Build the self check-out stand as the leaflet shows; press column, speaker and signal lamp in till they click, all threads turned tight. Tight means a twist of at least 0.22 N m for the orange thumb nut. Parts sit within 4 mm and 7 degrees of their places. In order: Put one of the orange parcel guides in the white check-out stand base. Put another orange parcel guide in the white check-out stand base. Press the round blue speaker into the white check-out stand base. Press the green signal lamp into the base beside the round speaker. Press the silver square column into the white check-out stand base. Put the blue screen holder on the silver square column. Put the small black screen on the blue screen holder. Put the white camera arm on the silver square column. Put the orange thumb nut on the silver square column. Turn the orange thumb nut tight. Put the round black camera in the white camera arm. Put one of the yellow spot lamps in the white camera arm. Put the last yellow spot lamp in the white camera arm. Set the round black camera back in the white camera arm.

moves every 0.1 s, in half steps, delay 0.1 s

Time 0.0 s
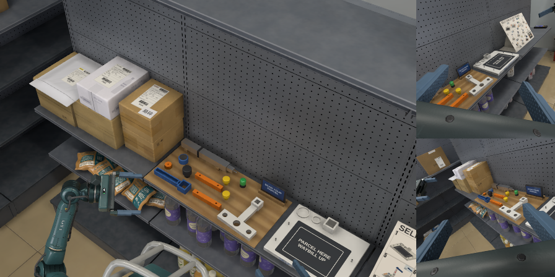C545 R551823451463518591592516535110e587886388 L449826518598516508501540408110e373879478

hold
R500496500 L500496500
R500486500e500486500 L500486500e500486500
R500472500e498472501 L500472500e499472498
R500460500e500460500 L500460500e500460500
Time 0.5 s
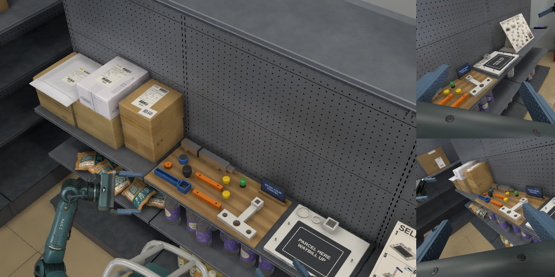C545 R551821451463518591592516535110e587885388 L449824518598517508501540408110e373878478

R500450500e506448499 L500450500e500452504
R500446500e509444499 L500448500e500450504
R500454500e503454501 L500454500e501456502
R500460500e498460501 L500460500e500460500
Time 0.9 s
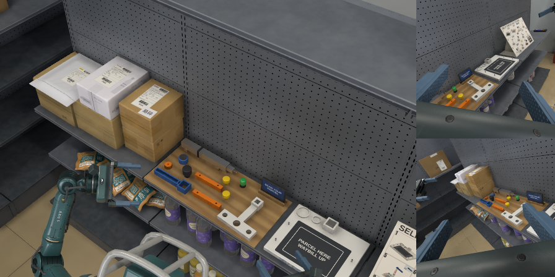C545 R551810451463518591592516535110e588874388 L449813518598517508501540408110e373868479

R500462500e497462499 L500460500e499460498
R500458500e500458500 L500458500e500458500
R500458500e500460500 L500458500e500458500
R500460500e500460500 L500460500e500460500
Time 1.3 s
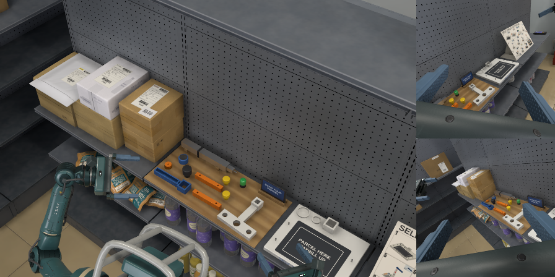C545 R551801451463518591592516535110e588865388 L449804518598517508501540408110e373859479

R500462500e500462500 L500462500e500462500
R500462500e500462500 L500462500e500462500
R500464500e497464499 L500464500e499462498
R500470500e491474501 L500470500e499468494
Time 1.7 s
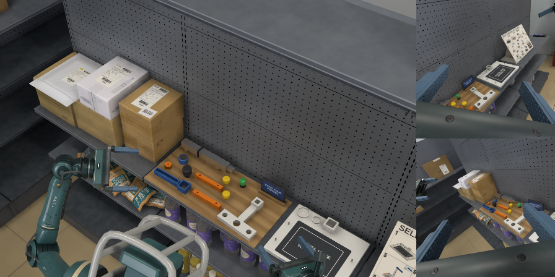C545 R551793451463518591592516535110e588857388 L449796518598517508501540408110e373850479

R500484500e489486501 L500484500e500480493
L500496500
hold
R500498500
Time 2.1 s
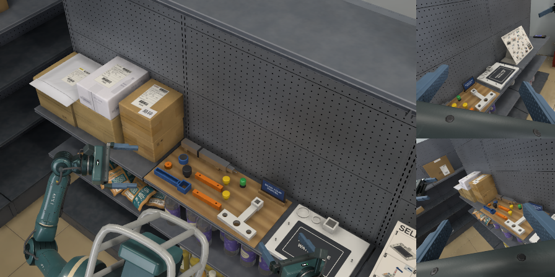C545 R551790451463518591592516535110e587853388 L449793518598517508501540408110e373846477

hold
hold
L479498507
L455500514
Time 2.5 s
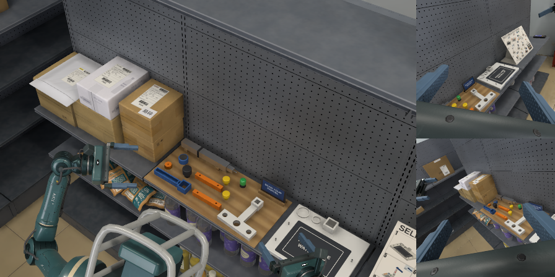C545 R551790451463518591592516535110e587853388 L449793518598517508501540408110e373846478

L434500522
L421500527
L413500529
L410500528
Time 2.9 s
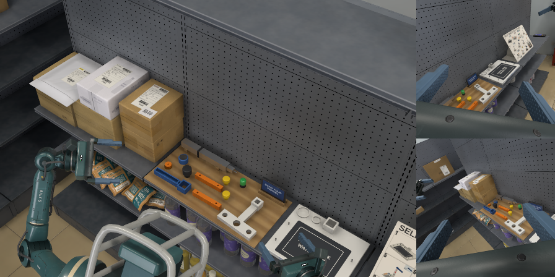C545 R551790451463518591592516535110e587853388 L434793523598516508501540408110e369844476

L413500529
L421500527
L438500520
L455500514
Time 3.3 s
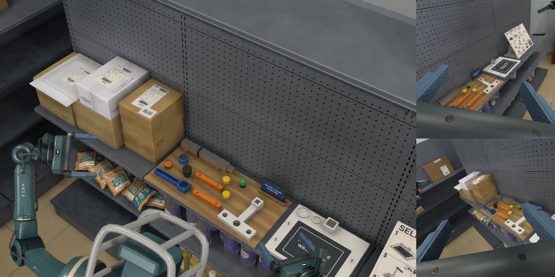C545 R551790451463518591592516535110e587853388 L416793529598516508501540408110e365840474

L477500508
hold
hold
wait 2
B503502498
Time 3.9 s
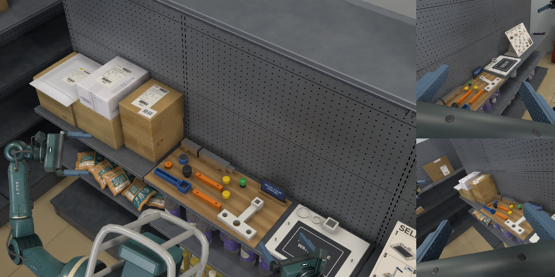C545 R551790451463518591592516535110e587853388 L411793531598516508501540408110e363838474

B510506491
L499500503 B521512481
B532519471
B542525463
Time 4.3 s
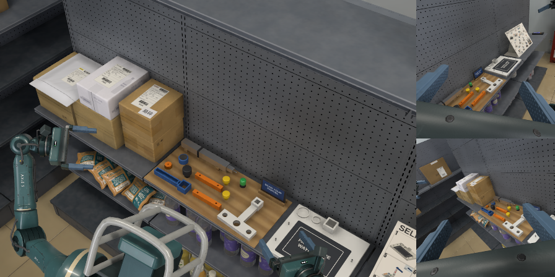C545 R552790454466517593594516531110e586853390 L415792539599516505498540409110e365838482

B549528458
B554530454
B555531452
B554530452
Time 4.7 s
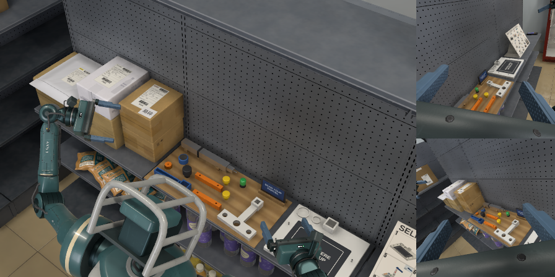C545 R555790468479518596597516518110e580853398 L430793569598516492486540410110e372838517

B551528455
B546526460
B538522466
B528516475
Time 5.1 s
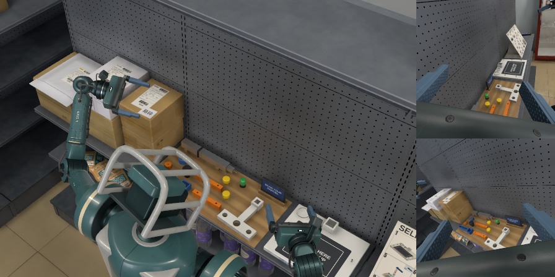C545 R560790480491518598599516506110e576853408 L450793597596517479474540412110e386838554

B517510484
hold
hold
B500500500
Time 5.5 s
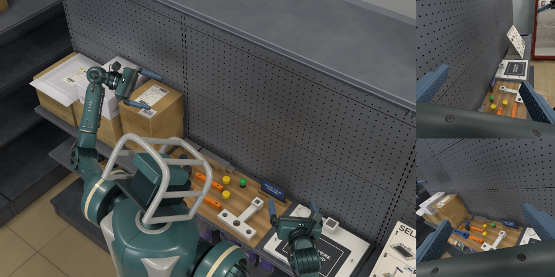C545 R562790483495518598599516502110e574853411 L456793604595516475470540413110e393838567

B501503499
B500510499
B499519500
B498525500
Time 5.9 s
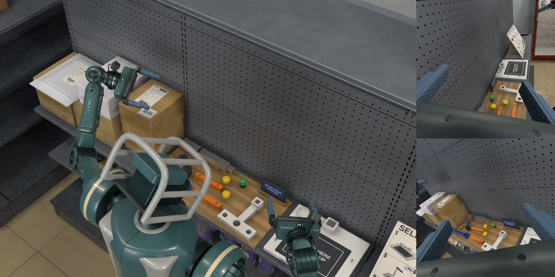C545 R560790484495518598599516502110e573853412 L455793605595517475470540413110e391838568

B498526500
B498523500
B499517500
hold
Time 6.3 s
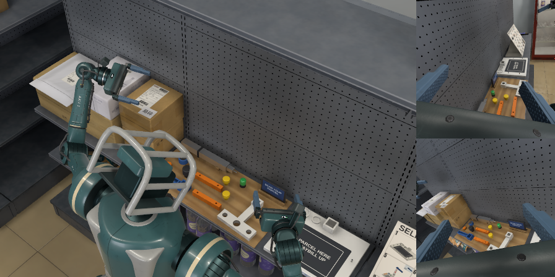C545 R551790490495518598599516502110e564853418 L445793612595516475470540413110e382838574

hold
hold
hold
hold
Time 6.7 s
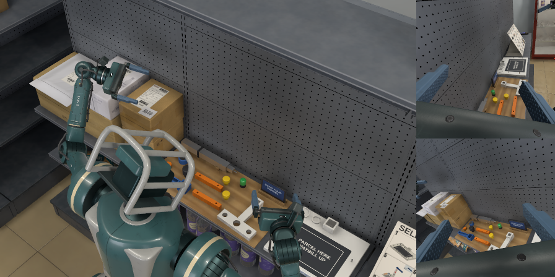C545 R551790490496518598599516502110e563853419 L445792612595517475470540413110e381838575

hold
hold
R512498505
R521500513498498499500
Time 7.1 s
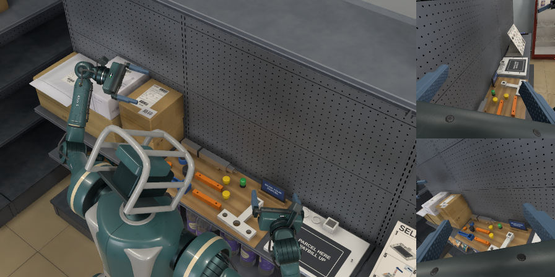C545 R551790490495518598599516502110e563853419 L445793612595516475470540413110e381838575

R515516526498494499500
R500538543497492500460
R482562561494488498460
R468578570493484496460
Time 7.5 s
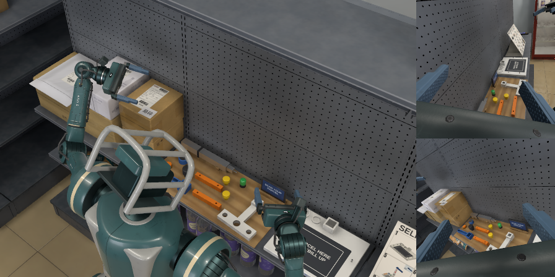C545 R552795498491520598599516506105e561855420 L445793612595516475470540413110e381838575

R457586574491478495460
R452590575490474494460
R450592573488472492460
R449592572489470491467e480526530
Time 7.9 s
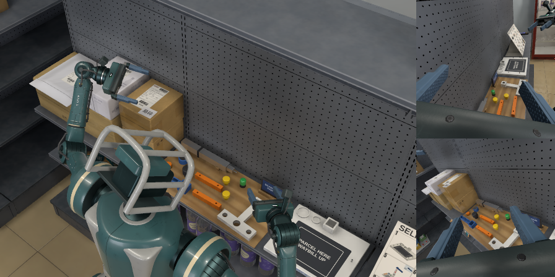C545 R544814514475528593597513522069e555863423 L445793612595517475470540413110e381838575

R447594571489470491500e483524538
R446594569488468490500e489518543
R447592568489468488500
R447592568489468488500
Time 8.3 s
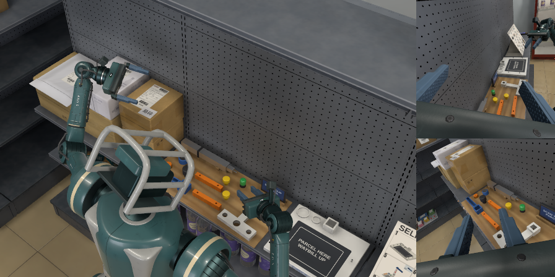C545 R532834530457538582590509543040e552868431 L445793612595517475470540413110e381838575

R447594568489468488500
R447594568490468487500
R447592568492470485500
R450592568493472486500e477508570
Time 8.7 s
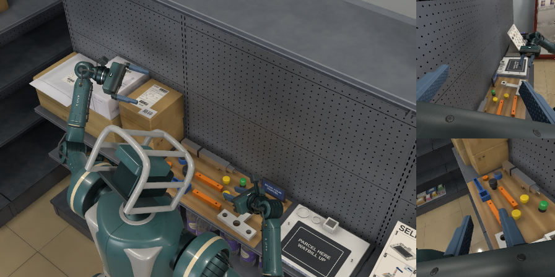C545 R521855545443547567578505563040e550870443 L445793612595517475470540413110e381838575

R450592568493474486500e471508570
R450592568495476488500e470504569
R452590565496480489500
R456586560497486492500
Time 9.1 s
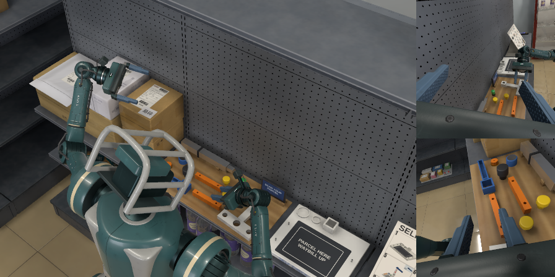C545 R510875559436556553565502576040e544871458 L445793612595517475470540413110e381838575

R465570547500490494500
R475552532500494497500
R488528516
hold
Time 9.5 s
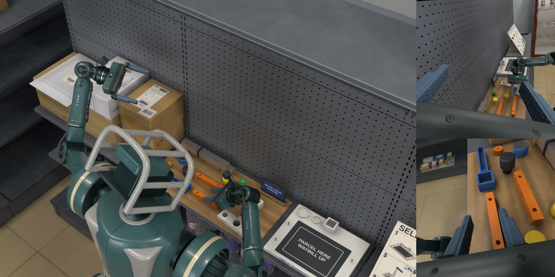C545 R503888568434558548559500581040e539871468 L445793612595517475470540413110e381838575

hold
hold
hold
R498516511500500497500
R493534523500502497500
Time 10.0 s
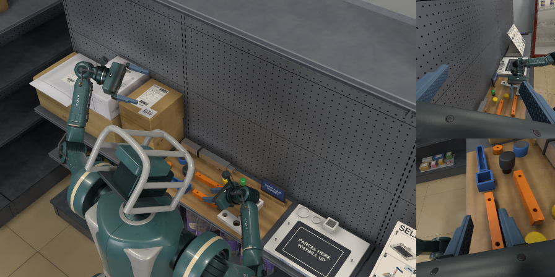C545 R503889569435558548559500580040e538871468 L445793612595516475470540413110e381838575

R489538522
R487536515
R488534511
R488530511500500500468
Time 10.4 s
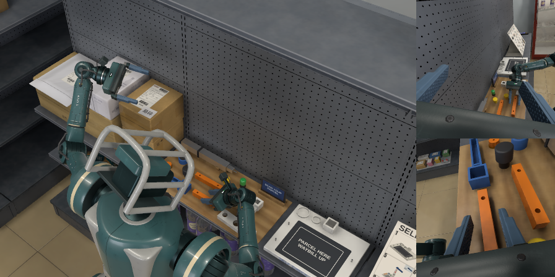C545 R501897573436559549560500580040e535871471 L445793612595516475470540413110e381838575

R493518505
hold
R500500500
hold
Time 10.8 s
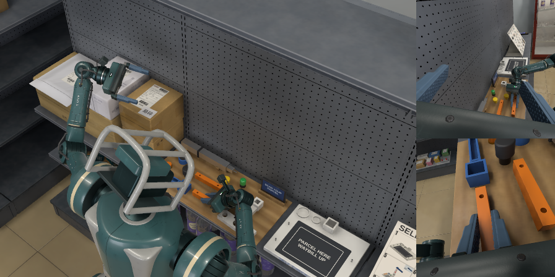C545 R500901574436559549560500580018e533872472 L445793612595516475470540413110e381838575

hold
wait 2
R507480495500502500500e500502494
R516462490500504500500
R541456477500510500500
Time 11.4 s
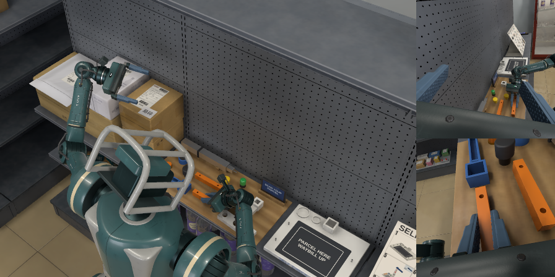C545 R500899574436559549560500580017e533872472 L445793612595516475470540413110e381838575

R565458461500516500500
R585462447502522501500
R596468440502528501500
R605474440499534502500e529504414
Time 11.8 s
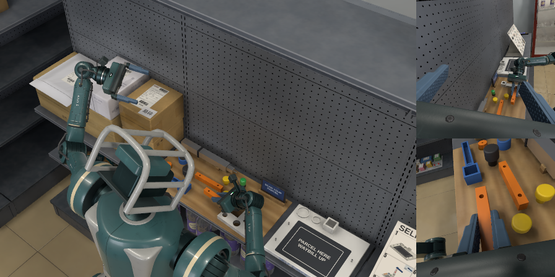C545 R513890566442559556569499572017e541872461 L445793612595516475470540413110e381838575

R605478440499538502500e520502415
R606482438500542500500e516498411
R610486436500546500500e510496411
R610488436500548500500
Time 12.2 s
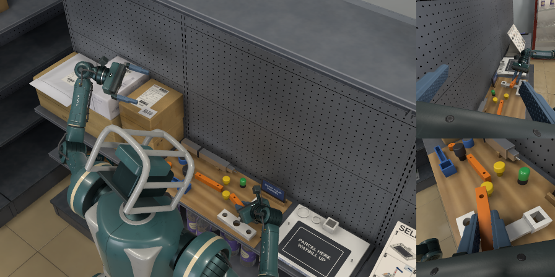C545 R536885552460559570587500550017e546873442 L445793612595516475470540413110e381838575

R612492438500548500500
R612494438500550500500
R611496435500550500500e487494436
R613498433500550500500e482496445
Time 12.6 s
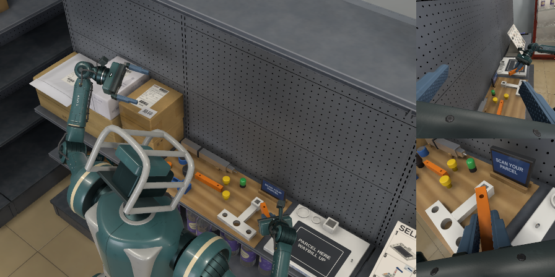C545 R560882538488559580599500515017e546870424 L445793612595516475470540413110e381838575

R614502432500550500500e481498455
R612504430500550500500e482498463
R611508429499548502500e481500473
R611510429500544500500e484500481
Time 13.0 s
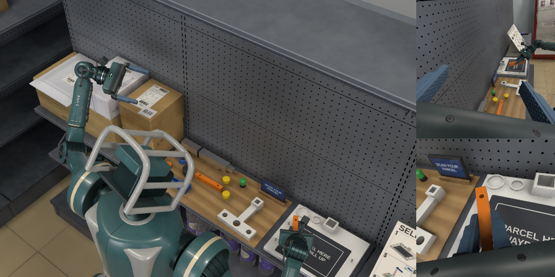C545 R584882523517559579598500479017e542870414 L445793612595516475470540413110e381838575

R611514429500540500500e489500488
R609518428498536499500
R604522431498532499500
R591524441500524500500
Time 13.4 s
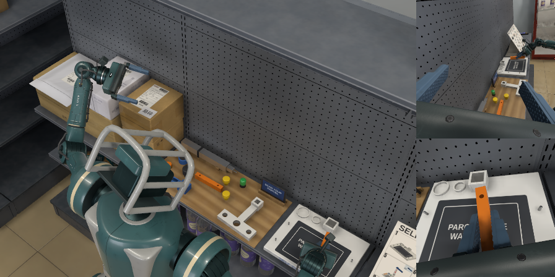C545 R608884507540559571587500451017e540869410 L445793612595516475470540413110e381838575

R573526452500518500500
R547524467498512499500
R524518478498506499500
R509510489
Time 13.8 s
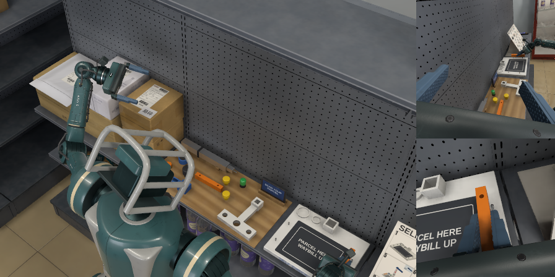C545 R623890496549559564579500439017e541868410 L445793612595516475470540413110e381838575

hold
hold
hold
R500500503500502500500
R503502505
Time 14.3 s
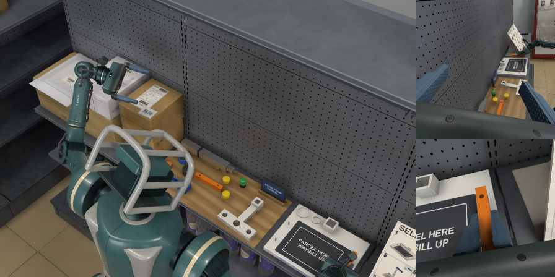C545 R624891495550559564579500438017e541868409 L445793612595516475470540413110e381838575

R505506507
R503508503
R500510500
R500510500
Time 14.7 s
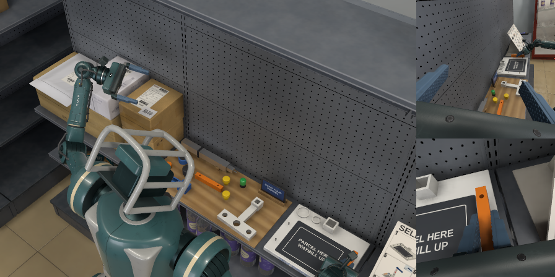C545 R625892496551559563578500438017e542869411 L445793612595516475470540413110e381838575

R500510500
R500510500
R498512499
R498512499
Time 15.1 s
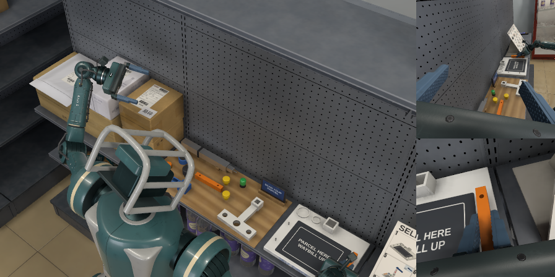C545 R625894496551559563578500438017e541869411 L445793612595516475470540413110e381838575

R500510500
R500508500
R500508500
hold
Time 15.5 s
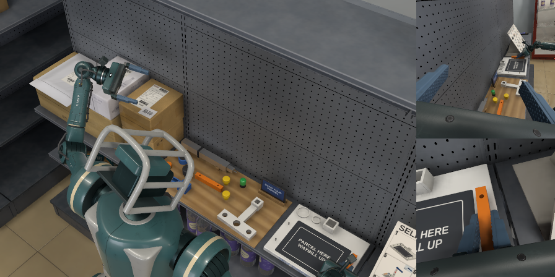C545 R625896495551559563578500438017e541869411 L445793612595516475470540413110e381838575

hold
R500502500
hold
hold
hold
R500500500
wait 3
R500500500500500500513
hold
hold
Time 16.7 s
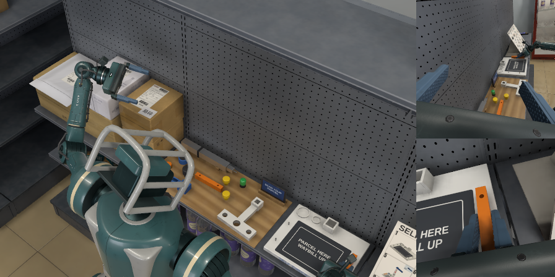C545 R625896495551559563578500438024e541869411 L445793612595516475470540413110e381838575

hold
hold
R497490495
R491476489
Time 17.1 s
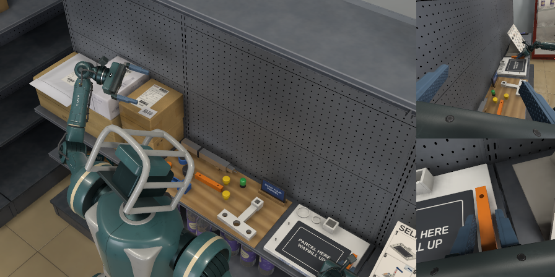C545 R625896495551559563578500438030e541869411 L445793612595516475470540413110e381838575

R488466490
R485462495500496500500
R477466509500488500500
R466472524500480500500
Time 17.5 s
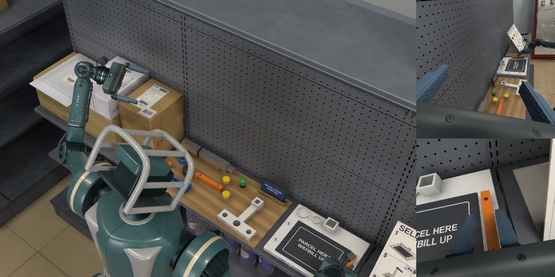C545 R622888494549559564579500439030e540868408 L445793612595516475470540413110e381838575

R452482543500468500500
R438490560500454500510
R430496569500448500500
R429500571500450500500e528494526
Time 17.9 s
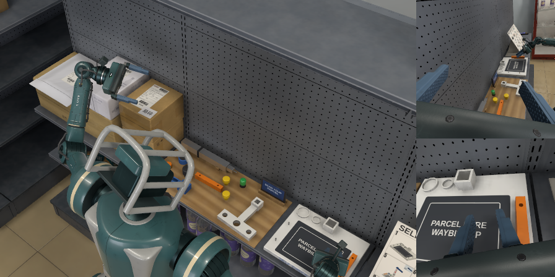C545 R611885505530559575593499463037e545864406 L445793612595516475470540413110e381838575

R439502561500460500500
R454502547502474501500
R472500529502488501500
R488500511
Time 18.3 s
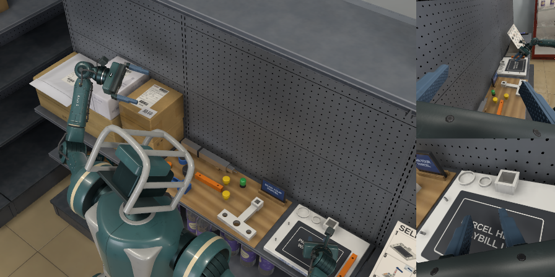C545 R599885517510559580599500487040e549863411 L445793612595516475470540413110e381838575

R497500500500498500500
hold
hold
B500501500
B500505500
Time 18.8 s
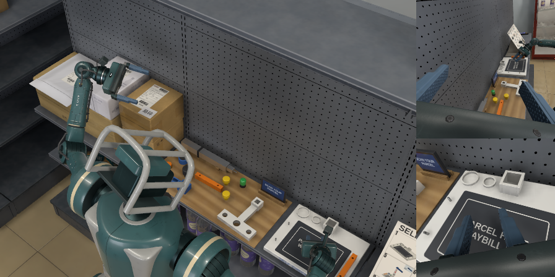C545 R598885517509559580599500489040e550863412 L445793612595516475470540413110e381838575

B500510500
R499500502 B501514500
B501519499
B501523499
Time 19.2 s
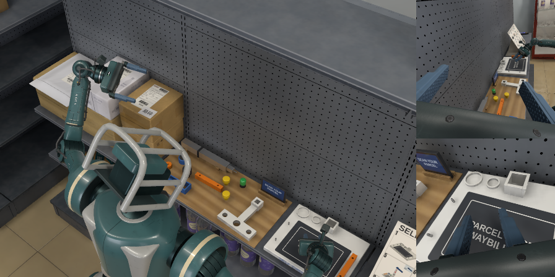C545 R596885519509559581599500489040e547863415 L442793614595516475470540413110e378838577

B501527499
B501530499
B501532499
B501534499
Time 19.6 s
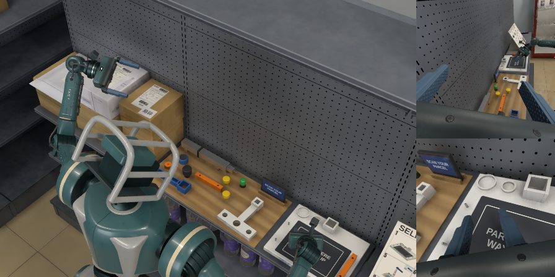C545 R587885526510559580599500488040e538863422 L434793622595517475470540413110e370838585

B501536499
B502537499
B502537500
B501537499
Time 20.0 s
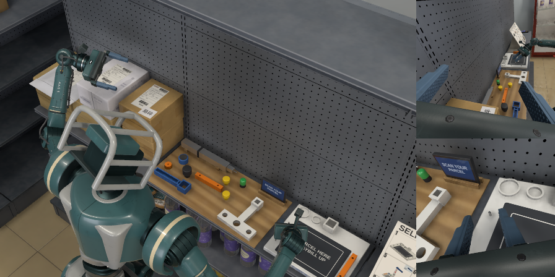C545 R575885536510559580599500488040e526863431 L422793632595516474470540414110e358838595

B501536499
B501535499
B501533499
B501530499
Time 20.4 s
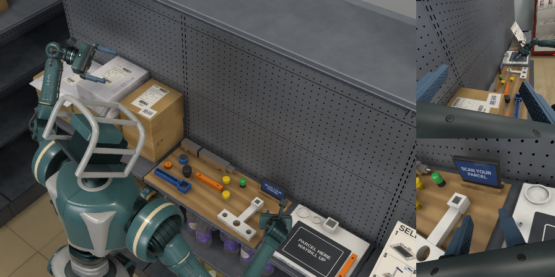C545 R564885546510559580599500488040e514863441 L411793642595516474470540414110e347838606

B501526500
B501522500
B501518499
B501514499
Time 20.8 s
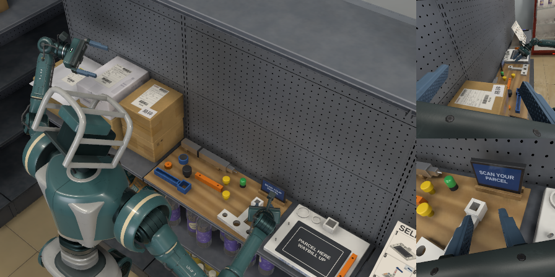C545 R555885553510559580599500488040e505863449 L402793650595516474469540414110e338838613

B500510500
hold
hold
hold
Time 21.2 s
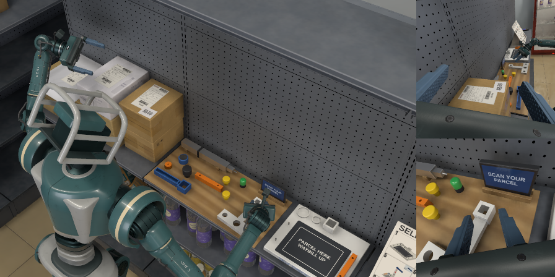C545 R551885556510559580599499488040e502863452 L399793653595516474469540414110e335838616

hold
hold
R476498522500492500500
R450498544500480500500
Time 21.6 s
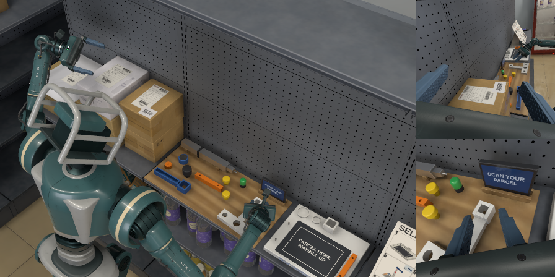C545 R552885556510559580599500488040e502863452 L399793653595516474469540414110e335838616

R425496565500462500500
R409496575500446500500
R404496576500438500500e521506580
R405498572500434500500e518504594
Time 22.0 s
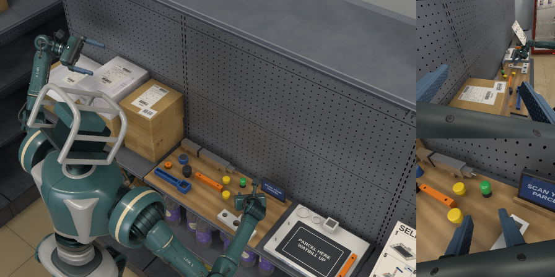C545 R537885569489559580599499514040e505864461 L399793652595516474469540414110e335838616

R405498569500432500500e518498604
R408502566500432500500e513492612
R411506566500438500500
R418510564500450500500
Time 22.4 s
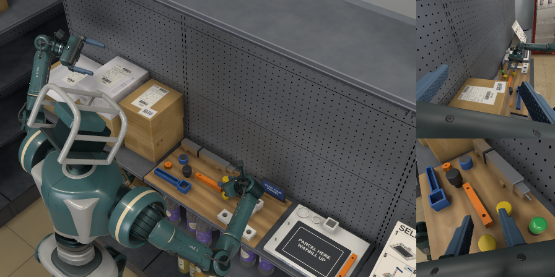C545 R516885584452559565580500560040e509864483 L399793653595517474469540414110e335838616

R436518548500466500500
R459522531500482500500
R483514514500494500500
hold
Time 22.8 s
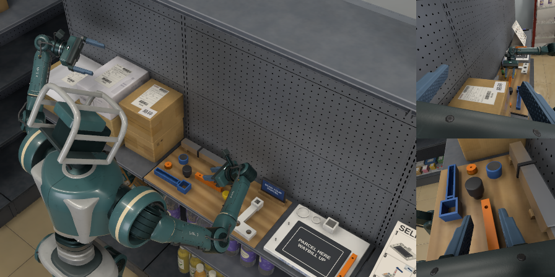C545 R502888595435558549560500580040e507862500 L399793653595516474469540414110e335838616

R500500500
hold
R500504500
R495516506
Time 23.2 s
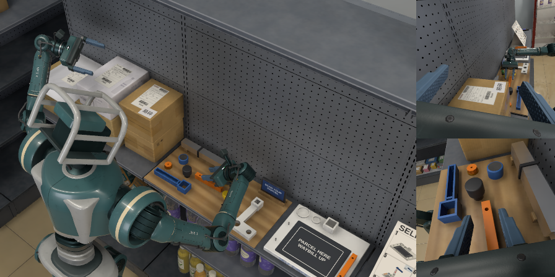C545 R502889596435559549560500580040e507862500 L399793653595516474469540414110e335838616

R487532510
R484538510
R484536510498498499500
R487532510
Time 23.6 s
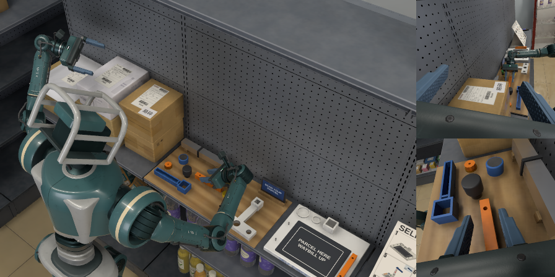C545 R499895597435558549560500580040e505864502 L399793653595516474469540414110e335838616

R489526509500500500468
R495516503
hold
hold
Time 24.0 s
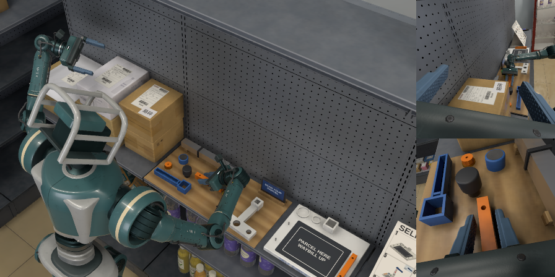C545 R497900599435559548560500580026e503864504 L399793653595516474469540414110e335838616

hold
hold
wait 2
R503474500500504500500
R507448498500508500500
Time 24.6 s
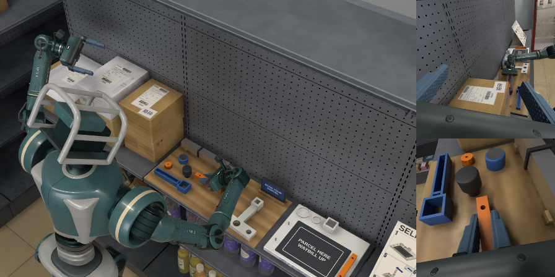C545 R497900599435559548560500580017e503864504 L399793653595516474469540414110e335838616

R520436488500516500500e514500468
R536436476500522500500e516502453
R558444460502532501500e518502432
R579456446502544501500e518502413
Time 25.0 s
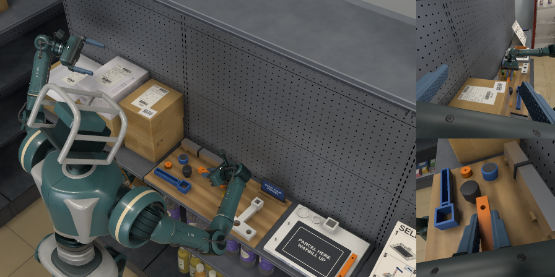C545 R502888596441559555568500573017e506864497 L399793653595516474469540414110e335838616

R594472435500554500500e510504398
R603482430500560500500e501502396
R603492430502564501500
R603500430502566501500
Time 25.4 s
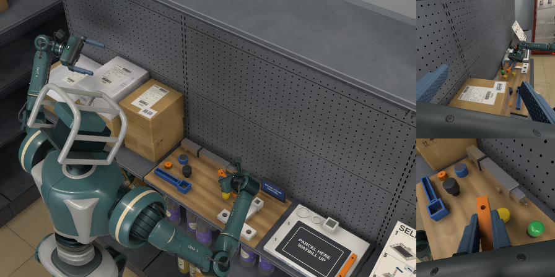C545 R521881583467559573591500542017e508865476 L399793653595516474469540414110e335838616

R602504429500568500500
R603506427500568500500e474502434
R606510424500566500500e470508451
R608514421500564500500e470510464
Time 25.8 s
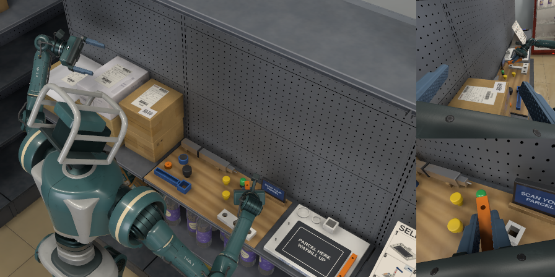C545 R543881567506559581600500493017e504864458 L399793653595516474469540414110e335838616

R608516418500560500500e472512477
R602520419500554500500
R589526428497542500500
R572528443497530500500
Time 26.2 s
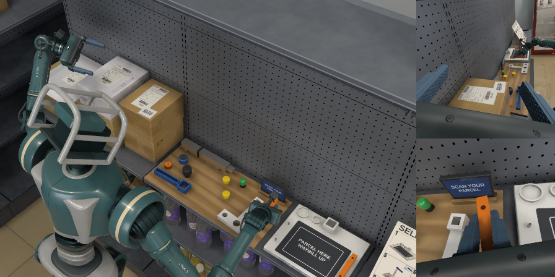C545 R566884549540558571587500451017e498866452 L399793653595516474469540414110e335838616

R548528462499518502500
R526524478499510502500
R511516491
hold
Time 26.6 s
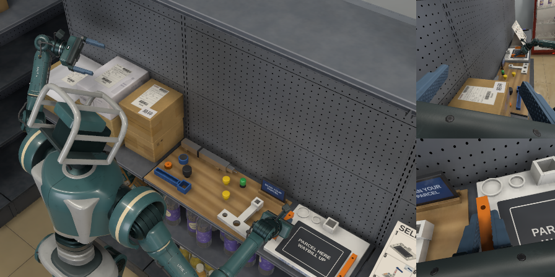C545 R577889540550559563578500438017e497867452 L399793653595516474469540414110e335838616

hold
R499500502
R499500502
R497504500
R497506500501500498500
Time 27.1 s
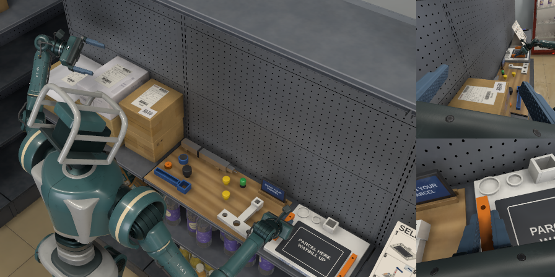C545 R577890540550559563578500437017e497867452 L399793653595516474469540414110e335838616

R498508499
R500510500
R500510500
R500510500
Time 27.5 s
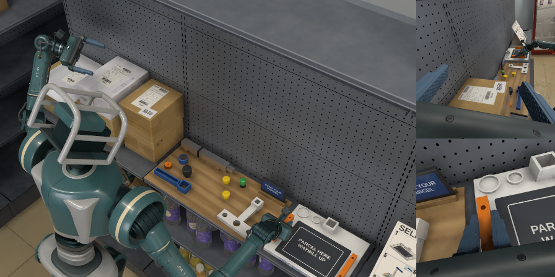C545 R577892539551559563578500437017e496868452 L399793653595516474469540414110e335838616

R500510500
R500510500
R500508500
R500510500
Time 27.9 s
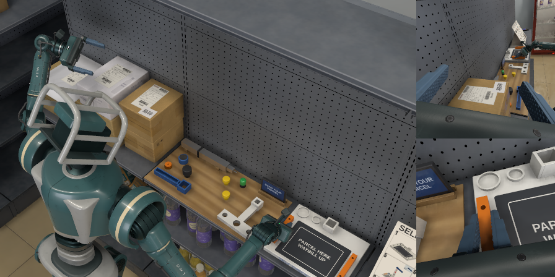C545 R577894540551559563578500438017e496868452 L399793653595516474469540414110e335838616

R500510500
R500510500
R500508500
R498508499
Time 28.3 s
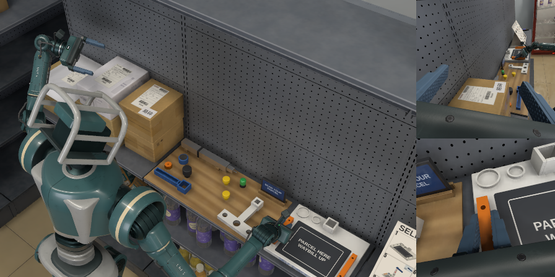C545 R577896540551559563578500438017e495869452 L399793653595516474469540414110e335838616

R498510499
hold
hold
R500500500
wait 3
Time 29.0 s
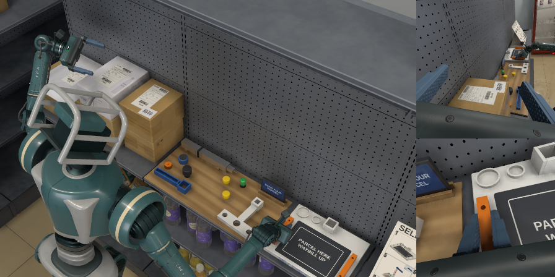C545 R577896540551559563578500438017e495869452 L399793653595516474469540414110e335838616

R500502500500500500513
hold
hold
hold
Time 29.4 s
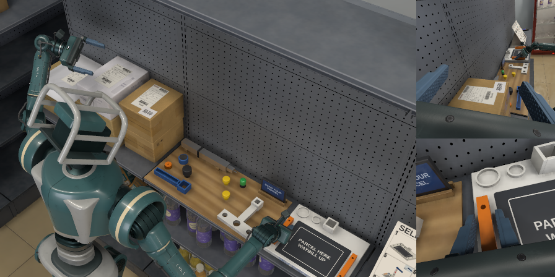C545 R577896540551559563578500438030e495869452 L399793653595516474469540414110e335838616

R498492496
R492476488
R483464489
R476464501498496499500
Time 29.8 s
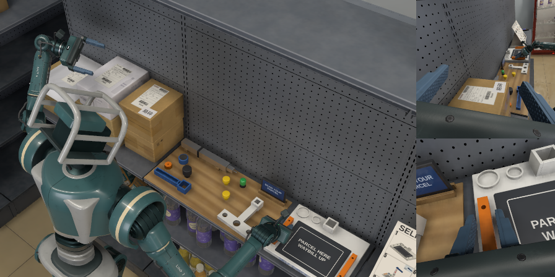C545 R576893538551559563578500438030e495868451 L399793653595516474469540414110e335838616

R464466522500490500500
R443470549500482500500
R422476571499474502524
R412482583499466502500
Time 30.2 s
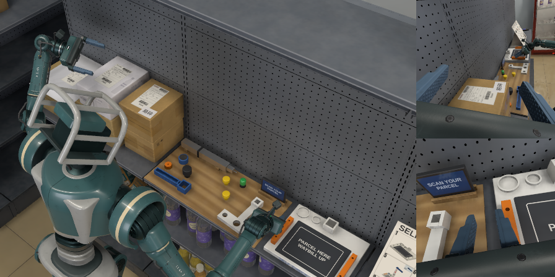C545 R566886545545559568584499445031e495867449 L399793652595516474469540414110e335838616

R405486588499458502500
R401490589499452502500
R401492589499448502500
R401496589497444500500
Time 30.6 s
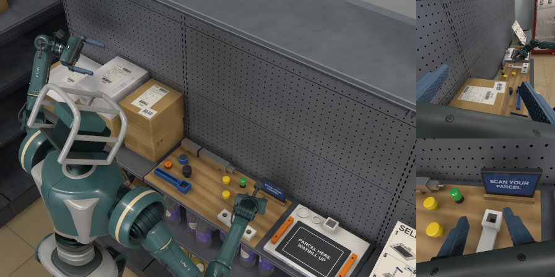C545 R545883564521560577597500475054e500867455 L399793653595516474469540414110e335838616

R403496588497442500500e525500570
R401496587497442500500
R401498587499442502500
R402500585500442500500
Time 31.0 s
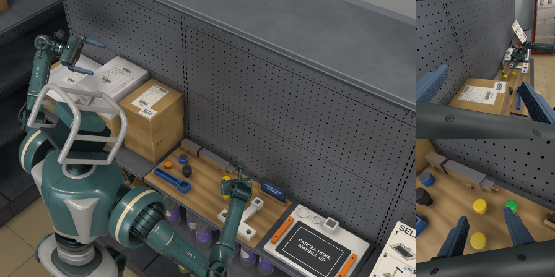C545 R524883584487562577599499517054e505866470 L399793653595516474469540414110e335838616

R401500584498442499500
R403500581497446497500e493490614
R406500581498452499500
R406504581498456499500
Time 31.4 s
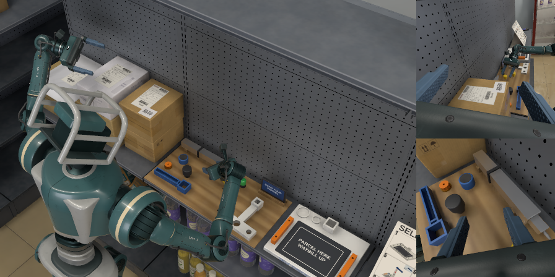C545 R503883602457563565583499555054e507865493 L399793653595517474469540414110e335838616

R412506580498462499500
R419510575498468499500
R432514563498478499500
R451516543500488500500
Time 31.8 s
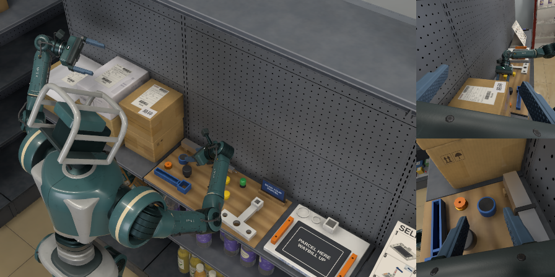C545 R485885619442564550565500576054e501859516 L399793653595517474469540414110e335838616

R472516524500494500500
R489508509
R497502503
hold
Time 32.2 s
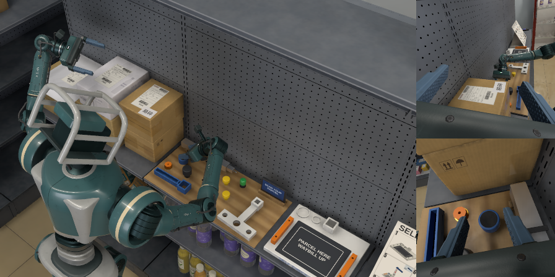C545 R479887624440564547562500579054e497856524 L399793653595516474469540414110e335838616

hold
R496518505
R489536509
R485542511
R488538511
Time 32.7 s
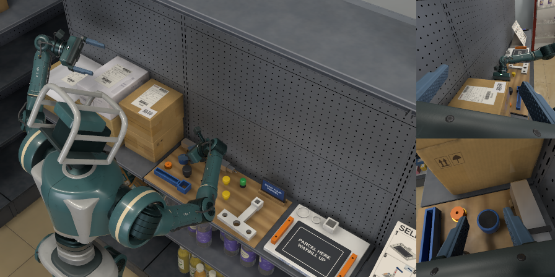C545 R478891625440564547562500579054e495856525 L399793653595516474469540414110e335838616

R489532509
R491528508501500498476
R493516505
hold
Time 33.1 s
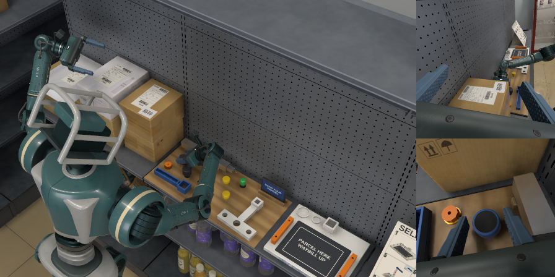C545 R476898627440564547562500579052e492857528 L399793653595516474469540414110e335838616

R500500500
hold
hold
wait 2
R503476497500502500500
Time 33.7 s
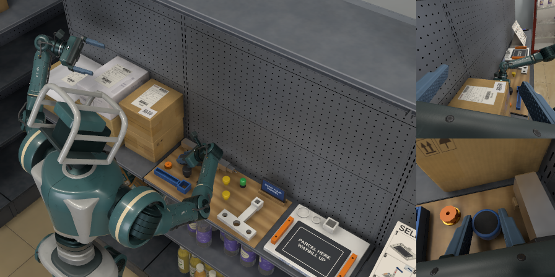C545 R475899627440564548562499579040e492857528 L399793653595516474469540414110e335838616

R505452491500504500500e513510482
R511440475500508500500
R520440454499514502500
R532444430500518503500
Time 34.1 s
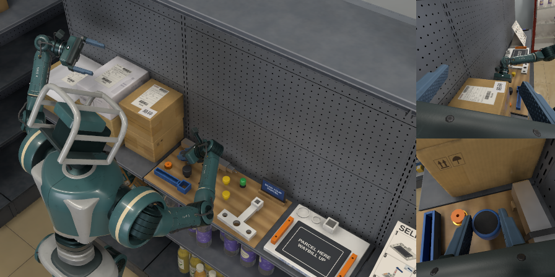C545 R477889623443565550566499575040e494859523 L399793653595516474469540414110e335838616

R544450414500524503500
R559460405499530502500
R566470406499532502500e529518388
R573478410502534501500e519512390
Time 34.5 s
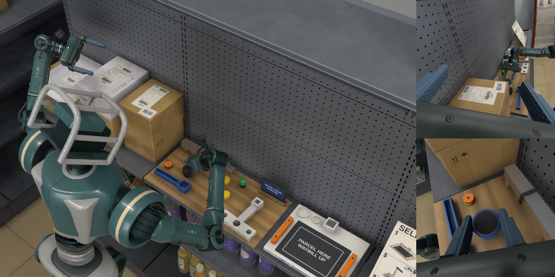C545 R488879604454565561579500561040e504864502 L399793653595516474469540414110e335838616

R582482412502538501500e516504391
R591486417499542502500e514498397
R597490422499544502500e509492406
R602494429500544500500e504488414
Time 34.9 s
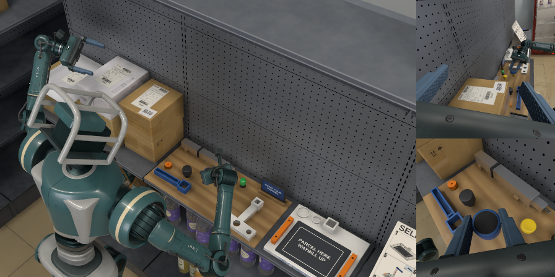C545 R506875586473564572594500535040e507866479 L399793652595516474469540414110e335838616

R608496434500544500500e501484425
R614498439500546500500e499484436
R616500443500546500500e497486451
R618502450498544499500
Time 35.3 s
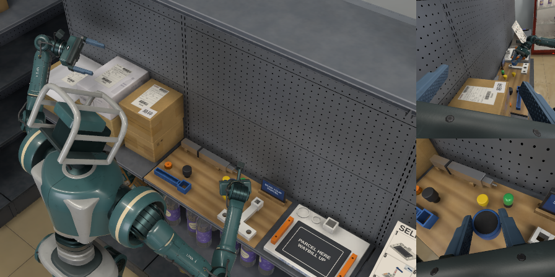C545 R529874571498564577600500502040e508863462 L399793653595516474469540414110e335838616

R620506457498544499500
R623508462500544500500
R626510468500542500500
R626514475498538499500
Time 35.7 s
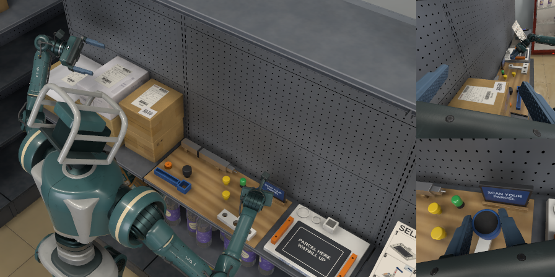C545 R555875562523564573595500470040e508860457 L399793653595516474469540414110e335838616

R623518481498534499500
R620526488500530500500
R613532493501528498500
R593540498500522497500
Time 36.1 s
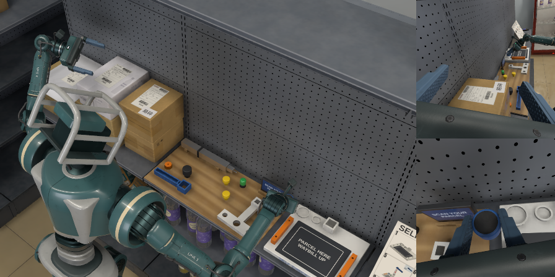C545 R582880557540564565585501448040e511859464 L399793653595516474469540414110e335838616

R570544501498516499500
R543544502498510499500
R520542504498506499500
R507526504
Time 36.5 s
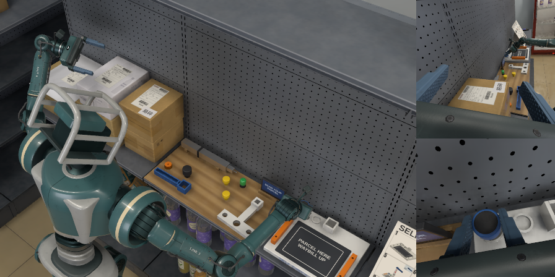C545 R595889557547564560579500439040e513859473 L399793653595516474469540414110e335838616

hold
hold
R499500502
R500502500
hold
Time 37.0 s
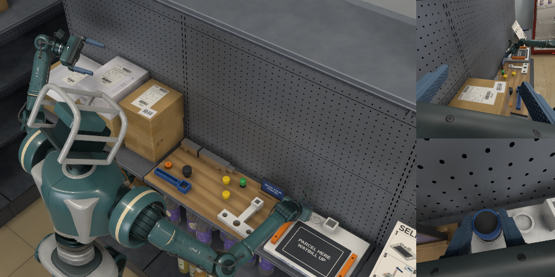C545 R596891557548564560579499438040e513860475 L399793653595516474469540414110e335838616

R497502500
R497506500
R498510499
R500512500
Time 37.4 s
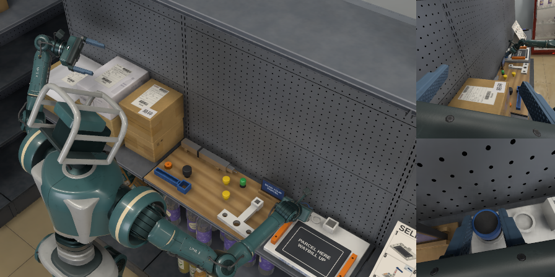C545 R595892557548564560579499438040e513860475 L399793653595516474469540414110e335838616

R500510500
R500510500e496506507
R500512500
R500512500
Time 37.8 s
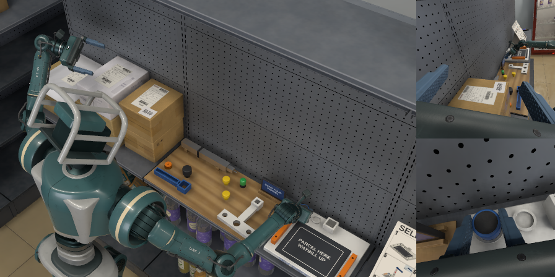C545 R596894557548564560579499438040e512861475 L399793653595516474469540414110e335838616

R500516500
R500522500
R500526500
R500530500497500503500
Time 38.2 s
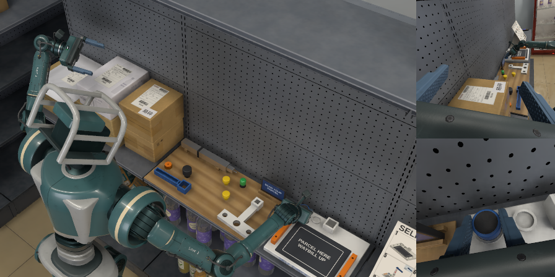C545 R596894557548563561579499438040e512861476 L399793652595516474469540414110e335838616

R500534500
R498540499
R499542502
R502506501497500503500
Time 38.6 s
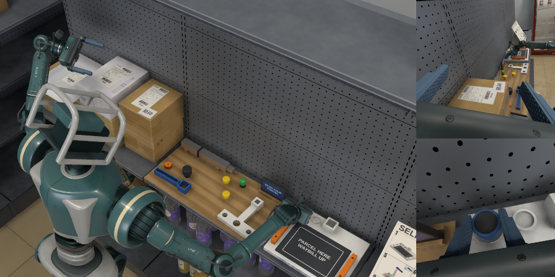C545 R596895557549562561579499438040e511861475 L398793652595516474469540414110e335838616

hold
hold
hold
hold
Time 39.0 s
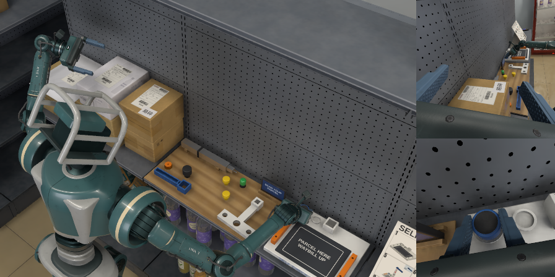C545 R596895557548563561579499438040e512861475 L399793652595516474469540414110e335838616

hold
R499504502497500503500
R499500502
R499496502
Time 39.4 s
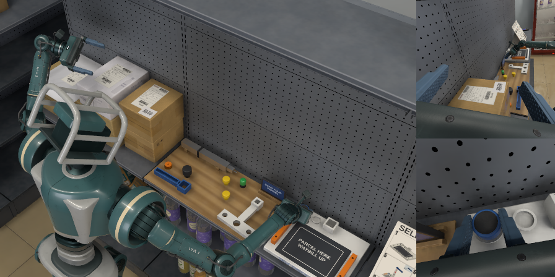C545 R596895557548564560579499438040e512861475 L399793653595516474469540414110e335838616

R499492502
hold
hold
R500498500500500500500
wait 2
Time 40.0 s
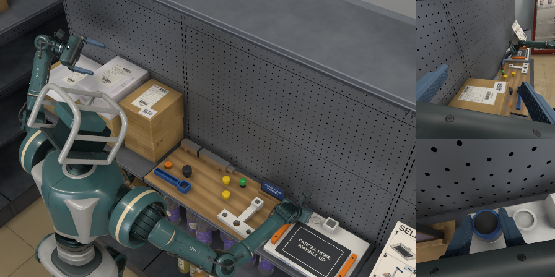C545 R596895557547565559579499438040e512860476 L399793653595516474469540414110e335838616

hold
R500500500
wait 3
R500500500500500500512
hold
hold
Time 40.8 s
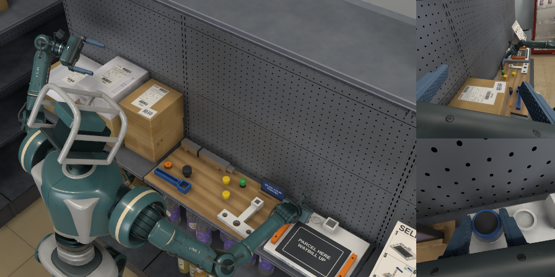C545 R596894557547565559579499438047e512860476 L399793653595516474469540414110e335838616

hold
hold
R495486496
R489462488
R480450486501496498500
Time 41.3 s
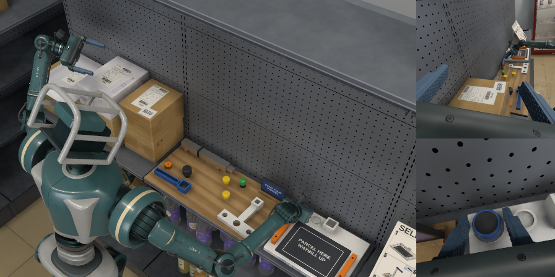C545 R595893557547565559579500438052e512860475 L399793653595516474469540414110e335838616

R471454494503490500494
R449466504503478500500
R422470515505462497500
R398478524507450498500
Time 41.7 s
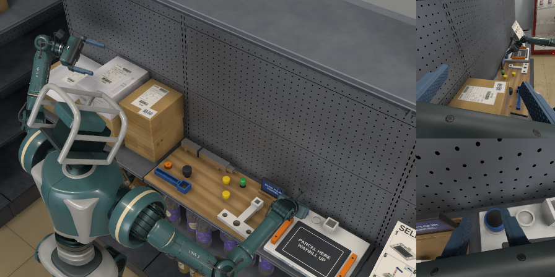C545 R588884556543564564583500445046e512859467 L399793653595516474469540414110e335838616

R385484537508442499500e488504477
R384492548508450499500
R388496555506468500500
R393502562503484500500
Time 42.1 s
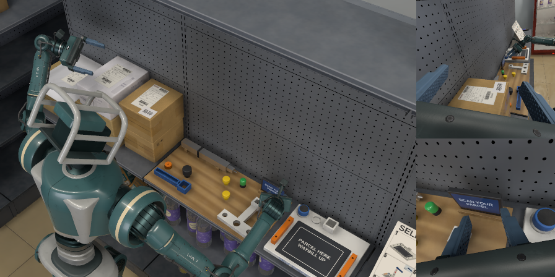C545 R565880563517559579598500479046e510860462 L399793653595516474469540414110e335838616

R401504571
R416508575
R431512576e478532557
R451518561e479526553
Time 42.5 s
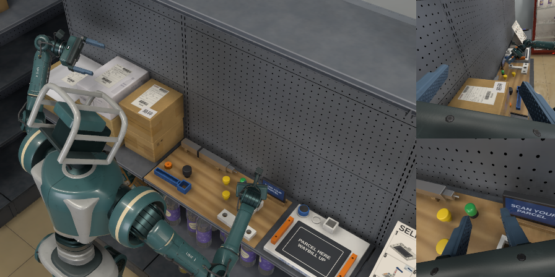C545 R544881578512559580599500486046e506865468 L399793653595516474469540414110e335838616

R473522545
R488516527
hold
R500502500
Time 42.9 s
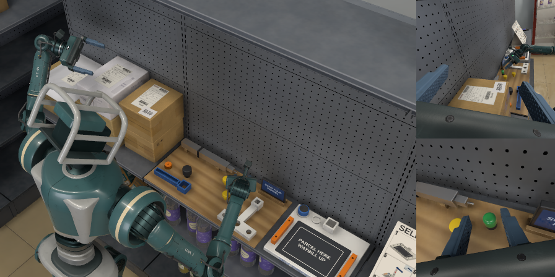C545 R537885589512559580599500486046e503869477 L399793653595516474469540414110e335838616

hold
hold
hold
R504518508
R507536516
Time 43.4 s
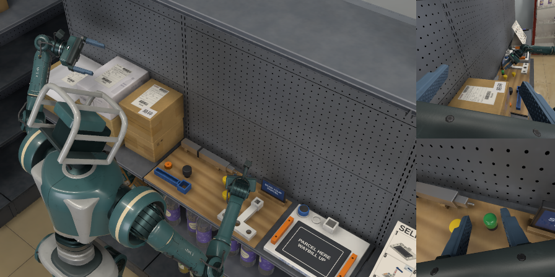C545 R537885589512559580599500486046e503869477 L399793653595516474469540414110e335838616

R506540521
R505536519
R503532515
R501530514500500500467
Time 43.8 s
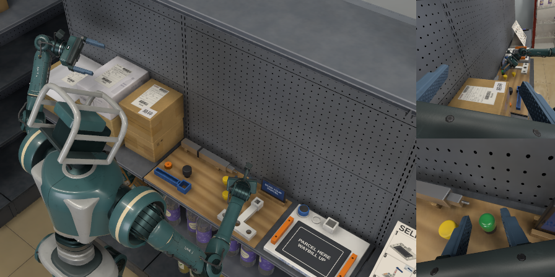C545 R539893592512559580599500486046e501870480 L399793653595516474469540414110e335838616

R501518508
hold
hold
R500500500
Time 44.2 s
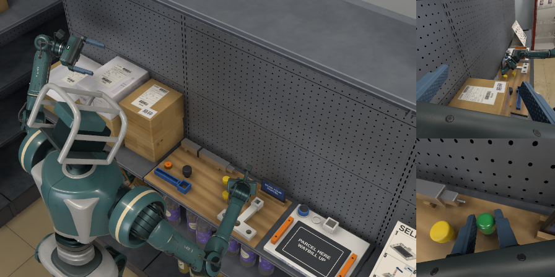C545 R539897594511559580599500486025e501871482 L399793653595516474469540414110e335838616

hold
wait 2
R501474498
R505446494500502500500
R515428482500506500500
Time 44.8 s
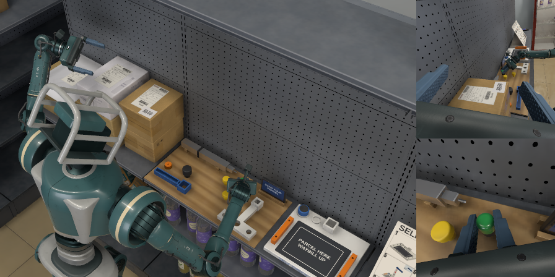C545 R539895594511559580599500486024e501871482 L399793653595516474469540414110e335838616

R530424468500510500500
R547430451500514500500
R564442436500516500500e519482461
R581460425500520500500e516482456
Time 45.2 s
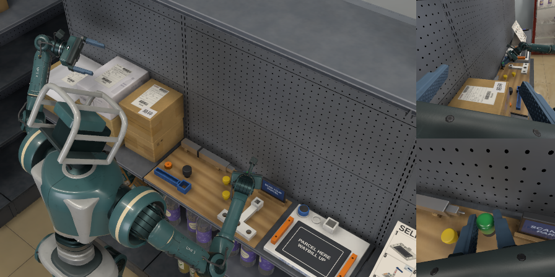C545 R545880587517559579598500479024e506867478 L399793653595516474469540414110e335838616

R592476421500524500500e515482455
R600490422500526500500e512482461
R604502426498526499500e510484472
R608514431498526499500
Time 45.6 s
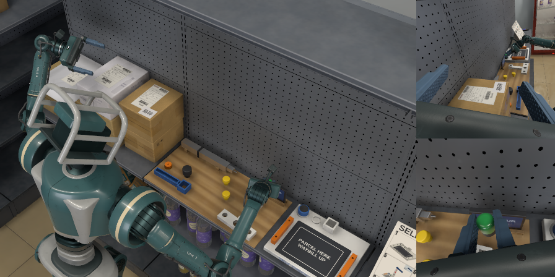C545 R564873571530558575593500463024e509863468 L399793653595516474469540414110e335838616

R611522436500526500500
R611530442500524500500
R609538448498520499500
R600544459498516499500
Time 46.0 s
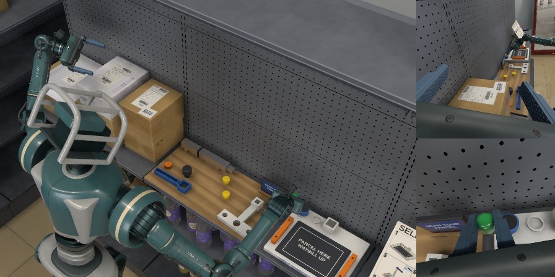C545 R587878556543559568584500446024e511860466 L399793653595516474469540414110e335838616

R585546470500514497500
R557542482
R529536490500504500500
R510520498
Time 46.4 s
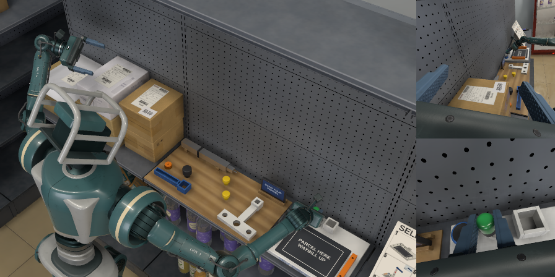C545 R605887549550558564579500439024e515857473 L399793653595516474469540414110e335838616

hold
R500500500
R500502500
hold
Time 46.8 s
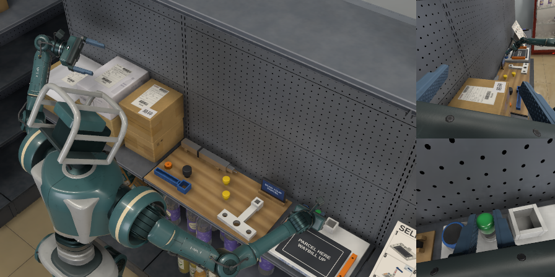C545 R607890548550558564578500438024e515857474 L399793653595516474469540414110e335838616

hold
R500502500
R502506501499500502500
R502510501
R500512500
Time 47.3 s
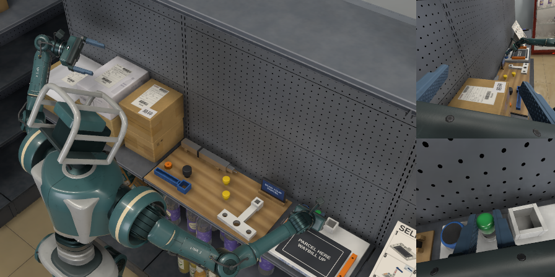C545 R607890549550559563578500438024e515857474 L399793653595516474469540414110e335838616

R500510500
R500510500
R500514500
R500518500
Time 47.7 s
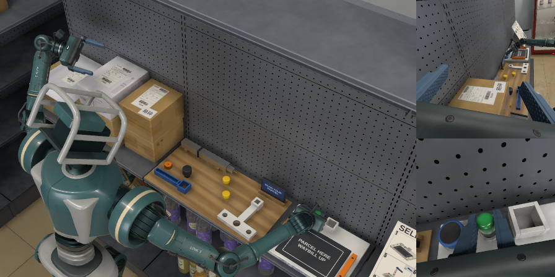C545 R607892549550559563578500438024e515857475 L399793652595516474469540414110e335838616

R500524500
R500528500
R502530501
R502528501
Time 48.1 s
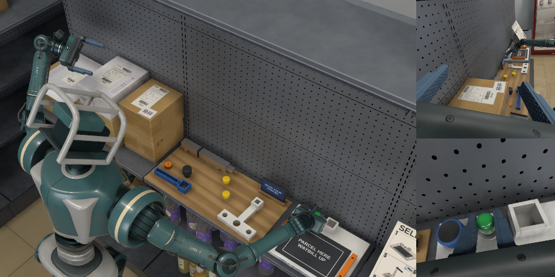C545 R607893548550558564578500438024e515858475 L399793652595516474469540414110e335838616

R502532501
R502536501
R504506501500500500500
R502506501497500503500
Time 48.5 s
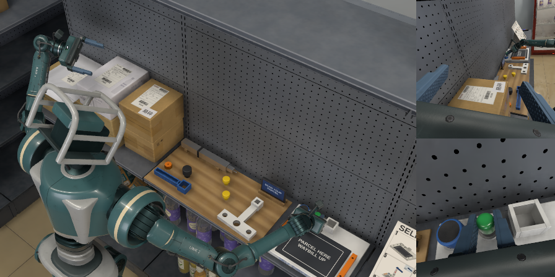C545 R607893548551557564578500438024e515858475 L398793652595516474469540414110e335838616

hold
hold
hold
hold
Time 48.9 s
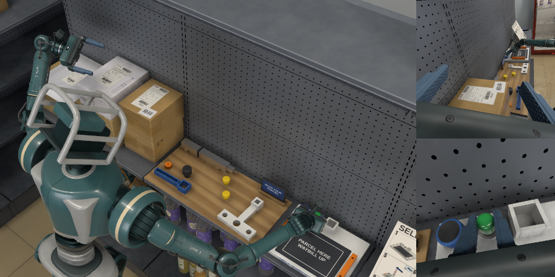C545 R607893548550558564578500438024e515857475 L399793652595516474469540414110e335838616

R502504501497502500500
R502502501
R502496501499500502500
R502492501
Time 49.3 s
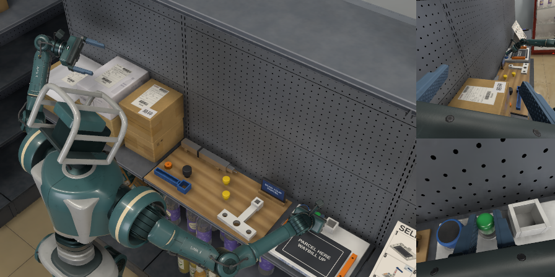C545 R607893548550559563578500437024e515857475 L399793653595516474469540414110e335838616

hold
hold
R500498500500500500500
hold
hold
hold
R500500500
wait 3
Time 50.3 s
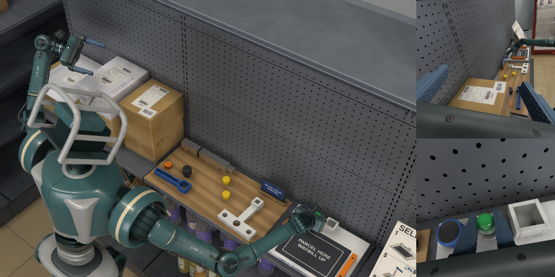C545 R607893548550560563578501438024e515857475 L399793653595516474469540414110e335838616

hold
hold
hold
hold
hold
R500500500500500500510
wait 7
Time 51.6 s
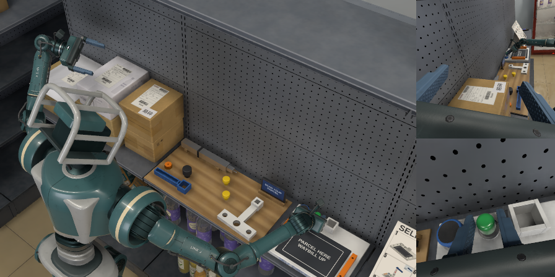C545 R607893548550560563578500438034e515857475 L399793653595516474469540414110e335838616

R497488497
R491464489501500498500
R482450485
R472454492500502503500
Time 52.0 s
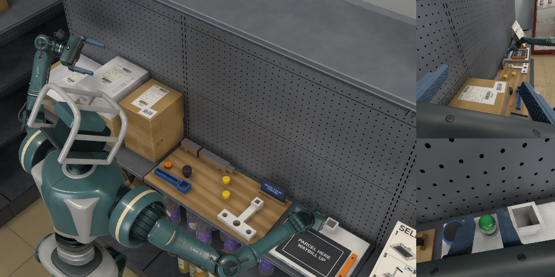C545 R606888547550559563578500438034e515857472 L399793653595516474469540414110e335838616

R455464510499506510500
R430476530500512518500
R406484546501518527511
R393492556500524537500e481528531
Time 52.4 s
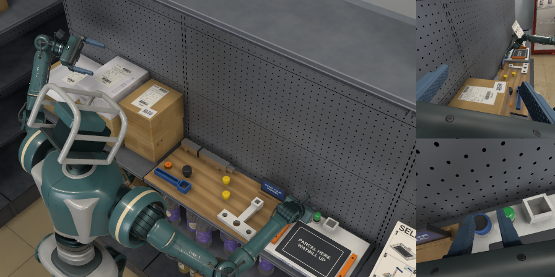C545 R593881551548564560573508433034e514857466 L399793653595516474469540414110e335838616

R389496564500528544500e481530554
R388500568500532550500
R388504571500536552500
R390506575501538555500
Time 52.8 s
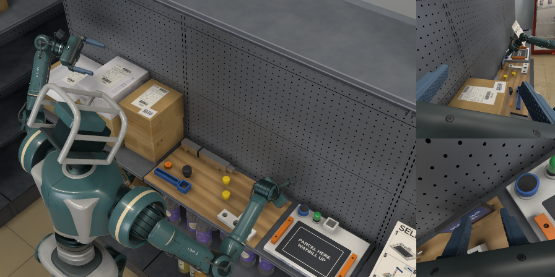C545 R570880564537578551551529419045e510863476 L399793653595516474469540414110e335838616

R392506576499538557500e489500588
R393504577498536558500e499486575
R396506577500538560500e496484573
R398506581501538558500e488486573
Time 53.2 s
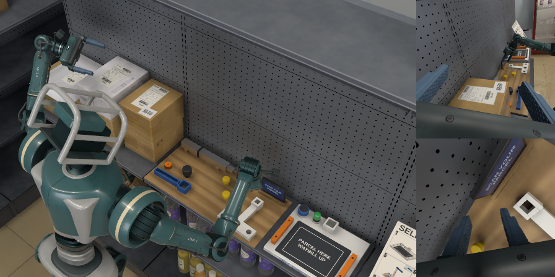C545 R547882581514589543510542410045e507864494 L399793653595516474469540414110e335838616

R397506586501538555500e474490577
R400506588499536554500e460494582
R402506592500534552500e450494581
R406506593500532547500e448490577
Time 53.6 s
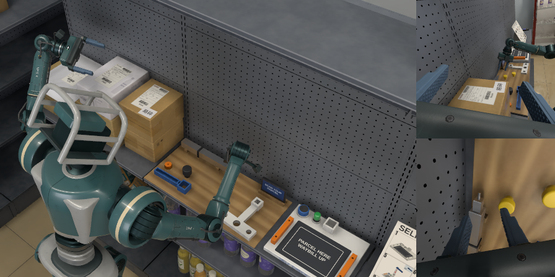C545 R525883600488590543468537413045e502862511 L399793653595516474469540414110e335838616

R413510591501526540500e451484568
R421514588501520530500e454480561
R437516575500516521500
R461518553501510514500
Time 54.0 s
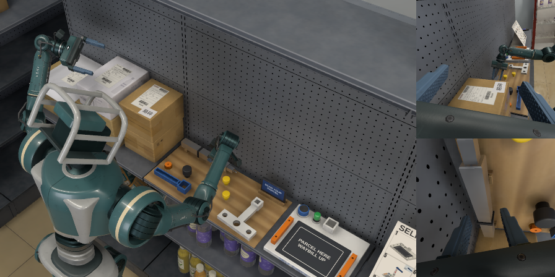C545 R506886620472584546444525421045e491858527 L399793653595516474469540414110e335837616

R480516530502506507500
R494508513
hold
hold
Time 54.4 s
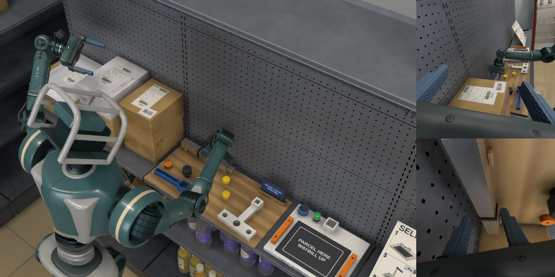C545 R502888626470583548440522423045e488855532 L399793653595516474469540414110e335838616

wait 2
R497510500
R495518503
R495522506e506498500
R498520509e508496499
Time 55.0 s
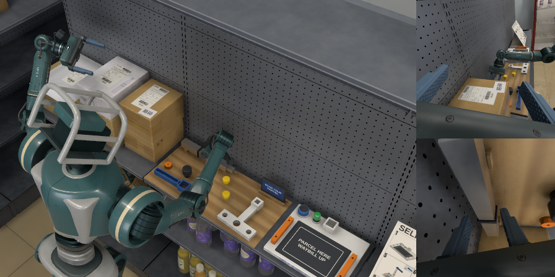C545 R502891626470583548440523423045e487856532 L399793653595516474469540414110e335838616

R499520507500502500500e503496503
R496520507
R496520507
R496520507
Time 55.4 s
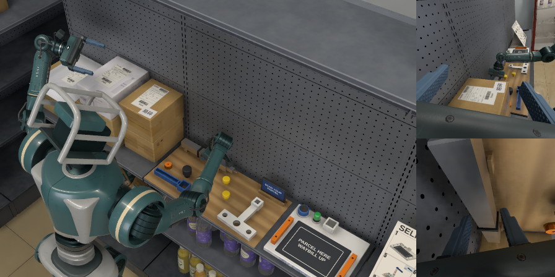C545 R501895628471583548439523424045e488855532 L399793653595516474469540414110e335837616

R498518509
R499516507500500500473
R500510503
hold
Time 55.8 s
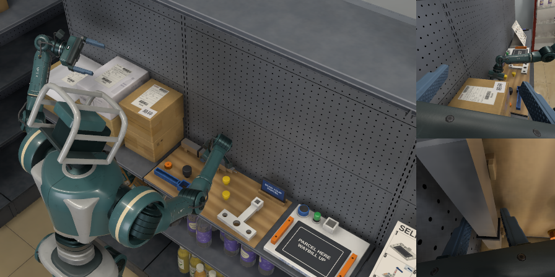C545 R501899629471583548439522424042e487853534 L399793653595516474469540414110e335838616

hold
hold
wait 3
R500486500
R500472500
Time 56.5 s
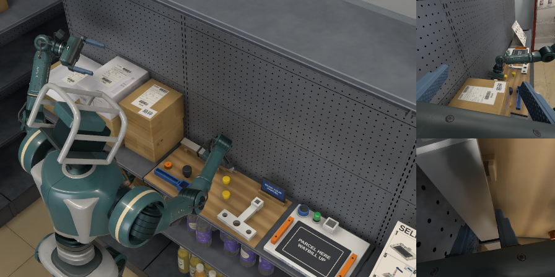C545 R500899629470583548439523424030e487854534 L399793653595516474469540414110e335838616

R500460500
R502460494
R512458476
R525456455
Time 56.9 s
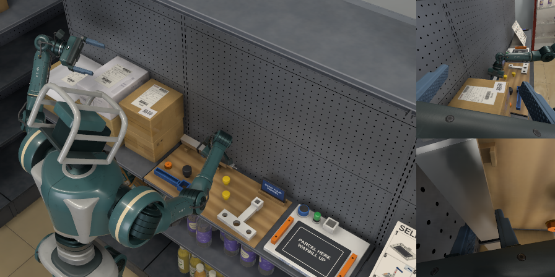C545 R501892629471583548439523424030e489854533 L399793653595516474469540414110e335838616

R547452435
R564452421499498502500
R576454412496496499500e543506455
R582456412492492494500
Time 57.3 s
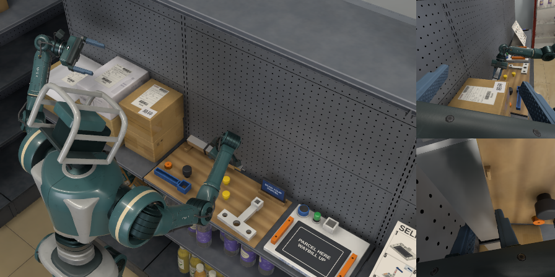C545 R510882616471583548439523424030e495858524 L399793653595516474469540414110e335838616

R586460413484480482500
R588462414478470471500e573448470
R587468419474462463500e575436467
R584470425474458457500e572430461
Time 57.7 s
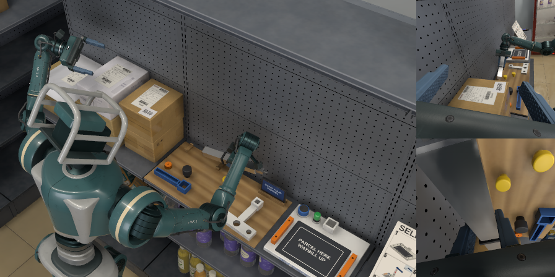C545 R528874597476591535453521414030e508852516 L399793653595516474469540414110e335838616

R581474432476458454500e559440458
R577476439483458452500e543458458
R573476447489458451500
R572474451493458450500
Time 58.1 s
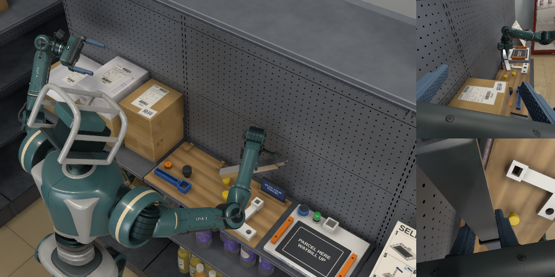C545 R545868581502599515489515402030e520840507 L399793653595516474469540414110e335838616

R570474454498456449500
R570474457503456450500
R570474460507456454500
R572472461512454455500
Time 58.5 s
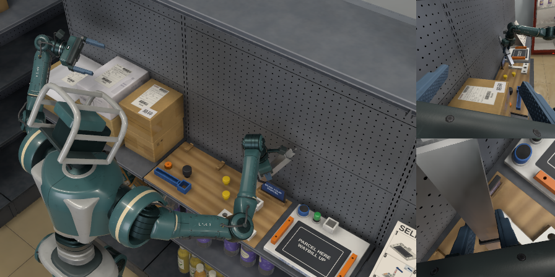C545 R561863571534592518526509404030e526837492 L399793653595516474469540414110e335838616

R573472460517454454500
R576472459522454456500
R583470454523454460500
R591468451525458464500
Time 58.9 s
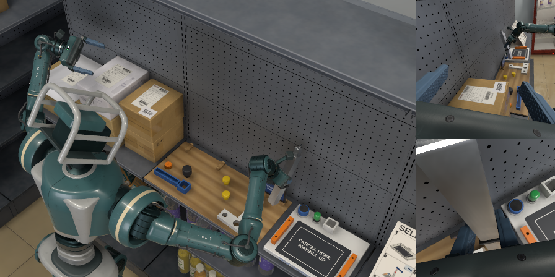C545 R577857562553573543559504420030e527835469 L399793653595516474469540414110e335838616

R599470445522468474500
R605476440516480484500
R605486440509492492500
R599498445
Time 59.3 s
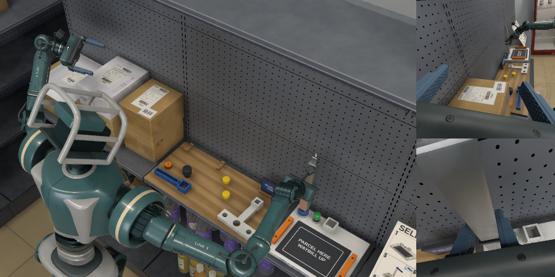C545 R598851550552554566578500437030e525828454 L399793652595516474469540414110e335838616

R581512456
R558524468498500499500
R537536481
R522538490
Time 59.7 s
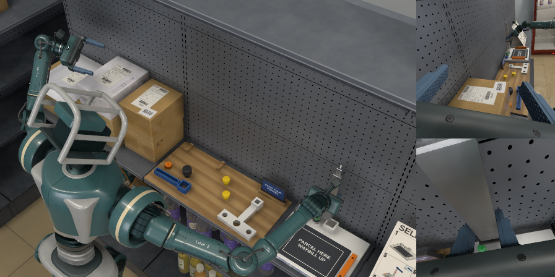C545 R615853540552553567579500438030e526830458 L399793653595516474469540414110e335838616

R508526496
hold
R498500499
hold
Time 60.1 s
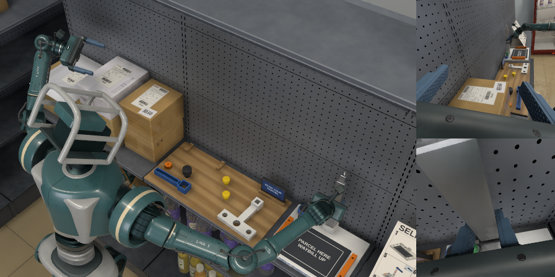C545 R618858539553553567578500438030e526832461 L399793653595516474469540414110e335838616

R500500500
R502502504500502500500
R503506505500504500500
R502508504
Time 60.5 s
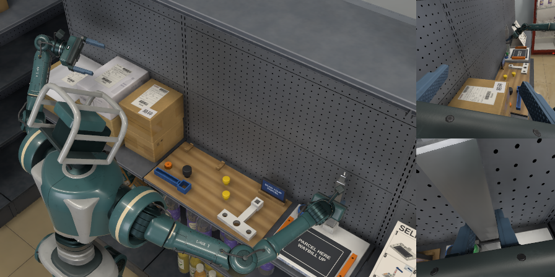C545 R618859539553553566578500437030e526832461 L399793653595516474469540414110e335838616

R500508500
R500510500
R500510500
R500510500
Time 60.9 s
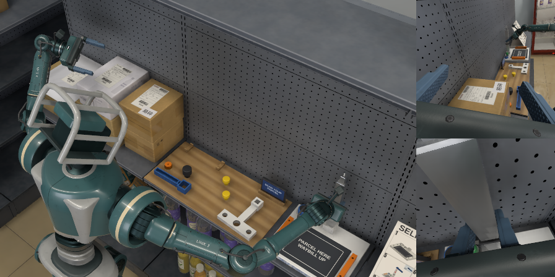C545 R618861540554553566577500437030e526833462 L399793653595516474469540414110e335838616

R498510499
R500510500
R500510500
R500508500
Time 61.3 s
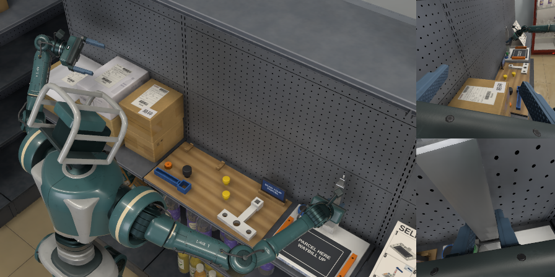C545 R618864540554553566577500437030e526834462 L399793653595516474469540414110e335838616

R498508499
R498510499
R500510500
R500510500
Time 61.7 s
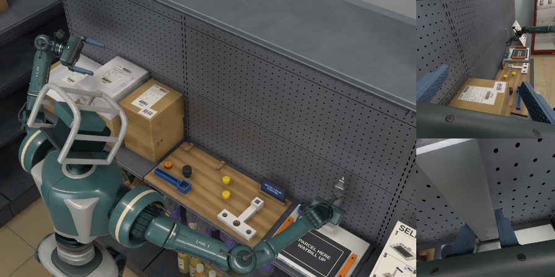C545 R618866540554553566577500437030e526835462 L399793653595516474469540414110e335838616

R500508500
R498510499
R500510497
R500514500
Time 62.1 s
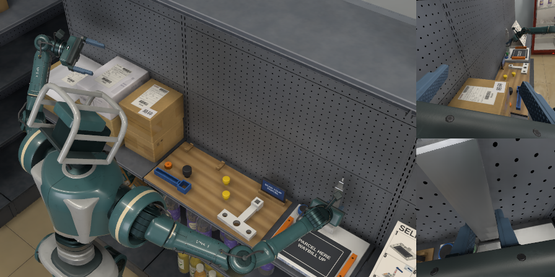C545 R618867540554552566577500436030e526835463 L399793653595516474469540414110e335838616

R500518500499500502500
R500524500
R500528500
R499532502
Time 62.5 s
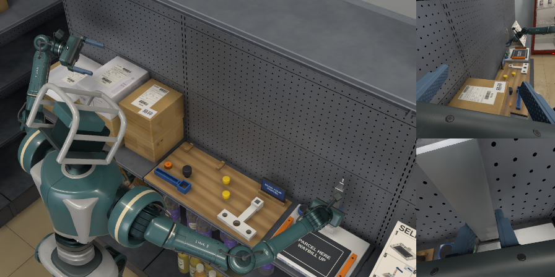C545 R618867539554552566577501436030e526836463 L398793652595516474469540414110e335838616

R500536503
R499540502
R499544502
R504506501499500502500
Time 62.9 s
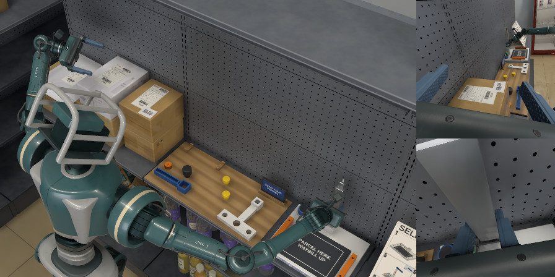C545 R619867539555550567577501436030e525836463 L398793652595516474469540414110e335838616

R500506500496500502500
R500506500496500502500
hold
hold
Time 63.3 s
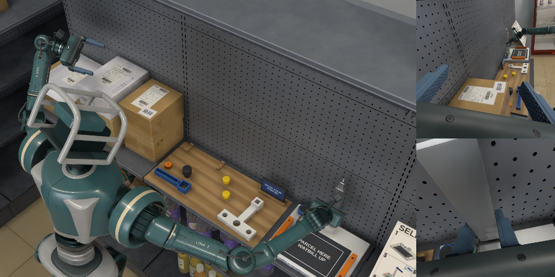C545 R619867540555550567577501436030e525836462 L399793652595516474469540414110e335838616

hold
R497504500495500503500
R497500500
R499496502
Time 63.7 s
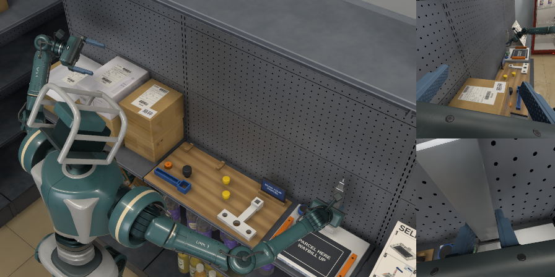C545 R619868539554552566577501436030e525836463 L399793653595516474469540414110e335838616

R499492502
hold
R500490500
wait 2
R494492495
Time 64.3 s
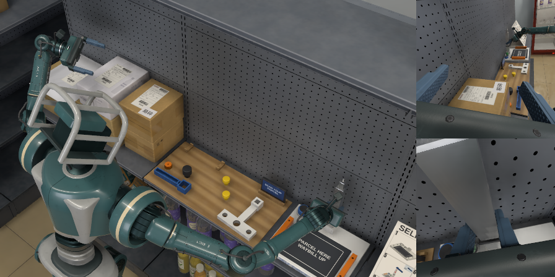C545 R618868539554553566577501436030e526835463 L399793653595517474469540414110e335838616

R491494489
R484496484
R481496479
R478496474
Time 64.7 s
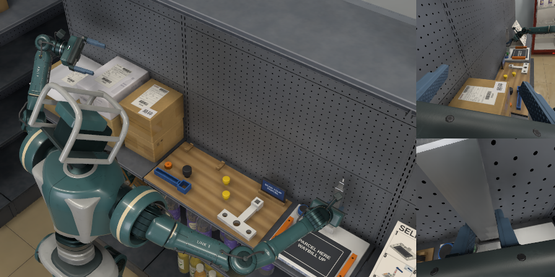C545 R618868539554552566577501437030e526835461 L400793653595517474469540414110e335838616

R480496470
R485498471
hold
hold
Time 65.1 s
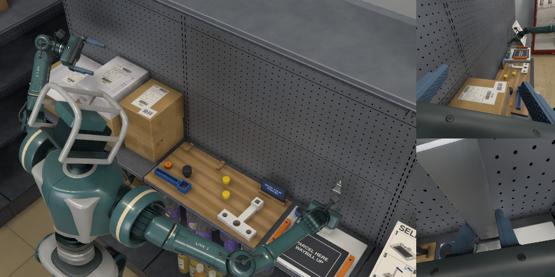C545 R615867537553552566578501437030e524834457 L399793653595517474469540414110e335838616

hold
R498496499500500500500
hold
L498500499
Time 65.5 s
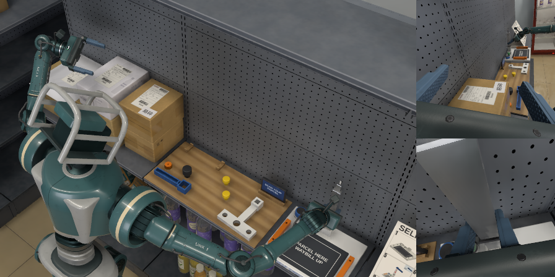C545 R615867536554552566577501437030e524834457 L399793653595516474469540414110e335838616

hold
R498498499
hold
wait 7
R500498500500500500514
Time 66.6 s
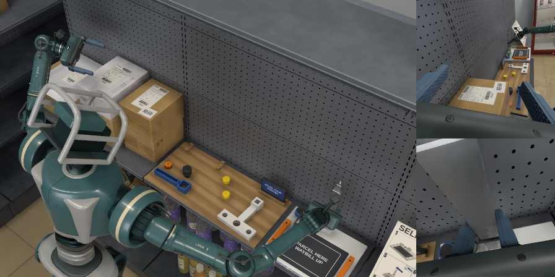C545 R615867537554552566577501437030e524834457 L399793652595516474469540414110e335838616

hold
hold
hold
R492500488
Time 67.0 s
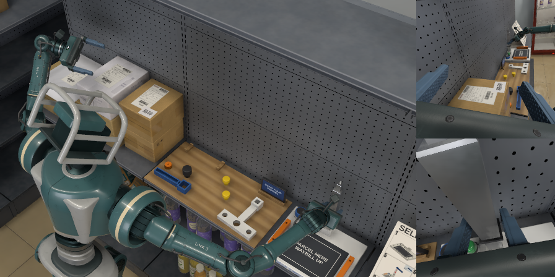C545 R615867537554552566577501437044e525834457 L399793653595516474469540414110e335838616

R476494464
R465484452498500499500
R464480459497498500500
R459480481497494503500
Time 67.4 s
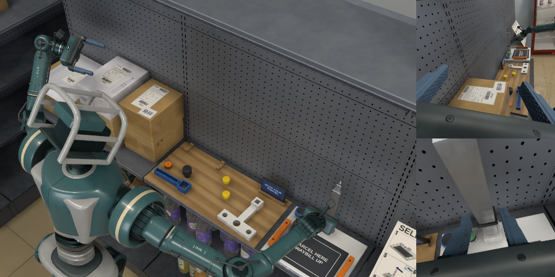C545 R610865529554553566577500437044e523829448 L399793652595516474469540414110e335838616

R442484504495488506500
R421492525488480508500
R400506544480470512500
R387514557474460515500
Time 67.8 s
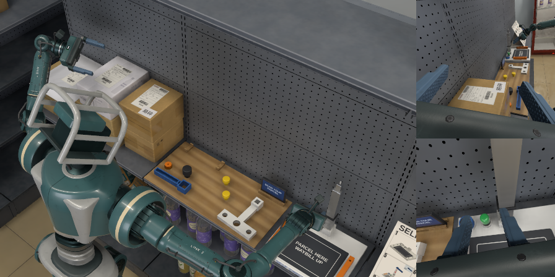C545 R596862532544559567584500446044e521821440 L399793652595516474469540414110e335838616

R383520561470454514500
R385524563470454511500
R390524562472460508500
R404520555478470505500
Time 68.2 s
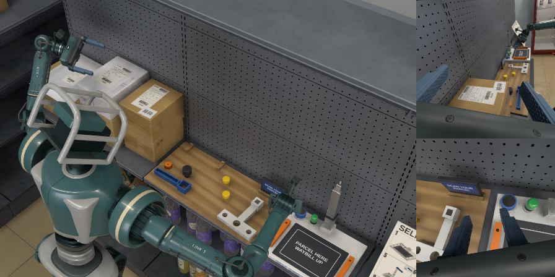C545 R571867545516577562597500475044e523825445 L399793652595516474469540414110e335838616

R427516543486480504500
R454510527493490502500
R480504512497496500500
R495502503
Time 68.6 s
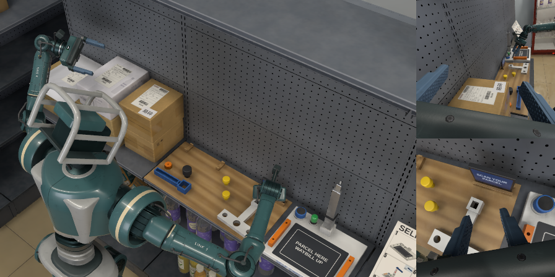C545 R557870553507583556599499488044e525830453 L399793653595516474469540414110e335838616

hold
hold
Re501494498
Re505480497
Re507470495
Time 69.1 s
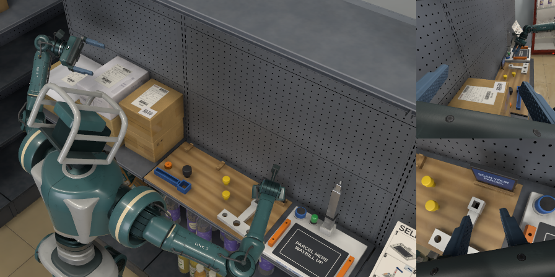C545 R557870553507583556599500488044e525830453 L399793653595516474469540414110e335838616

Re508466499
Re507468498
Re506474500
Re504480501
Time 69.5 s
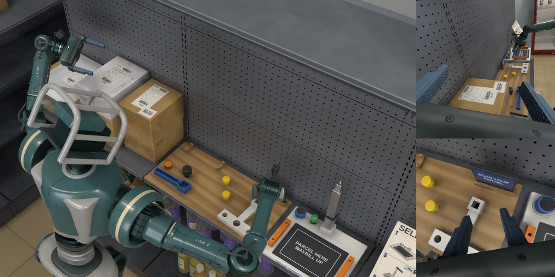C545 R557870553507583556599499488044e526823453 L399793653595516474469540414110e335838616

Re504478501
Re504476501
hold
hold
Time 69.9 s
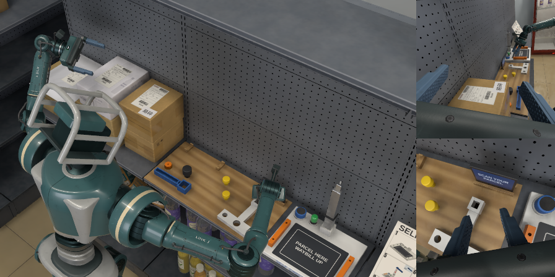C545 R557870553507582556599499488044e527818453 L399793653595516474469540414110e335838616

hold
R471504512496496502500
R440510528493490502500
R413514542487480500500e512506542
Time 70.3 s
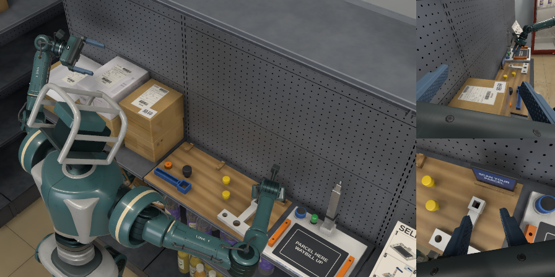C545 R555870554506583555599500489044e527818453 L399793652595516474469540414110e335838616

R398516547482474500500
R387516551474466499500
R385520550471462497500
R388518549470458493500
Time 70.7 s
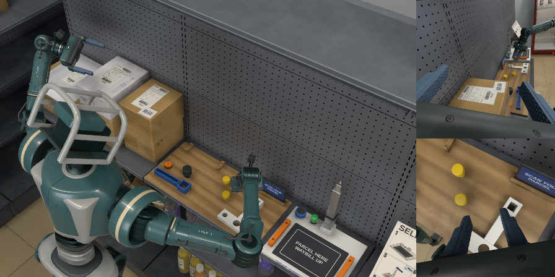C545 R534874564496590544600500508044e530821466 L399793652595516474469540414110e335838616

R386520548468454491500
R389518548468452489500e488502636
R392518548468452486500
R394518549470454483500
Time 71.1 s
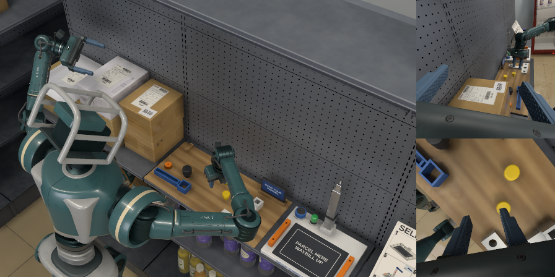C545 R509878575492598519591500541044e530824492 L399793652595517474469540414110e335838616

R392520551474456481500
R394522552477460481500
R397522552481464482500
R406524546486470486500
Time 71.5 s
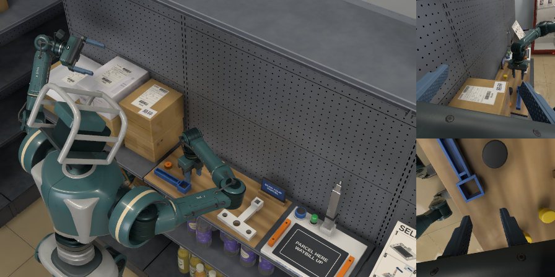C545 R486883587503600497573500568044e519824522 L399793653595517474469540414110e335838616

R420526540491478489500
R446528527495488493500
R469526515498494496500
R486514507
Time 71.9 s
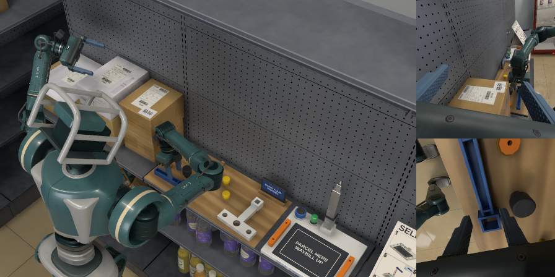C545 R469888595513599489561501579044e503825539 L399793653595516474469540414110e335838616

R496504502
hold
hold
R506516500
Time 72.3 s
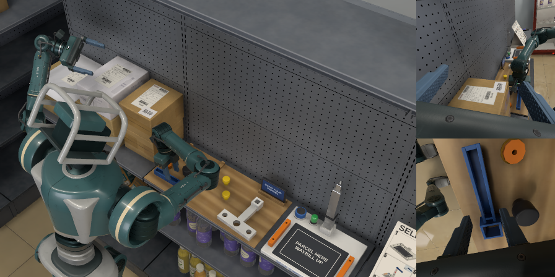C545 R468890596513599489560500580044e501826540 L399793652595516474469540414110e335838616

R508530499
R508538496
R505536497501502498500
R503532497
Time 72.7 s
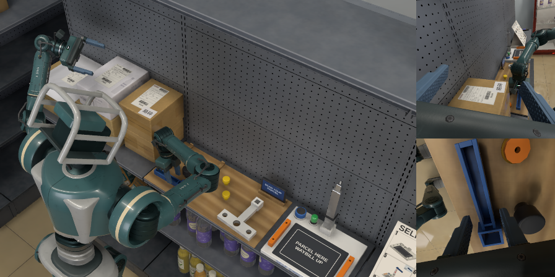C545 R469897596513599489560500580044e501829539 L399793653595516474469540414110e335838616

R501528498500500500468
R500516500
R500504500
hold
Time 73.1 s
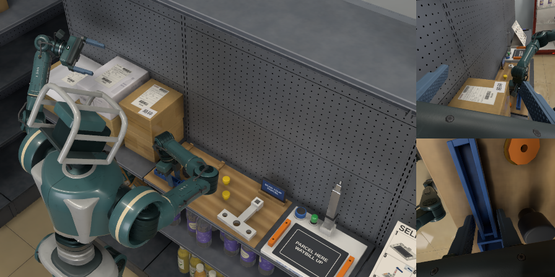C545 R469901595514598489561500579030e500831539 L399793653595516474469540414110e335838616

hold
hold
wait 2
R504476501500494500500
R510450501500484500500
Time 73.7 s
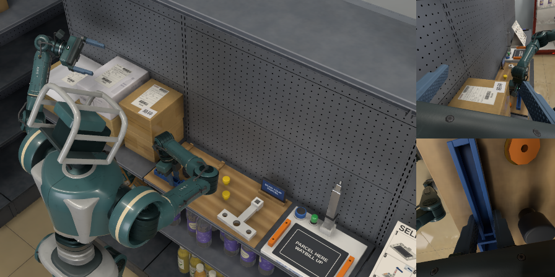C545 R469901595514598490561500580023e500831539 L399793653595516474469540414110e335838616

R524434499500466500500
R539434497500448500500
R547440497500440500500
R548448499499438502500
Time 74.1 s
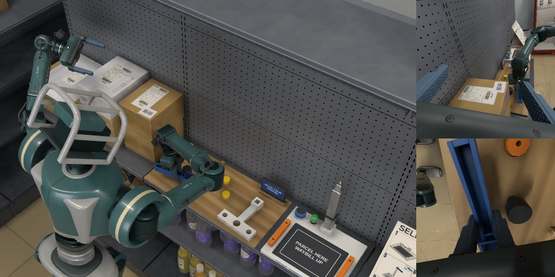C545 R474889595516599494539499592023e506823536 L399793653595516474469540414110e335838616

R551452498497436500500
R552454497500434500500
R554452498500436500500
R557452498500442500500
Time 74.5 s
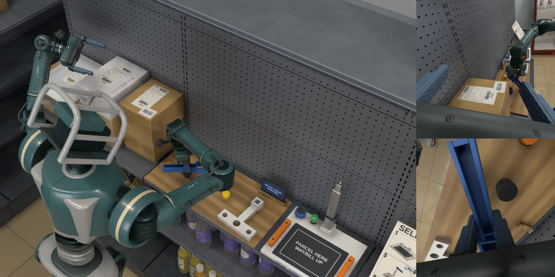C545 R485878594517599502492500600023e514815530 L399793653595516474469540414110e335838616

R552456497500456500500
R542466496500470500500
R524480499
R507494501498496499500
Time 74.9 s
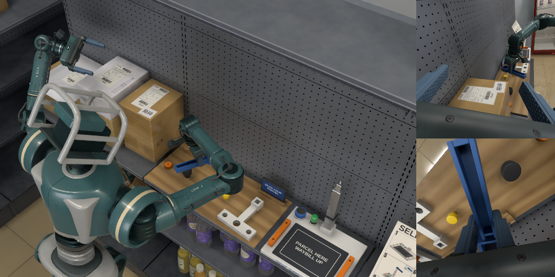C545 R496868594515599508459499591023e520810522 L399793652595516474469540414110e335838616

hold
hold
hold
B500498500
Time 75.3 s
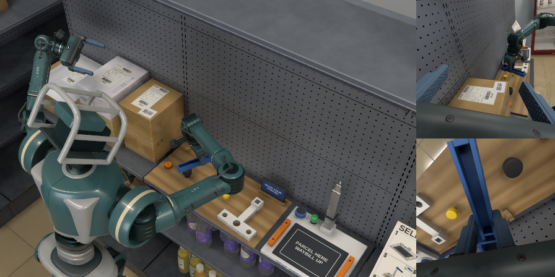C545 R497868594516598507457500590023e520809522 L399793653595516474469540414110e335838616

B500495500
B500492500
B500488500
B500485500
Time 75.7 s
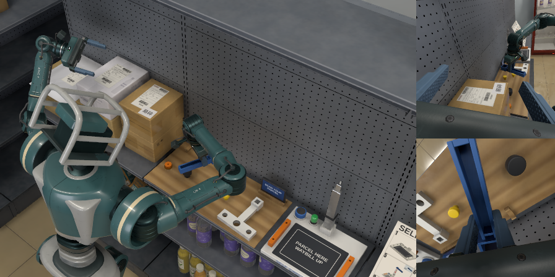C545 R499868592516598507457500590023e522809521 L401793651595516474469540414110e336838615

B500482500
B500479500
B500476500
B500473499
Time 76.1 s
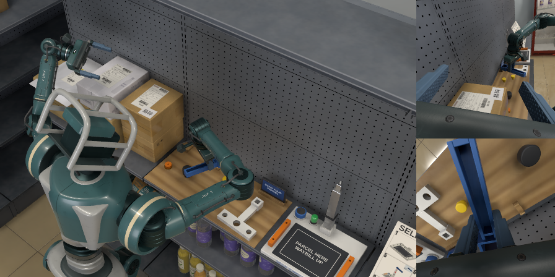C545 R505868587516598507457500590023e528809516 L407793646595516474469540414110e342838610

B500471499
B500469500
B500467500
B500465500
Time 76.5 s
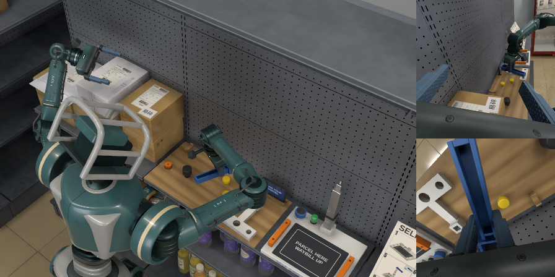C545 R516868579516598507458500591023e537809508 L418793638595516474469540414110e352838603

B500464500
B500463500
R500498500 B500462500
B500461500
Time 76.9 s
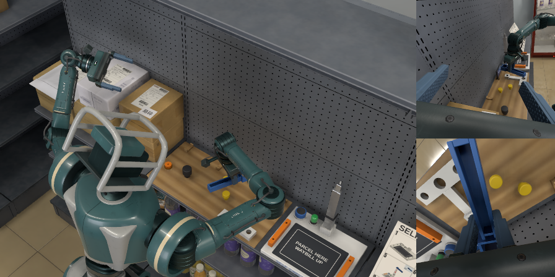C545 R528868569516598507458500591023e549809498 L430793628595516474469540414110e364838593

B500461499
B500461499
R500500500 B500461500
B500461500
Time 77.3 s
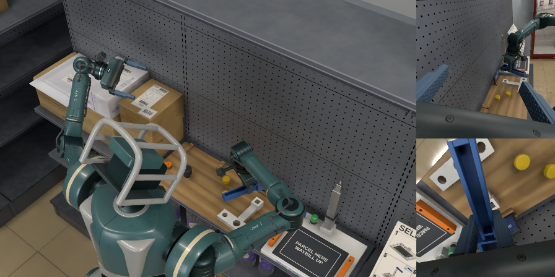C545 R541868558516598507458500591023e563809487 L444793617595516474469540414110e377838582

B500463500
B500464500
B500466500
B500467500
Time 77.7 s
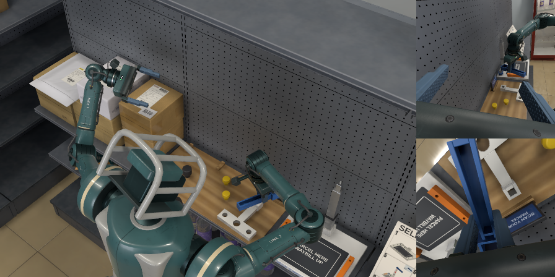C545 R554868548516598507458500591023e575809477 L456793607595516474469540414110e390838572

B500469499
B500472499
B500475500
B500477500
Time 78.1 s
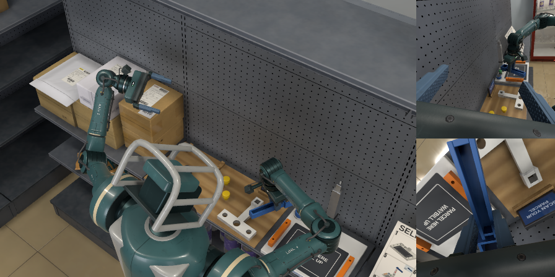C545 R564868539516599507458500591023e586809468 L466793599595516473469540414110e401838563

B500479500
B500483500
B500486500
B500490500
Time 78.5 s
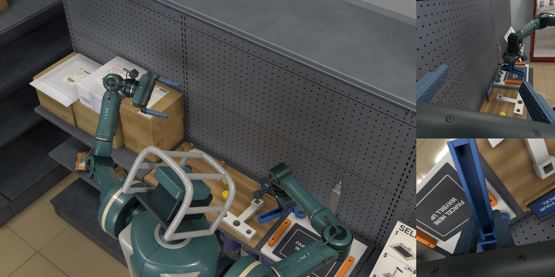C545 R571868534516599507458500591023e593809463 L473793593595517473469540414110e408838558

B500493500
B500496500
hold
hold
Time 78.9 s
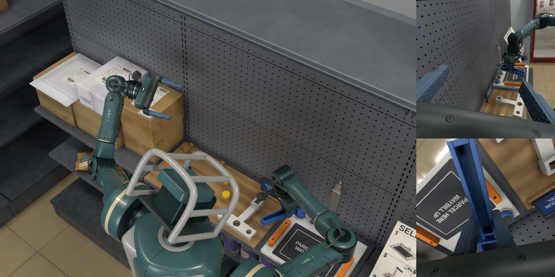C545 R573868532516598507458500591023e595809461 L475793592595516473469540414110e410838556

hold
R504490498500516500500
R508478494500536500500
R510472491500552500500
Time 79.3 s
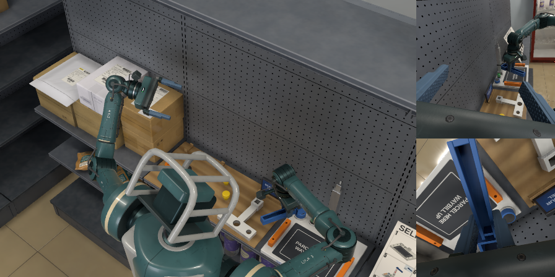C545 R573866532516599506466500594023e595809461 L475793592595516473469540414110e410838556

R510472491500562500500
R510476491498566499500
R509478492498568499500
R511478493501570498500
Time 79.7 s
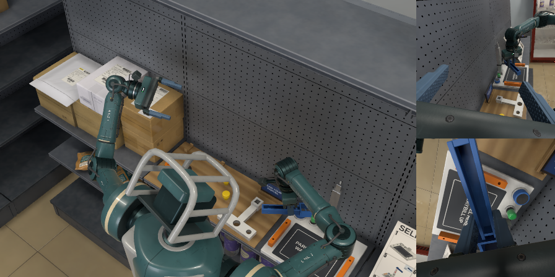C545 R575861530517598497511501599023e595807462 L475793592595516473469540414110e410838556

R508480494501570498500
R506482492500568500500
R505482494500568500500
R507482495500568500500
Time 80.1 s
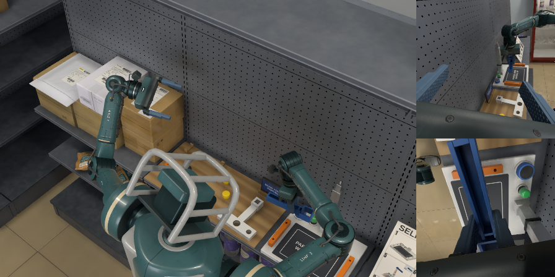C545 R577856528514598489559500580023e594805463 L475793592595516473469540414110e410838556

R507484495500568500500
R507486495500570500500e500478497
R507486495500570497500e498470499
R507484495500570497500
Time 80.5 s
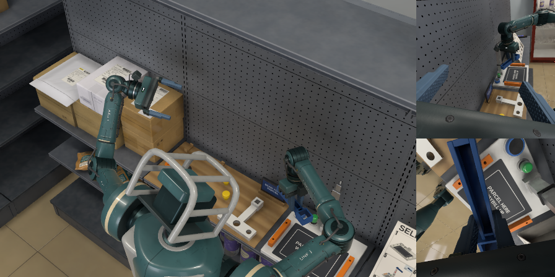C545 R578853527507598484592500540023e593803464 L475793592595516473469540414110e410838556

R504484495500568500500
R505484497500568500500
R505484497500568500500
R504486498500570500500
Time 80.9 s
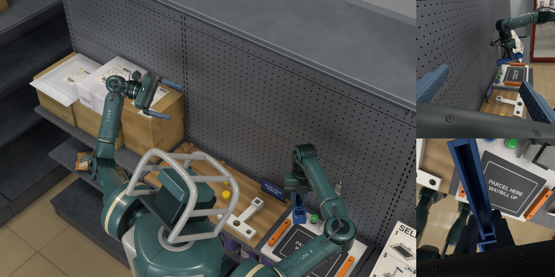C545 R579850526498598482599500489023e594801463 L475793592595516473469540414110e410838556

R507486498501570498500
R507484498501570498500
R506484499500568500500
R506484499500568500500
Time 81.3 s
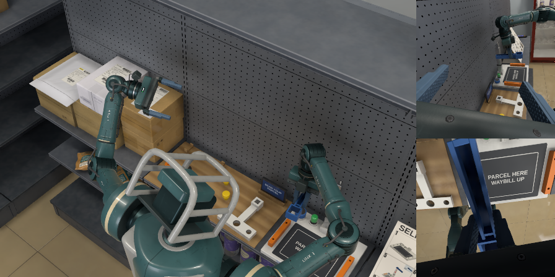C545 R581846526490598486581500441023e595800460 L475793592595516473469540414110e410838556

R508484499500568500500
R508484499500570500500
R508486499500570500500
R510484501501568498500
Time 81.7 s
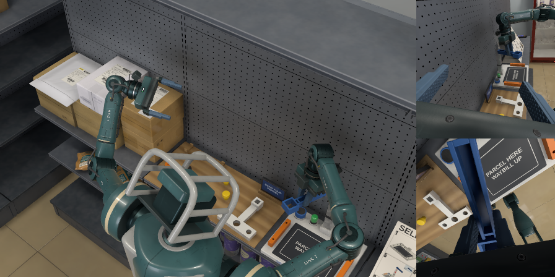C545 R582843526484598493540500408023e597799456 L475793592595516473469540414110e410838556

R510484501501568498500
R513482500500570500500
R516480500500570500500
R517478501500570500500
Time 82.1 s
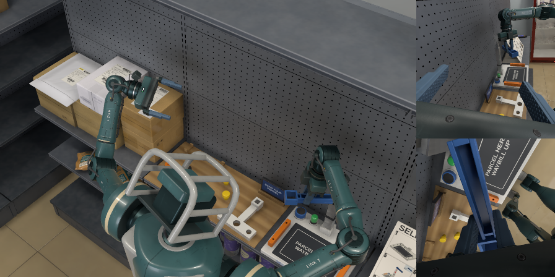C545 R585839526483598502490500401023e600797452 L475793592595516473469540414110e410838556

R520476498498568499500
R531466497498560499500
R549452497500548500500
R575440497500528500500
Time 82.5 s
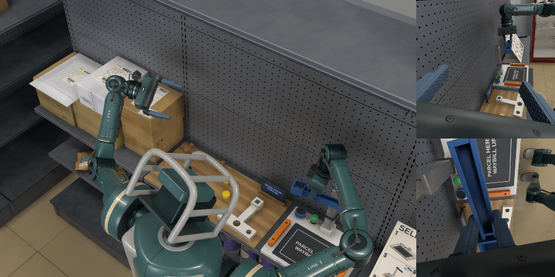C545 R591833525486599509445500416023e601794447 L475793592595516473469540414110e410838556

R595434498500510500500
R604446506
R605466512
R589490512500500497500
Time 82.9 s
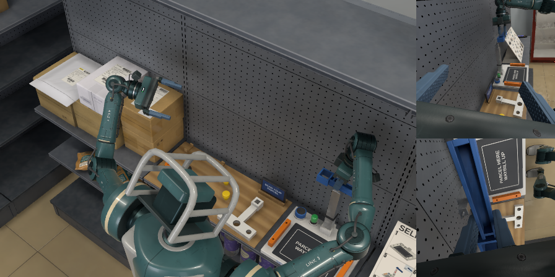C545 R611820526485598511438499421023e599789450 L475793592595516473469540414110e410838556

R569510511
R542524509
R519532505
R506538502
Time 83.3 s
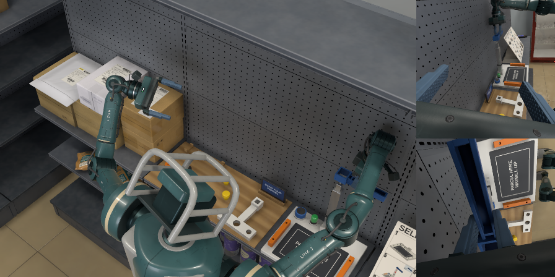C545 R624823527486598511438500422023e593788460 L475793592595516473469540414110e410838556

R503538500
R500524500
hold
hold
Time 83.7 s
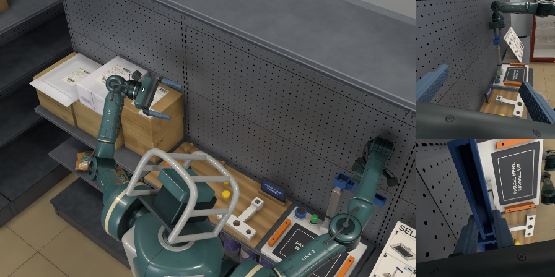C545 R624829528487599511438500421023e595792458 L475793592595516473469540414110e410838556

R500500500
R500502500
R496512502502500501500
R492524501
R494530501502500501500
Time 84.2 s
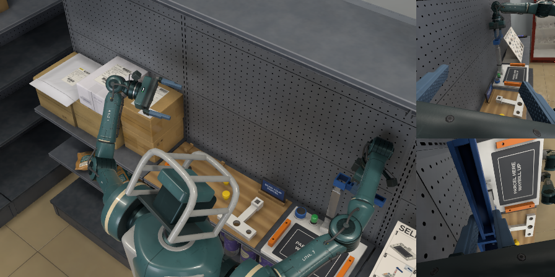C545 R624830528486598511438500421023e595792458 L475793592595516473469540414110e410838556

R497530500
R500518500
hold
hold
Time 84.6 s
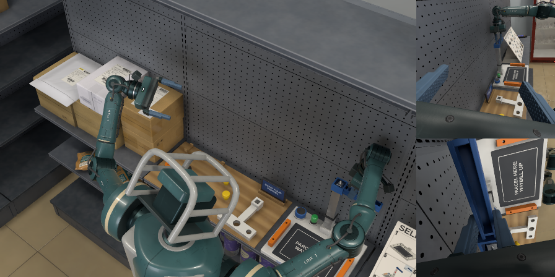C545 R623836528486598512438500421023e597795456 L475793592595516473469540414110e410838556

hold
R500500500
R499502502
R499504502500502503500
R500508500
R500508500500500500500
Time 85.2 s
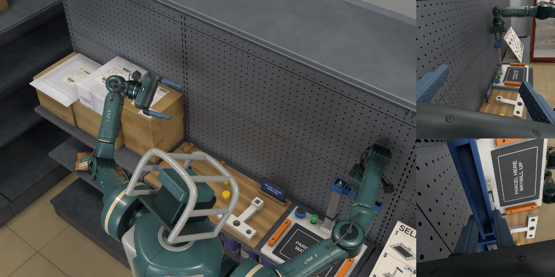C545 R623836528485598512437500422023e597796456 L475793592595516473469540414110e410838556

R500508500
R498508499
R500508500
hold
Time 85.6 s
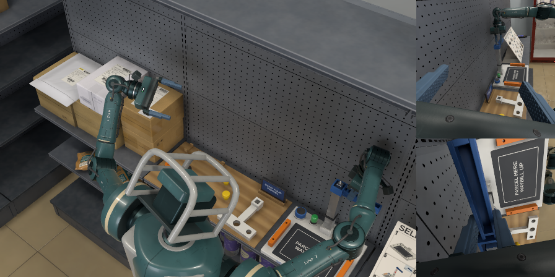C545 R623838528485598512438500422023e598797455 L475793592595516473469540414110e410838556

R500500500
hold
hold
R500522500
R500546500
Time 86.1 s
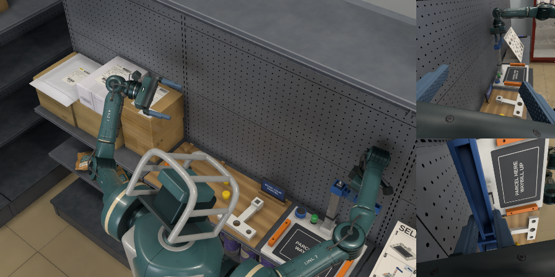C545 R623839528485598512438500422023e598797455 L475793592595516473469540414110e410838556

R500560500
R500560500
R498562499
R498564499
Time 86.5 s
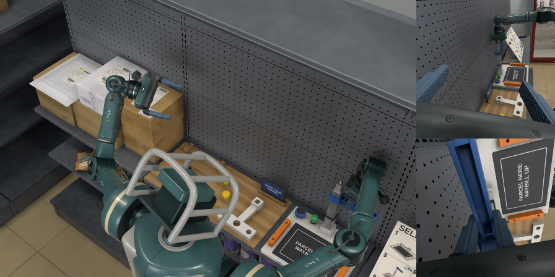C545 R623852528485598512438500422023e599802454 L475793592595516473469540414110e410838556

R500564500
R500562500500498500500
R500552500
R500542500
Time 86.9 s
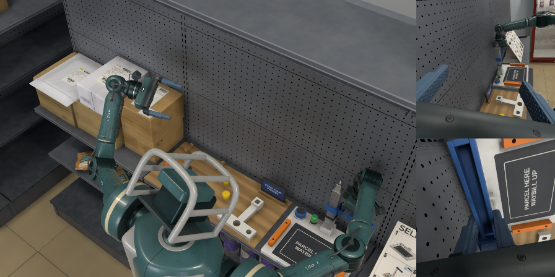C545 R623865528485598512438500422023e600809453 L475793592595516473469540414110e410838556

R498532499
R498524499
R500514500
hold
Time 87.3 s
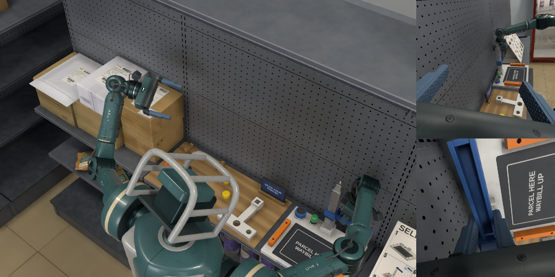C545 R623872528486598512438500422023e599812453 L475793592595516473469540414110e410838556

hold
hold
R498500499500500500513
hold
R500500500
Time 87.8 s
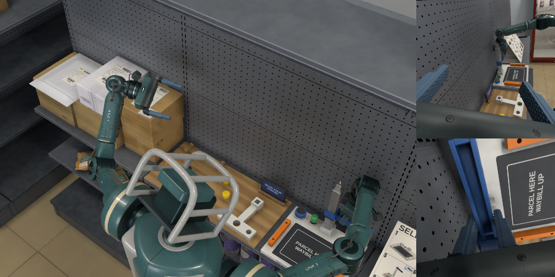C545 R623872528485598512438500422030e599813454 L475793592595516473469540414110e410838556

hold
R501488498
R503464497
R498450490
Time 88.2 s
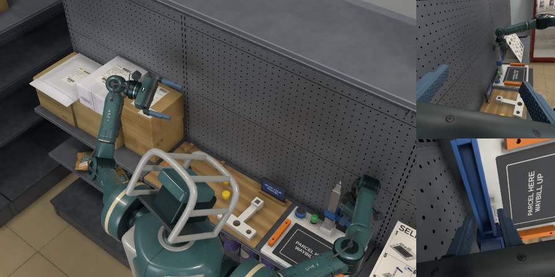C545 R623870528485598512438500422036e599812453 L475793592595516473469540414110e410838556

R485454480e517470467
R463462466
R436466452
R412474443497492500515
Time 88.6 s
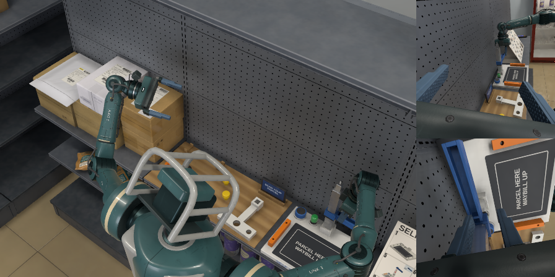C545 R618860522486598512438501422036e603806446 L475793592595516473469540414110e410837555

R400480448494476498500
R400488461491460492500
R411496475489446488500
R425500487489438485500
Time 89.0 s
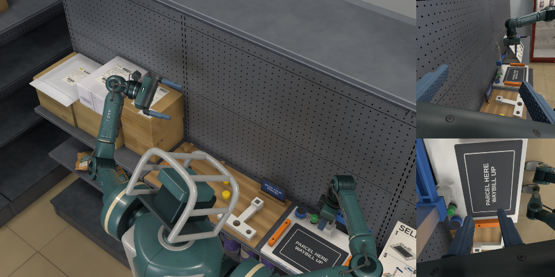C545 R597857513489599505456500410038e606804435 L475793592595516473469540414110e410837555

R436504499490436484500
R442506507491438482500e485482543
R449506512494438482500
R455506517497438482500
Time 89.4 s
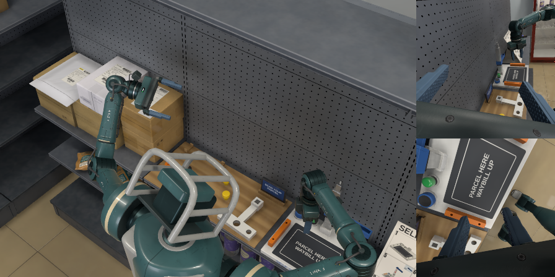C545 R584858513502600496501496400051e604801442 L475793592595516473469540414110e410838555

R461508522500438482500
R464510527503436481500
R466510532505436481500
R468510536507438482500
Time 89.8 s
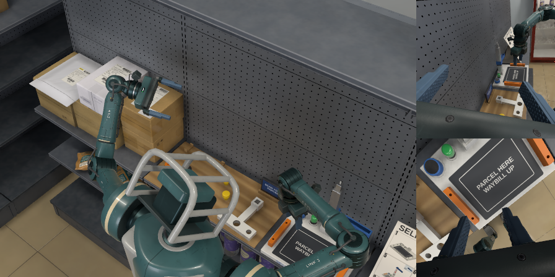C545 R575859518518598501546492412051e600799451 L475793592595516473469540414110e410838556

R470510540508438484500
R474510541512438486500
R477512543513438487500
R479512547515438489500
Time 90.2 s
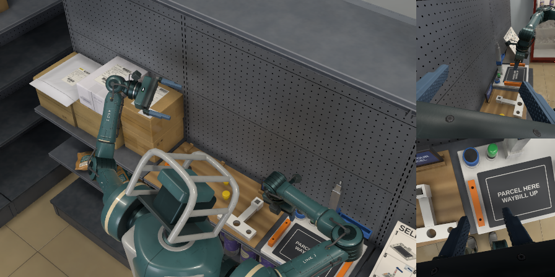C545 R569862527526595518580489441051e598799456 L475793592595516473469540414110e410838556

R479512550516436490500e501502498
R482512550518438491500
R483510551519438493500
R486512551519438495500
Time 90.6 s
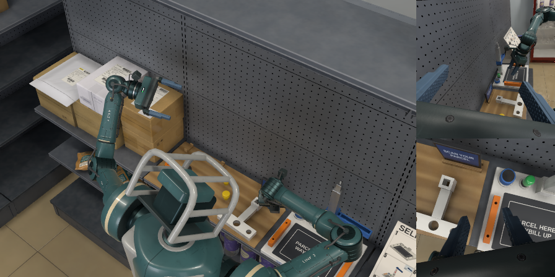C545 R565864538519589540598487483051e598801456 L475793592595516473469540414110e410838556

R488512552520436498500
R491514555518436500500
R492514556519438503500
R496514554517442504500e499516504
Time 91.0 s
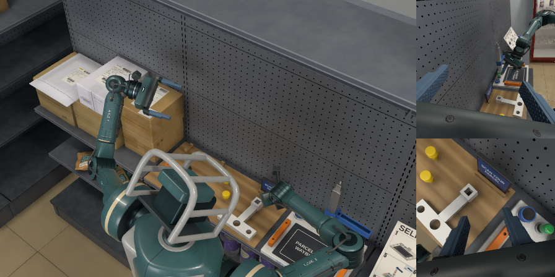C545 R562867549498582556595484528051e599806454 L475793592595516473469540414110e410838556

R502514551516446506500e495516509
R505512551516450506500e490542515
R508516553516454506500e483566520
R512518554513454506500e468580536
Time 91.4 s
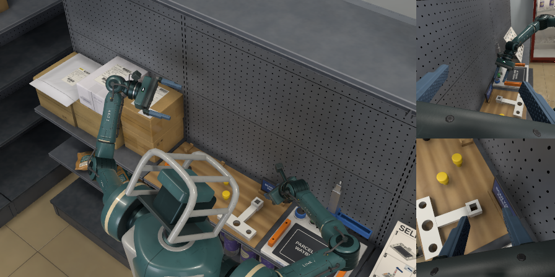C545 R563870561471575560578482560051e598812456 L475793592595516473469540414110e410838556

R510520547511462506500
R507520535509472505500
R506514521504484501500
hold
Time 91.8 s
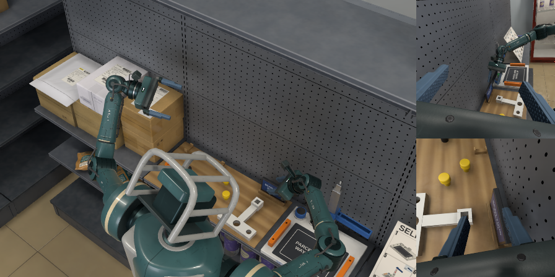C545 R565874570454569555561480576051e590826464 L475793592595516473469540414110e410838556

R500500503501500498500
hold
R500500500500500500493
R502502510497502503500
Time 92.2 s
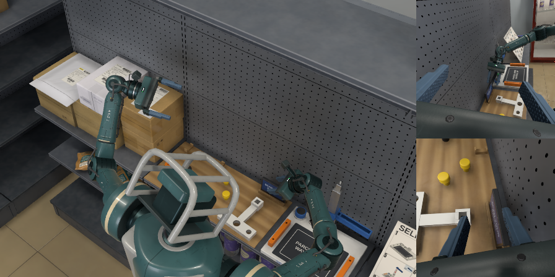C545 R565875570453569555560480577051e589827466 L475793592595516473469540414110e410838556

R504504524495506506500
R502510525493506505500
R499518517
R495524509
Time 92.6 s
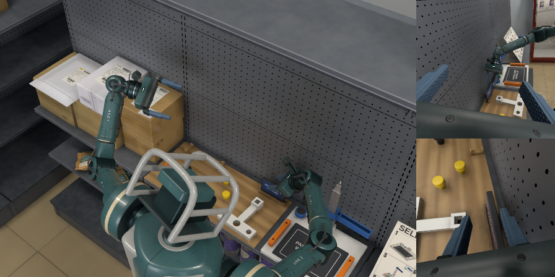C545 R565876574453570554563484576044e585827470 L475793592595516473469540414110e410838556

R494524508
R494524511
R494524511
R495522509
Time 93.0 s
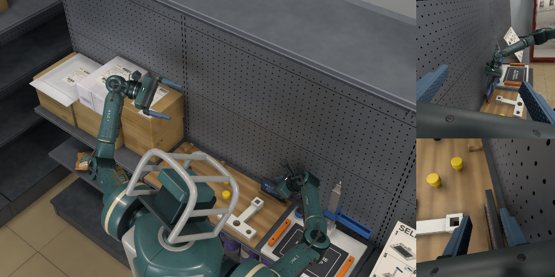C545 R564882576453570554563484576044e581830473 L475793592595516473469540414110e410838556

R495520509500500500460
R498516506500500500460
R499508502501500498460
R500500500501500498464
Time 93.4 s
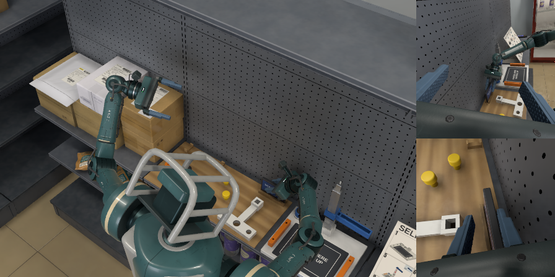C545 R563886578453570554563484576031e577832476 L475793592595516473469540414110e410838556

R500500500500500500500
hold
R500500500
hold
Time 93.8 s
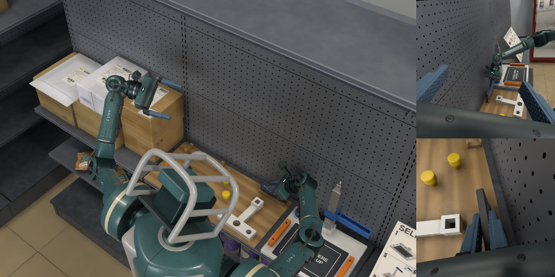C545 R563885578453570554563484576012e577832476 L475793592595516473469540414110e410838556

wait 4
R498486499
R497474497
R494464492
R488460483
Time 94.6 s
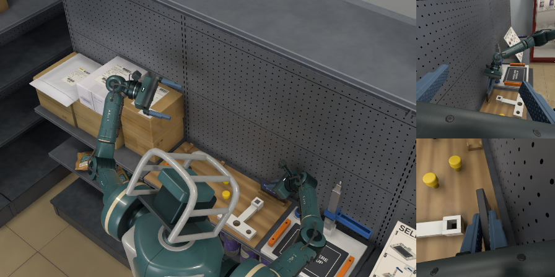C545 R563883577453570554563484576012e579831475 L475793592595516473469540414110e410838556

R479452469
R469448459
R470454462
R474468468
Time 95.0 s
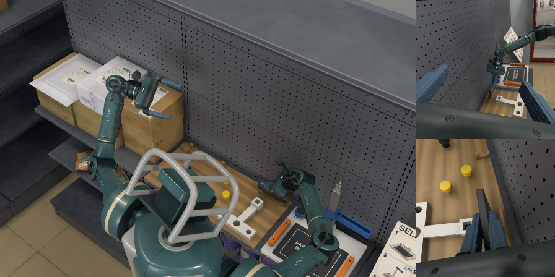C545 R559873571453570554563484576012e588825467 L475793592595516473469540414110e410838556

R486482483
hold
hold
R500500500
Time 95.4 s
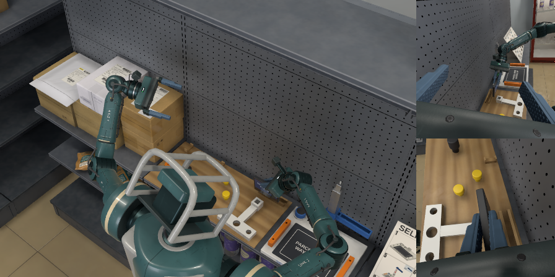C545 R555869567453570554563484576012e592822464 L475793592595516473469540414110e410838556

hold
B501495501
B503487502
B505478504
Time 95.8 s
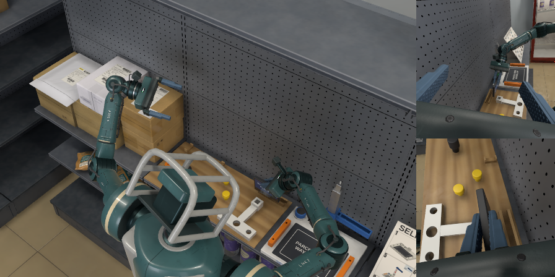C545 R556869567453570554563484576012e592823464 L475793591595516474469540414110e411838555

B505474505
B505475505
B504480503
B503488502
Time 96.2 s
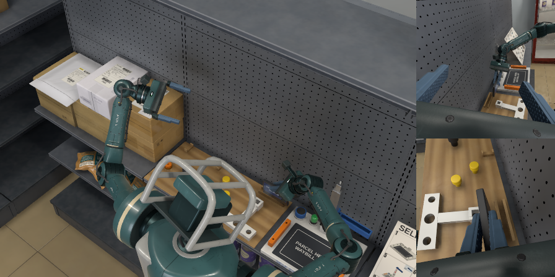C545 R564869563452570553562484577012e601823460 L484793586595517475470540413110e418838550

hold
hold
hold
hold
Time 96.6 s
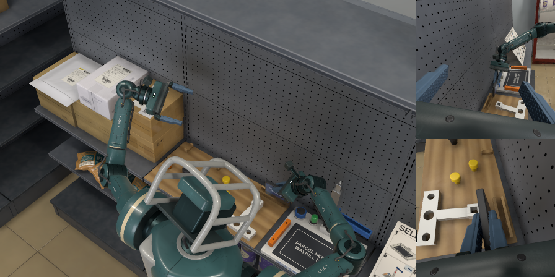C545 R565869562452570553562484577012e604823459 L485793585595516475470540413110e421838548

hold
hold
hold
R492496472
R487490441499500502500
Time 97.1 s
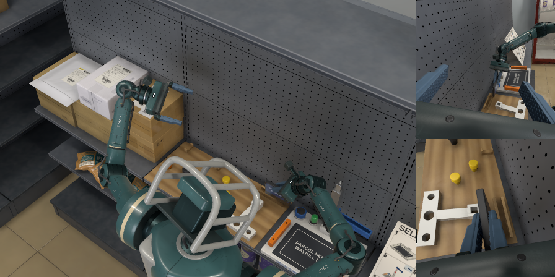C545 R566869562452570553562484577012e604823460 L485793585595516475470540413110e421838548

R497482415497500503500
R514474401496500505500
R538468398498498506500
R559462401498498506500
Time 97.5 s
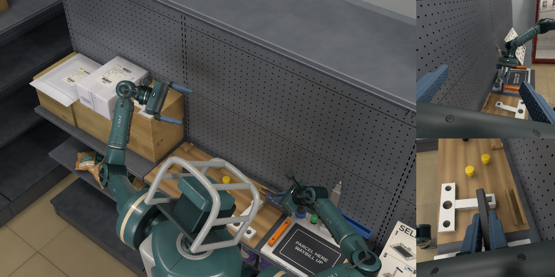C545 R565865546451570552562486577012e613819446 L485793585595516475470540413110e421838548

R577462411495498506500
R588460423493500508500
R597460436493500508500
R605462448495500506500e508484448
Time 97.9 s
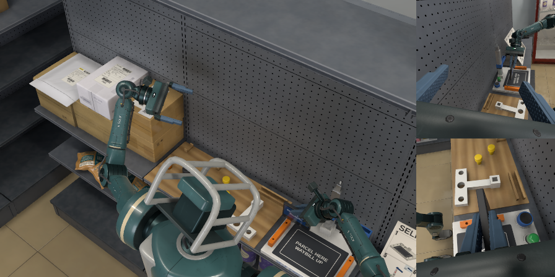C545 R580857526448569550563491577012e619817425 L485793585595516475470540413110e421838548

R612464462495498506500e503486469
R617466474496498507500e501490493
R618472491498500506500e500490521
R617478508496500505500
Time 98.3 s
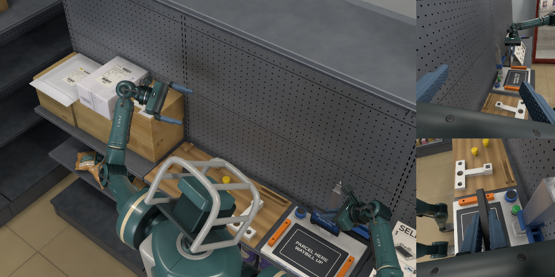C545 R604849517444568548562496578012e620814417 L485793585595516475470540413110e421837548

R602488522
R582498531499500502500
R552510529
R527516521
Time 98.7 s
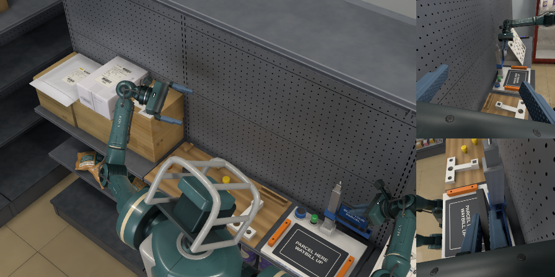C545 R626847520442567546562500578012e619813431 L485793585595516475470540413110e421838548

R512512510
hold
hold
hold
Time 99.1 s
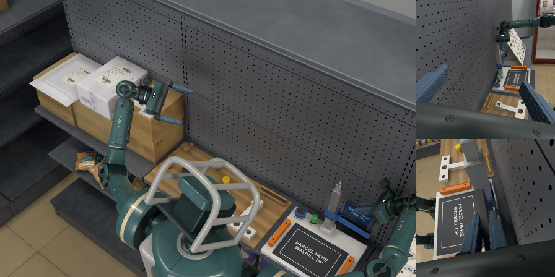C545 R629849523442567546562500578012e617814437 L485793585595516475470540413110e421838548

hold
R499502502497502500500
R497506503494502498500
R497506503
hold
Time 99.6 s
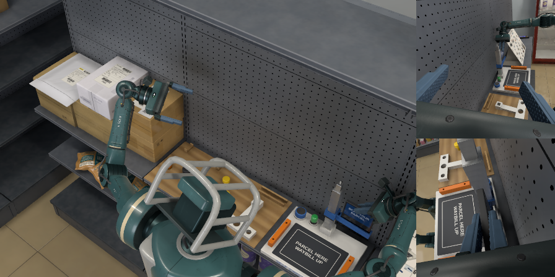C545 R629850523443569545563501578012e617813437 L485793585595516475470540413110e421838548

hold
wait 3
R501502498
R501506498
R500508500
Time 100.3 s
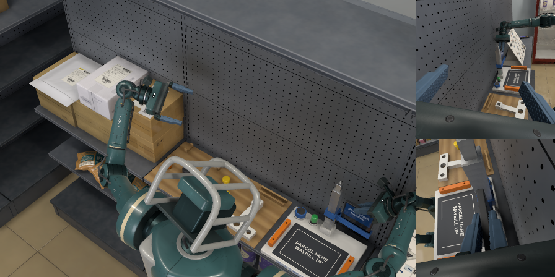C545 R629850523444569545563501578012e617813437 L485793585595516475470540413110e421838548

R500508500
R500510500502500501500
R500510500
R500508500502500501500
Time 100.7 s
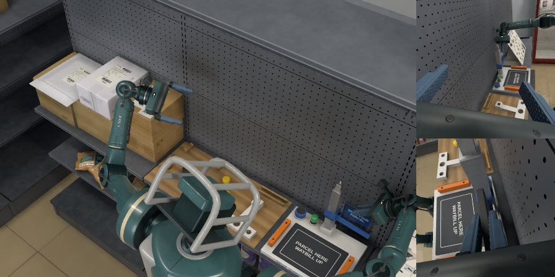C545 R629852523443569545563501578012e617815437 L485793585595516475470540413110e421838548

R500508500502500501500
R500510500
R500510500502500501500
R500506500
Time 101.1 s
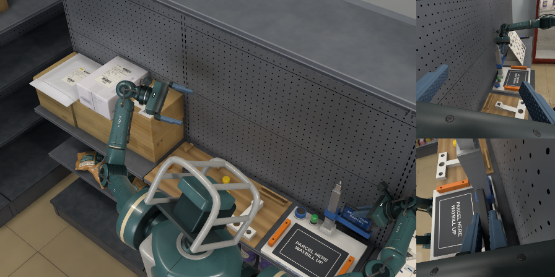C545 R629855523443568546563501578012e616816437 L485793585595516475470540413110e421838548

R500500500
hold
hold
hold
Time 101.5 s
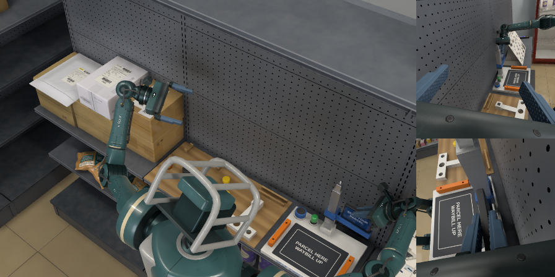C545 R629855523442567546563501578012e616816437 L485793585595516475470540413110e421838548

hold
hold
R500500500500500500516
hold
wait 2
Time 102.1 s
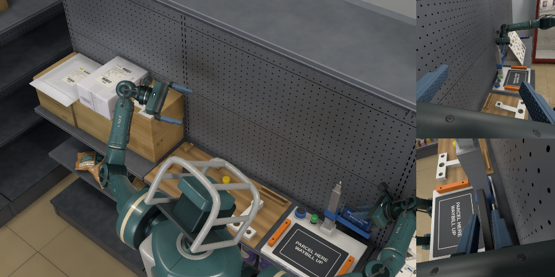C545 R629855523442567546563501578025e616816437 L485793585595516475470540413110e421838548

hold
R504488495
R511468491
R513456488500502500500
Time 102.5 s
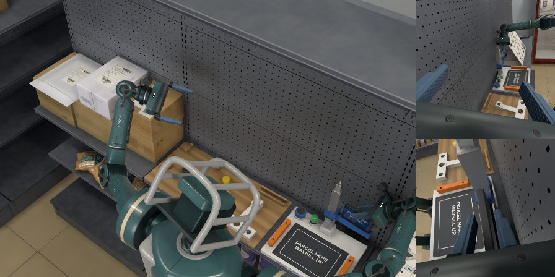C545 R629854523442567546563501578028e617816437 L485793585595516475470540413110e421838548

R512458489498504499500
R506472481498508499500
R499488470500514500500
R494506458500526500500
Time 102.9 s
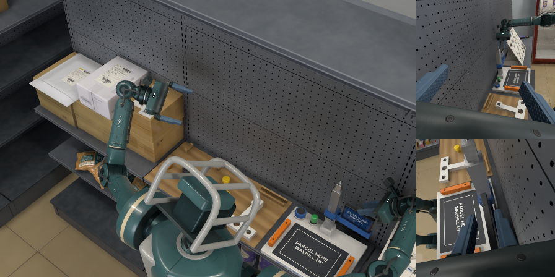C545 R632846520444568548566501575028e618812433 L485793585595516475470540413110e421838548

R489522448498540499500
R484532439498548499522
R482540435498552499500
R481538439498546499500
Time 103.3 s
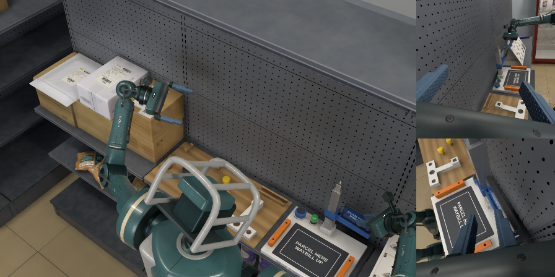C545 R630850509460569560584500555032e620814408 L485793585595516475470540413110e421838548

R482532450500532500500
R488522468500516500500
R493510486
hold
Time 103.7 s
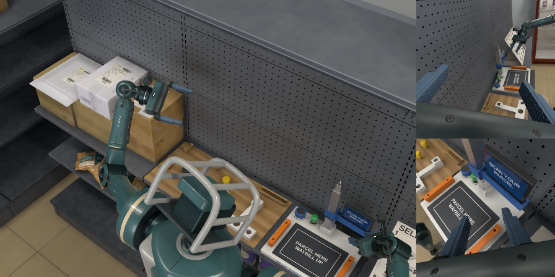C545 R627856499477570568595500532050e617813390 L485793585595516475470540413110e421838548

R500500500
hold
hold
B500502500
B500506500
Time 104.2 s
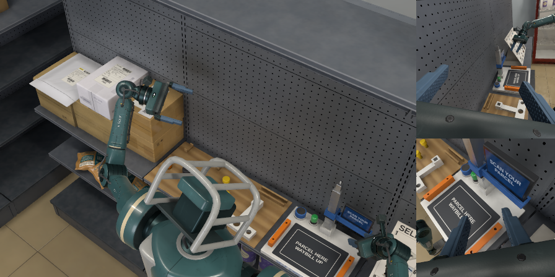C545 R626857498477570568595500532050e617813389 L485793585595516475470540413110e421838548

B500509500
B500511500
B500514500
B500516500
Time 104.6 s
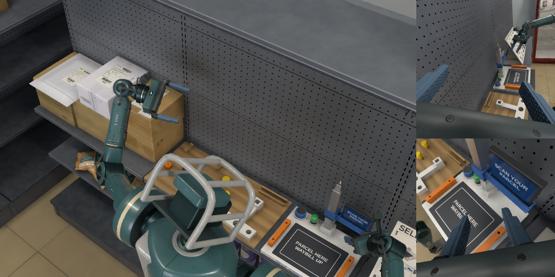C545 R623857501477570568595500532050e614813392 L482793588595516475470540413110e418838550

B500519500
B500521500
B500524500
B500526500
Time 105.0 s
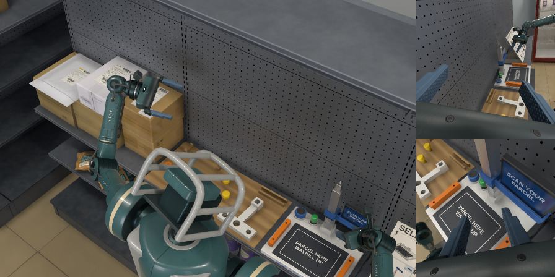C545 R616857506477570568595500532050e608813397 L475793593595516475470540413110e412838555

B500528500
B500530500
B500532500
B500534499
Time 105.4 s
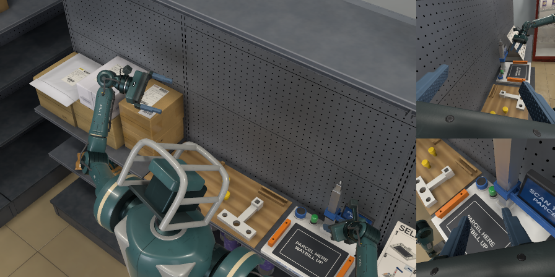C545 R607857514477570568595500532050e598813404 L465793601595517475470540413110e403838563

B500535499
B500536500
B500537500
B500538500
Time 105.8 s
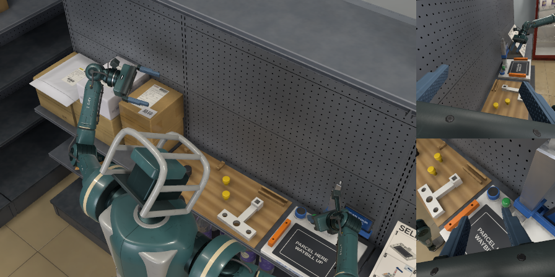C545 R595857523477570568595500532050e586813413 L453793610595516475470540413110e391838572

B500539500
B500540500
B500540500
B500540500
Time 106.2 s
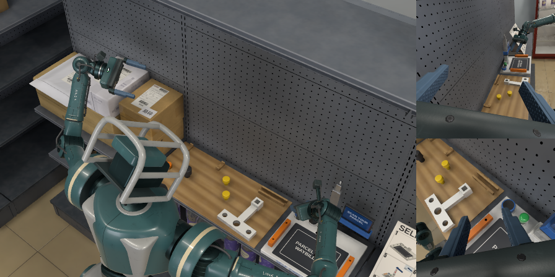C545 R581857534477570568595500532050e573813424 L440793621595516475470540413110e378838582

B500540500
B500540500
B500539500
B500538499
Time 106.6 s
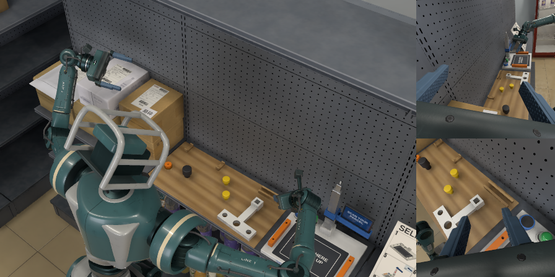C545 R567857544477570568595500532050e559813434 L426793632595516475470540413110e364838593

B500537499
B500537500
B500535500
B500534500
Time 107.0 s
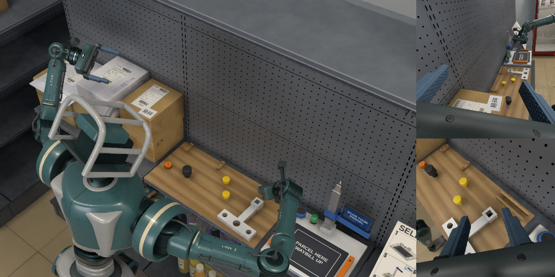C545 R555857554477570568595500532050e547813444 L414793642595516475470540413110e351838603

B500532500
B500530500
B500528500
B500526500
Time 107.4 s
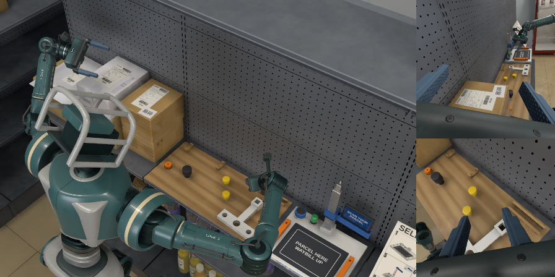C545 R544857563477570568595500532050e536813453 L403793650595516475470540413110e340838612

B500524500
B500522500
B500519500
B500517500
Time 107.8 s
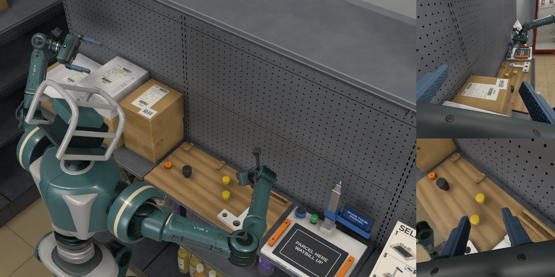C545 R536857569477570568595500532050e527813460 L395793657595516475470540413110e332838619

B500514500
B500511500
B500508500
B500506500
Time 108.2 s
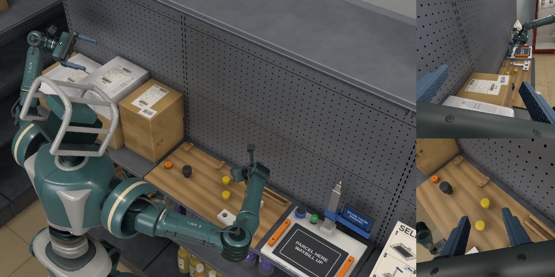C545 R532857573477570568595500532050e522813464 L390793660595516475470540413110e327838623

hold
hold
hold
R506520487500512500500
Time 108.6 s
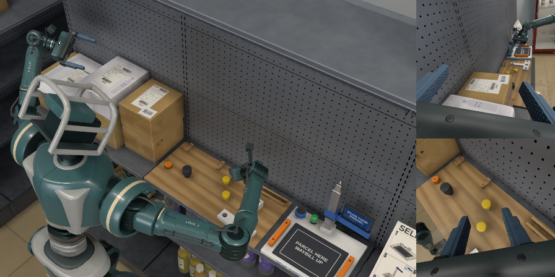C545 R531857573477570568595500532050e521813465 L390793661595516475470540413110e326838624

R508538475498526499500
R510548467498540499500
R514548465498550499500
R515546468497554500500
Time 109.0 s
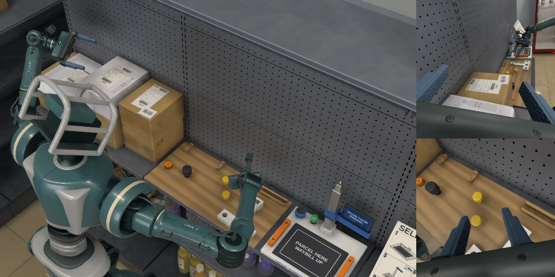C545 R533865568494571570600499509050e519813459 L390793661595516475470540413110e326838624

R513540472497554500500
R513540472499552502500
R513542472499554502500
R516546472497554500500
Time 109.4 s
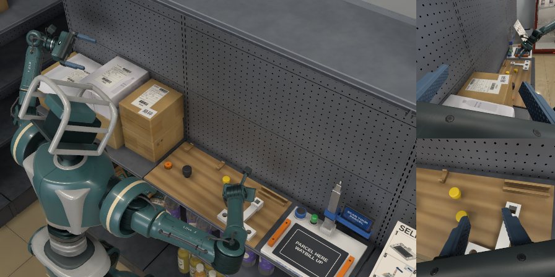C545 R536874561521572566596500470050e517813454 L390793661595516475470540413110e326838624

R518550473497554500500
R518550476500548500500
R515546486500536500500
R511534493500520500500
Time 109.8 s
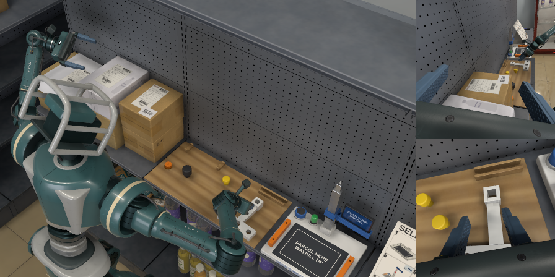C545 R539885556543573554579499438050e517817456 L390793661595516475470540413110e326838624

R507516498500508500500
hold
hold
hold
R506516505499502502500
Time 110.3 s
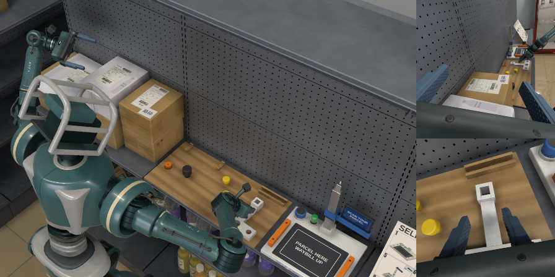C545 R541888555546573551575499433050e518819458 L390793661595516475470540413110e326838624

R512534508499504502500
R515542510
R513538509
R511534509
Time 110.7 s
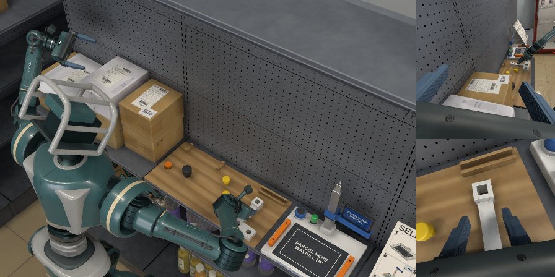C545 R543894557546573550573500432050e519822461 L390793661595516475470540413110e326838624

R508528509500502500466
R503516505
R502504501500500500500
R500500500
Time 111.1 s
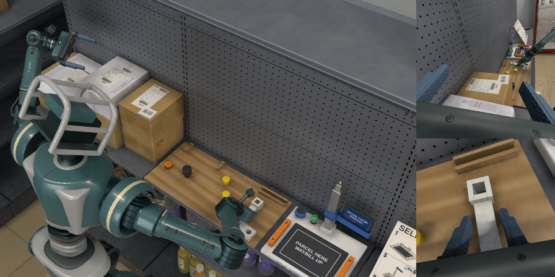C545 R545900558547573549573500432039e519825465 L390793661595516475470540413110e326838624

hold
hold
hold
hold
R504474498
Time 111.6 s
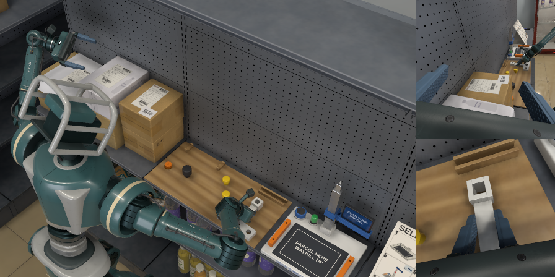C545 R545900558547573550573500432027e519825465 L390793661595516475470540413110e326838624

R512446495
R529418488500498500500
R543406481
R555398476500498500500
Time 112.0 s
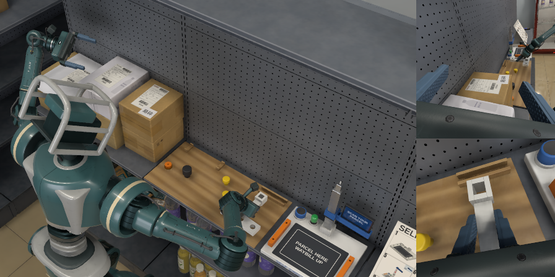C545 R549887556546573550574500432027e519821461 L390793661595516475470540413110e326838624

R560398473498496499500
R564398471
R566400472501498498500
R567400471501496498500
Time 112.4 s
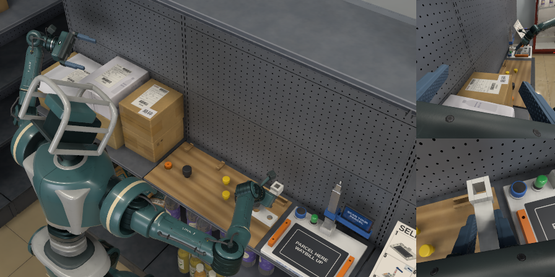C545 R562865550545573551575499434027e516812452 L390793661595516475470540413110e326838624

R569400469
R569402469500496500500
R569404469498496499500
R570404470
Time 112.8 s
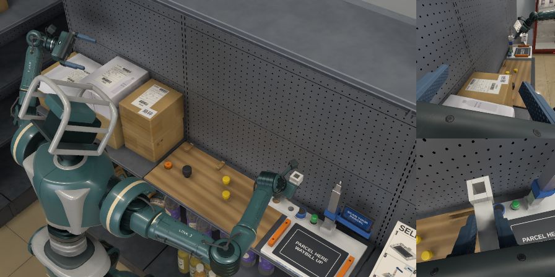C545 R576843543544573553577500436027e515809449 L390793661595516475470540413110e326838624

R569408469498498499500
R560422473500498500500
R551442478
R537468484
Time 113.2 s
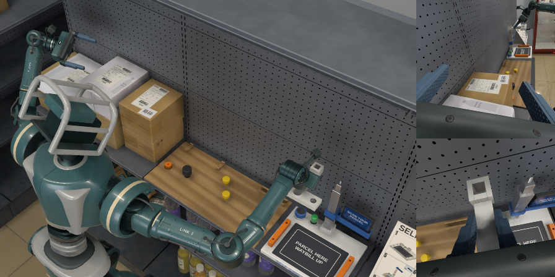C545 R590825537543573553578500438027e517808454 L390793661595516475470540413110e326838624

R523488488497500500500e505490512 Le500500500
hold
hold
R500500500
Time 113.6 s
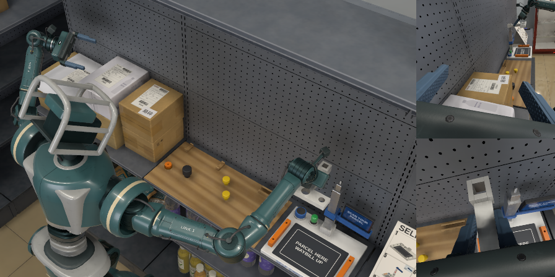C545 R594823535542574553578499438027e519806457 L390793661595516475470540413110e326838624

hold
R503500500
R515500492
R528500482502500501500
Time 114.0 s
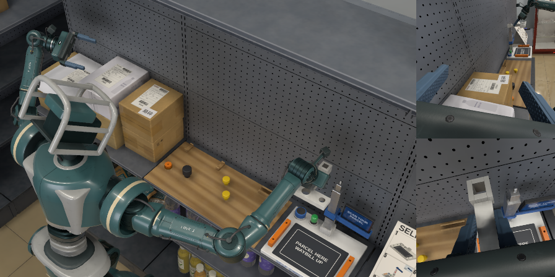C545 R594823534543574553578499438027e519806457 L390793661595516475470540413110e326838624

R536500476
R538502477502502501500
R538500477
R535500477
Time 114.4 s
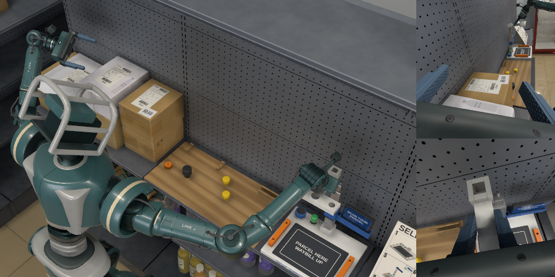C545 R602823530542574553578501437027e520806460 L390793661595516475470540413110e326838624

R526506482
R516512490
R507518495
R500518500
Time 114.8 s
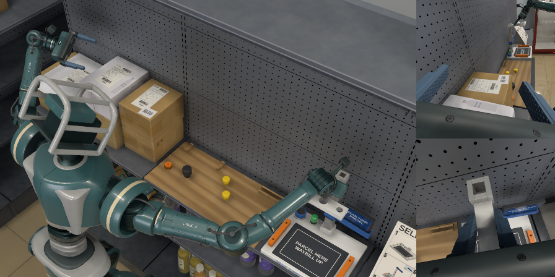C545 R607825526542573553578501437027e521806463 L390793661595516475470540413110e326838624

R500512500
R500504500502500501500
hold
hold
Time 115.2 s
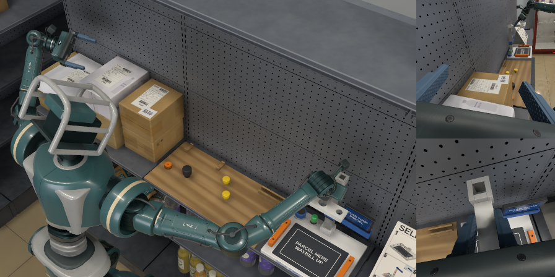C545 R607827527542573554578502437027e521807463 L390793661595516475470540413110e326838624

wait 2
R497500500497500500500
R497504500
R499508502
R500512500
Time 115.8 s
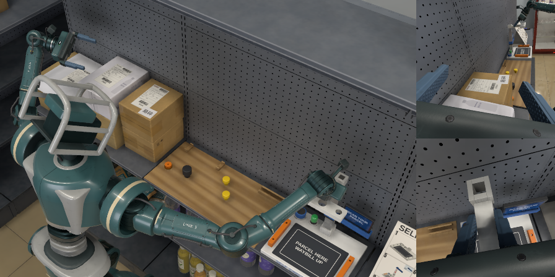C545 R607828527542574553578501437027e521807463 L390793661595516475470540413110e326838624

R498512499
R498512499
R500510500
R500510500
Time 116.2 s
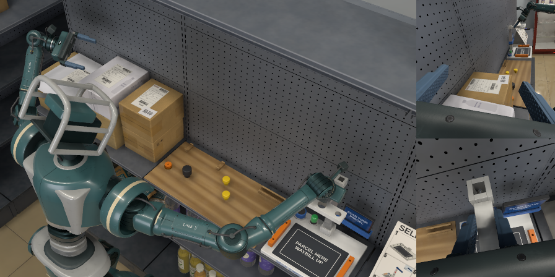C545 R607830527542574553578501437027e520808462 L390793661595516475470540413110e326838624

R497510500
R497510500
R498512499
R500512500
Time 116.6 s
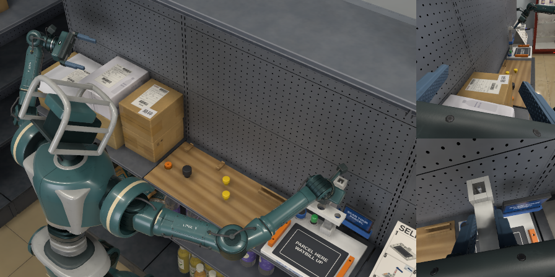C545 R607833527542574553578501437027e520808461 L390793661595516475470540413110e326838624

R500510500
R497510500
R497510500
R497512500
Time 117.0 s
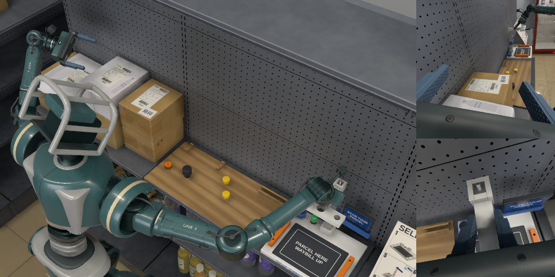C545 R607835527542574553578501437027e520809461 L390793661595516475470540413110e326838624

R498510499
R498508499
hold
R500500500499500502500
hold
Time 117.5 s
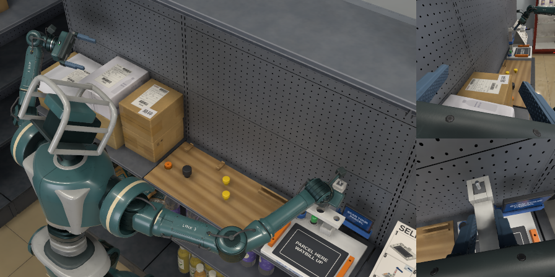C545 R607836527543573553577501437027e520809460 L389793661595516475470540413110e326838624

hold
hold
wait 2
R499502502499498502515
hold
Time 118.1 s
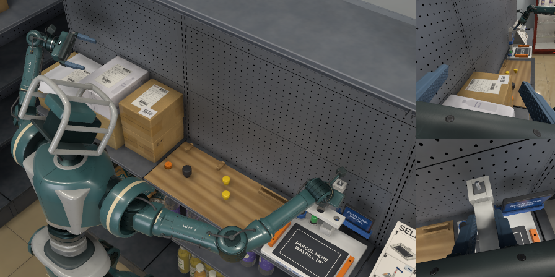C545 R607836527543573553577501437028e520809460 L390793661595516475470540413110e326838624

R500500500
hold
R498494499
R492476493
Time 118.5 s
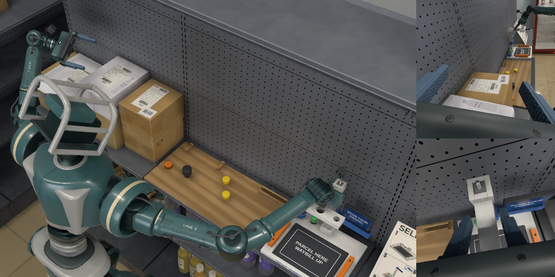C545 R607836527542574553578501437042e520809461 L390793661595516475470540413110e326838624

R485462493500498500500
R470470504499494502500
R451488524497488503500
R427508545497478503500
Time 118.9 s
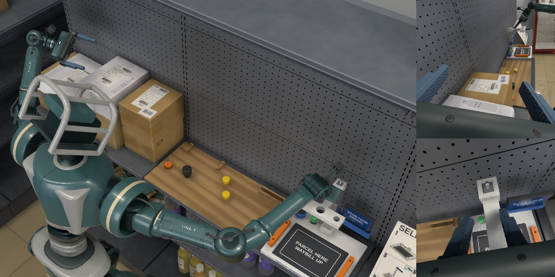C545 R602830527540574554580501440042e519808459 L390793661595516475470540413110e326838624

R407520557495466503500
R394530565490456505500
R392534568488450505500
R389538568488442505500
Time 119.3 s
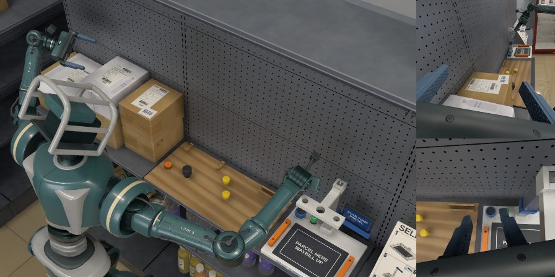C545 R582834540523578558593500463042e518808456 L390793661595516475470540413110e326838624

R390540567486436504500
R394540562485434503500
R400538559484434500500e518508552
R403536554484434497500e517504557
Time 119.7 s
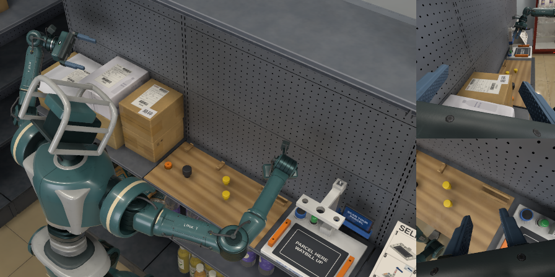C545 R559843554495585553600500509042e520811462 L390793661595516475470540413110e326838624

R409534551485434495500
R413536549485434495500
R417536548487434494500
R420534547489434491500
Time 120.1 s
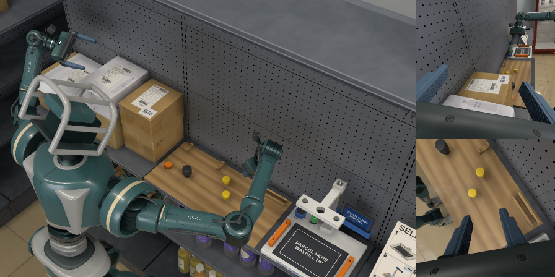C545 R539851565476590535583500556042e524812476 L390793661595516475470540413110e326838624

R420534547489434488500
R421534546490434487500
R423534547492434488500
R423536547493436486500
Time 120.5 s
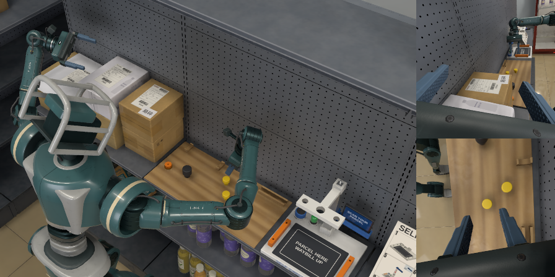C545 R522858576472595514546500589042e525815492 L390793661595516475470540413110e326838624

R424536548496436486500e485504579
R423536550499434486500e479504582
R422536554500434484500e474506580
R416540557503434484500
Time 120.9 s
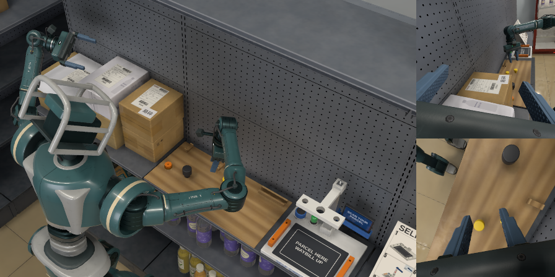C545 R505866587479598499498501600042e521817510 L390793661595516475470540413110e326837624

R413542562505436485500
R410544565506438487500
R409546567508440488500
R409548567509446489500
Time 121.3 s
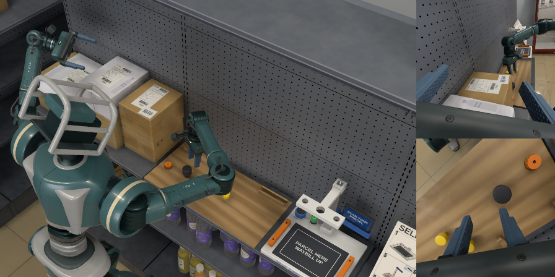C545 R486876601492600495452500588042e512819529 L390793661595517475470540413110e326837624

R410548565508452491500
R418548559508462494500
R430544551507472495500
R452538535504482498500
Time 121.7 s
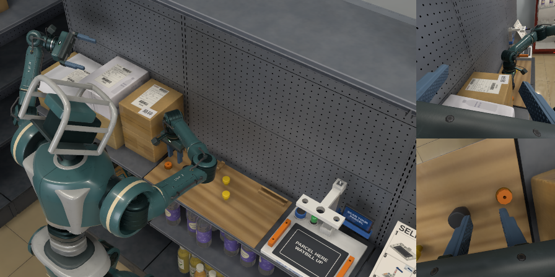C545 R468886614499600498426500567042e498823545 L390793661595516475470540413110e326837624

R472530521503490500500
R489516509
hold
hold
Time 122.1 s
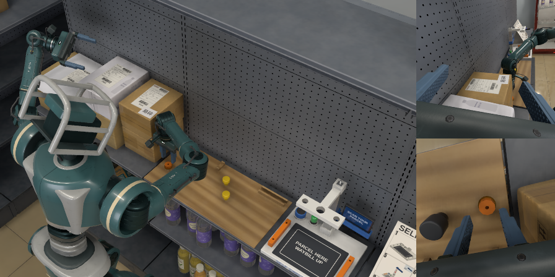C545 R462891618500600500421500562042e491826550 L390793661595516475470540413110e326837624

R500502500500500500500
R497514500
R494528500
R496534499
R497534500
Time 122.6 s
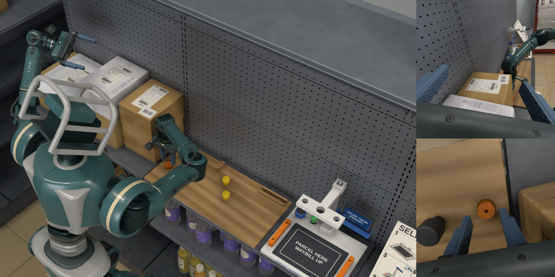C545 R462895618500600500421500562042e490828550 L390793661595516475470540413110e326838624

R500530500
R500526500500500500475
R500516500
hold
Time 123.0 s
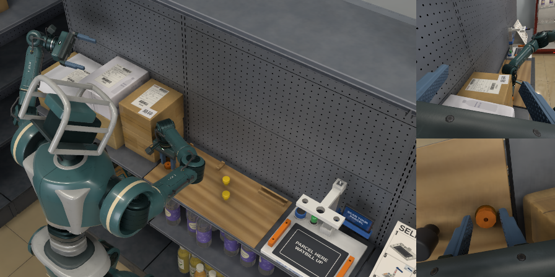C545 R462902618500600500421500562037e488831550 L390793661595516475470540413110e326838624

hold
hold
hold
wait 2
R504476498
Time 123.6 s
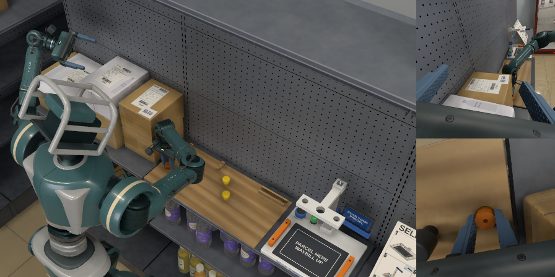C545 R462902618500600500421500562028e488831550 L390793661595516475470540413110e326838624

R511452496
R531432492
R550424482
R571420476
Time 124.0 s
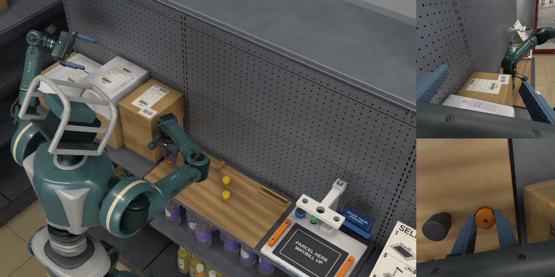C545 R466891617500600500421500562028e492827549 L390793661595516475470540413110e326838624

R580426471
R583430471
R580436471
R564450478
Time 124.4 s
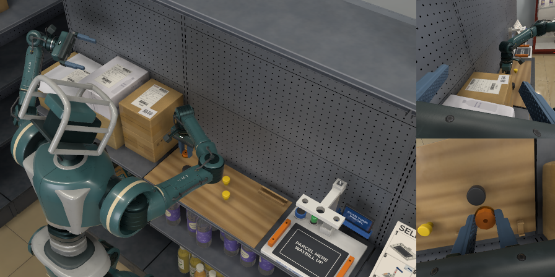C545 R483875611500600500421500562028e504818540 L390793661595516475470540413110e326838624

R546466484
R523482491
hold
hold
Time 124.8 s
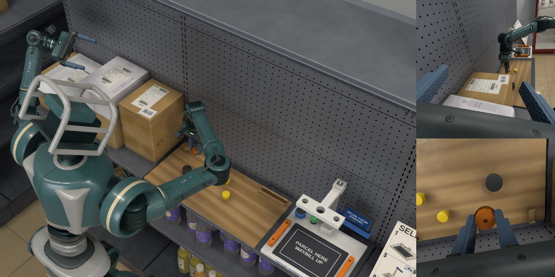C545 R491868607500600500421500562028e509814535 L390793661595516475470540413110e326838624

hold
B500499500
B500497500
B500493500
B500489500
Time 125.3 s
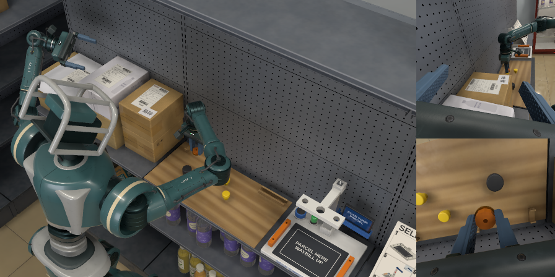C545 R492868607500600500421500562028e510814534 L390793660595516475470540413110e326838623

B500485500
B500481500
B500478500
B500475500
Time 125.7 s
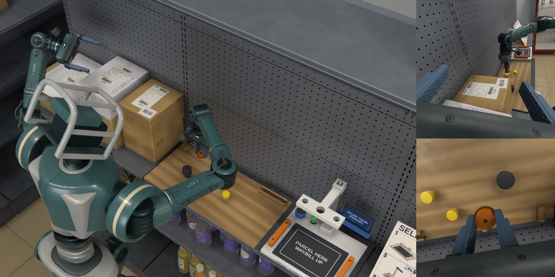C545 R497868603500600500421500562028e515814531 L396793656595516475470540413110e331838619

B500473500
B500470500
B500468500
B500466500
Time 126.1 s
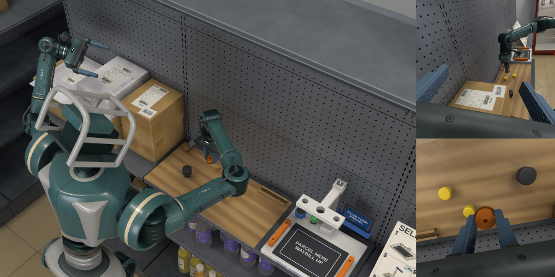C545 R507868595500600500421500562028e524814523 L405793648595516475470540413110e340838612

B500464500
B500462500
B500462500
B500462500
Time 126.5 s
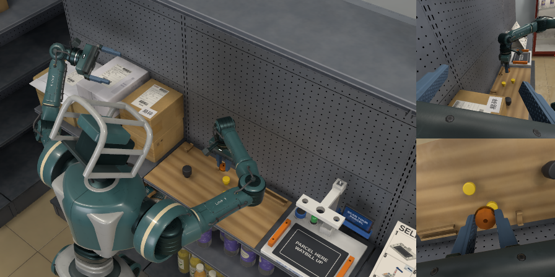C545 R519868585500600500421500562028e536814514 L418793638595516475470540413110e352838603

B500462500
B500461500
B500462500
B500463500
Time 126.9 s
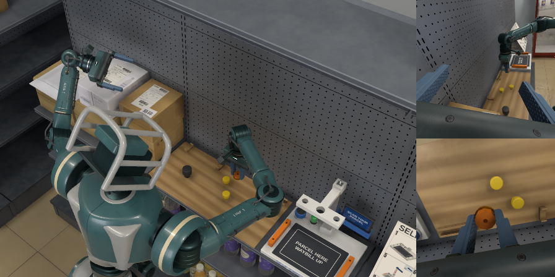C545 R533868575500600500421500562028e549814503 L431793628595516475470540413110e365838592

B500465500
B500466500
B500468500
B500471500
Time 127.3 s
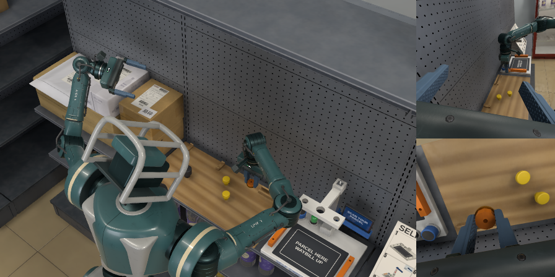C545 R545868565500600500421500562028e561814494 L443793618595516475470540413110e378838582

B500474500
B500476500
B500479500
B500483500
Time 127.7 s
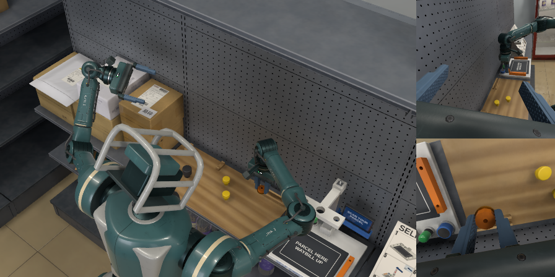C545 R553868558500600500421500562028e571814486 L452793612595516475470540413110e387838575

B500487500
B500490500
B500494500
hold
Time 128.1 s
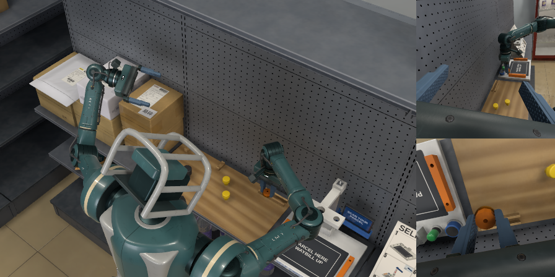C545 R558868555500600500421500562028e576814483 L456793608595516475470540413110e392838571

hold
hold
hold
hold
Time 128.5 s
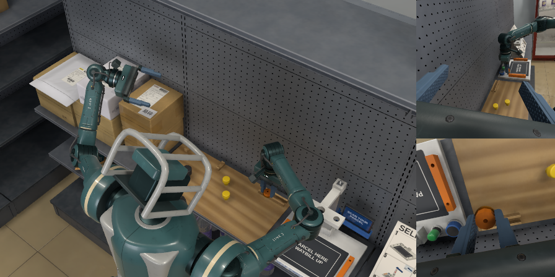C545 R558868555500600500421500562028e576814482 L456793608595516475470540413110e392838571

R512480489
R525456477
R543434466
R555422460
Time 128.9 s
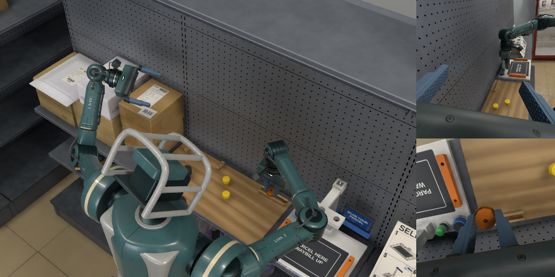C545 R561862552500600500421500562028e578812480 L456793608595516475470540413110e392838571

R565416461
R569418462
R575420464
R580424468
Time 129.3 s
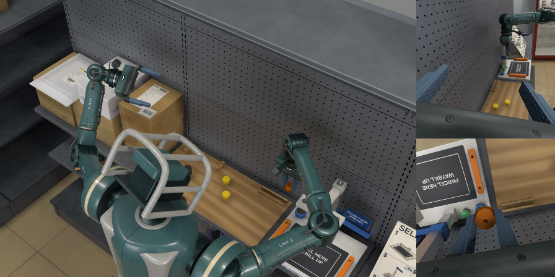C545 R575844543500600501421499561028e583804470 L456793608595516475470540413110e392838571

R586428474
R592432476498502499500
R597440483
R597450488
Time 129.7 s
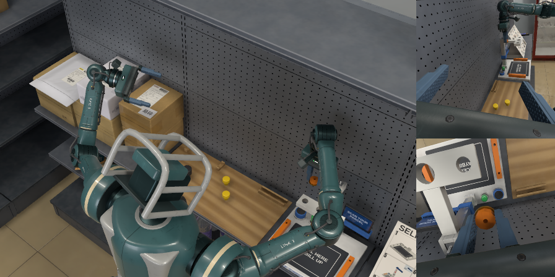C545 R595829537499600500422499562028e585796466 L456793608595516475470540413110e392838571

R586466492
R572482496
R550498500
R530510502
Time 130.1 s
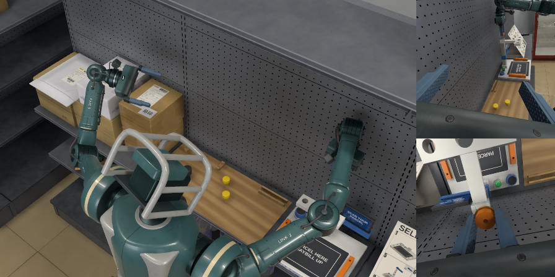C545 R612822535499600500422499562028e582791470 L456793608595516475470540413110e392838571

R511512502
hold
R500502500
hold
hold
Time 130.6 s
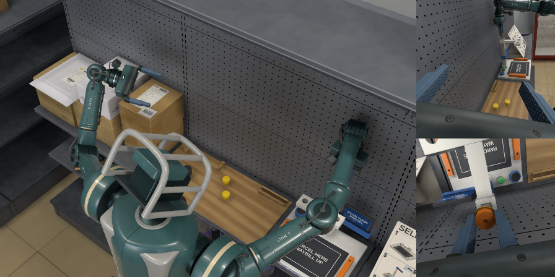C545 R614824535500600500422500562028e581791472 L456793608595516475470540413110e392838571

R497504503
R495508503502500501500
R496510502
R498508499
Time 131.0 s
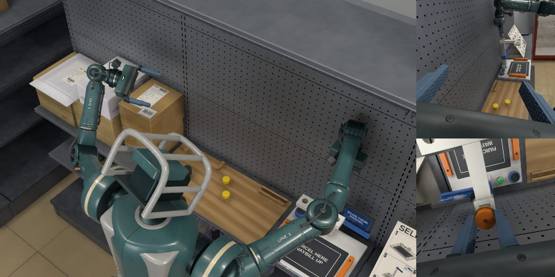C545 R613825535499600501422499562028e581792471 L456793608595516475470540413110e392837571

hold
hold
R500500500
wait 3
R500502500
R500504500
R500508500
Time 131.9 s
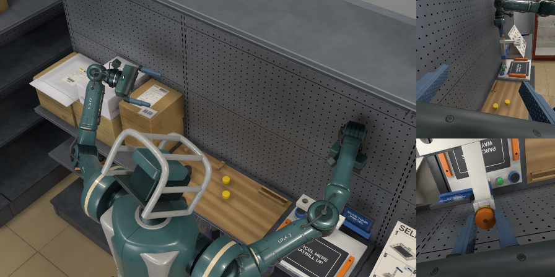C545 R613826535499600501422499562028e582793471 L456793608595516475470540413110e392838571

R500510500
R500510500
R500510500
R500510500
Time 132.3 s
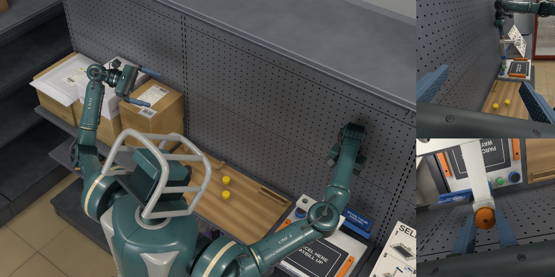C545 R613828535499600501422499562028e582794470 L456793608595516475470540413110e392838571

R500508500
R499508502
hold
hold
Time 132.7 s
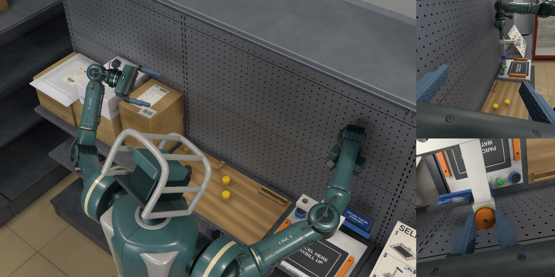C545 R613829535500600501422499562028e583794470 L456793608595516475470540413110e392837571

R502506501498550499504
R503506500498600499500
R503506500500620500500
R503506500500620500500
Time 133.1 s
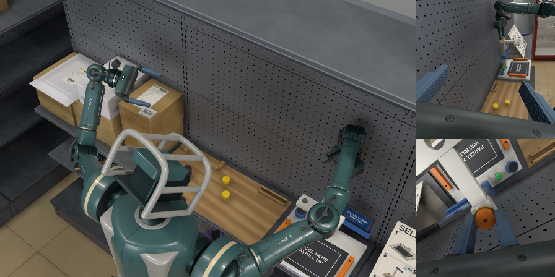C545 R613829535500600501458499591029e582794470 L456793608595516475470540413110e392838571

R503506500500622500500
R503506503500622497500
R503506503500622497500
R503506503500610500510
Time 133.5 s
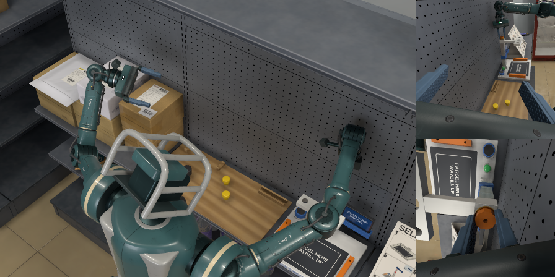C545 R613829535500600500545500590029e582794470 L456793608595516475470540413110e392838571

R504506501500554500507
R504506501500496500500
R502502501501468498500
R500500500501460498500
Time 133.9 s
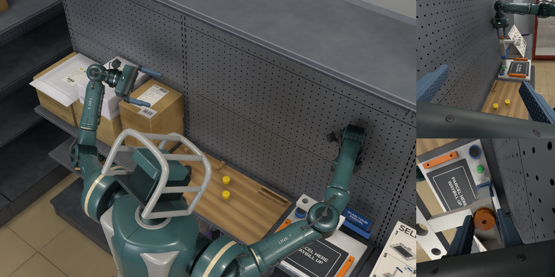C545 R614830535499600500567501574036e582795471 L456793608595516475470540413110e392838571

R503500500500458500500
R503500500500454500500
R502496501500428500500
R502494501500398500500
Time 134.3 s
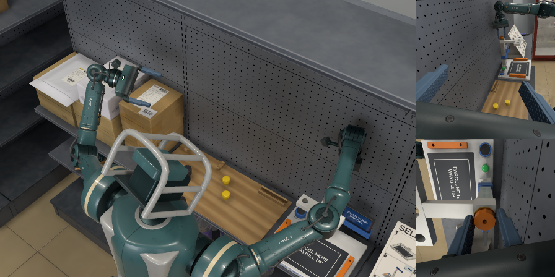C545 R614830535500600500538500592036e582795470 L456793608595516475470540413110e392837571

R500494500500382500500
R498498499500380500500
R500500500500380500500
R500500500500396500488
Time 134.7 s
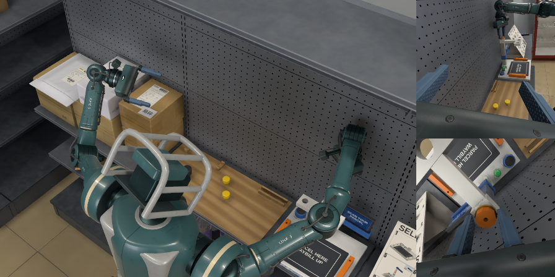C545 R614829535500600501454499589036e582794470 L456793608595516475470540413110e392837571

R500500500500480500500
R500500500500570500500
R501500498500612500500
R501500498500620500500
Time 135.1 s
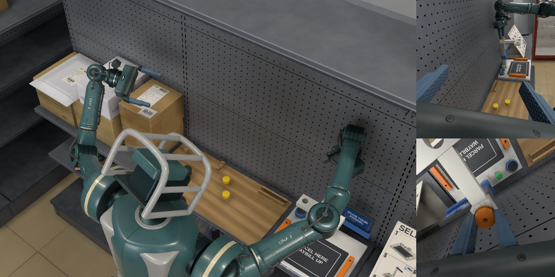C545 R614829535500600501458499591027e582794470 L456793608595516475470540413110e392837571

R500500500500620500495
R502500501500620500500
R502500501501620498500
R502500501501610498510
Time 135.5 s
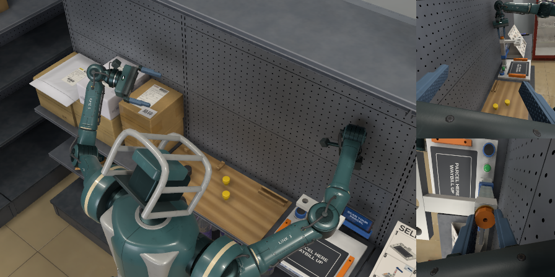C545 R614829535500600500545500589027e582794470 L456793608595516475470540413110e392837571

R502500501500554500509
R499500502500494500500
R500500500500466500500
R501500498500460500500
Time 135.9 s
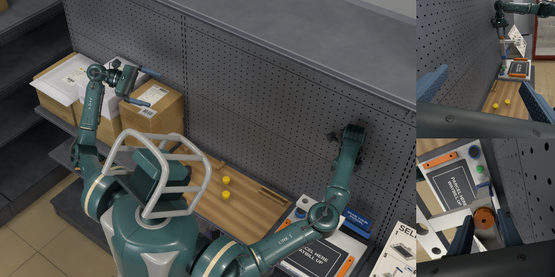C545 R614829535500600500567500574036e582795470 L456793608595516475470540413110e392837571

R500500500500460500500
R500500500500454500500
R500500500500426500500
R500500500500398500500
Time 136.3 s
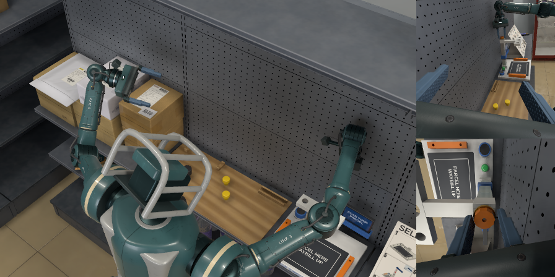C545 R614829535500600500538500593036e582794470 L456793608595516475470540413110e392838571

R500500500500384500500
R500500500500380500500
R500500500500380500500
R500500500499396502487
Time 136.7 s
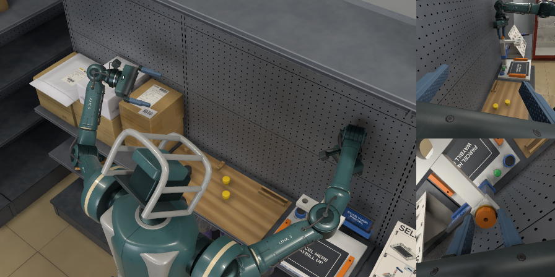C545 R614829535500600501454499589036e583794470 L456793608595516475470540413110e392838571

R500500500500480500500
R499500502500570500500
R501500498500612500500
R501500498500620500500
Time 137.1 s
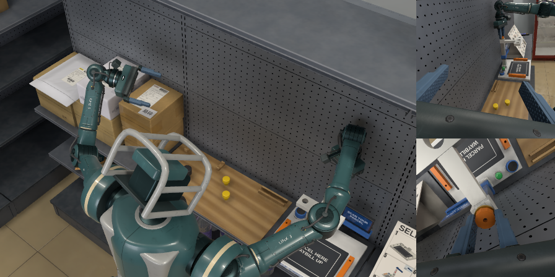C545 R614829535500600501458499591028e582794470 L456793608595516475470540413110e392838571

R500500500500620500495
R502500501500616500500
R502500501500588497500
R502500501500556497500
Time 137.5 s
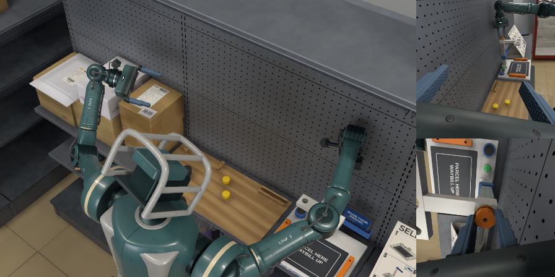C545 R614829535499600500541500591028e582795470 L456793608595516475470540413110e392838571

R502500501500542500500
R502500501500540500500
R502500501501540498500
R502500501501528498510
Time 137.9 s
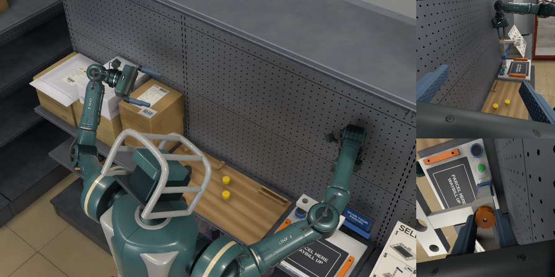C545 R614829535500600500569500573028e582795470 L456793608595516475470540413110e392838571

R502500504500472500508
R500500503500414500500
R500500500500386500500
R501500498500380500500
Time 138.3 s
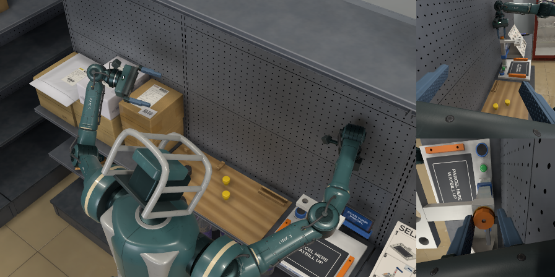C545 R614829535500600500541500591036e582795471 L456793608595516475470540413110e392837571

R500500500499380502500
R499500502499380502500
R499500502500380500500
R500500500500396500487
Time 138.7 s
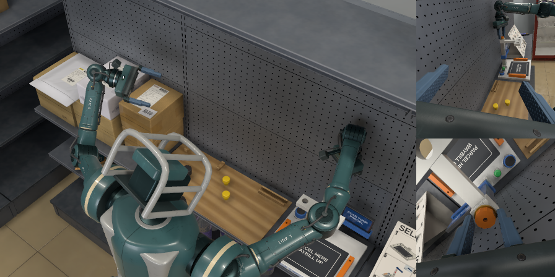C545 R614829535500600500454500589036e582794470 L456793608595516475470540413110e392838571

R501500498500480500500
R500500500500570500500
R501500498500612500500
R501500498500614500500
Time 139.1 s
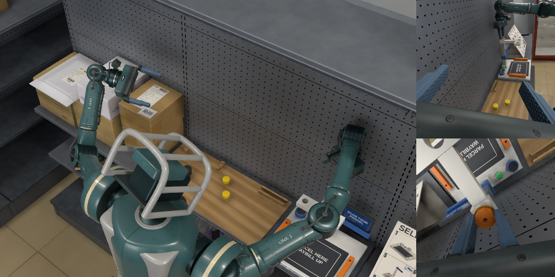C545 R614829535500600500458500591028e582794470 L456793608595516475470540413110e392838571

R500500500500588500500
R502500501501558498500
R502500501501542498500
R502500501500540500500
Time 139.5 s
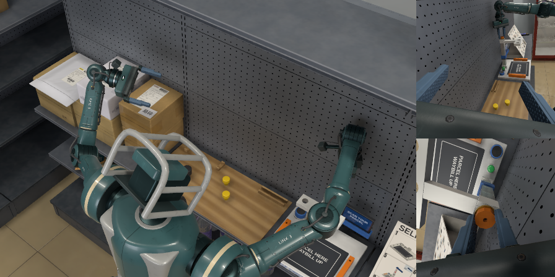C545 R614829535500600500516500599028e582795470 L456793608595516475470540413110e392838571

R502500501500540500500
R502500501501544498500
R502502501501572498500
R502502501501594498500
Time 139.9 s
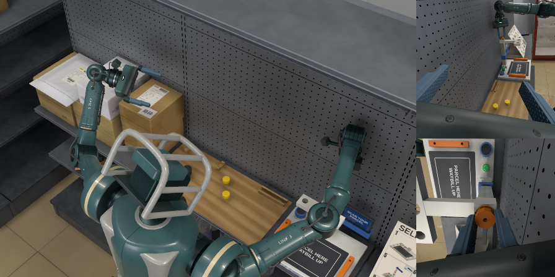C545 R614829535500600500548500588028e582795470 L456793608595516475470540413110e392838571

R502502501501568498500
hold
hold
hold
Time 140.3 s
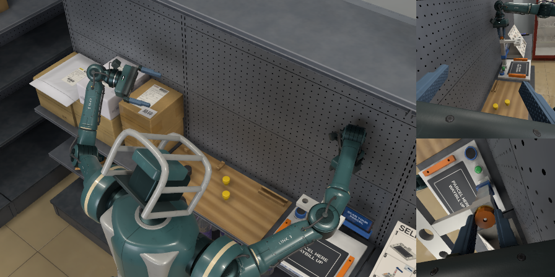C545 R614829535500600500578500563028e582795470 L456793608595516475470540413110e392838571

R500500500500500500500
hold
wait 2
R500500503500450500510
R502500504500400500508
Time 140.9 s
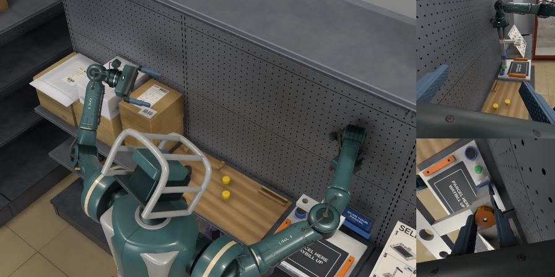C545 R614829535500600500578500562028e583795470 L456793608595516475470540413110e392838571

R503502503500380500500
R502500501500380500500
R500500500500380500500
R500500500500380500500
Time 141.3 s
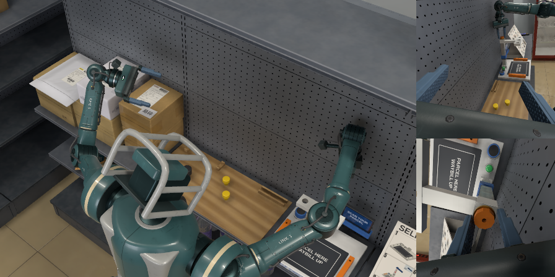C545 R614829535500600500509500600036e582795470 L456793608595516475470540413110e392837571

R500500500499380502500
R500500500499396502487
R500500500500478500500
R500500500501568498500
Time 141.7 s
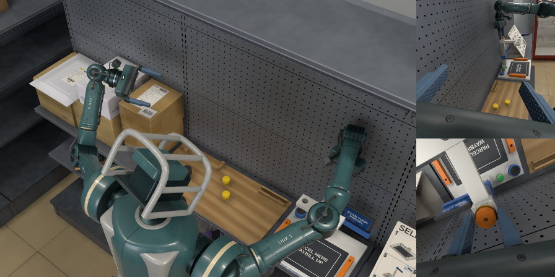C545 R614829535500600500431500572035e582794470 L456793608595516475470540413110e392838571

R501502498500612500500
R500502500500622500500
R500502500500622500500
R500502500501620498500
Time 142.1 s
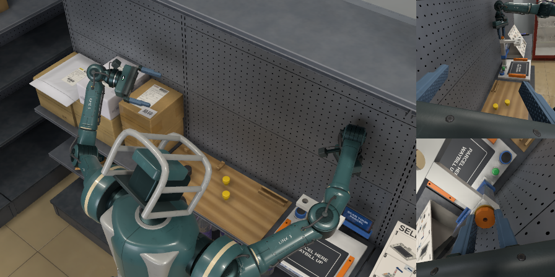C545 R614829535500600500490500600028e582795470 L456793608595516475470540413110e392837571

R499502502501620498500
R500502503500604500510
R500502503500520500508
R500500503500430500500
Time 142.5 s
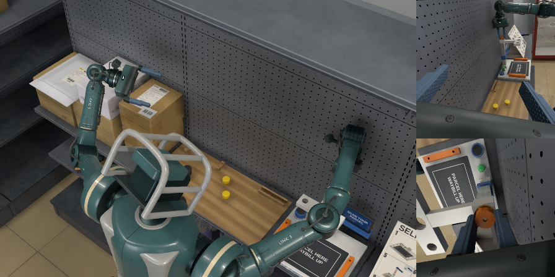C545 R614829535500600500569500572031e582795470 L456793608595516475470540413110e392838571

R501500498500388500500
R501500498500380500500
R500500500500380500500
R500500500499380502500
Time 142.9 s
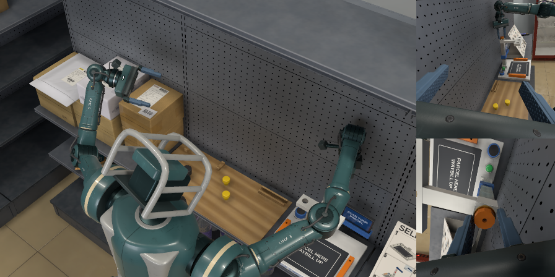C545 R614829535500600500509500600036e582795470 L456793608595516475470540413110e392838571

R500500500499380502500
R500500500500396500487
R500500500500478500500
R501500498500568500500
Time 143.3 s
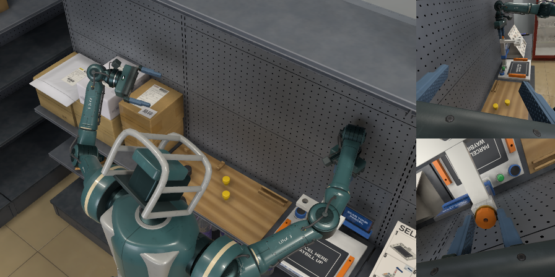C545 R614830535500600500431500572034e582795470 L456793608595516475470540413110e392838571

R501500498500614500500
R500500500500622500500
R500500500500620500500
R500500500501620498500
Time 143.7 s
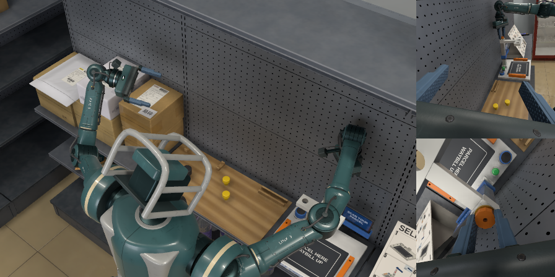C545 R614829535500600500491500600027e582795470 L456793608595516475470540413110e392838571

R502500501501620498500
R500502503500604500510
R500500503500520500509
R500502503500432500500
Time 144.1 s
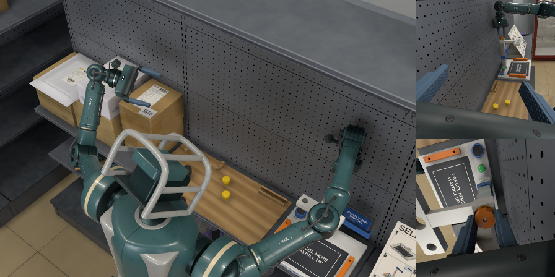C545 R614829535499600500569500573028e582795470 L456793608595516475470540413110e392837571

R500500500500390500500
R500500500500380500500
R502500501500380500500
R502500501500380500500
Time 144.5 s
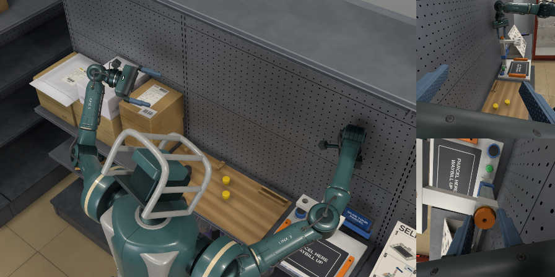C545 R614830535500600500509500600036e582795470 L456793608595516475470540413110e392837571

R500500500500380500500
R500500500500396500487
R500500500500478500500
R501500498500568500500
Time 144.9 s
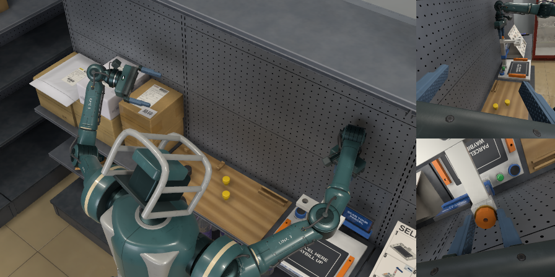C545 R614830536500600501431499572031e583795470 L456793608595516475470540413110e392838571

R501500498500612500500
R500500500500620500492
R500500500500620500500
R500500500500620500500
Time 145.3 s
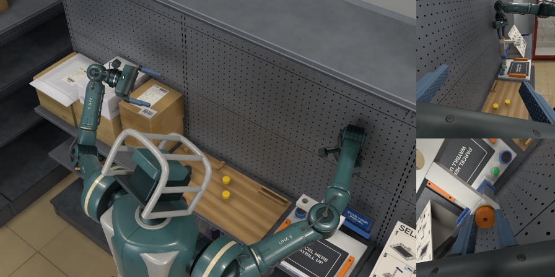C545 R614830535500600500490500600027e582795470 L456793608595516475470540413110e392838571

R499502502500620500500
R499502502501604498509
R500502503501522498500
R500502503500438500500
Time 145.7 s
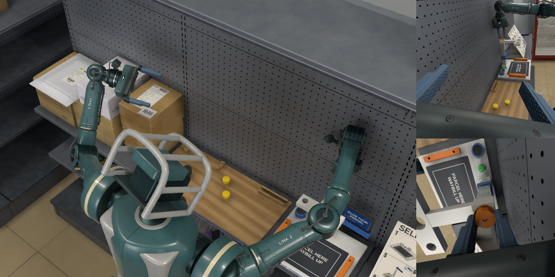C545 R614829535500600500569500573032e583795470 L456793608595516475470540413110e392837571

R500500500499422502500
R500498500500442500500
R500500500500456500500
R500500500500460500500
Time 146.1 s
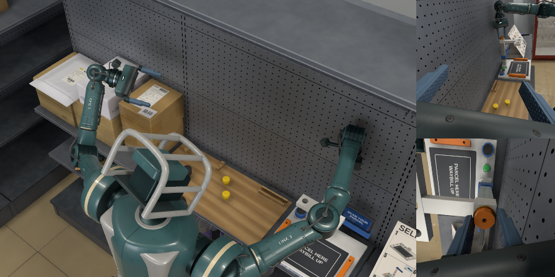C545 R614830535500600500532500595037e582795470 L456793608595516475470540413110e392838571

R500500500500460500500
R500500500500456500500
R500500500500428500500
R500500500500398500500
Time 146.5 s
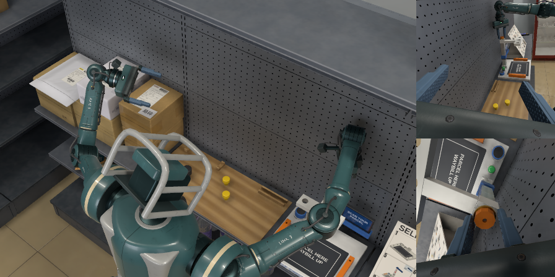C545 R614830535500600501501499600036e583795470 L456793608595516475470540413110e392838571

R500500500500384500500
R500500500500388500500
R500500500500430500500
R500500500500474500500
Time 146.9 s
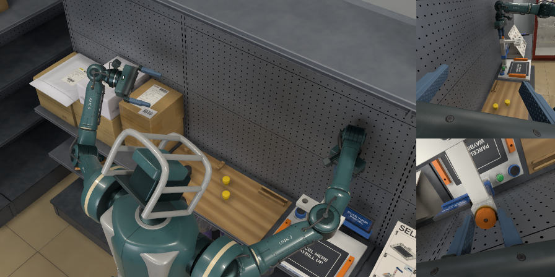C545 R614830535500600501429499570036e583795470 L456793608595516475470540413110e392838571

hold
hold
R500500500498552499487
R500500500500600500500
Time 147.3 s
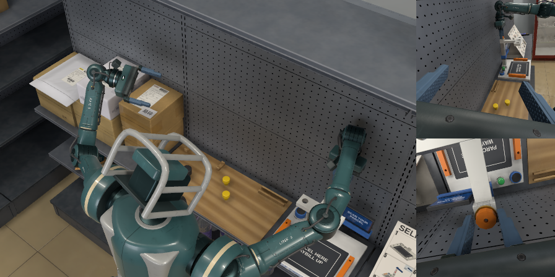C545 R614830535500600501421499562036e583795470 L456793608595516475470540413110e392838571

R503500500500618500500
R501500498500620500500
R500500500500622500500
R499500502500620500492
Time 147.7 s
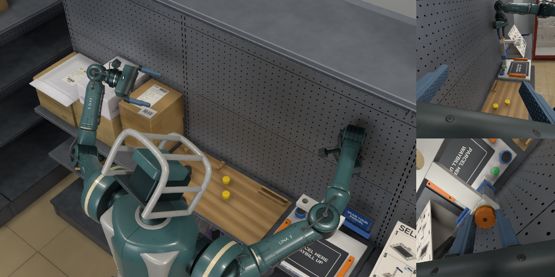C545 R614830535500600500491500600031e582795470 L456793608595516475470540413110e392838571

R499502502500620500500
R500502503501610498509
R500502503501554498500
R500502503500494500500
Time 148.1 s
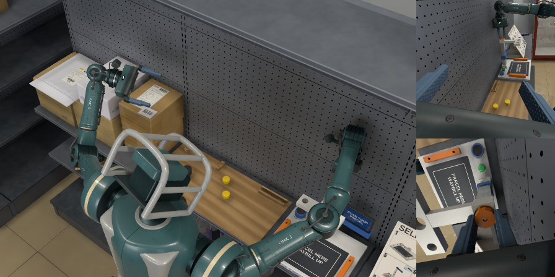C545 R614830535500600500570500571028e582795470 L456793608595516475470540413110e392838571

R500502500500464500500
R500500500500460500500
R500500500500460500500
R500500500500454500500
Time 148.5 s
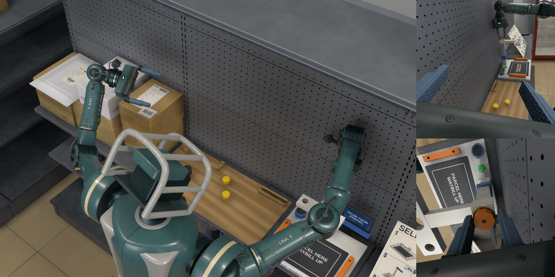C545 R614830535500600500559500581036e582795470 L456793608595516475470540413110e392838571

R500500500500426500500
R500500500500398500500
R500500500500384500500
R500500500499380502500
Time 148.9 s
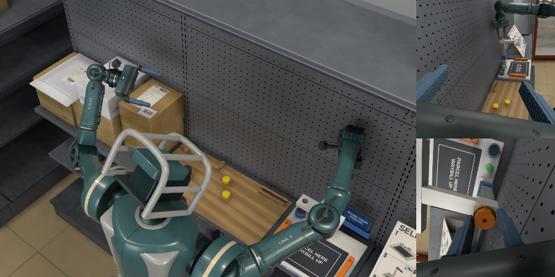C545 R614830535500600500508500600036e583795470 L456793608595516475470540413110e392838571

R502500501499380502500
R502500501500396500487
R500500500500480500500
R498500499500568500500
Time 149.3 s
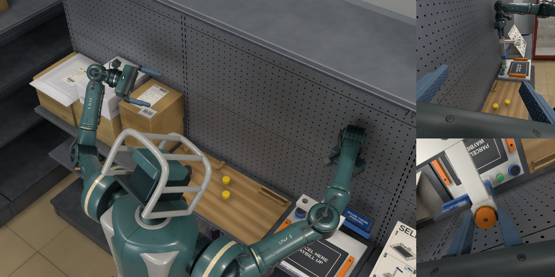C545 R614830535500600501431499572033e582795470 L456793608595516475470540413110e392838571

R501500498500612500500
R500500500500620500500
R500500500500620500492
R500500500501620498500
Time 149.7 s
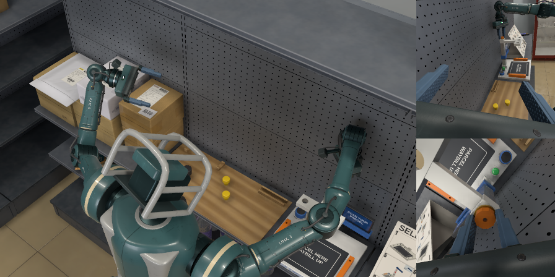C545 R614830535500600500490500600031e582795470 L456793608595516475470540413110e392838571

R499500502501620498500
R500500503500610500510
R500500503500556500505
R502502501500494500500
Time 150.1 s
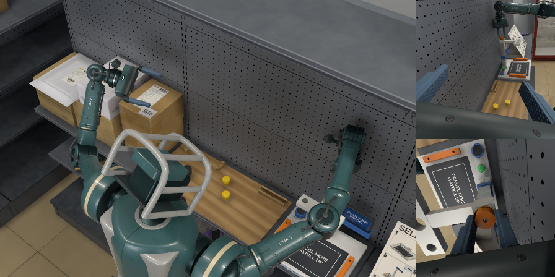C545 R614830535500600500570500572031e582795470 L456793608595516475470540413110e392837571

R500502500500464500500
R501502498500460500500
R501502498500460500500
R501502498500454500500
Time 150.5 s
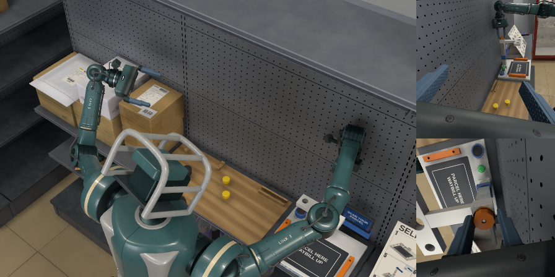C545 R614830536500600500558500581036e582795471 L456793608595516475470540413110e392838571

R500502500500426500500
R500502500500398500500
R503502500500384500500
R503502500500380500500
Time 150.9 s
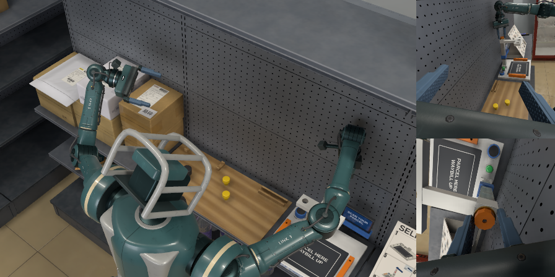C545 R613830535500600501509499600036e583795470 L456793608595516475470540413110e392838571

R502502501500380500500
R500500500500396500487
R500498500500480500500
R501498498498570499500
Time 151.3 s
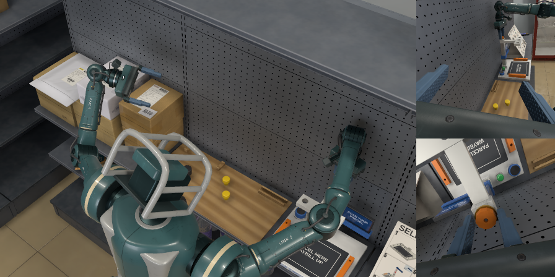C545 R614830535500600501431499572034e583795470 L456793608595516475470540413110e392838571

R501498498498612499500
R500498500500620500500
R500498500500620500500
R500498500501614498500
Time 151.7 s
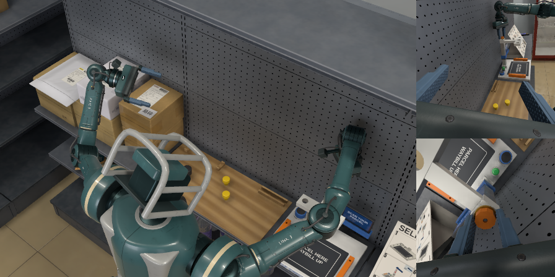C545 R614830535500600500491500600033e583795470 L456793608595516475470540413110e392838571

R499498502501586498500
R500498503500558500500
R500498503500544500500
R500498503501540498500
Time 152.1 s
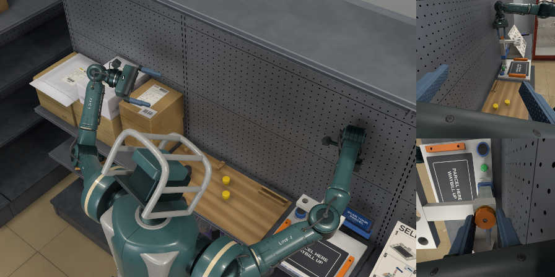C545 R614830535500600500554500584033e583795470 L456793608595516475470540413110e392837571

R500498503501538498500
R500498503500534500510
R502498504500506500503
R500500503500476500500
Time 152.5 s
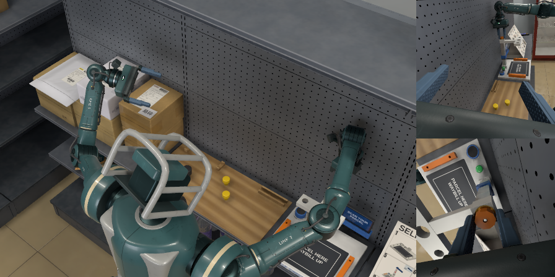C545 R614830535500600500575500566035e582795470 L456793608595516475470540413110e392837571

R500502500501462498500
R501502498500460500500
R500500500500460500500
R499500502500454500500
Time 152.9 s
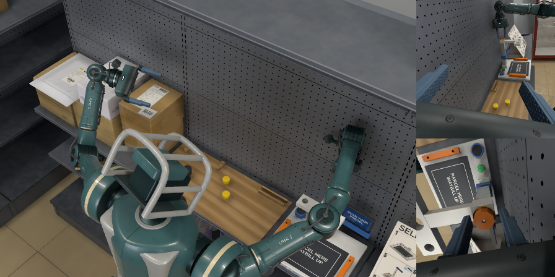C545 R614830535500600500559500581042e582795470 L456793608595516475470540413110e392838571

R500500500500426500500
R500500500499398502500
R500500500499384502500
R500500500500380500500
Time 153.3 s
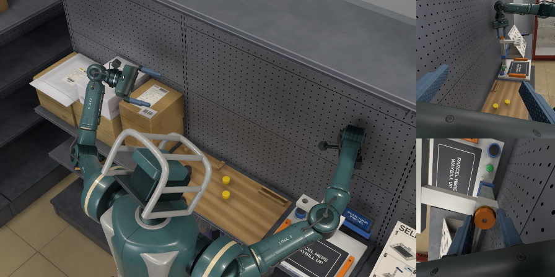C545 R614830535500600500508500600036e582795470 L456793608595516475470540413110e392838571

R500500500500380500500
R500500500500398500487
R499500502500480500500
R501500498500568500500
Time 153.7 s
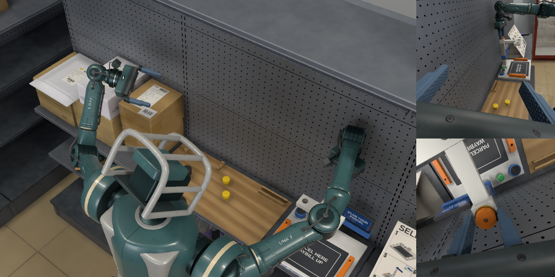C545 R614830535500600501431500572034e583795470 L456793608595516475470540413110e392838571

R503500500500612500500
R502500501500620500500
R500500500500620500500
R500500500501620498500
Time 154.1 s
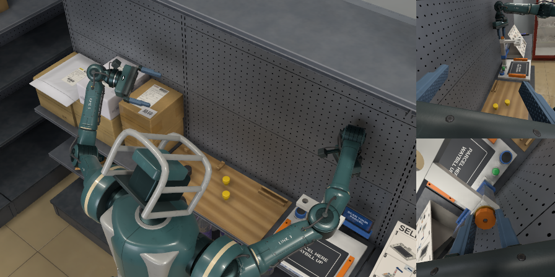C545 R614830535500600500490500600031e582795470 L456793608595516475470540413110e392838571

R502500501501620498500
R500500503501612498500
R500500503501572498500
hold
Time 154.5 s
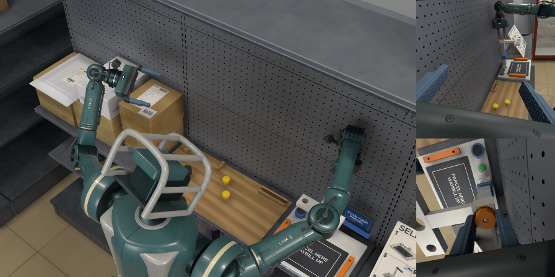C545 R614830535500600500570500571031e582795470 L456793608595516475470540413110e392838571

hold
hold
R500500500500500500500
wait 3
R500500503500450500510
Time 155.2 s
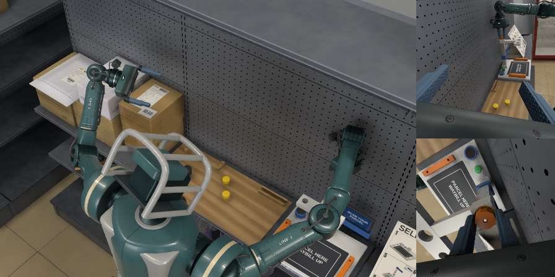C545 R614830535500600500578500562031e583795470 L456793608595516475470540413110e392838571

R502500504500400500505
R502500504502380501500
R502500501502380501500
R500500500500380500500
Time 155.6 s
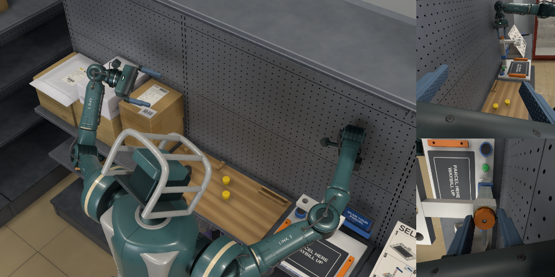C545 R614830535500600500531500595036e582795470 L456793608595516475470540413110e392838571

R500500500500380500500
R500500500499380502500
R500500500500396500487
R500500500500478500500
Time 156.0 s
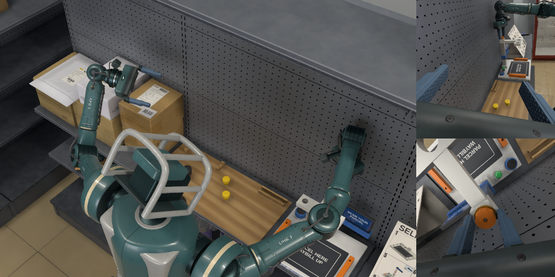C545 R614830535500600501445499584036e583795470 L456793608595516475470540413110e392838571

R500500500500568500500
R501500498498612499500
R500500500498620499500
R500500500500622500500
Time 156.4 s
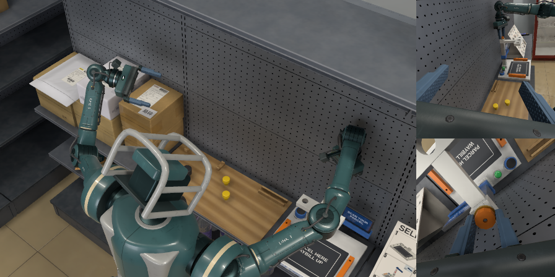C545 R614830535500600500468500595031e583795470 L456793608595516475470540413110e392838571

R500500500501620498500
R500500503501620498500
R500500503501604498510
R500500503501520498505
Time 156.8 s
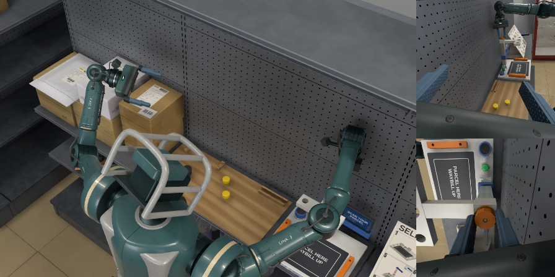C545 R614830535500600500555500584031e582795470 L456793608595516475470540413110e392838571

R502502501500432500500
R501500498500388500500
R500500500500380500500
R502500501499380502500
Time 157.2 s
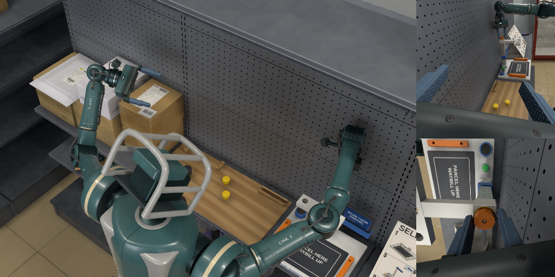C545 R614830535500600500531500595036e583795470 L456793608595516475470540413110e392838571

R500500500499380502500
R500500500500380500500
R500500500500396500487
R500500500500480500500
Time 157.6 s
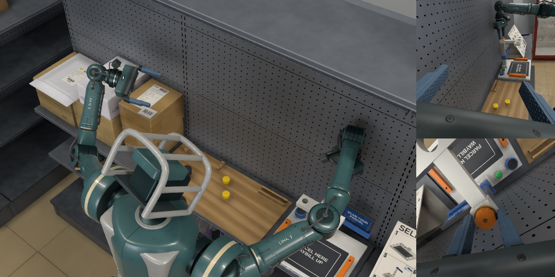C545 R614830535500600501445500583036e583795470 L456793608595516475470540413110e392838571

R500500500500568500500
R500500500500612500500
R500500500500620500500
R500500500500620500500
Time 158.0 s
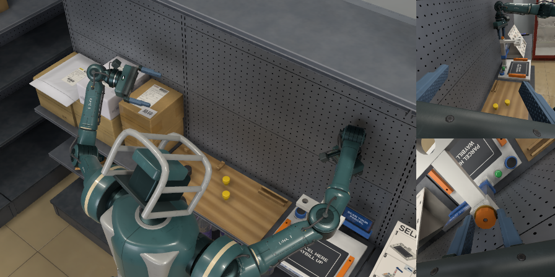C545 R614830535500600500469500595033e583795470 L456793608595516475470540413110e392838571

R500500500501620498500
R499500502501618498500
R500500503501604498505
R500500503500520500500
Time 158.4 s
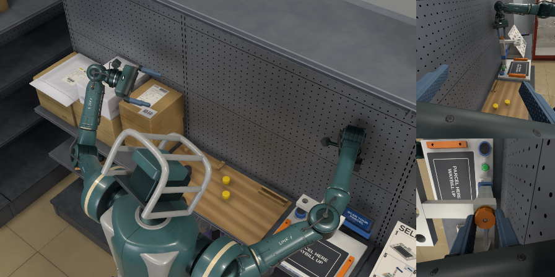C545 R614830535500600500555500584031e583795470 L456793608595516475470540413110e392838571

R502500504502432501500
R500502500502388501500
R500500500500380500500
R502500501500380500500
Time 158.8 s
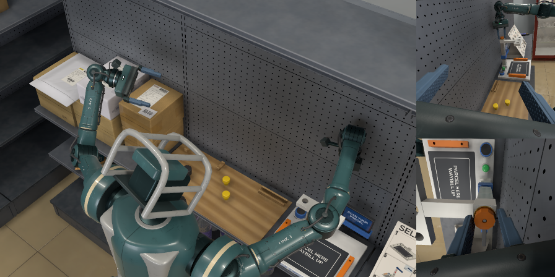C545 R614830535500600500531500595036e583795470 L456793608595516475470540413110e392838571

R502500501500380500500
R500500500500380500500
R500500500500396500487
R500500500500480500500
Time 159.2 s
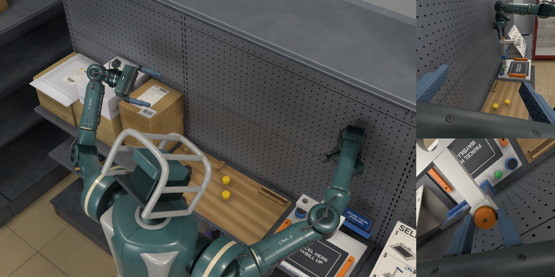C545 R614830535500600501445500583036e583795470 L456793608595516475470540413110e392838571

R501500498500570500500
R501500498500612500500
R500500500500620500500
R500500500500620500500
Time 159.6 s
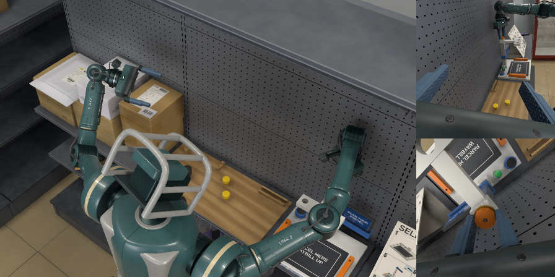C545 R614830535500600501469499595031e583795470 L456793608595516475470540413110e392838571

R499500502500620500500
R499500502501620498500
R500500503501604498510
R500500503500520500505
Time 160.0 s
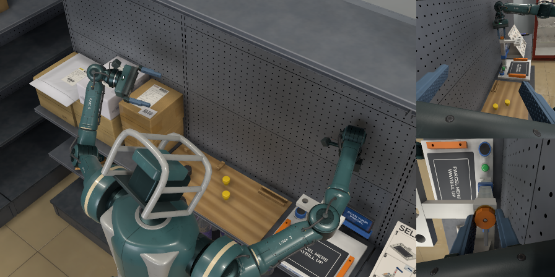C545 R614830535500600500555500584031e583795470 L456793608595516475470540413110e392838571

R500500503500430500500
R500500500500388500500
R503500500500380500500
R502500501500380500500
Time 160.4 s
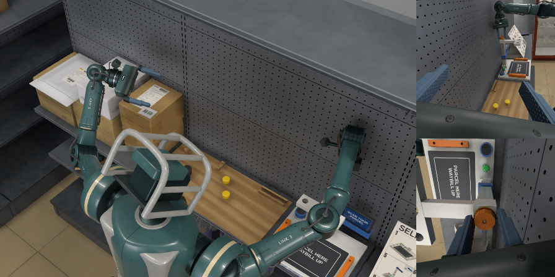C545 R614830535500600500531500595036e583795470 L456793608595516475470540413110e392838571

R499500502500380500500
R500500500500380500500
R500500500499388502500
R500500500499430502500
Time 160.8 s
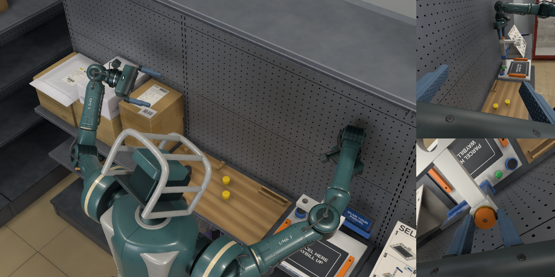C545 R614830535500600501445500583036e583795470 L456793608595516475470540413110e392838571

R500500500500474500500
hold
hold
R497498500500552500487
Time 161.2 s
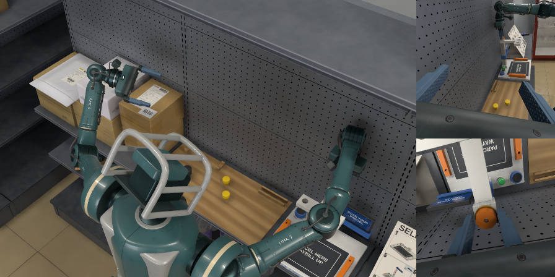C545 R614830535500600501421500562036e583795470 L456793608595516475470540413110e392838571

R497496500500600500500
R498498499500618500500
R500498500500620500500
R500500500500620500500
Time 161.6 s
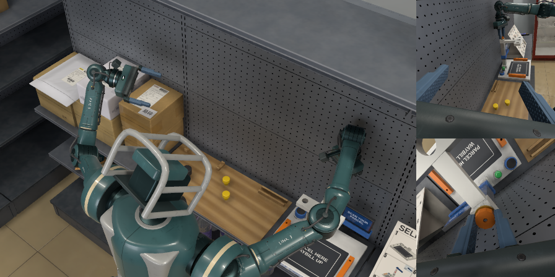C545 R614830535500600500468500595027e583795470 L456793608595516475470540413110e392838571

R499500502501620498500
R499500502501620498500
R499500502500610500510
R499500502500554500509
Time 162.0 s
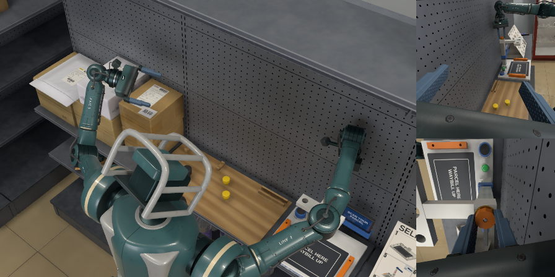C545 R614830535500600500554500584027e583795470 L456793608595516475470540413110e392838571

R500500500500494500500
R501500498501466498500
R501500498500460500500
R500500500500460500500
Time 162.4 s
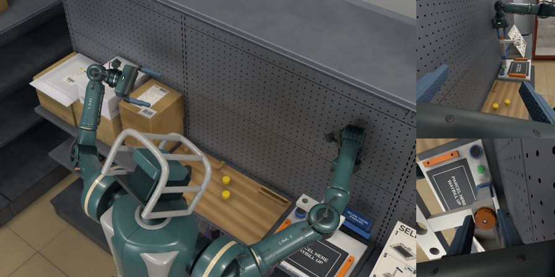C545 R613830535500600500565500576036e583795470 L456793608595516475470540413110e392838571

R499500502500454500500
R500500500500426500500
R500500500500398500500
R500500500500384500500
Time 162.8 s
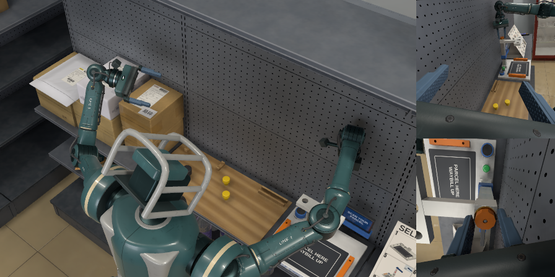C545 R613830535500600500529500596036e583795470 L456793608595516475470540413110e392838571

R500500500499380502500
R500500500499380502500
R500500500500396500487
R500500500500480500500
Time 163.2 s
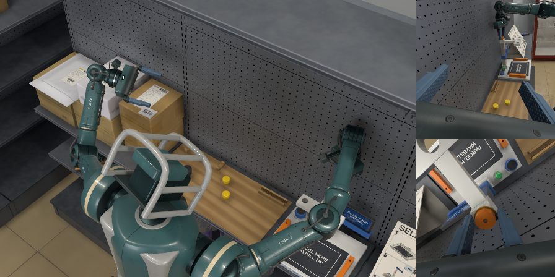C545 R613830535499600500445499583036e583795470 L456793608595516475470540413110e392838571

R500500500500570500500
R502500501500612500500
R502500501500620500500
R500500500500620497494
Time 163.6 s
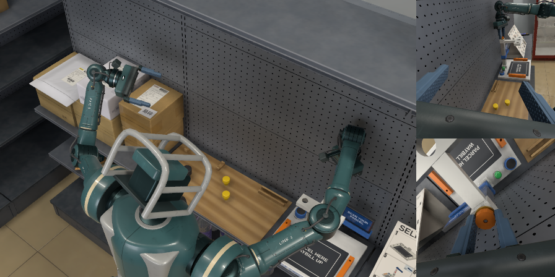C545 R613830535499600500469499595028e583795470 L456793608595516475470540413110e392838571

R500500500500614497500
R500500500500588500500
R502500501500558500500
R502500501500542500500
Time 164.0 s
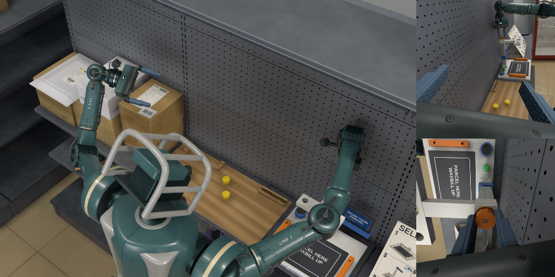C545 R613830535500600500546500589028e583795470 L456793608595516475470540413110e392838571

R500500500501540498500
R500500500501540498500
R502500501500534500510
R502500501500506500508
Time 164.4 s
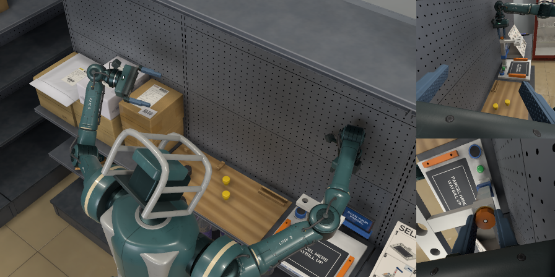C545 R613830535500600500571500570028e583795470 L456793608595516475470540413110e392837571

R500500500500476500500
R500500500500462500500
R500500500500460500500
R500500500500460500500
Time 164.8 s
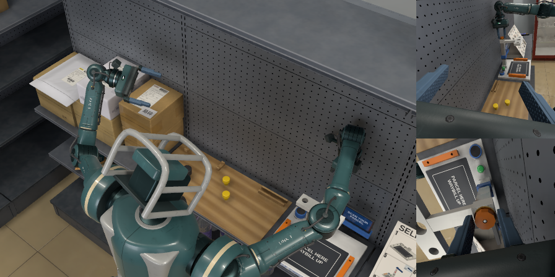C545 R614830535500600500564500577036e582795470 L456793608595516475470540413110e392838571

R500500500500454500500
R500500500500428500500
R500500500500398500500
R500500500499382502500
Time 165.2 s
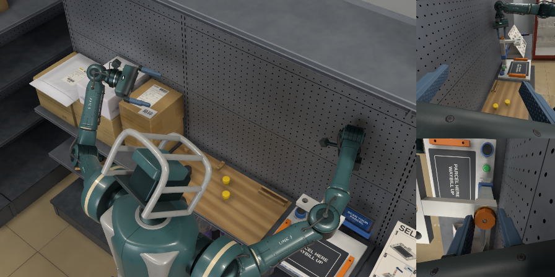C545 R613830535500600500529500596036e583795470 L456793608595516475470540413110e392838571

R500500500499380502500
R500500500500380500500
R500500500500398500487
R500500500500480500500
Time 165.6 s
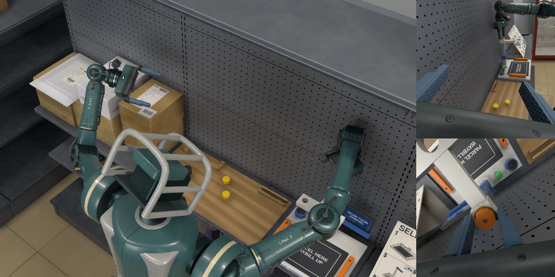C545 R613830535500600500444500583036e583795470 L456793608595516475470540413110e392838571

R499500502500568500500
R500500500500612500500
R500500500500620500500
R500500500500620500500
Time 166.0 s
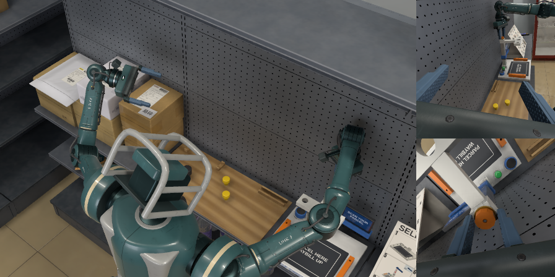C545 R613830535500600500469500595036e583795470 L456793608595516475470540413110e392838571

R500502500501620498500
R499502502501620498500
R499502502500608500509
R499502502500554500500
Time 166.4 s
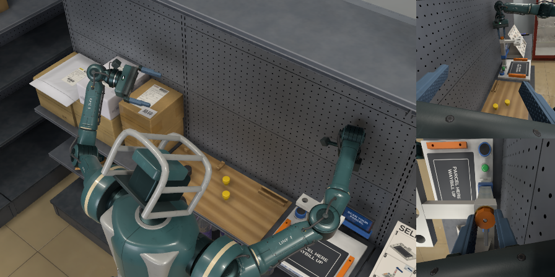C545 R614830535500600500555500584027e583795470 L456793608595516475470540413110e392837571

R499502502500494500500
R501500498500466500500
R501500498500460500500
R500500500500460500500
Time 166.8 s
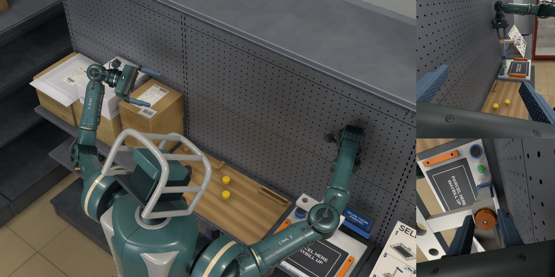C545 R613830535500600500565500576036e583795470 L456793608595516475470540413110e392838571

R500500500500454500500
R500500500502426501500
R500498500502398501500
R500500500500384500500
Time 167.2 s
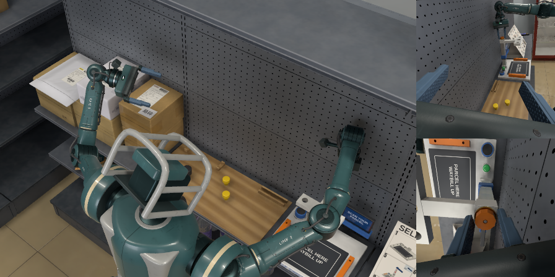C545 R613830535500600500529500596036e583795470 L456793608595516475470540413110e392838571

R502500501500380500500
R502500501499380502500
R500500500500396500487
R500500500500478500500
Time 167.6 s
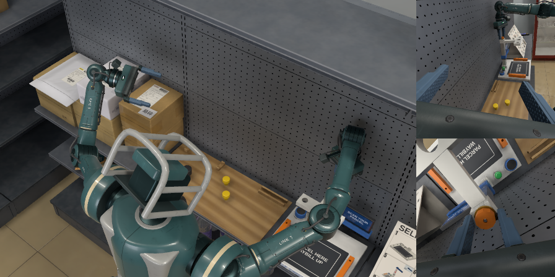C545 R614830535499600501445499583036e583795470 L456793608595516475470540413110e392838571

R500500500498568499500
R500500500498612499500
R500502500500620500500
R500502500501622498500
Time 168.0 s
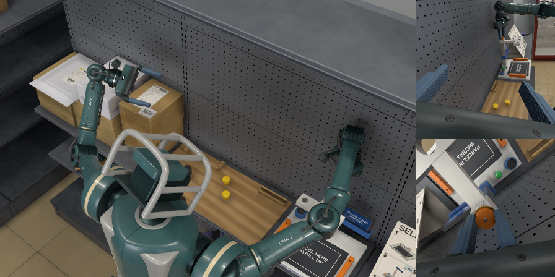C545 R614830535500600500468500595027e583795470 L456793608595516475470540413110e392837571

R500502500501616498496
R500500500500484500505
hold
hold
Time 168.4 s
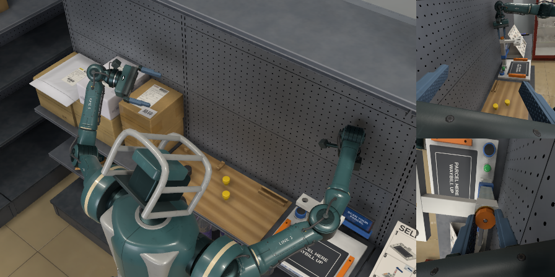C545 R614830535500600500520500598027e583795470 L456793608595516475470540413110e392838571

hold
hold
R500500500500512500490
R502500501500522500500
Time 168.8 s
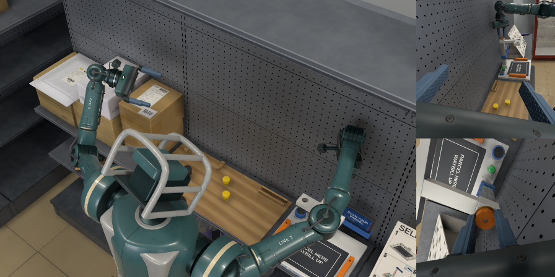C545 R614830535500600500506500600027e583795470 L456793608595516475470540413110e392838571

R502500501500528500500
R500500500498528499500
R500500500500524500500
R500500500500518500500
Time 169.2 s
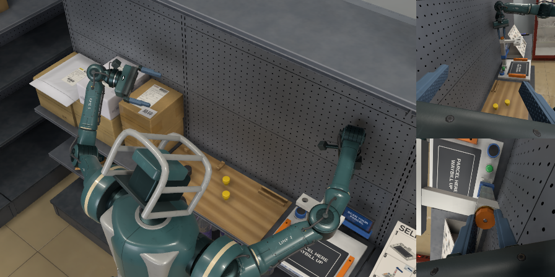C545 R614830535500600500523500597027e583795470 L456793608595516475470540413110e392837571

R500500503500512500500
hold
hold
R500500500500502500517
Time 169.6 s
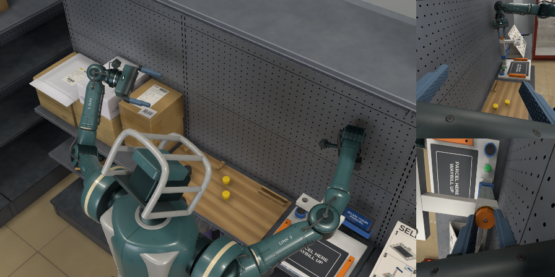C545 R614830535500600500531500595027e583795470 L456793608595516475470540413110e392838571

hold
hold
hold
R500496500
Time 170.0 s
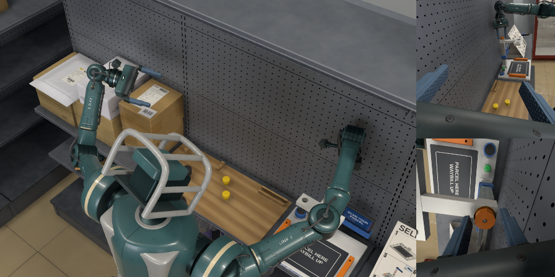C545 R614830535500600500532500595044e583795470 L456793608595516475470540413110e392838571

R499478502
R497460503
R488462505500502503500
R474476512502506504500
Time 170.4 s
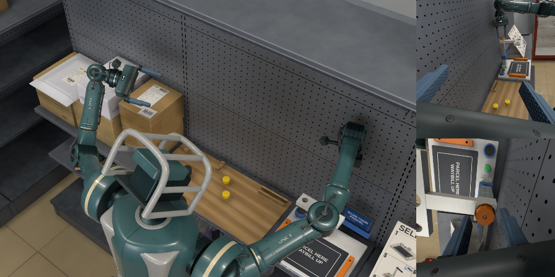C545 R613826535500600500532500595044e581793471 L456793608595516475470540413110e392838571

R449500522503510508500
R426522531505514515500
R407544538510520522500
R397554543513526527514
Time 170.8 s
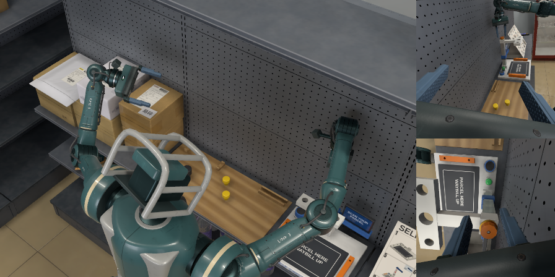C545 R603825540493600503538500592044e581794472 L456793608595516475470540413110e392838571

R394560544513528527500
R401558542513524525500
R419548533510516516500
R442534524505510510500
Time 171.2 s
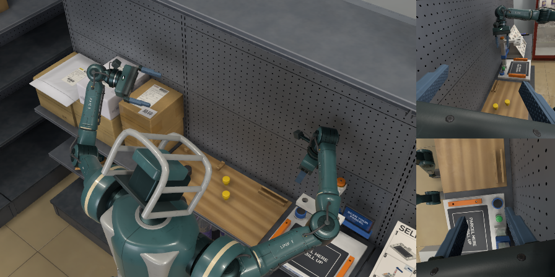C545 R581837550477596515555500584058e584805470 L456793608595516475470540413110e392837571

R470518514503504505500
hold
R500502500
hold
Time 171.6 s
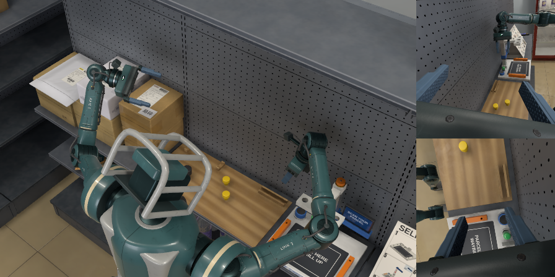C545 R574842553474595518559500581058e583809470 L456793608595516475470540413110e392837571

R500500500
B500504500
B500511500
B500520500
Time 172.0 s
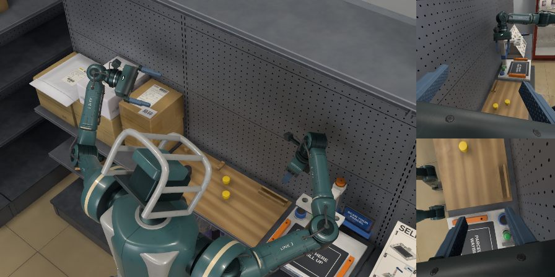C545 R573842553473595519558500581058e583809471 L456793608595517475470540413110e392838571

B500526500
B500530500
B500531500
B500531500
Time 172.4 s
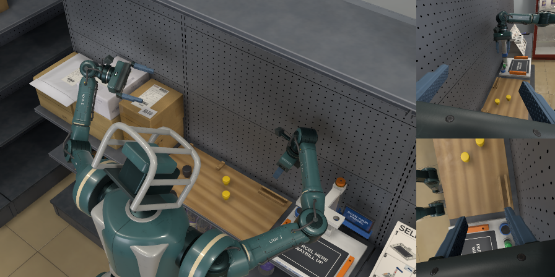C545 R565842560473595519558500581058e575809477 L448793615595516475470540413110e384838578

B500527500
B500522500
B500515500
B500508500
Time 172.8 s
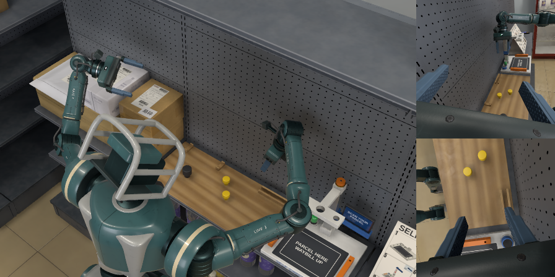C545 R555842567474595518558500581058e566809485 L438793622595516475470540413110e374837585

hold
hold
hold
hold
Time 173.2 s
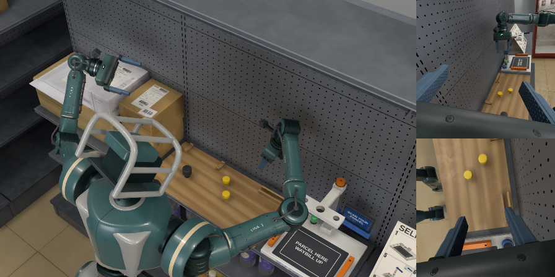C545 R554842568474595519558500581058e564809486 L437793623595516475470540413110e373837586

hold
R477512509502502501500
R449528520503506505500
R424542530508512509500
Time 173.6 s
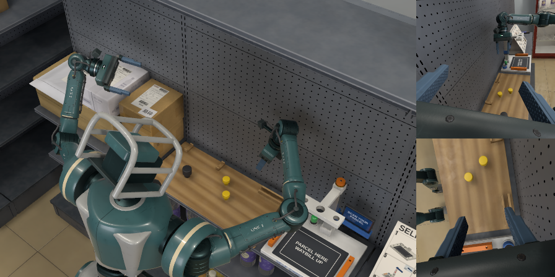C545 R551843570473594520559500580058e564809486 L437793623595516475470540413110e373837586

R408548537511516515500
R400550540514520517500
R400552543518524518500
R398552545521526521500
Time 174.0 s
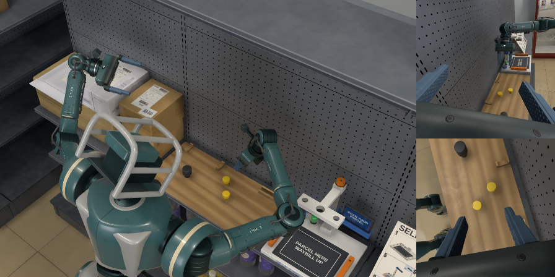C545 R531854578467589532569500572058e562818488 L437793624595516475470540413110e373838586

R398552545524528521500
R398550545526528519500
R400550546526528519500
R403552546525526516500
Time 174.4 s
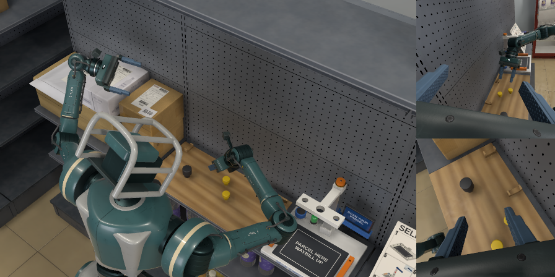C545 R510865588464576553583500556058e558830489 L437793623595516475470540413110e373837586

R405554543525524514500
R411554542522520511500
R421554540516518509500
R443548533512512505500
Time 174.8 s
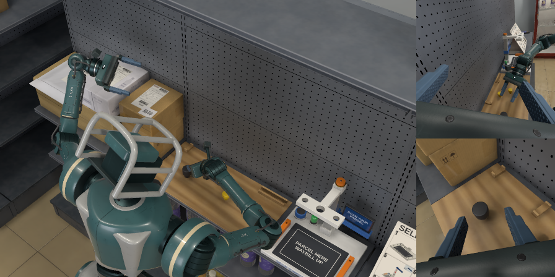C545 R490877598467563570591501542058e548844494 L437793623595516475470540413110e373837586

R466538524507506501500
R485522514503504500500
hold
hold
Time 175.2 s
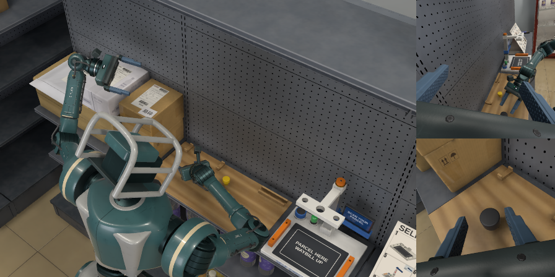C545 R483884602469559574593500538058e539852497 L437793624595516475470540413110e373837586

hold
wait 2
R503500500
hold
hold
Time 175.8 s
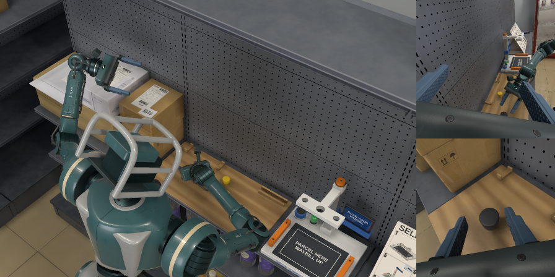C545 R483884602470560574593500537058e539852497 L437793624595516475470540413110e373838586

hold
R497518510502500501500
R494534519503500500500
R493540520
R494536519
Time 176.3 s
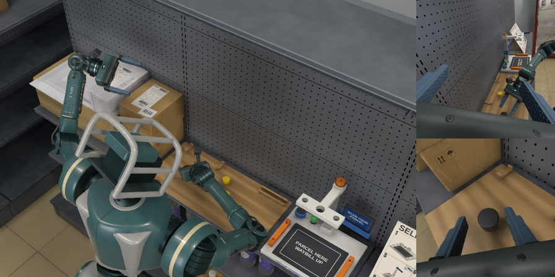C545 R483888604470559575593500538058e537853498 L437793623595516475470540413110e373838586

R494534516
R494530513500500500469
R496518507
hold
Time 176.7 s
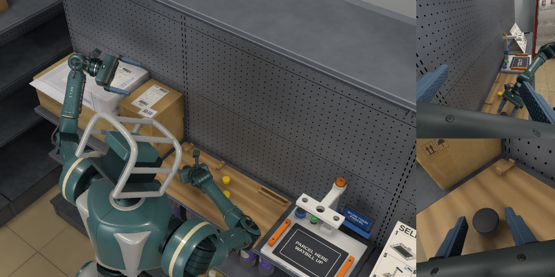C545 R482895608470559575593500538055e532855500 L437793624595516475470540413110e373838586

hold
hold
hold
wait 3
R507478495
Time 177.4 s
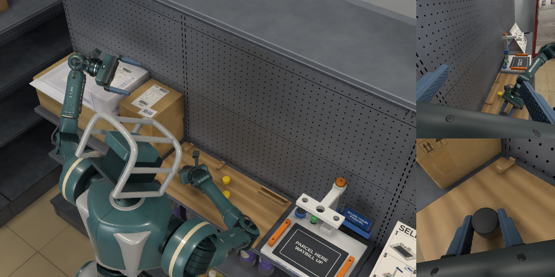C545 R481896608470559575593500538037e532855500 L437793624595516475470540413110e373838586

R516454487500502500500
R536438470500506500500e546484477
R555434455500510500500e559484459
R570432446500514500500e564484447
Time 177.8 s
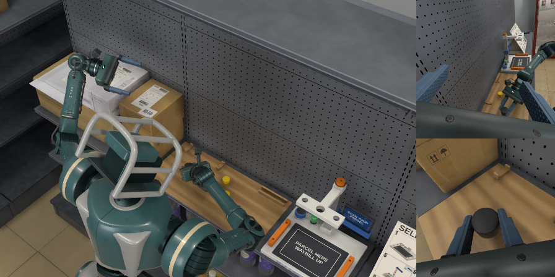C545 R485887605471559576593500536037e537853497 L437793624595516475470540413110e373838586

R578432440500516500500
R580434437499520502500
R582436436499522502500
R583438434500524500500
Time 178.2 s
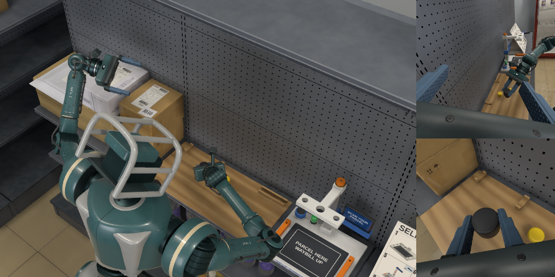C545 R501872592481558579597500524037e550850485 L437793624595516475470540413110e373838586

R586438434500524500500e546470437
R586440434500526500500e543464437
R586438434499528502500
R586440434497528500500
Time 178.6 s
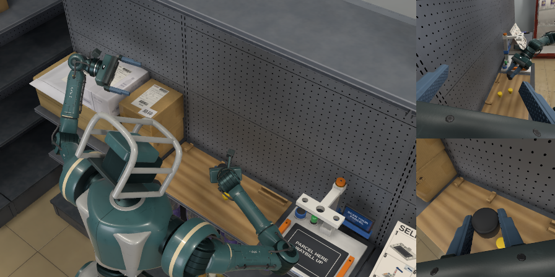C545 R519859577495558581600500506037e560844470 L437793624595516475470540413110e373838586

R587442432498530499500
R588442431500530500500
R588442431500530500500
R588444431498530499500e519448432
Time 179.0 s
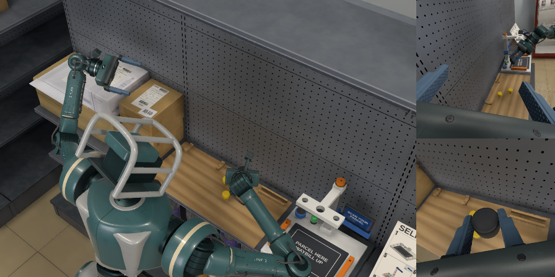C545 R537846562513559580599500484037e566837456 L437793624595516475470540413110e373838586

R590444429497528500500e513446429
R590444429499528502500e507452424
R588446428500528500500e501452422
R588448428500526500500
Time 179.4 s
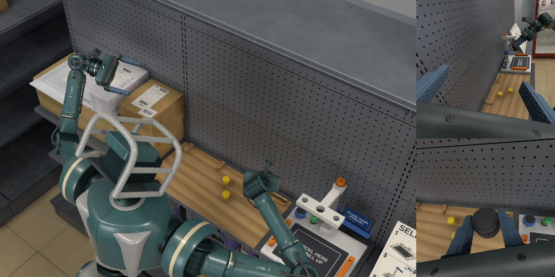C545 R556833546529559575593500464037e569826440 L437793624595516475470540413110e373838586

R589450426500524500500
R591454428498522499500
R589460426498520499500
R584470430500516500500
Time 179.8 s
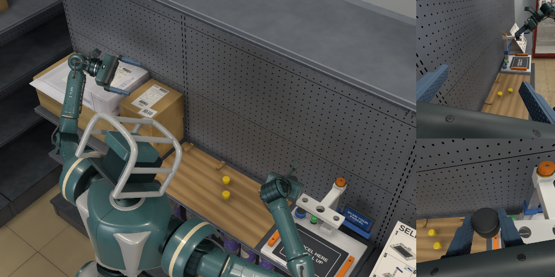C545 R575822530542559569585500448037e566816423 L437793623595516475470540413110e373838586

R576480436500514500500
R559496450500510500500
R543512463500506500500
R527528478500504500500
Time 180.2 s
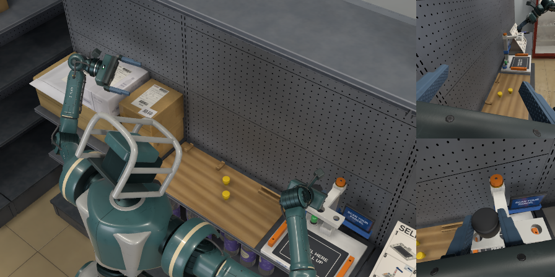C545 R591818516549559564579500439037e560808410 L437793623595516475470540413110e373838586

R516534487498504499500
R507524495
hold
hold
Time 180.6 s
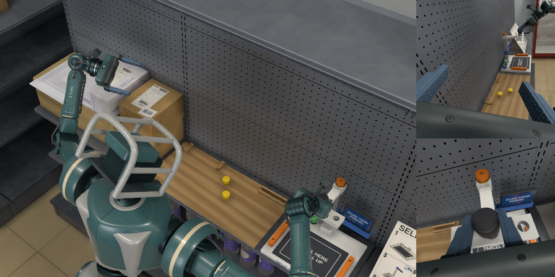C545 R595823513551559563578499437037e557805406 L437793624595516475470540413110e373838586

hold
hold
hold
R500498500
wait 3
R500502500502500501500
R501506498503500503500
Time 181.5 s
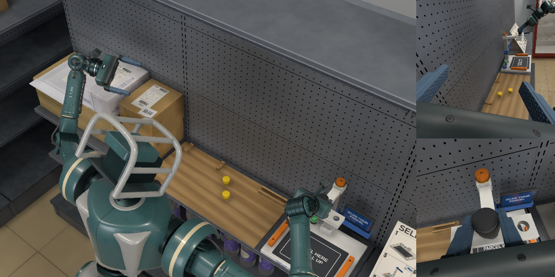C545 R595823513551559563578499437037e557805406 L437793624595516475470540413110e373838586

R501508498
R501510498
R500510500
R498510499
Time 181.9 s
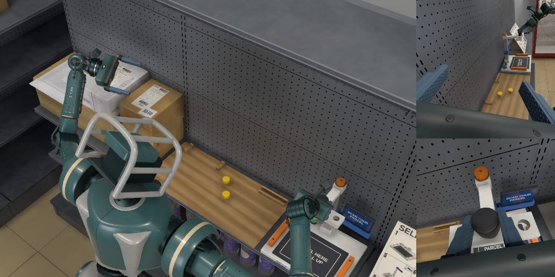C545 R595825513550559563578501437037e557805405 L437793624595516475470540413110e373838586

R498510499
R500510500
R500510500
R500510500
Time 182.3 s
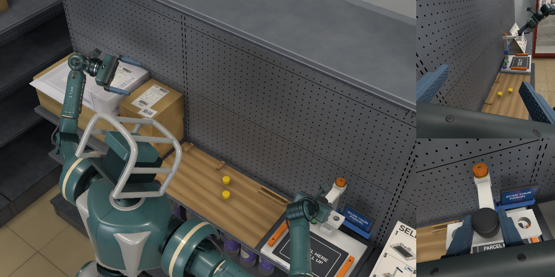C545 R595827513550559563578501437037e556804404 L437793624595516475470540413110e373838586

R500508500
R500510500
R500510500
R498510499
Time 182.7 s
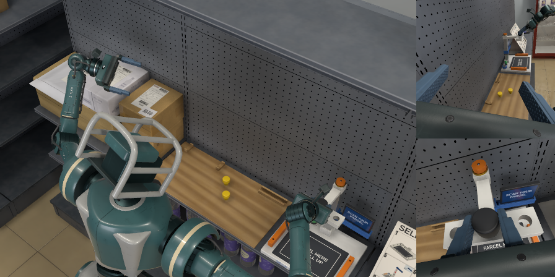C545 R595829513550559563578501437037e556804404 L437793624595516475470540413110e373838586

R497510500
R499510502
R500508500
hold
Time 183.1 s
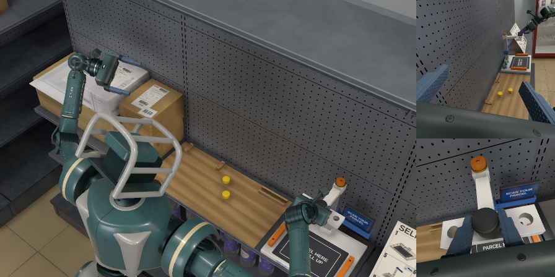C545 R595831513551558563578500437037e556804404 L437793623595516475470540413110e373838586

hold
hold
R500500500500500500500
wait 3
R502500501500500500513
hold
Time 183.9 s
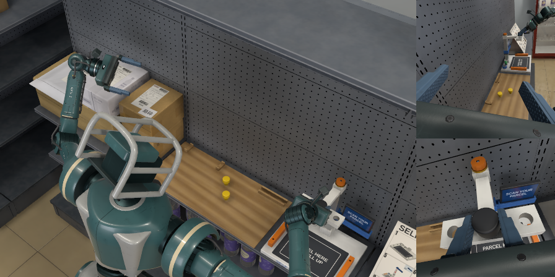C545 R595831513551558564578500437037e556804404 L437793624595516475470540413110e373838586

R500500500
hold
R498494496
R492476488500500503500
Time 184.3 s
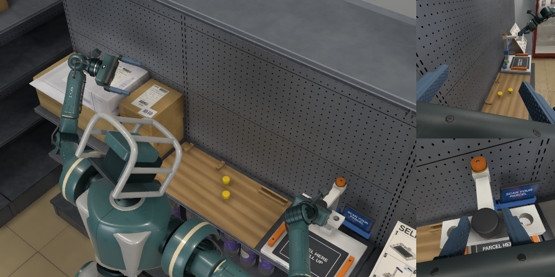C545 R595831513551558564578500437050e556804404 L437793624595516475470540413110e373838586

R485462487
R480462496500498500500
R473472513500496500500
R456486539499490502500
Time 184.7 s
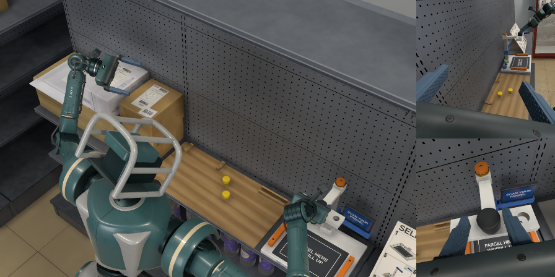C545 R592825511550558564578501438050e554802402 L437793623595516475470540413110e373838586

R438502563497484500497
R424520580497478500500
R415532587499472502500
R412540590499466502500
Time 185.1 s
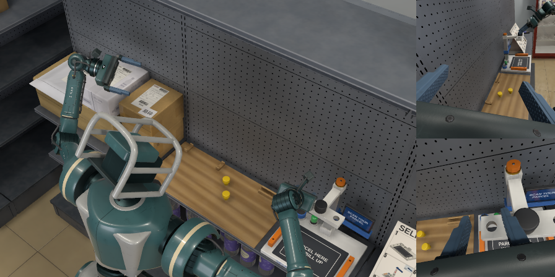C545 R580825523542560568585501447047e562811413 L437793624595516475470540413110e373838586

R413544589497462500500
R415550587497460500500e516546585
R417554584497460500500e509544582
R417556582497462500500
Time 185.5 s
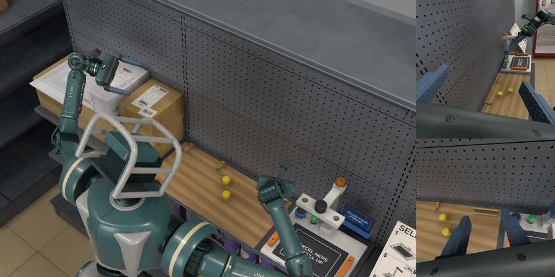C545 R562835543522562576596500472047e568824432 L437793624595517475470540413110e373837586

R421562580496464502500
R424566580497466500500
R425568578499470502500
R429572576499476502500
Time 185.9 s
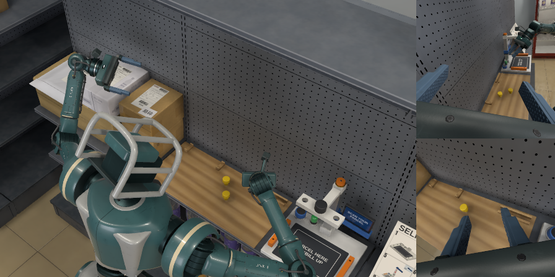C545 R545848561501564577600500499047e567835451 L437793624595517475470540413110e373837586

R433576575500482500500
R440582573e466542571
R447584571500498500500
R456586567
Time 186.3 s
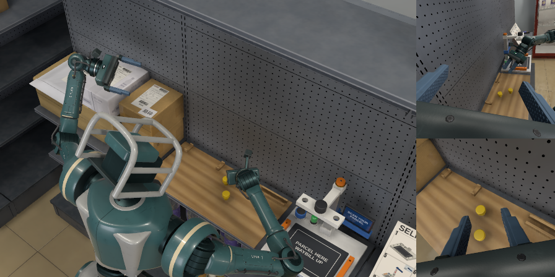C545 R530865578490565576599500512047e561845467 L437793624595517475470540413110e373838586

R465584557
R480570541
R492548525
R499524510
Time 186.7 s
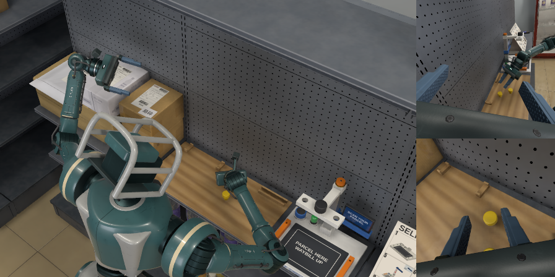C545 R522882590490565576599500513047e552853478 L437793624595516475470540413110e373838586

hold
hold
R502516507
R503532515501500498500
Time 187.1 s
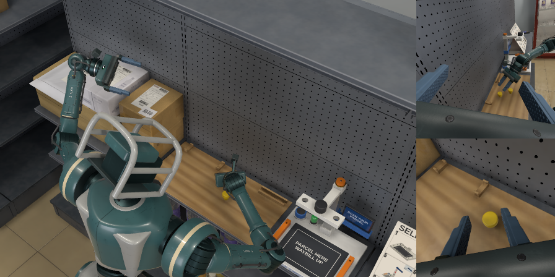C545 R522885591490565576599500512047e551854479 L437793623595516475470540413110e373838586

R501538517
R500534516
R501532514
R500528513500500500472
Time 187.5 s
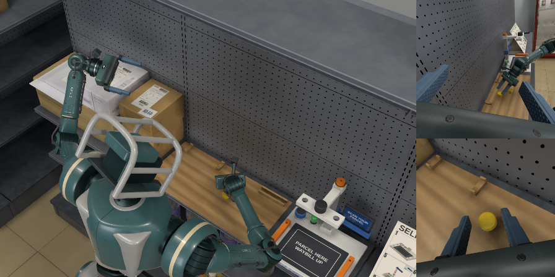C545 R522892595491564576599500512047e548856481 L437793624595516475470540413110e373838586

R499516507
hold
hold
hold
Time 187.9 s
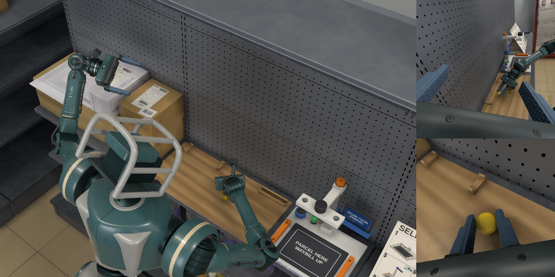C545 R522896597491564576599500513030e546857482 L437793624595516475470540413110e373838586

hold
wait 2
R504476495500502500500
R510448488500504500500
R526426472500508500500
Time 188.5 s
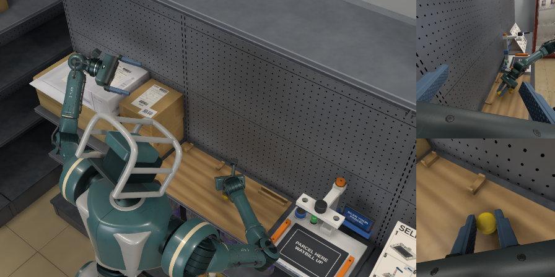C545 R522894596491564576599500512029e546857482 L437793624595516475470540413110e373838586

R542416454500514500500e541472461
R552412442500518500500e545468454
R556414438500520500500e540470450
R559416434499524502500e537470450
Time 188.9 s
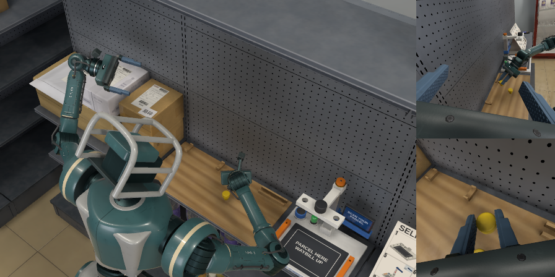C545 R530877587498564577600500502029e554851474 L437793624595516475470540413110e373838586

R563416430499528502500e534468451
R564420428500530500500e532466451
R565422427500530500500
R567424425500532500500
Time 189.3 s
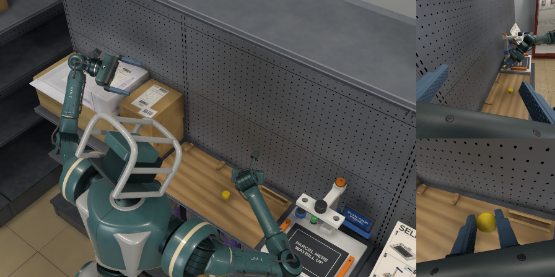C545 R543859572513564576599500483029e562845463 L437793624595516475470540413110e373838586

R568428424497532500500
R571430421497532500500
R571432421500530500500
R570436418500528500500
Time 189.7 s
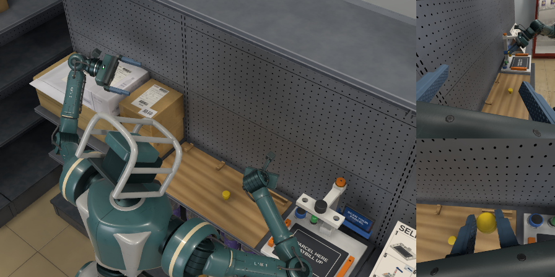C545 R557842555530564570592500461029e567836452 L437793624595516475470540413110e373838586

R572438416500526500500
R573440415500524500500
R572448416497522500500
R562460427497516500500
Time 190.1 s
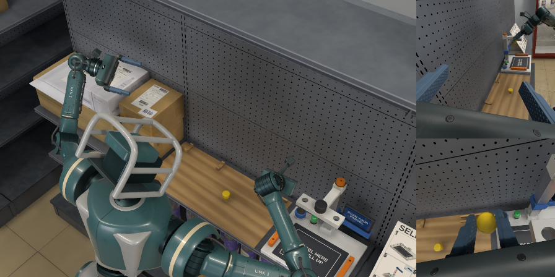C545 R572829537543564564583500444029e568827437 L437793624595516475470540413110e373838586

R552474439500512500500e486458433
R535492456
R521504473500504500500
R509506489
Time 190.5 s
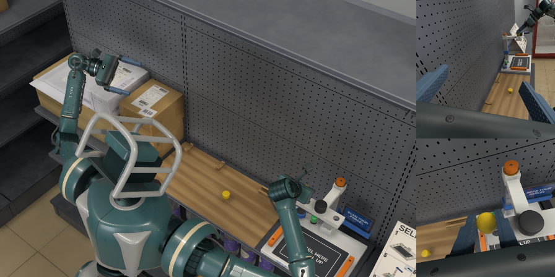C545 R583823523549564559577500436029e566818423 L437793623595516475470540413110e373837586

R503502497
hold
hold
hold
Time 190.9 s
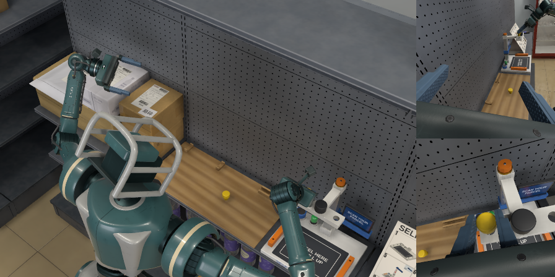C545 R584823521549564558576500435029e565817421 L437793623595516475470540413110e373837586

hold
hold
R500502500
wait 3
R500502500
R500506500502500501500
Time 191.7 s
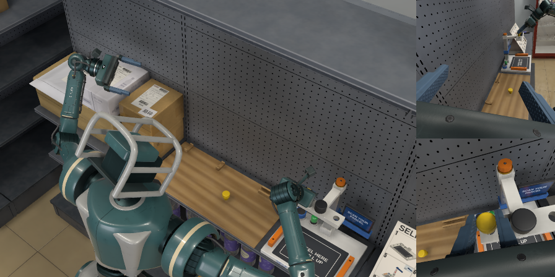C545 R584824522549564558576500435029e565817421 L437793624595516475470540413110e373837586

R498510499
R498510499
R500510500
R500510500
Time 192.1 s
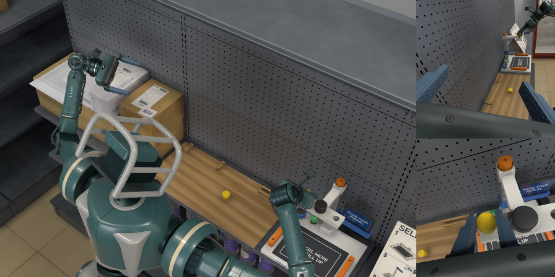C545 R584826521549564559576501436029e565817419 L437793623595516475470540413110e373837586

R500510500
R500510500
R500510500
R500510500
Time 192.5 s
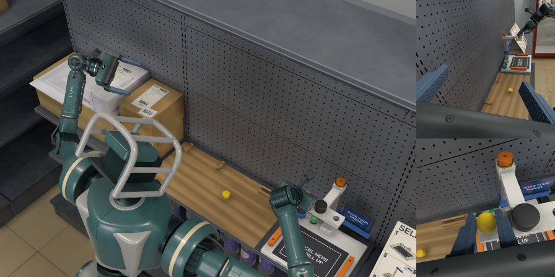C545 R584828521549564559576501435029e564817419 L437793624595516475470540413110e373837586

R500510500
R500510500
R500510500
R500510500
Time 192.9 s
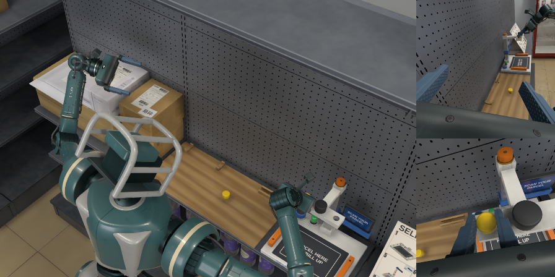C545 R584830522549564559576501435029e564817418 L437793624595516475470540413110e373837586

R500510500
R500510500
R500508500
R500508500500500500500
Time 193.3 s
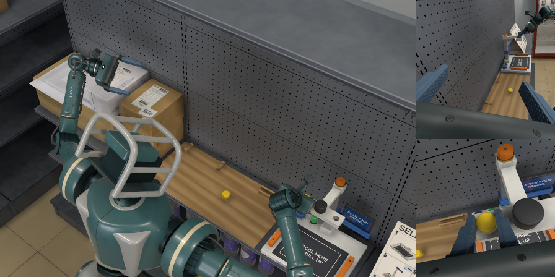C545 R584832522549564559576501435029e564817417 L437793623595516475470540413110e373837586

R500500500500500500500
hold
hold
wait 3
R500502500500500500510
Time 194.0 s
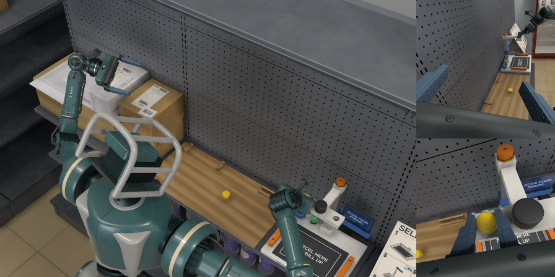C545 R584832521550564559576500435029e563817417 L437793623595516475470540413110e373837586

hold
hold
hold
hold
R497486497
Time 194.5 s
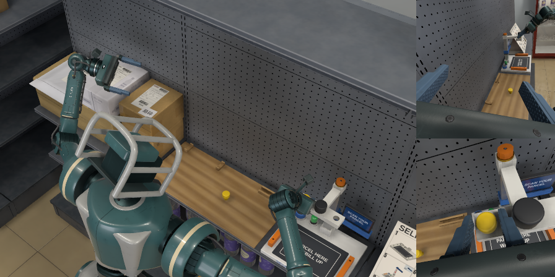C545 R584832522550564559576500435039e563817417 L437793624595516475470540413110e373837586

R491468492
R481464492500498500500
R470476501499496502509
R450496515499492502500
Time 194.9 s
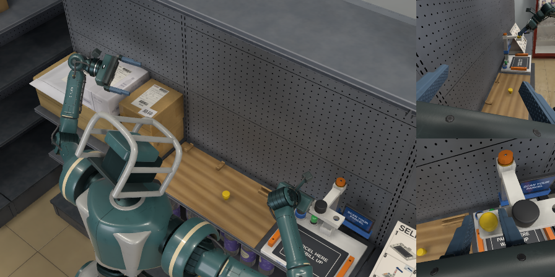C545 R582827520549564559577501436039e564816417 L437793623595516475470540413110e373837586

R429516531500488500500
R413536544500482500500
R406552554500474500500
R407564560500468500500
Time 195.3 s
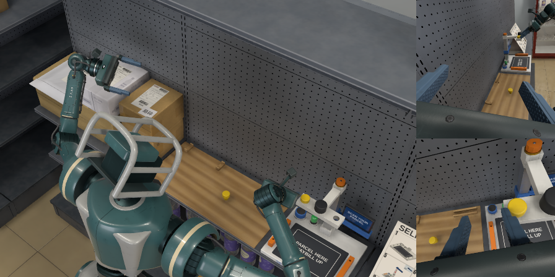C545 R568829526543564563582501443048e566822425 L437793623595516475470540413110e373837586

R410570562500466500500
R416574565502464501500
R421576567502464501500e489552546
R426578568500462500500
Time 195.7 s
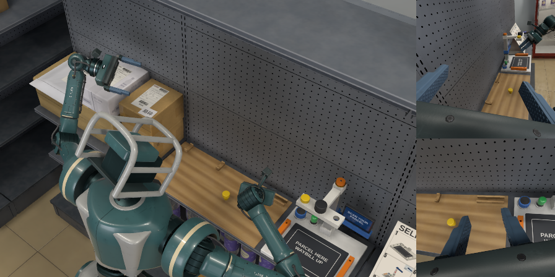C545 R549844540526564572594501465048e566835438 L437793624595516475470540413110e373837586

R430580569500462500500
R436584569500466500500
R440586567500468500500
R447586568500472500500
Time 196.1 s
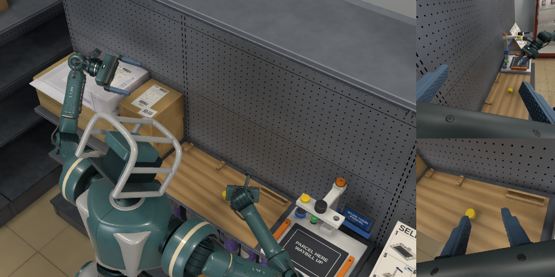C545 R533862556506564576600500491048e562846449 L437793623595517475470540413110e373837586

R454586566500476500500
R466576555500482500500
R478560541500490500500
R490538523502494501500e490508518
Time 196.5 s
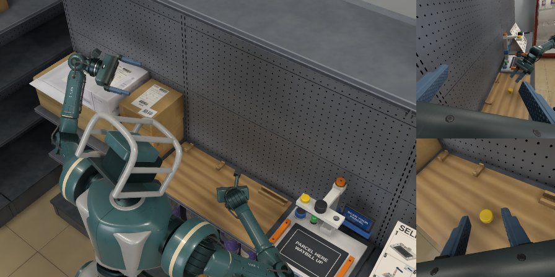C545 R523880569493565576600500510048e556854459 L437793624595517475470540413110e373837586

R499516510
hold
hold
hold
hold
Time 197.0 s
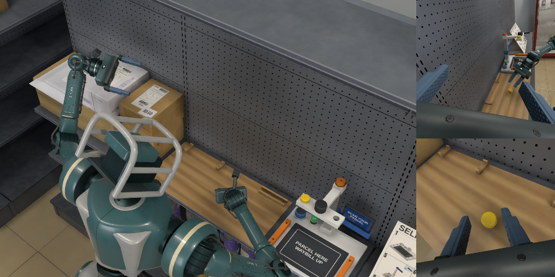C545 R522885573490564576599501512048e555856461 L437793624595516475470540413110e373837586

hold
R501498498
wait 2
R500502503
R498516509500500497500
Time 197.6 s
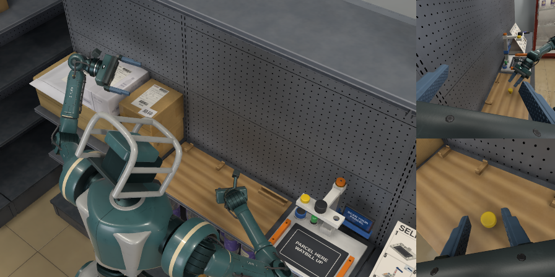C545 R522885573490564576599501512048e555855461 L437793624595516475470540413110e373837586

R495532515
R496538517
R497536516
R498534514
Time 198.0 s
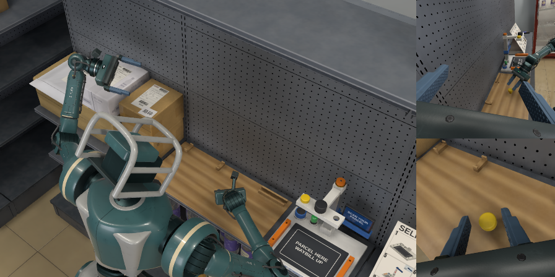C545 R521891576491564576599499512048e552858463 L437793624595516475470540413110e373837586

R498528511500502500471
R499516507
R500506503500500500500
R500500500
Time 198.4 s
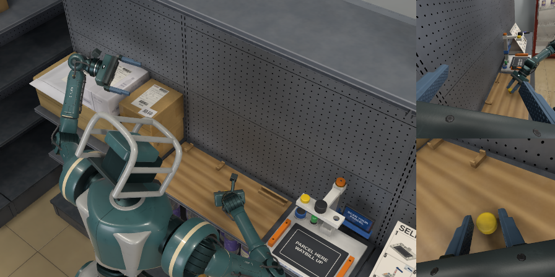C545 R521896578492564576599499511035e550860465 L437793624595516475470540413110e373837586

hold
hold
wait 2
R503474500500502500500
R505444497500504500500
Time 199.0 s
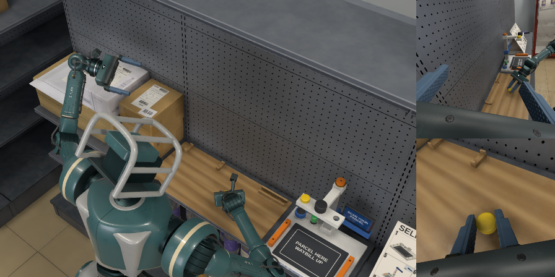C545 R521896578491565576599499512029e550860465 L437793624595516475470540413110e373837586

R515418489500508500500e524472500
R525402480500512500500e531464495
R538392472500518500500
R546392465500520500500
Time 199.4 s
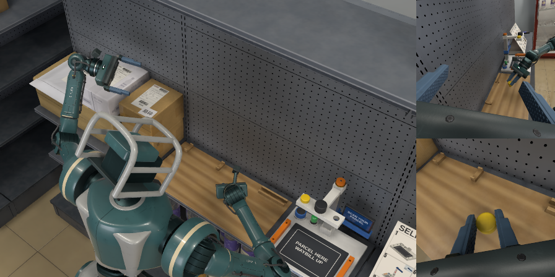C545 R524880575496564577600499506029e554855464 L437793624595516475470540413110e373837586

R551396462500524500500
R555400457499526502500
R562402453500528500500
R566406448498530499500
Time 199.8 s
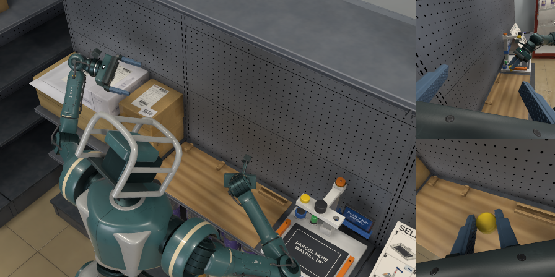C545 R535857567509564576599500489029e560847461 L437793624595516475470540413110e373837586

R568410445498532499500e527448481
R572414443499534502500
R576420439499534502500
R580426434500534500500
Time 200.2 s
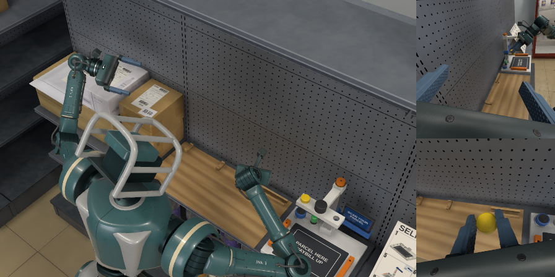C545 R549837555526564572594500466029e566836457 L437793624595516475470540413110e373837586

R585432431500534500500
R587438427498532499500
R589448424498532499500
R590458422500532500500
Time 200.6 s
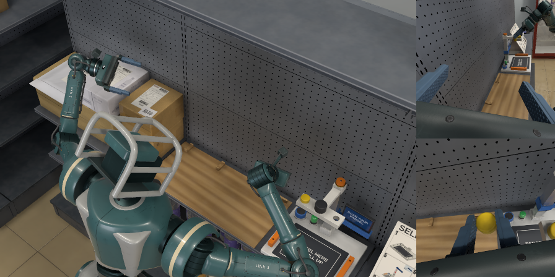C545 R566822539543564564583500444029e569827447 L437793624595516475470540413110e373837586

R593470419500530500500
R594482418500526500500
R594498418500524500500
R592514418500522500500
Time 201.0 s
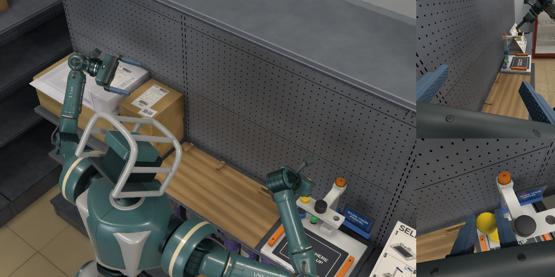C545 R586815522555564553569500428029e568821431 L437793624595516475470540413110e373837586

R579528426500516500500
R566538438500512500500
R544538458500508500500
R525532477500504500500
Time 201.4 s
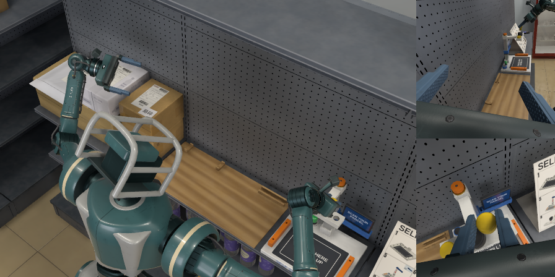C545 R603820506562564545559500419029e561810411 L437793623595516475470540413110e373837586

R511518491500502500500
hold
R500502500
hold
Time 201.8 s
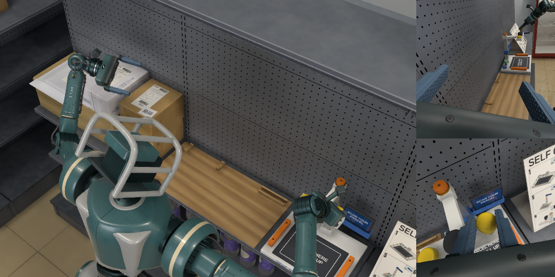C545 R607824503563564544557500418029e558805406 L437793624595516475470540413110e373837586

hold
R499504502
R499508504
R499510504
R499510502
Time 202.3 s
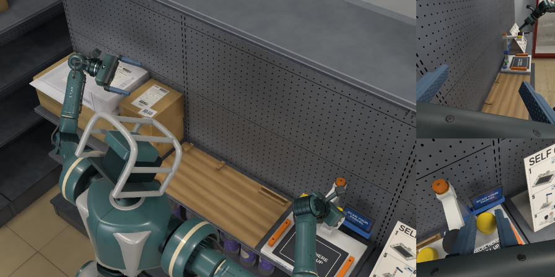C545 R607825503563564544557500418029e558805407 L437793623595516475470540413110e373837586

R500508500
R501508498
R501510498
R500512500
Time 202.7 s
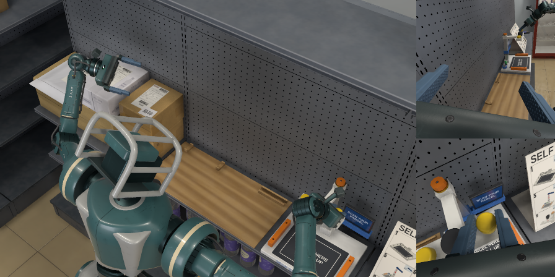C545 R607827503563564544557500418029e558805406 L437793624595516475470540413110e373837586

R499510502
R499510502
R500510500
R500510500
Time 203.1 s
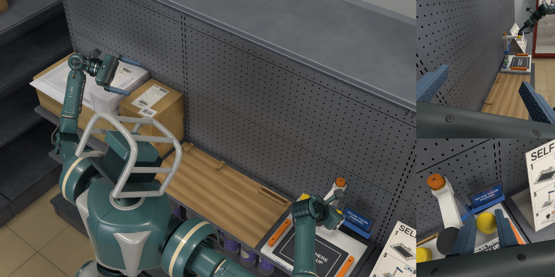C545 R607829503563564544557500418029e558805406 L437793623595516475470540413110e373837586

R499510502
R499510502
R498510499
R498510499
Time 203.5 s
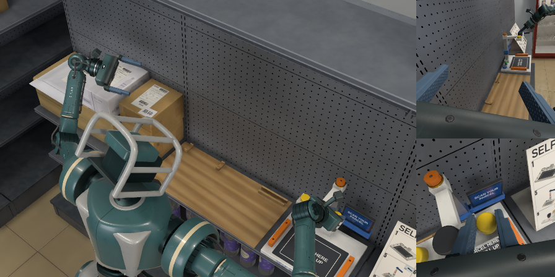C545 R607831503563564544557500418029e557804406 L437793623595516475470540413110e373837586

hold
R499508502
R500500500
hold
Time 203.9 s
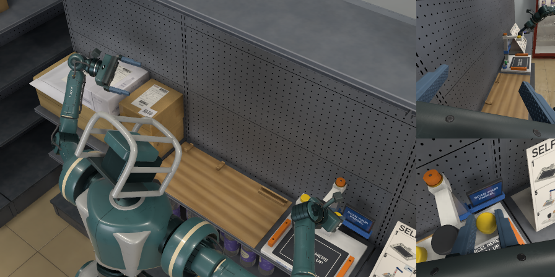C545 R607832503563563544557500418029e557804406 L436793623595516475470540413110e373837586

hold
hold
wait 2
R499502502500500500510
hold
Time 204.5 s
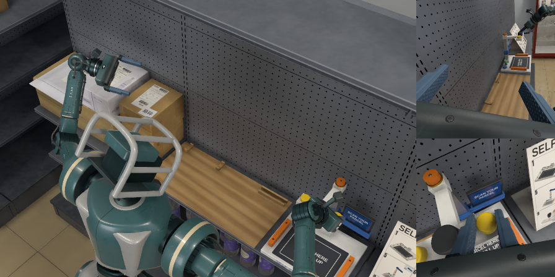C545 R607832503563564544557500418029e557804406 L437793623595516475470540413110e373837586

R500500500
hold
R493490496500500500521
R481470492
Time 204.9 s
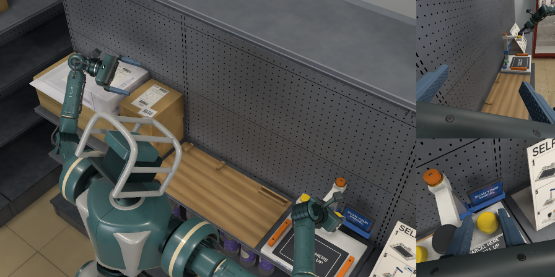C545 R607832503563564544557500418039e557804406 L437793624595516475470540413110e373837586

R457454489
R427448490
R403444493
R392442494
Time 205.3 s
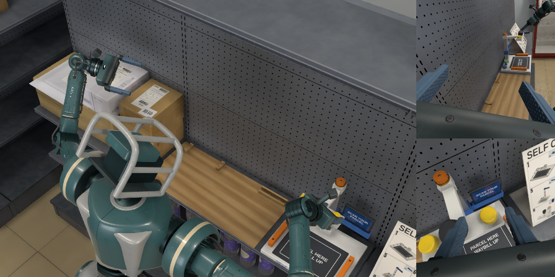C545 R599824500564564543556499417059e555800403 L437793623595517475470540413110e373837586

R411452490
R434466491
R457478495
R480490499
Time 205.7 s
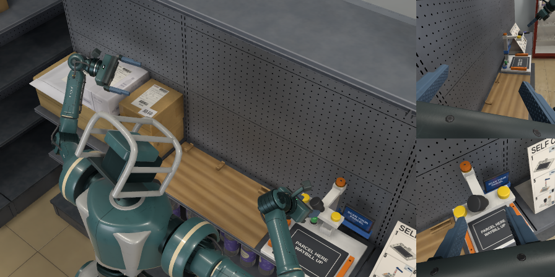C545 R580814499563564544557500418060e555800403 L437793623595516475470540413110e373837586

hold
hold
R508502507494486500500
R512504513487472502494
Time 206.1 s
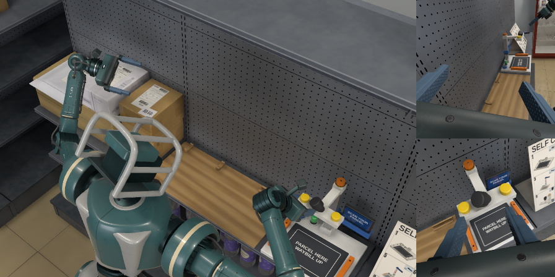C545 R577813499563564544557500418060e556802405 L437793623595516475470540413110e373837586

R514504515485458503500
R514504515482448500500
R514502512479442497500
R512504513477440496500
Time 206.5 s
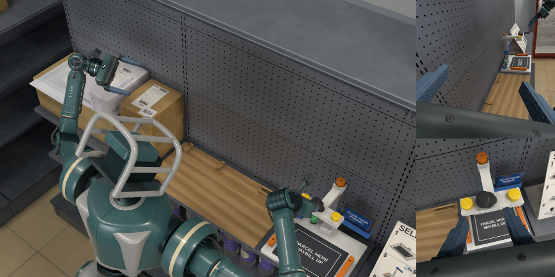C545 R580814501548570553578492438054e552796401 L437793623595516475470540413110e373837586

R511506512480440493500
R509506511479440490500
R509504511480440486500
R512504510482440484500
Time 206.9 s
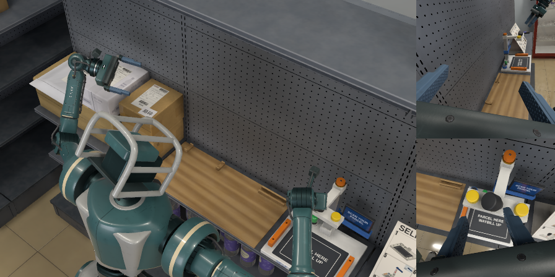C545 R582815504526578557596482481054e557802405 L437793623595516475470540413110e373837586

R513506509484440481500
R512506510486442480500
R514508512489444480500
R515508513491446479500
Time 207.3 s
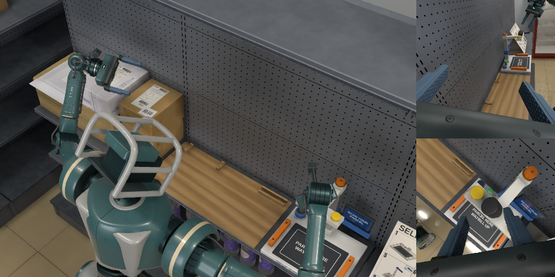C545 R585816506511582556592470526054e563814416 L437793623595516475470540413110e373837586

R514512512494456482500
R509512511496470486500
R506510505498486493500
hold
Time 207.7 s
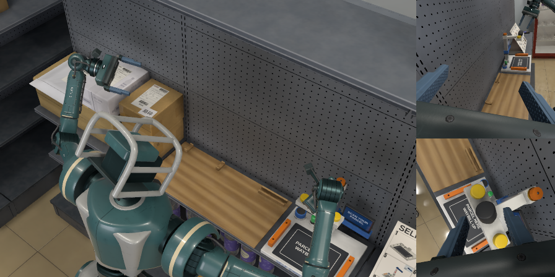C545 R588818509504584554574461555054e566818423 L437793624595516475470540413110e373837586

R500500500500500500500
hold
R500502503
R499516507
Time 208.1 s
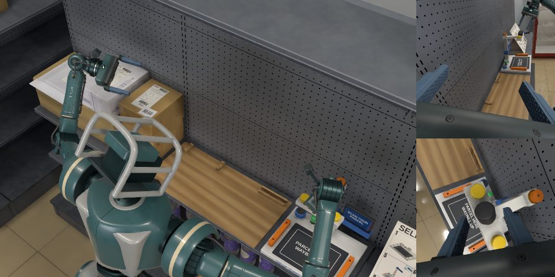C545 R588819509504584554572461557054e566818423 L437793624595516475470540413110e373837586

R500530513498502499500
R500536516497502497500
R503534515
R505530515
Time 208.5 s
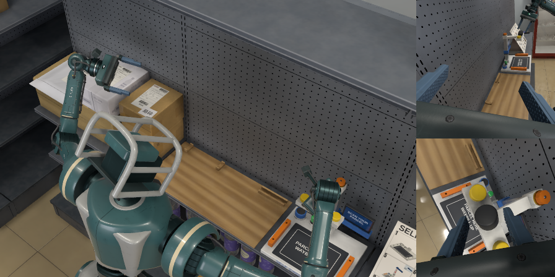C545 R588825512505585553572461557054e566819423 L437793624595516475470540413110e373837586

R505526512500500500473
R502516507
R500506503
hold
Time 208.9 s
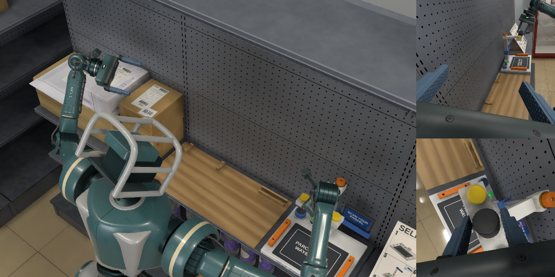C545 R589829514505585552572461557040e566821424 L437793624595516475470540413110e373837586

R500500500
hold
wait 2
R500492500502500504500
R503484500503500508500
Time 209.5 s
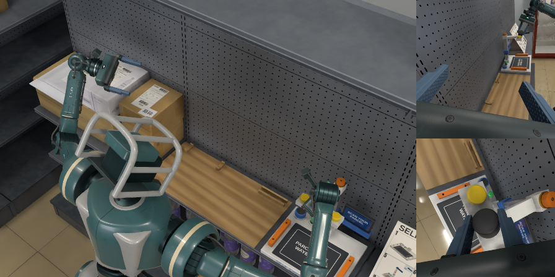C545 R589829514505585552572461557037e566821424 L437793624595516475470540413110e373837586

R503486500505500515500
R504492498507500522500
R506494500508500528500
R506494500511500530500
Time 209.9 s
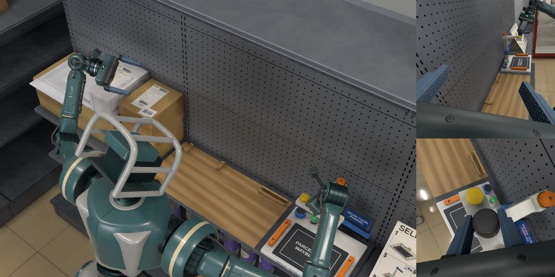C545 R590827514493582557577468555037e566821425 L437793624595516475470540413110e373837586

R506494500511500530500
R507494498509502529500
R507492498508502531500
R507492498510500532500
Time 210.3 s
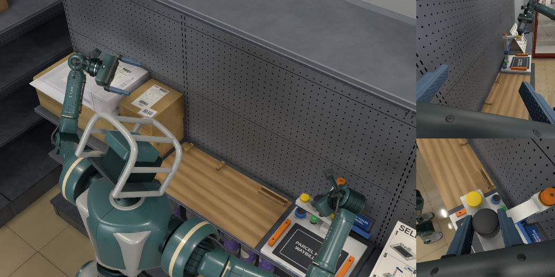C545 R591825513476574563583482553037e566823427 L437793624595516475470540413110e373837586

R507492498511500530500
R507494498509500526500
R506496500507500519500
R503496500505500515500
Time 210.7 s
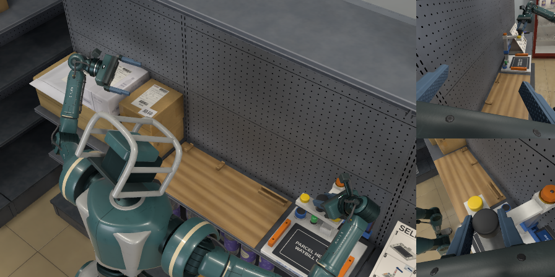C545 R592824513461562568585497552037e567825429 L437793623595516475470540413110e373837586

hold
R500498500
hold
hold
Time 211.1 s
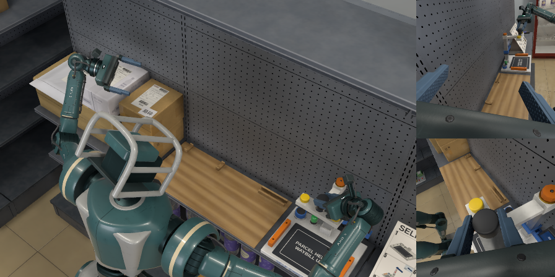C545 R593823513458559569585500552037e567826430 L437793623595516475470540413110e373837586

hold
R499504502
R497508500502500501500
R497510500
R498510499
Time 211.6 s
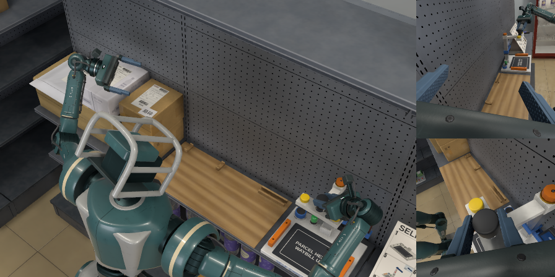C545 R592824513458559569585500552037e567826430 L437793624595516475470540413110e373837586

R498510499
R500510500
R500510500
R500512500
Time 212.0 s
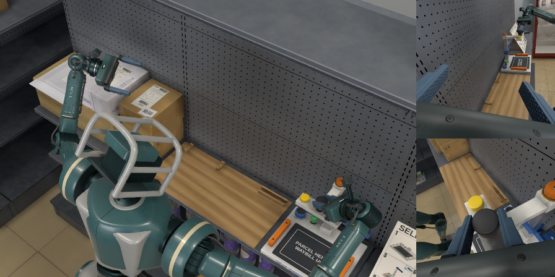C545 R592826513458559569585500552037e566827429 L437793623595516475470540413110e373837586

R500510500
R500510500
R500510500
R500510500
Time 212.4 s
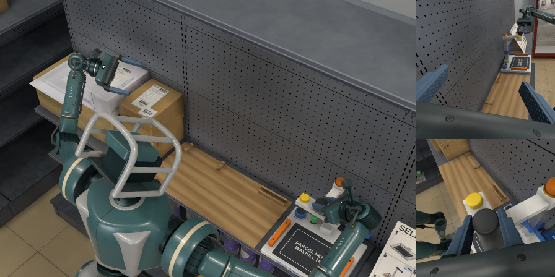C545 R592829513458559569585500552037e566828428 L437793623595516475470540413110e373837586

R500510500
R500510500
hold
R500506500
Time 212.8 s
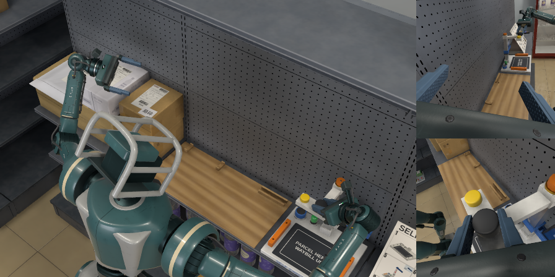C545 R592830513458558569585500552037e565828428 L437793623595516475470540413110e373837586

hold
hold
R500500500500500500500
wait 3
R500500500500500500513
hold
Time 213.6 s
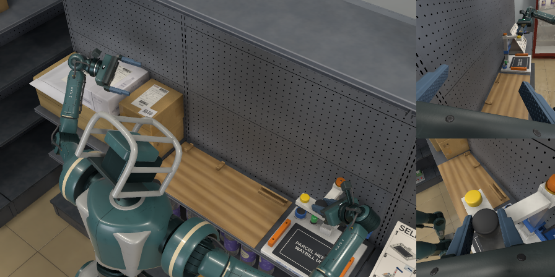C545 R592830513458558569585499552037e565828428 L437793624595516475470540413110e373837586

hold
hold
R503494497
R506478490499500502500
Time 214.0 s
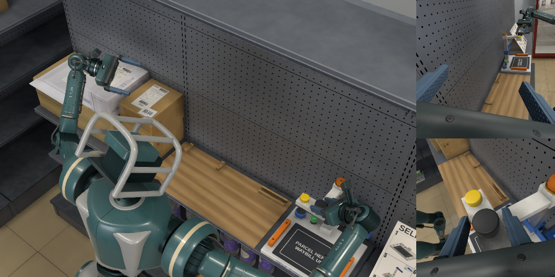C545 R592830513458558569585499552050e565828428 L437793624595516475470540413110e373837586

R511456484
R511434484
R511418484498500499520
R510406485
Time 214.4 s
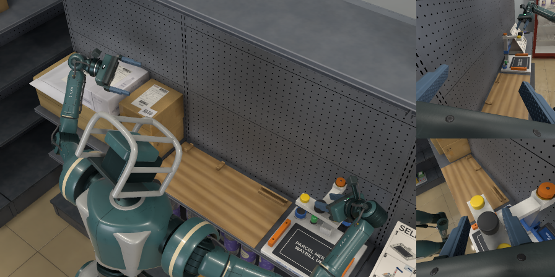C545 R594819509457559569585500552050e567825430 L437793623595516475470540413110e373837586

R509408487e515454529
R508426488e510454516
R505450491e505466507
R503476497
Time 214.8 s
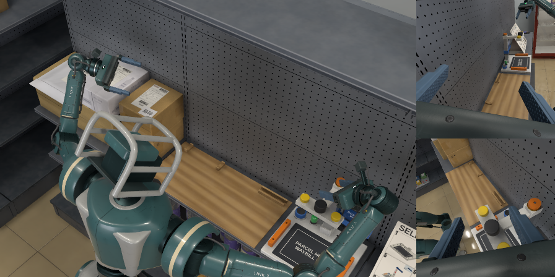C545 R596801506458559569585500552070e570816435 L437793624595516475470540413110e373837586

hold
hold
hold
hold
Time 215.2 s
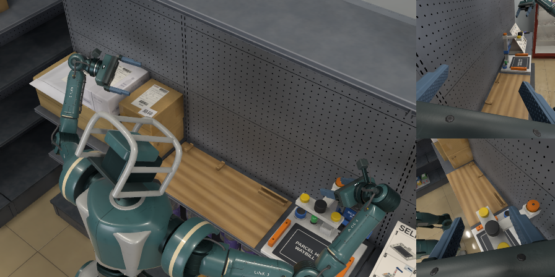C545 R596800506458559569585500552070e570814436 L437793624595516475470540413110e373837586

hold
hold
hold
hold
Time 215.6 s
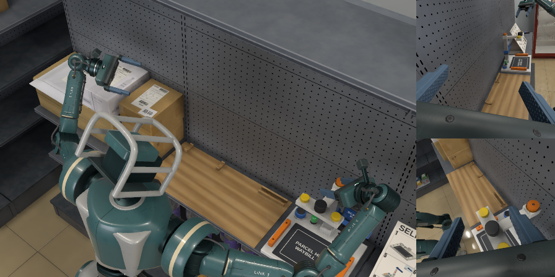C545 R596800506458559569585500552070e570814436 L437793624595516475470540413110e373837586

hold
hold
hold
hold
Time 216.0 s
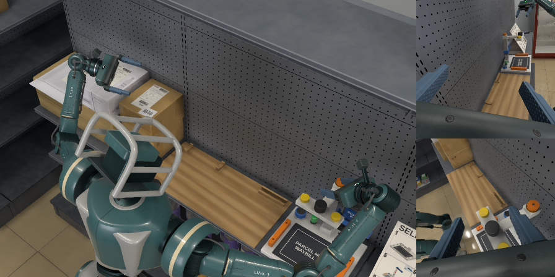C545 R596800506458559569585500552070e570814436 L437793624595516475470540413110e373837586

done
